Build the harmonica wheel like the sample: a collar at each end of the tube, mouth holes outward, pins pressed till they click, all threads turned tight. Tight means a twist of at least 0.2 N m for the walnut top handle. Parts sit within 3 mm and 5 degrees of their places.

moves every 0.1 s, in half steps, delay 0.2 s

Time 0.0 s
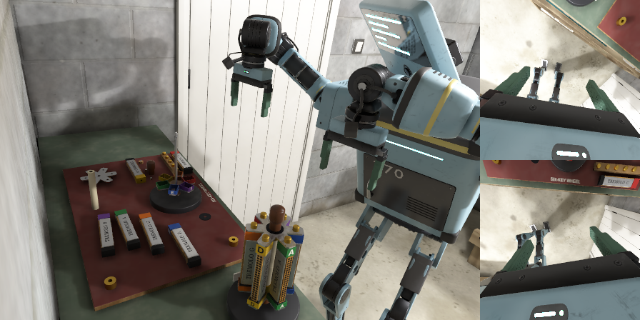C526 R513579500500600500427500569110e535541572 L567587425499600500427500568110e632545384

hold
R500494500 L500494500e496506498
R502480502e506476502 L500480500e490512496
R502464502498500502500e512456504 L500462502498500502500e488508498
R502450500e514442503 L502448502e488496504
R502440500e514436499 L502440502e492486508
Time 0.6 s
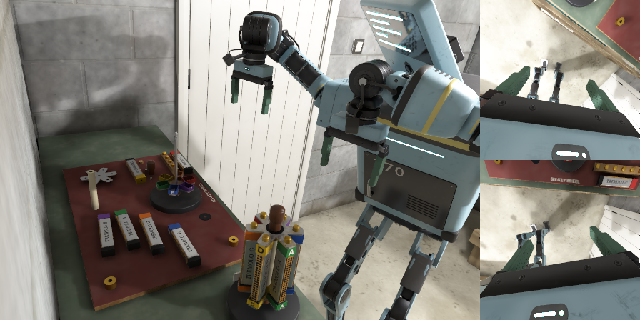C526 R513575500500600500427500569110e535539572 L567584425499600499427500568110e631547384

R500448500e512440500 L500448500500500500500e496480510
R500456502e510444502 L500458500e498478510
R500458502500500500500e512442502 L500458500e500478512
R500458500e512442500 L500458500e501478514
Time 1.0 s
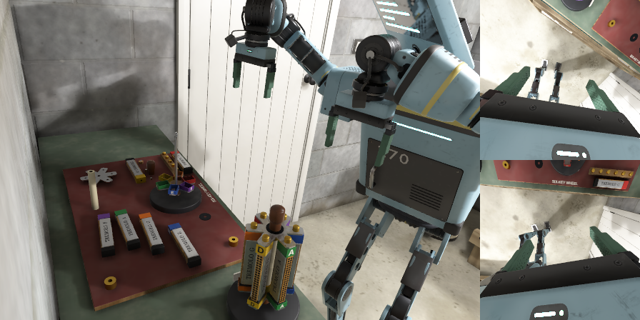C526 R514564501499600499427500569110e538526572 L567572425498600499427500568110e629544385

R500464498e508444498 L500466500e501482514
R498474498e506446498 L498476498e501490516
R496492496502500498500e502458494 L496494498502500498500e499506514
R496506498 L496508498e496518506
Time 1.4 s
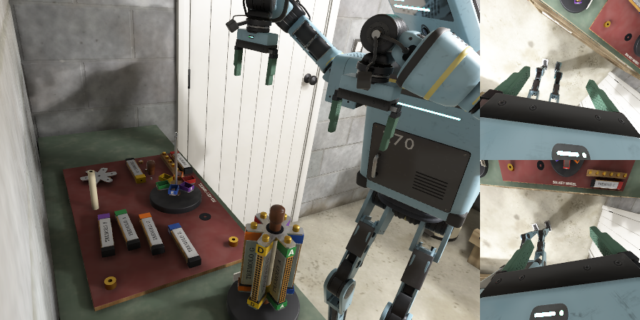C526 R514555501499600499427500569110e541513572 L567563425498600499427500568110e629539388

hold
hold
L502490502
hold
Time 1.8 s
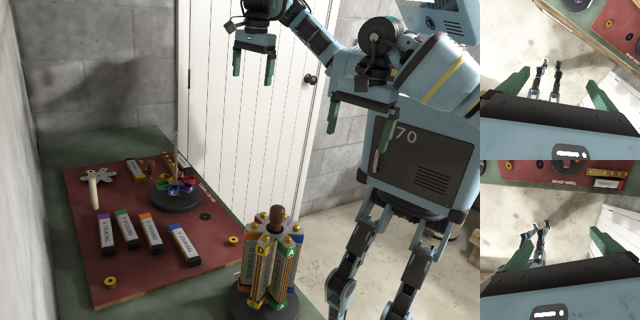C526 R513556500501600501427500569110e541509571 L566565424500600500427500568110e628541389

hold
R498500498
R496502498498496502500
R494502498496494504500e502500504
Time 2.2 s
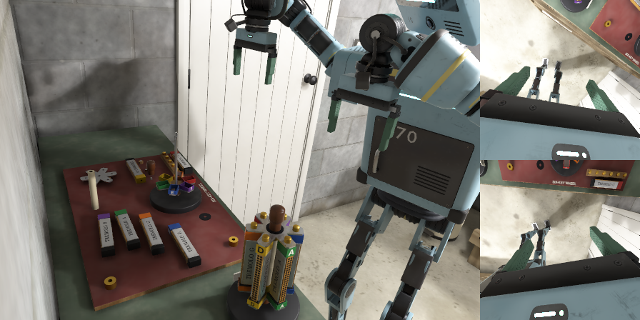C526 R513555500500600500427500569110e541509572 L567564424499600500427500568110e628541390

R490504496494492506500
R488506494492490508500e506502510
R486510493490488508500e508502512
R484508491488486510500e507504514
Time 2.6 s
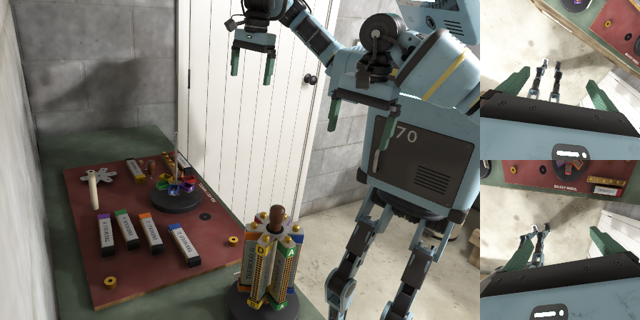C526 R511556499497600496424500565110e541509572 L567564425499600500427500568110e629540390

R482508489488482512500e505508514
R480510489487480513500e505510516
R479510487485478515500e505512518
R477508485483476517500e507512520
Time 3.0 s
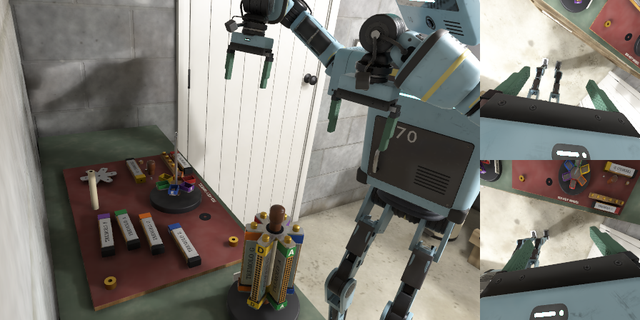C526 R508558497491599487417500555110e542510575 L567564424499600500427500568110e629541390

R477510483483474519500e507514520
R477508481481470523500e507516522
R477504477481468527500e507518524
R479502475481466529500e507520522
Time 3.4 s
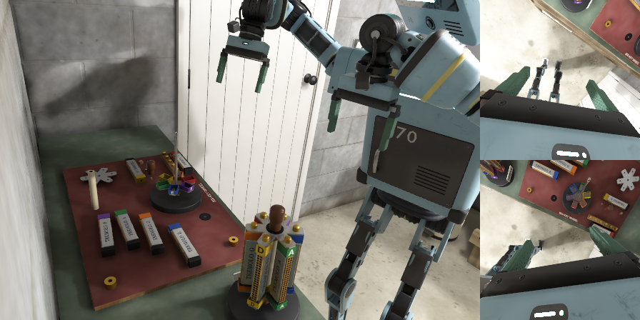C526 R503561493482594472408494539110e543513579 L567564424499600500427500568110e628541389

R481502473481464531500e505524522
R483498469481462535500e505524522
R485492467480458541500e505524522
R489488466482456547500e505528522
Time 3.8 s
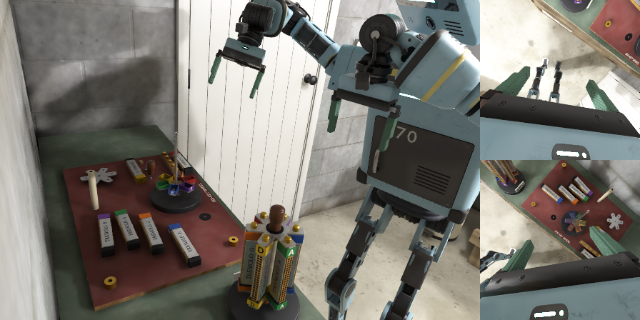C526 R499561488472583452404477515110e545517584 L567564424499600500427500568110e629541389

R493482464482456551500e503530520
R498476462482456557500e501534518
R502466462481456563500e501534518
R503462464483458567500e497534514
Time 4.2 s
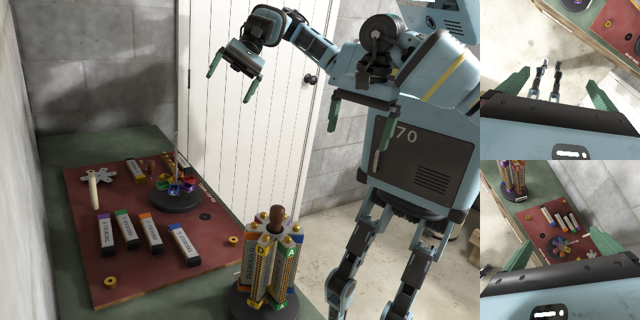C526 R497558480466563430418444490110e545523589 L567564424499600500427500568110e629541390

R505456466487460572500e494534510
R509452468489464578500e492536506
R517450471489466582500e492536504
R525448471487468584500e490534502
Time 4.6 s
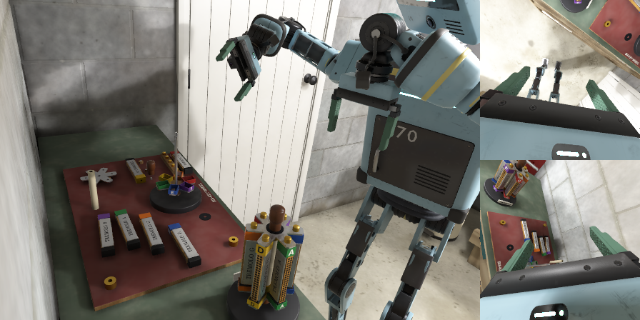C526 R498549472465534413462410480110e545531592 L567564425499600500427500568110e629540390

R535446473484470587500e488534500
R547444474482472591500e486538495
R557436476474474591500e480544491
R559438482469474575500e479542487
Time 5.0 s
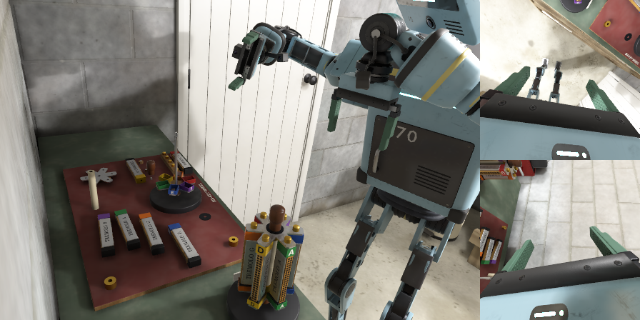C526 R505537466476503403529405490110e543538592 L567564425499600500427500568110e629540390

R553442488466474551500e475540481
R552456490471472535500e473536477
R559466488477468531500e469532473
R565480489483464531500
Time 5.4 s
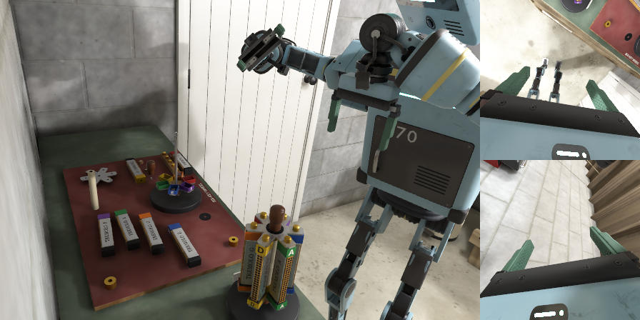C526 R517524463501472404570431521110e538547590 L567564425499600500427500568110e629541390

R571494489487462531500
R577508489493462534500e469522465
R579520489497462536500e471512463
R577530489502462538500e472504459
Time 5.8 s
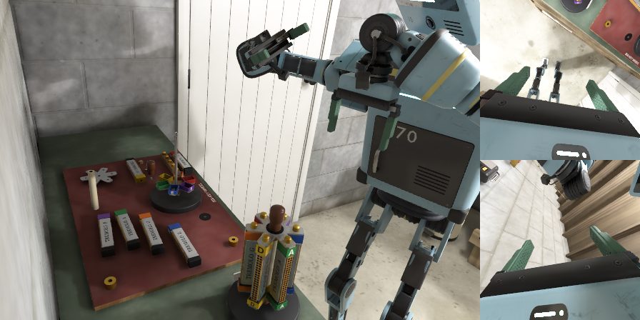C526 R532521461534464413574453548110e532554583 L567564424499600500427500568110e629541390

R570544491508462538500e474502461
R564556493514464541500e476500461
R556564494518468541500e478492459
R546572494522470541500e478490457
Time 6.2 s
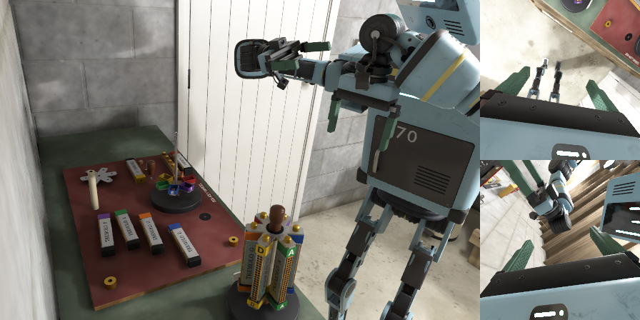C526 R548529459565481427568472568110e526556575 L567564424499600500427500568110e629541390

R534574497526472543500e480486459
R522576499528476545500e482482459
R510576500528480545500e484480459
R498576502530484543500e487476465
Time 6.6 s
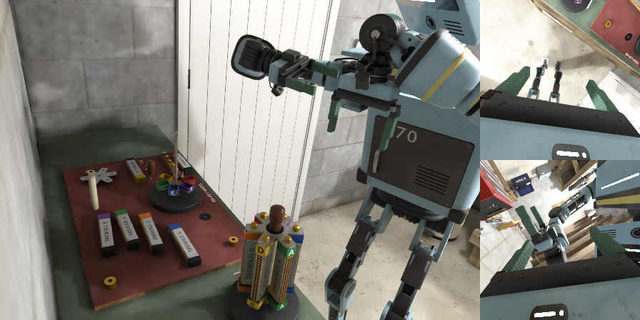C526 R557545459581516443559480578110e521554566 L567564424499600500427500568110e629541390

R486570505532490543500
R474564507532492545500
R466560507530496543500e493474470
R460550506528498541500e495468472
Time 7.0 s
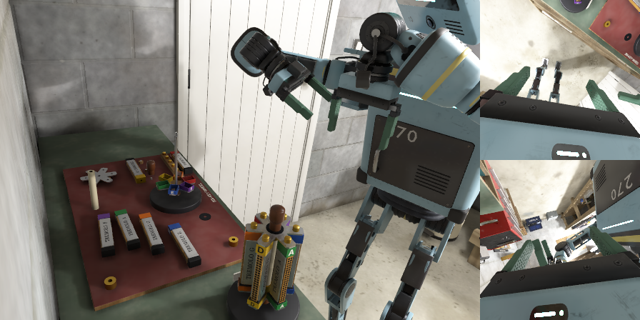C526 R555561460574553460557481580110e519549558 L567564425499600500427500569110e629540390

R454542510528500541500e497466472
R450534510528504541500
R450522510524506539500
R449520512523506535500
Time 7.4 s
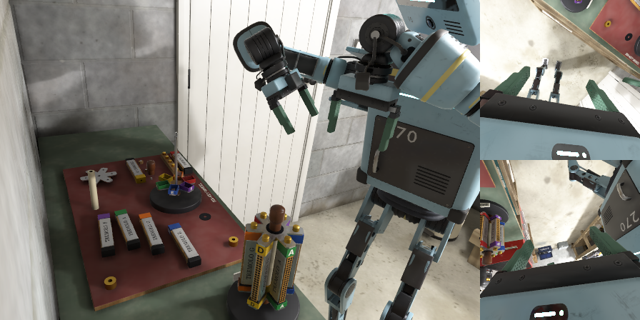C526 R546571461553581475561483577110e517543551 L567564424499600500427500568110e629541390

R447512512521508535500e503470482
R450506510519508533500
R456500510517508529500
R460498510515508525500
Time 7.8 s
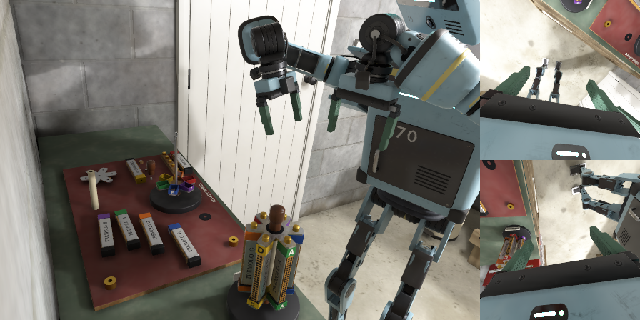C526 R534575464528595487569489571110e517537547 L567564425499600500427500568110e629540390

R464496511511508522500
R470494509509508520500
R476494507507506516500e504480492
R480494505506504512500
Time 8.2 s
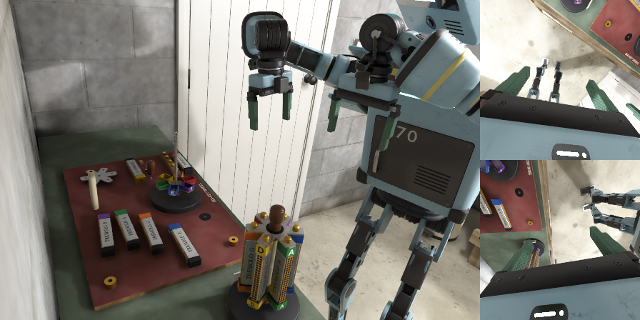C526 R526575466510599496575495566110e518533544 L567564424499600500427500568110e629540390

R486496503504504510500
R492498502
R496498502502500502500
hold
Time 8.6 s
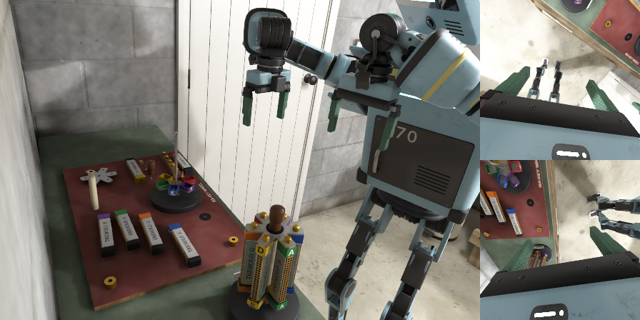C526 R522573466500600499577500563110e519530543 L567564424499600500427500568110e629541390

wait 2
B501499499
B502496498
B504492497
R498502500 B506489495
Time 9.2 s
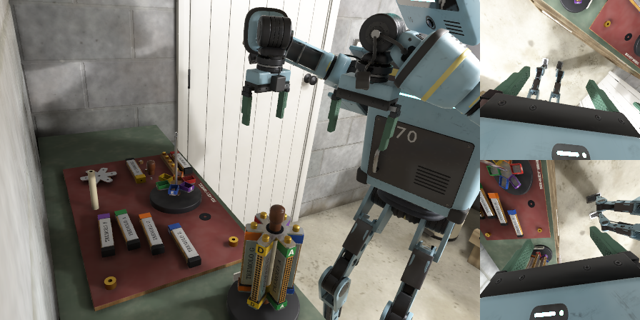C526 R521573467500600500577500563110e519530543 L567564425499600500427500569110e628541390

B509485493
B511482491
B512479490
B513476488
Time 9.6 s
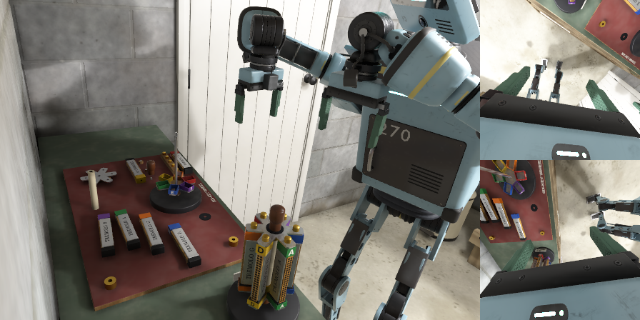C526 R516573470500600500578500562110e514530546 L561564427499600500428500570110e622541391

B515473487
B516471486
B517468485
B519466484
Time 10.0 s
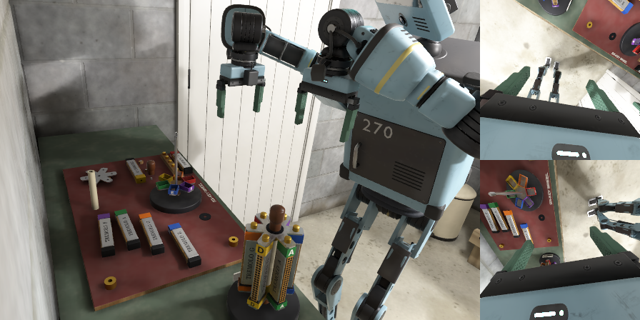C526 R504573477500600500580500560110e505530554 L547564433499600500431500572110e607541395

B520465483
B520464482
B521462482
B521461481
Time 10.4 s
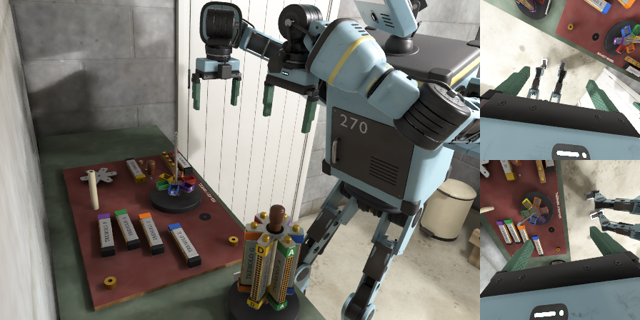C526 R487573489500600500583500556110e491530565 L528564443499600500434500575110e586541402

B522461481
B522461481
B521461481
R500500500 B521462482
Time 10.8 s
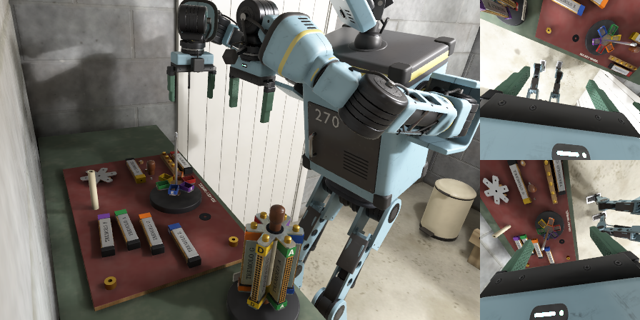C526 R468573503500600500586500551110e477530579 L506564455499600500439500579110e562541410

B521463482
B520464483
B519466484
B518467484
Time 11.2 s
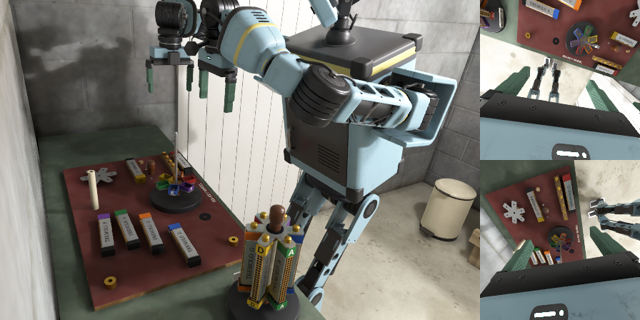C526 R450573519500600500589500546110e464530593 L486564468499600500443500582110e539541421

B517470485
B515472487
B514475488
B512478489
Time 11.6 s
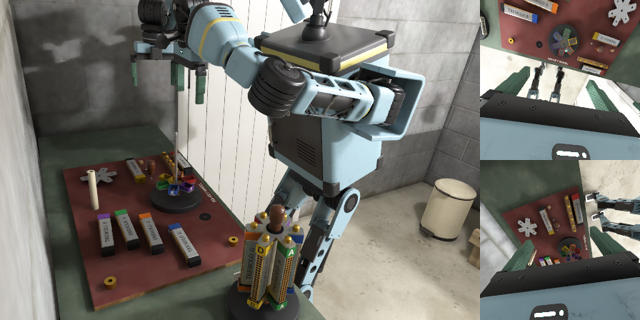C526 R435573532500600500591500541110e453530606 L468564480499600500447500585110e519541430

B511481491
B509484493
B507488494
B505491495
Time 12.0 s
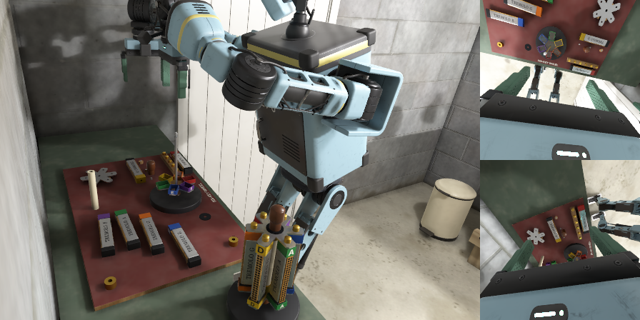C526 R426573542500600500592500538110e446530616 L457564489499600500450500587110e506541438

B503495497
hold
hold
hold
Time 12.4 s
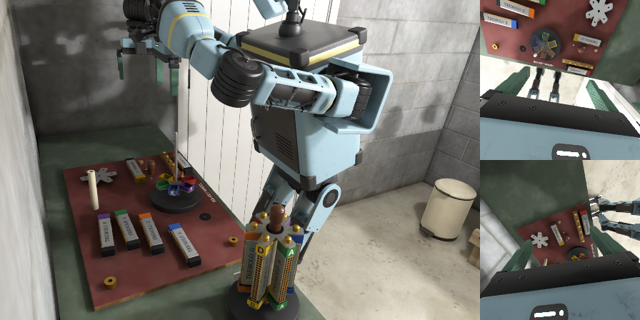C526 R422573547500600500593500537110e443530620 L452564493499600500451500587110e501541441

hold
hold
E503501
E518504
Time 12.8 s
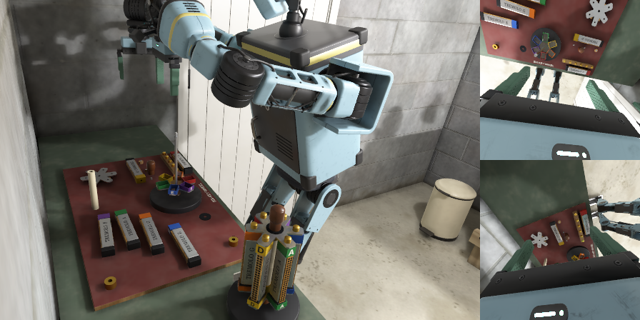C526 R422573546500600500593500537110e443530620 L453564493499600500451500587110e501541441

E545511
E579519
E610526
E632532
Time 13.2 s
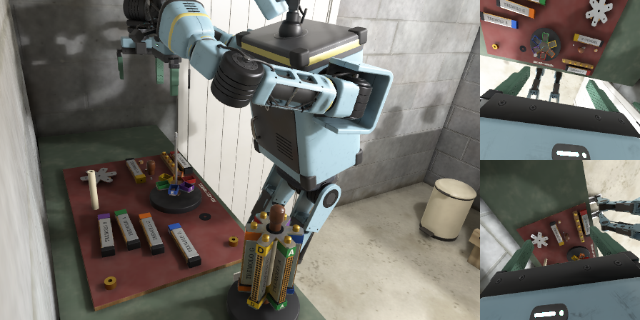C526 R422573547500600500593500537110e443530620 L452564493499600500451500587110e501541441

E643534
E641534
E626530
E601524
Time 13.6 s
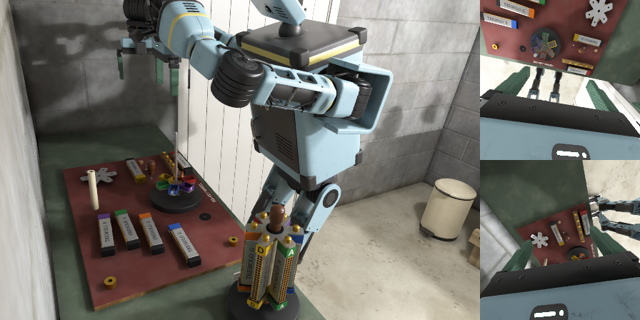C526 R422573547500600500593500537110e443530620 L452564493499600500451500587110e501541441

E567516
hold
hold
hold
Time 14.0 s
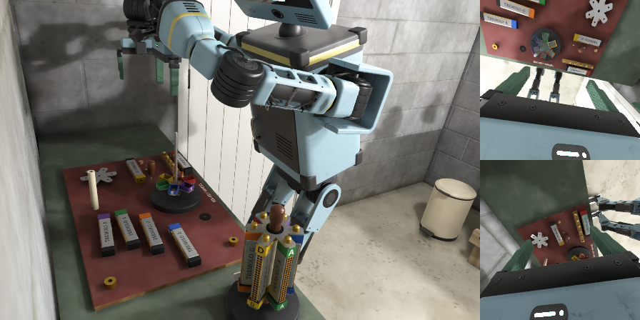C526 R422573547500600500593500537110e443530620 L452564493499600500451500587110e501541441

hold
hold
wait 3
L496500498500500503500
L490500498500502506500
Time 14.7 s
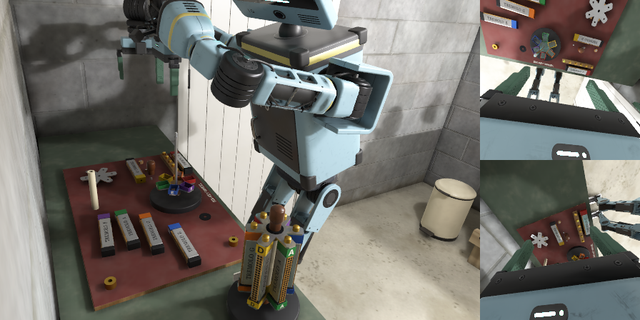C526 R422573547500600500593500537110e443530620 L452564493499600500451500587110e501541441

L486502496499504508500
L479502494501506513500
L474502491499506517500
L468500491497508521500
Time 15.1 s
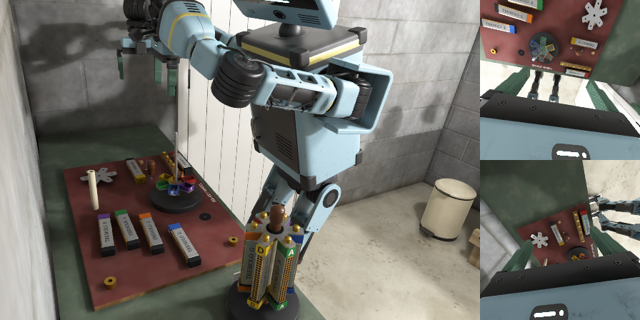C526 R422573547500600500593500537110e443530620 L450564492494600500453498588110e501541440

L461498489497512524500
L456494486495514528500
L451490484494514532500
L449486481492518536500
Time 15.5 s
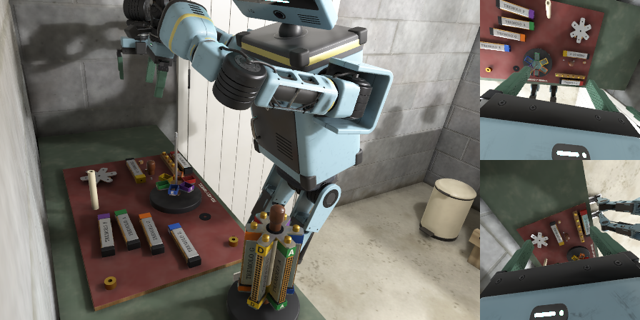C526 R422573547500600500593500537110e443530620 L442564490478598499461492592110e502541438

L445480479489520539500
L443472478486522542500
L443464478481526546500
L444456475476528548500
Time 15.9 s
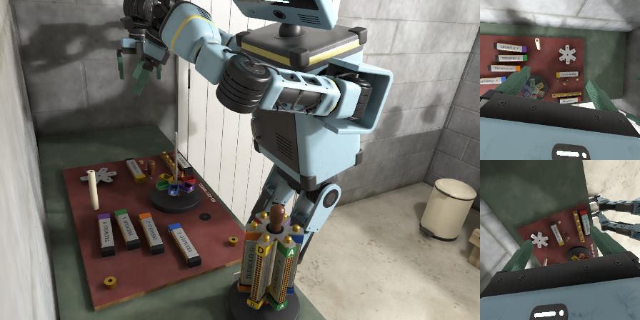C526 R422573547500600500593500537110e443530620 L431560485452588496476491597110e504541434

L446446478470528550500e514508477
L452436481465530552500e514508477
L460430485461532553500e519506473
L470424489452532555500e520506472
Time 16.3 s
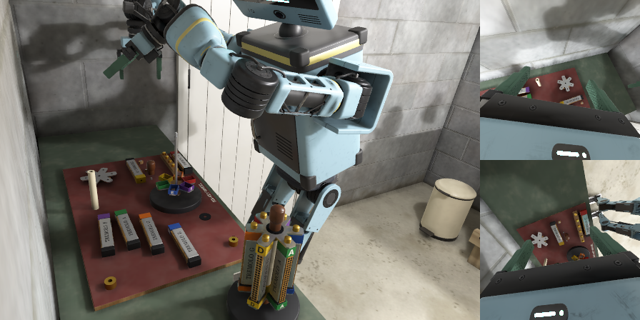C526 R422573547500600500593500537110e443530620 L419549480423563494499507600110e507542429

L480416496447532557500e520506472
L493416504444532557500e522508470
L506414513437530558500e525506470
L523416523432528559500e524504473
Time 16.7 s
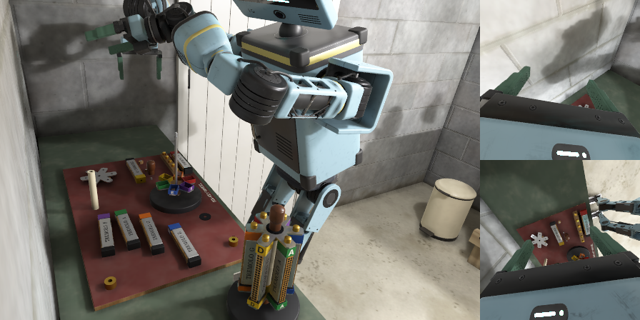C526 R422573547500600500593500537110e443530620 L413532479403526499512546588110e512543423

L536422532427528559500e526508469
L550434539422524560500e527510471
L561444545419520563500e529508472
L570454550415518564500e530504474
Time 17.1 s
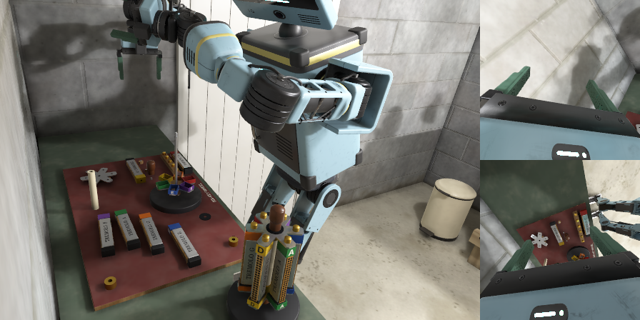C526 R422574547500600500593500537110e443530620 L419514484403487518497587549110e517544416

L573476550415514564500
L579490551412510567500
L583506552409508566500
L588522558406510569500
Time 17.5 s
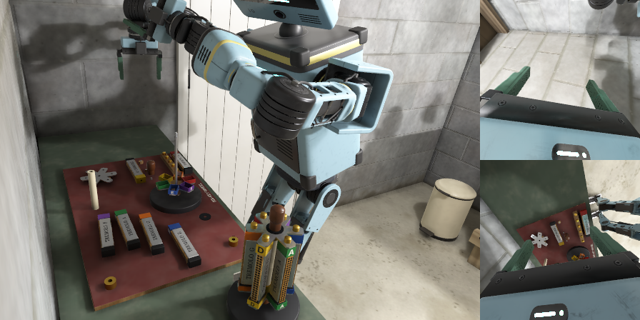C526 R422573547500600500593500537110e443530620 L434507495419464546455589491110e524545411

L589542563403512572500
L584558559402514570500
L578570549403516569500
L570580534408518568500e521492487
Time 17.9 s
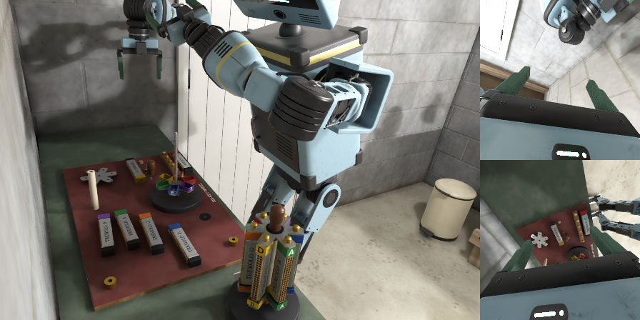C526 R422573547500600500593500537110e443530620 L453513508441472576420531449110e531543406

L561590518411520565500e519488491
L554596501411522562500
L543596486414522560500
L533596471417524557500
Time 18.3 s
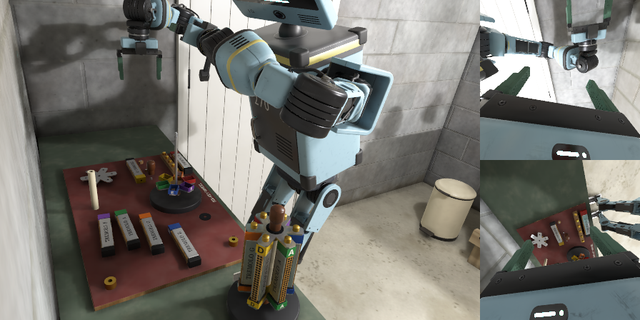C526 R422573547500600500593500537110e443530620 L468532514458508590418455466110e536541403

L527590458420524551500
L520584447423524546500
L515576439425524542500
L509566431428524536500
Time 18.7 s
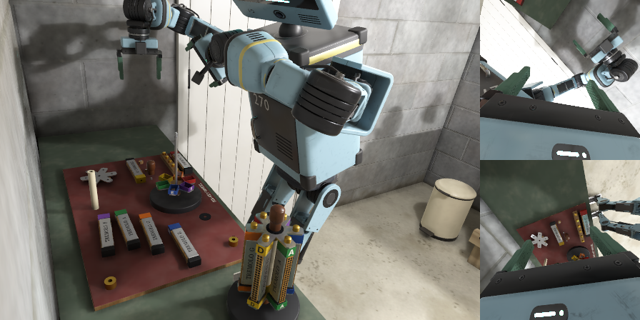C526 R422573547500600500593500537110e443530620 L474552507461546580444420519110e541538401

L505556429431522531500e514490495
L503546428434520528500e513494497
L501536428439520524500
L499528429443518520500
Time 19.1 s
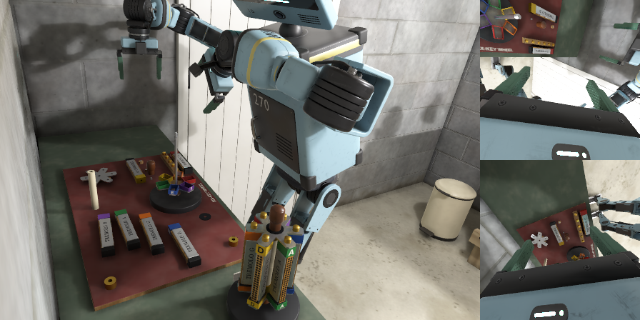C526 R422573547500600500593500537110e443530620 L476566492457572554472432568110e545536400

L500524431449516515500e511496498
L500514436454514511500e510496496
L501510443458512510500e510496496
L501504449463510509500e510496496
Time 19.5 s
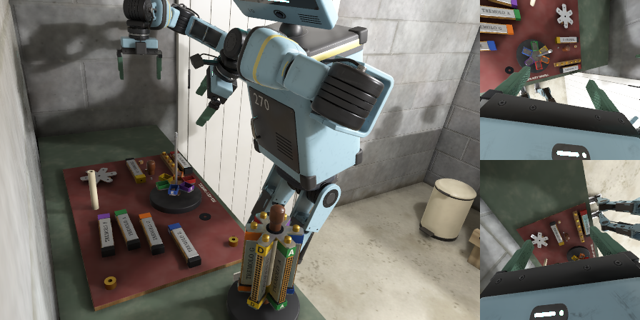C526 R422573547500600500593500537110e443530620 L477572476452583528491463593110e548534399

L501500456468508506500
L501502462474506504500
L501500470479504503500
L501500477484502503500
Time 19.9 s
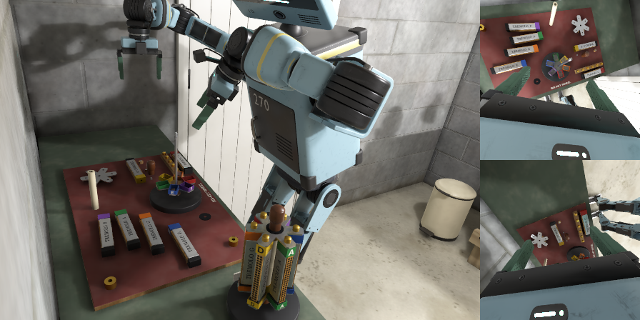C526 R422573547500600500593500537110e443530620 L477572466448585509499489599110e551533398

L501498486489502502500
hold
L499500498
hold
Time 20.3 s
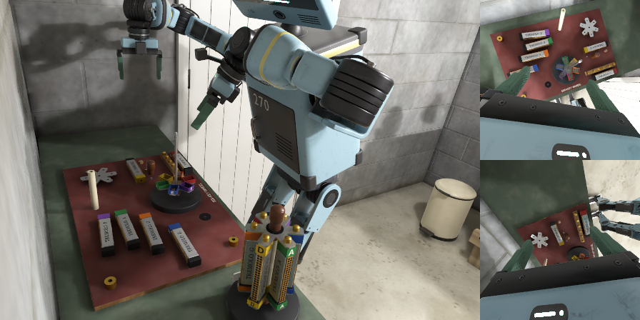C526 R422573547500600500593500537110e443530620 L477572461447585501501500600110e552532398

hold
hold
L503512492
L506528479500500500460
L513552460500500500460
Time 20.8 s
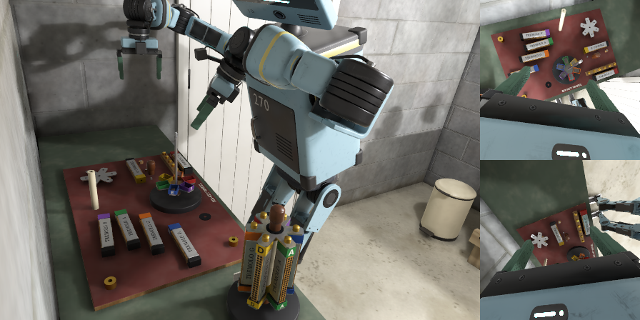C526 R422573547500600500593500537110e443530620 L477572461447585501501500600110e552532398

L516574443500500500460
L520590432500500500460
L523596429500500500466
L533600434
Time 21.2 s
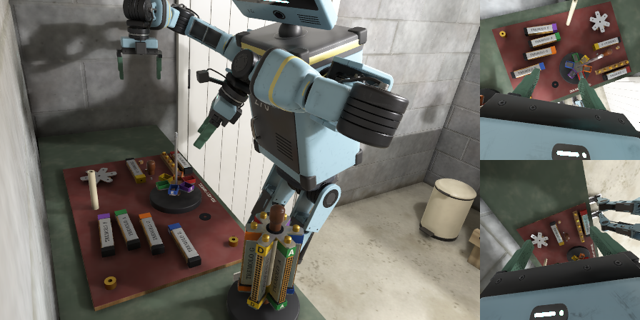C526 R422573547500600500593500537110e443530620 L480585451447585500501500600068e559540395

L542600442
L554598453
L565598462500500503500
L567596468
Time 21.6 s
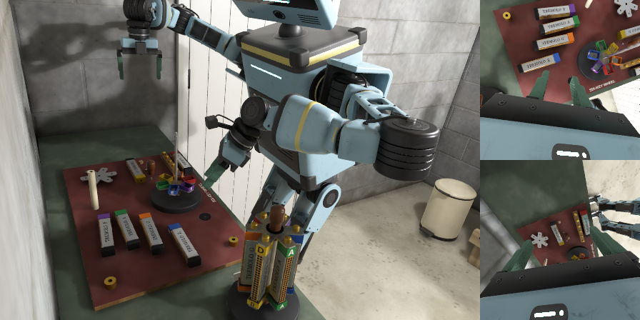C526 R422573547500600500593500537110e443530620 L488607437447585500501500600042e577553392

L564592473
L550582478500498500500
L534568484
L517544493
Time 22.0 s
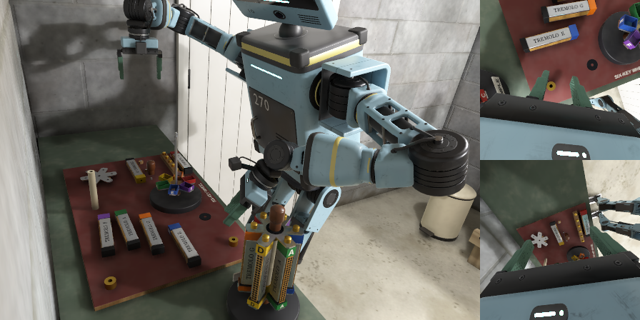C526 R422573547500600500593500537110e443530620 L502628430446584500501500600042e595560394

L506522498
L500508500
hold
hold
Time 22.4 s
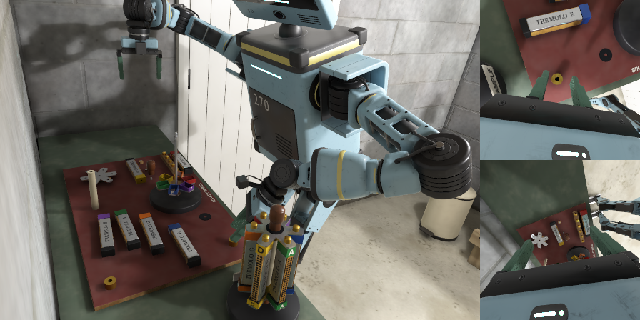C526 R422573547500600500593500537110e443530620 L505637429446584500501500600042e599562395

R498506486501490502500 L495502497
R495514467504476502500 L492506494
R488526438508458503500 L493514495e486498496
R483536414511440506460 L497520497
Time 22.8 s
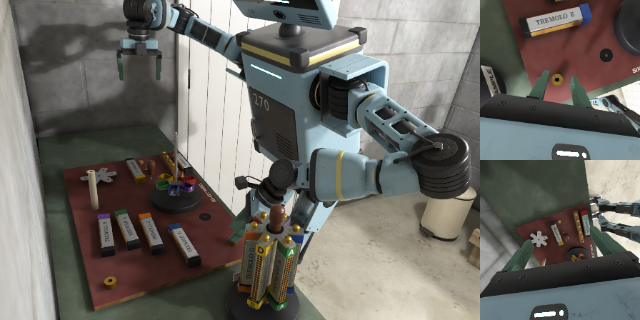C526 R422574545499600501591500542110e442530619 L504637429446584500501501600042e598563395

R481542394512426511460 L497516497
R479544385509420513460e478504389 L500510500
R479546382508416515460e486506390
R477546382507416517463 L500500500500500500460
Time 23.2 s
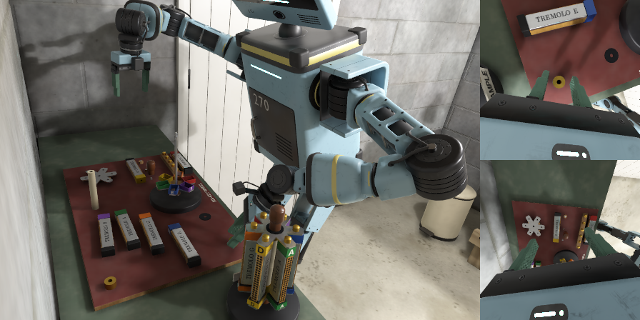C526 R418582525492599507561499579084e436530600 L504641428446584500501501600042e596563395

R477546379503418519500 L500500500500500500460
R477548379502418517500 L500502500500500500460
R477546377499416517500 L500500500500500500472
R478546375495416518500
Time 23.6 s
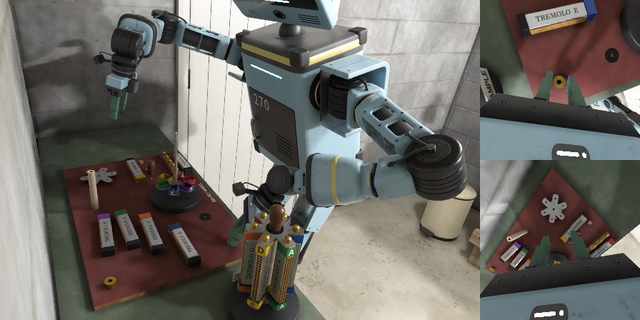C526 R414592499478598501503499600040e434533577 L504641428446584500501501600023e596563395

R480546377492416518500
R481544381492418515500
R484544397491426514500
R488546420489436509500 L500498500
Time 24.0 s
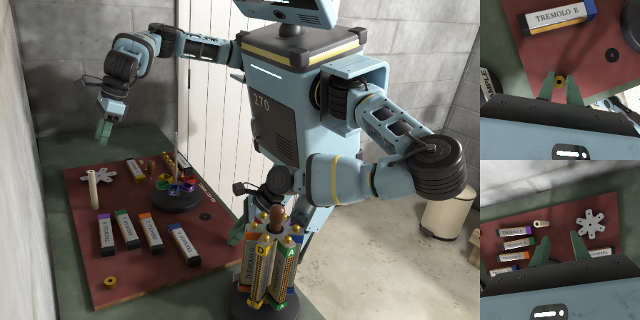C526 R410603472472594482443500582040e436542560 L504641428446584500501501600023e596563395

R492538454491456505500 L500490500
R496526480493476504500 L500478503
R498512494 L494458508500504500500
R500506500498498501500 L486444518500506500500
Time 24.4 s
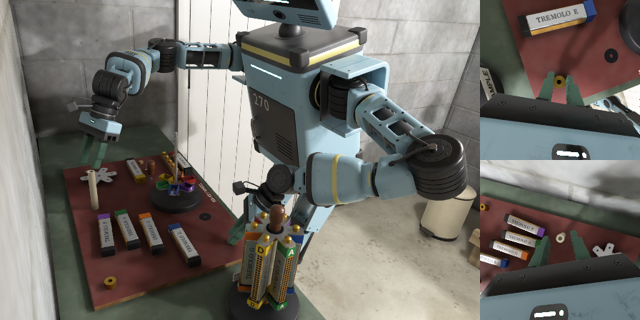C526 R408611457479592466415500553040e439552550 L504640428446584500501500600023e596563395

L470432532500510500500
L456426550500516500500
L446418560500520500500
L440412566500522500500
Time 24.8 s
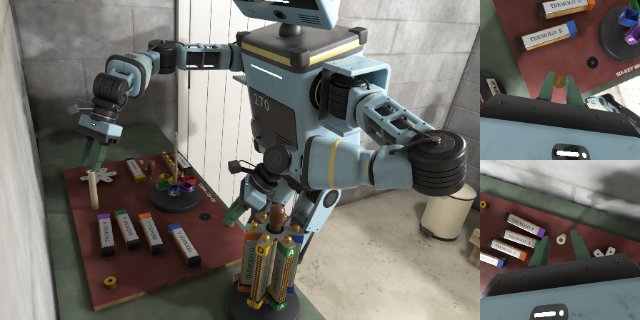C526 R409612457479591464414500551040e439554551 L499626433446584503507500600023e595560394

L439410567500522500500e403460495
L437412568500522500500
L436418572500522500500
L431424576500522500500
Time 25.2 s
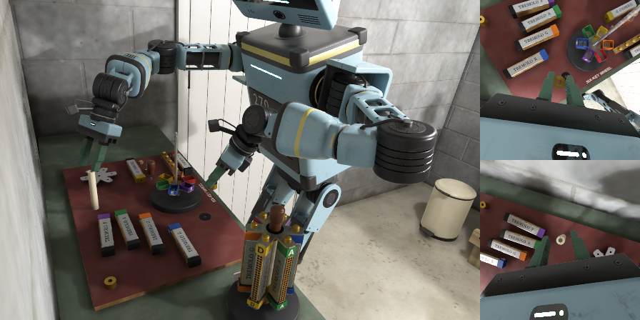C526 R408613457479591464414500551040e439554551 L486607447448584512523501597023e577555392

L428432579501522502500
L427436580501522502500e397458537
L433446575500520500500e410460539
L443458563500518503500e427472538
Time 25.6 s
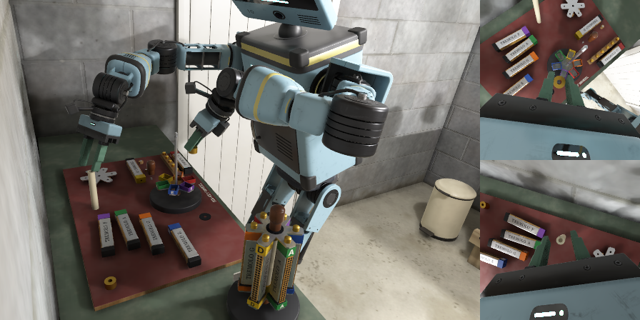C526 R408613457479591464414500551040e439554551 L471591464451584520539500592023e553546395

L462478541500514503500
L480494523500510500500
hold
L498502501
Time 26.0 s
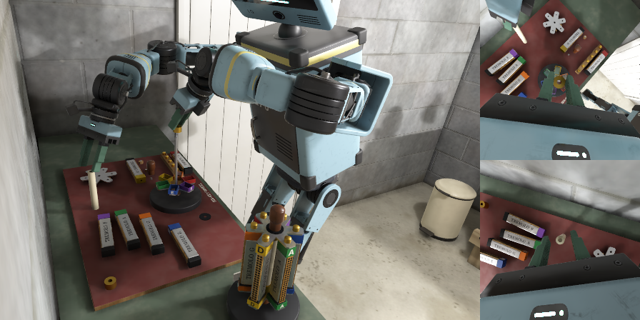C526 R408613457479591464414500551040e439554551 L460584476453584526550501587023e537539403

hold
hold
hold
L500504500
L501510502
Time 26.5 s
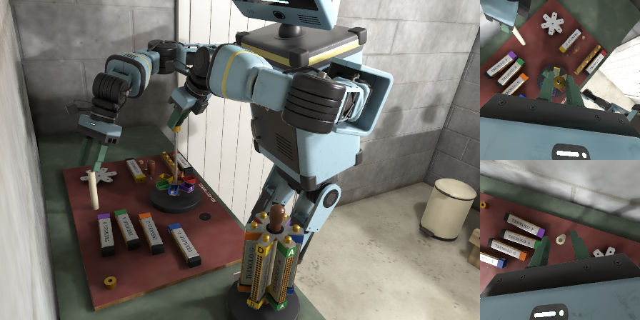C526 R408612457479591464414500551040e439554551 L460584477454584527551501586023e535539403

L501516502
L500522500
L500522500
L500518500
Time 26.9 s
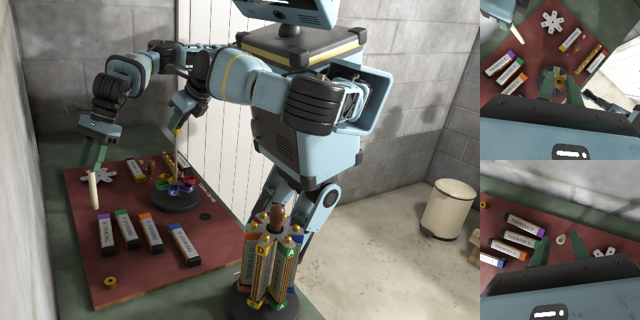C526 R408613457479591464414500551040e439554551 L460587477454585526551501586023e535540403

L500512500
hold
hold
L500500500
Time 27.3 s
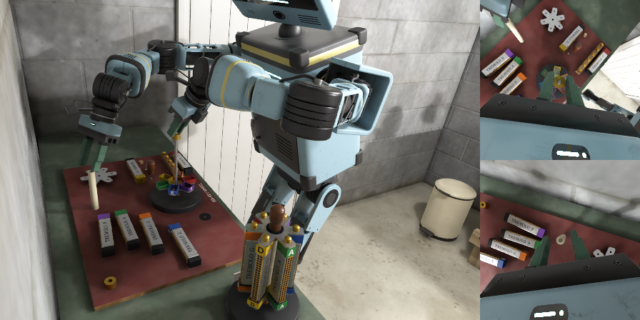C526 R408613457479591464414500551040e439554551 L460590477454584526551501586023e535543403

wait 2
L500510500
L500524500
L500546500
L500562500
L500572500501500502500
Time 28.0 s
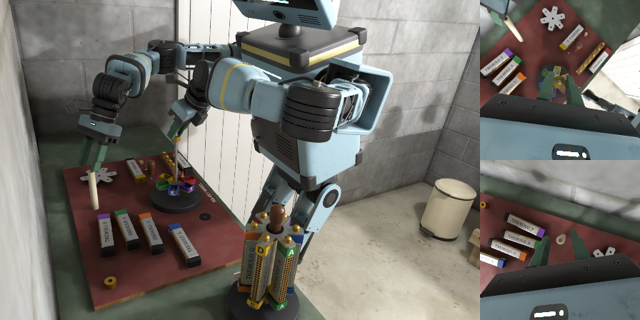C526 R408612457479591464414500551040e439554551 L460593477454585526551501586023e535544403

L500576500e497538500
L500576500e495536504
L500574500
L500570500
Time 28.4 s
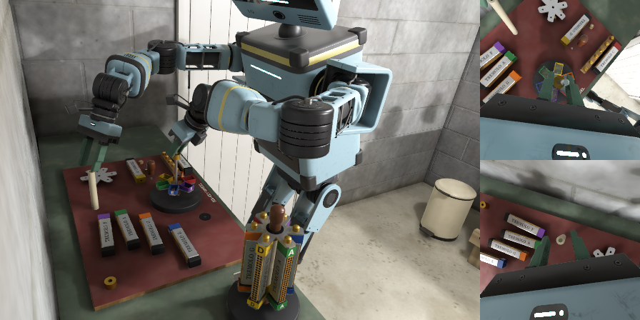C526 R408613457479591464414500551040e439554551 L459608477453584527551501586023e534553403

L502580499
L497566503
L498530501
L498514501
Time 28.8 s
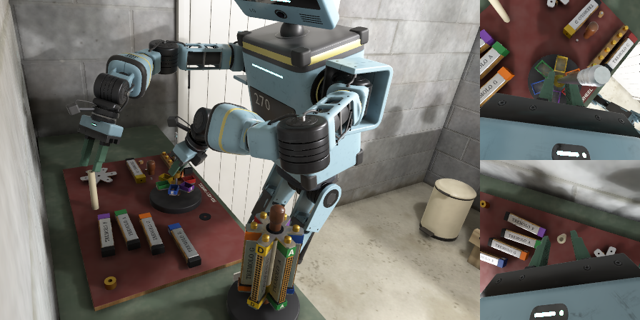C526 R409613457479591464414500551040e439554551 L460623477452584527551501586021e534561403

hold
hold
hold
hold
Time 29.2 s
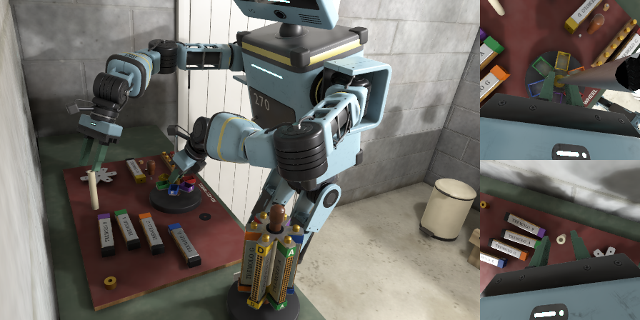C526 R409612457479591464414500551040e439554551 L460627477452584527551501586021e534564404

R499510498 L498500501499500498510
R499522498 L498500501499500498506
R499538498 L498498501
R499546498 L498494501
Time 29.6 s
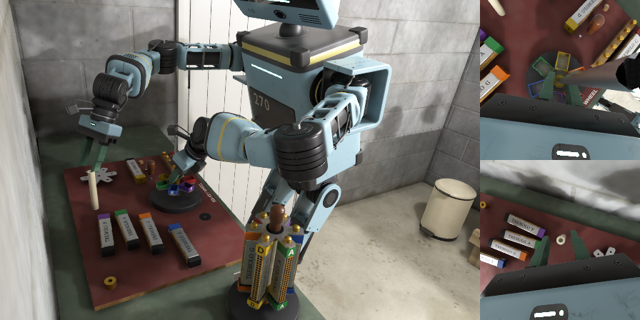C526 R408613457479591464414500551040e439554551 L460627477452584527551501586025e534564404

R500548500 L498478501
R500538500 L502458499
R500526500 L518454490
R500510500500498500474 L531462478500498497500
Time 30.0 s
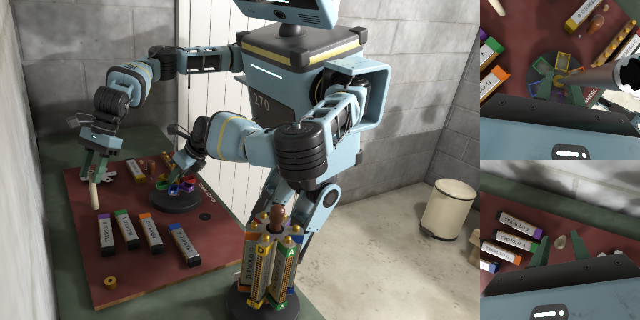C526 R408622456479591464414500551040e440559549 L460625477453584527551501586027e534563403

R500502500 L529472464500488497500
L516484451497476497500
L493494432498454494500
L473500409498432491515e505492496
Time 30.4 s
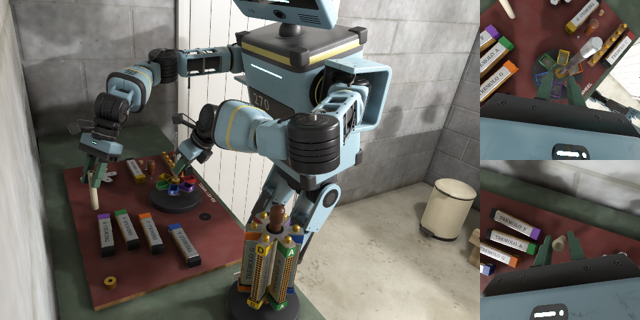C526 R408625456479591464414500550022e440561549 L464617472452584525547501588027e540558400

L463506391499416490500e494494502
L462510384501408489500e485500508
L462514381502406490500e480504510
L467520383502406490500
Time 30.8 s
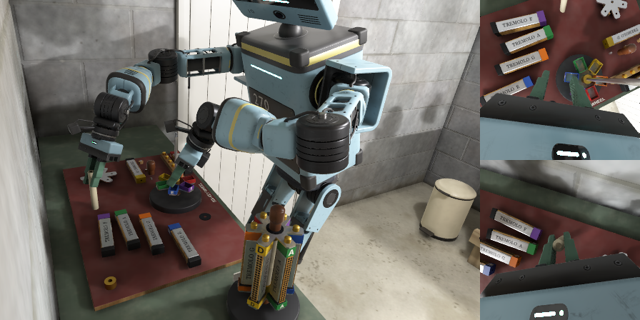C526 R408625456479591464414500550016e440561549 L461617454451587501502500600042e542557399

R498492501 L468522385505406490500
R500478500 L468522387506408492500
R500458500 L468522390508414493500
R503442500 L467524393507424496500
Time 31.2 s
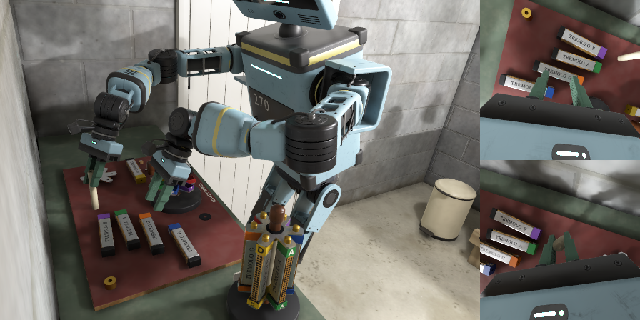C526 R408625456479591464414500550016e440561549 L453620428467591474436499577042e536558401

R515436505 L467528396504448499500
R530432511 L464532398502470499500
R551422516500498500500e491442529 L465536408
R567412521500496500500 L470540423500498500500
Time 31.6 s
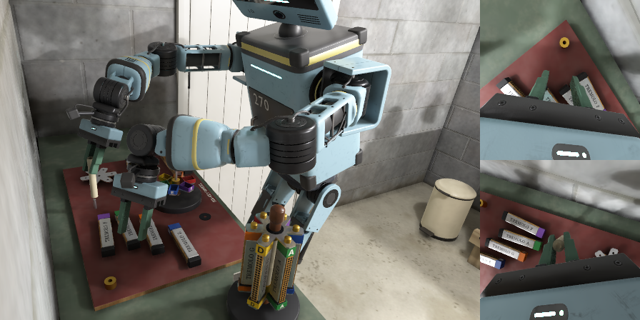C526 R410614457479591464414500551016e439554551 L447625404488593467405499532042e529562407

R575406525 L479540446
R579406526500496497500 L489538472498502501500
R585408527500496497500 L494522490
R592416529502496499500 L497510497
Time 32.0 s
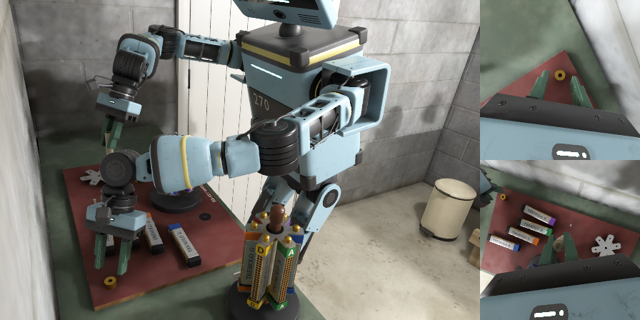C526 R423595462479591463413500549016e437541559 L441634387491594467403500525042e522567413

R600426532502496499500
R604438534499496498500e511448522 L500502500
R600452532500496500500
R590462530502496499500
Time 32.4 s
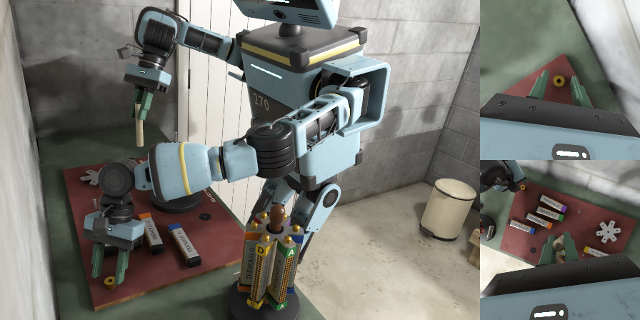C526 R442577468480591463412500547016e438530564 L440637386490594466404499526042e521569414

R565478520
R538494510
R517504504502498499500
hold
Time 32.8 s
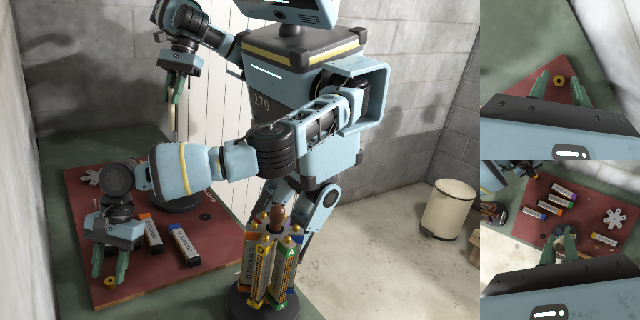C526 R460569475481591462411500545016e441522566 L440637386490594466404499526042e521569414

hold
hold
R500500500498500501500
R497502500
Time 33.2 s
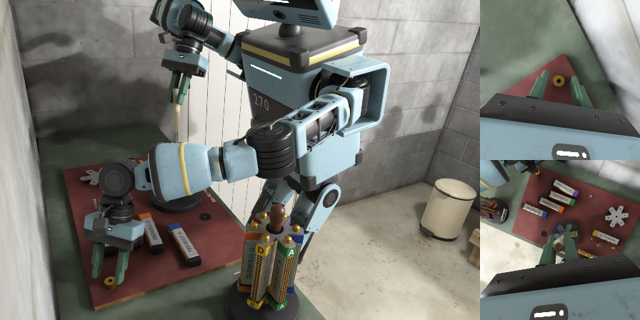C526 R462569475482591463410500544016e441521566 L440637386490594466404499526042e521569414

R497508500
R498514501500500503500
R500520500
R500524500500500500500
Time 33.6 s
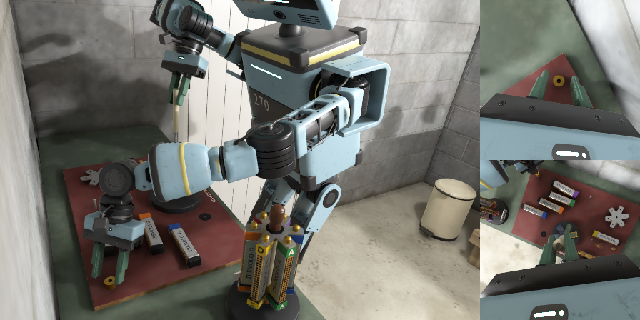C526 R462570475481591462410499544016e440522566 L440637386490594466404499526042e521569414

R500522500
R500516500
R500512500
hold
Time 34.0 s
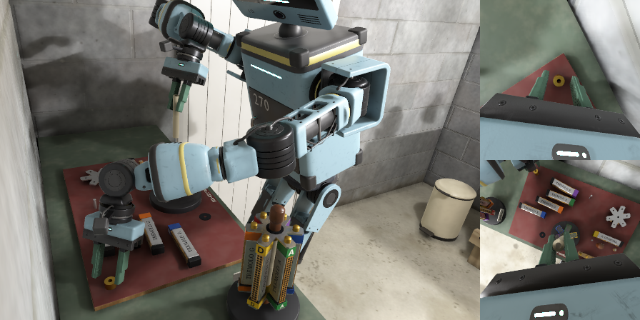C526 R462574475480590462410499544016e440524566 L440637386490594466404499526042e521569414

hold
hold
R501504502
R503502503
R501502504
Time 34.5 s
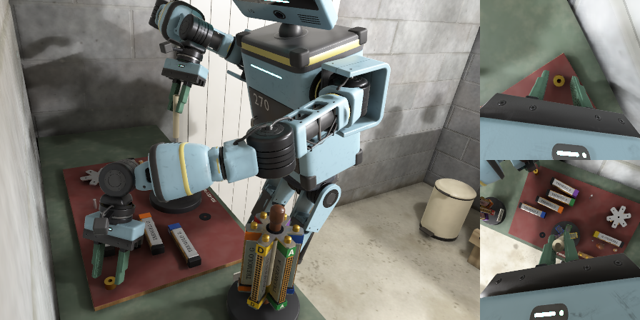C526 R462575475480590462410499544016e440524566 L440637386490594466404499526042e521569414

R498500501
hold
R499500498
R500500497
R502500499
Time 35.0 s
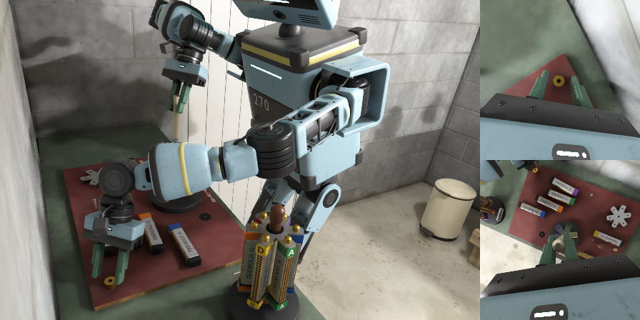C526 R462575476480590462410499544016e439524566 L440637386490594466404499526042e521569413

hold
R501500502
hold
R498500501
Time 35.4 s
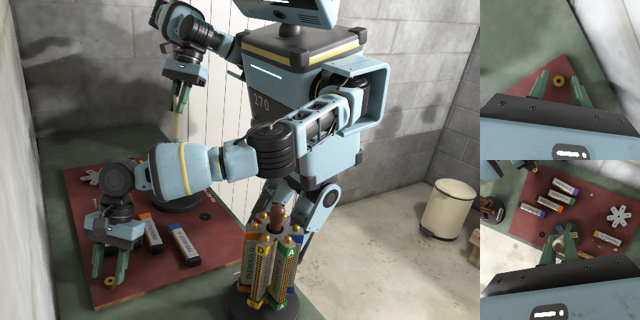C526 R462575476480590462410499544016e440524566 L440637386490594466404499526042e521569414

hold
hold
R500502500
R500506500
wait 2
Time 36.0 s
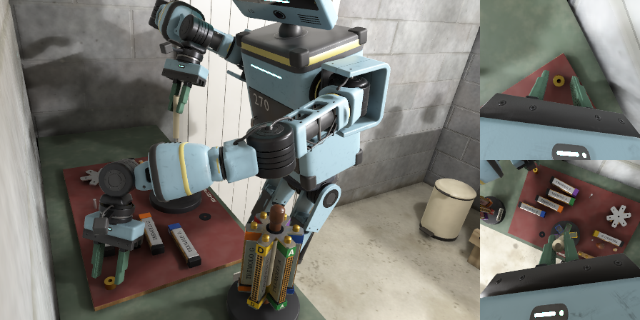C526 R462575476480590462410499544016e439524566 L440637386490594466404499526042e521569414

hold
R500510500
R500526500
R500548500e495516497
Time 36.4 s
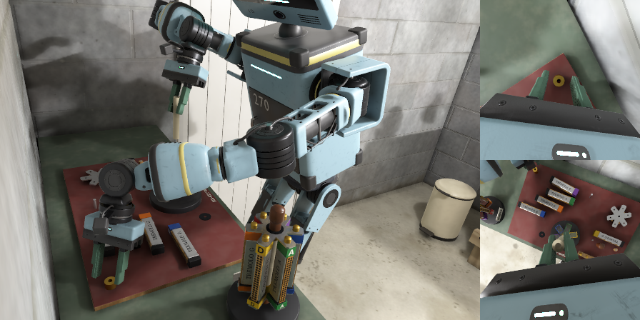C526 R462576476480590462410499544016e439525566 L440637386490594466404499526042e521569414

R500562500
R500572500
R500578500
R500578500
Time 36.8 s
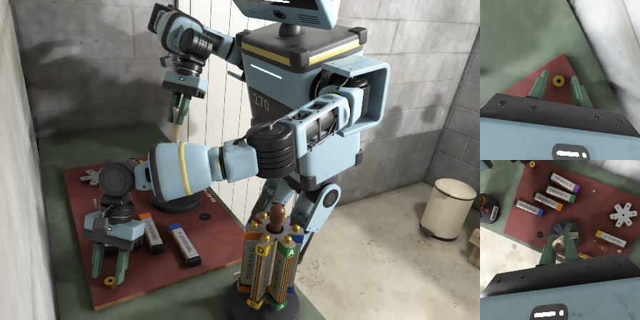C526 R462585476480590462410499544016e438528565 L440637386490594466404499526042e521569414

R500574500
R500562500
R500546500
R500528500
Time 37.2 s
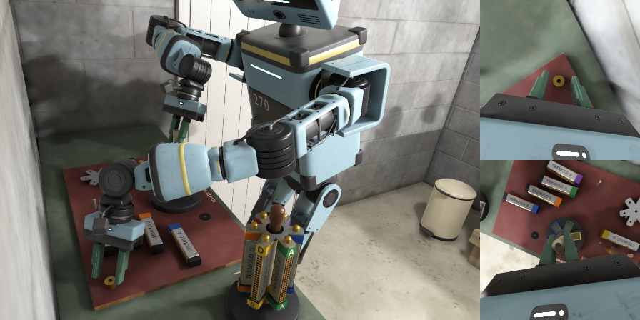C526 R462602476481590462410499544016e436537563 L440637386490594466404499526042e521569414

R500516500 L500500500
hold
hold
hold
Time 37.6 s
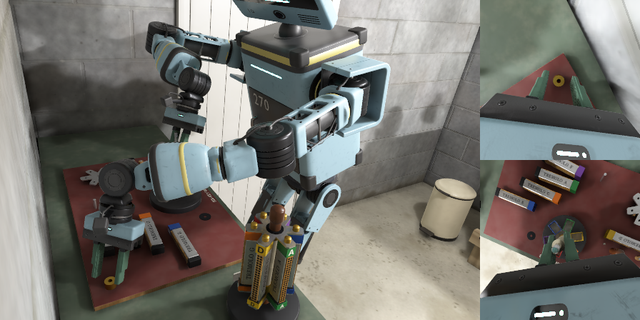C526 R462609476481590462410499544016e436542562 L440637386490594466404499526042e521569414

R500500500500500500514 L500506503
R501500502 L500514503
R503498503 L500520503
R504494507 L500522500
R511484522 L500518500
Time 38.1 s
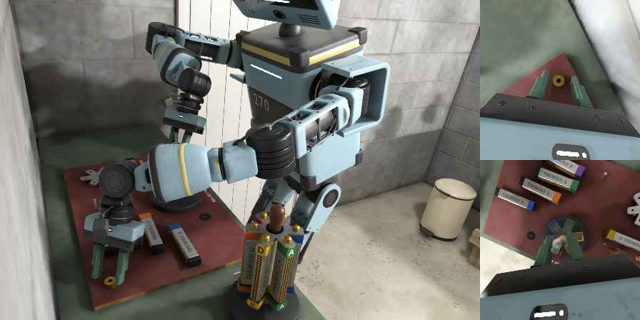C526 R462609476481590462410499544030e436542562 L440638386490594466404499526042e521569414

R516476536e498474525 L500508500500500500460
R511478543502508499500 L498500501500500500460
R499488544503518497500 L498500501500500500463
R476510542506540495500
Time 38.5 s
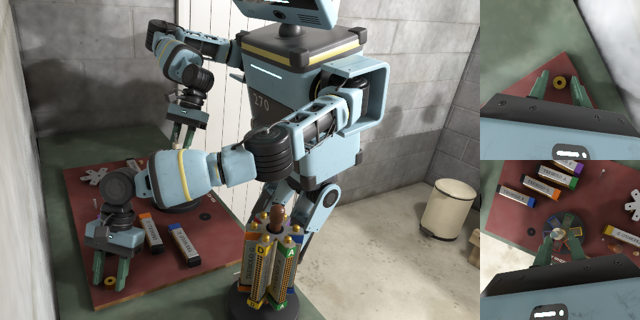C526 R464606480481590462410499544030e435539565 L440642386490594466404499526037e520571415

R450528544509562492516 L500502500
R434540550512578487500
R428544555511586485500
R425548557510590484500e491524524
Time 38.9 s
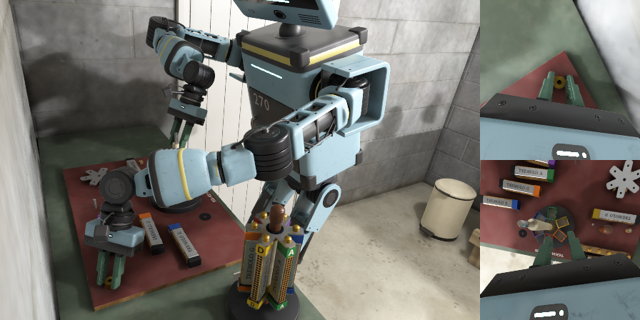C526 R459607490474593472427500568033e435538569 L440641386490594466404499526022e520571415

R427548556505592482500 L500500500
R428546555501592480500 L500492500
R431546555500592482500 L501480502500502500500
R431546552495592483500 L502460511500506500500
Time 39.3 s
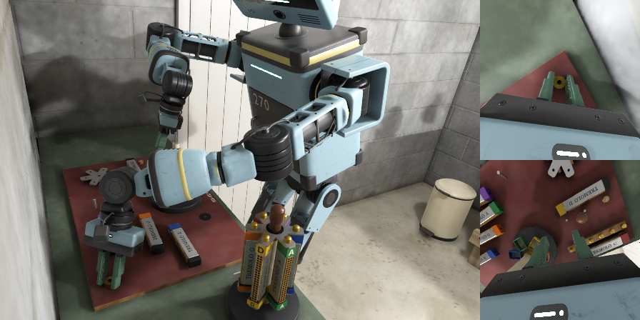C526 R444617502476597497485500599046e433544574 L440641386490594466404499526022e520571415

R434546550491590484500 L505446524500512500500
R439546546490586485500e498530547 L511438549500522500500
R447546536489580488500e502526538 L516434573500534500500
R464542523491562492500 L520430589500540500500
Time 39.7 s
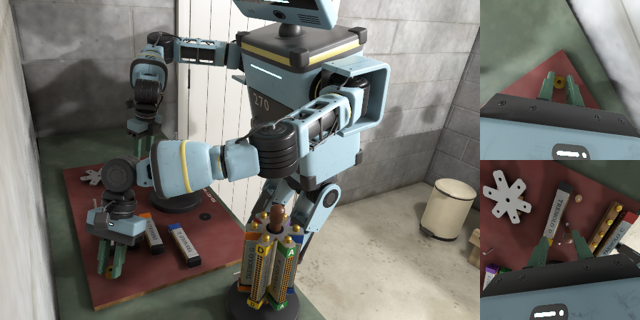C526 R429627513491599506552499585046e431553584 L441634389488593466405499531022e523567411

R479536513493542495500 L522424598502544499500
R491526505496520498500 L523426602500548497500
R496512501 L523424602502548499500
R500502500 L522422603502546499500
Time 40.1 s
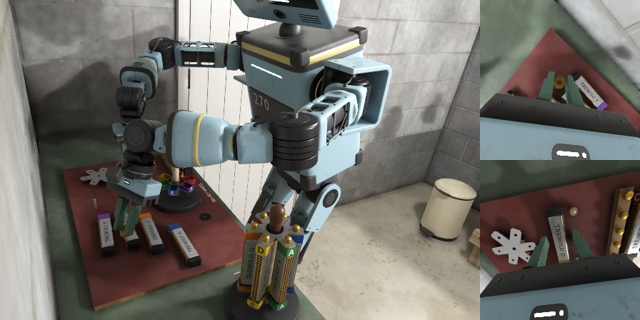C526 R421637518501600502586498552046e432559590 L444618407479593471418499557022e531559405

L522422603500546500500
R500500500500500500500 L520422602500548500500
L520422602502548499500
L523428605502546499500e485458513
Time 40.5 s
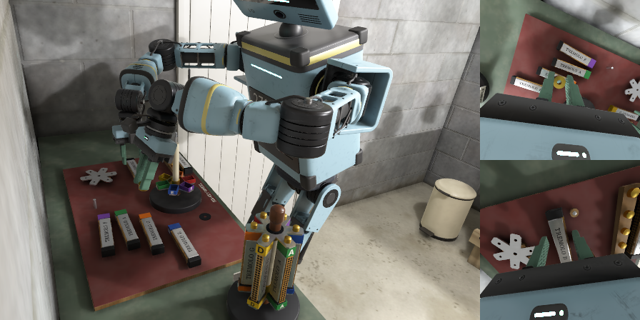C526 R420638519501600501587499550046e432560591 L449602430470593479442500582022e533551403

L524436609500546500500
L525456614500548500500
L526476615500546500500
L525496598502540499500
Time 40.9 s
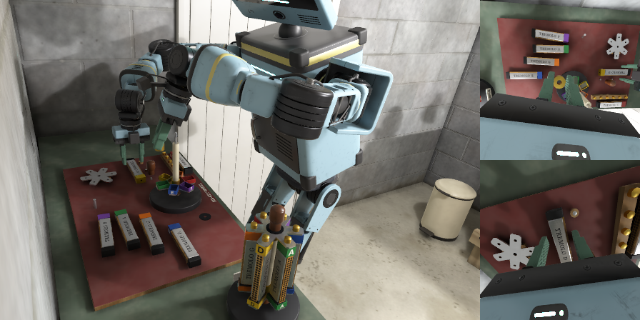C526 R420639519501600501587499549046e431560591 L454586453465593491474500597022e530542406

L519506576502534499500
L510510545500522500500
L503508519500510500500
L502504506
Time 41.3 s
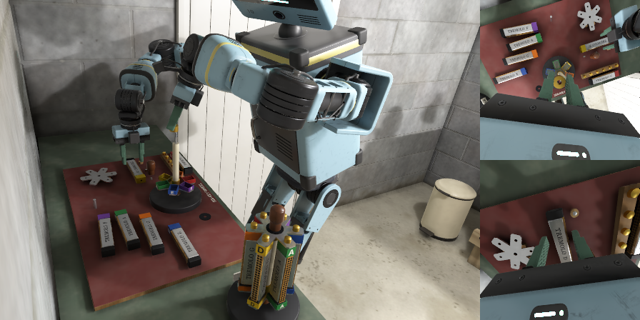C526 R420638519501600501587499549046e431560591 L459584474465594502505500600022e524541411

L501502502
hold
hold
L499504498
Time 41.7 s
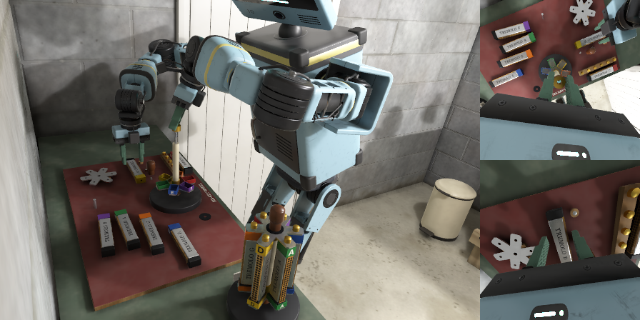C526 R420638518501600501587499549046e431560591 L460585477465594503510500600022e523542412

L499510498
L499516498
L500520500
L500520500
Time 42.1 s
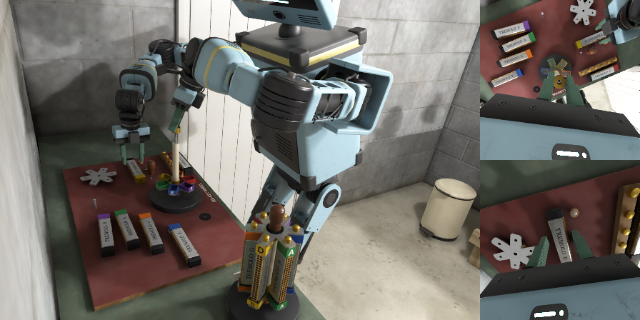C526 R420638519501600501587499549046e431560591 L459587477465594503509500600022e523542412

L500518500
L500512500
L500506500
hold
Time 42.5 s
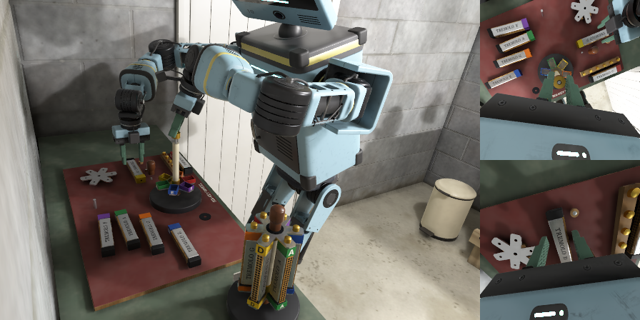C526 R420638519501600501587499549046e431560591 L459591477465594503509500600022e523545411

hold
hold
L500506500
L500514500
L500516500
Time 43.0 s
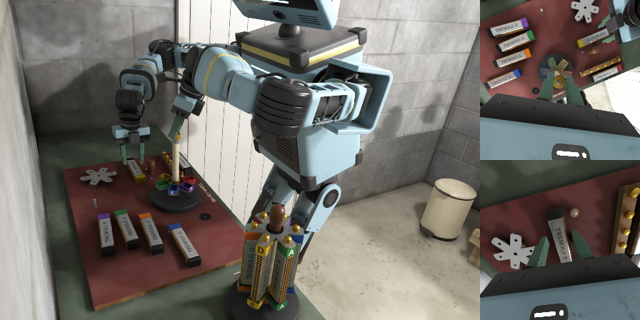C526 R420638519501600501587499549046e431560591 L459591477465594503509500600022e523545411

L500514500
L500508500
hold
hold
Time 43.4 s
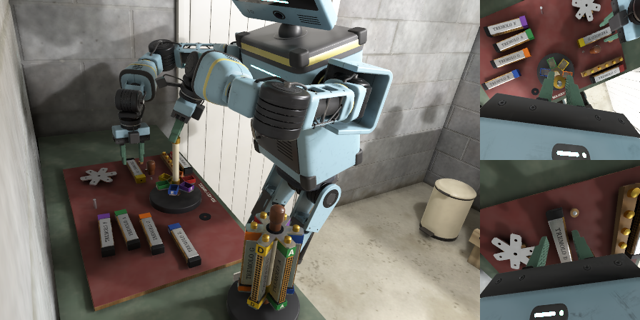C526 R420638519501600501587499549046e431560591 L459595477465594503509500600022e523547411

R502508499 L500500500500502500514
R503516497
R503524497 L502498499
R502528499501500502500 L504492499
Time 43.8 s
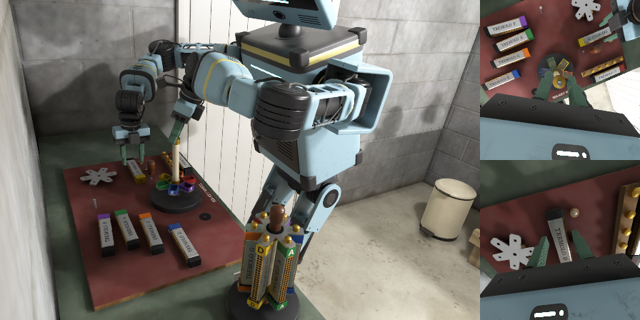C526 R420639518501600501587499549046e431560590 L459595477465593503510500599036e523547411

R500522500 L510476499
R498510501500500500460 L513458499500498500500
R500502500500500500460 L509454498500494497500e505466503
R501500502500500500460 L494460500500486494506
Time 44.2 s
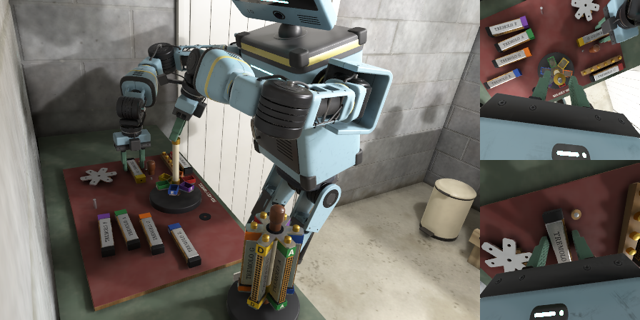C526 R420644518500600501587499549046e431563589 L461591476465593503510500599036e523546410

L460472500499466487500
L431486500501450480500
L418488503504444478500
L420490503507442478500
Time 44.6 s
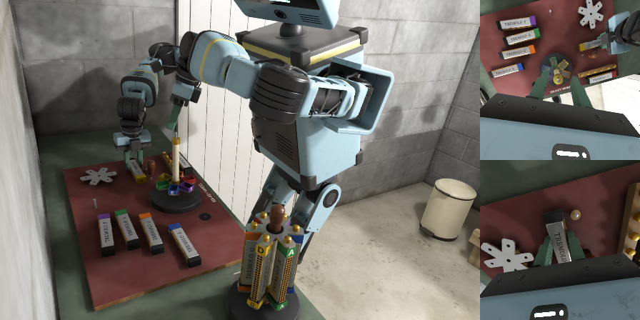C526 R421644518500600501587499549029e432563589 L456584476471596498492500600042e521539414

R502498499 L425492502507444478500
R502490499 L428496502508444479500
R500478500 L433502506511446482500
R500464497496500498500 L454508505509460489500
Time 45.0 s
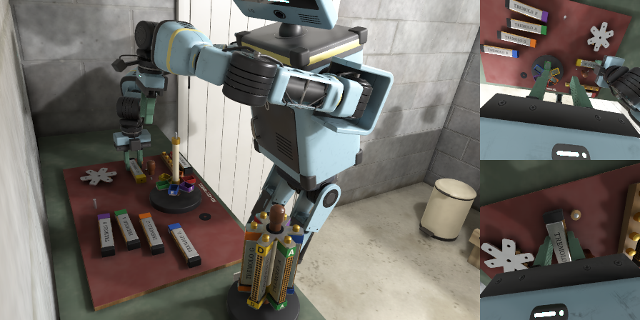C526 R421644518500600502587499549029e432563589 L439581476490599495451500587042e507537431

R502454490490498495500 L479510503505478496500
R506456473478496487500 L493506498502492499500
R514468458466494479500
R518474444454492471500
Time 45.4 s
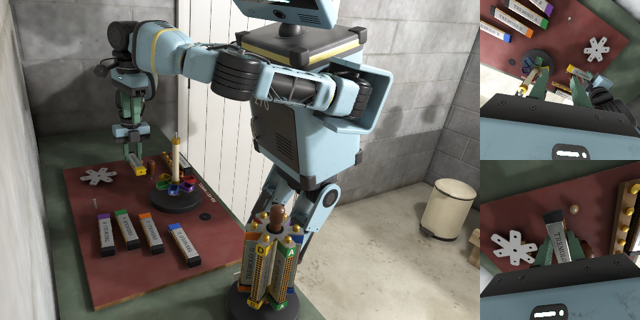C526 R421636517503600496586499550029e432560591 L431583477499600499430500572042e500539443

R520470435444490464500
R520466429440488462500 L500500500
R522466431439488461500
R521464433440490459500
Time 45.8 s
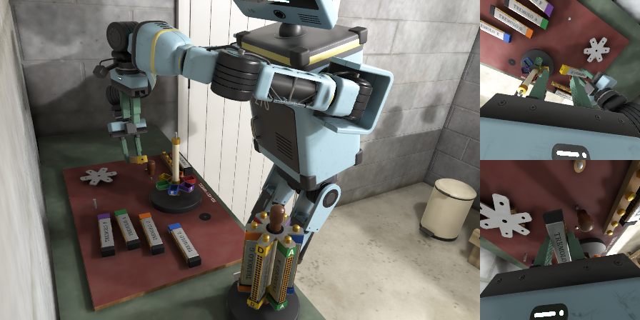C526 R425629504527589463583498556029e433565596 L431583477499600499431500572042e500539443

R520462435443490457500
R520462435443490457500e516568454
R521462436445490455500
R519462443449490457500
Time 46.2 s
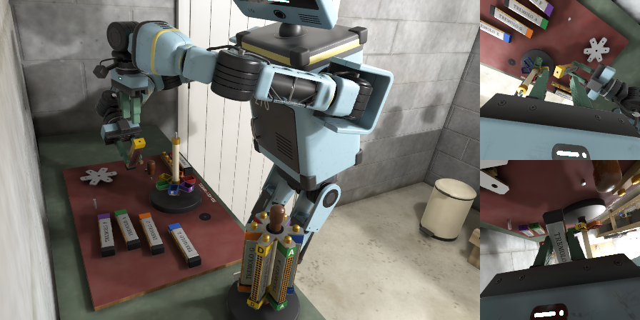C526 R430621489555552435577499564029e435580593 L431583477499600499431500572042e500539443

R517464453456490462500
R512474468469494471500
R507484481481496482500
R503492492491498492500
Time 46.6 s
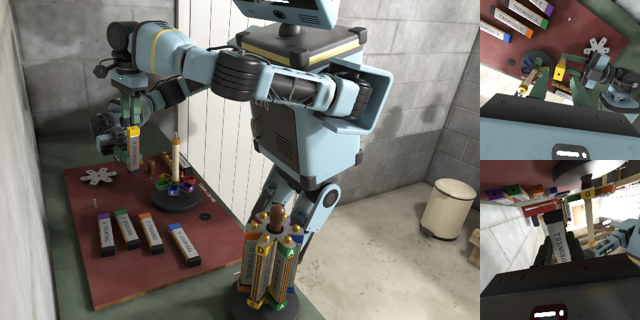C526 R433613478569508428572499569029e441593579 L431583477499600499431500572042e500539443

hold
R502500499
hold
hold
hold
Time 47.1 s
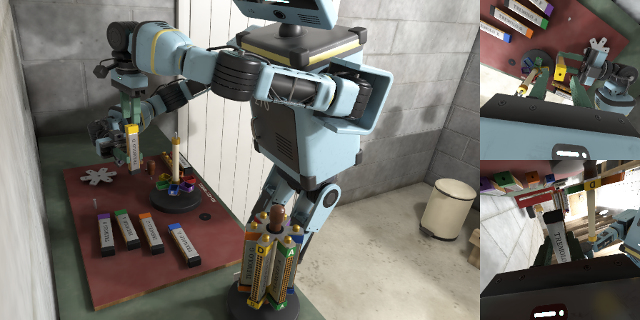C526 R434612476570500429571500570029e443595574 L431583477499600499431500572042e500539443

L501508502500498500500
L501518502
L503530500
L501536502499500498500
L500530500
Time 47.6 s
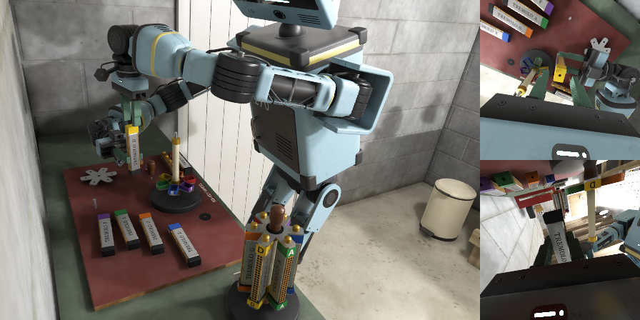C526 R434612476570500429571499570029e443595574 L431586477499600499430500571042e500540443

L500518500500500500460
L500508500500500500460
L500504500500500500462
hold
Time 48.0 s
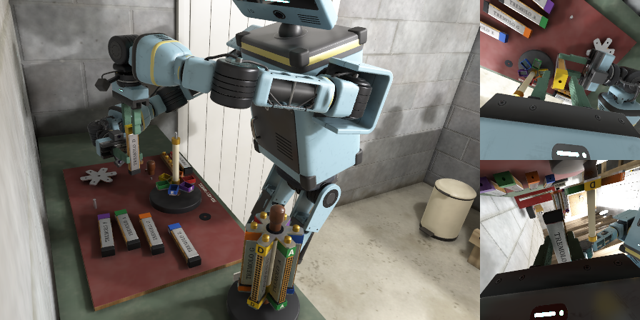C526 R434612476570500429571499570029e443595574 L431591477499600499430500571031e500543442

hold
hold
R500500500500500500519
hold
hold
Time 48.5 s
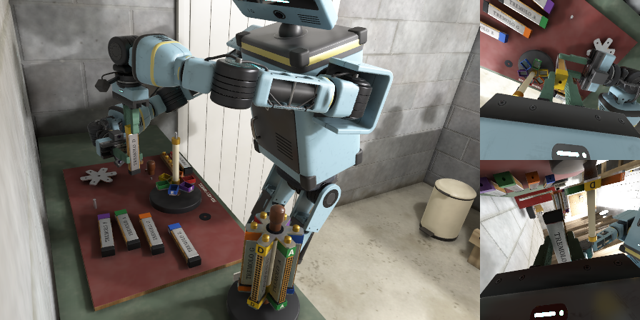C526 R434612476570500429571499570029e443595574 L431591477500600499430501571020e500544442

R500500500
R498500501
R494500508
R485500516
R475498530503500503500
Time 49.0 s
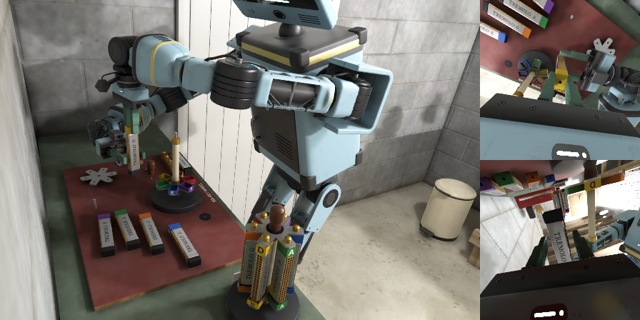C526 R434612476570500429571499570048e443595574 L431592477499600499430501571020e500544442

R472498541508500506500 L501498502500498500500
R478494551519500518500 L507492499500488500500
R488490556531500529500 L516486497500474500500
R494484566540500539500 L529476493500452500500
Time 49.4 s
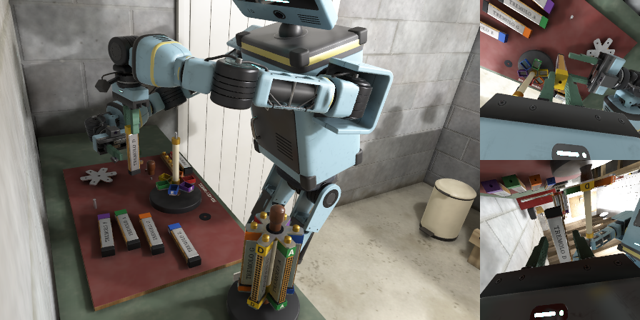C526 R429611482570504429571499570048e441593577 L431591477499600499429500571020e500544442

R498484574548500546500 L539468490500430500500
R496480578552500550500e479402577 L544468493501416502500
R495478579552500550500e487402562 L541478501501408502500e522476470
R493478583552500547500e495412549 L529498517500406500500
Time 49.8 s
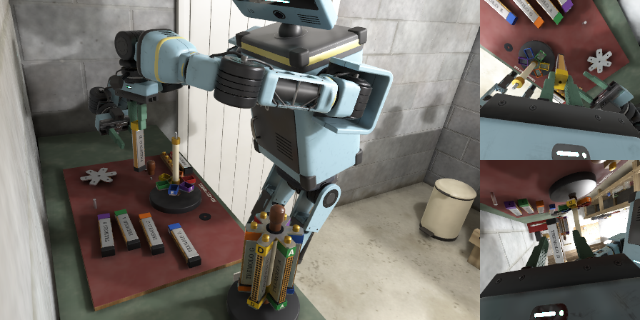C526 R427609496564542435571499570048e436580595 L437587476499600499410500543020e503541437

R492476584552498547500 L516516534502404499500
R490476586553498549500 L510532542502404499500
R490472583552500547500 L509534537500406500500
R492474576547500544500 L517528522500414500500
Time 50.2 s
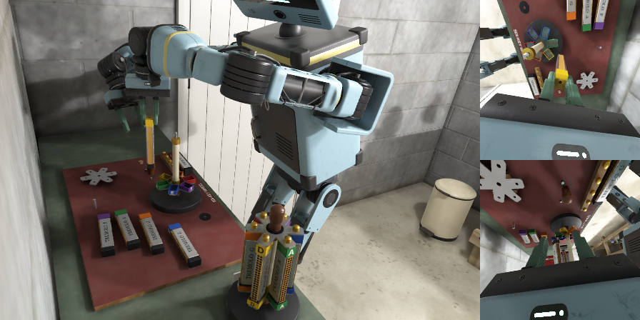C526 R426604514539583461572499570048e434561607 L443586480499600499403499474020e505538433

R494476566541500538500 L527518506500426500500
R496482546531500526500 L532510491500448500500
R497488527519498515500 L532506482500470500500
R499496511508498506500 L524506485
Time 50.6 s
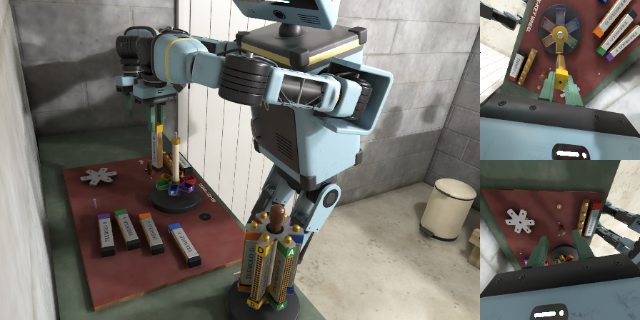C526 R424599531507599492572500569048e435549610 L447592485499600499438499422020e505539434

L515506490500496500500
R500500500
hold
hold
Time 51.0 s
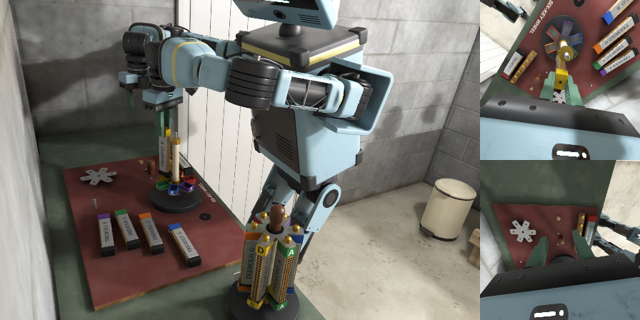C526 R423598534500600501572500570048e435547610 L452594482499600499449499414020e508539428

hold
hold
hold
R502502499
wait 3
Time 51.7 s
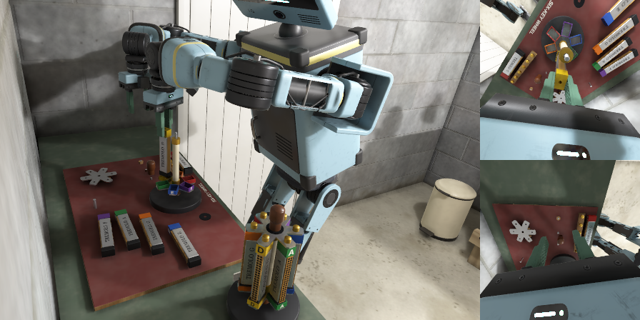C526 R423598534500600500572500570048e435547610 L452594482499600499449499414020e508539428

L503498500
hold
L504500499
hold
L502506499
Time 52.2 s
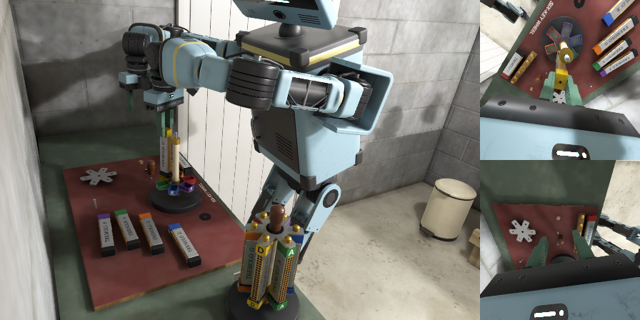C526 R423598534500600501572500570048e435547610 L453594482499600499449499414020e508539428

L500510500
L500512500
L500514500
L500512500502500499500
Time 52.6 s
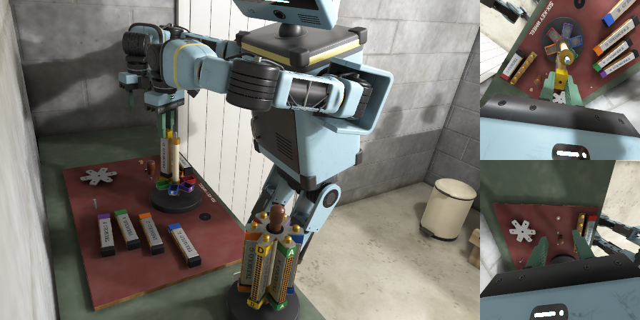C526 R423598534500600501572500570048e435547610 L453595482499600499449499414020e509540428

L500508500
L500504500
hold
hold
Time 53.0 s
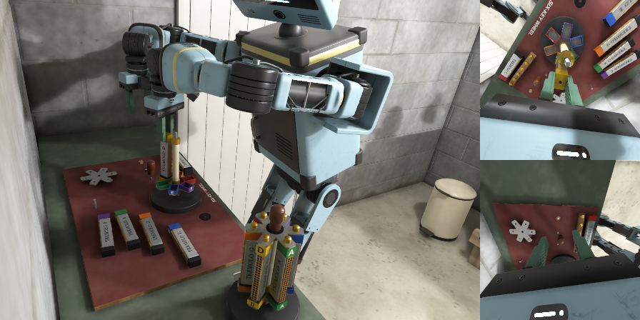C526 R423598534500600501572500570048e435547610 L453597482499600499449499414020e508541427

L501500502500500500510
L501500502500500500507
hold
hold
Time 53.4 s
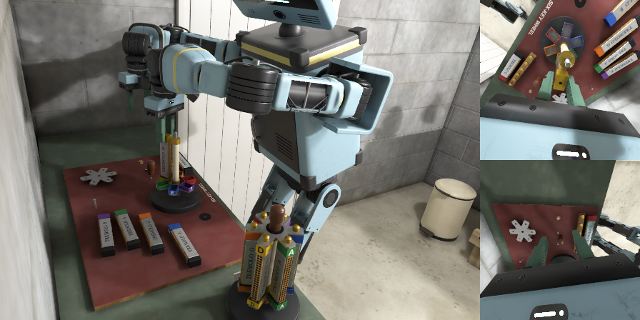C526 R423598534500600501572500570048e435547610 L453598482499600499449499414028e508541427

hold
L500498500
L500492500
L499476498
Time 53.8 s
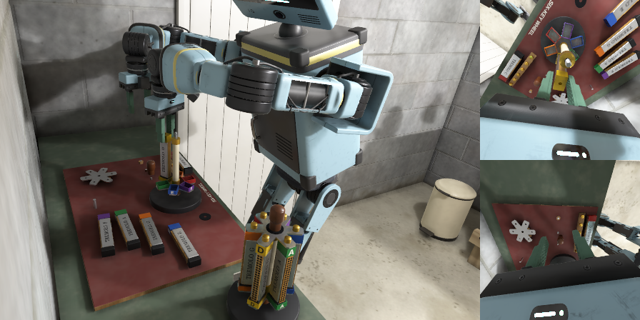C526 R423598534500600501572500570048e435547610 L453598482499600499449499414027e508541427

L499466496
L495470486500502500500
L491480471500506500519
R500500500 L481488439500512500500
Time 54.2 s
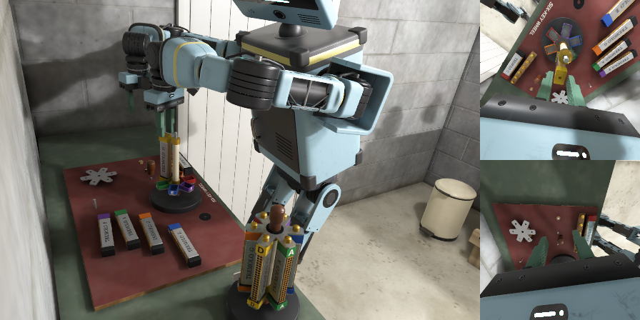C526 R423598534500600500572500570048e435547610 L453592481499600499449499414027e509539428

L472494413500518500500e522500473
L468510400500522500500e519508473
L468530400500524500500
L472562410500524500500
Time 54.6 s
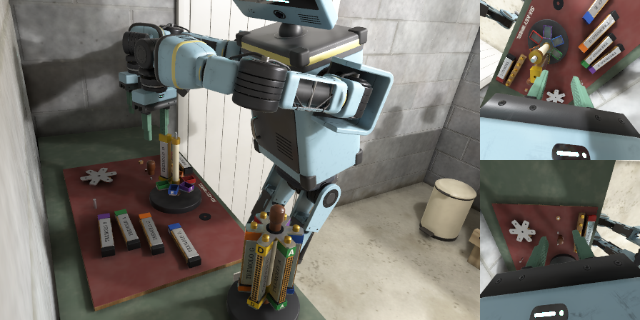C526 R423597534500600500572500570048e435547610 L448590466499600499440499420046e512538424

L475582423500524500500
L479598433500524500500
L479606436498524501500
L480608438498524501500
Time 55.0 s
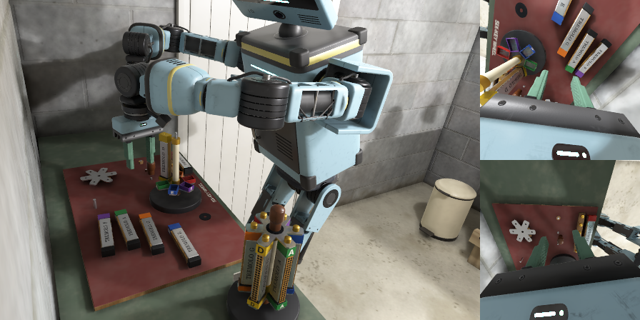C526 R423598534500600500572500570048e435548610 L443605448500600500427500432046e514546419

L482604444498522501500
L486592457498518501500
L491574471500516500500
L494548484500510500500
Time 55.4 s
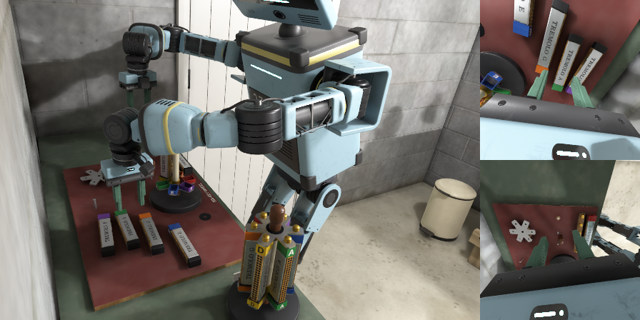C526 R423598534500600501572500570048e435548610 L439628434500600499416499445046e514559419

L498524494
L500508500
hold
L500500500
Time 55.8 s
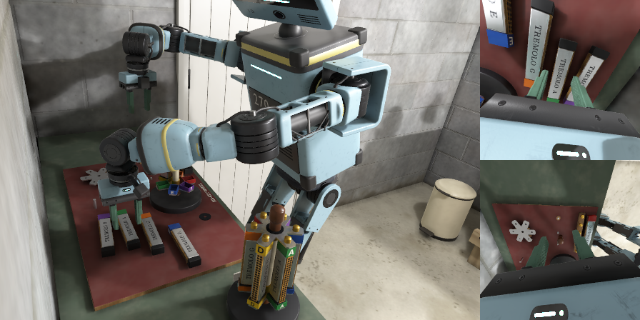C526 R423598534500600500572500570048e435547610 L438637431500600499413500450046e513565421

hold
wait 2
R502496487500512500500 L500508500498502501500
R503492473500526500494e493486471 L500518500
R505486448500548500500e489480451 L500526500
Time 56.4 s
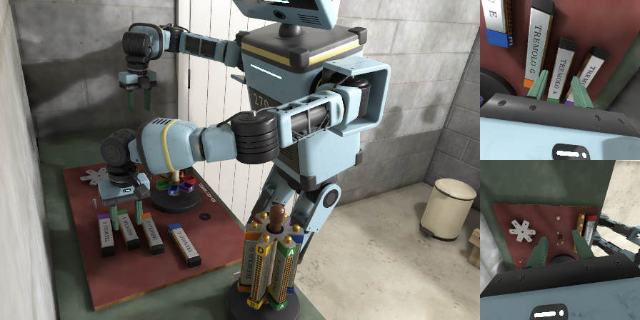C526 R423598534500600501572500570048e435548610 L438637432500600499413499450046e513566421

R508480427500570500500 L500528500498500501500
R512478410500586500500 L500520500
R511474403500592500500 L500508500500500500460
R511472403500594500500 L500502500500500500460
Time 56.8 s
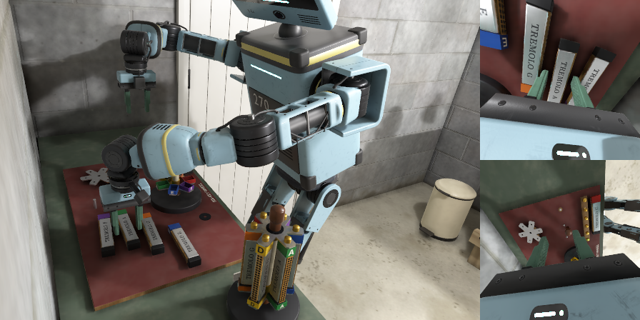C526 R425595524500600501591499541043e433544600 L438642432499600498413498451046e512568422

R513472403500596500500e508472406 L500502500500500500460
R512474404498596501500e513470406
R511474403498596501500
R511476403500596500500
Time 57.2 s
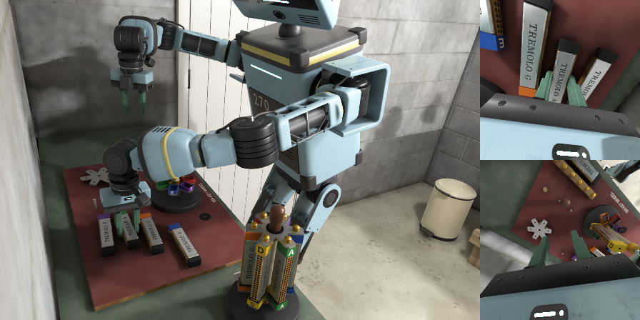C526 R427589503501600502596500472042e433539578 L438643431499600498413498451029e512569422

R510476409500592500500 L500498500
R508488427498578501500 L500490500
R506500447498562501500 L500478503
R503504470498538501500 L497462505504502502500
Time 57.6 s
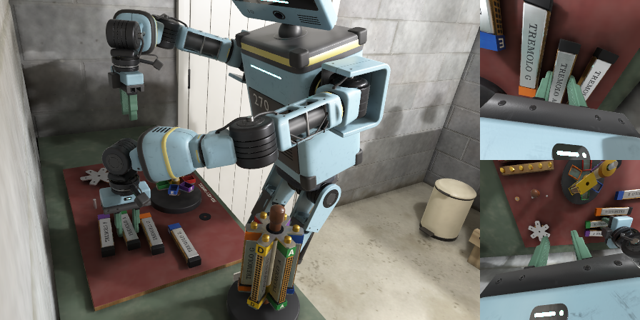C526 R430584482501600502554501416042e439535557 L438643431499600498413498451029e512569422

R501506489500518500500 L492452509510502505500
R499504498500506500500 L481456524522504513500
L470464542537508518500
L461468556552510523500
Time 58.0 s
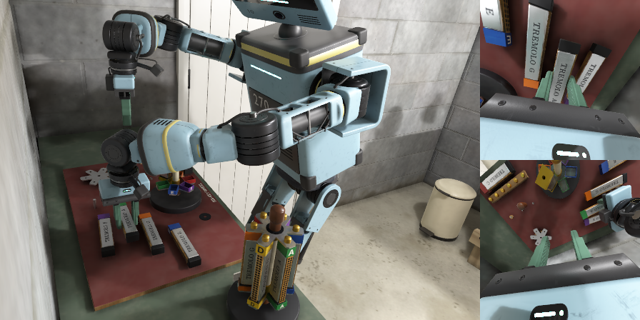C526 R430584474501600501525501403042e442535549 L437636433497600501413498452029e513565420

L456466562562512528500
L457462567565512531500
L463458567565512528500
L478458569566512524500
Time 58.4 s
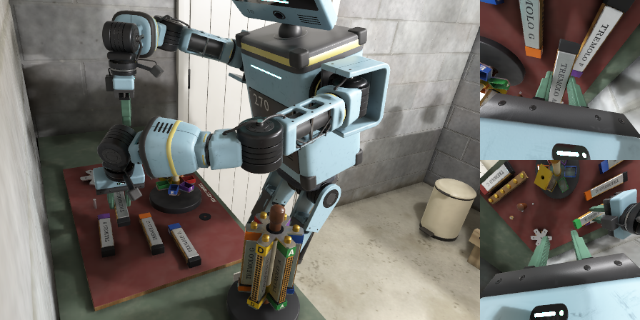C526 R431584474501600501524501403042e442535549 L429628444482591537409499458029e516570419

L497456572568512523500
L509454571568512523500
L517454568567512521500
L519456564564510518500
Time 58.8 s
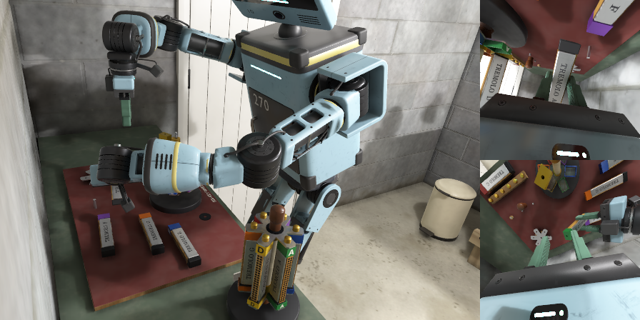C526 R430584474501600501525501403042e442535550 L424619459473557577406500467029e516581422

L519462555556510515500
L515472538539506511500
L508484522524504506500
L502492509
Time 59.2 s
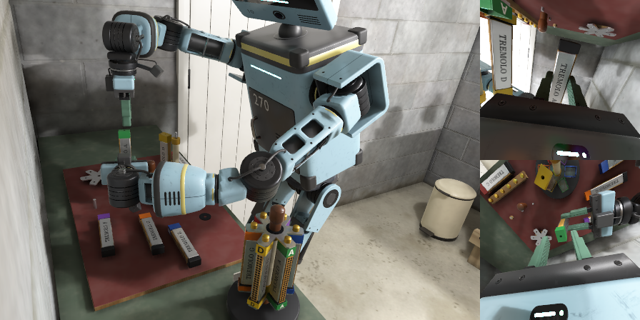C526 R431584474501600501525501403042e442535550 L428610473474512596403500474029e519594428

L501498504503502500500
hold
hold
R500508500500502500500
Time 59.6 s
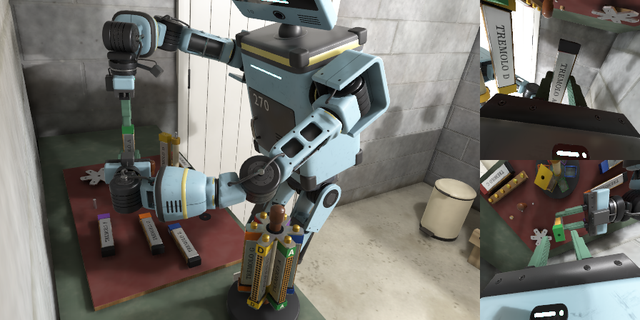C526 R431584474501600501525501403042e442535550 L429608476476501597403500476029e518597430

R498518501
R497528503
R497532503
R498526501
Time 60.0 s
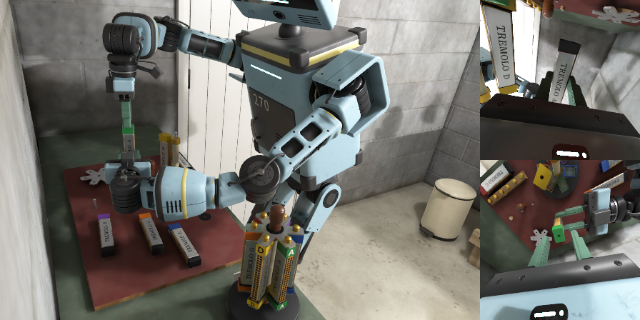C526 R431586474501600501524501403042e442536550 L429608476476501597403500476029e518597431

R500516500501500502460
R502506499500500500460
R502500499500500500465
hold
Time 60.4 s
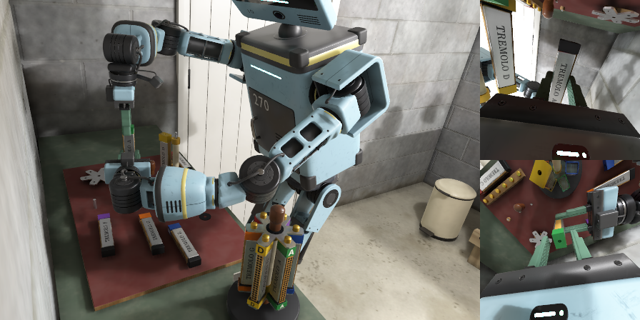C526 R430591475500600502524502403035e441538550 L429608476476501597403500476029e518597430

L500500500500500500519
R500500500
hold
hold
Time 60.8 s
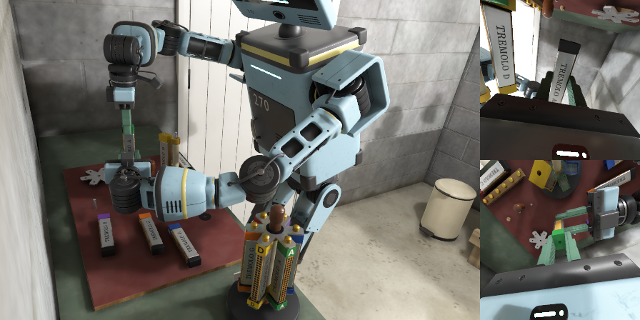C526 R430592475500600502524502403020e441538550 L429608476476501597403500476031e518597430

hold
L502500490
L506500479
L507498462496500498500
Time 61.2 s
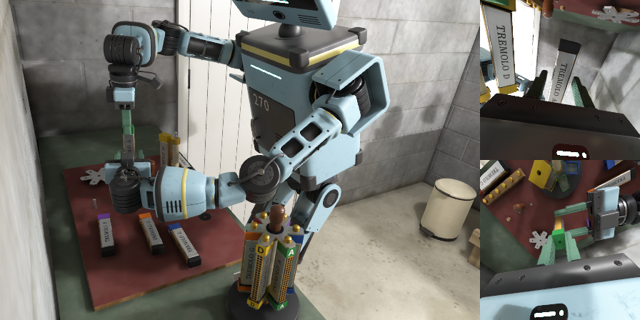C526 R430592475500600502524502403020e441539550 L429608476476501597403500476048e518597430

R502498499 L508492448490500498500
R513500494500496500500 L504482438475500496500e504452462
R529502485500490500500 L500474431460500490500e499428453
R554506474500482500500 L497460420446500487500
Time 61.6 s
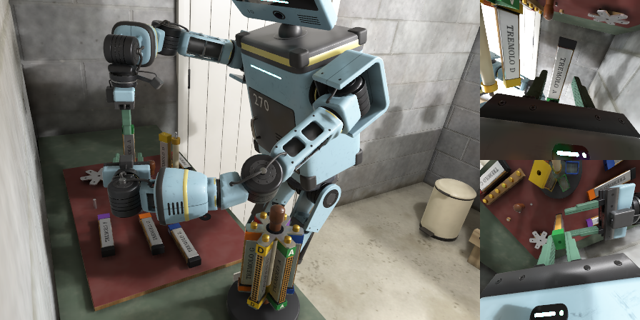C526 R430592475500600502524502403020e441538550 L430607468476505597403500476048e519594427

R573510468500474497500 L497460412435500483500
R575506479499472498500 L509460407430500484500
R564504497500474500500 L525472407430500484500
R549504510500482500500 L547488408430500484500
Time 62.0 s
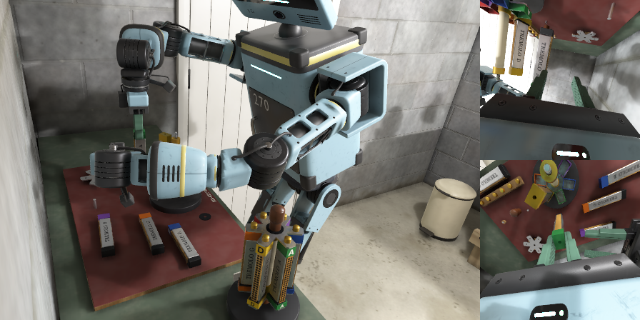C526 R441593470501600502536501407020e443539546 L430599451478543588403500476048e518575418

R536504514 L567498412430500484500
R523504511499498498500 L581506410430500484500
R514504507 L585506412432500483500
L586506414437498483500
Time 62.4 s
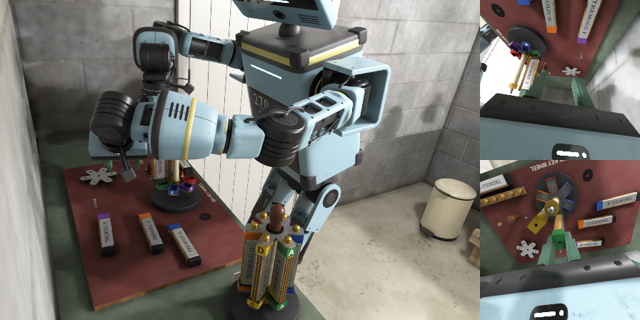C526 R452594471500600501548501412020e443539547 L440596431486583553403499476048e524559409

L589504422446500487500
R500500500 L592502444462500490500
L596500467479500494500
L600500492492500497500e587492469
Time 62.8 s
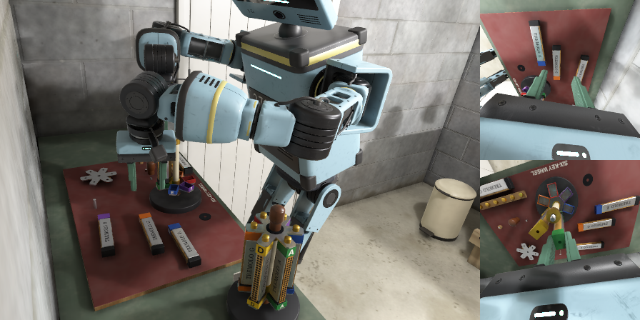C526 R454595472501600501549500413020e442539547 L459597412496600509403499475048e538551401

L598500512
L582498518
L561500515
L532500509
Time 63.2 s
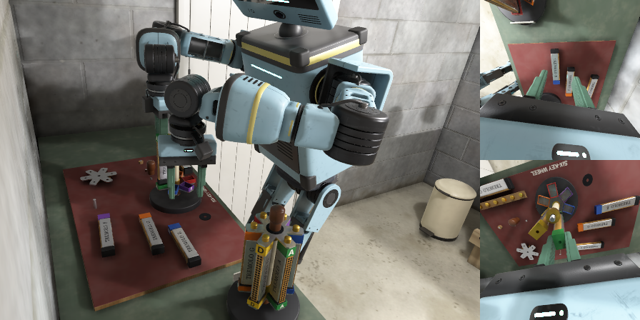C526 R454595472501600501549500413020e442539548 L480597409499600499403498475048e556549394

L512500505
hold
hold
hold
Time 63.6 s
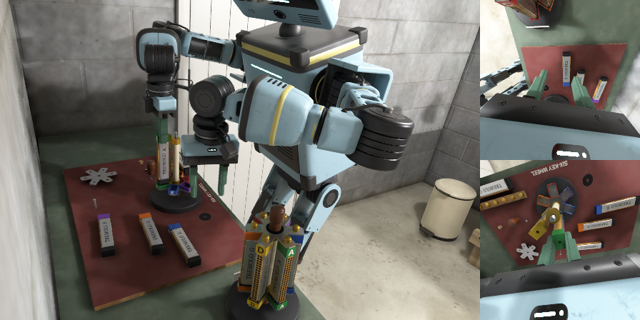C526 R454595472501600501549500413020e442539547 L489597411499600499403499475048e564550393

hold
R498502501
R500504503
R500510503
R498514501
R500514500
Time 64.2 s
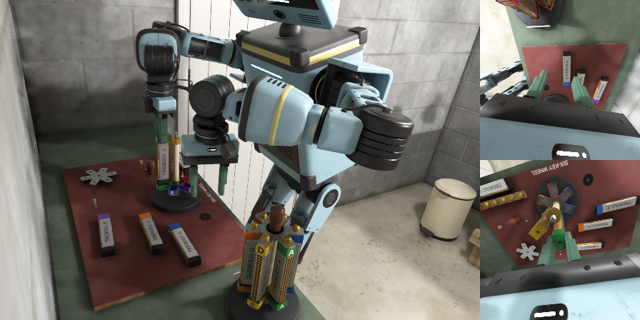C526 R454595472501600501549500413020e442539548 L489597411499600500403499475048e564550393

R500512500
R500508500
R500504500
hold
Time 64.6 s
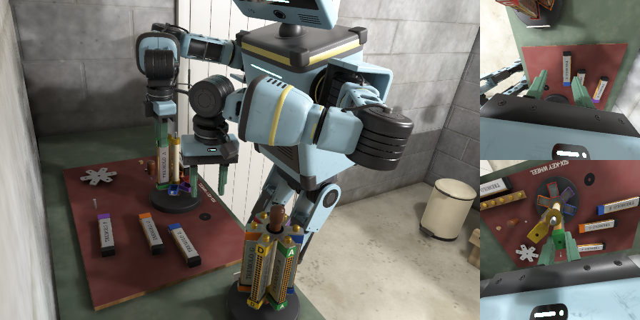C526 R454598472501600501549500413020e442540548 L489597411499600500403499475048e564550393

R500500500
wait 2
R500500500500500500510 L490512504
R500500500500500500507 L476524513499496498497
R500498500 L454544524499492498500
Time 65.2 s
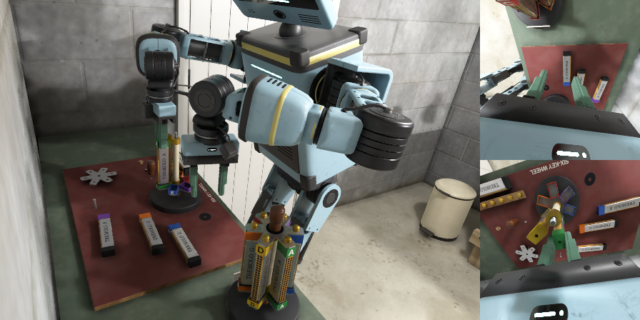C526 R454599472501600501549500413020e442541548 L489597411499600500403499475048e564550393

R500492500 L435562533500490500500
R500478500 L424578538500488500500
R498466501 L419584541498486501500
R492468512 L416584544498486501500e415532537
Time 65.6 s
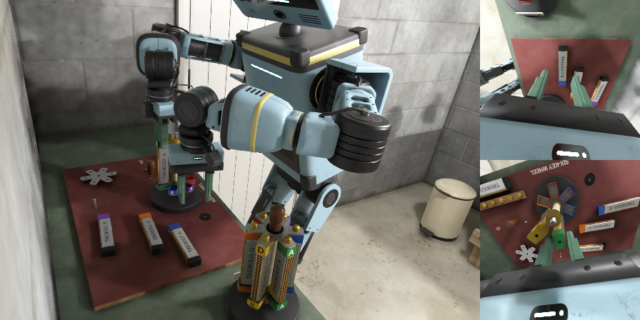C526 R454598472501600501549501413027e442540548 L479606416500600499404500470045e554553395

R485476529 L418582543500486503500e418532543
R474484558 L431578537500488503500
R459490587 L447572528498490501500
R449496606 L466554516498492501500
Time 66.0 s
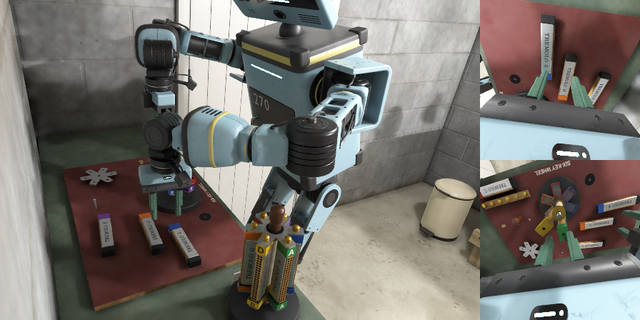C526 R452592475501600501549501413027e441537551 L462624425500600499408499461045e535560402

R446498614e476496612 L484534509
R446504614 L496516501
R447512613 L502506499
R444522613 L502502499
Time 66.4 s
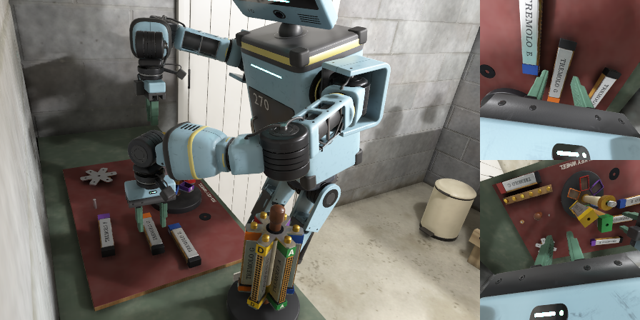C526 R442591496501600501549500413027e434536573 L453636429500600498410499456045e527567408

R444524613
R451524602
R460522585
R472514556e511504549
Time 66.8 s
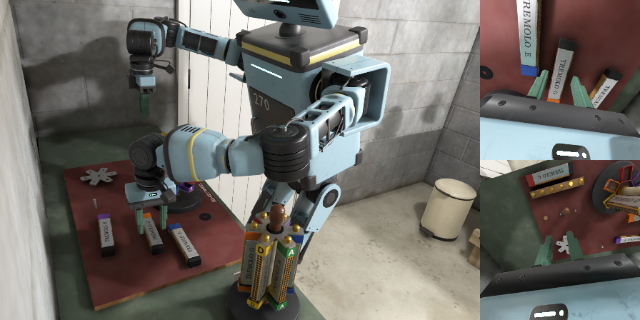C526 R430594521501600500549500413027e433540597 L454637429499600498410498456045e527567408

R485508532
R494502511
hold
hold
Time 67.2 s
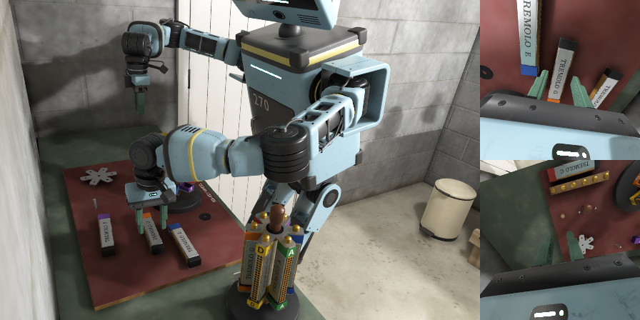C526 R424598534502600501549500413027e436543610 L454637429499600498410499456045e527568408

R500500500
hold
L500508500502498499500
L500516500
L498526501
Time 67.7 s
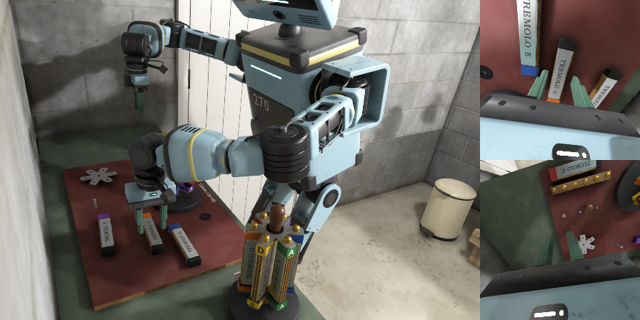C526 R423598534501600501549500413027e436543610 L454637429499600498410498456045e527567408

L498530501
L500522500
L500510500
hold
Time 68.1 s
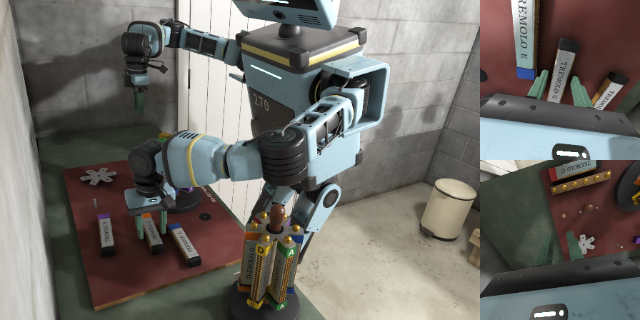C526 R423598534501600501549500413027e436543610 L453642429500600499411499455045e526570409

L501502502499500498460
L500500500499500498460
L500500500500500500460
L500498500500500500469
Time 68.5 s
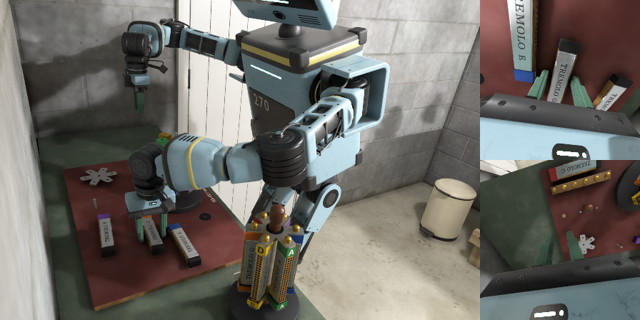C526 R423598534501600501549500413027e436543610 L454643429500600499411500455045e526571409

hold
hold
hold
L500500500
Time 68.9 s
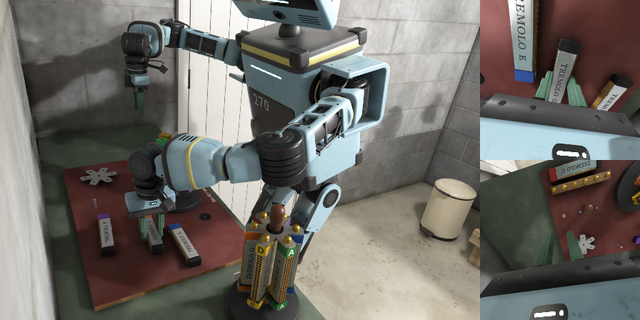C526 R423598534501600501549500413027e436543610 L454643429501600498411500455029e526571410

R502500499500498500500 L500498500
R509498495500488500500 L500490500
R519496486500474500500 L500478500
R537490473500452500500 L506462498
R554488461500430500515 L516450497
R564484452500414500500 L537446491
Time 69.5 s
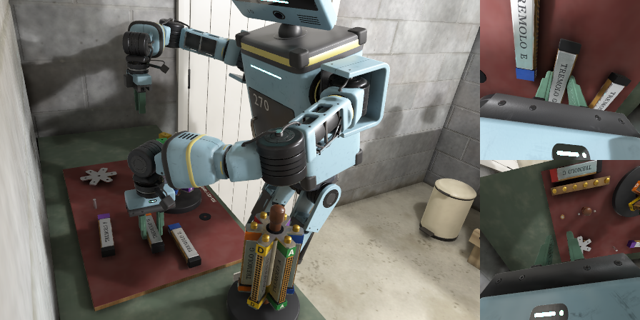C526 R425597533501600501557500418027e435542609 L453641429500600498411500455029e526570409

R570482446500408500500 L561448484
R573482447500406500500e492488443 L581446477
R573484447500406500500e495484440 L595442478503500500500
R573482447500406500500e497486436 L597444489512500505500
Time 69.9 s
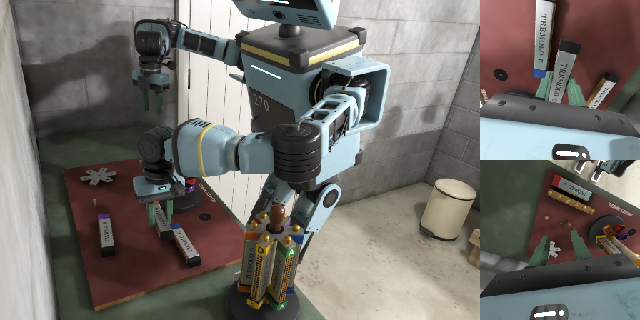C526 R438594523501600501594500465042e433541599 L461630427500600498411499455029e534564403

R571482448499404498500e499492435 L595452505525498510500
R571484448499404498500e502492429 L584466535540498518500
R571484448500406500500 L575476567554500525500
R571482448500406500500 L570484593560500529500
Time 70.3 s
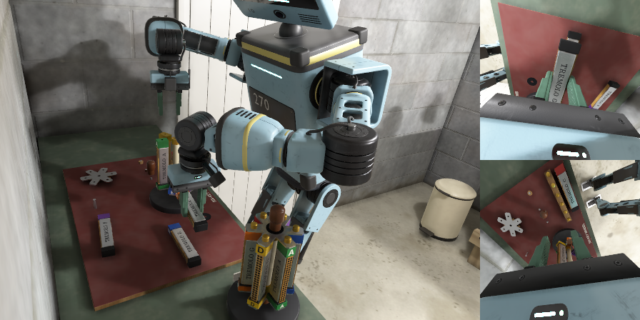C526 R454590512500600501594499535042e433538585 L482618425495600507411499454029e557559394

R571480448500406500500 L564486606565498531500
R571482448500406500500 L552488614566498533500
R570484449499406498500 L535486613567498534500
R568486451499406498500 L504482611567498534500e528522507
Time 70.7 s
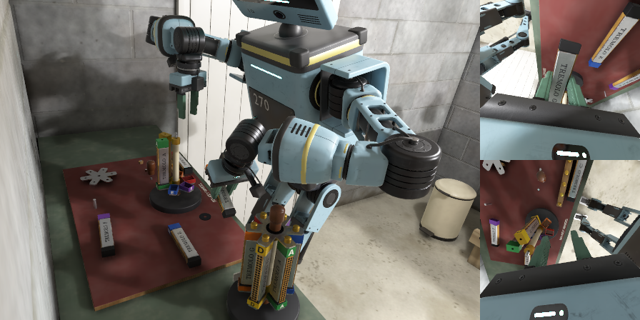C526 R470586501499600502547499588042e435537569 L497615443475585546411499454029e584562392

R565488453500410500500 L475482607566498533500
R549496462500426500500e525498444 L454484602562496531500
R533506474500444500500 L446486593556496531500
R519508486500466500500 L449488579548496527500
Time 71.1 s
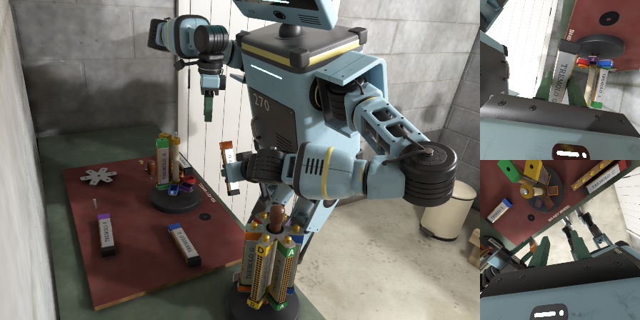C526 R485583490499600501479499598042e440538552 L499611468458545579411500453029e591568394

R509508495500484500500 L461490561538496520500
L476494537525498513500
L489498518511500506500
R500500500500500500500
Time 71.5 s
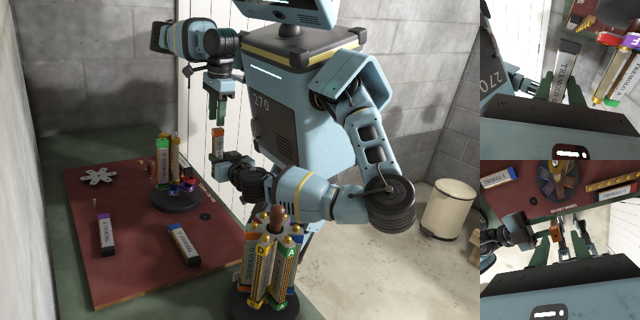C526 R490584487499600501452498588042e443538546 L489608485452506587412500452029e582589399

hold
hold
hold
R498508501
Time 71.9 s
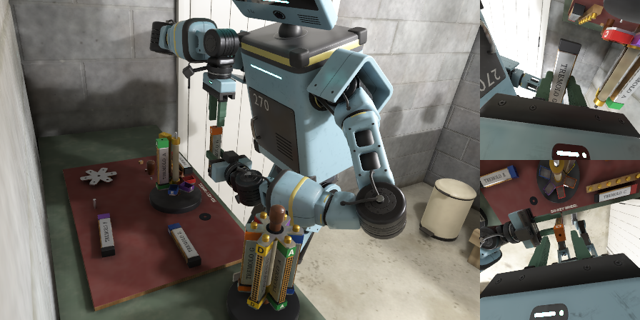C526 R490584487499600501451498587042e443538546 L488608487452501588412500452029e580593401

R498518501
R500528500
R500532500
R500526500
R500516500498500501460
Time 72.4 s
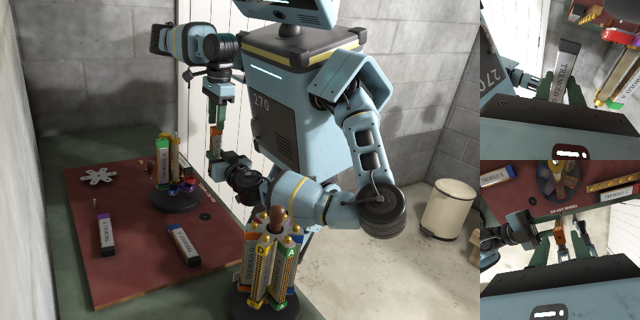C526 R490588487499600501452498587042e442540546 L488608487452501588412500452029e580593401

R499506498498500501460
R499500498500500500464
R500500500
L500500500500500500519
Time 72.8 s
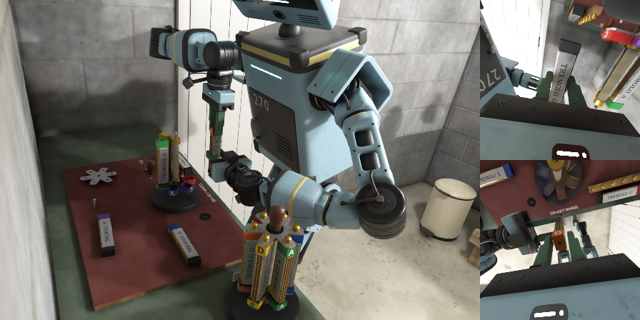C526 R489592487499600501451499587022e442543546 L488608487452501588412500452029e580593401

hold
hold
hold
L500500497
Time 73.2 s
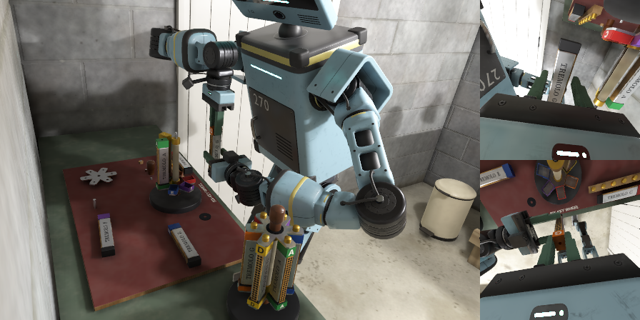C526 R489592487499600501451499587020e442543546 L488608487452501588412500452048e580593401

L505500490
L511500482
L517498471497500500500
R500498500500502500500 L519492464490500495500
R494498502500512500500 L511480464478500487500
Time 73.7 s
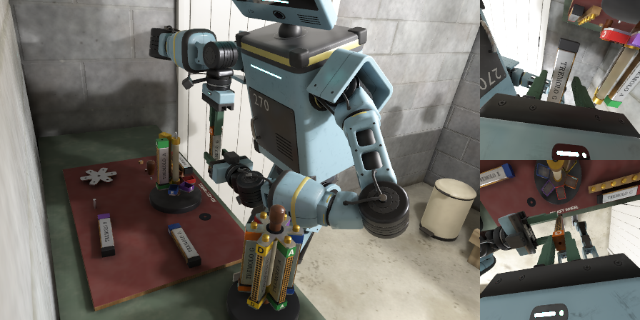C526 R489592487499600501451499587020e442543546 L489608485452501588412500452048e582592401

R487500506500524500500 L501472467464502481500e499422472
R478502511500540500500 L493476461456502477500e492430478
R471502512500554500500 L488486452454500474500e485442483
R465502515500566500500 L483492438448498471500e474446486
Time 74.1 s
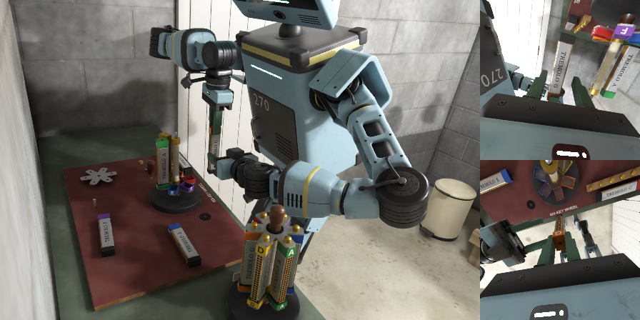C526 R488592487499600501460499591020e442542547 L491604477453519586412500452048e585579396

R458502518500580500500 L480494422443500468500
R453502522500590500500 L476496409438500466500
R452502524500596500500 L475494405436498466500
R453502522500596500500 L477492404436498466500
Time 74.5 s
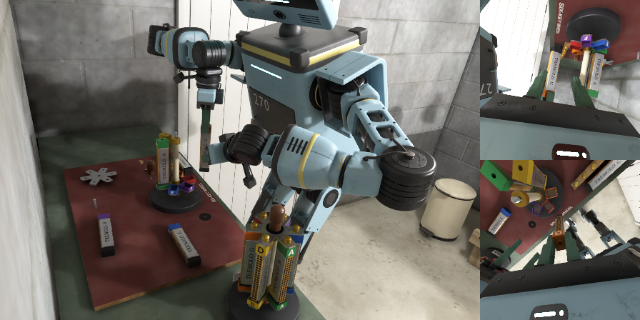C526 R481592490499600502508499600020e439542554 L488602464461559571412500452048e580567393

R452502521498594501500e489488542 L478490402437500465500e417452506
R454502517498594501500e493486538 L481488405440500465500e417450512
R461502510500594500500e496488525 L483486414444500469500e425454515
R470502497500588500500 L486488432455500476500e441460515
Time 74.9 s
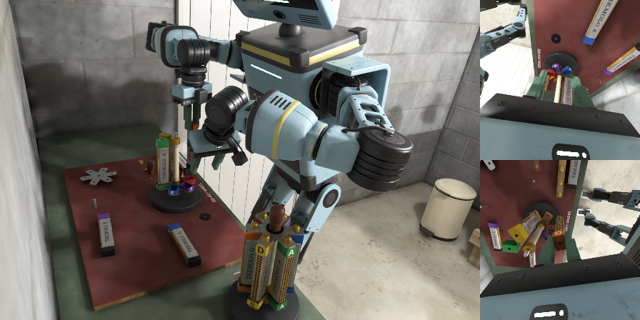C526 R470593495500600501572499570020e436540563 L483600442480592534413499451048e564558392

R482502479500574500500 L491494457471502483500e460472512
R491498465500552500500 L496496477485502492500
R498504462500528500500 L501500492495500497500
R499506469500512500500 L502502499499500498500
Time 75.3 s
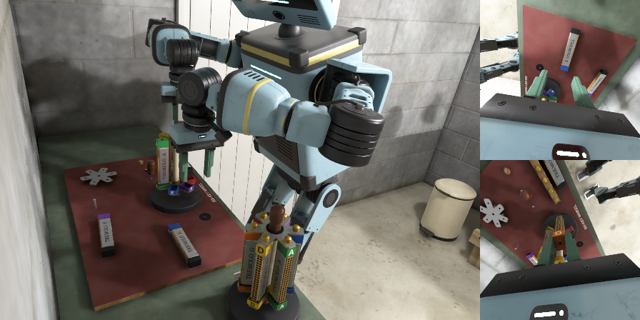C526 R464594494500600501599500512020e435538565 L480596428498600502413499451048e552549395

R498506483
R499504493
hold
hold
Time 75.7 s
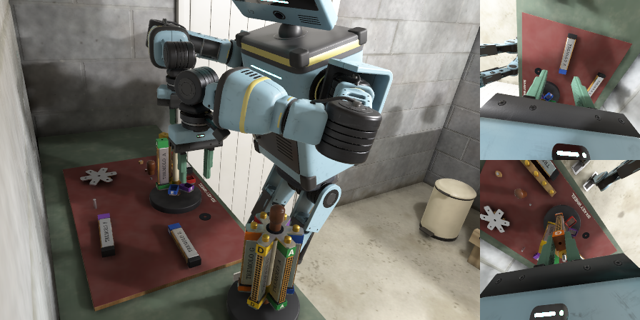C526 R463595488500600502600500499020e437539560 L480596426500600499413499451048e551549396

hold
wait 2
R500498503
hold
R500498500
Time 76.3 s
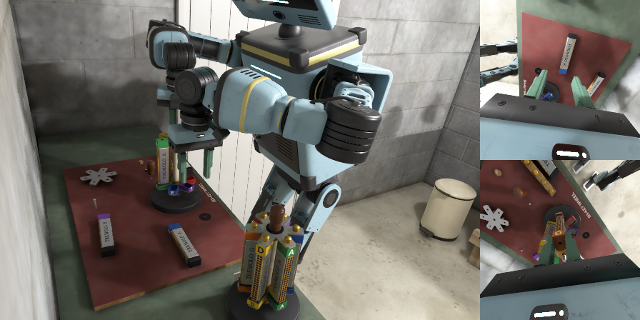C526 R463595488500600502600500499020e437539559 L480597427500600499413499451048e551549396

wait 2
R500500500
R499504498
R499510498
R500512500
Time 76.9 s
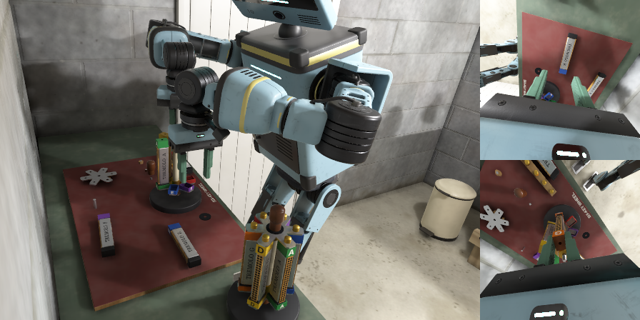C526 R463595488500600502600500499020e437539559 L480597427500600499413499451048e551549396

R500512500
R498512501
R500510500
R500504500
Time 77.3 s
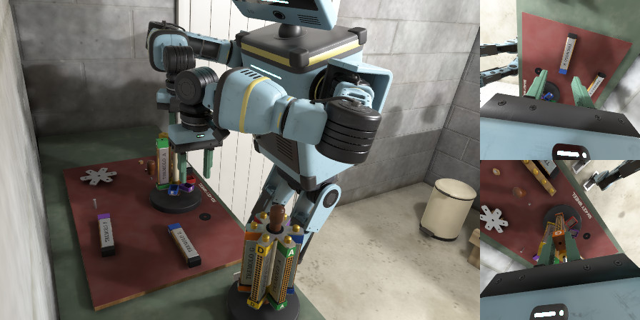C526 R463598488500600502600500499020e437540559 L480597427500600499413499451048e551549396

hold
hold
R500500500498500501510
R500500500498500501507
hold
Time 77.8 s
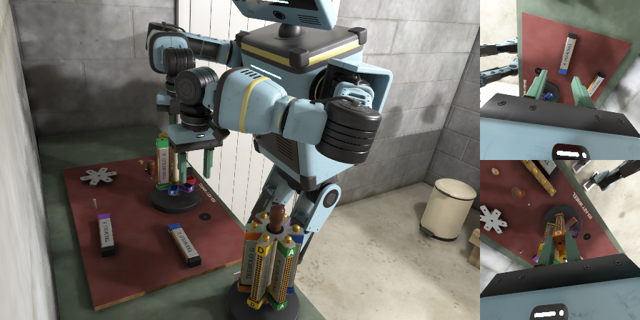C526 R463599488500600502600500499020e437541559 L480597427500600499413499451048e551549396

hold
R500498500
R500496500
R500486500
R500470500
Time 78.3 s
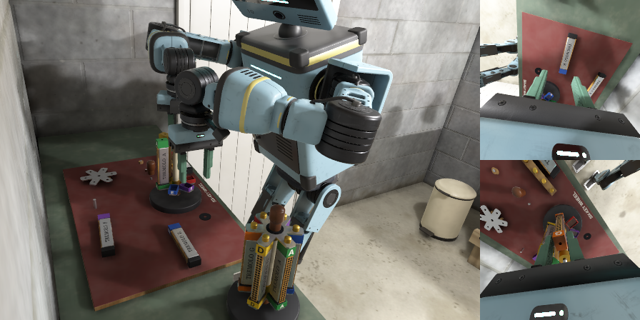C526 R463598488500600501600500499027e437541560 L480597427500600499413499451048e551549396

R501466507
R500476518502496499500
R497496540502488499519
R496520568500482500500
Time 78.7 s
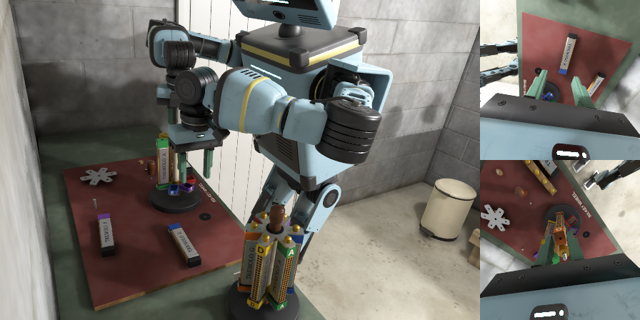C526 R463593488500600501600500499027e437538560 L480596426500600499413499451048e551549396

R494550585500478500500
R496576583500474500500
R495592579500472500500e488546572
R495598579501472502500e492546573
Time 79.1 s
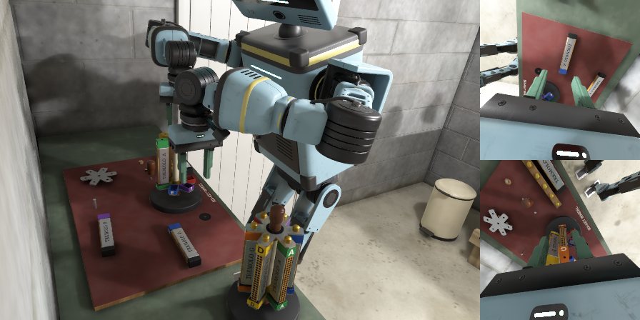C526 R462597501500600501599500511046e433541572 L480597426500600499413499451048e551549395

R496596581501472502500e497548572
R496598581502472499500e501552574
R495588571502474499500e506546567
R496580556500478500500e508538552
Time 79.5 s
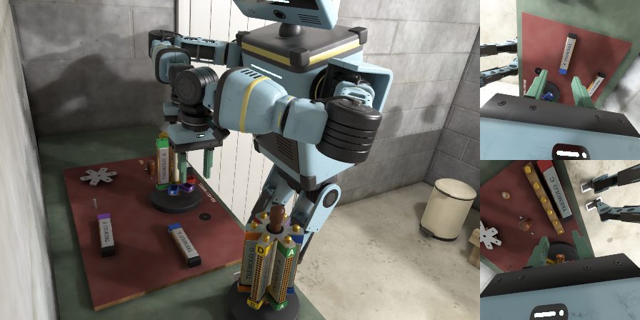C526 R461618519500600501595500532046e431552588 L480597426500600499413499451048e551549396

R499562535500484500500
R499540517500492500500
R497518503501496502500
hold
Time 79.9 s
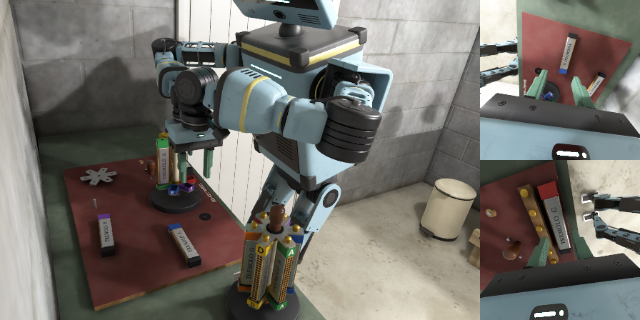C526 R461635531501600501588499547046e433560599 L480597427500600499413499451048e551549396

R500500500500500500500
R500500500
hold
hold
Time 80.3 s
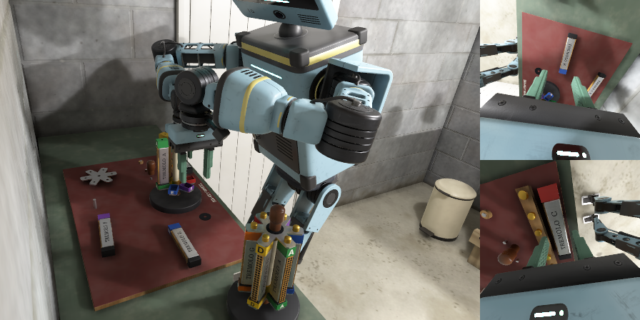C526 R460638532500600502587499549046e433562600 L480597426500600499413499451048e551549396

hold
R502506499 L500498516500506500500
R502514499 L502492536500514500494
R500516500 L504484565500528500500
R500512500 L505478591500540500500
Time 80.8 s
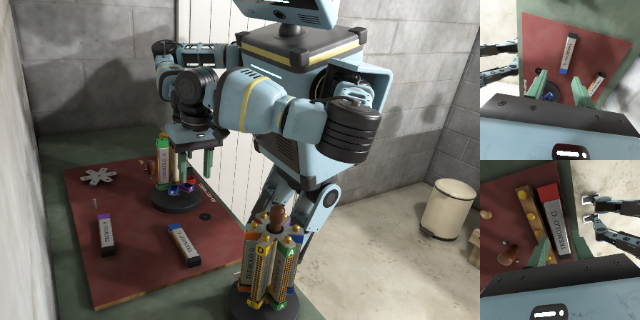C526 R460638531500600501587499549046e433562599 L480596428500600499412499452048e551549396

L507472611500548500500
R500502500500500500460 L509470620500552500500
R500500500500500500460 L509470622500552500500
R500500500499500498461 L507470624500552500500e424472550
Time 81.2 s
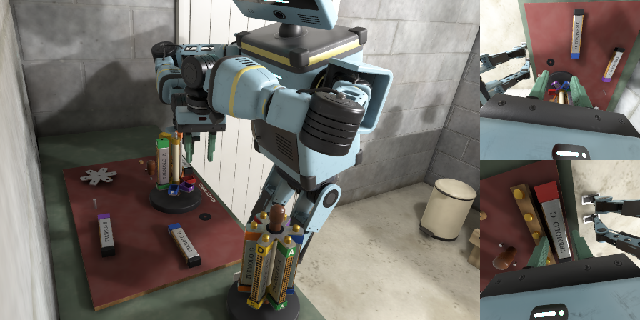C526 R461641531500600501587499549046e433564599 L481592446499600499402499478042e542546399

L507470624500552500500e422470560
L508472621502552499500e425474566
L507480608502548499500
R500500500 L505486591500544500500
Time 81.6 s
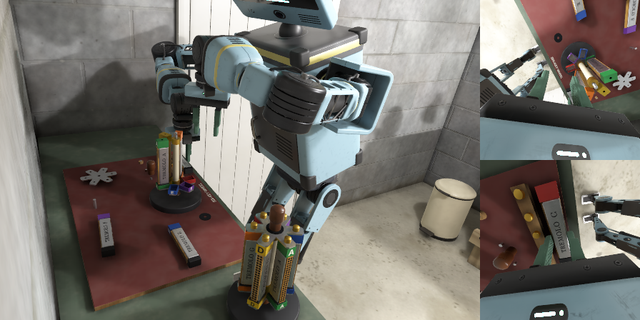C526 R461640531501600501587499549029e433563599 L483585474499600499402499518042e525541410

R500490500 L503498561500532500500
R500478500500502500500 L502506533503518500500
R500464497500504500500 L502506511503508500500
R500454494500510500500
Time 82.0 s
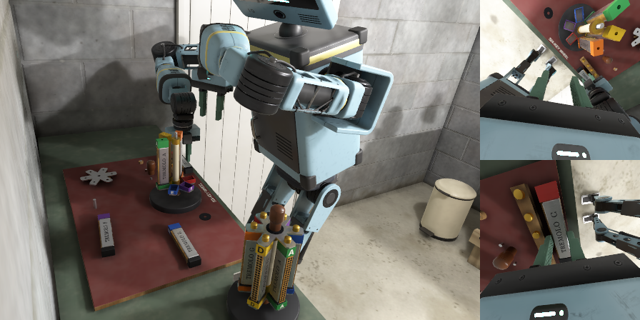C526 R461640531501600501587499549029e433563599 L484582493499600498412500548042e513538423

R496460490500524500500 L499502498
R494474484500538500500
R493480477500552500500e496490480
R490480474500562500500e496490477
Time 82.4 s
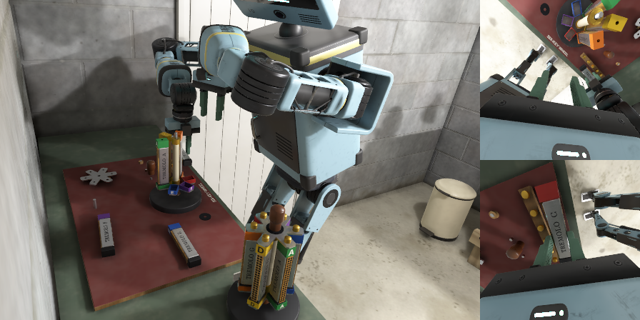C526 R460632530501600501592499540029e433559600 L484583495499600500414499552042e512539423

R492482473500564500500e496494477
R492482473500564500500
R492482473501566502500
R492482473503566500500
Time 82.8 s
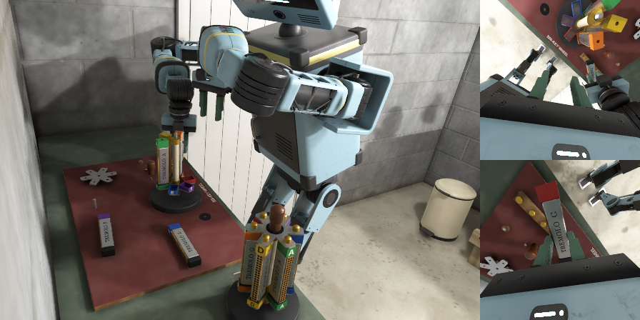C526 R458628525501600501600499498029e432558595 L484583495499600500414499551042e512539423

R501484477510564494500
R511484479518564487500
R524488482527566479500e499498450
R531488484530566468500e502504453
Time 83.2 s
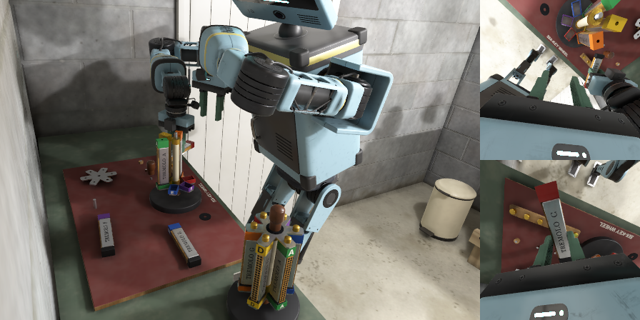C526 R457624519503600504587500451029e431558589 L484583495499600500414499551042e512539423

R535488482530564461500
R538486480526564456500
R538486477519564452500
R536484474513564448500
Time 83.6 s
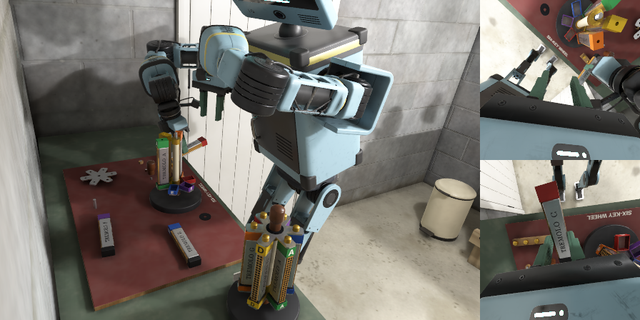C526 R464621515530594518553500415029e431559580 L484583495499600500414499551042e512539423

R536482471508566448500
R533482468501564449500
R532482467495564449500
R529480466489562448500
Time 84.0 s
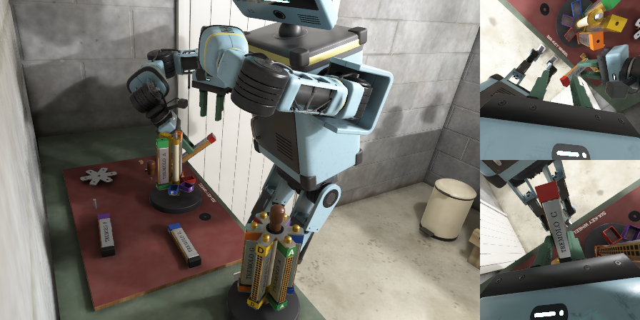C526 R472618510568573505506500400029e432568584 L484583495499600500414499551042e512539423

R526478466483556451500
R525480468478544453500
R526480472476526454500
R526480475476512457500
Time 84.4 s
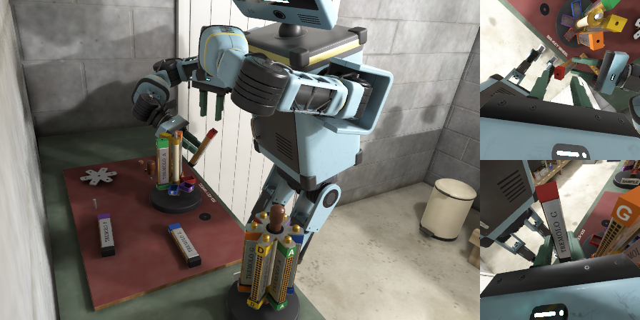C526 R478613502584542465461501408029e436579597 L484583495499600500414499551042e512539423

R521482482478506466500
R515488487483502475500
R510492494490500485500
R506496498496500493500
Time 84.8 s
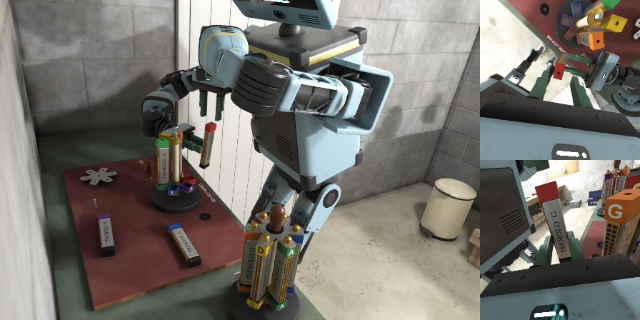C526 R484609497586508450449501414029e442593600 L484583495499600500414499551042e512539423

hold
R502500499499500498500
hold
R500500500
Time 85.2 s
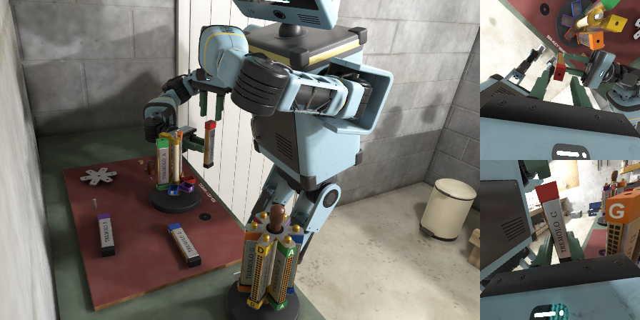C526 R485607496586499449449501414029e444596600 L484583495499600500414499551042e512539423

hold
L503508500
L503516500
L502526499
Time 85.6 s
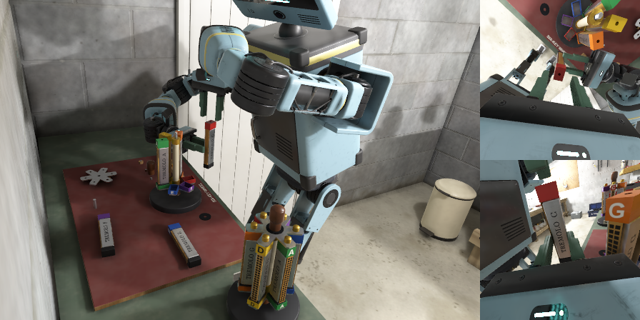C526 R485608496586498449449501414029e444597599 L484584495499600500414499551042e512539423

L502532499
L502526499
L500514500498500501460
L500506500498500501460
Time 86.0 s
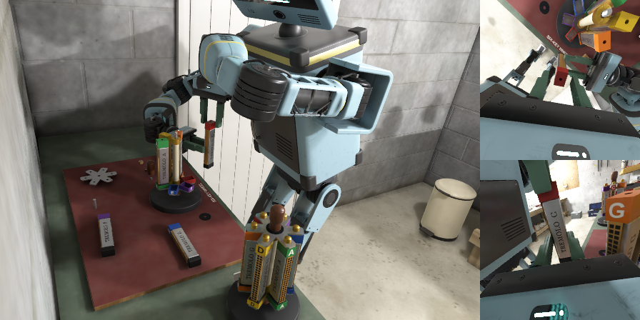C526 R485608496586498449449501414029e444597599 L484589495499600500414499551042e512542423

L500502500500500500466
L500500500
R500500500500500500519
hold
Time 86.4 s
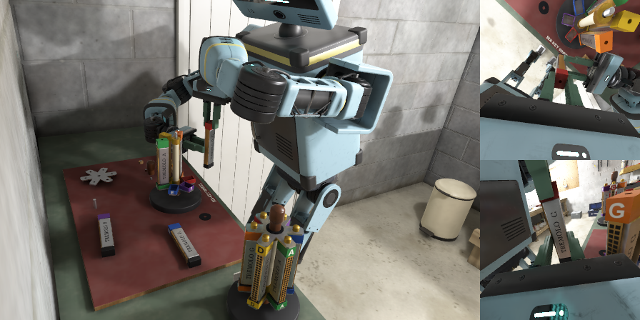C526 R485608496586498449449501414029e444597599 L484591495498600499414499551020e512543423

hold
hold
R498500501
R492500507
R482500513
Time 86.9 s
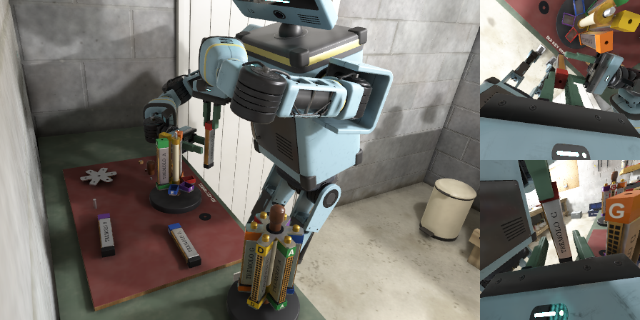C526 R485608496586498449449501414048e444597599 L484591495499600499414499551020e512543423

R469500522503496503500
R460498530504490507500 L499500498500502500500
R459496536509480519500 L495500491500510500500
R466496540514466531500 L489504481500520500500
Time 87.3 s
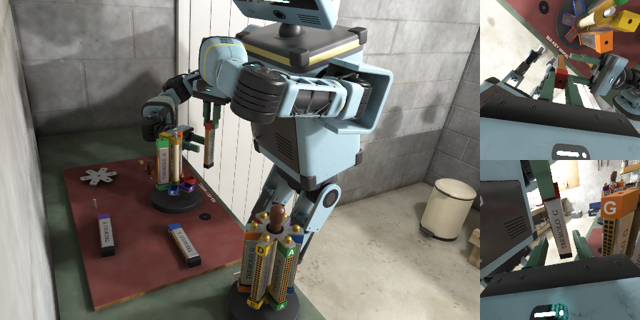C526 R481607498587500450450501413048e443595601 L484591495499600499414499551020e512543423

R469492546516454542500 L477506467500538500500
R465492552514446552500e463420455 L466508458500552500500
R458490555510444557500 L460506458500552500500e512508484
R454490556506442559500 L460506466500546500500
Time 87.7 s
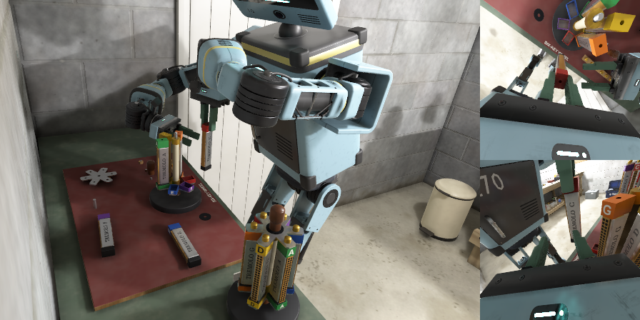C526 R473607507593522472471500404048e437584597 L482591491499600499424499565020e513545420

R448490550499442559500 L462504475498530501500
R445488540492442558500 L470506484498514501500
R439488524486442557500e493436474 L481506490500506500500
R433486511482442556500e496426480 L490504495
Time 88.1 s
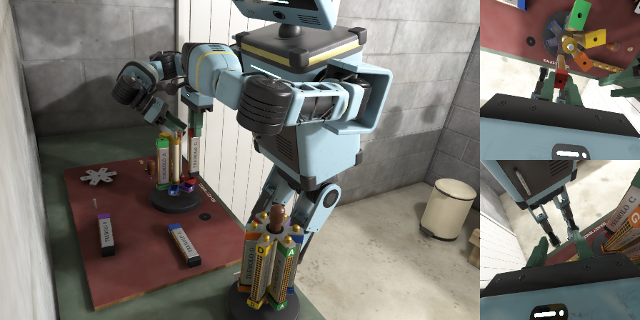C526 R462605519578561510513500401048e432568589 L473593483499600499449500586020e515547418

R429484501474442552500e499420493
R429484495470444548500e501434510 L500500500
R430482493464446544500e502458527
R434482491463448540500
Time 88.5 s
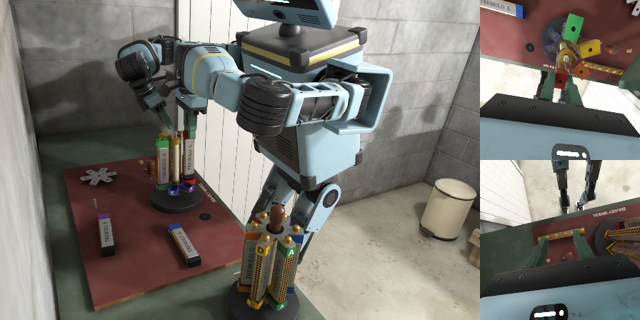C526 R448602522539589525554500416048e431553585 L470594481499600500451500587020e515548418

R445482489468458531500
R464488492476470518500
R480494496487482509500
R493498498
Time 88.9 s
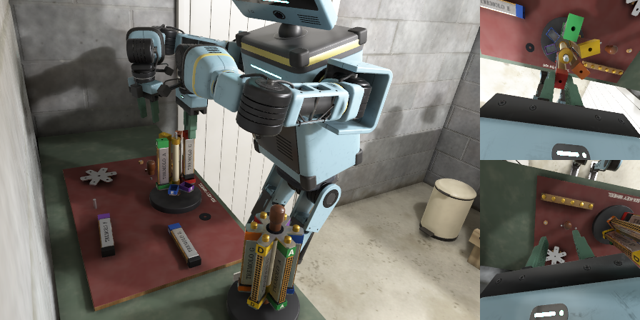C526 R434598520505600508581500442048e432547592 L470594482499600499451500587020e515548418

R499500498498500501500
hold
hold
R500500500500500500500 L500502500
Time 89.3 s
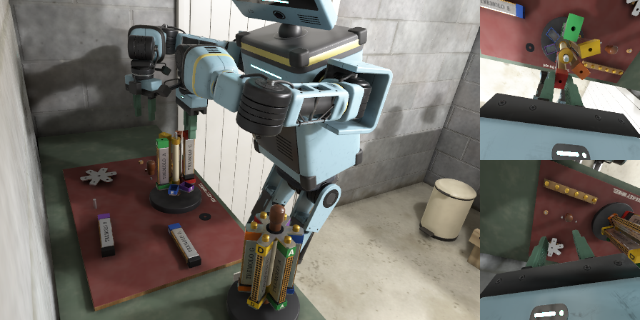C526 R432597519500600502586500449048e432547595 L470594481499600499451500587020e515548418

L500504500
L500508500
L500512500
L502514499
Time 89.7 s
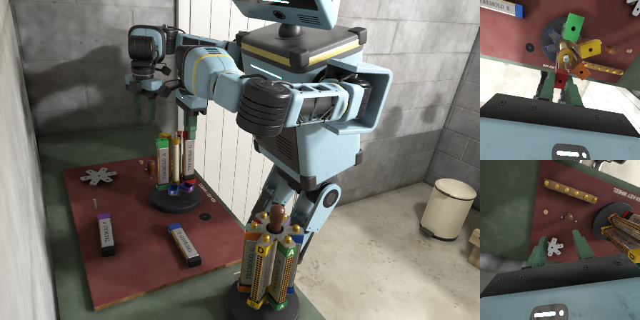C526 R431597519500600501586501449048e432547595 L470594481499600499451500587020e515548418

L500514500
L500508500
L500504500
hold
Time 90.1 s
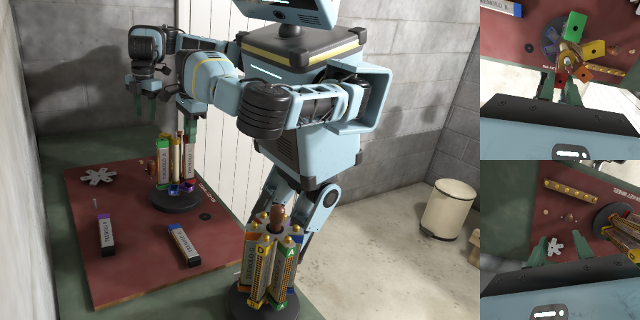C526 R432597519500600501586500449048e432547595 L470597481499600499451500587020e515550418

hold
L500500500500500500510
L500500500500500500507
hold
hold
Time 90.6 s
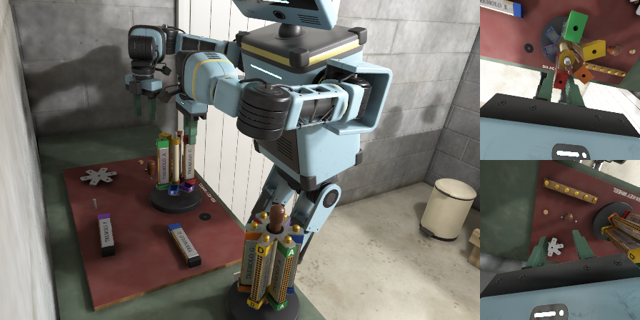C526 R432597519500600501586500449048e432547595 L470598481499600499451500587029e515550418

hold
L500498500
L500492500
L500478500
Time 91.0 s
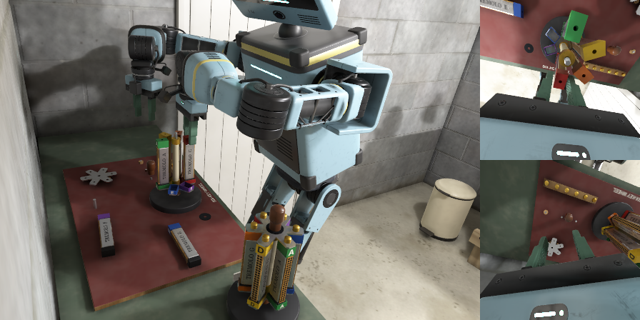C526 R432597519500600501586500449048e432547595 L470598481499600499451500587027e515550418

L502466499500498500500
L505470488500490500500
L512480471500480500519
L526492442500462500500
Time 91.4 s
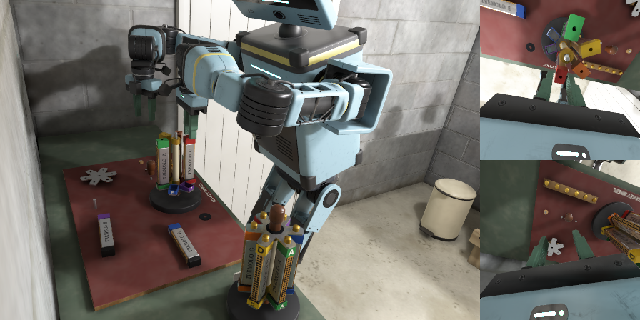C526 R432597519500600501586500449048e432547595 L471592481498600499449500586027e515548418

L537500415500442500500
L541508398502428499500
L537520393502422499500e587508442
L519542401499420498500e575516455
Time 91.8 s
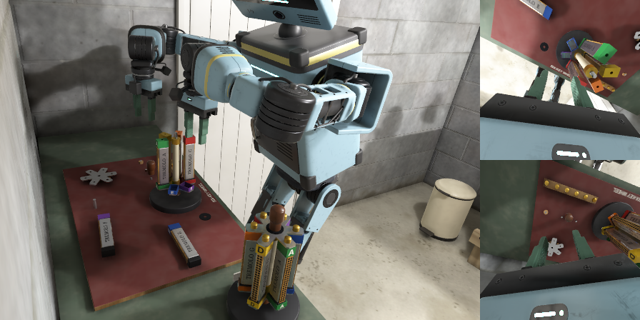C526 R431597519500600501586500449048e432547595 L477591467498600499423499564046e524547410

L499562408499420498500e557528468
R498502501 L486582411499420498500e541538477
L479588415500422500500e529540485
L478584423498426501500
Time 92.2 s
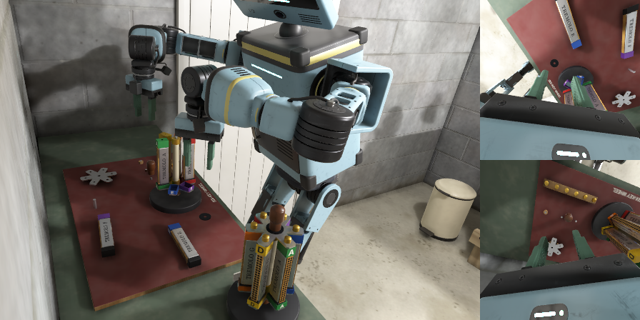C526 R432597519500600501586500449048e432547595 L480602445500600499400500509046e541551399

L480574432498434501500
L486556451498454501500
L491532471498474501500
L495514488498488501500
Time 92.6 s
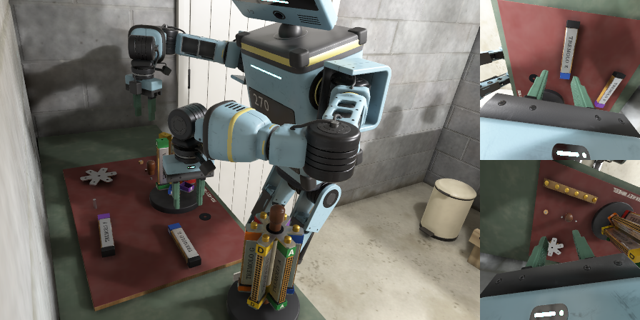C526 R432597519500600501586501449048e432547595 L476619429500600499409500458046e546559397

L499504498500496500500
hold
hold
hold
B503503500
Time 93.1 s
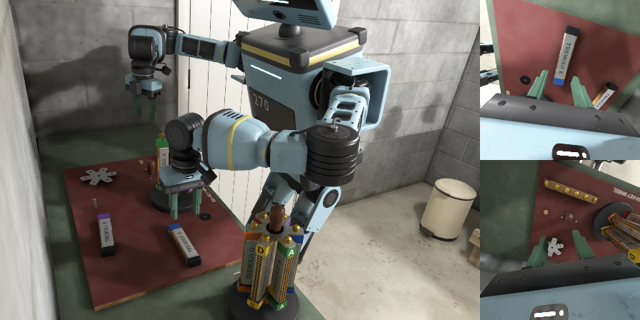C526 R431597519500600501586501449048e432547595 L475622426500600499413499450046e546561397

B506507500
B506507500
hold
hold
hold
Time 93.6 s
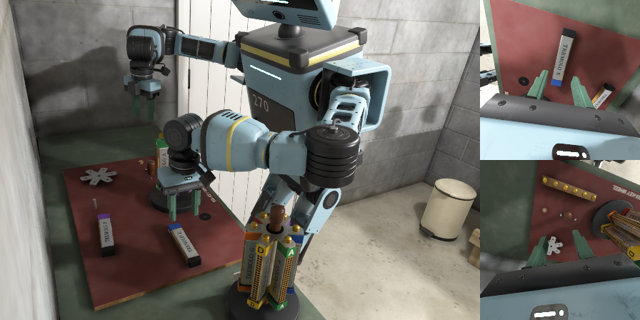C526 R431597516500600502586501449048e431547593 L474622423500600499413499450046e546561394

L500494503501490502500 B500500500
L499490498505474503500
L499480498508452506500
L497470503509432511500
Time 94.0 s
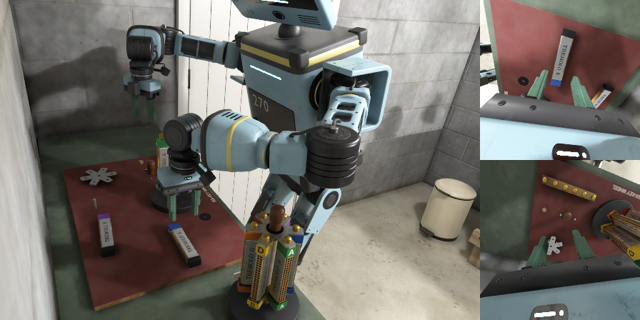C526 R431597517500600501586500449048e431547592 L474621424499600499415499448046e546561394

L495460507510420515500
L494458502510412518500
L493458498509410519500
L493460498504410520500e523484493
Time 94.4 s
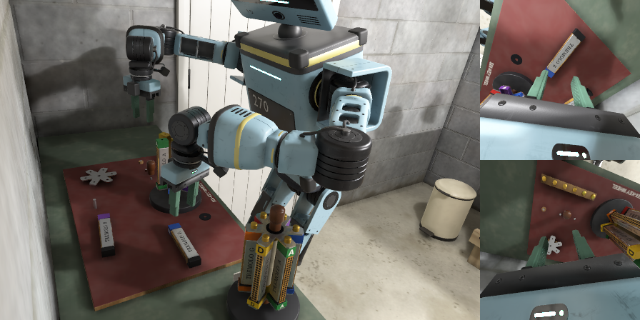C526 R431597516500600501586500449048e431547592 L474615424490599504448498415046e551560392

L495458497500408521500e513480497
L496458495497408521500e500484500
L498464494493410519500e484488503
L498472491492408518500e467490508
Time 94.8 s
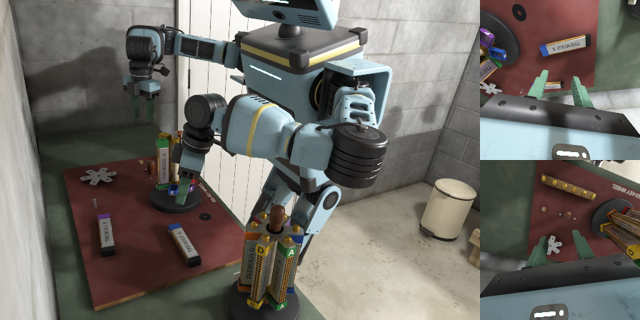C526 R431597516500600501586501449048e431547592 L472606424474596495514498401046e555557391

L501488492488408516500e454496514
L503508492485408513500e441506520
L506522492481408511500e433506527
L509538492481408509500e426486533
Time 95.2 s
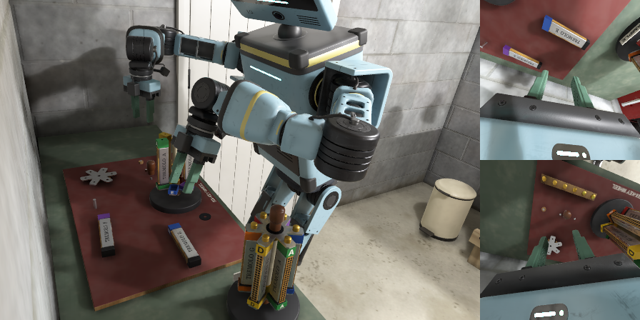C526 R431598516500600502586501449048e431547592 L472600422473591470573499432046e549556393

L509538495480408504500e421456543
L513540497480410502500e417446551
L513536499480418499500e427456553
L513540499483428496500e437476550
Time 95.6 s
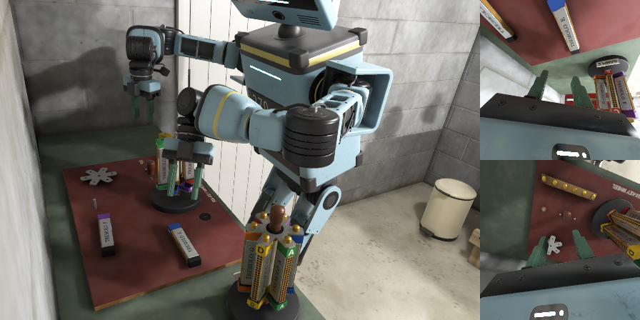C526 R431597516500600502586501449048e431547592 L474607420497584446600500494046e533552400

L508536501490450498500e456486538
L507542502496472498500e474508522
L501540502
L500542503500498500500
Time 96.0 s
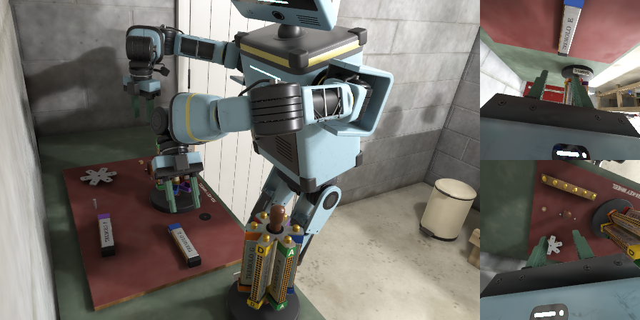C526 R431598516500600502586500449048e431547592 L476616420528577442589501545046e520546410

L501542502
L500542500
L500544500
L498544501
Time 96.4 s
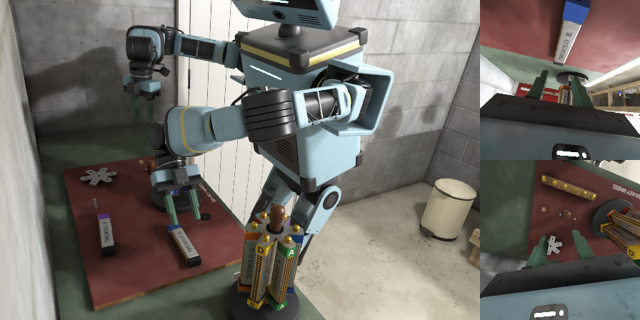C526 R431597516500600502586500449048e431547592 L476624421531576443587501550046e517551412

L500536503
L500524500
L500512500
L500504500
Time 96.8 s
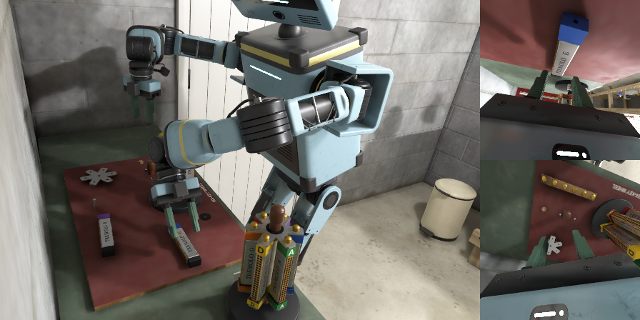C526 R431597516500600502586501449048e431547592 L476633421531576443587501549046e516556413

hold
hold
R502496485500508500500 L497502497
R504490465500518500494 L496508495
R504480435500534500500 L499520496
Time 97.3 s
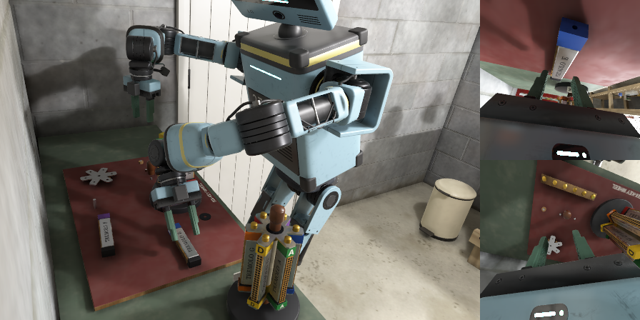C526 R431597516500600501586501449048e431547592 L476635421531576443587501549046e516557413

R505472408499548498500 L500530497
R506468388499558498500 L500528497
R508466379500562500500 L499520498
R510462377501564502500 L500510500
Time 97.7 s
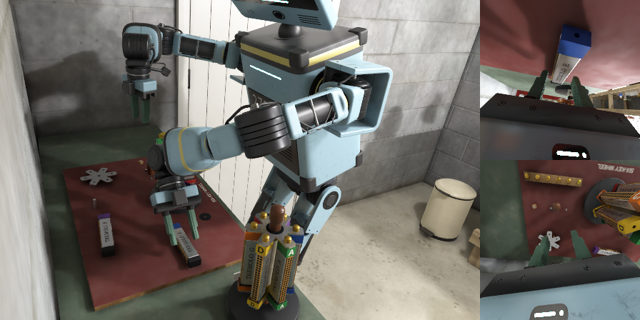C526 R432593503501600501571500429042e431545579 L476639420531576443587501549046e515560414

R508464381498564501500 L500504500500500500460
R507472393498560501500 L500500500500500500460
R505482408498554501500 L501500502500500500464
R503494439500540503500
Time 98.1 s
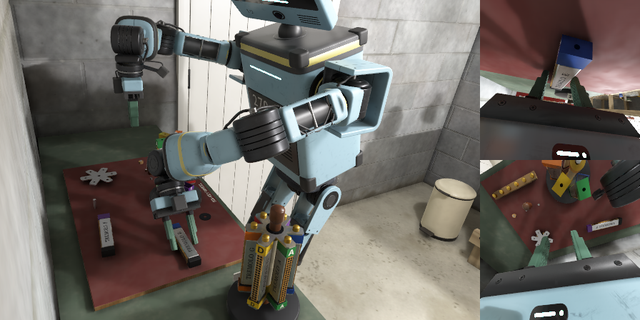C526 R434586477501600501530501405042e438540552 L476642420531576443587501549036e515561414

R501504467501524502500
R498506489500510500500 L498500501
L498498501
R500502500498500501500 L498490501
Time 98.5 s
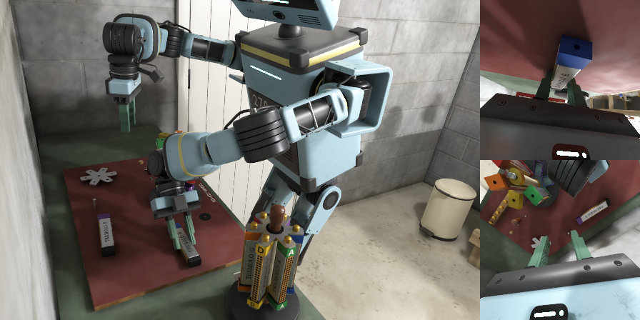C526 R435584462501600502500502400042e446538537 L476642420531576443587501549029e515561414

R500500500 L499478498501500502500
L496462501504500502500
L489454509508504503500
L474458522522508510500
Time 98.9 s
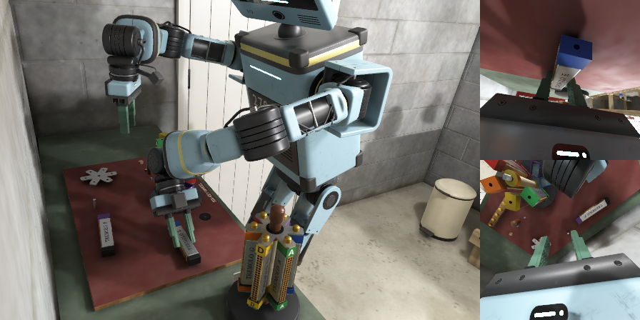C526 R434584462500600501499501400042e446539537 L476639420531576443587501549029e515560414

L458468537537514518500
L442472549549518523500e527482473
L434470558561522524500e529492475
L432466562565522523500e528504478
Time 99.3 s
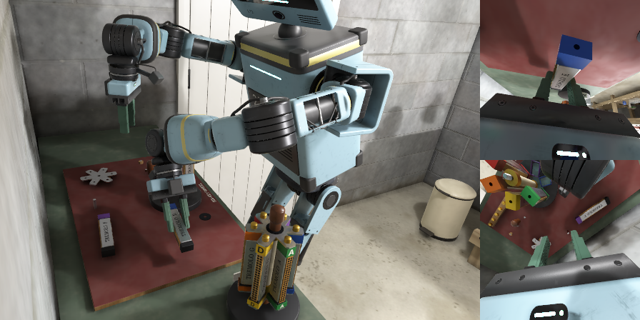C526 R434584462500600501499501400042e446539537 L470631425521587455590501544029e519555410

L431462563565522523500
L432464565568522520500
L433462564570522516500
L436458564569522512500
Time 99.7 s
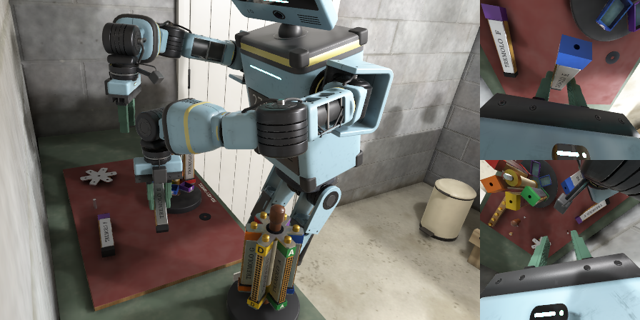C526 R434584462500600501499501400042e446538537 L456624438501600498596500528029e524555406

L439458564567522510500
R500500500 L441458560565522507500
L448460553559520504500
L463468540545514503500
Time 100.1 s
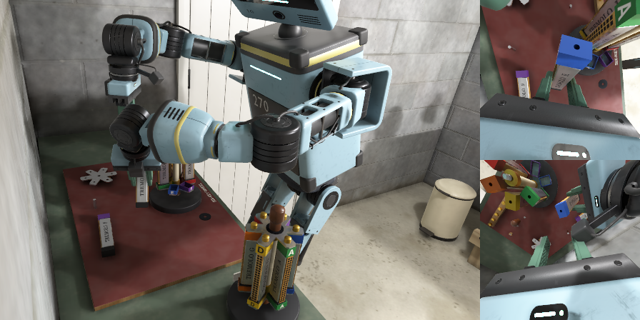C526 R434584462500600501499501400042e446539537 L442615451495588548599499511029e520564410

L479480524528508502500
L489490509513504499500
hold
hold
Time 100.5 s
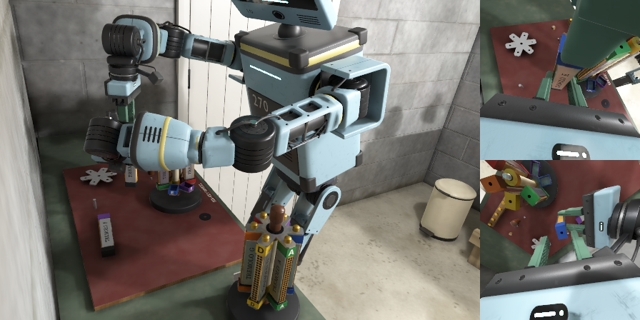C526 R434584462500600501499501400042e446539537 L433608460501566575600500499029e511569421

L500500500
hold
L500500500
hold
R497502497
R496508495500500497500
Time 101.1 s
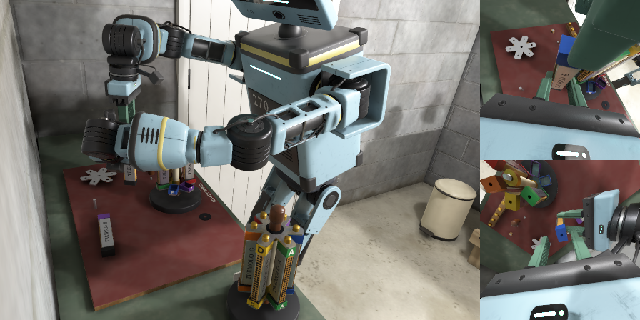C526 R434584462500600501499501400042e446539537 L433608461501565576600499498029e509569422

R496520495
R497530497
R499530498
R500524500
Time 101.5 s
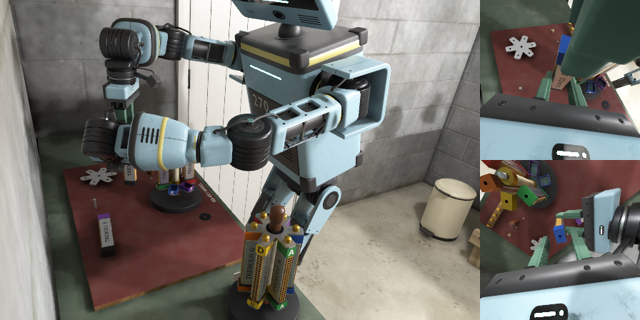C526 R434587461502600501499501400042e446540536 L433608461502565576600499499029e509569422

R500514500
R500506500500500500460
R500500500500500500460
R500500500500500500463
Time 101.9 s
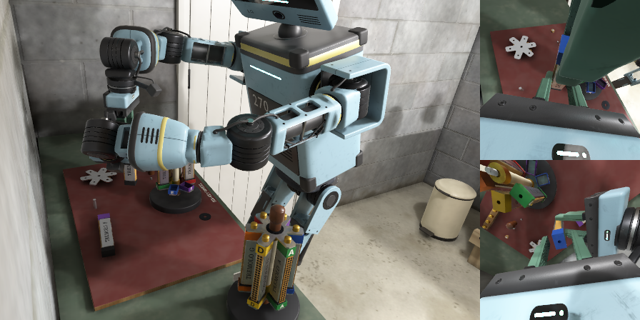C526 R434591461502600501499501400042e446543536 L433608461502565576600499499029e509569422

hold
L500500500501500502519
hold
L500500500500500500500
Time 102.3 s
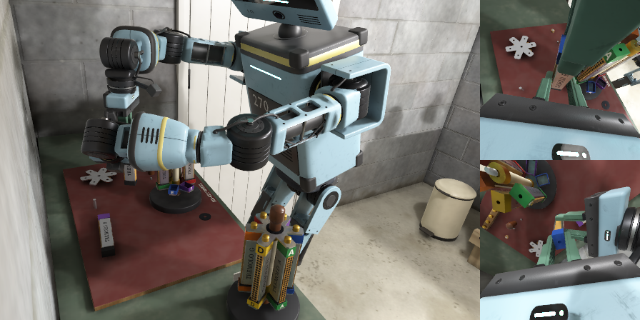C526 R434591461502600501499501400020e446543536 L433608461501565576600499499031e509569422

L500500500
hold
L501494492
L501486483
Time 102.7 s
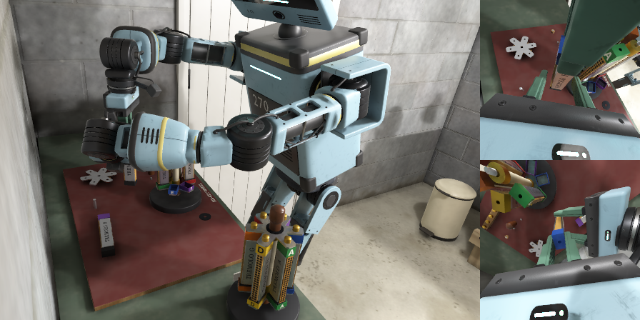C526 R434592461502600501499501400020e446543536 L433608461501565576600500498048e510569422

L501478470498500501500
L500478463494500500500
L503490460487500501500
L508506464480502502500
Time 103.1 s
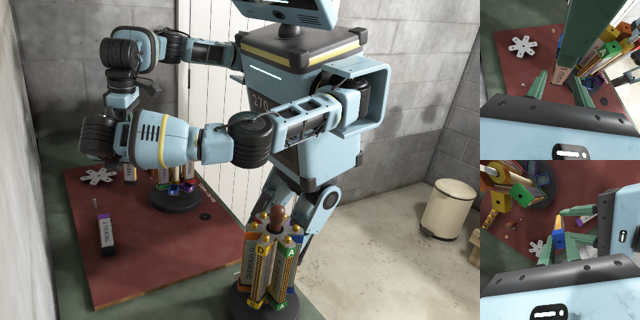C526 R434591461502600501499501400020e446543536 L433604456501566575600500498048e510568422

L513520460472514501500
L516524457467528502497
L517526456466548506500
L517526453465566509500
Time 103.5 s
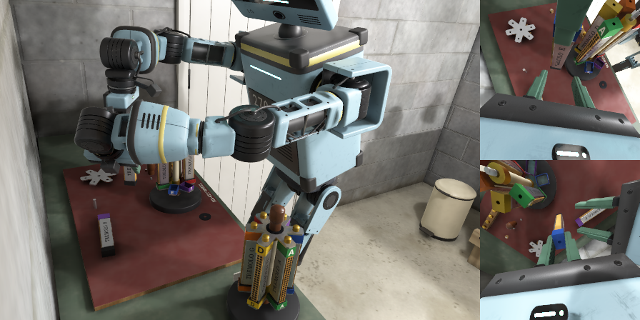C526 R434591461502600501499501400020e446543536 L435606447505578563600500491048e510563421

L517524453468578515500
L515524450470582518500
L513526448473582521500
R503500500500498500500 L510524451477584525500
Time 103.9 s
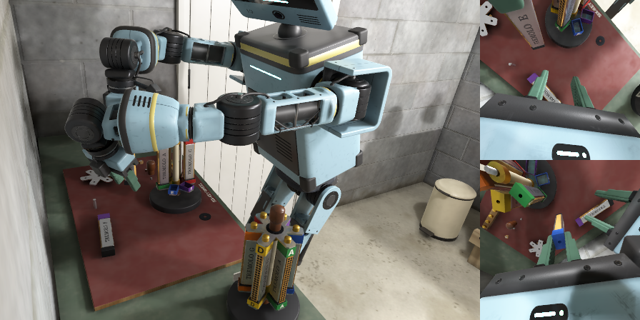C526 R433591461502600501499501400020e446543536 L439611437522591534583501444045e503559429

R510500499500488500500 L507522454481584530500
R520500496500474500500 L503522458488582532500
R539502493500452500500 L495526464494582529500
R557502490500430500500 L486528472498582525500
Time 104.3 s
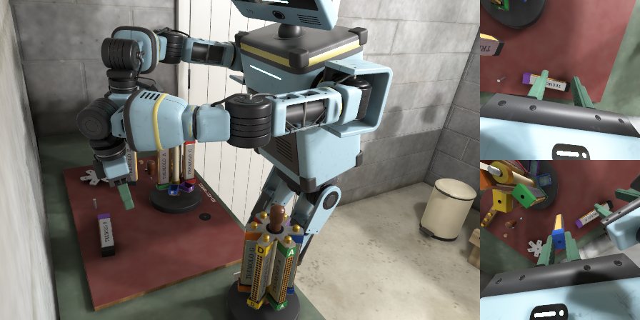C526 R435592461502600501505501400020e445543536 L441616426516599505534499406045e508557422

R569502488500416500500 L479530479500582516500
R573504486500408500500 L474532480502582509500
R572504488500406500500 L471532483503584503500
R568504493499406498500 L474532483500584500500
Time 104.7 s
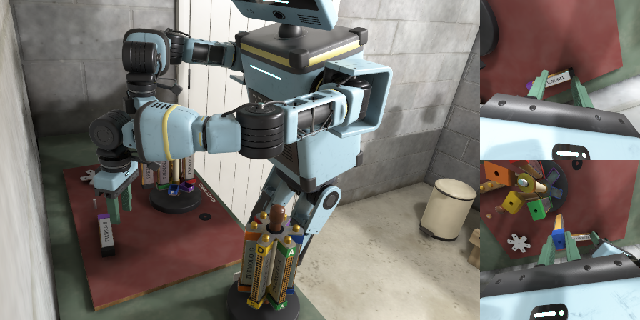C526 R448592459501600502556501417020e446543535 L437623420501600498473499404045e514559415

R556504504499408498500 L476534484500582500500
R539502517500418500500 L480536486500576500500
R521502530500438500500 L484536490500560500500
R509504537499458498500 L490534495500542500500
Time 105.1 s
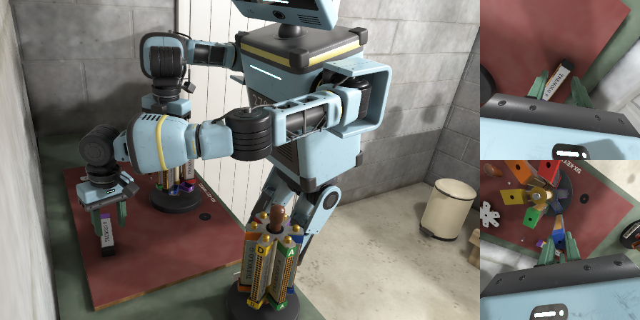C526 R461593459500600501596500473020e448544533 L432630416500600499422500437045e509564421

R501506534499480498500 L496526498500524500500
R501506526500494500500 L499512498
R501504513 L500504500
hold
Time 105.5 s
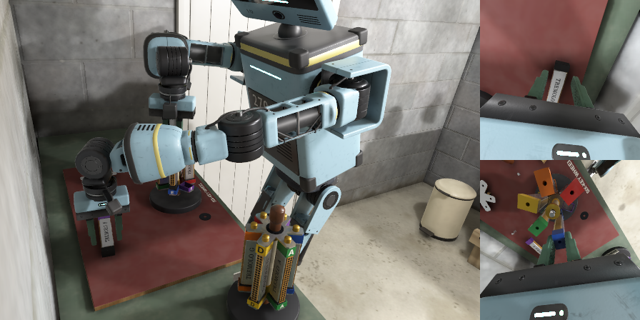C526 R463594466500600501600500499020e443545539 L430636415500600499408500461045e506568427

hold
hold
R500502500
R498504501
R498510501
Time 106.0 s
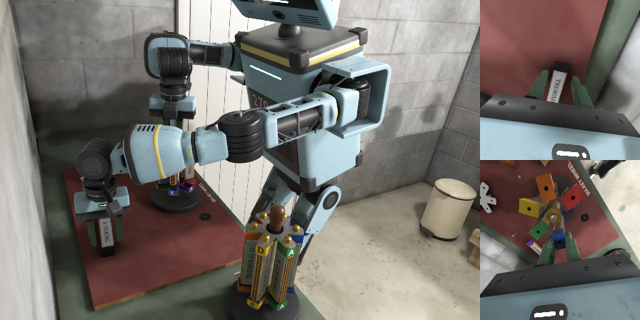C526 R463595467500600501600500499020e443545540 L430637415500600499408500461045e506568428

R498512501
R500514500
R500512500
R501510502
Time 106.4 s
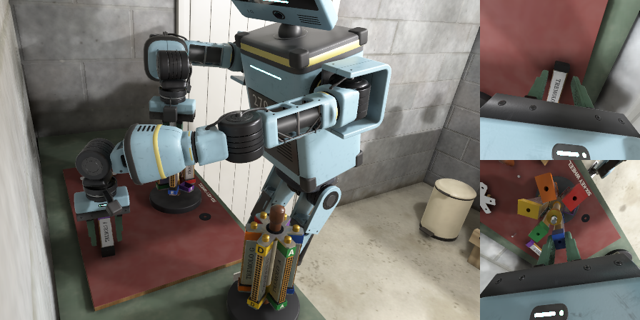C526 R462597467500600501600500499020e442546541 L430637415500600499408500460045e506568428

hold
hold
hold
R500500500500500500510 L500508500
R500500500500500500507 L500516500500502500500
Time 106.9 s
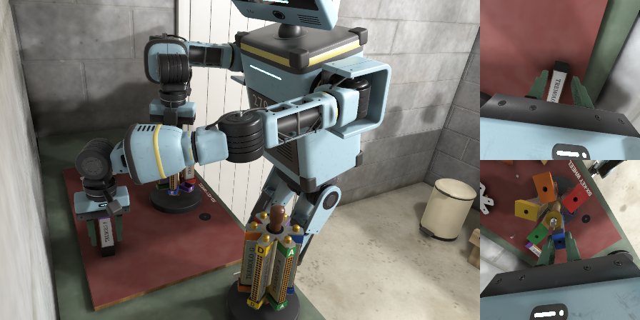C526 R463599467500600501600500499020e442547541 L430637415500600499408500460045e506568428

R500498500 L500526500
R499492498 L500530500
R500478500 L500522500
R500466500 L500510500
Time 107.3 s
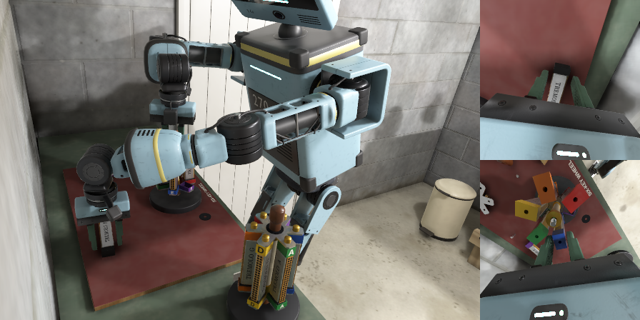C526 R463598467500600501600500499027e442547541 L430641415500600499408500461045e505570429

R491466502500510500500
R478474506500524500515 L500502500500500500460
R457476511500546500500 L498500501500500500460
R437476516500568500500e490478525 L498500501500500500463
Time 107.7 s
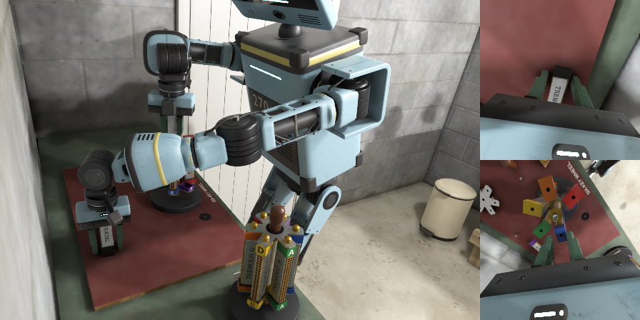C526 R461592467500600501600500493027e442544541 L431643415500600499408500461044e504572430

R424474519500584500500
R418474521500592500500
R418474522502594499500
R422478520502590499500 L500498500
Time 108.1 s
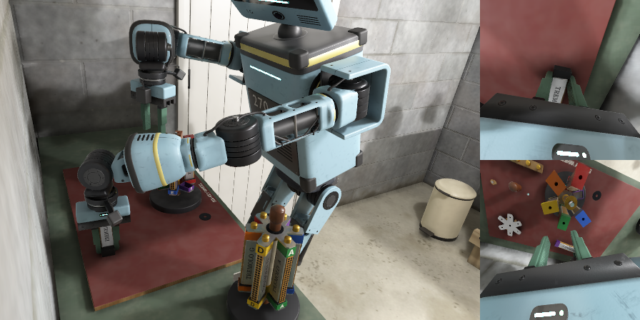C526 R447587471500600501582500443042e440540546 L430643415500600499408500461029e504572430

R437490516501574502500 L500488500
R457500511501556502500 L500476500
R478506506500534500500 L497464505504500502500
R493506501500514500500 L495456515510500505500
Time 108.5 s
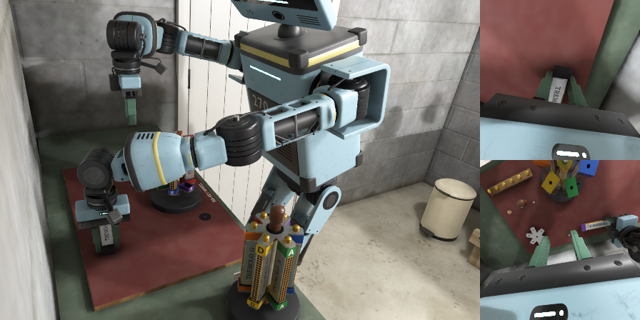C526 R432583474501600501535501406042e439538549 L430641415500600499408500461029e505571430

L488462537525502510500
L479476561540504515500
L472482580554506519500
L465478594564508524500
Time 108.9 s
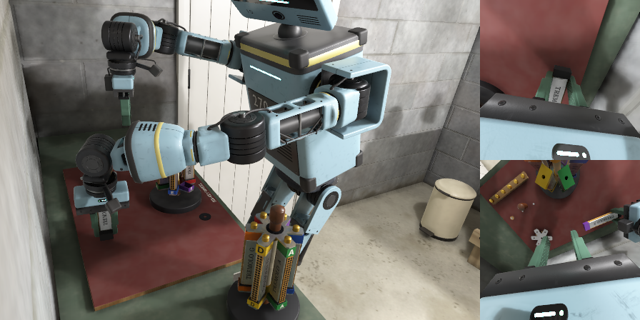C526 R430584475501600501524501403042e439538550 L428634421495599512407500462029e507568425

L468476600568508526500
L476476600568506523500
L492476597568506523500
L508474597569506522500
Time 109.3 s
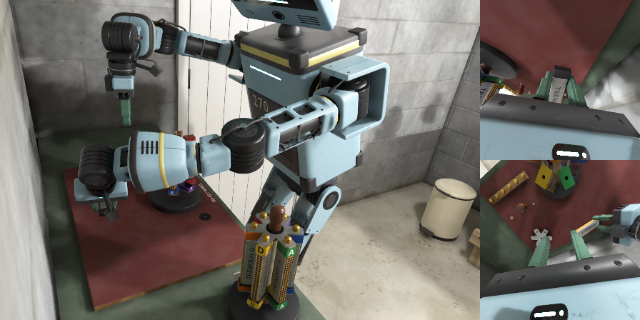C526 R430584475501600501525501403042e439538550 L421629442481581556405500467029e507574427

L522470592568508520500
L530468588567508519500
L532470579563506517500
L528474568556506515500
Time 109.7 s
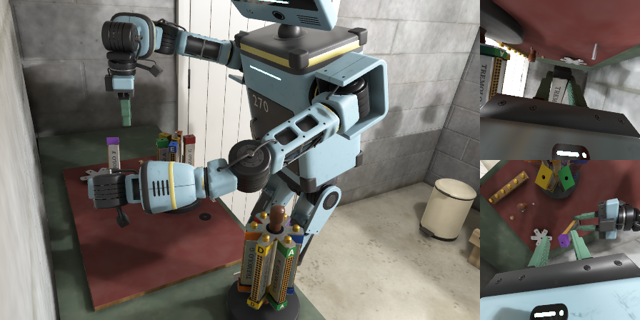C526 R430584474501600501525501403042e439538550 L423623462475539588404500473029e512587427

L518482548540504510500
L511490528522502504500
L505494512510502502500
hold
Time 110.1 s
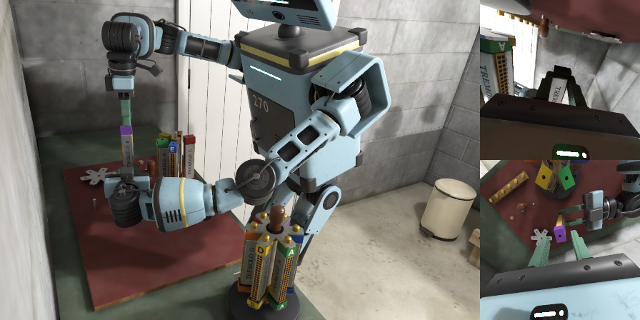C526 R430584475501600501525501403042e439538550 L428619475476503597403500476029e517600432

L500500500
hold
R500502500
R498508501
R497516500
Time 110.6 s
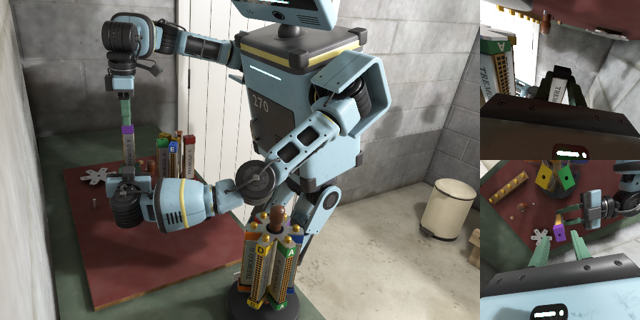C526 R430584475501600501525501403042e439538550 L429618476476501597403500476029e517601433

R497528500
R499534498
R500526500
R500512500500500500460
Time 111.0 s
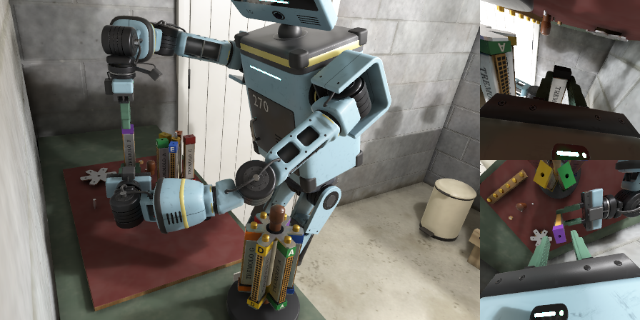C526 R430588475501600501525501403042e438540550 L429618476476501597403500476029e517601433

R500504500500500500460
R500502500500500500462
hold
L500500500
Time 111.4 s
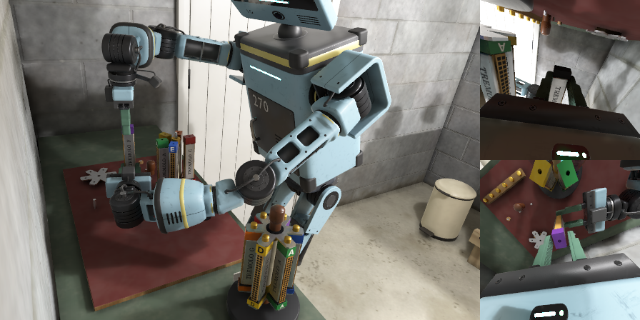C526 R430591475501600501525501403023e438542550 L429618476476501597403500476029e517601433

hold
L500500500500500500519
hold
hold
hold
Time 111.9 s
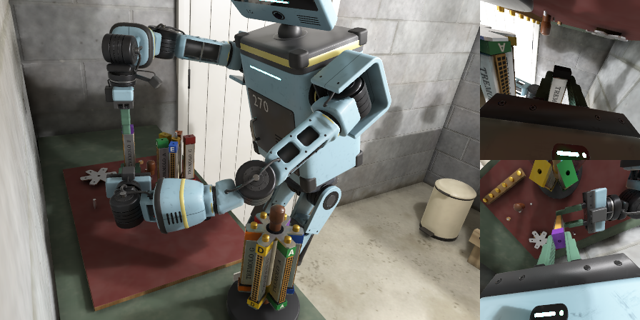C526 R430591475501600501525501403020e438542550 L429618476476501597403500476036e517601433

L502500499
L502500490
L506500479
L507500462496500498500
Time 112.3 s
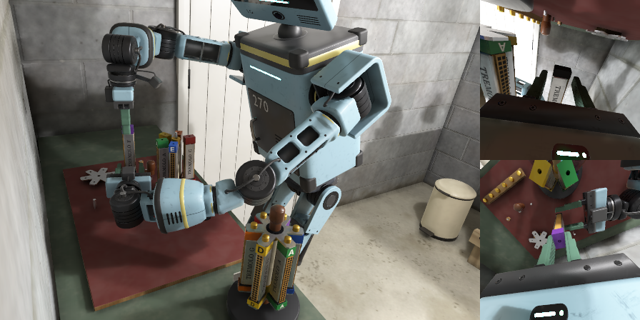C526 R430591475501600501525501403020e438542550 L429618476476501597403500476048e517601433

R501498502500498500500 L508498448490500498500
R511498512500490500500 L503492436475500496500
R522500526500478500500 L496486429460500490500
R542500548500456500500 L490482421443500486500
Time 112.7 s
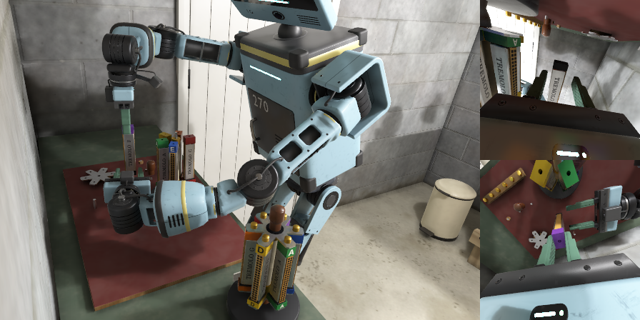C526 R430591475501600501526501403020e438542550 L430618467476507597403500476048e517599430

R563502569500438500500 L486480411433500484500
R580502582500426500500 L486476406430500484500
R591502583502418499500 L495476406432500483500
R604502564502416499500e493498541 L515478420432500483500e503418470
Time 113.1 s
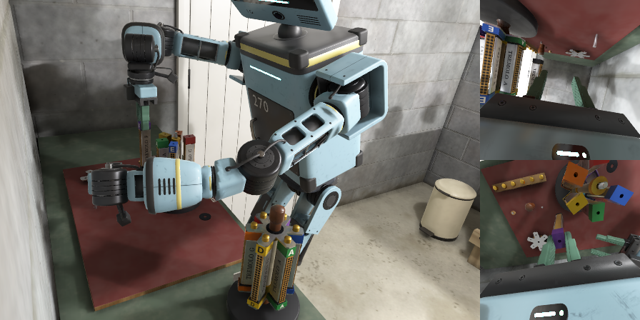C526 R441592487500600501559501419020e434542561 L428614448479549584403500476048e515583420

R611502538500418497500e499496508 L536478434432500483500
R606502508502424499500 L557482456437500486500
R595502484502432499500 L568484475444500488500
R586502462502434499500 L578486482448500487500
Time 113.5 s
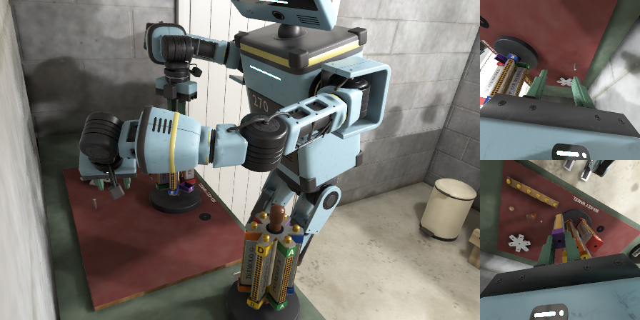C526 R463592499500600501595500468020e432542570 L433608432488587549403500476048e515565414

R579502436500426500500 L589480486448500487500
R564502412499420498500 L599476488453500488500
R535502395499418498500 L601474491468500491500
R502502400500418500500 L597474495483500493500
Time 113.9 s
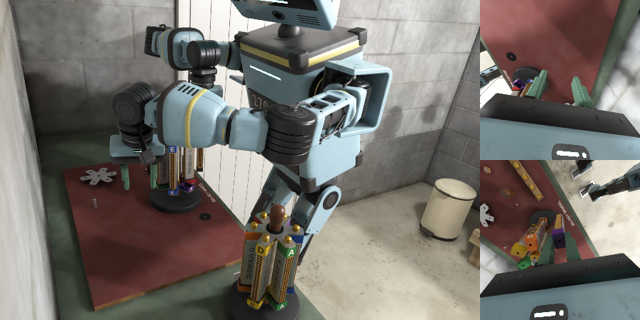C526 R481593489500600502597500522020e436543554 L451605428496599511403499475048e526556404

R477502425498420501500 L595474499
R457502458498430501500 L586476501
R454502493498448501500 L569480503502502499500
R460502512500468500500 L548486503
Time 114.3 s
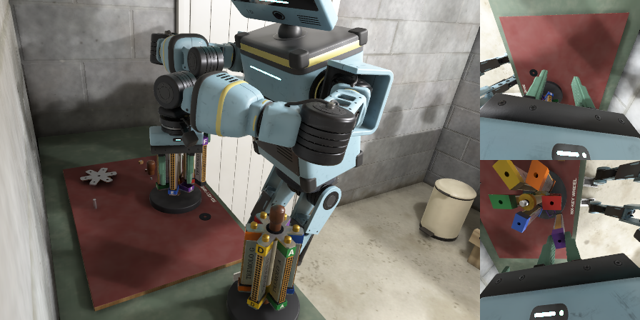C526 R480593470500600502568499574020e444545537 L472599427499600498403499475048e540550396

R469504516500484500500 L524492503
R478506511
R490506506 L500500500
hold
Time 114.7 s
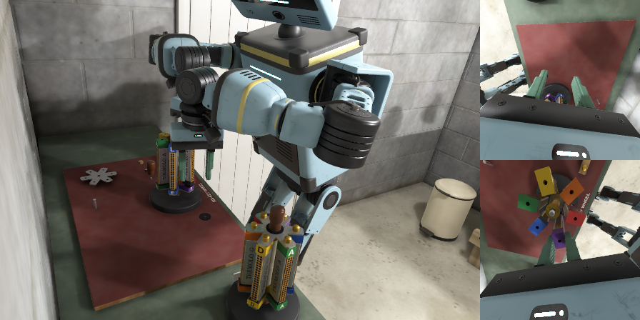C526 R473594472499600501551499586020e442547540 L480597427499600499403499475048e550550393

R500500500
hold
L500500500
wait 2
R500502500
R502506499
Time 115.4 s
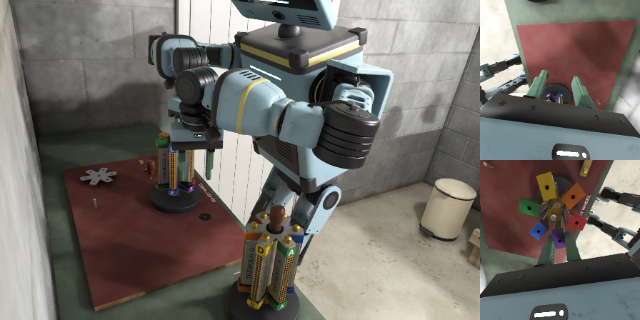C526 R472595472499600501551499586020e442547541 L480597427500600499403499476048e549550393

R500510500
R500512500
R500512500
R500510500
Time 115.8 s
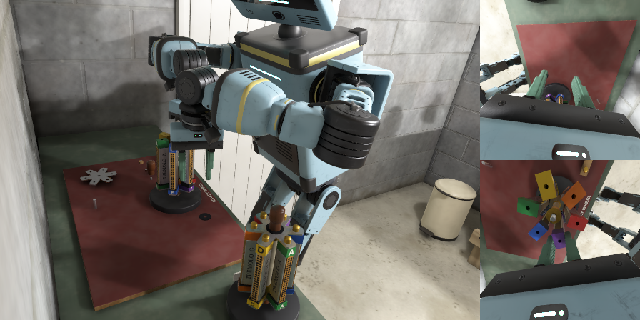C526 R472596472499600501551499586020e442548541 L480597427500600499403499476048e549550393

R500506500
hold
hold
R500500500500500500510
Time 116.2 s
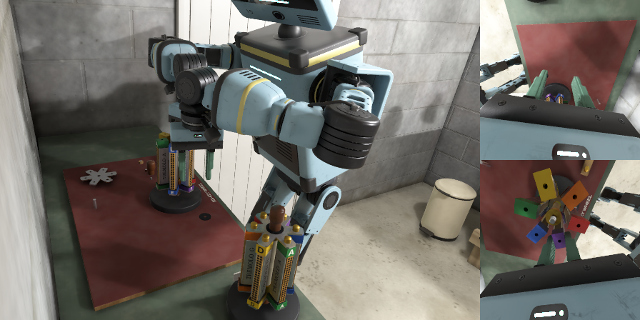C526 R472598472499600501551499586020e441549541 L480597427500600499403499476048e549550393

R500500500500500500507
hold
hold
hold
R500498500
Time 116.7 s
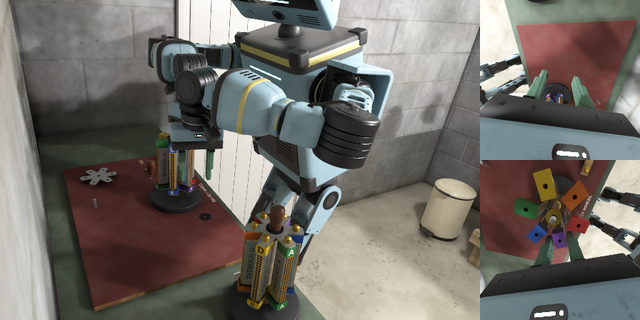C526 R472598472499600501551499586027e441549541 L480597427500600499403499476048e549550393

R500494500
R500480500
R500466500
R500458500
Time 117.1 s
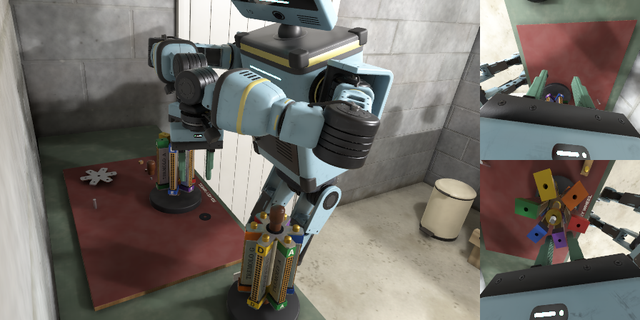C526 R472598472499600501551499586027e441549541 L480597427500600499403499476048e549550393

R497458503
R478456508
R455454515499500498540
R426466528499500498540
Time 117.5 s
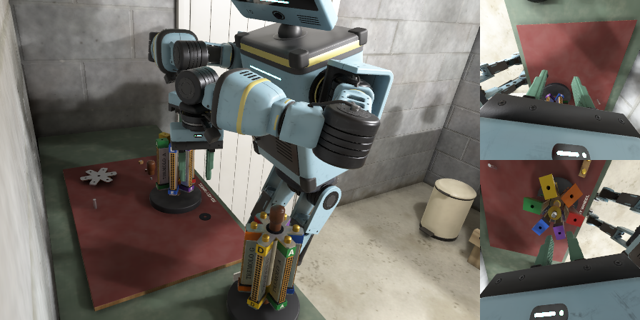C526 R472590472499600501551499586027e442544541 L480597427500600499403499476048e549550393

R398482539500500500540
R385498542500500500540
R384506543500500500539
R391526542
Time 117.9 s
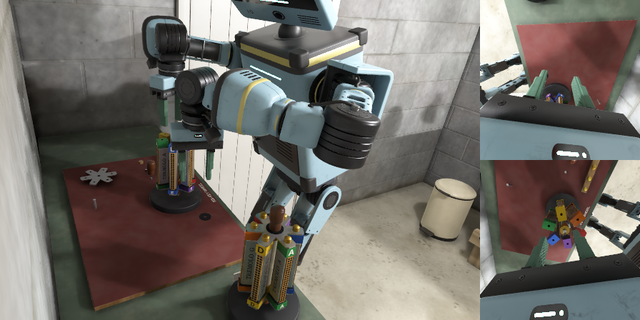C526 R457582477500600501551499586057e438542550 L480597427500600499403499476048e549550393

R400546537
R411572532
R419588529
R424600529
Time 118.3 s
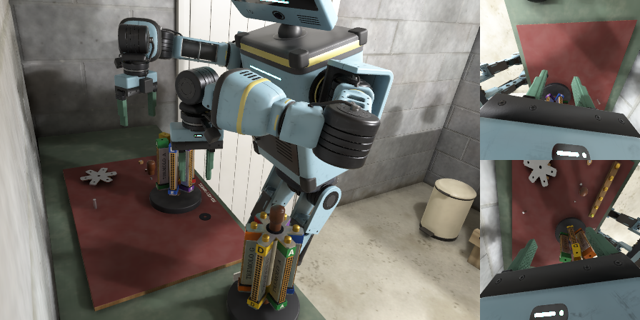C526 R433588486500600501551499586096e434546561 L480597427500600499403499476048e549550393

R426600528
R427602526
R427600526
R433596527
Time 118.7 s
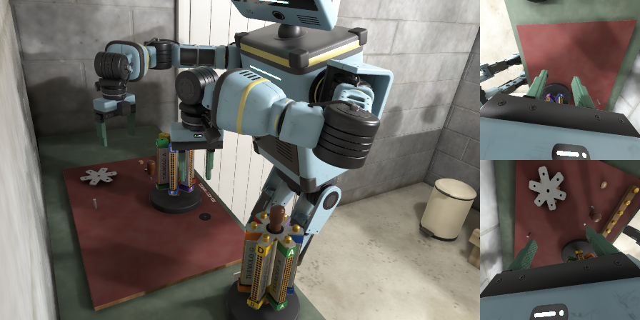C526 R416608492501600501551499586096e432557567 L480597427500600499403499476048e549550393

R440592523500502503500
R457576514
R475558508
R490534504
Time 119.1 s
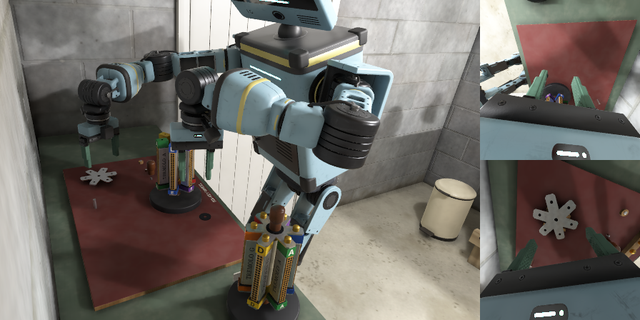C526 R401630497501600501551499586096e433567566 L480597427500600499403499476048e549550393

R497516500
R499504498
hold
hold
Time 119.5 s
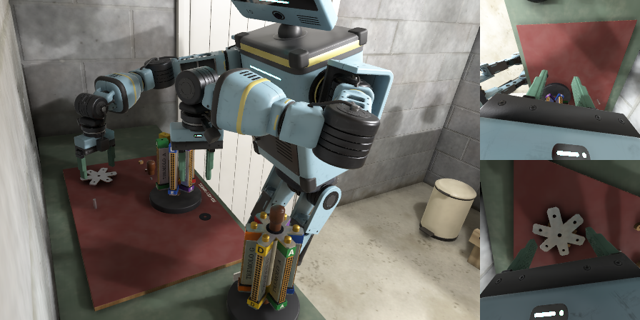C526 R398638498500600500551500586096e434571565 L480597427500600499403499476048e549550393

R502502499
R503506497500498500500
R503514497
R502520499
R502516499
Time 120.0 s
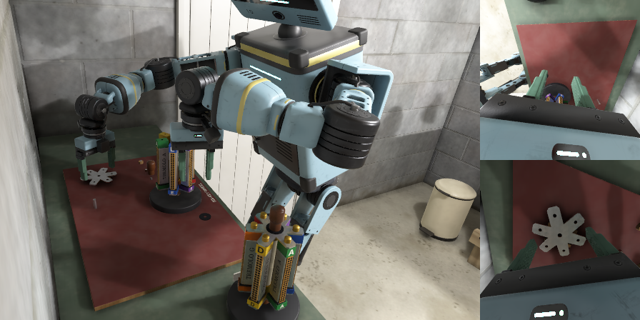C526 R398640498500600500551500586096e434571565 L480597427500600499403499476048e549550393

R500508500
hold
R500502500502500499460
R500502500502500499460
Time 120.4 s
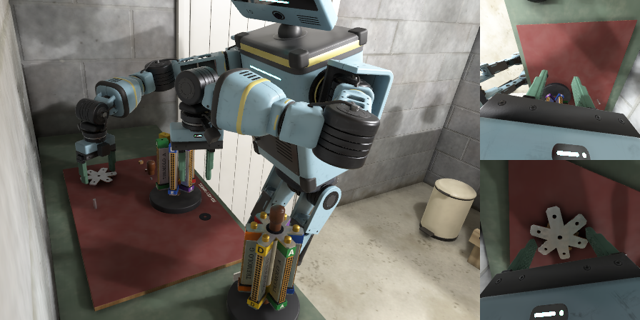C526 R398642498500600500551500586096e434573564 L480597427500600499403499476048e549550393

R500500500500500500460
R500500500500500500460
R500500500500500500460
R500500500500500500460
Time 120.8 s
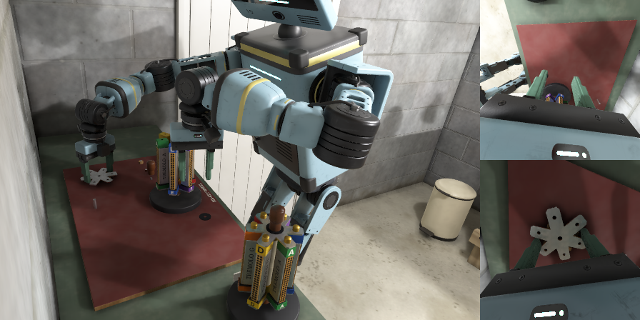C526 R398642498500600501551499586077e435573563 L480597427500600499403499476048e549550393

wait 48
R500498500
R500490500
R502476499
R509456498
R519440494
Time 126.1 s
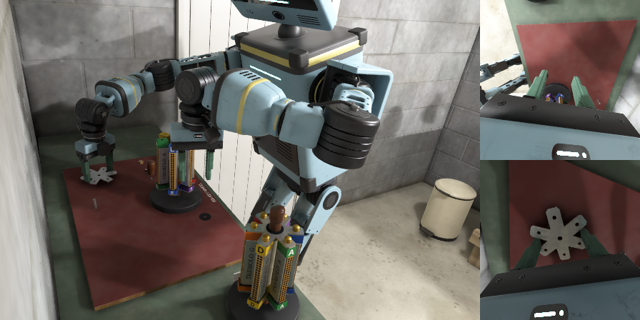C526 R398641498500600501551499586077e434573563 L480597427500600499403500476048e549550393

R535424488e490456516
R551414482
R561404479
R568398478
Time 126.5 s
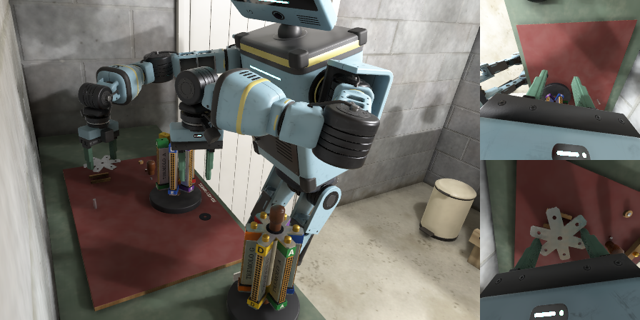C526 R404627496500600501551499586077e433566566 L480597427500600499403500476048e549550393

R570392476
R572394476
R575400474
R578410474
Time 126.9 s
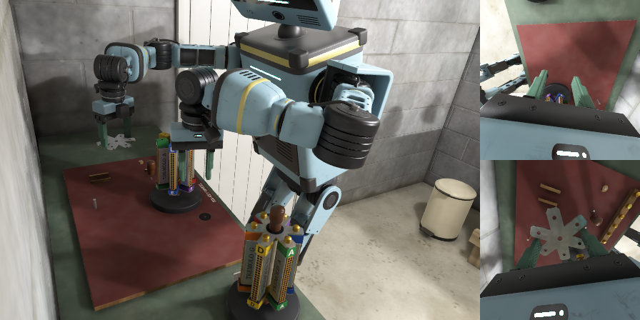C526 R418605492500600501551499586077e432555567 L480597427500600499403499476048e549550393

R588432470
R600458466
R610480462
R615494461
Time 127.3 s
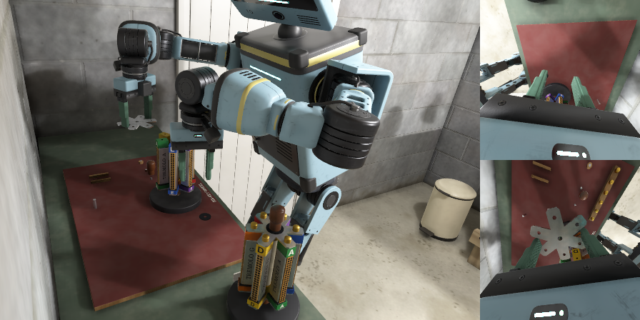C526 R437588486499600501551499586077e433546562 L480597427500600499403500476048e549550393

R599504467
R575510474
R543510486499500498500
R519508494
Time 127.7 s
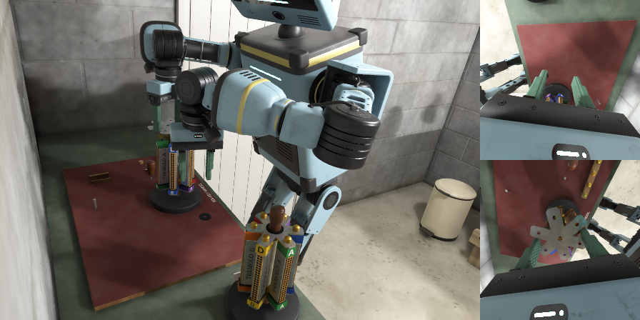C526 R459587479499600502550499586077e437544552 L480597427500600499403500476048e549550393

R504504499
hold
hold
hold
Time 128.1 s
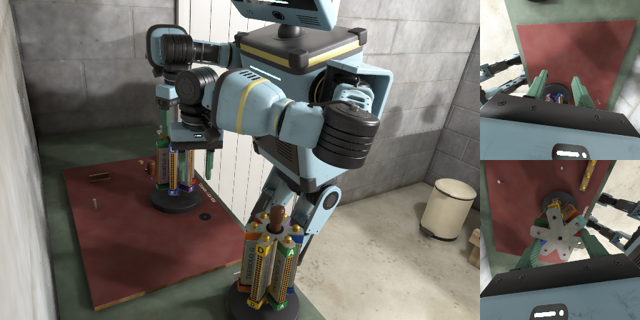C526 R463589477500600501551499586077e438545548 L480597427500600499403499476048e549550393

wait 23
R500504500
R499510498
R499516498
R500520500
R500520500
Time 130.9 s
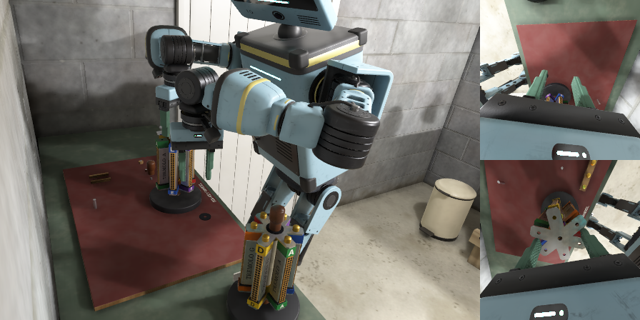C526 R463590477500600501551499586077e438546549 L480597427500600499403499476048e549550393

R500518500
R500510500
hold
hold
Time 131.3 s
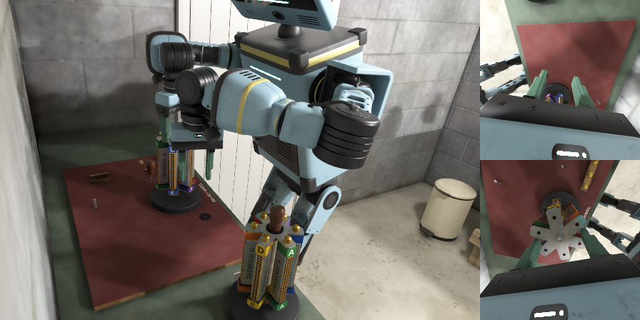C526 R463593477500600501551499586077e438548549 L480597427500600499403499476048e549550393

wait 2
R500504503
R500502503
hold
R498502501
R499502498
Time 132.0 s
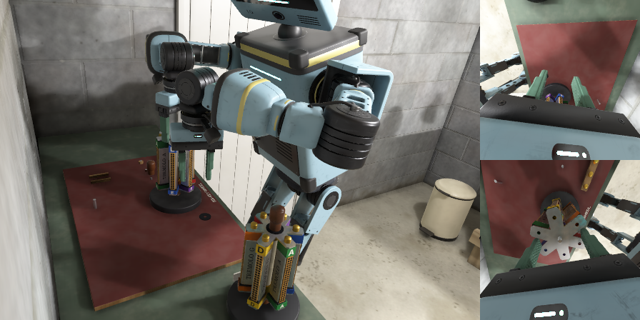C526 R463593477500600501551499586077e438548549 L480597427500600499403500476048e549550393

hold
R502498499
R503498500
hold
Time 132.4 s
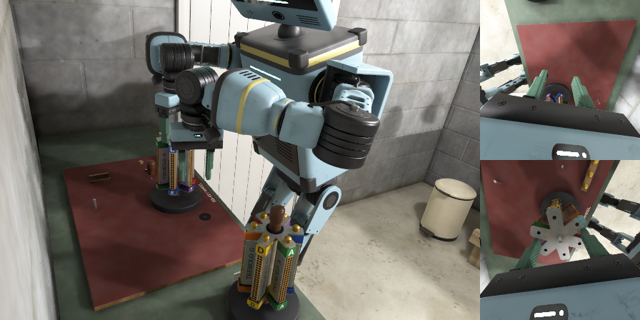C526 R463594477500600501551499586077e438548549 L480597427500600499403499476048e549550393

hold
R500498500
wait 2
R500500500
R500502500
R500504500
R500504500
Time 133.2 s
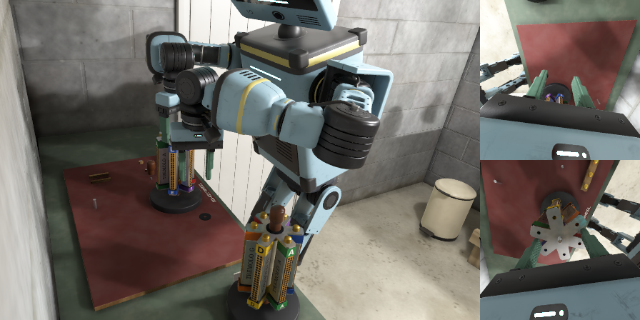C526 R463594477500600501551499586077e438548549 L480597427500600499403499476048e549550393

hold
hold
hold
hold
R500502500
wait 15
R499502498500500500513
hold
R500502500
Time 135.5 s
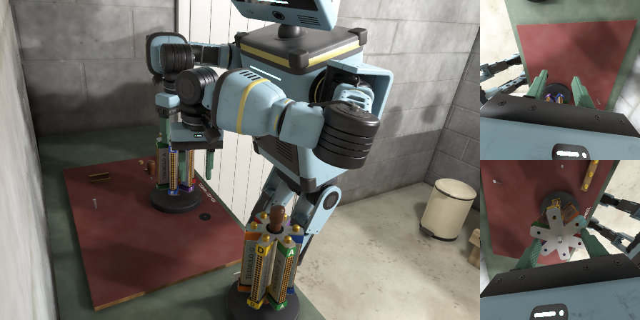C526 R463594477500600501551499586077e438548549 L480597427500600499403499476048e549550393

hold
R500498500
R500496500
R498486501
R498472504500502500500
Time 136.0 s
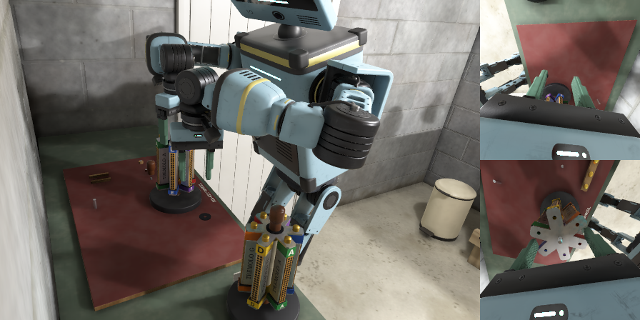C526 R463594477500600501551499586090e438548549 L480597427500600499403499476048e549550393

R492468515500506500460
R482482537500512500460e488484537
R470500563500520500460
R459518587500526500460
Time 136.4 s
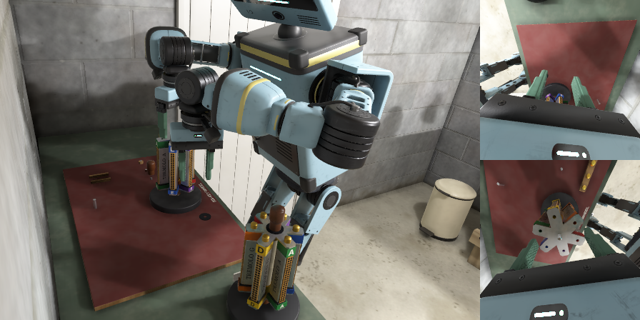C526 R462589479500600501552499585087e437546550 L480597427500600499403499476048e549550393

R452538597500532500470
R454558593500534500500
R458574585500534500500
R461584577502534499500
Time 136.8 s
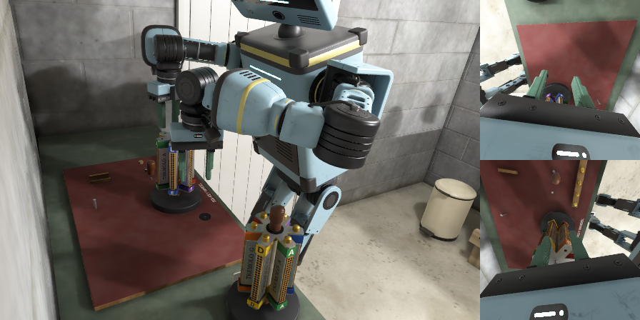C526 R454593496500600501567500574030e432547568 L480597427500600499403499476048e549550393

R467580566502530499500
R475564551500522500500
R485542534501514502500
R493520517501508502500
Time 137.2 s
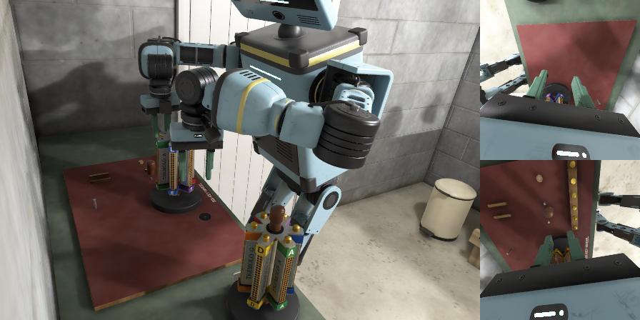C526 R445610512500600501584499555028e431557587 L480597427500600499403499476048e550550393

R498506504
hold
hold
hold
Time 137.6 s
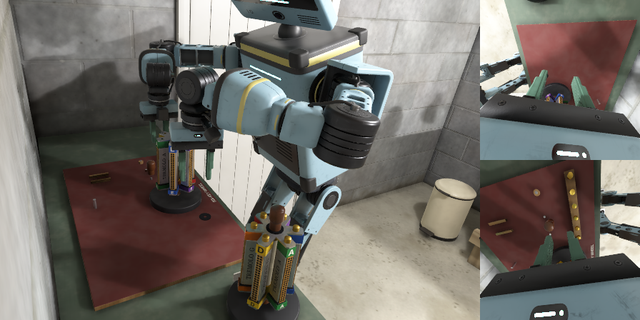C526 R443615517500600501587500549028e431560592 L480597427500600499403499476048e550550393

B492500500
B479500500
B469500500
R510496505 B471500500
B483500500
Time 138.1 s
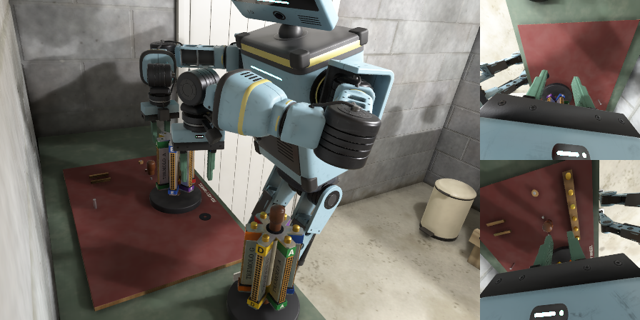C526 R445616518500600502587499549028e434560594 L482597428500600499403500476048e553550395

hold
hold
hold
hold
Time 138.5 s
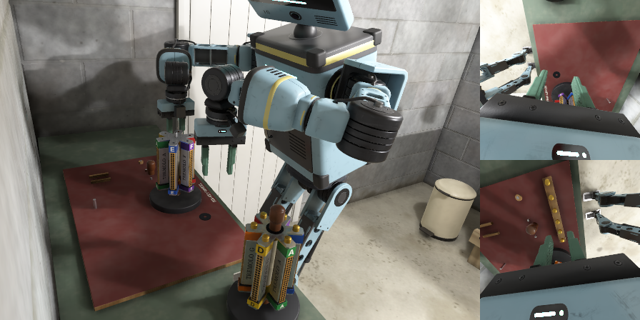C526 R455615523499600501587500549028e442560598 L492596433499600499403499476048e560550399

hold
hold
hold
hold
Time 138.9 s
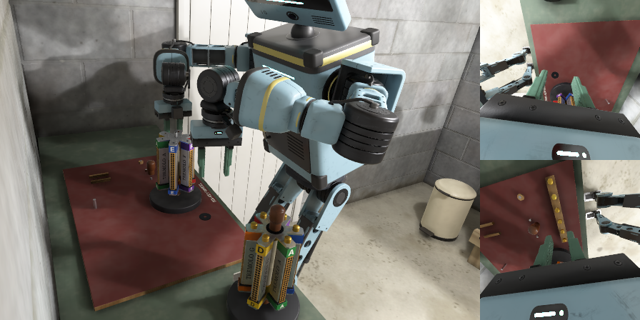C526 R454615523500600501587500549028e441560598 L491596433500600499403499476048e560550398

hold
R501514502
R500534500
R498562501
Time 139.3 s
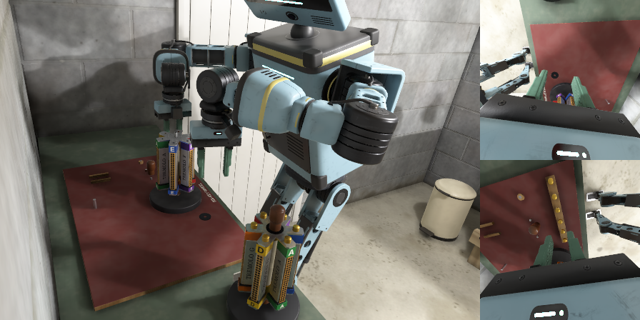C526 R454616523500600501587499549028e441560598 L491597433500600499403499476048e560550398

R500580503
R501578502
R500560500
R500536500500498500500
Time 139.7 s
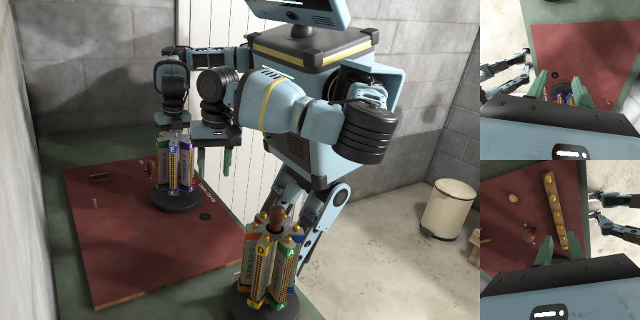C526 R454628523500600502587499549028e442566598 L491597433500600499403500476048e560550398

R500514500
R500504500
hold
hold
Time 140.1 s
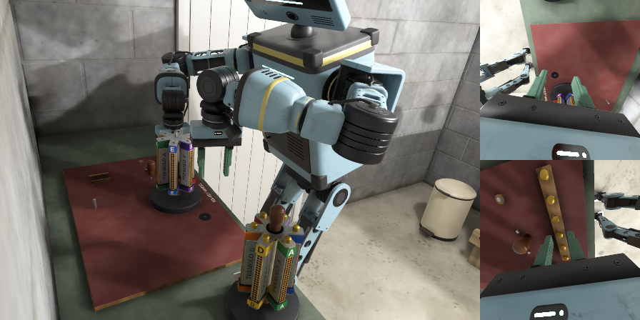C526 R454636523500600501587499550028e443571597 L491597433500600499403499476048e560550398

hold
R500506500
R502512499
R502518499
R500518500498502501500
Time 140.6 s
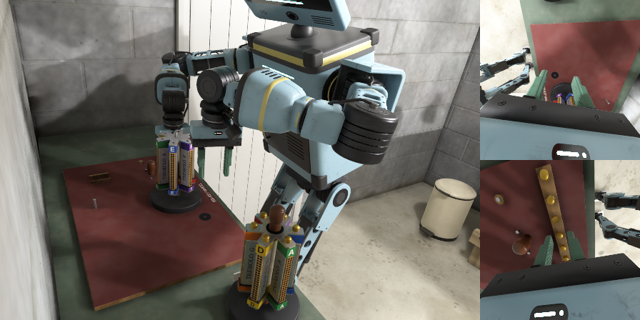C526 R454637523500600501587499549028e443571598 L491597433500600499403499476048e560550398

R500512500
R500506500500500500472
hold
hold
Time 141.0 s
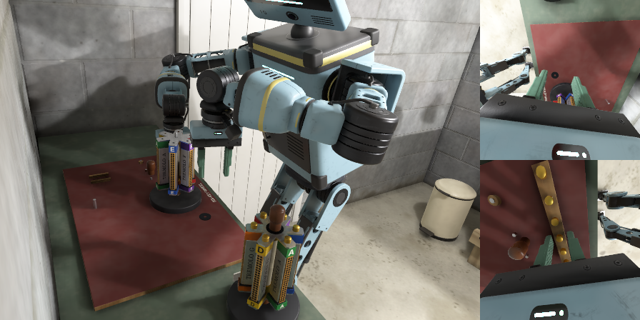C526 R454640523500600501587500549028e443573597 L491597433500600499403499476048e560550398

hold
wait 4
R500498500
R500488500
R500474500
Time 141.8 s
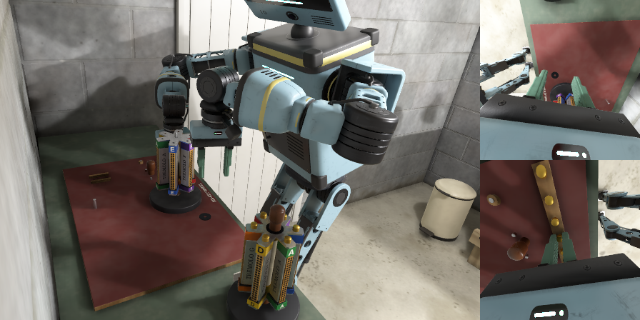C526 R454641523500600501587500549011e443573597 L491597433500600499403499476048e560550398

R498452494
R494430487e492462491
R487408479e491450484
R483394472e492446478
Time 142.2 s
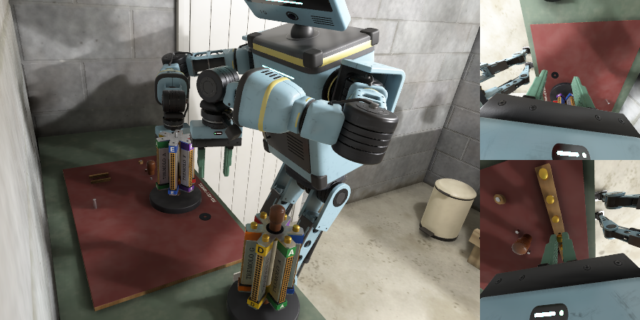C526 R454635522500600501587500549011e443570597 L491597433500600499403499476048e560550398

R481382469e493444471
R482380468e496442469
R482382465499500498500e500442463
R484392458e502444453
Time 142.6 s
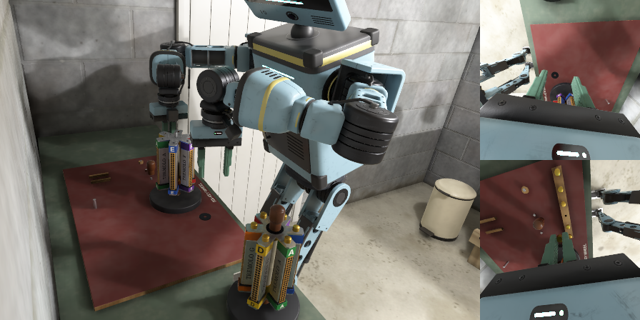C526 R450613517500600501587500549011e441559593 L491597433500600499403500476048e560550398

R493418440
R503442418
R513470396
R519490382
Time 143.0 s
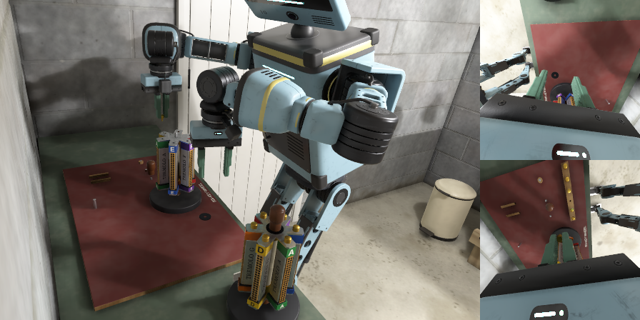C526 R447590507501600501587499549011e441547582 L491597433500600499403500476048e560550398

R530500383
R543502391
R554506410
R557510431
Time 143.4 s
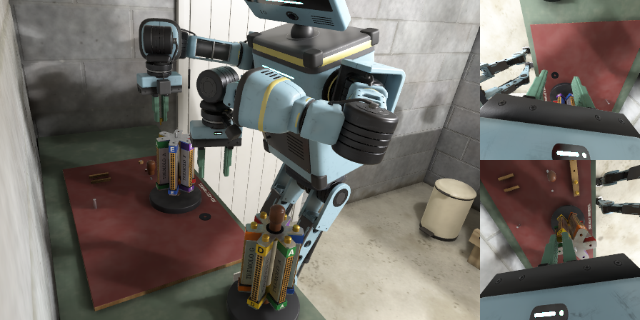C526 R452586483501600501587499549011e447544558 L491597433500600499403500476048e560550398

R541512459
R521512482500500500500
R506508495
R502504499
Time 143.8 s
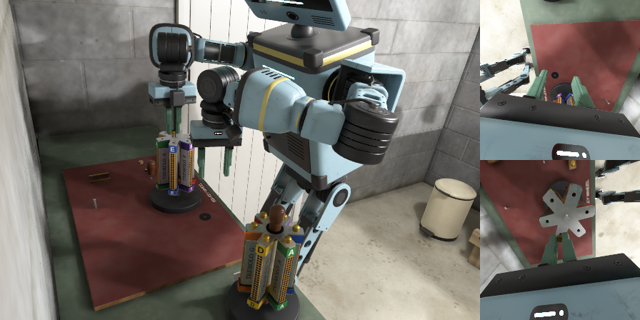C526 R463587468500600501587500549011e455544543 L491597433500600499403499476048e560550398

hold
hold
hold
hold
R496500501
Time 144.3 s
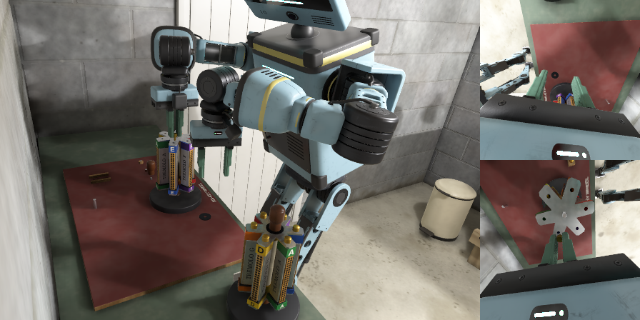C526 R464588467500600501587500549011e455544542 L491597433500600499403499476048e560550398

hold
R496506501
R497512500
R497516500
R500514500
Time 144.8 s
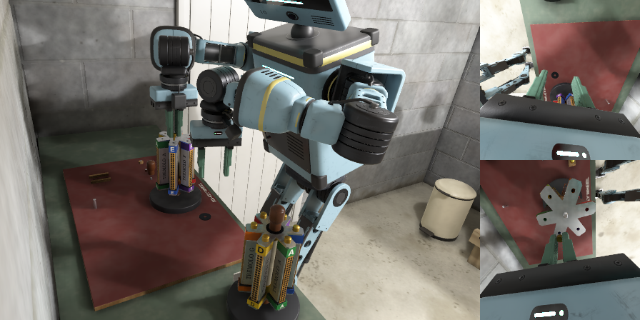C526 R463589467500600501587500549011e455545542 L491597433500600499403499476048e560550398

R500510500
R501510502
hold
R498508501
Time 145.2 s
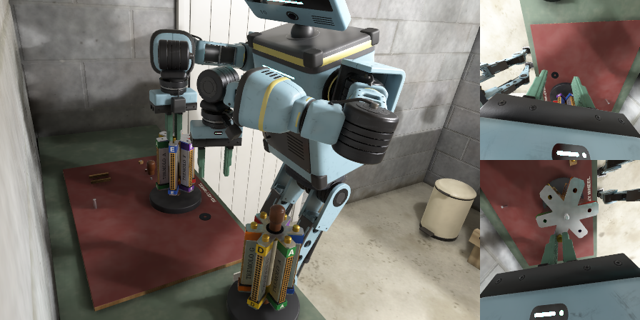C526 R463591467500600501587500549011e455546542 L491597433500600499403499476048e560550398

R498508501
hold
R501508502500500500511
hold
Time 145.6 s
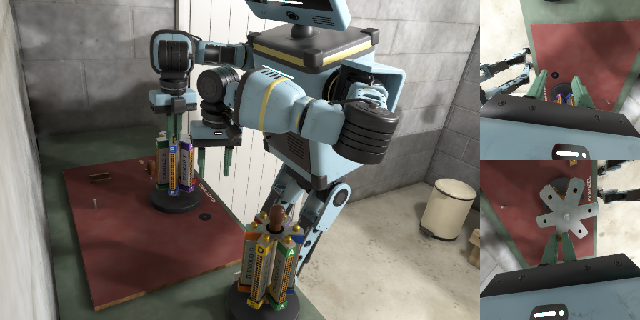C526 R463591467500600500587500549011e455546543 L491597433500600499403499476048e560550398

hold
hold
R500498500
R500494500
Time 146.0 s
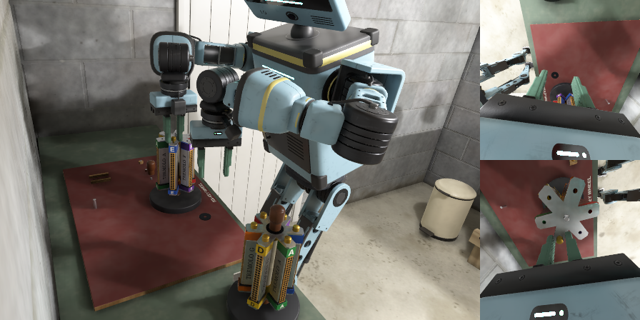C526 R463592467500600500587500549022e455546543 L491597433500600499403499476048e560550398

R498488501
R498478507
R496472520
R491478548
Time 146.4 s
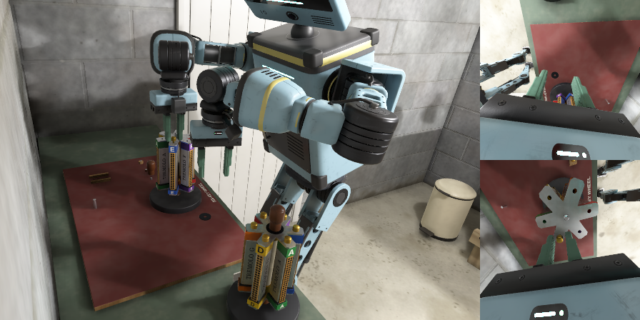C526 R463591467500600500587500549022e455546543 L491597433500600499403499476048e560550398

R484494578502500499506
R477508605
R477516616
R477534610
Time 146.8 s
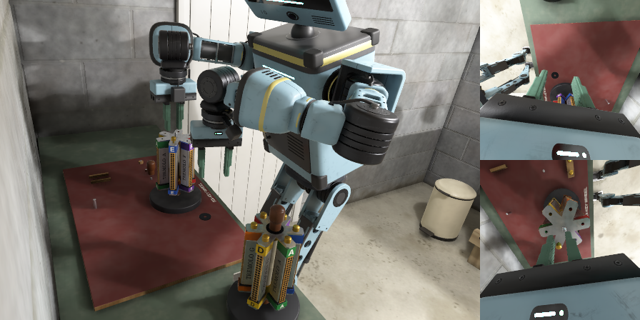C526 R461587477500600501587500549022e450544552 L491597432500600499403499476048e560550398

R479556601
R483580590
R483594581e492544584
R483602578e497544582
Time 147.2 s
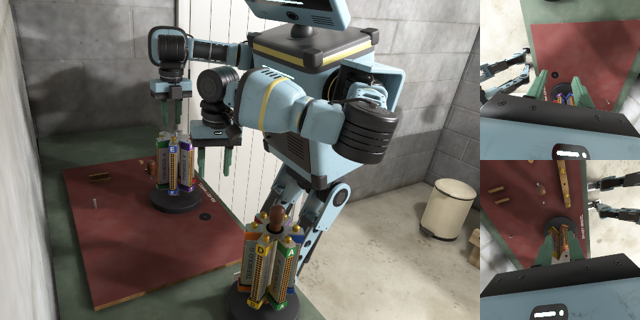C526 R456594501500600501587499549028e442550575 L491597433500600499403499476048e560550398

R484602575501500502500
R487600573
R487594567
R489584552
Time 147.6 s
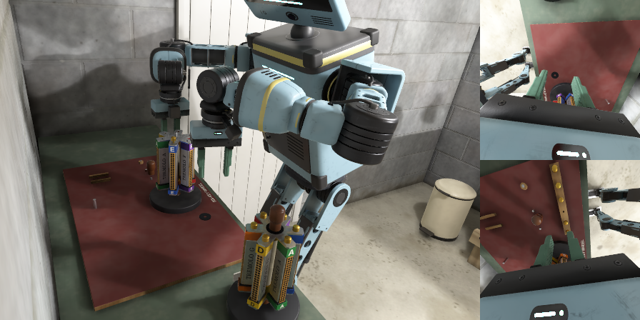C526 R452616518500600501587499549028e441560594 L491597433500600499403499476048e560550398

R492568533
R496544517
R498522504
hold
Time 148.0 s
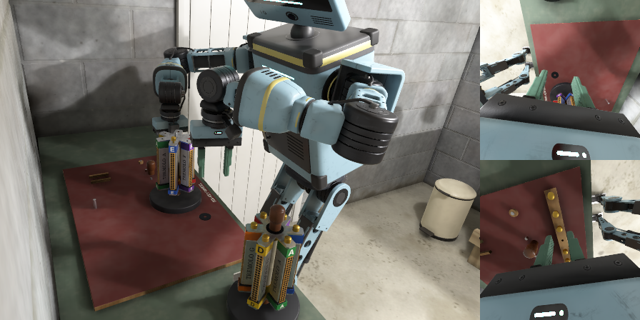C526 R450634529500600501587499549028e443568605 L491597433500600499403499476048e560550398

hold
R500500500
hold
R500502500
R500506500
R500512500
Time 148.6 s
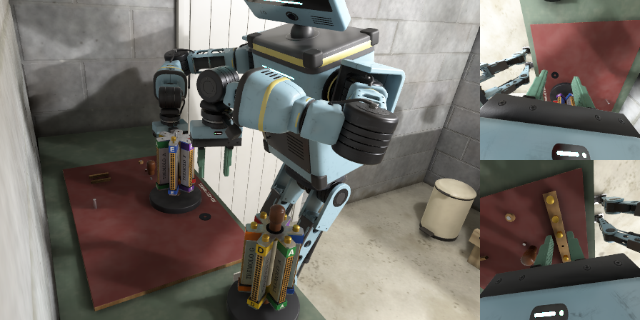C526 R450636530500600501587499549028e444569605 L491597433500600499403499476048e560550398

R502518499
R502522499
R499514498
R499506498500500500472
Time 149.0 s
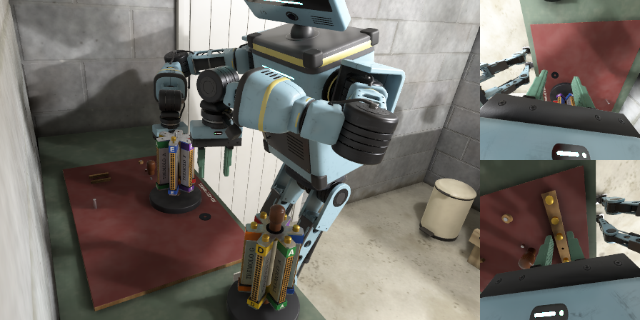C526 R450639530500600501587499549028e444571605 L491597433500600499403499476048e560550398

hold
hold
hold
hold
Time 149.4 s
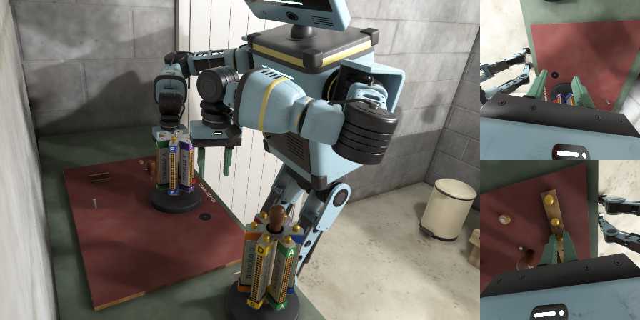C526 R450641530500600501587499549012e444572604 L491597433500600499403499476048e560550398

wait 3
R500498500
R500488500
R502474499
R509456489
R518436479e493468483
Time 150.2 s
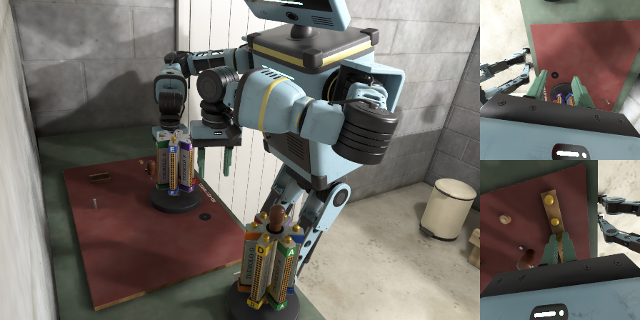C526 R450640530500600501587499549011e444571605 L491597433500600499403499476048e560550398

R528418465e488460465
R536406453e486456451
R543402446
R545392442
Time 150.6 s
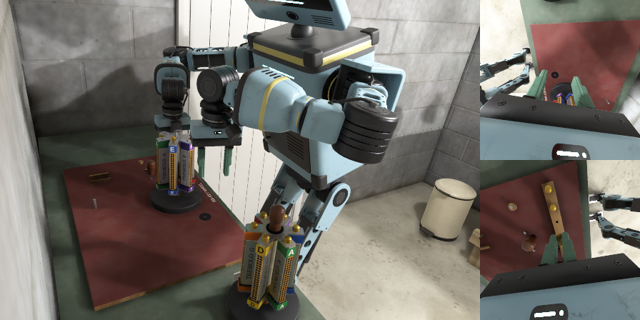C526 R453626525500600501587500549011e442565601 L491596433500600499403499476048e560550398

R545392442
R545396442499500498500
R540406436
R532424424
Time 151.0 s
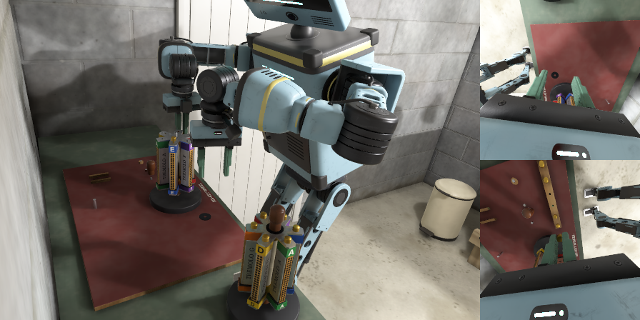C526 R463604514500600502587500549011e441555586 L491597433500600499403499476048e560550398

R523450405
R516474390e531474396
R509492386e538482398
R504502393
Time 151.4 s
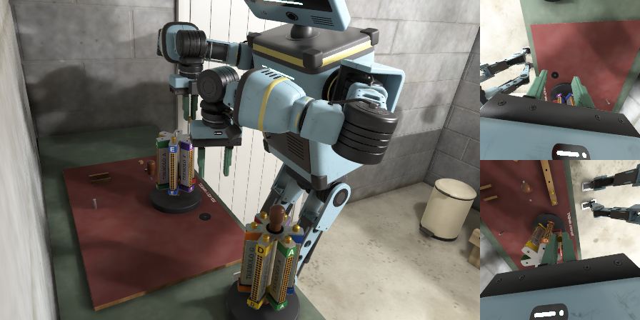C526 R470587497500600501587499549011e444545567 L491597433500600499403499476048e560550398

R501512419498500501500
R499516450
R499512477
R498506494
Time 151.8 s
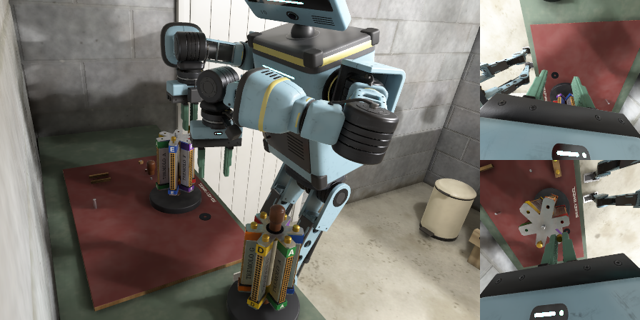C526 R472587475500600502587499549011e452543548 L491597433500600499403500476048e560550398

hold
hold
hold
R500504500
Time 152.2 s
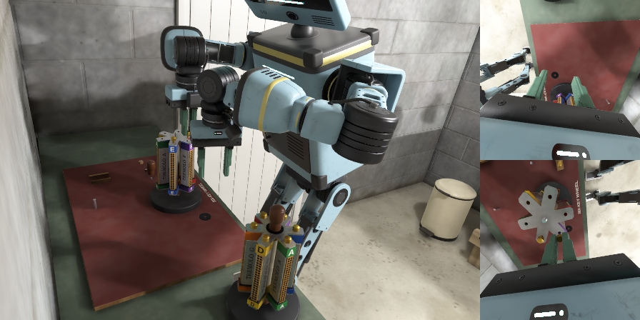C526 R472588472500600501587500549011e453544545 L491597433500600499403499476048e560550398

R499508498
R499514498
R500516500
R500514500
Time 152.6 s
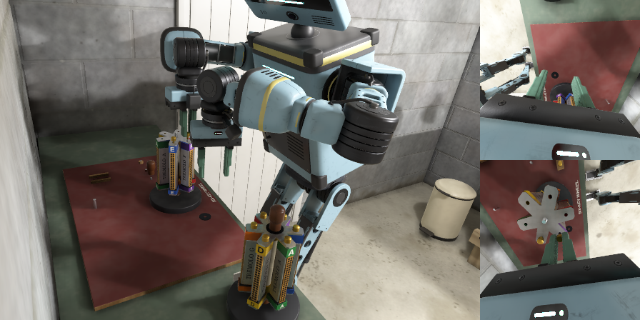C526 R472590472500600501587500549011e453544545 L491597433500600499403499476048e560550398

R498512501
hold
hold
R500510500
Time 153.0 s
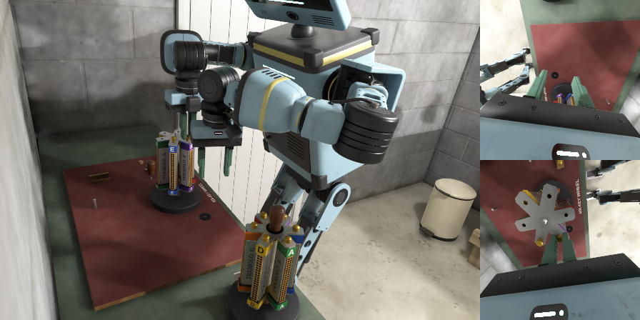C526 R472591472500600501587500549011e453546545 L491597433500600499403499476048e560550398

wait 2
R498504501
R500498500
R502498499
R503498497
hold
R502502499
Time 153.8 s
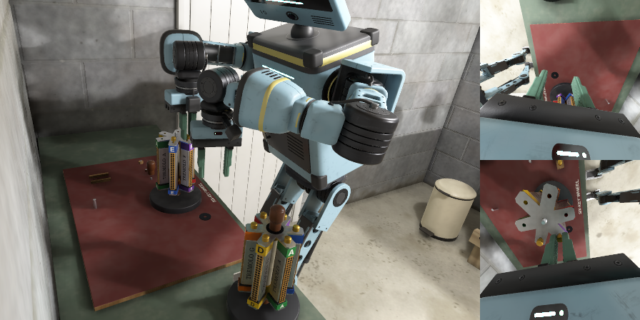C526 R472591472500600501587499549011e453545545 L491597433499600499403499476048e560550398

R500506500
R500510500
R500512500
hold
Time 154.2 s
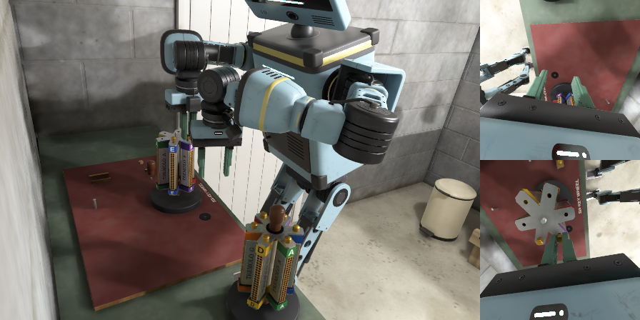C526 R472591471500600501587500549011e453545545 L491597433499600499403499476048e560550398

hold
R500502500
R502498499
R503496497
hold
R504500499
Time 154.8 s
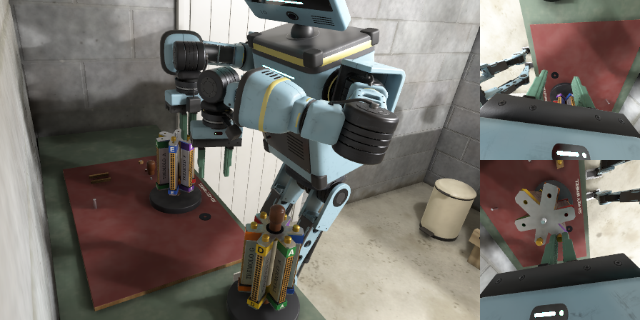C526 R472591471500600501587499549011e453546545 L491597433499600499403499476048e560550398

R504502499
R504508499
R504510499
R504512499
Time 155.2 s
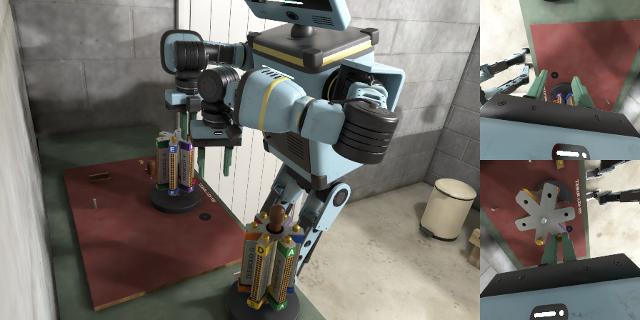C526 R472591471500600501587500549011e454545545 L491597433499600499403499476048e560550398

hold
R503510497
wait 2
R504504499
R504498499
R506496498
hold
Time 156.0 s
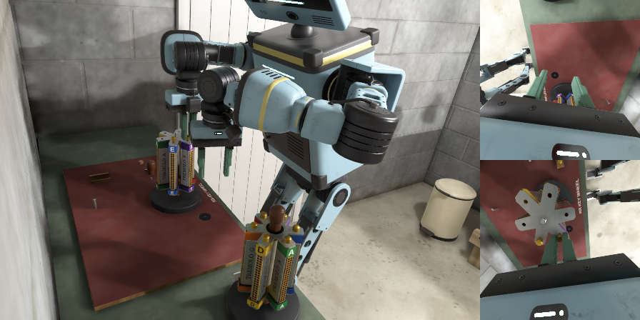C526 R472591471500600501587500549011e454546545 L491597433499600499403499476048e560550398

R506500498
R506504498
R506508498
R506510498
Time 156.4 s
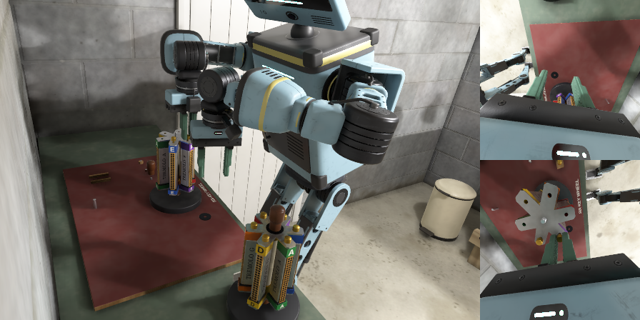C526 R472591471500600501587500548011e454545545 L491597433499600499403499476048e560550398

R506512498
hold
hold
hold
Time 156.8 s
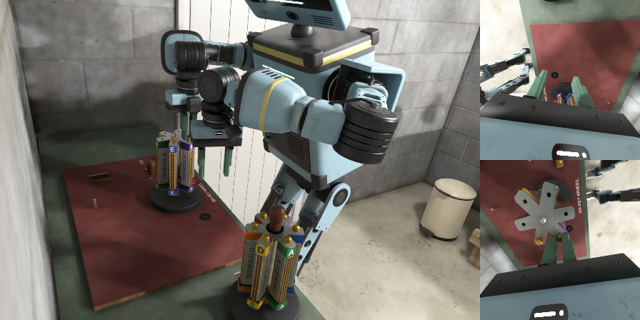C526 R472591471500600501588500548011e454546545 L491597433499600499403499476048e560550398

R504508502
R503508503
R501508504
R501508504
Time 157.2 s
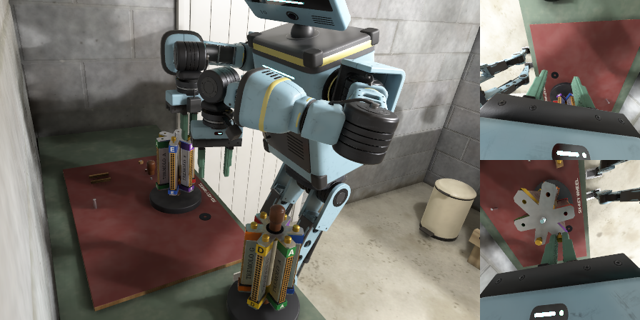C526 R472591471500600501588500548011e454546545 L491597433499600499403499476048e560550398

hold
R500508503
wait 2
R500506503
R500502503 L502500499
L513500491
R500502500501498502511 L528498481
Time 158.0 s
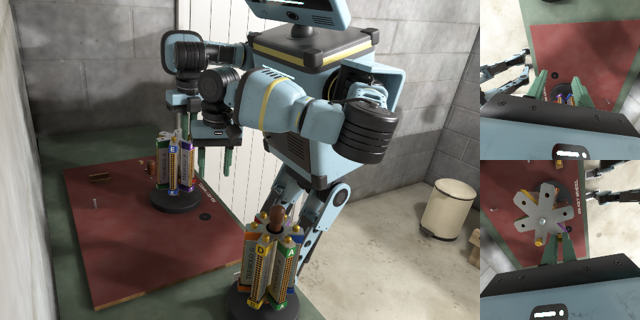C526 R472591472500600501587499548011e453546545 L491597433499600498403499476048e560550398

R500502500 L553500464
L567500449
R500494500 L545500442
R500488503 L505500442
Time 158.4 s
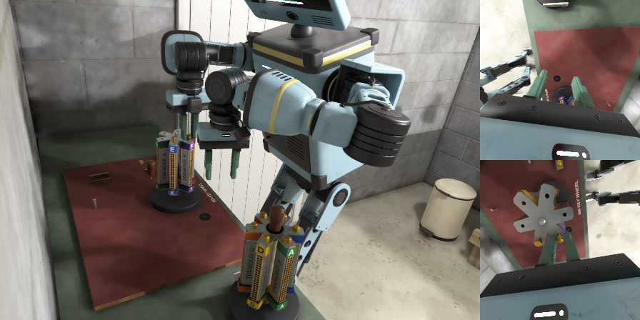C526 R472592472500600502587499549022e453546545 L497597428499600499403499476048e567550396

R494480511 L457502448
R487476525 L426502455
R477486552 L434500470
R468504581500500500506 L457500482
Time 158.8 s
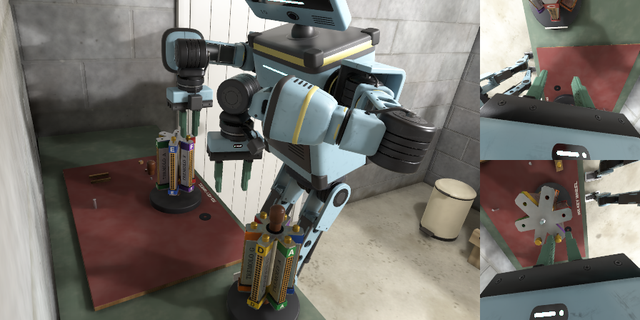C526 R472589473499600502587499549022e453544546 L499596416499600499403499475048e573551395

R462522600 L479500492
R461538604
R459556602
R460572597
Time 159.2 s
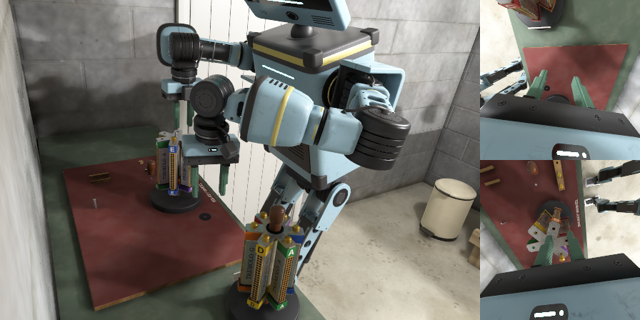C526 R465589488499600501587500549028e446545561 L489597411500600499403500476048e565551397

R461580592
R464584590
R466588588
R466588586e510536590
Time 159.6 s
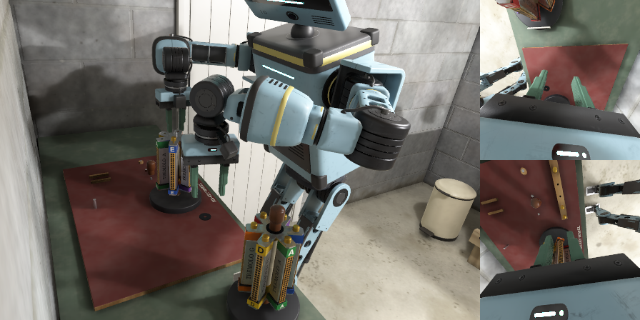C526 R457604510500600501587500549028e441554584 L489597411500600499403500476048e565552397

R466588580e516530585 Le500492500
R470584575
R478574557
R486562536
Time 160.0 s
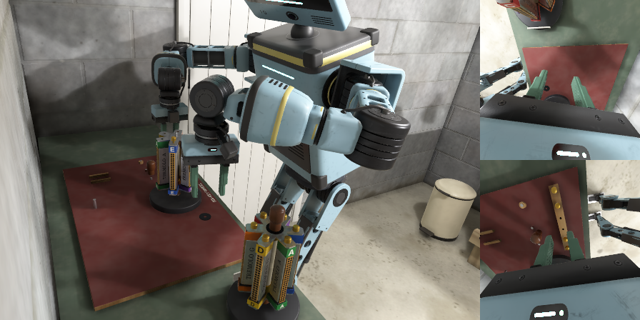C526 R449623528500600501587499549028e443563604 L489597411500600499403500476048e565551397

R493538517 L500500500
R497518505
hold
hold
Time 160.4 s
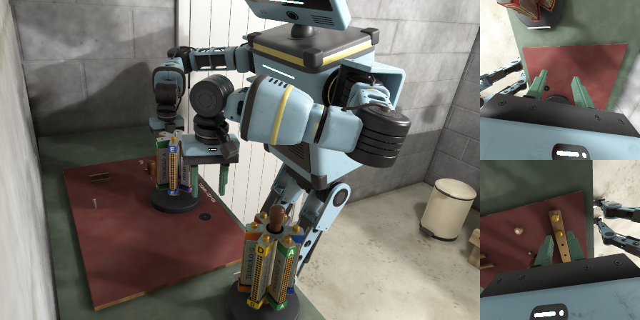C526 R446636537500600501587499549028e445568612 L489596411500600499403500475048e565550397

hold
hold
R500506497
R500514497500502500500
R500520500
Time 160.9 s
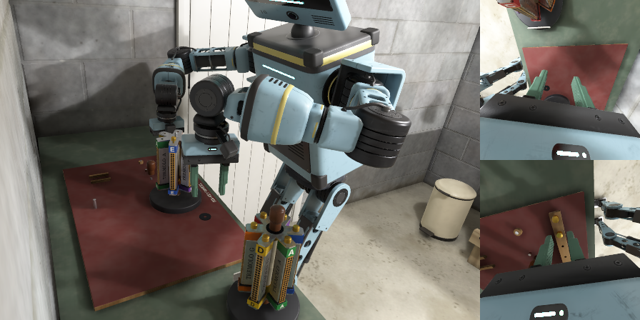C526 R446637537500600501587499549028e445568612 L489596411500600499403500476048e565550397

R500520500
R500512500
R500504500500500500472
hold
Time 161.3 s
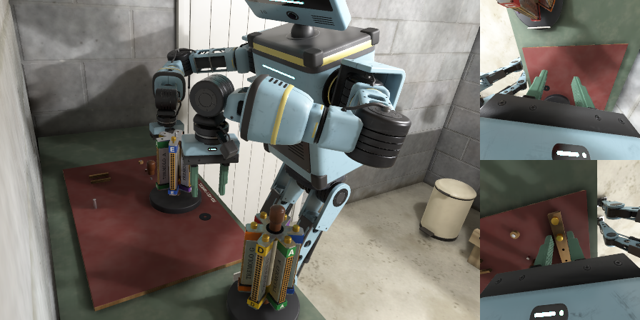C526 R446640537500600502587499548028e445570611 L489596411500600499403500476048e565550397

hold
hold
hold
hold
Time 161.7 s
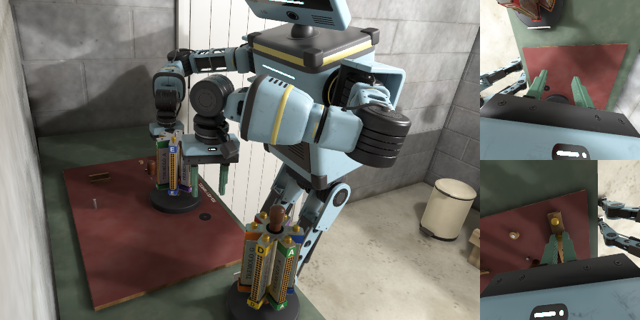C526 R446641537500600501587499548011e446570611 L489596411500600499403500476048e565550397

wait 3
R500490500
R500476497
R498458483
R498442464
R495428440
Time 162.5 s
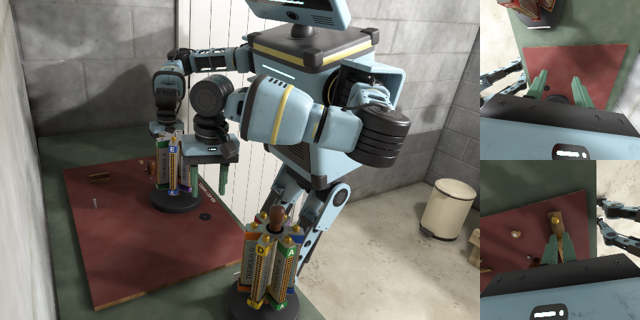C526 R446638537500600501587499548011e445569611 L489596411500600499403500476048e565550397

R494422423e481464429
R493414413e481458418
R495410409e487458413
R495410409e496458410
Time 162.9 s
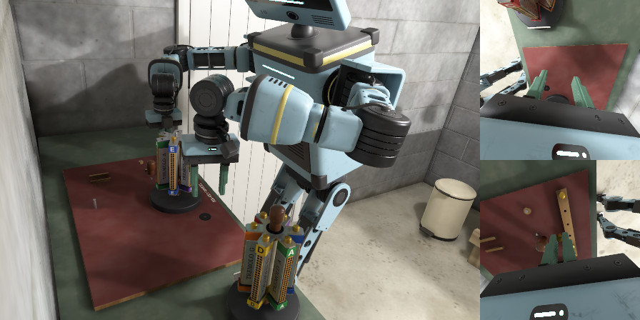C526 R445624525500600502587499549011e442563601 L489596411500600499403500476048e565550397

R493410407e503454410
R493412407
R497416409
R509426407
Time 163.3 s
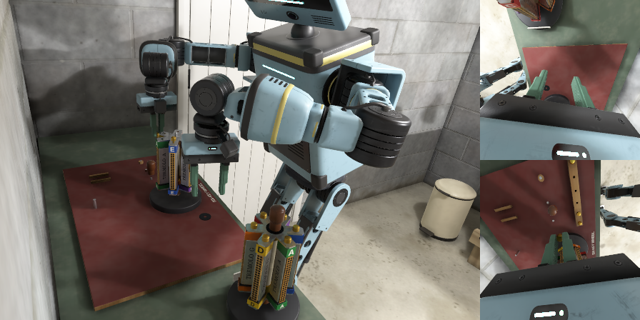C526 R444604505500600502587499549011e441554581 L489596411500600499403499476048e565550397

R524446409
R540470412
R548490421
R541504443
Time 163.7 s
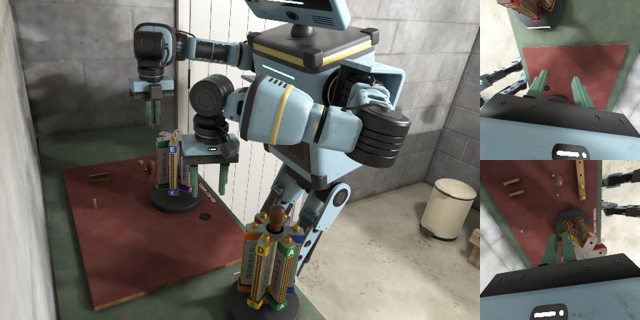C526 R446588485500600502587499549011e446545560 L489596411500600499403500476048e565551397

R525510468
R511510488
hold
hold
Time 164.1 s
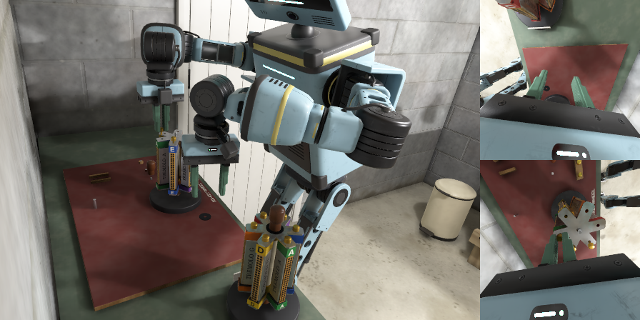C526 R454588472500600502587499549011e452544547 L489596411500600499403500476048e565551397

hold
hold
R500504500
R499508498
R499514498
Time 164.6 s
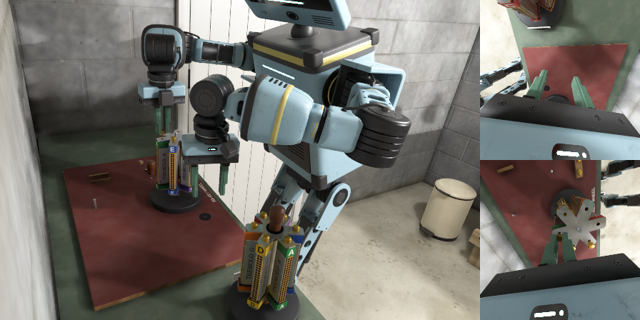C526 R455588472500600502587499549011e452545547 L489596411500600499403500476048e565551397

R500516500
R500512500
R498510501
hold
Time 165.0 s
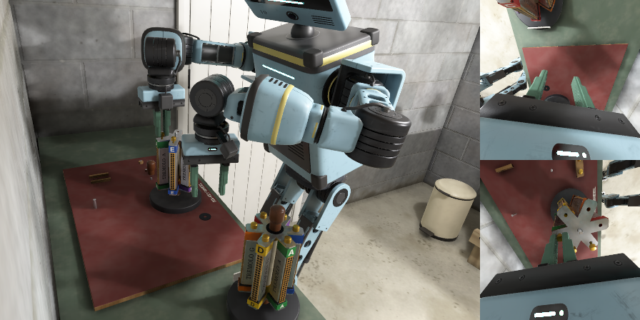C526 R454591472500600502587500549011e452546547 L489596411500600499403500476048e565550397

hold
hold
R500506500
R500504500500498500511
hold
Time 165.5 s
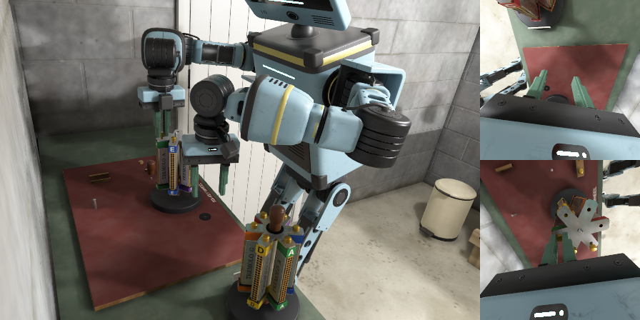C526 R454591472500600502587500549011e452546547 L489597411500600499403500476048e565551397

R500500500500500500500
hold
hold
R500494500
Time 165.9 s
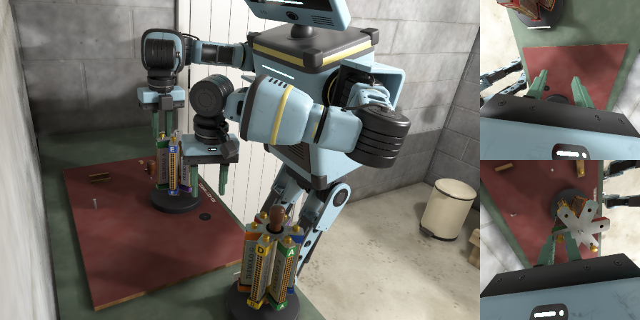C526 R454591472500600502587500549022e452546547 L489596411500600499403500476048e565551397

R500488500
R500482500
R504482499500500500478
R510488494
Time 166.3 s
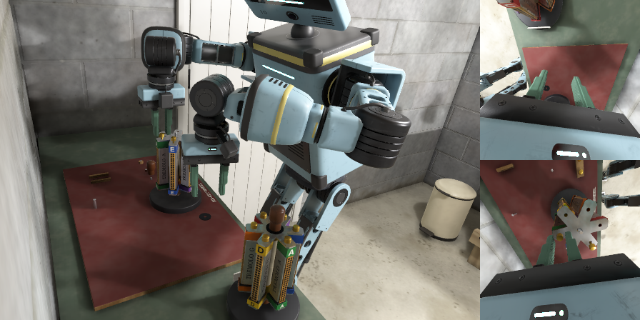C526 R454590472500600502587500549022e452546547 L489596411500600499403500476048e565550397

R519496489
R524502485
R525502483
R524502485
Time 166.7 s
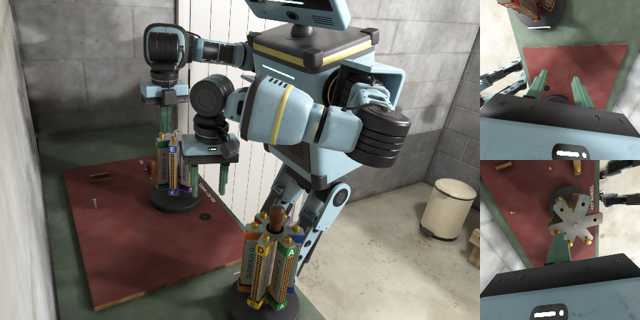C526 R457587470500600502587500549000e453544546 L489596411500600499403500476048e565551397

R524502487
R516504491
R509508495
R503516497
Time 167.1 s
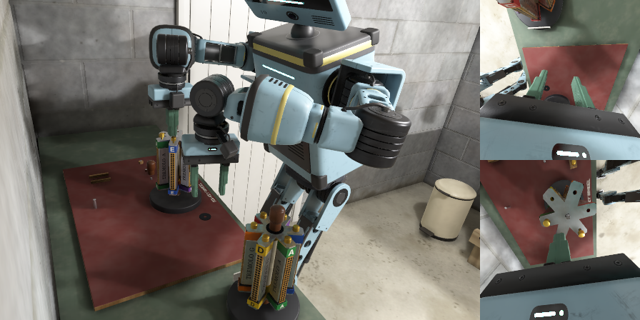C526 R462588467499600502587500549000e455544542 L489596411500600499403500476048e565551397

R500524500
R500526500
R500524500
R499524498
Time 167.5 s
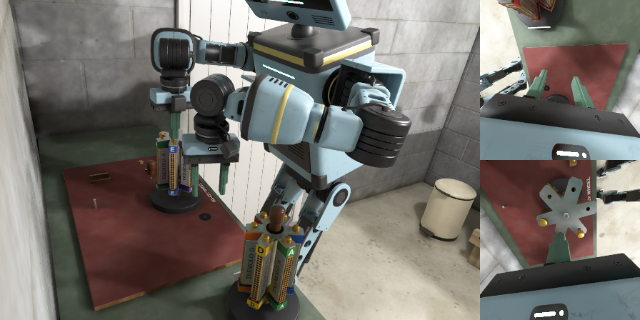C526 R463590467499600501587500549000e456545542 L489596411500600499403499476048e565550397

hold
hold
hold
R500530500
R500538500
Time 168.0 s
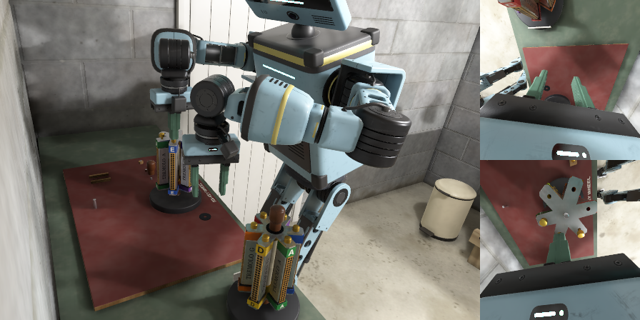C526 R463590467499600501587500549000e456545542 L489597411500600499403500476048e565551397

R497534500
R499534498
hold
hold
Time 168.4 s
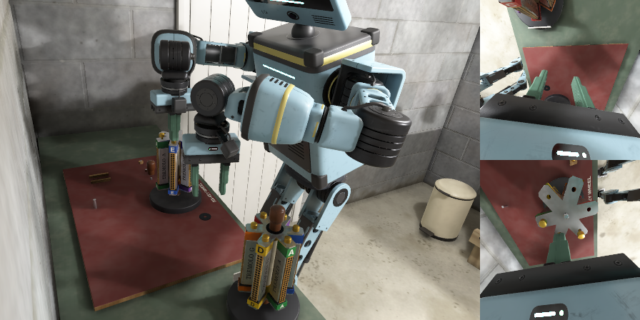C526 R463591467499600501587501549000e455546542 L489596412500600499403499476048e565551397

hold
R499512498
R500492500
R510482502
R524478509
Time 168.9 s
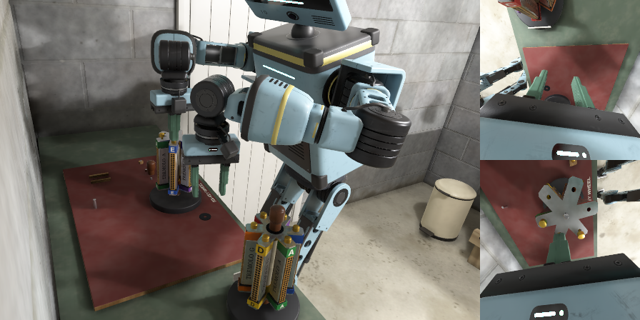C526 R463591467499600502587500549000e455546542 L489597411500600499403500476048e565551397

R540488515
R550500517
R533508511
R512512505
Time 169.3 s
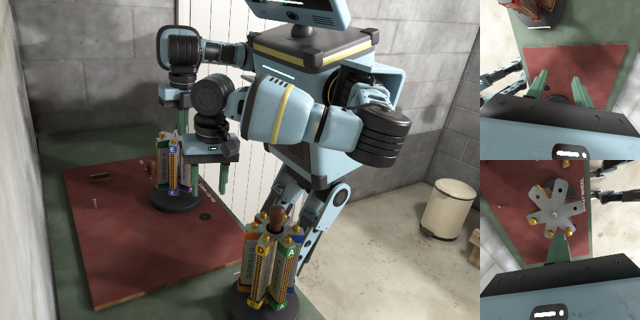C526 R469588469499600501587500549000e455544542 L489596411500600499403499476048e565550397

R501512502
R498508501
R497506505
R494506508
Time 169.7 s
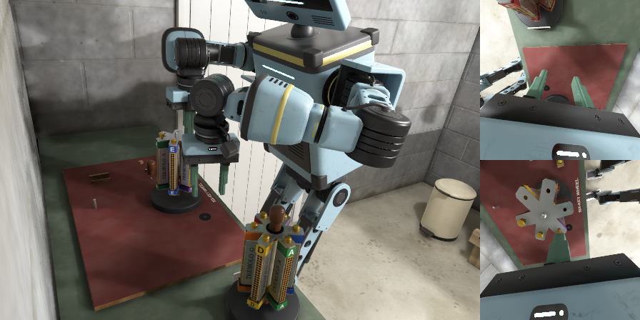C526 R473589470499600501587500549000e455545543 L489596411500600499403499476048e565550397

R494508508
R495508507
hold
hold
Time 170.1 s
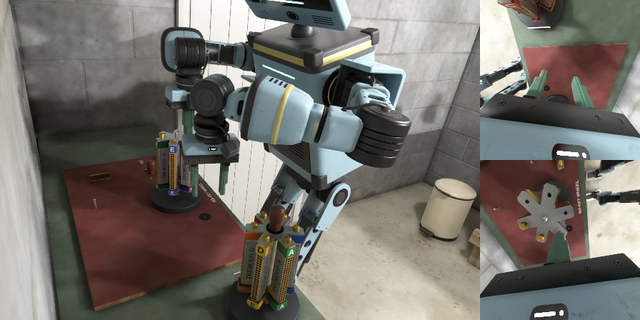C526 R472589471499600501587500549000e454545545 L489596411500600499403499476048e565550397

hold
R500512500
R500518500
R499526498
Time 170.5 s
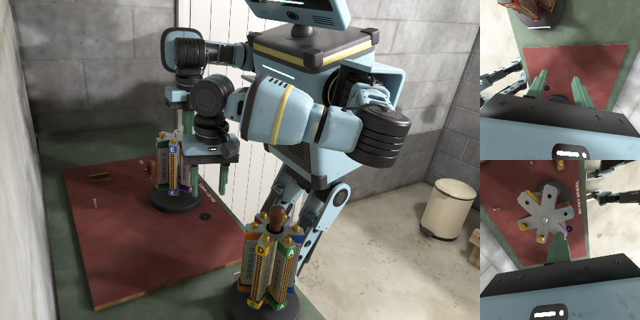C526 R472589472499600501587500549000e453545545 L489596411500600499403500476048e565551397

R499534498
R498538501
R497532500
hold
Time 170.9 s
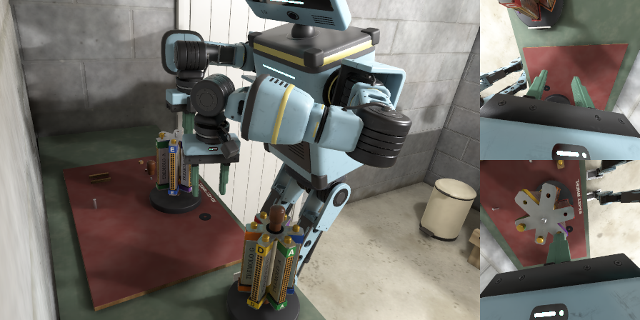C526 R472591471499600501587501549000e453546545 L489596411500600499403499476048e565550397

hold
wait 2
R498510501
R497488503
R499476514
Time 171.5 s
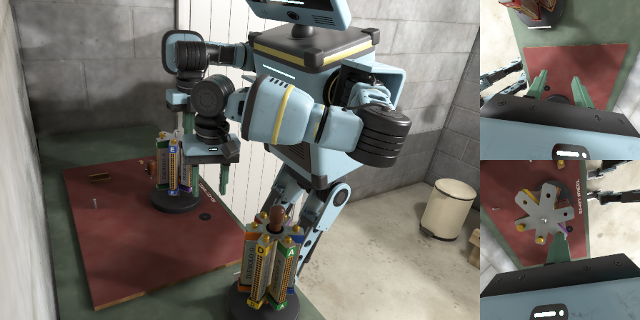C526 R472591471499600501587501549000e453546545 L490596411500600499403500476048e565551397

R502474530
R506488561
R506500588500500497528
R495518603
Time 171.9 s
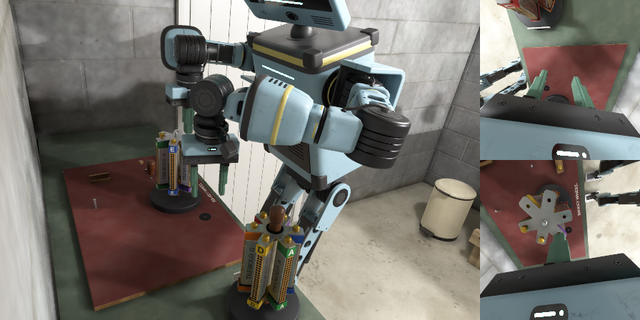C526 R472587475499600502587500549000e452544547 L489596411500600499403499476048e565550397

R480534605
R466554601e471528603
R454570593
R447578589
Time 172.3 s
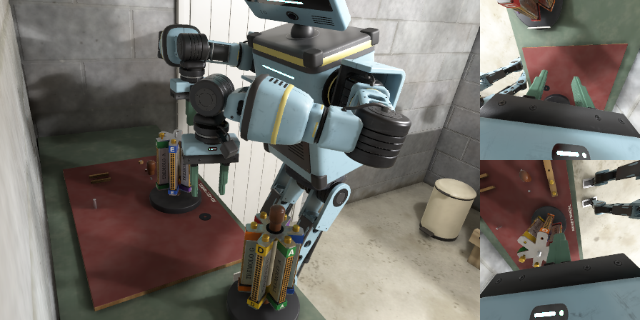C526 R470590496500600501587500549000e444547566 L489596411500600499403499476048e565550397

R446578587
R446578590
R446578590
R445578588501498502500
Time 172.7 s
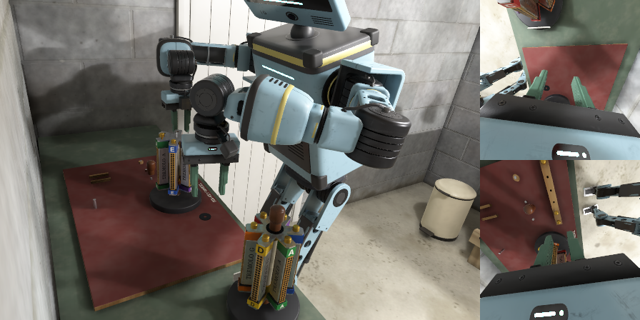C526 R460606515501600501587499549028e441556589 L489596411500600499403499476048e565551397

R448578586
R452574576e523518575
R460568564
R475556541
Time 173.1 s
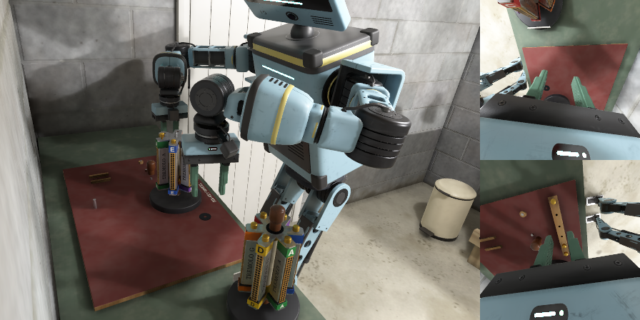C526 R448623534500600501587499550028e444564610 L489596411500600499403499476048e565551397

R487542522
R495524507
R498510501
hold
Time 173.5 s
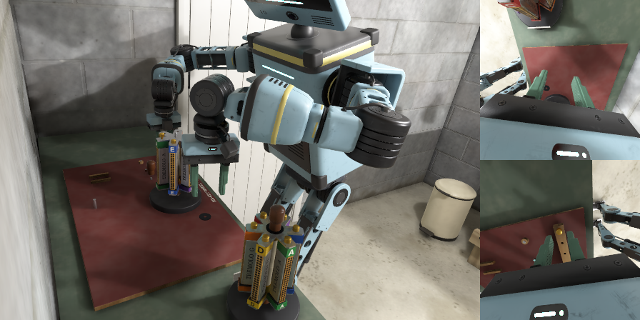C526 R442635544501600501587499550028e447567619 L489596411500600499403500476048e565551397

hold
hold
R502506499
R502512499497500500500
R500518500
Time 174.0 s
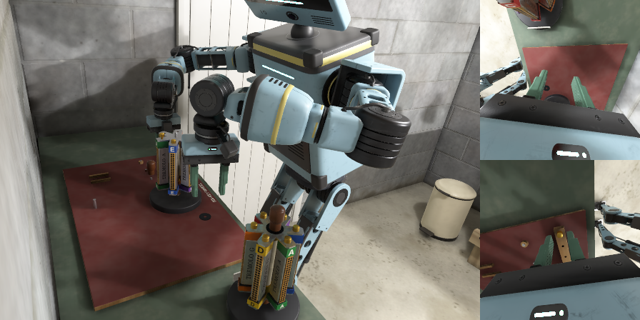C526 R442636544501600502587499550028e447568619 L489596411500600499403500476048e565551397

R500520500
R500514500
R500506500500500500472
hold
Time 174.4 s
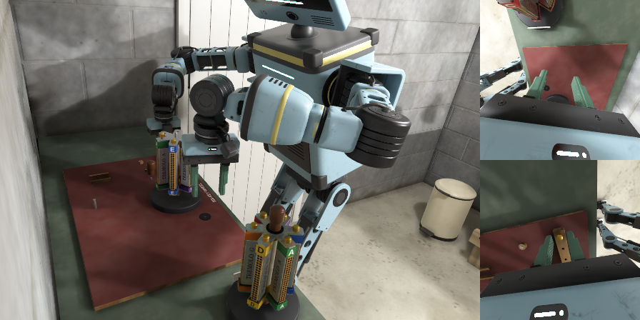C526 R442640544501600500587499550028e448569619 L489596411500600499403500476048e565551397

hold
hold
hold
hold
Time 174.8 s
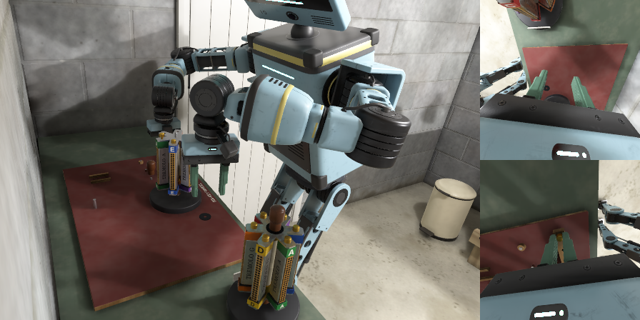C526 R442641544501600500587499550011e448569619 L489596411500600499403500476048e565551397

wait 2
R500498500
R500488500
R502476496
R508460485
R515442468
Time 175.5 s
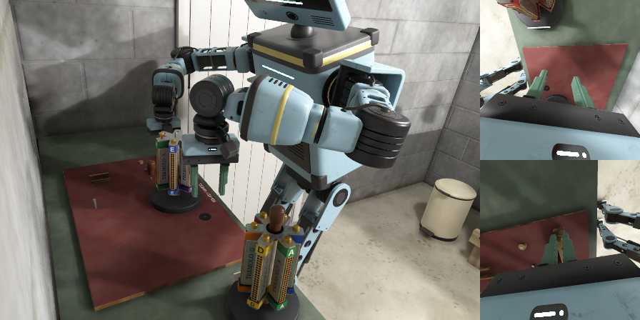C526 R442639544501600500587499550011e448569619 L489596411500600499403500476048e565551397

R525428446
R533420428e476470433
R538416419e475464420
R538412416e479460412
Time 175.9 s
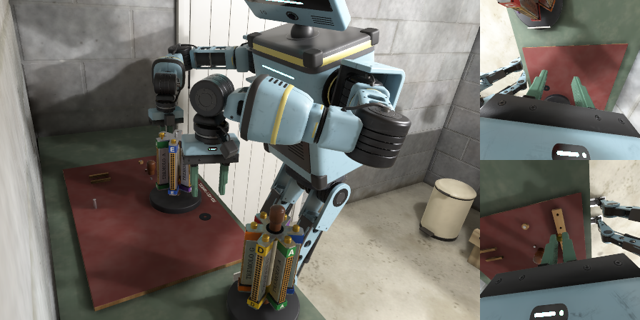C526 R446626535500600500587500550011e445566614 L489596411500600499403500476048e565551397

R539412418
R541410416
R541412413
R541418413
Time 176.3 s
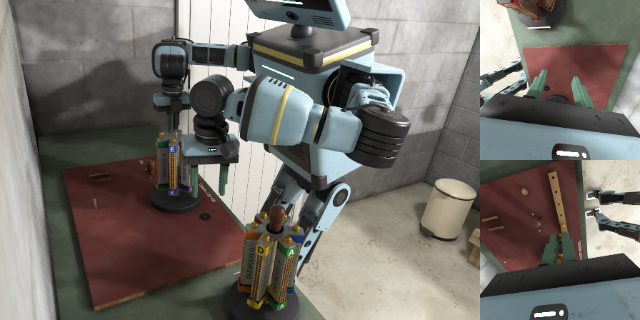C526 R454606518500600501587500550011e441557595 L489596411500600499403500476048e565551397

R543428409500500500500
R545446405
R543470406
R541490416500500500500
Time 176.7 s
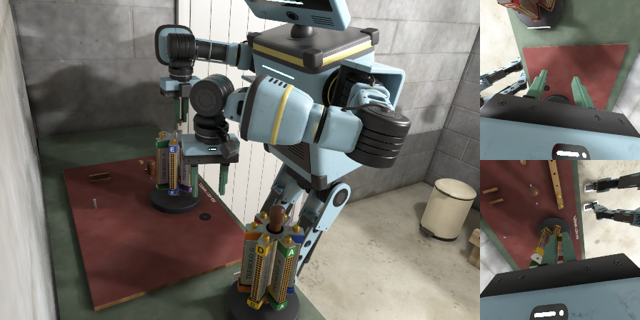C526 R464590498500600501587499550011e442548574 L489596411500600499403500476048e565551397

R528504441
R515510468
R505508488
R500504497
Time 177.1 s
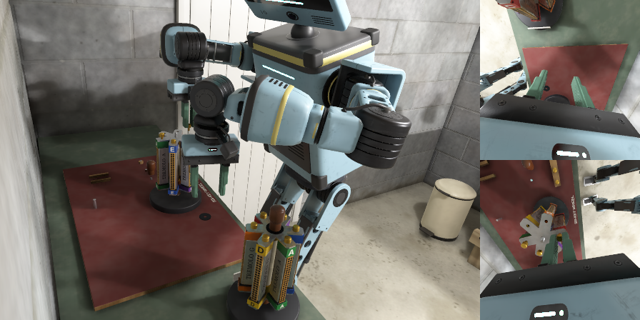C526 R471588483500600502587499550011e448545555 L489597411500600499403500476048e565551397

hold
hold
hold
R498506501
R498510501
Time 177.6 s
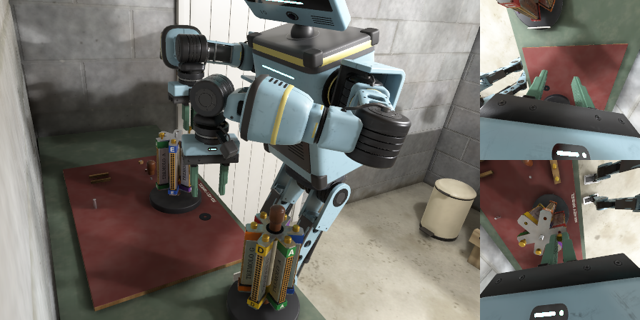C526 R472589482500600501587500550011e449545554 L489596411500600499403500476048e565551397

R498510501
R500506500
R500506500
R500506500
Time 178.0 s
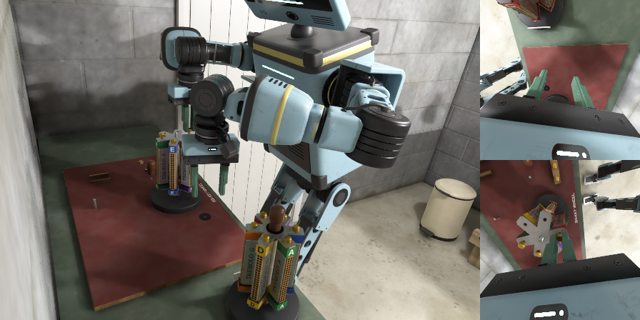C526 R471590482500600501587500550011e449546554 L489596411500600499403500476048e565551397

R500508500
R500510500
hold
hold
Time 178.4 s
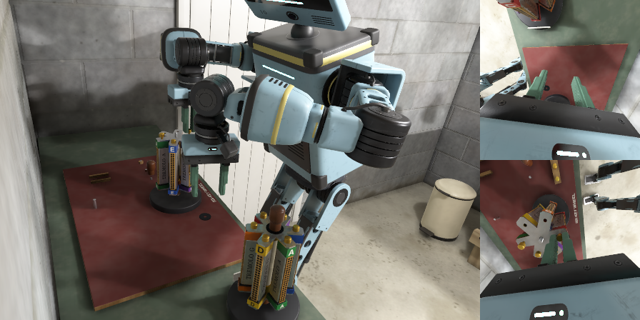C526 R471591482500600501587500550011e449547554 L489596411500600499403500476048e565551397

R502502499
R502498499
R503498500
R503498500
R502502499
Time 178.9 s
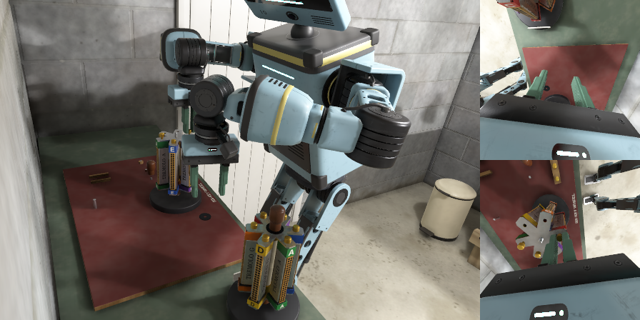C526 R471591482500600501587500550011e449547554 L489597411500600499403500476048e565551397

R502508499
hold
hold
R500508500
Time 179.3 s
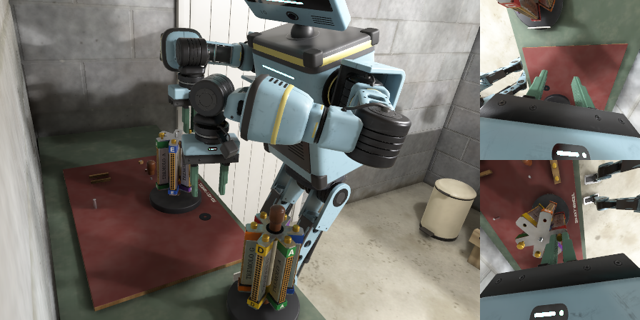C526 R472591482499600501587500550011e449547554 L489596411500600499403499476048e565551397

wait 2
R500504500
R500502500502500499511
hold
R502502499500500500500
hold
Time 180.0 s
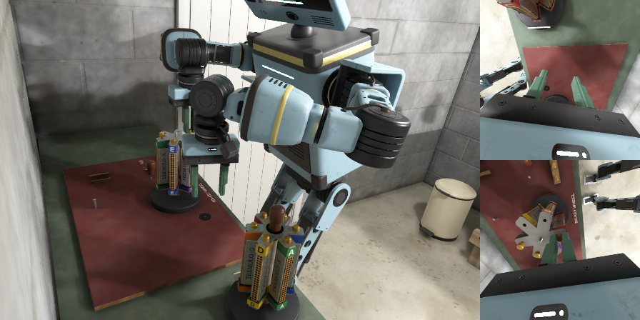C526 R472591482500600502587499550011e449547554 L489596411500600499403500476048e565551397

hold
hold
hold
hold
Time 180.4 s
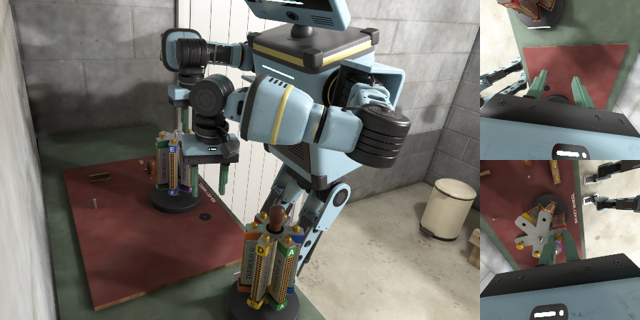C526 R472591482500600502587499550022e449547553 L489596411500600499403500476048e565551397

hold
R500494500
R500488503
R496480511500498500500
R490480525500494500506
R477496549500486500500
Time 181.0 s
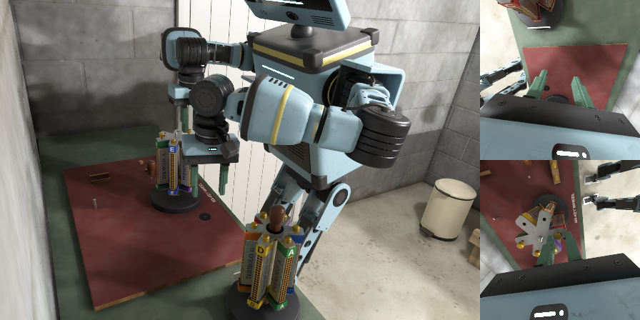C526 R472590482500600502587499550022e449546554 L489596411500600499403500476048e565551397

R468518573500480500500e472508575
R465546581500476500500
R468568576500474500500
R475592562500472500500
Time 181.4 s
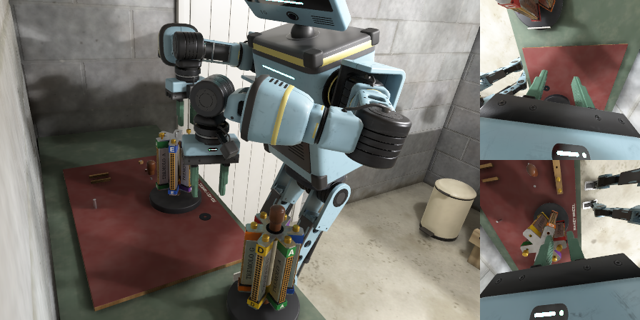C526 R468589492500600501582500558028e445546564 L489597411500600499403500476048e565551397

R480610553502472499500
R480618547502472499500
R479616545500472500500
R483606539500476500500
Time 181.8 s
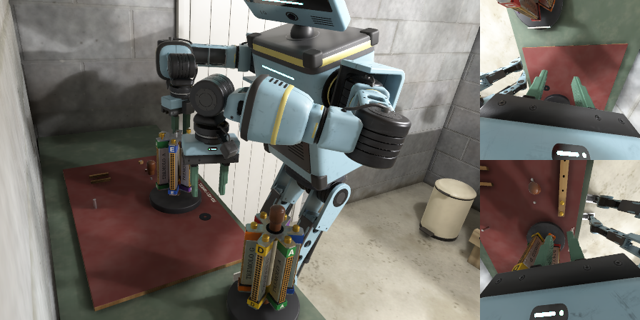C526 R462608506500600501568499573028e441557580 L489596411500600499403499476048e565551397

R489590530500480500500
R493564517501486502500
R495540507501492502500
R498518501
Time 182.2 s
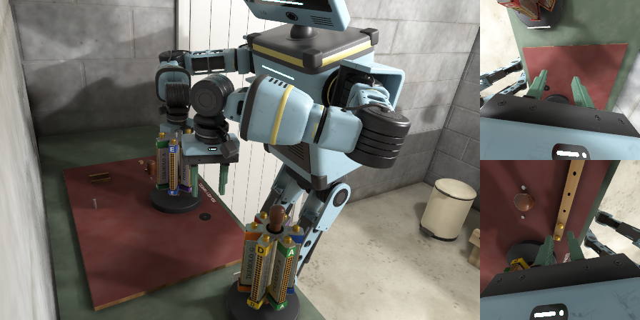C526 R458631515501600501553499585028e442569589 L489596411500600499403500476048e565551397

hold
R500500500
hold
hold
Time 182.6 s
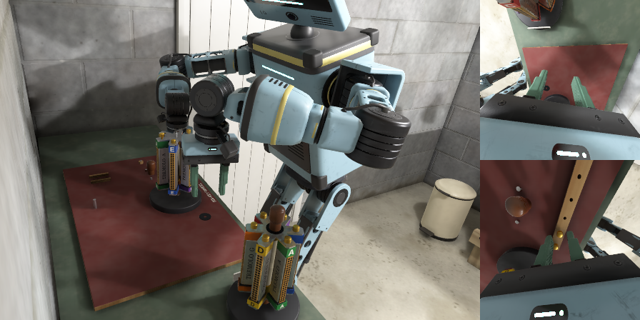C526 R458636515500600502550499587028e442571589 L489596411500600499403500476048e565551397

R500506500
R500514500
R500520500
R501520502e501502502
R501514502
R499504498497500500472
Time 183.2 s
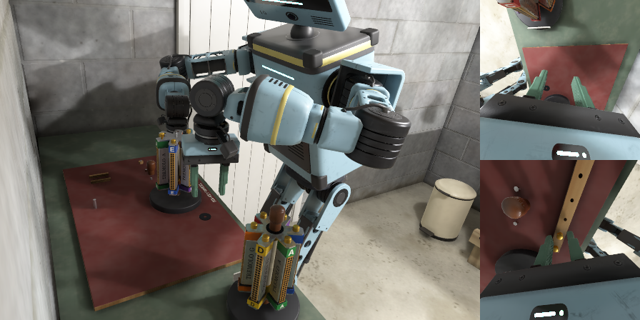C526 R458639515500600502550499586028e442573589 L489596411500600499403500476048e565551397

hold
R500500500500500500500
hold
hold
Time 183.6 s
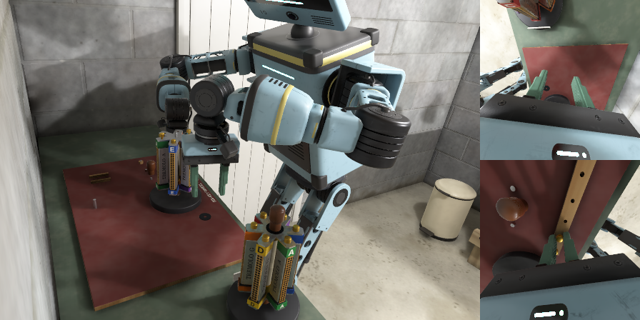C526 R458641516500600501550499586012e443573590 L489596411500600499403500476048e565551397

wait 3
R500498500
R500488500
R500474500
R500452494
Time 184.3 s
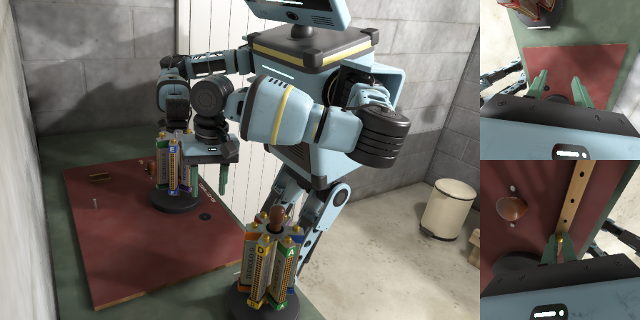C526 R458641516500600501550499587011e443573589 L489596411500600499403500476048e565551397

R499430487
R497408479
R498392473
R496382469
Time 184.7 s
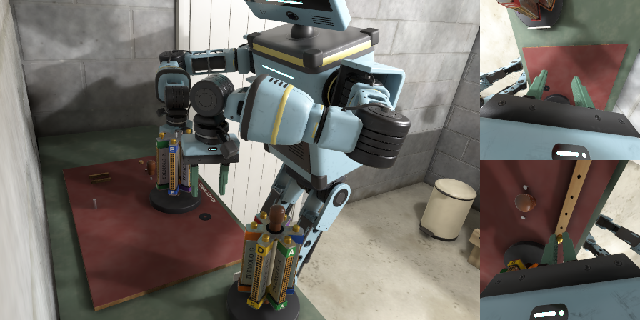C526 R458628514500600501550499587011e442568589 L489596411500600499403500476048e565551397

R498380464
R497384454e503434452
R495394443
R492418427
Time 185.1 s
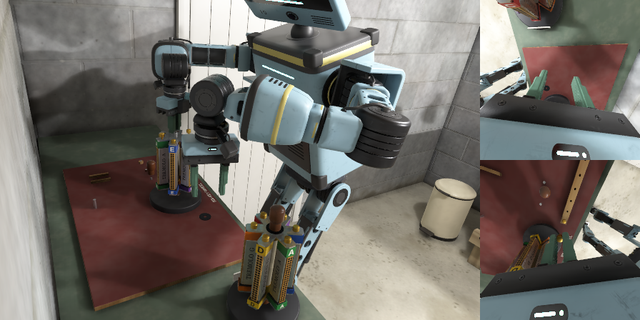C526 R457603506500600501550499587011e441556582 L489596411500600499403500476048e565551397

R491446414
R491478417
R492500430
R492510457
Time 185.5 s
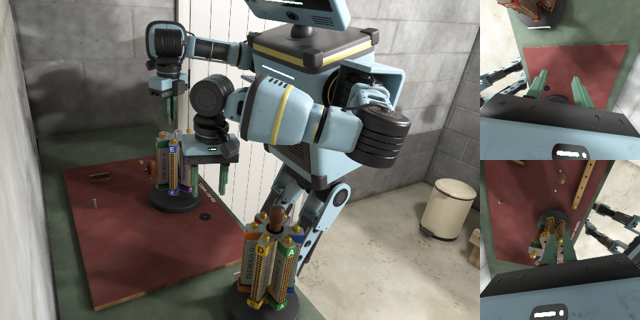C526 R455587490500600502550498587011e444545566 L489596411500600499403500476048e565551397

R495510483
R499506496
hold
hold
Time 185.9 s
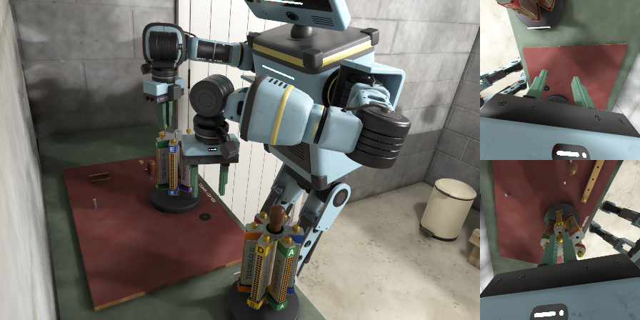C526 R454588482500600501550499587011e447545557 L489596411500600499403500476048e565551397

R500504500
R500508503
R500512503
R500514500
R500512500
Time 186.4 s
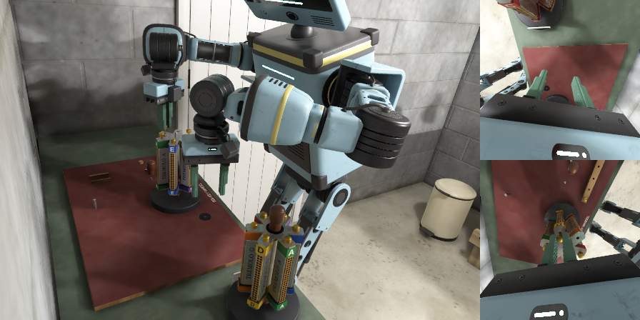C526 R454589482500600501550499587011e447546557 L489596411500600499403500476048e565551397

R500508500
hold
hold
R502504499
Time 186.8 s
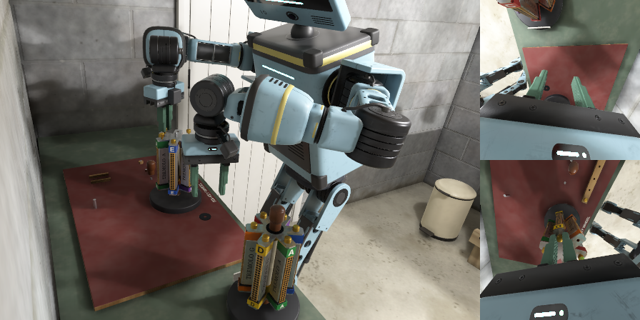C526 R454591482500600501550499587011e447547557 L489596411500600499403500476048e565551397

R502500499500500500511
hold
hold
hold
R500498500
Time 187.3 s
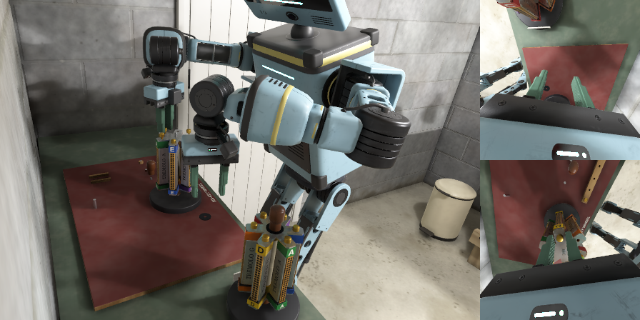C526 R454591482500600501550499587022e447547557 L489597411500600499403500476048e565551397

R500494500
R500488503500498500500
R504480510500492500500
R507476523500482500506
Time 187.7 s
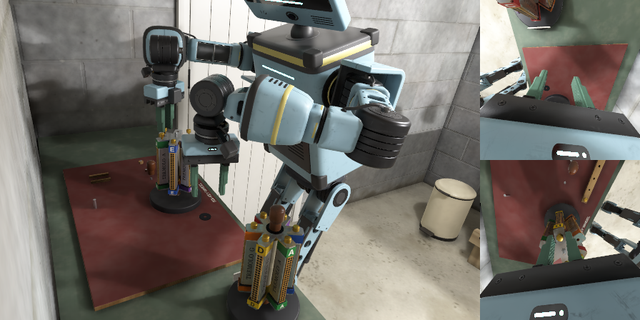C526 R454590482500600501550499587022e447546557 L489596411500600499403500476048e565551397

R512492550502462499500
R521518575502442499500
R523550584500426500500
R520574578500418500500
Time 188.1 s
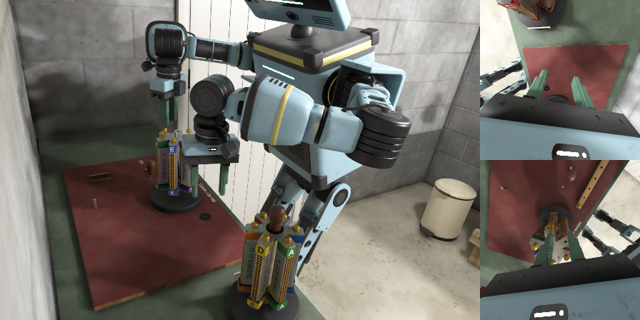C526 R457588490500600502530499595028e445545562 L489596411500600499403500476048e565551397

R518596564502414499500
R514608546502414499500
R508620527502414499500e499556530
R502620514502416499500
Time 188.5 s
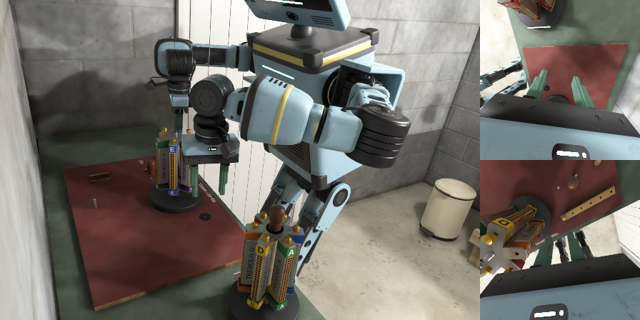C526 R461605506500600501469499595028e441555578 L489596411500600499403500476048e565551397

R500608506502424499500
R498592501500438500500
R500562500500460500500
R500534500500480500500
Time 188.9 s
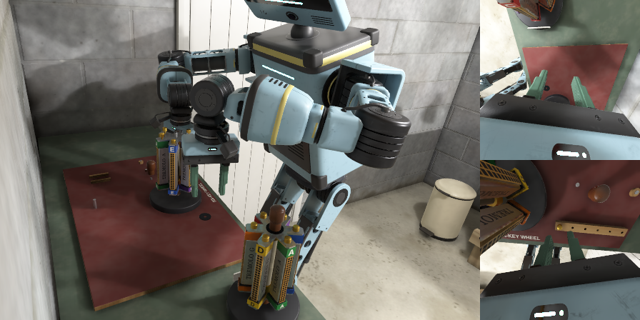C526 R462630509501600502421499562028e442567582 L489596411500600499403500476048e565551397

R500514500500492500500
hold
hold
hold
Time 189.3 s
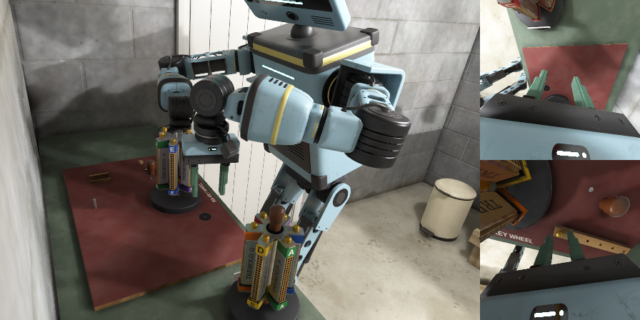C526 R462637509501600502413500550028e442571582 L489596411500600499403500476048e565551397

hold
hold
R499498498
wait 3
R500506500
R502514499498500501500
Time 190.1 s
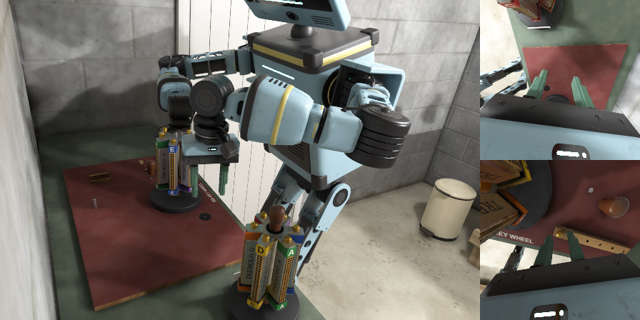C526 R461636508501600502413500550028e442571582 L489596411500600499403500476048e565551397

R502520499
R500520500
R500514500
R500508500500500500472
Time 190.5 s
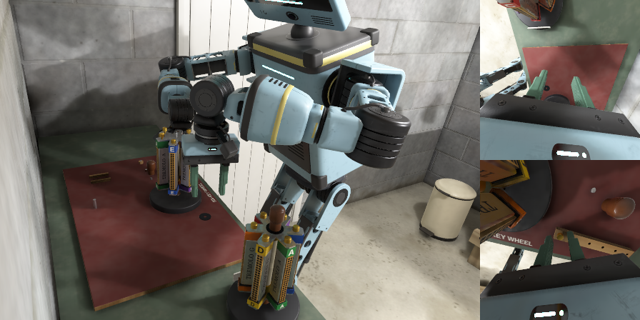C526 R462639508500600501413499550028e443572581 L489596411500600499403500476048e565551397

R500502500
hold
hold
hold
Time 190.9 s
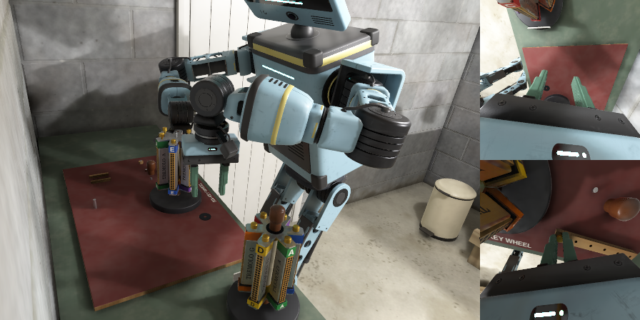C526 R462641508500600501413500550012e443573581 L489596411500600499403500476048e565551397

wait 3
R500498500
R500488500
R500476500
R500452500500498500500
R502428499500494500500
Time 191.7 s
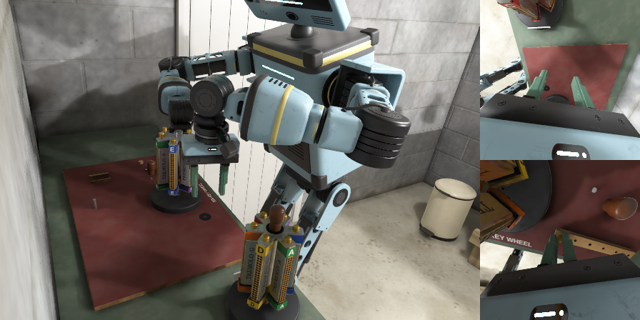C526 R462639508500600501413499550011e443573582 L489596411500600499403500476048e565551397

R502404499500490500500
R502390496502488499500
R501382486502488499500
R502380475500486500500
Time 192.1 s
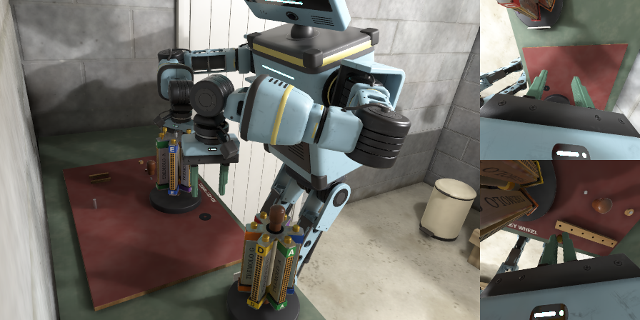C526 R462622508500600501411499545011e441565582 L489596411500600499403500476048e565551397

R503384460500484500500e506434458
R503394449502486499500e511438445
R503420434502486499500e516454433
R505452427500486500500e519472428
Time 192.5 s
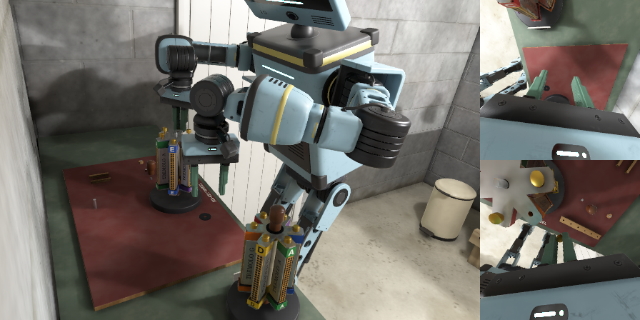C526 R462596502500600501406499535011e442552576 L489596411500600499403500476048e565551397

R504482441500490500500
R501502462498494501500
R498508483498496501500
hold
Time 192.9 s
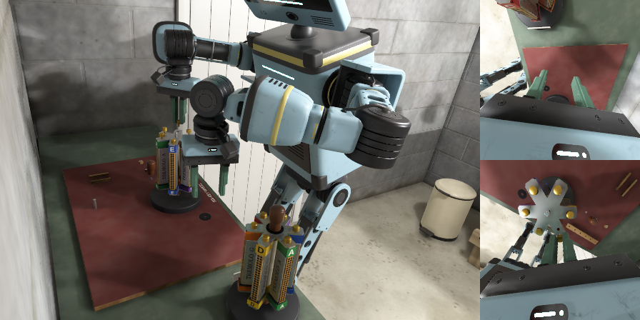C526 R463587488500600502404500527011e445545562 L489597411500600499403500476048e565551397

R500502500
hold
hold
hold
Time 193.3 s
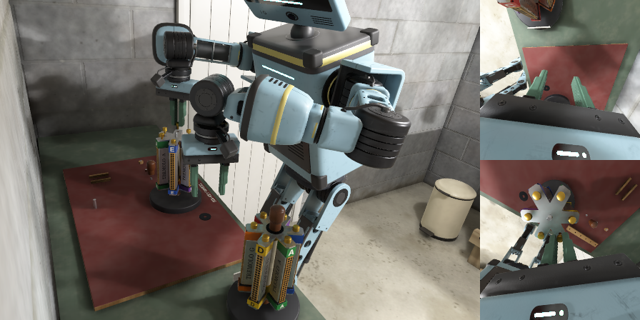C526 R463588487500600501403499526011e446545560 L489596411500600499403500476048e565551397

hold
R501502502
R501508502
R498512501
R498514501
R500514500
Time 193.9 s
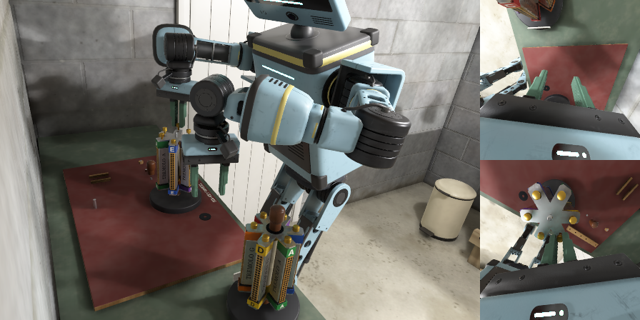C526 R463590487500600501403499526011e446546560 L489596411500600499403500476048e565551397

R500510500
hold
hold
R500504500
R500502500500500500511 L498502501
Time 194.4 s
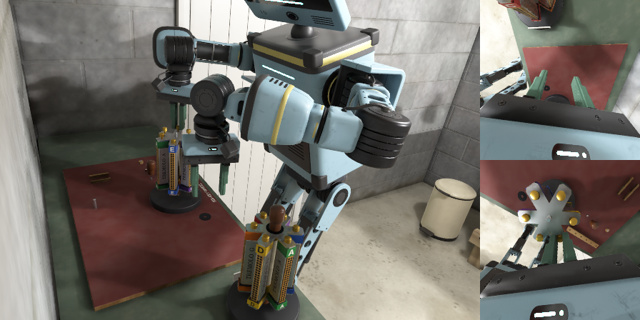C526 R463591487500600501403499526011e446547561 L489596411500600499403500476048e565551397

L499508508500510500500
R500498500 L499516520500526500503
R500492500 L496532538500550500500
R500486500 L495548555500570500500
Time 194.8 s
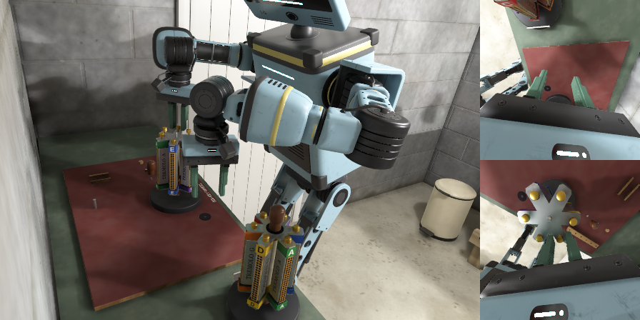C526 R463591487500600501403499526022e446547561 L489598413500600499402500481048e565551397

R502484499 L497558566500584500500
R503482497500500500478 L497564572500592500500e475520508
R510488494 L496564575500594500500
R516496491 L495564573500594500500
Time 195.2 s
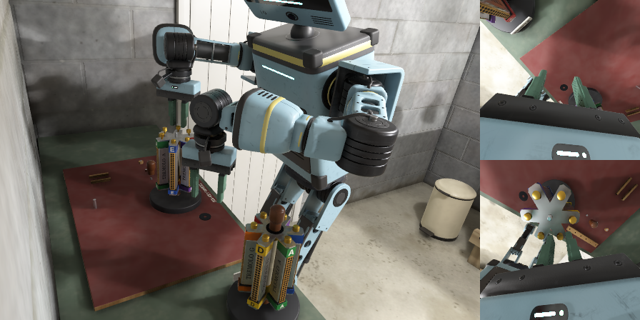C526 R463588487500600501403499526022e446546560 L488609425500600499406500535051e561555398

R522502489 L496566575502596499500
R522502486 L495564573502596499500
R522500486 L495562571500594500500e457524521
R521502487 L496562565500590500500e459522523
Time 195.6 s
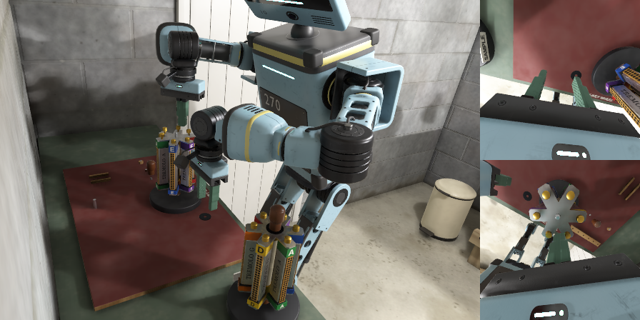C526 R467588485500600501403499526000e447545558 L487623441500600499453501588051e554561401

R515504492 L496560554500578500500
R507508496 L498554537501560502500
R503510497 L500538518501536502500
R503510497 L500522506500516500500
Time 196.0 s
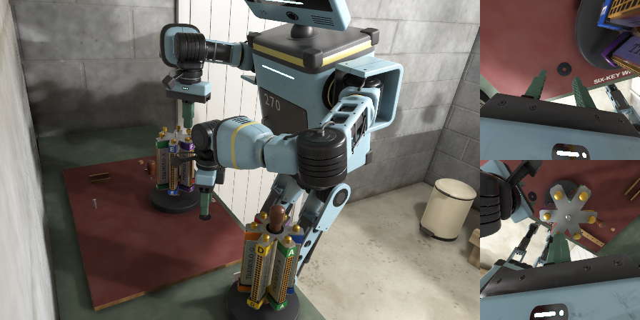C526 R470588483499600501403499526000e448545555 L486636454499600499514501599051e545567405

R505508496 L500508500500506500500
R503512497
R502526499 L499500498
R500538500
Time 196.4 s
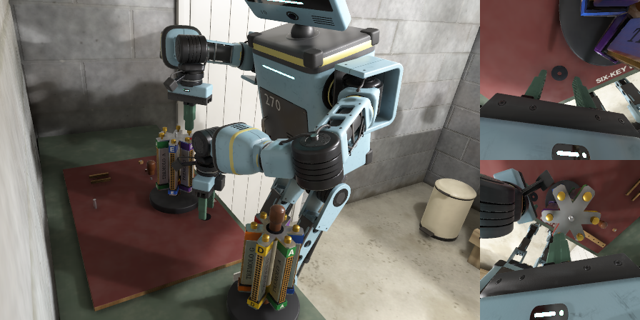C526 R471589482499600501403499526000e449545554 L486640456499600499527501596051e544570407

R498536501502500499500
R497536500
hold
hold
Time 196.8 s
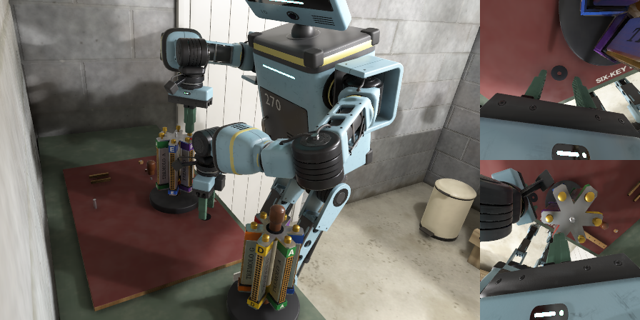C526 R472591482499600500403499526000e448546554 L486641456499600499526501596051e544570407

hold
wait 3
L496498495
L495498494
hold
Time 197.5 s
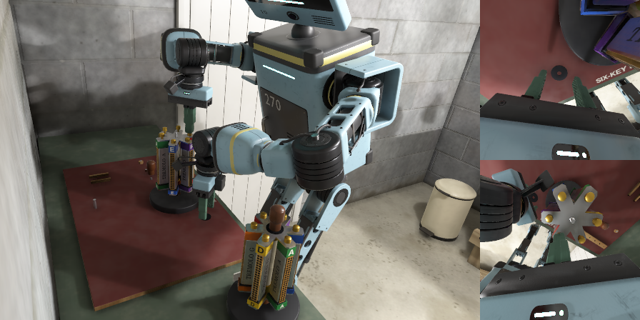C526 R472591482500600500403500526000e448547554 L486641456499600499526501596051e544570407

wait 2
R500528500
R500520500
R498500501
R494478502
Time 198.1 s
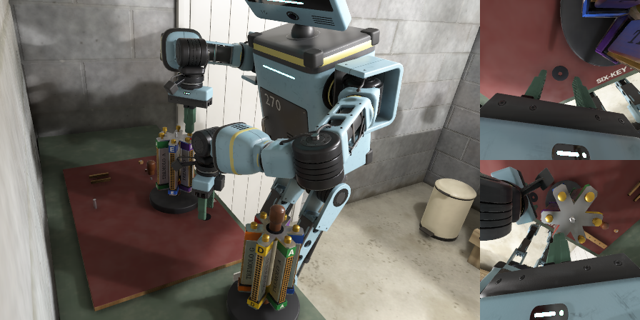C526 R472591482500600501403499526000e448547554 L485640455499600499526501596051e544570407

R478474511
R463488524
R460502527
R466508519
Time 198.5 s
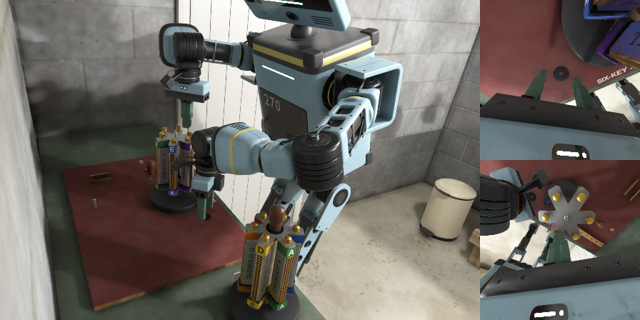C526 R468587484500600501403499526000e448545555 L485640455499600499526501596051e544569406

R483520507
R494532502
R501536502
R501540502
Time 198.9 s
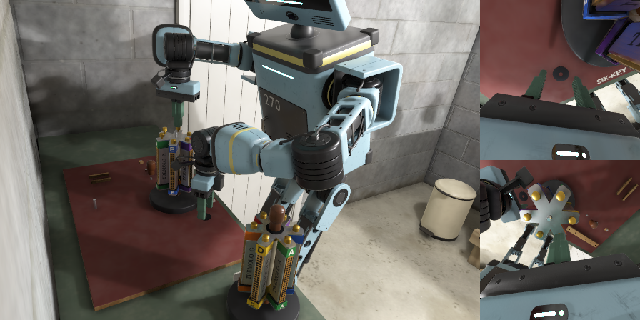C526 R463589487500600501403500526000e446546560 L485640455499600499526501596051e544569407

R498538501
R498530501
R498512501
R497494500
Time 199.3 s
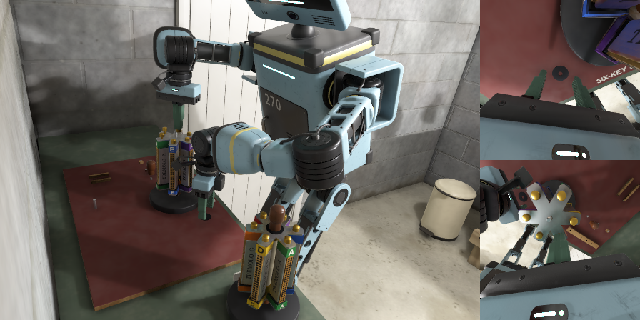C526 R463591487500600500403500526000e446547561 L486640455499600499526501596051e544569407

R492482497
R482476492
R466488482
R455500476
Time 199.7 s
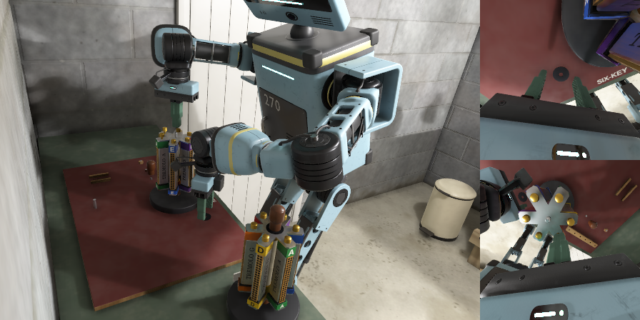C526 R461588487500600501403500526000e446547560 L485640455499600499526501596051e544570407

R466510482
R485520492
R496530498
R500538500
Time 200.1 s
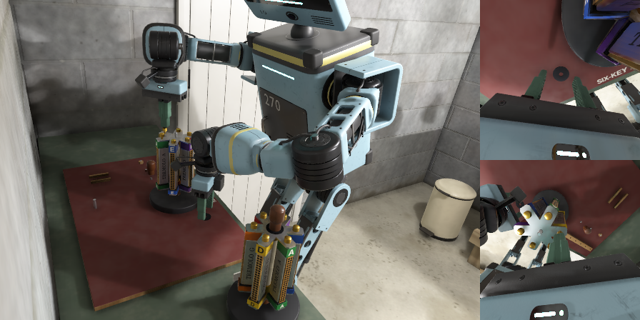C526 R454589483500600501403500526000e447546558 L485640455499600499526501596051e544569407

R500538503
R498530501
R498526501
R498518501
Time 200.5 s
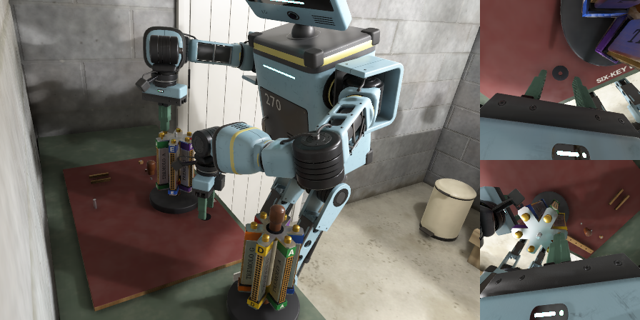C526 R454591482500600500403500526000e447548558 L486640455499600499526501596051e544569407

R498498501
R499478496
R499474472
R502488451
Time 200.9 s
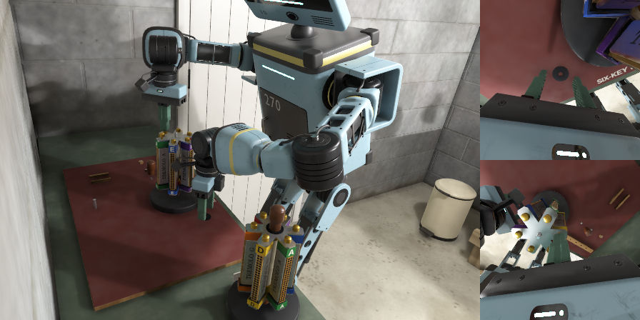C526 R454590482500600501403500526000e447548557 L485641455499600499526501596051e544570407

R502502451
R500504463
R500508482
R500514497
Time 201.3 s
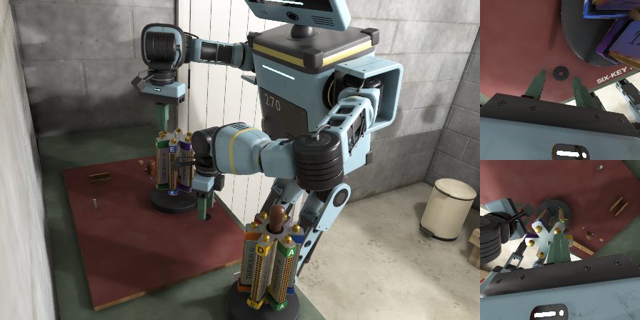C526 R454588473500600502403500526000e451545549 L485640455499600499526501596051e544569407

R500514503
R498514504
R498526504
R498538501
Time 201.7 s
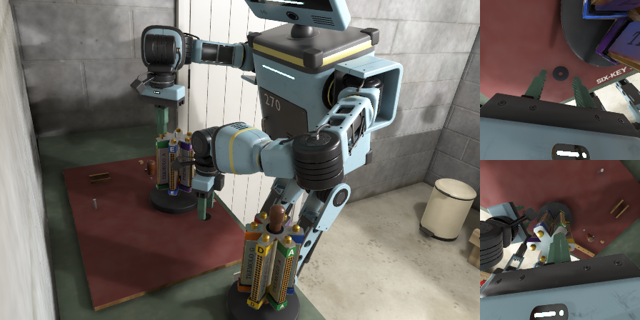C526 R454589472500600501403500526000e452546547 L485640455499600499526501596051e544569407

R498538501
R498536501
R498528501
R498518501
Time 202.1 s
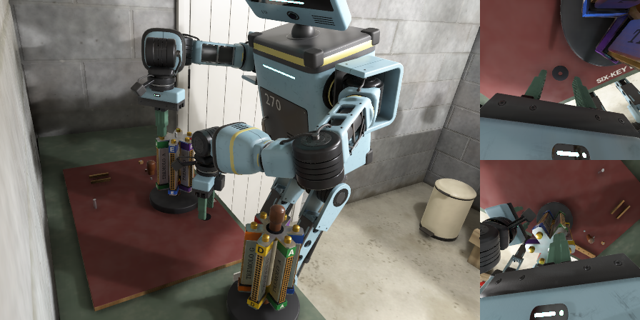C526 R454591472499600500403499526000e451547548 L486640455499600499526501596051e544569407

R498498501
R500478503
R501474502
hold
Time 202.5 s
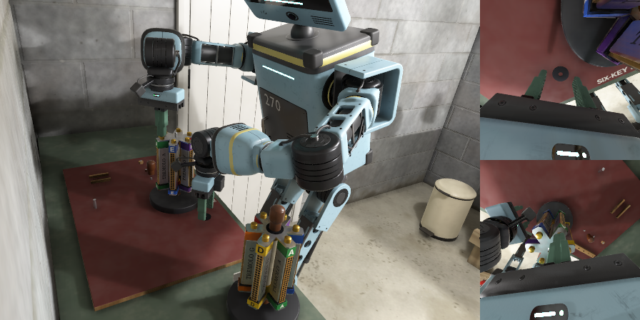C526 R454590472500600501403500526000e451547548 L485641455499600499526501596051e544570407

hold
hold
hold
hold
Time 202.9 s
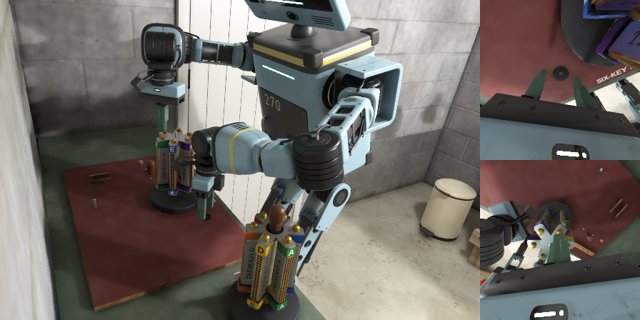C526 R454587472500600501403500526000e452545548 L485640455499600499526501596051e544569407

hold
R500502500 L503502503
L503504503
hold
hold
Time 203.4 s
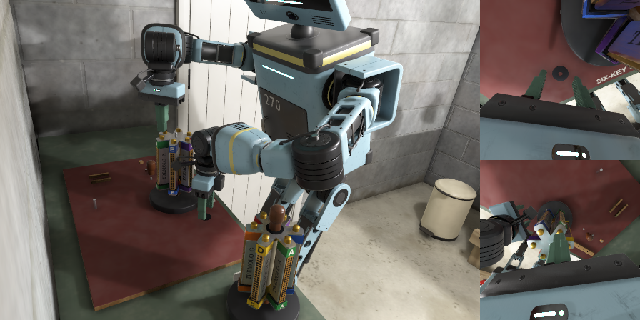C526 R454588472500600501403500526000e452545548 L485640455499600499526501596051e544569407

R493498514500502500500 L500506500
R485494532500504500540 L498514501
R473490561500506500540 L498518501502500499500
R463490583500510500540e468492581 L498518501
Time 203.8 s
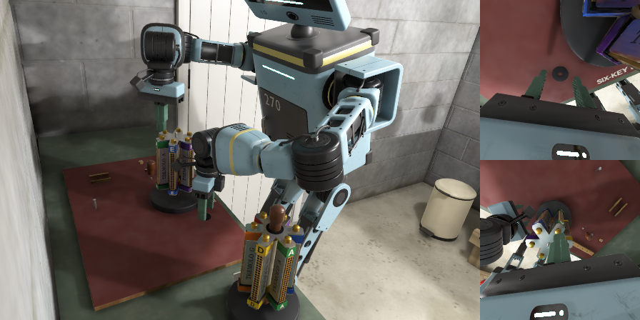C526 R453587474500600501404499527000e451545549 L486641455499600499526501596051e544570407

R461508590500512500532 L498514501
R465536584500512500500 L500506500500500500477
R468574573502512499500
R472598562502514499500
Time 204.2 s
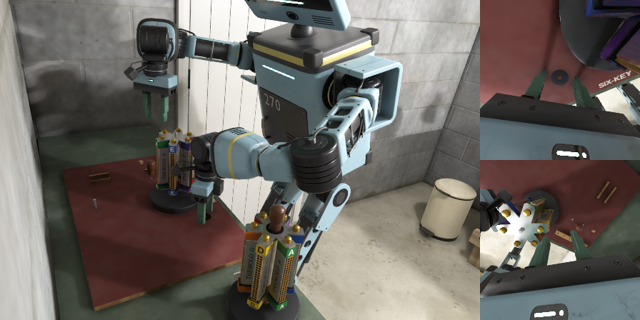C526 R446588492499600501406499534044e445544565 L485644456499600499526501596051e543571407

R477610555500514500500
R477610552500512500500
R478606548500512500500
R482598543500512500500 L500502500
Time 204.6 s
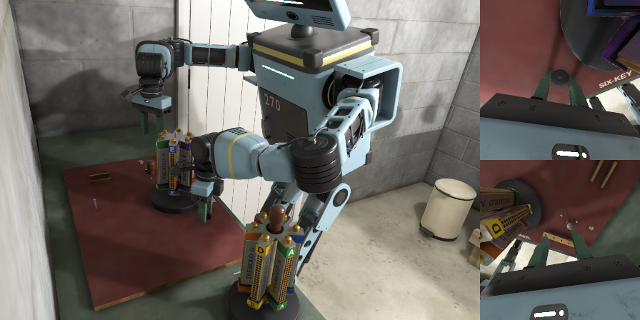C526 R440609505500600501410500543044e441555580 L485644455499600499526501596033e543571407

R490576528500508500500 L500494500
R493554514500506500500 L500480500
R497530505 L500456500
R500514503 L500434500
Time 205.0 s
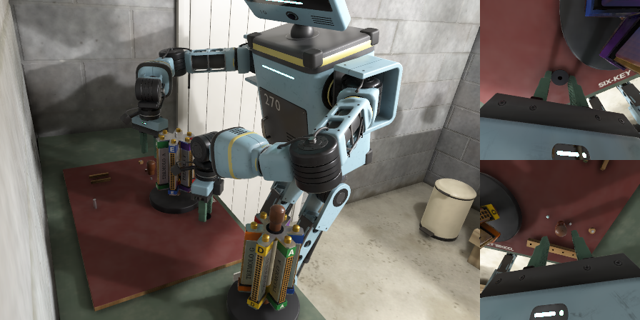C526 R437628513500600501413500550044e441566588 L485643456499600500526500596033e543571407

L500414500
L500400500500500500500
L500386500
L497378500e499434498
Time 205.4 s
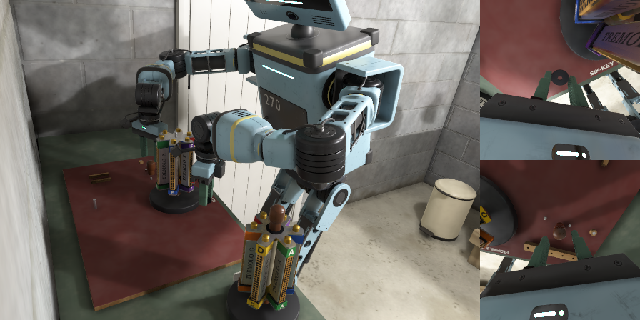C526 R437631513500600501414500550044e442567589 L485627456499600500526500596033e544565406

L490380506
L480388517
L459406536
L439424551
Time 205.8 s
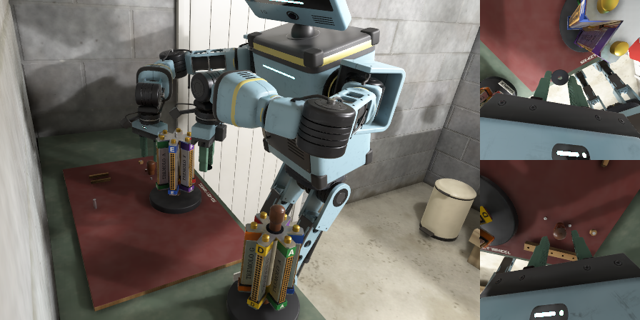C526 R437630513500600501414500550044e442567589 L484601457499600500526500597033e544552405

L422450566
L419470571498500501500
L432494559
L453508541e460494546
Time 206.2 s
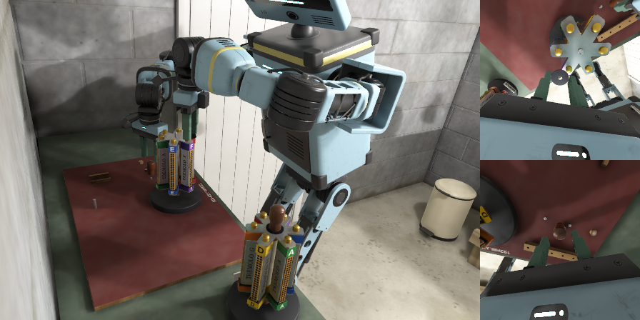C526 R437631513500600501414500550044e442567589 L470587469500600500526500597033e530543416

L475512520
L490506506
hold
hold
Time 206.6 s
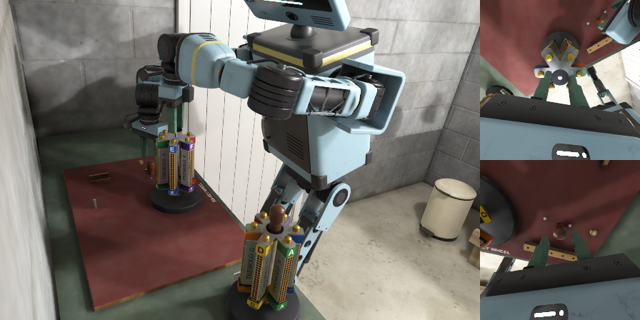C526 R437631513500600501414500550044e442568589 L461587476499600499526501597033e520542426

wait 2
L502502499
L503504500
L503508500
L500514500
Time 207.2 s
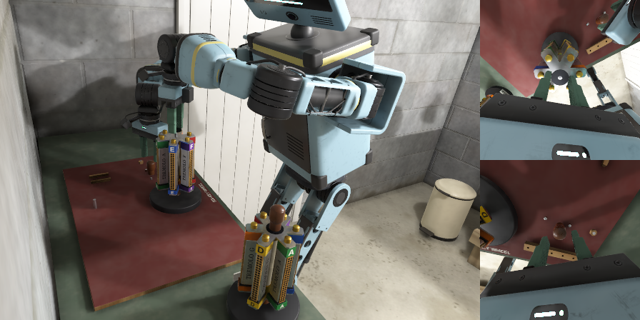C526 R437630513500600501414500550044e442568589 L461588476499600499526501597033e520542426

L500520500
L500522500
L500516500
L500508500
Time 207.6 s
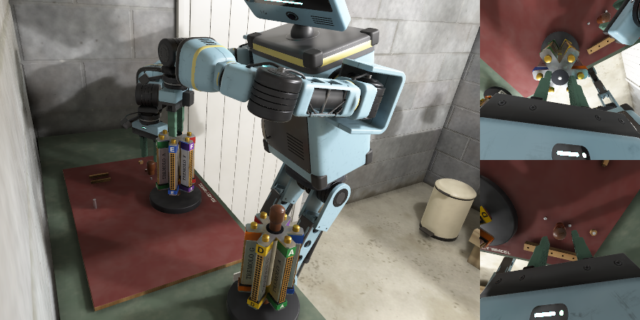C526 R437630513500600501414500550044e442568589 L462591476499600499526501596033e520544426

hold
hold
R499506498 L500502500500500500510
R499514498 L500502500500500500505
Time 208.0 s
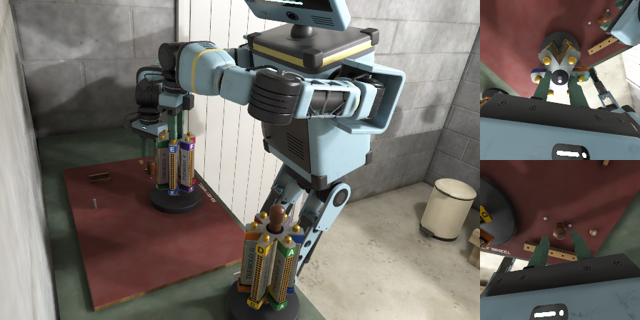C526 R437630513500600501414500550044e442568589 L462592476499600500526501597033e520545426

R500524500500498500500 L500500500
R500530500 L500494500
R500530500 L503478500
R500526500 L507466496500500503500
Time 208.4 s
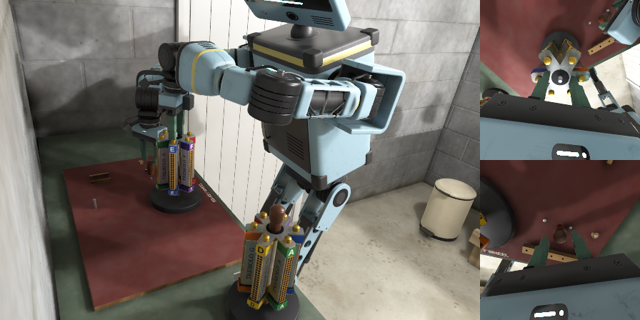C526 R437634513500600501413500550044e442569589 L462592476499600500526501596038e520545426

R500516500 L528472486502502509500
R500506500500500500476 L551490476505502514462
L572512466507504520500
L580534461508506525500
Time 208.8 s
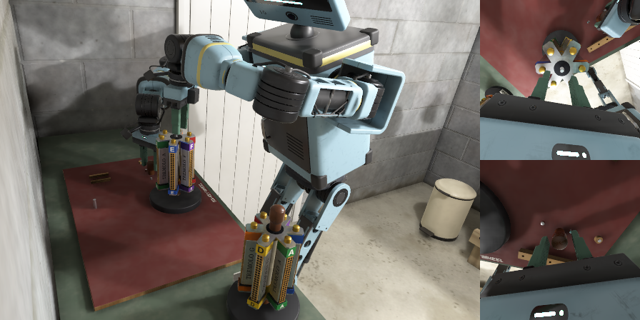C526 R436639513500600501413500550044e442572588 L466587474495600500527501596038e523542423

L564562470508506527500
L538588485509506529500
L514608498511508528500
R498500501500500500492 L500618503511508528500e554576477
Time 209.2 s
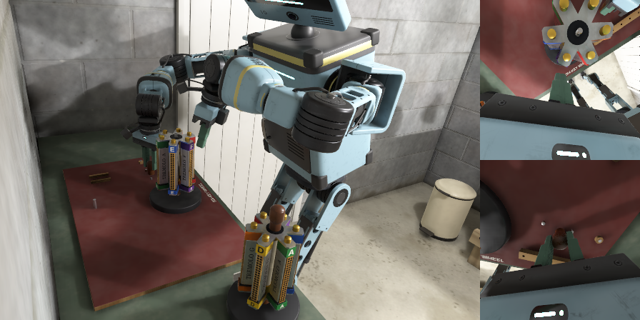C526 R437639513500600501413500550026e442572588 L480597468475597507531501595000e542549407

R500490500 L493620504511508528500e549576486
R502478499 L490612506512506529500e544578493
R505458493 L484596509511504525500
R508438488e495466494 L478574508509504519500
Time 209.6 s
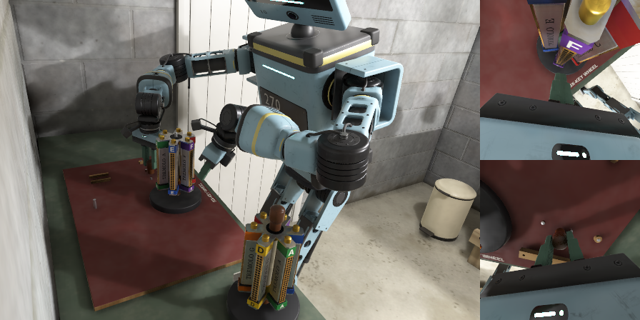C526 R436637513500600501413500550026e442571588 L480622468456588516536501593000e554566401

R516418476 L478544508503504513500
R528410465 L483526507
R533398455 L490512504501500502500
R534388451
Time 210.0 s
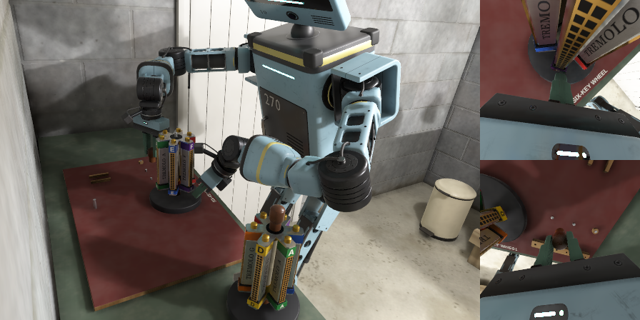C526 R439623509500600501413500550026e441565587 L476636470446581522539501592000e558578402

R536388450 L499500498
R537392449
R544398441
R550410432500502500500
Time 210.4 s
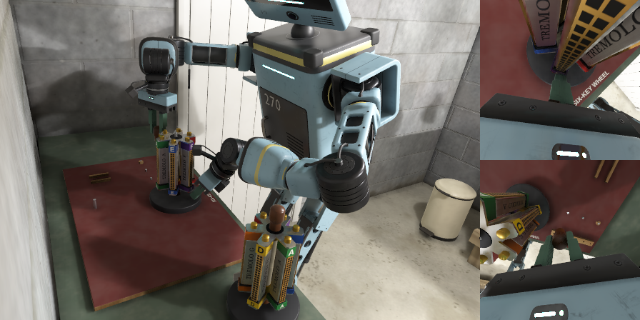C526 R447599499500600501413499550026e442554576 L475637470446581522539501592000e557579403

R555436426
R555464426
R542490442
R527504463
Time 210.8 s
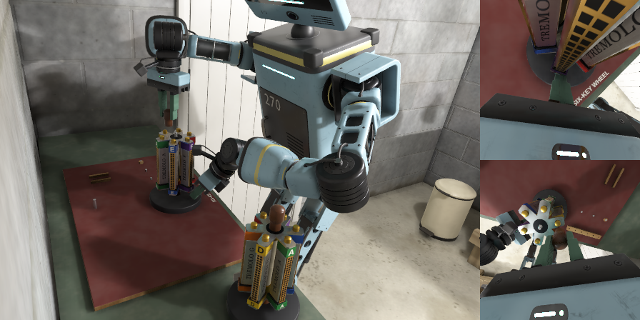C526 R458582484500600501414499550026e446543560 L475637470446581522539501592000e557579403

R511508485
R502506496
hold
hold
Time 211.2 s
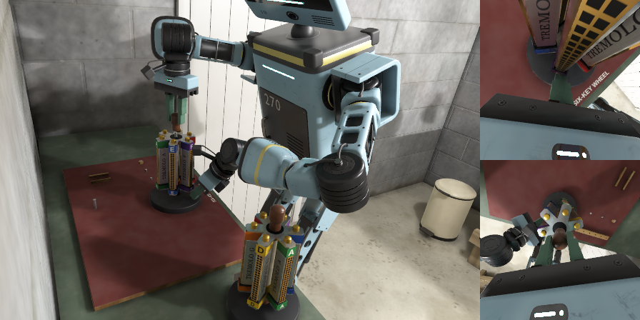C526 R463582477500600501414499550026e451542551 L475637470446581522539501592000e557579403

hold
L500504500
R500504500 L500508500
R500510500 L501510502
R500514500 L500510500
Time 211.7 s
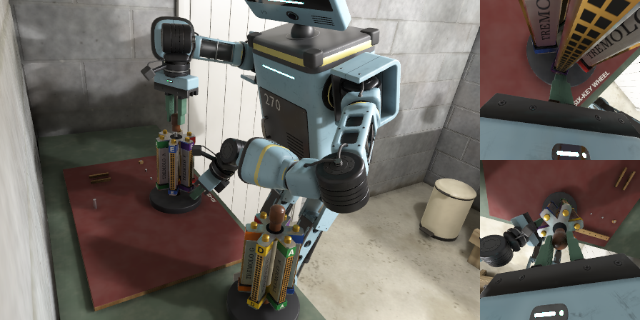C526 R463583477500600501414499550026e450543551 L475637470446581522539501592000e557579403

R500516500 L500508500
R500516500e498500504
R500510500
hold
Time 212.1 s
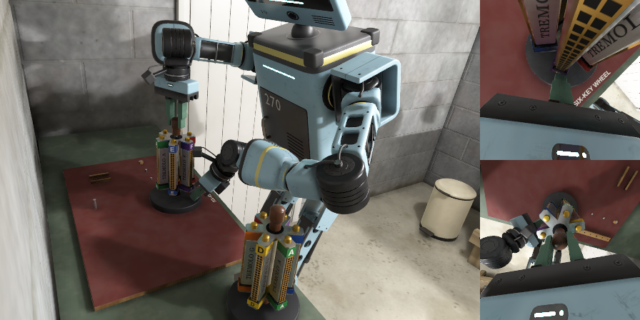C526 R463586477499600501414499550026e450544551 L475638470445581522539501592000e558580403

hold
R500506500500524500500
R500506500499552498500
R500506500499582498500
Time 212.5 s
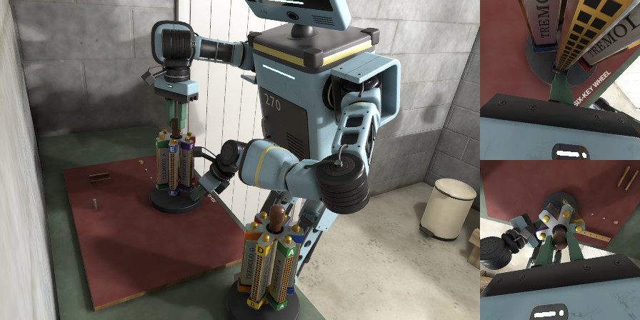C526 R463586477500600501415499552026e450543551 L475638470445581522539501592000e558580403

R500504500499604498500
R500504500499616498500
R500504500499618498500
R500504500497618500500
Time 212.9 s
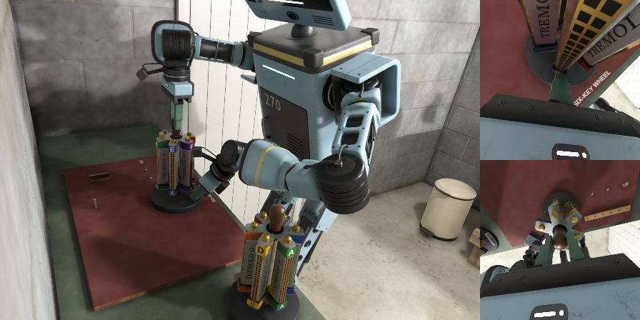C526 R463586477500600501464499593026e450543552 L475638470445581522539501592000e558580403

R500504500497618500500
R500504500496618498500
R500504500496616498500e498488507
R500504500497616500500
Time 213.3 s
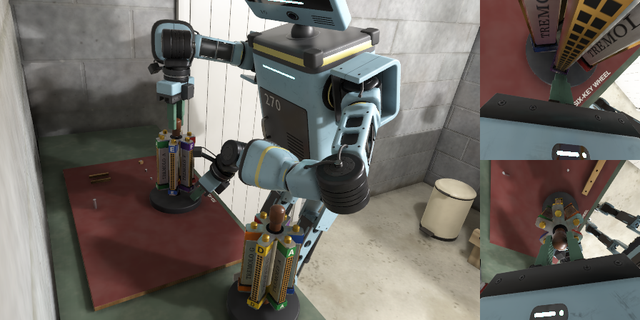C526 R463586477500600501548500588026e450541552 L475638470445581522539501592000e558580403

R500504500497618500500
R500504500497618500500
R500504500497616500500
R500502500499618498500
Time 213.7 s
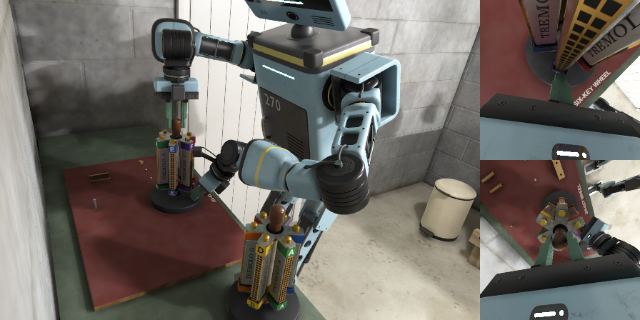C526 R463586477500600500598500519026e450539553 L475638470445581522539501592000e558580403

R500502500499618498500
R502502499499618498500e504482502
R502502499499616498500
R502502499499616498500
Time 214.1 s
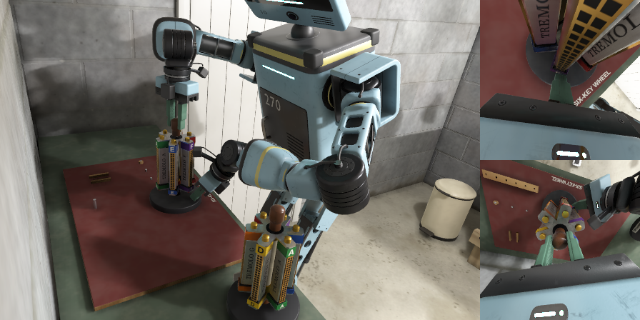C526 R463586477498600500577501437026e451537553 L475638470445581522539501592000e558580403

R502502499497616497500
R502502499496616498500
R502502499496616498500
R500502497496616498500
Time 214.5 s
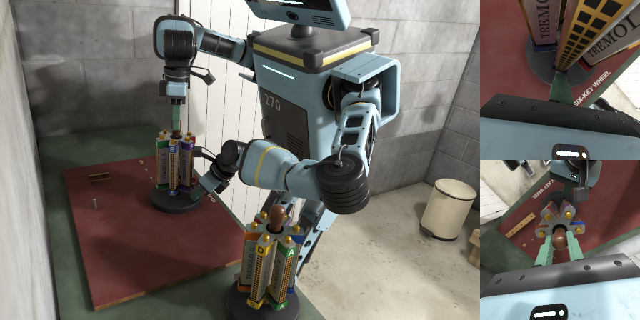C526 R463586477498600501501501400026e452533553 L475638470445581522539501592000e558580403

R500502497496612498500
R500500497497592500500e505482503
R500500497497566500500
R499500498497536500500
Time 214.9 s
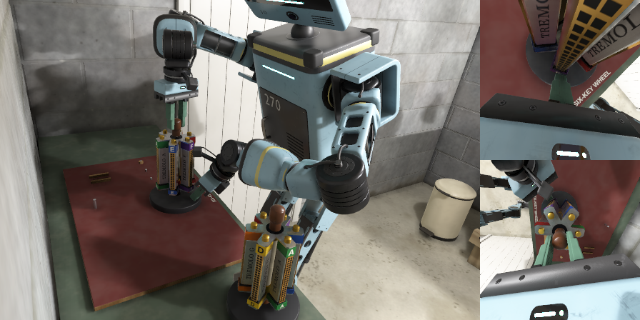C526 R463586477499600501426500432026e453530553 L475638470445581522539501592000e558580403

hold
hold
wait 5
R500500497498500501510
hold
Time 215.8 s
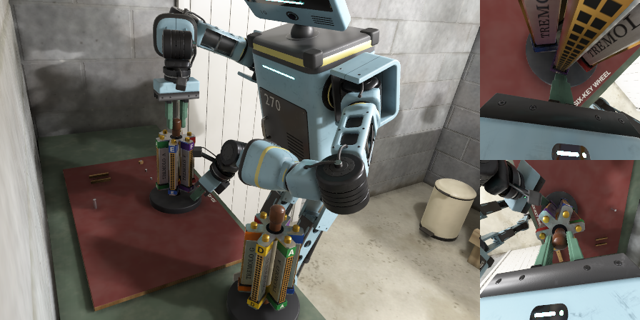C526 R463586477499600501413500451026e453528553 L475638470445581522539501592000e558580403

hold
hold
R497500500500486500500
R497500500500464500500
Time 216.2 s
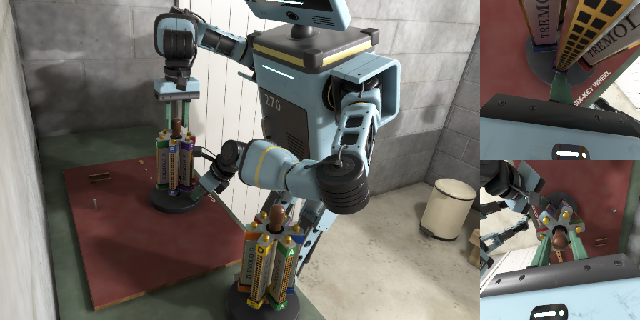C526 R463586477499600501413499451036e453528553 L475638470445581522539501592000e558580403

R498502501500436500500
R500502500501406502500
R500502500501390502500
R500502500501384502500
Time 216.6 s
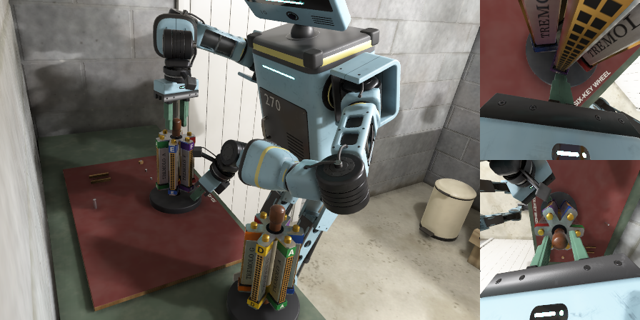C526 R463586477499600500436499423036e453530553 L475638470445581522539501592000e558580403

R498500501501384502500
R498500501501384502500
R498500501501384502500
R499500498501384502500
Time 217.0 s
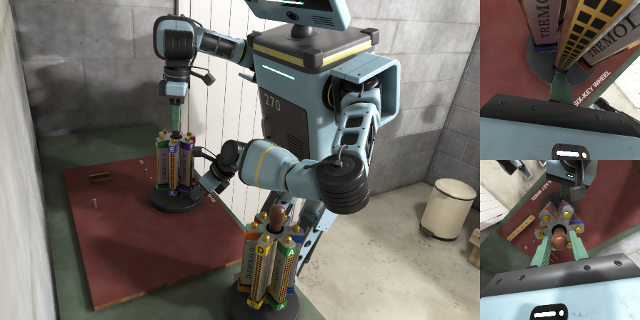C526 R463586477498600500517500402036e451533553 L475638470445581522539501592000e558580403

R499502498503384500500
R499502498501384502500
R498502501501384502500
R498500501501384502500
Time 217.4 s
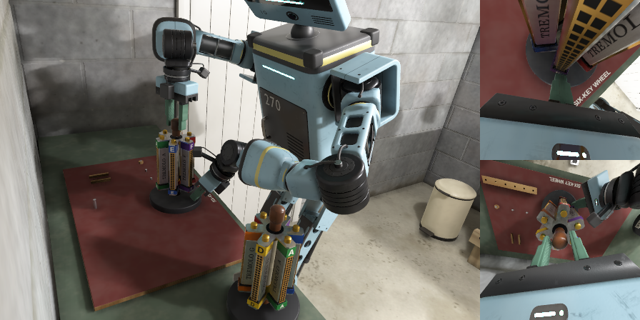C526 R463586477499600500587501450036e451537553 L475638470445581522539501592000e558580403

R497500500501384502500e500504500
R499502498500384500500
R500502500500384500500
R500502500501384502500
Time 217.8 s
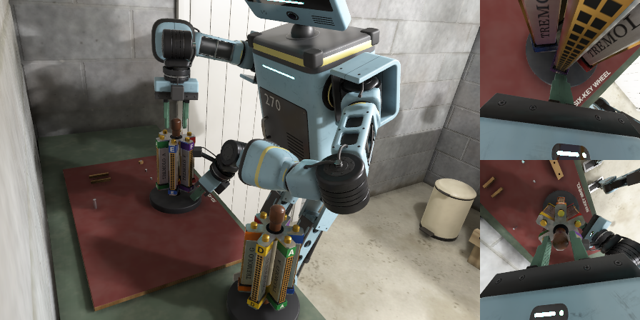C526 R463586477499600499594501534036e450539553 L475638470445581522539501592000e558580403

R499500498501384502500
R499500498501384502500
R500500500501384502500
R500500500501384502500
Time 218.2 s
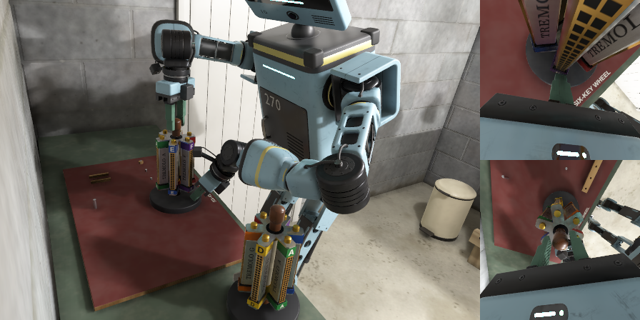C526 R463586477500600499534501594036e450541553 L475638470445581522539501592000e558580403

R499502498501384502500
R499502498501384502500
R500500500501384502500
R500500500501384502500
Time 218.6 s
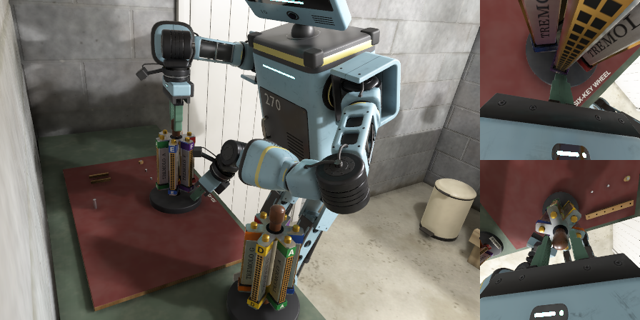C526 R463586477500600500450500587036e450543552 L475638470445581522539501592000e558580403

R500500500501398502500
R500500500501420502500
R499500498500448500483
R499502498502478499500
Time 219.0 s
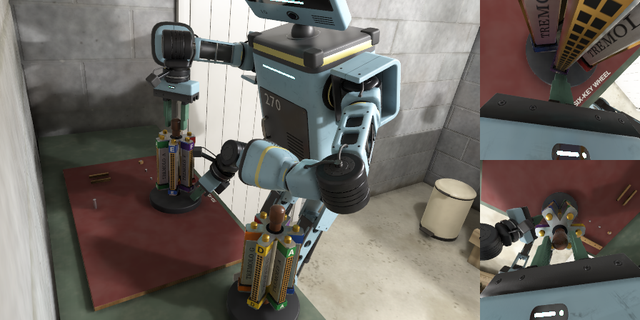C526 R463586477499600500403499525036e450545551 L475638470445581522539501592000e558580403

hold
hold
R500502500500514500500
R500502500500536500491
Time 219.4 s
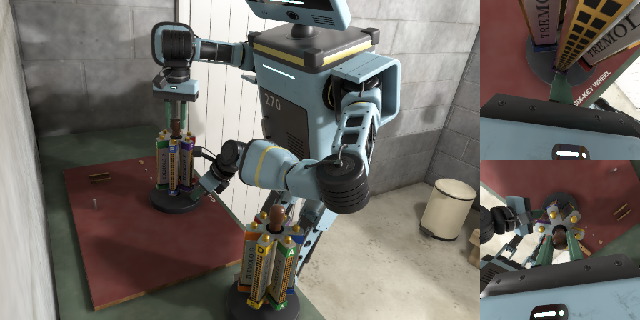C526 R463586477500600501400499509026e450545551 L475638470445581522539501592000e558579403

R500502500500566500500
R500502500499594498500
R500502500499610498500
R500502500499614498500e498488504
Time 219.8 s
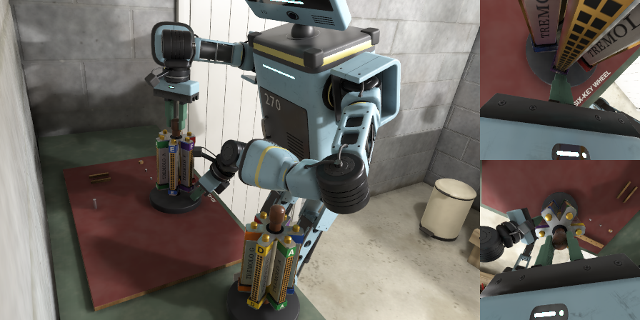C526 R463586477499600501410499544026e450545551 L475638470445581522539501592000e558580403

R500500500499616498500
R500500500499616498500
R500500500496616498500
R500500500496616498500
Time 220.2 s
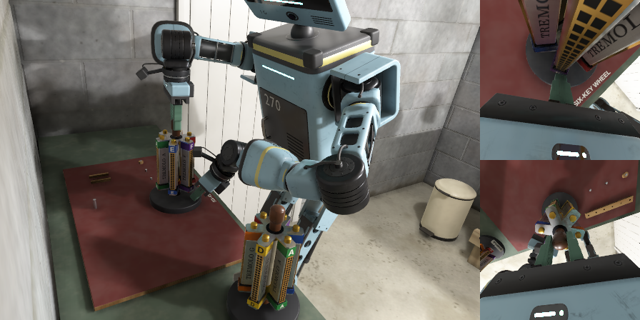C526 R463586477500600501475499597026e450542552 L475638470445581522539501592000e558580403

R500500500496618498500
R502500499497616500500
R502500499497616500500
R500500497497616500500
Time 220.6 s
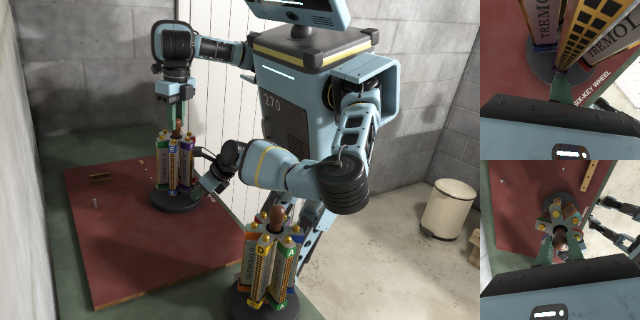C526 R463586477500600501558500581026e450541552 L475638470445581522539501592000e558580403

R500500497497616500500e501484504
R500500497497616500500
R500500497497616500500
R500500497497616500500
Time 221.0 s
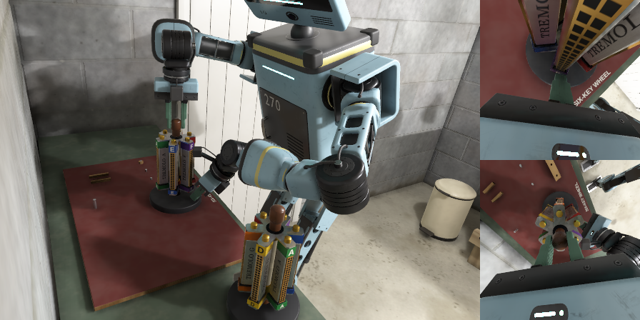C526 R463586477500600500600500508026e450539552 L475638470445581522539501592000e558580403

R500500497497616500500
R500498497497616500500
R500498497497616500500
R499498496497616500500
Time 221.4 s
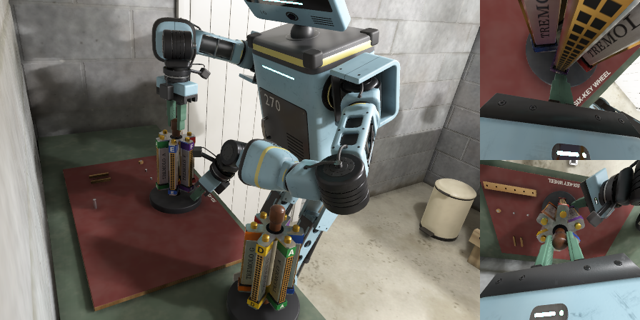C526 R463587477499600500570501429026e451537553 L475638470445581522539501592000e558580403

R499498496497616500500e507478502
R497498497497616500500
R497498497497616500500
R497498497497618500500
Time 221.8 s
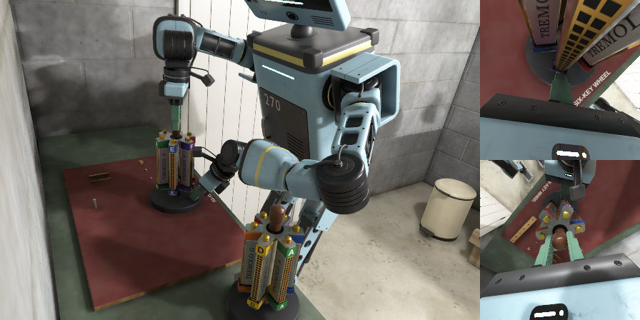C526 R463587477499600501491501400026e452533552 L475638470445581522539501592000e558580403

R497498497496604501500
R497498497496580501500
R499498498497550500500
R499498498498522501500
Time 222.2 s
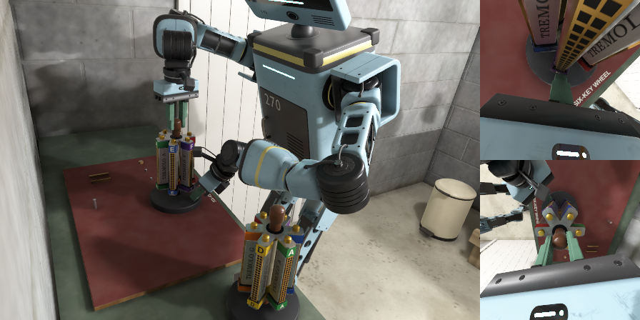C526 R463587477499600502422500437026e453530552 L475638470445581522539501592000e558580403

hold
hold
R499498498498500501510
hold
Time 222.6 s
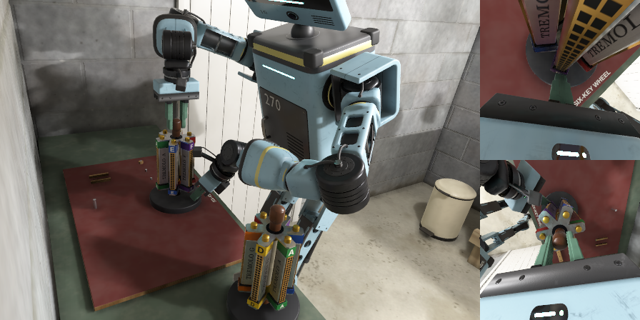C526 R463587477499600502413500451026e453529552 L475638470445581522539501592000e558580403

hold
hold
R499502498500496500500
R499500498500476500500
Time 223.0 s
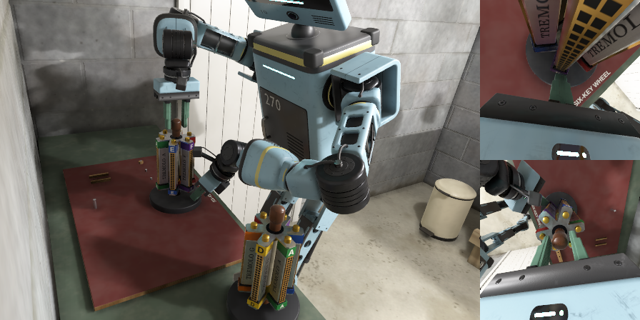C526 R463586477499600501413499451036e453529553 L475638470445581522539501592000e558580403

R500500500500450500500
R500502500500420500500
R498502501501396502500
R498500501501386502500
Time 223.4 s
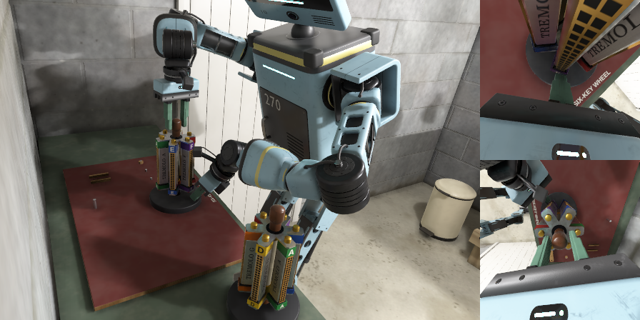C526 R463586477499600500429499429036e453530553 L475638470445581522539501592000e558580403

R500500500501384502500
R500502500501384502500
R498502501501384502500
R498500501501384502500
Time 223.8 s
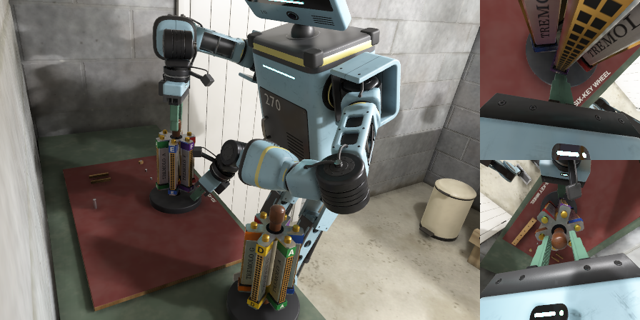C526 R463586477498600500506500400036e452533553 L475638470445581522539501592000e558580403

R498500501501384502500
R500500500501384502500
R499502498501384502500
R499500498501384502500
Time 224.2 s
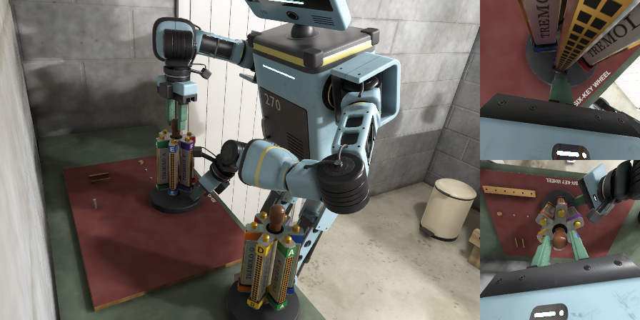C526 R463586477499600499581501441036e451537553 L475638470445581522539501592000e558580403

R497500500501384502500
R500502500502384499500
R500502500503384500500e500504497
R499500498501384502500
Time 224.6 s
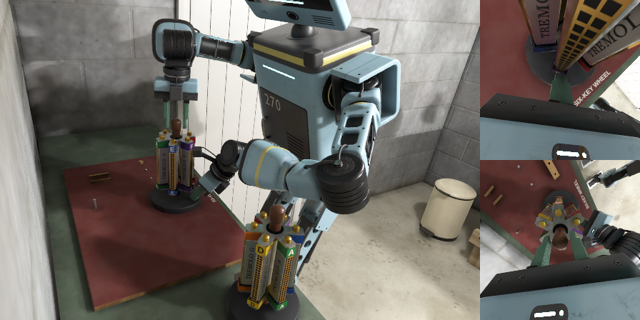C526 R463586477499600499597501524036e450540553 L475638470445581522539501592000e558580403

R499500498500384500500
R498500501500384500500
R498500501501384502500
R499502498501386502500
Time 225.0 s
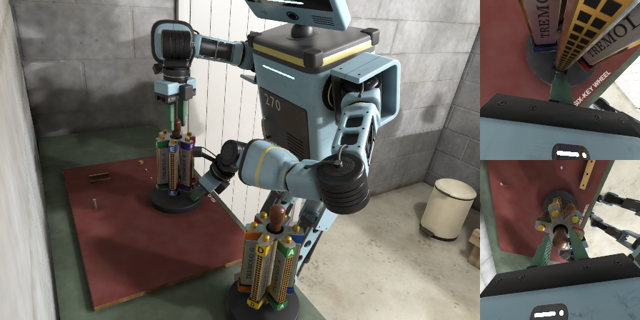C526 R463586477500600500544500590036e450541552 L475638470445581522539501592000e558580403

R500502497501386502500
R500500500501384502500
R500500500501382502500
R500502500501384502500
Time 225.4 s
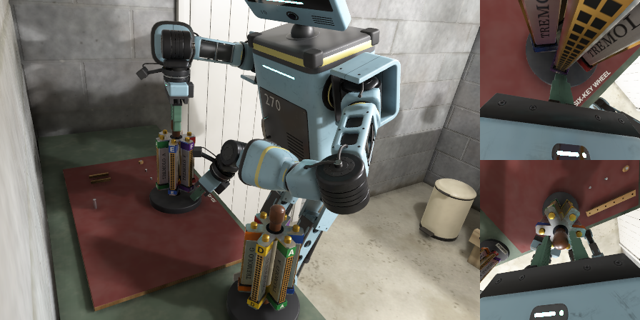C526 R463586477500600500460500592036e450543552 L475638470445581522539501592000e558580403

R500502500500388500500
R499500498500408500500
R499500498501434502483
R500500500501464502500
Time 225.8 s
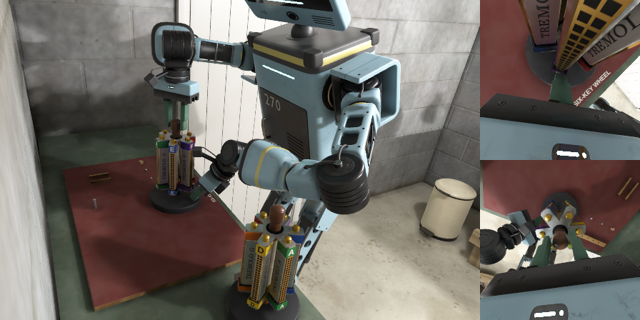C526 R463586477500600500405500531036e450545551 L475638470445581522539501592000e558580403

hold
R500500500
R500500500500504500500
R500500500500524500491
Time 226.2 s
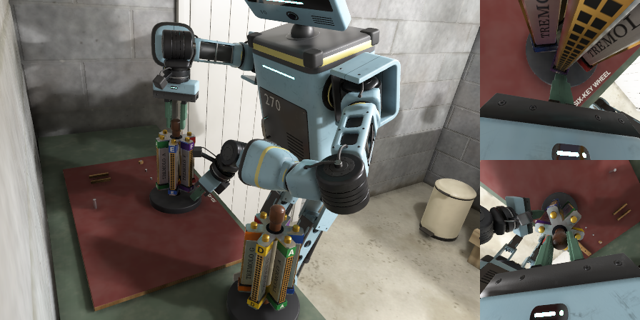C526 R463586477499600500400499509026e450545551 L475638470445581522539501592000e558580403

R500500500500550500500
R500500500499580498500
R500500500499604498500
R500500500499614498500e500488503
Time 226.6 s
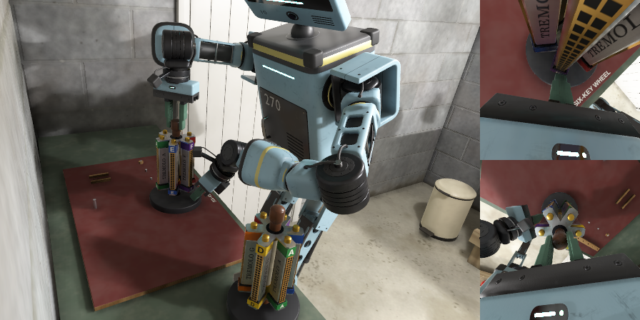C526 R463586477499600501406499535026e450545551 L475638470445581522539501592000e558580403

R500500500497616497500
R500500500497616497500
R500500500497618497500
R502500499496616498500
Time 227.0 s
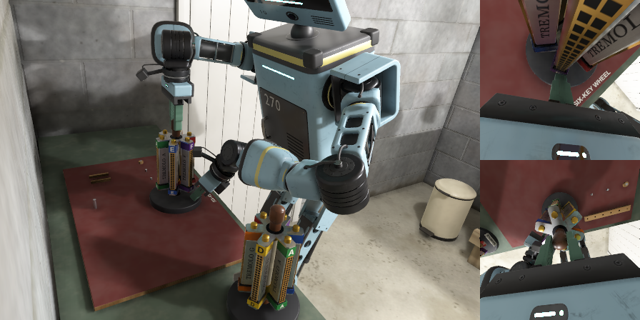C526 R463586477499600501464499593026e450543551 L475638470445581522539501592000e558580403

R502500499496616498500
R502500499496616498500
R502500499497616500500
R500498497497616500500e501484507
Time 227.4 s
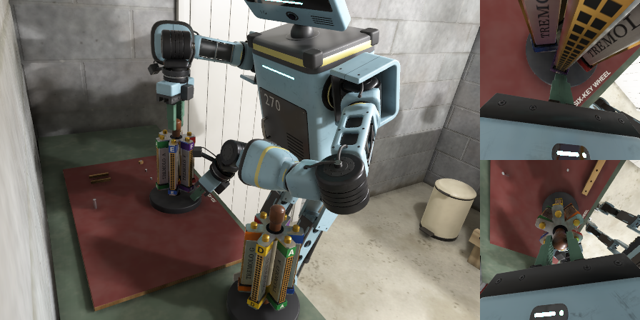C526 R463587477500600501549500587026e450542552 L475638470445581522539501592000e558580403

R500498497497616500500
R500498497497616500500
R500498497496616501500
R500498497496616501500
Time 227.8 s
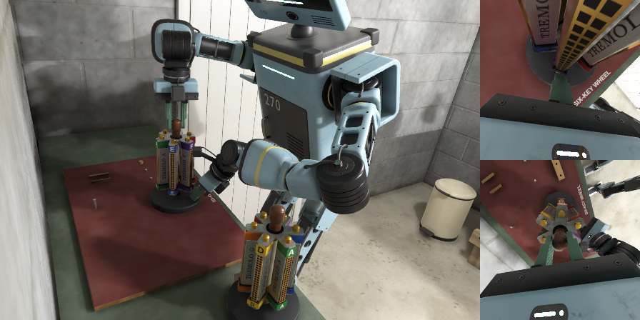C526 R463587477500600501598500519026e450539552 L475638470445581522539501592000e558580403

R500498497497616500500
R499498496497616500500
R499498496497616500500
R499498496497618500500e504482502
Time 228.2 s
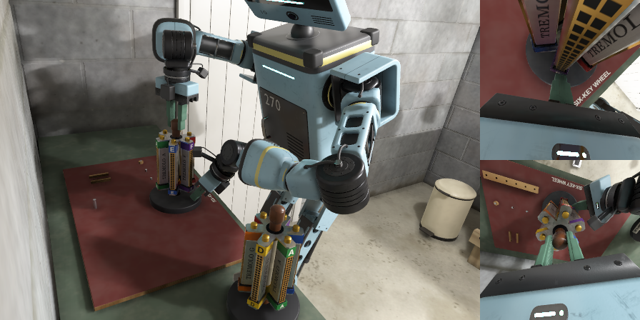C526 R463587477499600500578501437026e451537553 L475638470445581522539501592000e558580403

R499498496497618500500
R499498496497616500500
R499498496497616500500
R497496497496616501500
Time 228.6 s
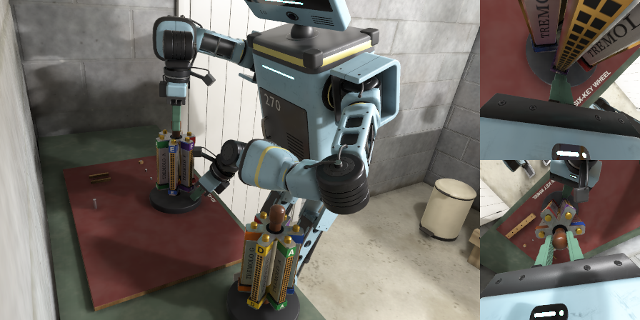C526 R463587477499600501501501400026e452534552 L475638470445581522539501592000e558580403

R497496497496612501500
R497496497496592501500e505480503
R497496497496566501500
R499496498497536500500
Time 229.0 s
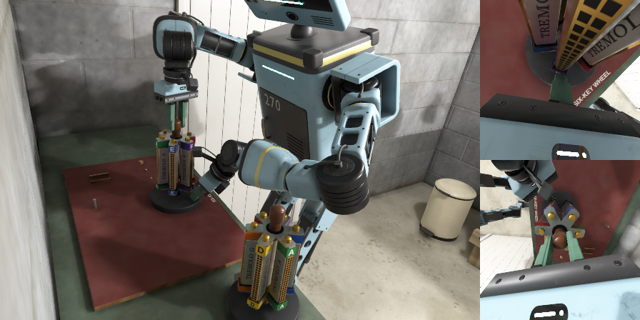C526 R463587477499600502427501432026e453531552 L475638470445581522539501592000e558580403

hold
hold
hold
hold
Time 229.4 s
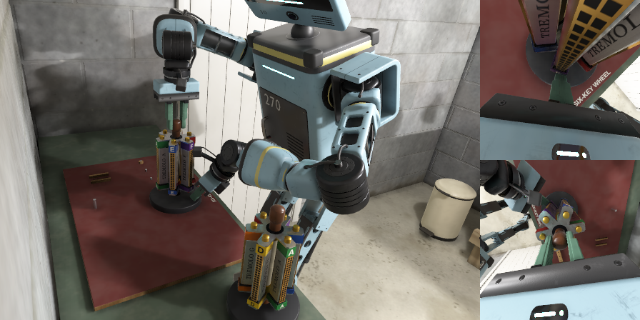C526 R463587477499600502413500450026e453529552 L475638470445581522539501592000e558580403

R499494498
hold
R499492498
hold
hold
R499492498498500501510
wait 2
R500506500
R500504500500488500500
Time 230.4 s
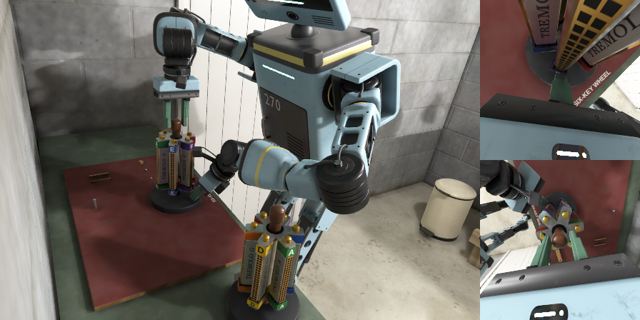C526 R463585477499600501413499450036e453529553 L475638470445581522539501592000e558580403

R500502500500464500500
R500502500500434500500
R498502501501406502500
R498500501501390502500
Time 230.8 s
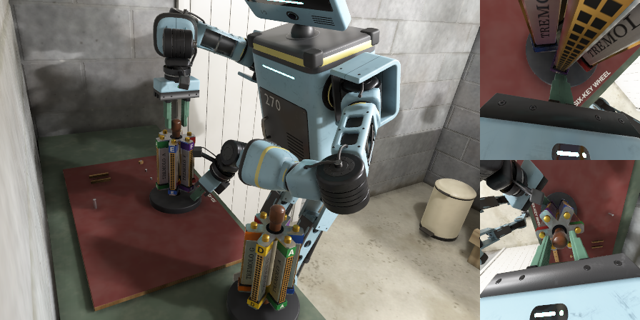C526 R463586477499600500420499440036e453529553 L475638470445581522539501592000e558580403

R500500500501386502500
R500502500501386502500
R498502501501384502500
R498500501501384502500
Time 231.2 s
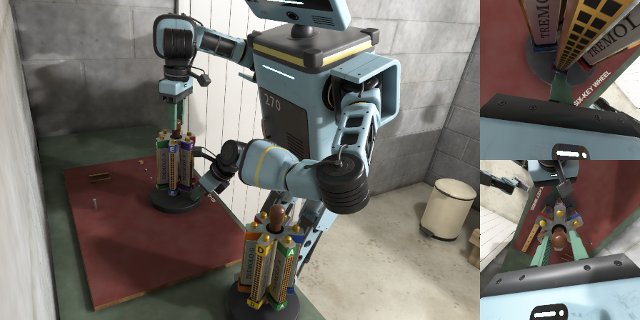C526 R463586477499600500485500401036e452533553 L475638470445581522539501592000e558580403

R498500501501384502500
R500500500501384502500
R499500498501384502500
R499500498501384502500
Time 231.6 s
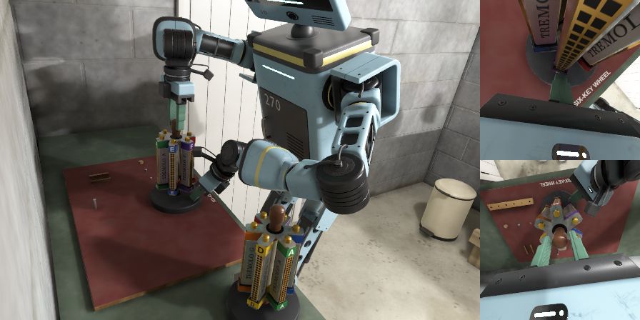C526 R463586477499600499566500425036e451536553 L475638470445581522539501592000e558580403

R497500500501384502500
R498502501501384502500
R500502500501384502500
R499500498501384502500
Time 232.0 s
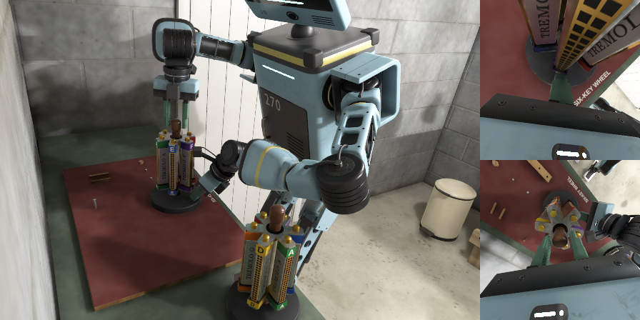C526 R463586477499600499600501502036e450539553 L475638470445581522539501592000e558580403

R499500498501384502500
R500500500503384500500
R500500500503384500500
R499500498500386500500e500500497
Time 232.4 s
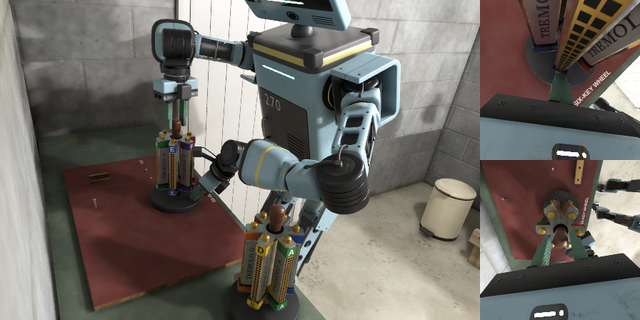C526 R463586477499600499563501578036e450542552 L475638470445581522539501592000e558580403

R499502498500384500500
R499500498501384502500
R500500500501384502500
R500500500501384502500
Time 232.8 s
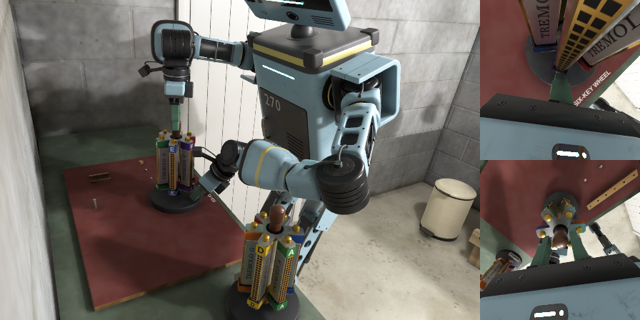C526 R463586477500600500481500598036e450543552 L475638470445581522539501592000e558580403

R500502500501384502500
R500500500501396502500
R500500500500420500500
R499500498500450500483
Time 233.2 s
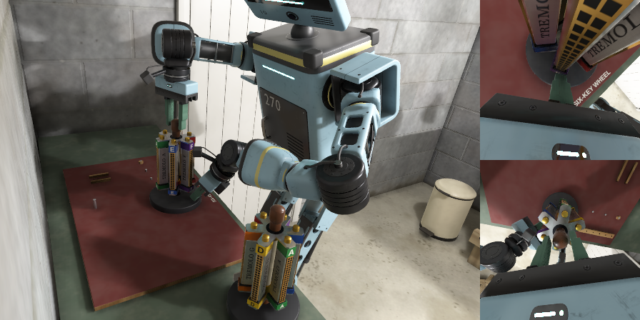C526 R463586477499600501413499548036e450544551 L475638470445581522539501592000e558580403

R499502498500478500500
hold
hold
R500500500500514500500
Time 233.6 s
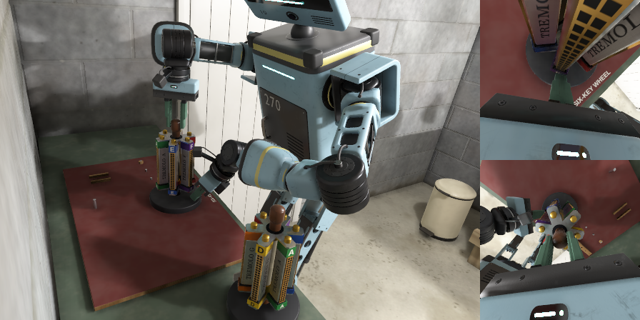C526 R463586477499600500400499509027e450545551 L475638470445581522539501592000e558580403

R500500500500536500492
R500500500502566499500
R500500500499594498500
R500500500499610498500
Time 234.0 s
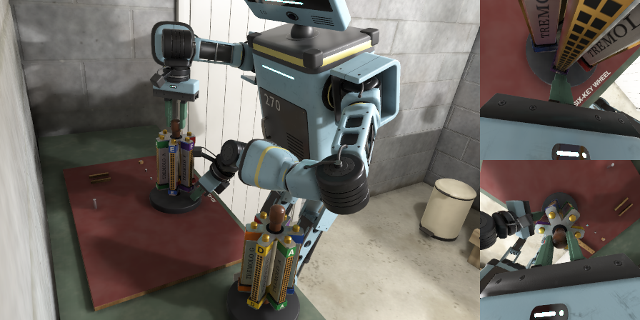C526 R463586477499600500402499521026e450545551 L475638470445581522539501592000e558580403

R500500500499614498500
R500500500497616497500
R500500500497616497500e500488506
R502500499497616497500
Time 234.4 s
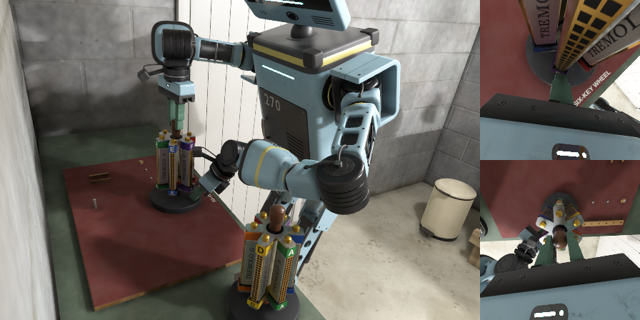C526 R463586477499600501445499583026e450544551 L475638470445581522539501592000e558580403

R502500499496616498500
R502500499496616498500
R502500499496616498500
R502500499497616500500
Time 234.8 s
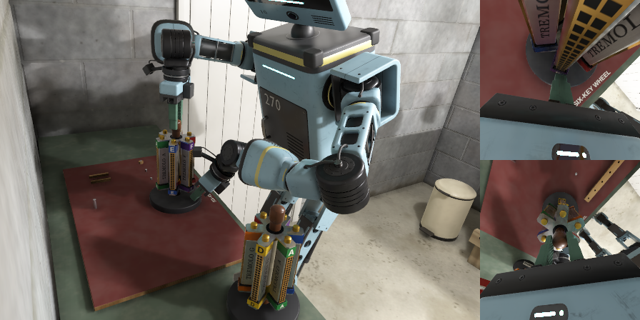C526 R463586477500600501528499596026e450542552 L475638470445581522539501592000e558580403

R500500497497618500500
R500500497497618500500
R500500497497616500500e501484504
R500498497497616500500
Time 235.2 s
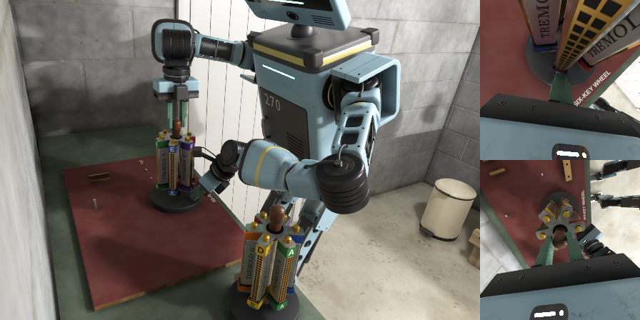C526 R463586477500600500592500539026e450540552 L475638470445581522539501592000e558580403

R500498497497616500500
R500498497497616500500
R500498497497616500500
R500498497497616500500
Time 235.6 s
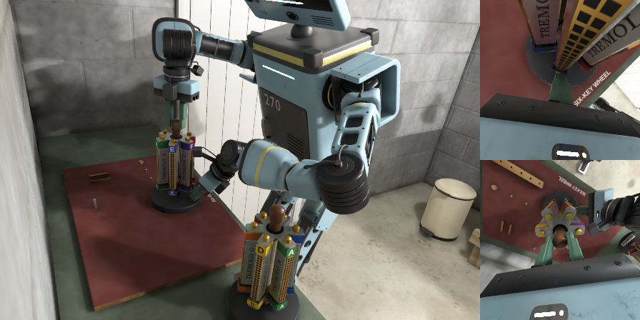C526 R463586477499600500589501455026e451537553 L475638470445581522539501592000e558580403

R499498496497616500500
R499498496497616500500
R499498496497616500500e505480503
R499498496496616498500
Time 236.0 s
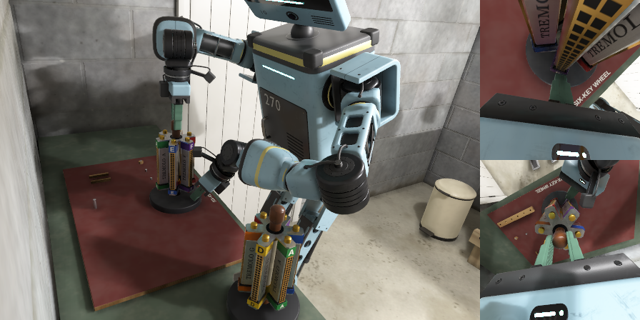C526 R463586477498600501523501403026e451535552 L475638470445581522539501592000e558580403

R499498496496616501500
R499498496497602500500
R499498496497580500500
R500498497497552500500
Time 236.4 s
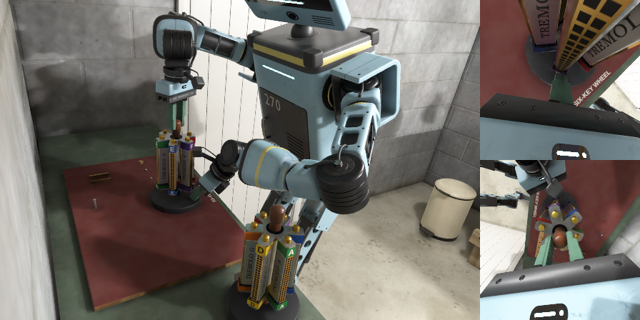C526 R463586477499600502440501420026e453531552 L475638470445581522539501592000e558580403

R500498497497522500500
hold
hold
R500498497498500501510
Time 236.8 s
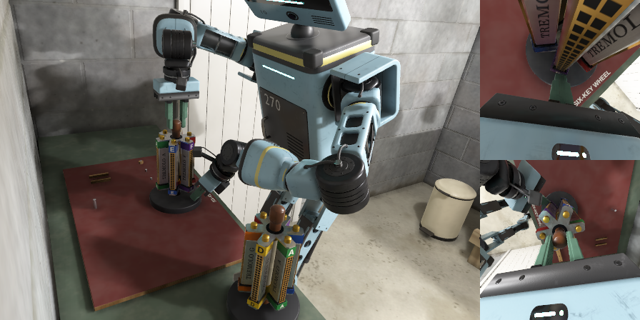C526 R463586477499600502413500450026e453530552 L475638470445581522539501592000e558580403

hold
R499498498
hold
R497500500500488500500
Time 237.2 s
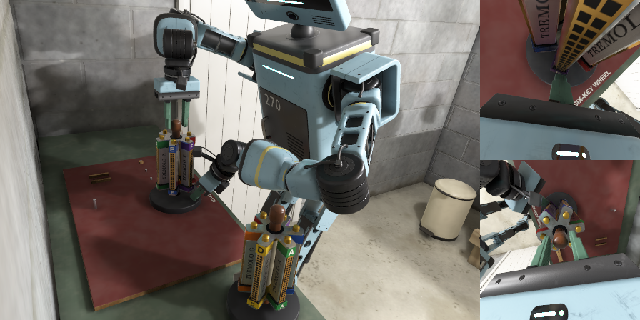C526 R463586477499600501413499451036e453529552 L475638470445581522539501592000e558580403

R500502500500466500500
R500502500500438500500
R498500501500412500500
R498500501501398502500
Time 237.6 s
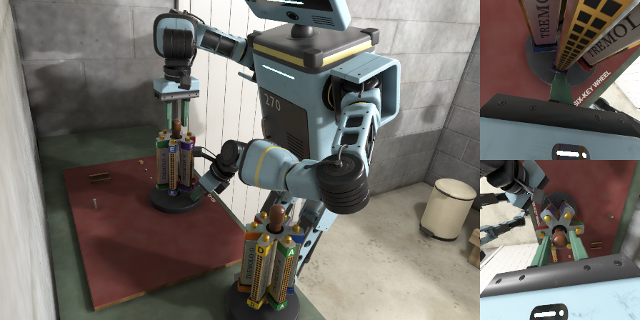C526 R463586477499600501423499436036e453530552 L475638470445581522539501592000e558580403

R500502500501394502500
R500502500501394502500
R498500501501394502500
R497500500501392502500
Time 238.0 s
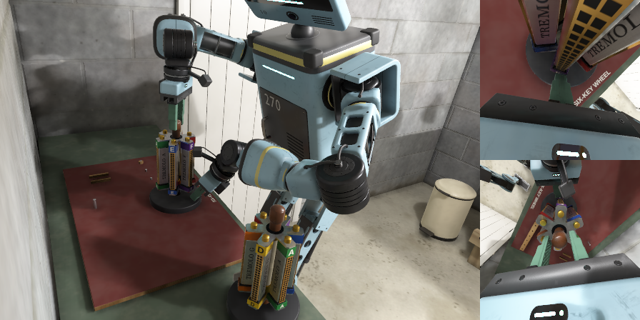C526 R463586477498600500488500401036e452533553 L475638470445581522539501592000e558580403

R498502501501392502500
R500500500500394500500
R499500498500394500500
R499500498501392502500
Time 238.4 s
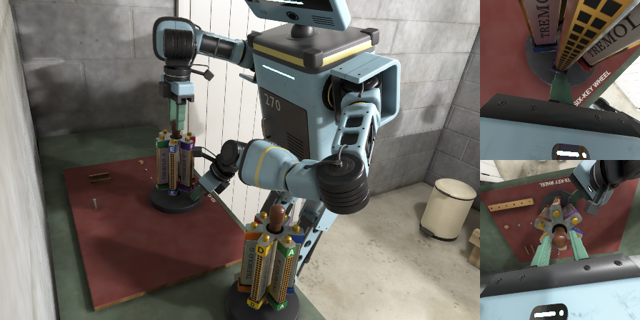C526 R463586477498600499564501423036e451536553 L475638470445581522539501592000e558580403

R498500501501392502500
R498500501501394502500
R499502498501394502500
R499502498501392502500e500504497
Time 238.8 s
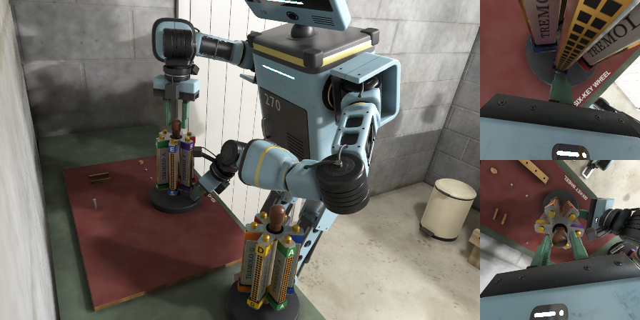C526 R463586477499600499600501493036e450539553 L475638470445581522539501592000e558580403

R499500498501392502500
R498500501501394502500
R500502500500394500500
R499500498502392499500
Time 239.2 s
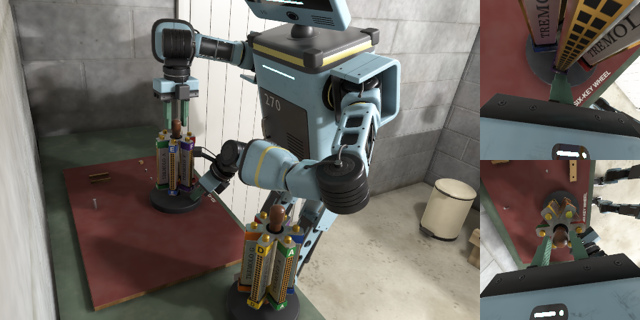C526 R463586477499600499574501567036e450540553 L475638470445581522539501592000e558580403

R499500498503392500500
R500500500501392502500
R500500500501392502500
R499502498501404502500
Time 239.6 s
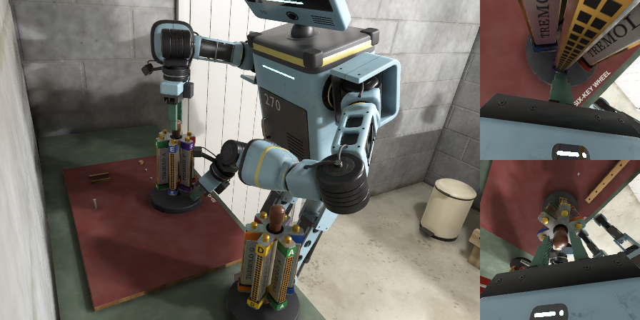C526 R463586477500600500503500600036e450542552 L475638470445581522539501592000e558580403

R499502498500426500500
R500500500500454500483
R500500500500480500500
hold
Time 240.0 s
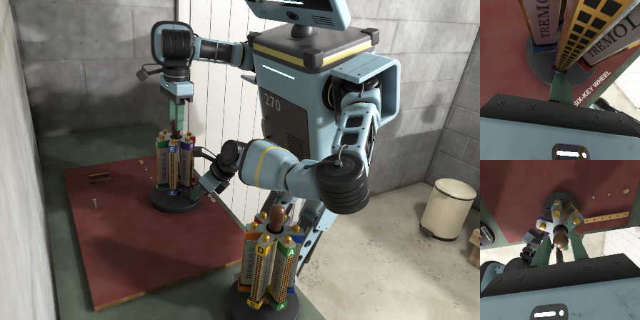C526 R463586477500600500443500582036e450544551 L475638470445581522539501592000e558580403

hold
R499500498500514500500
R499498498499534498492
R499498498499560498500
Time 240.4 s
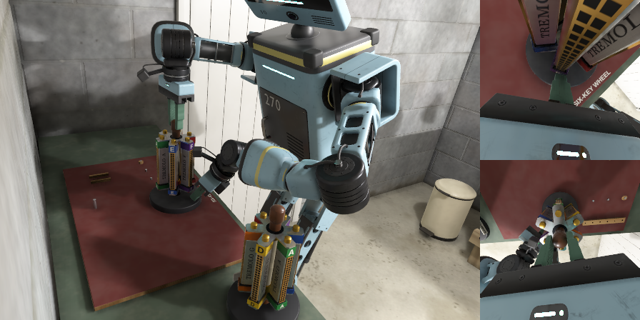C526 R463586477500600501440499580026e450544551 L475638470445581522539501592000e558580403

R499496498499588498500
R499494498499602498500
R500494497497606500500e500484506
R500494497497608500500
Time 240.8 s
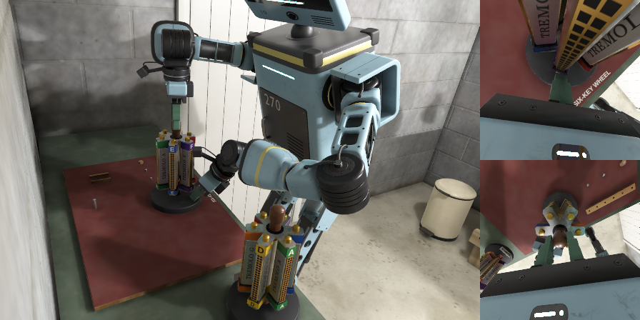C526 R463586477500600501488499599026e450543551 L475638470445581522539501592000e558580403

R500494497497608500500
R500494497496608498500
R500494497496606498500
R500494497497606500500
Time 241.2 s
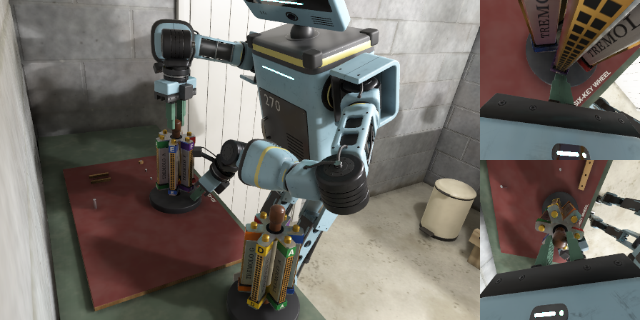C526 R463586477500600501563499578026e450541552 L475638470445581522539501592000e558580403

R500494497497608500500
R500494497497608500500
R500494497497608500500
R500494497497608500500e504478505
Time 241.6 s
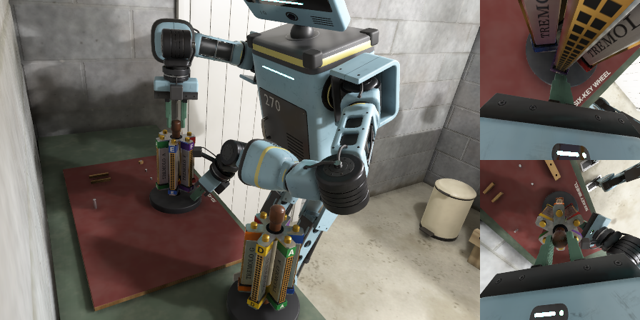C526 R463586477500600500600500508026e450540552 L475638470445581522539501592000e558580403

R500492497497608500500
R500492497497608500500
R500492497497606500500
R500492497497608500500
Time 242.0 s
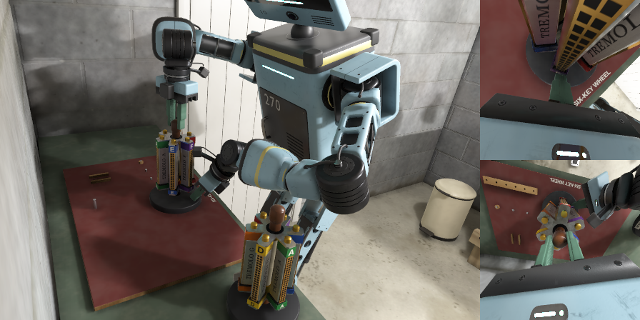C526 R463586477499600500575501433026e451536553 L475638470445581522539501592000e558580403

R500494497499610498500
R502494496499610498500
R502494496499610498500
R502496496499610498500
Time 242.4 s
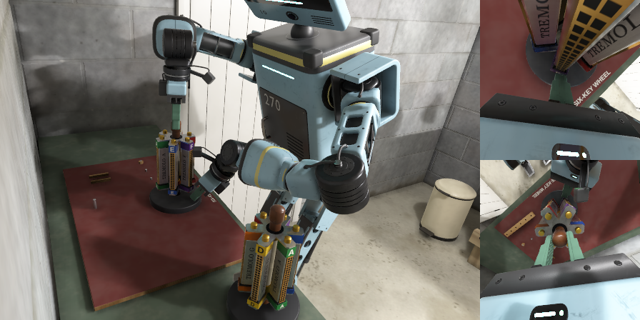C526 R463586477498600500505500400027e451534553 L475638470445581522539501592000e558580403

R502496496496610498500
R500496494497598500500
R499498496497576500500
R499498496497550500500
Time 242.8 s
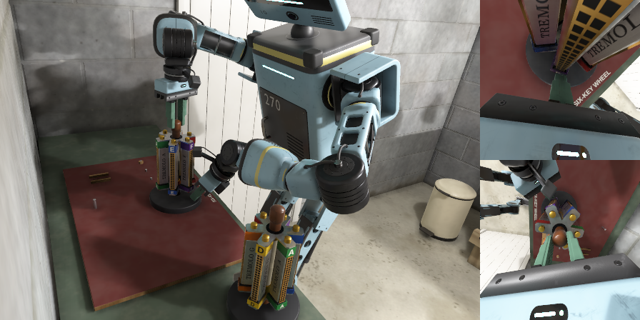C526 R463585477499600501432500427027e453531553 L475638470445581522539501592000e558580403

Re503490503
hold
R499498498500502500500
hold
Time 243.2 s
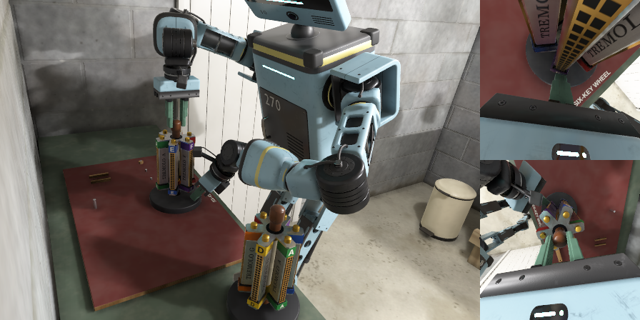C526 R463585477499600501414500450026e453529553 L475638470445581522539501592000e558580403

hold
R499498498500502500518 L506500498
L513490494
R499496498 L522476489499500498500
R500492500 L528466483499498496540
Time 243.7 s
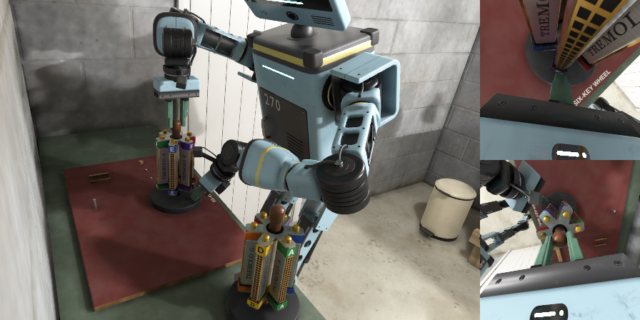C526 R463585477499600501413500450034e453529552 L476638470446581522539501592000e558580403

R501472502 L525466468495492486540
R500454503500498500500 L517470450489486472540
R492452515500490500500 L515470426485478455529
R482456531500480500500 L516468412484472445500
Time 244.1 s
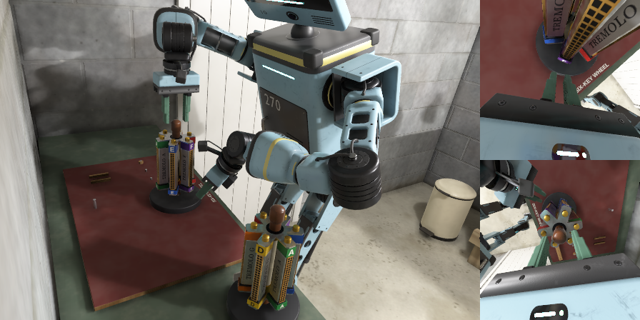C526 R463581477499600501413500450044e454527553 L481631464451585518535501594022e562574400

R468458557500464500500 L517466413485472444500
R456460581502450499500 L517470429489476448500
R447458594502440499500 L512476453492484464500
R447458594502438499500 L504486475497492481500
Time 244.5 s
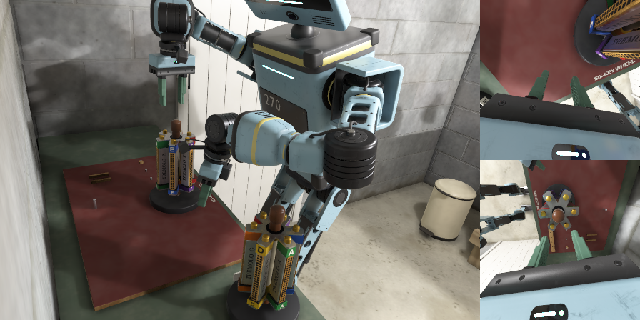C526 R458571486499600500425500434044e452523560 L485624446485599502516501599044e556563400

R456464581502448499500 L504496489498496491500
R469472559502462499500
R482484531500478500500 L502500499500500500500
R492494512500492500500
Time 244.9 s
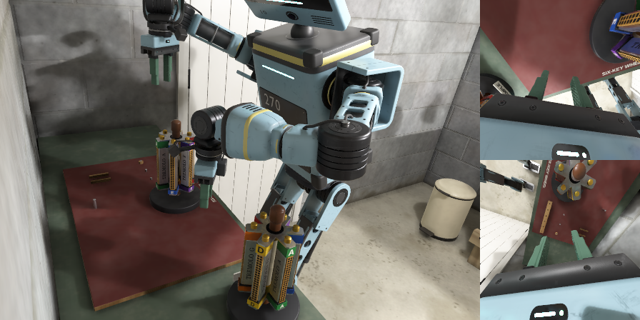C526 R447562504500600501458501409044e448524578 L486622442498600499510501599044e553560401

hold
hold
hold
hold
R500502500
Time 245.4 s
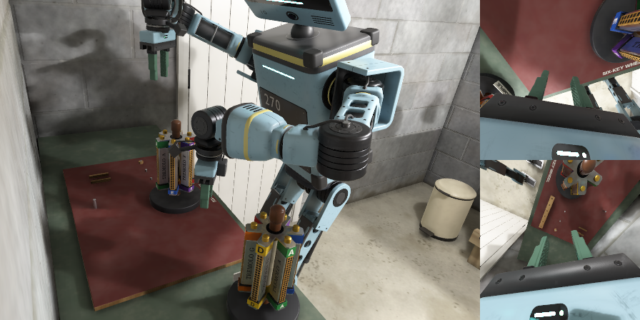C526 R446561507500600501464501407044e447524582 L486622441498600499510501599044e553560401

R500504500
hold
hold
hold
hold
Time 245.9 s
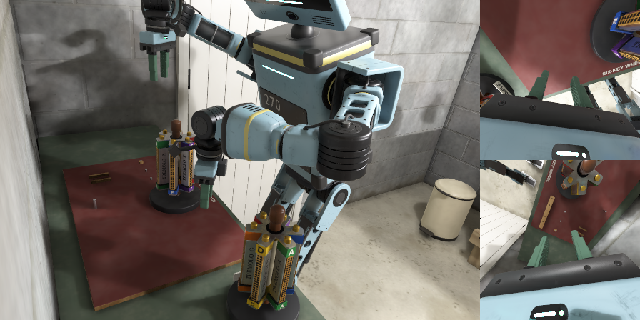C526 R446562507500600501464501407044e447524582 L486622441498600499510501599044e553560401

hold
hold
hold
hold
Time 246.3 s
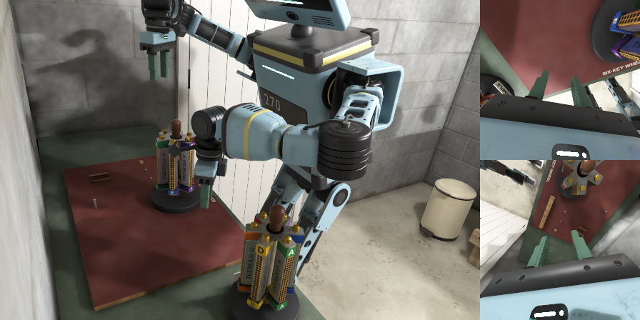C526 R446562507500600501464501407044e447524582 L486622441498600499510501599044e553560401

hold
hold
hold
hold
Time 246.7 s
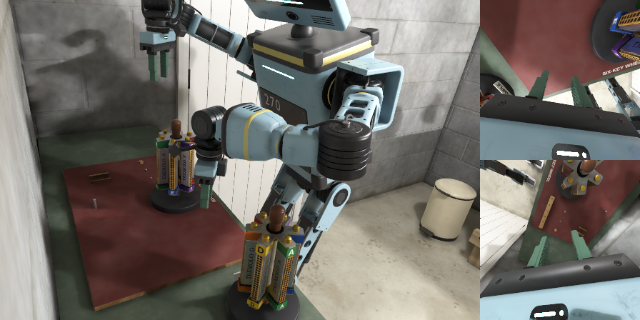C526 R446562507500600501464501407044e447524582 L486622441498600499510501599044e553560401

done
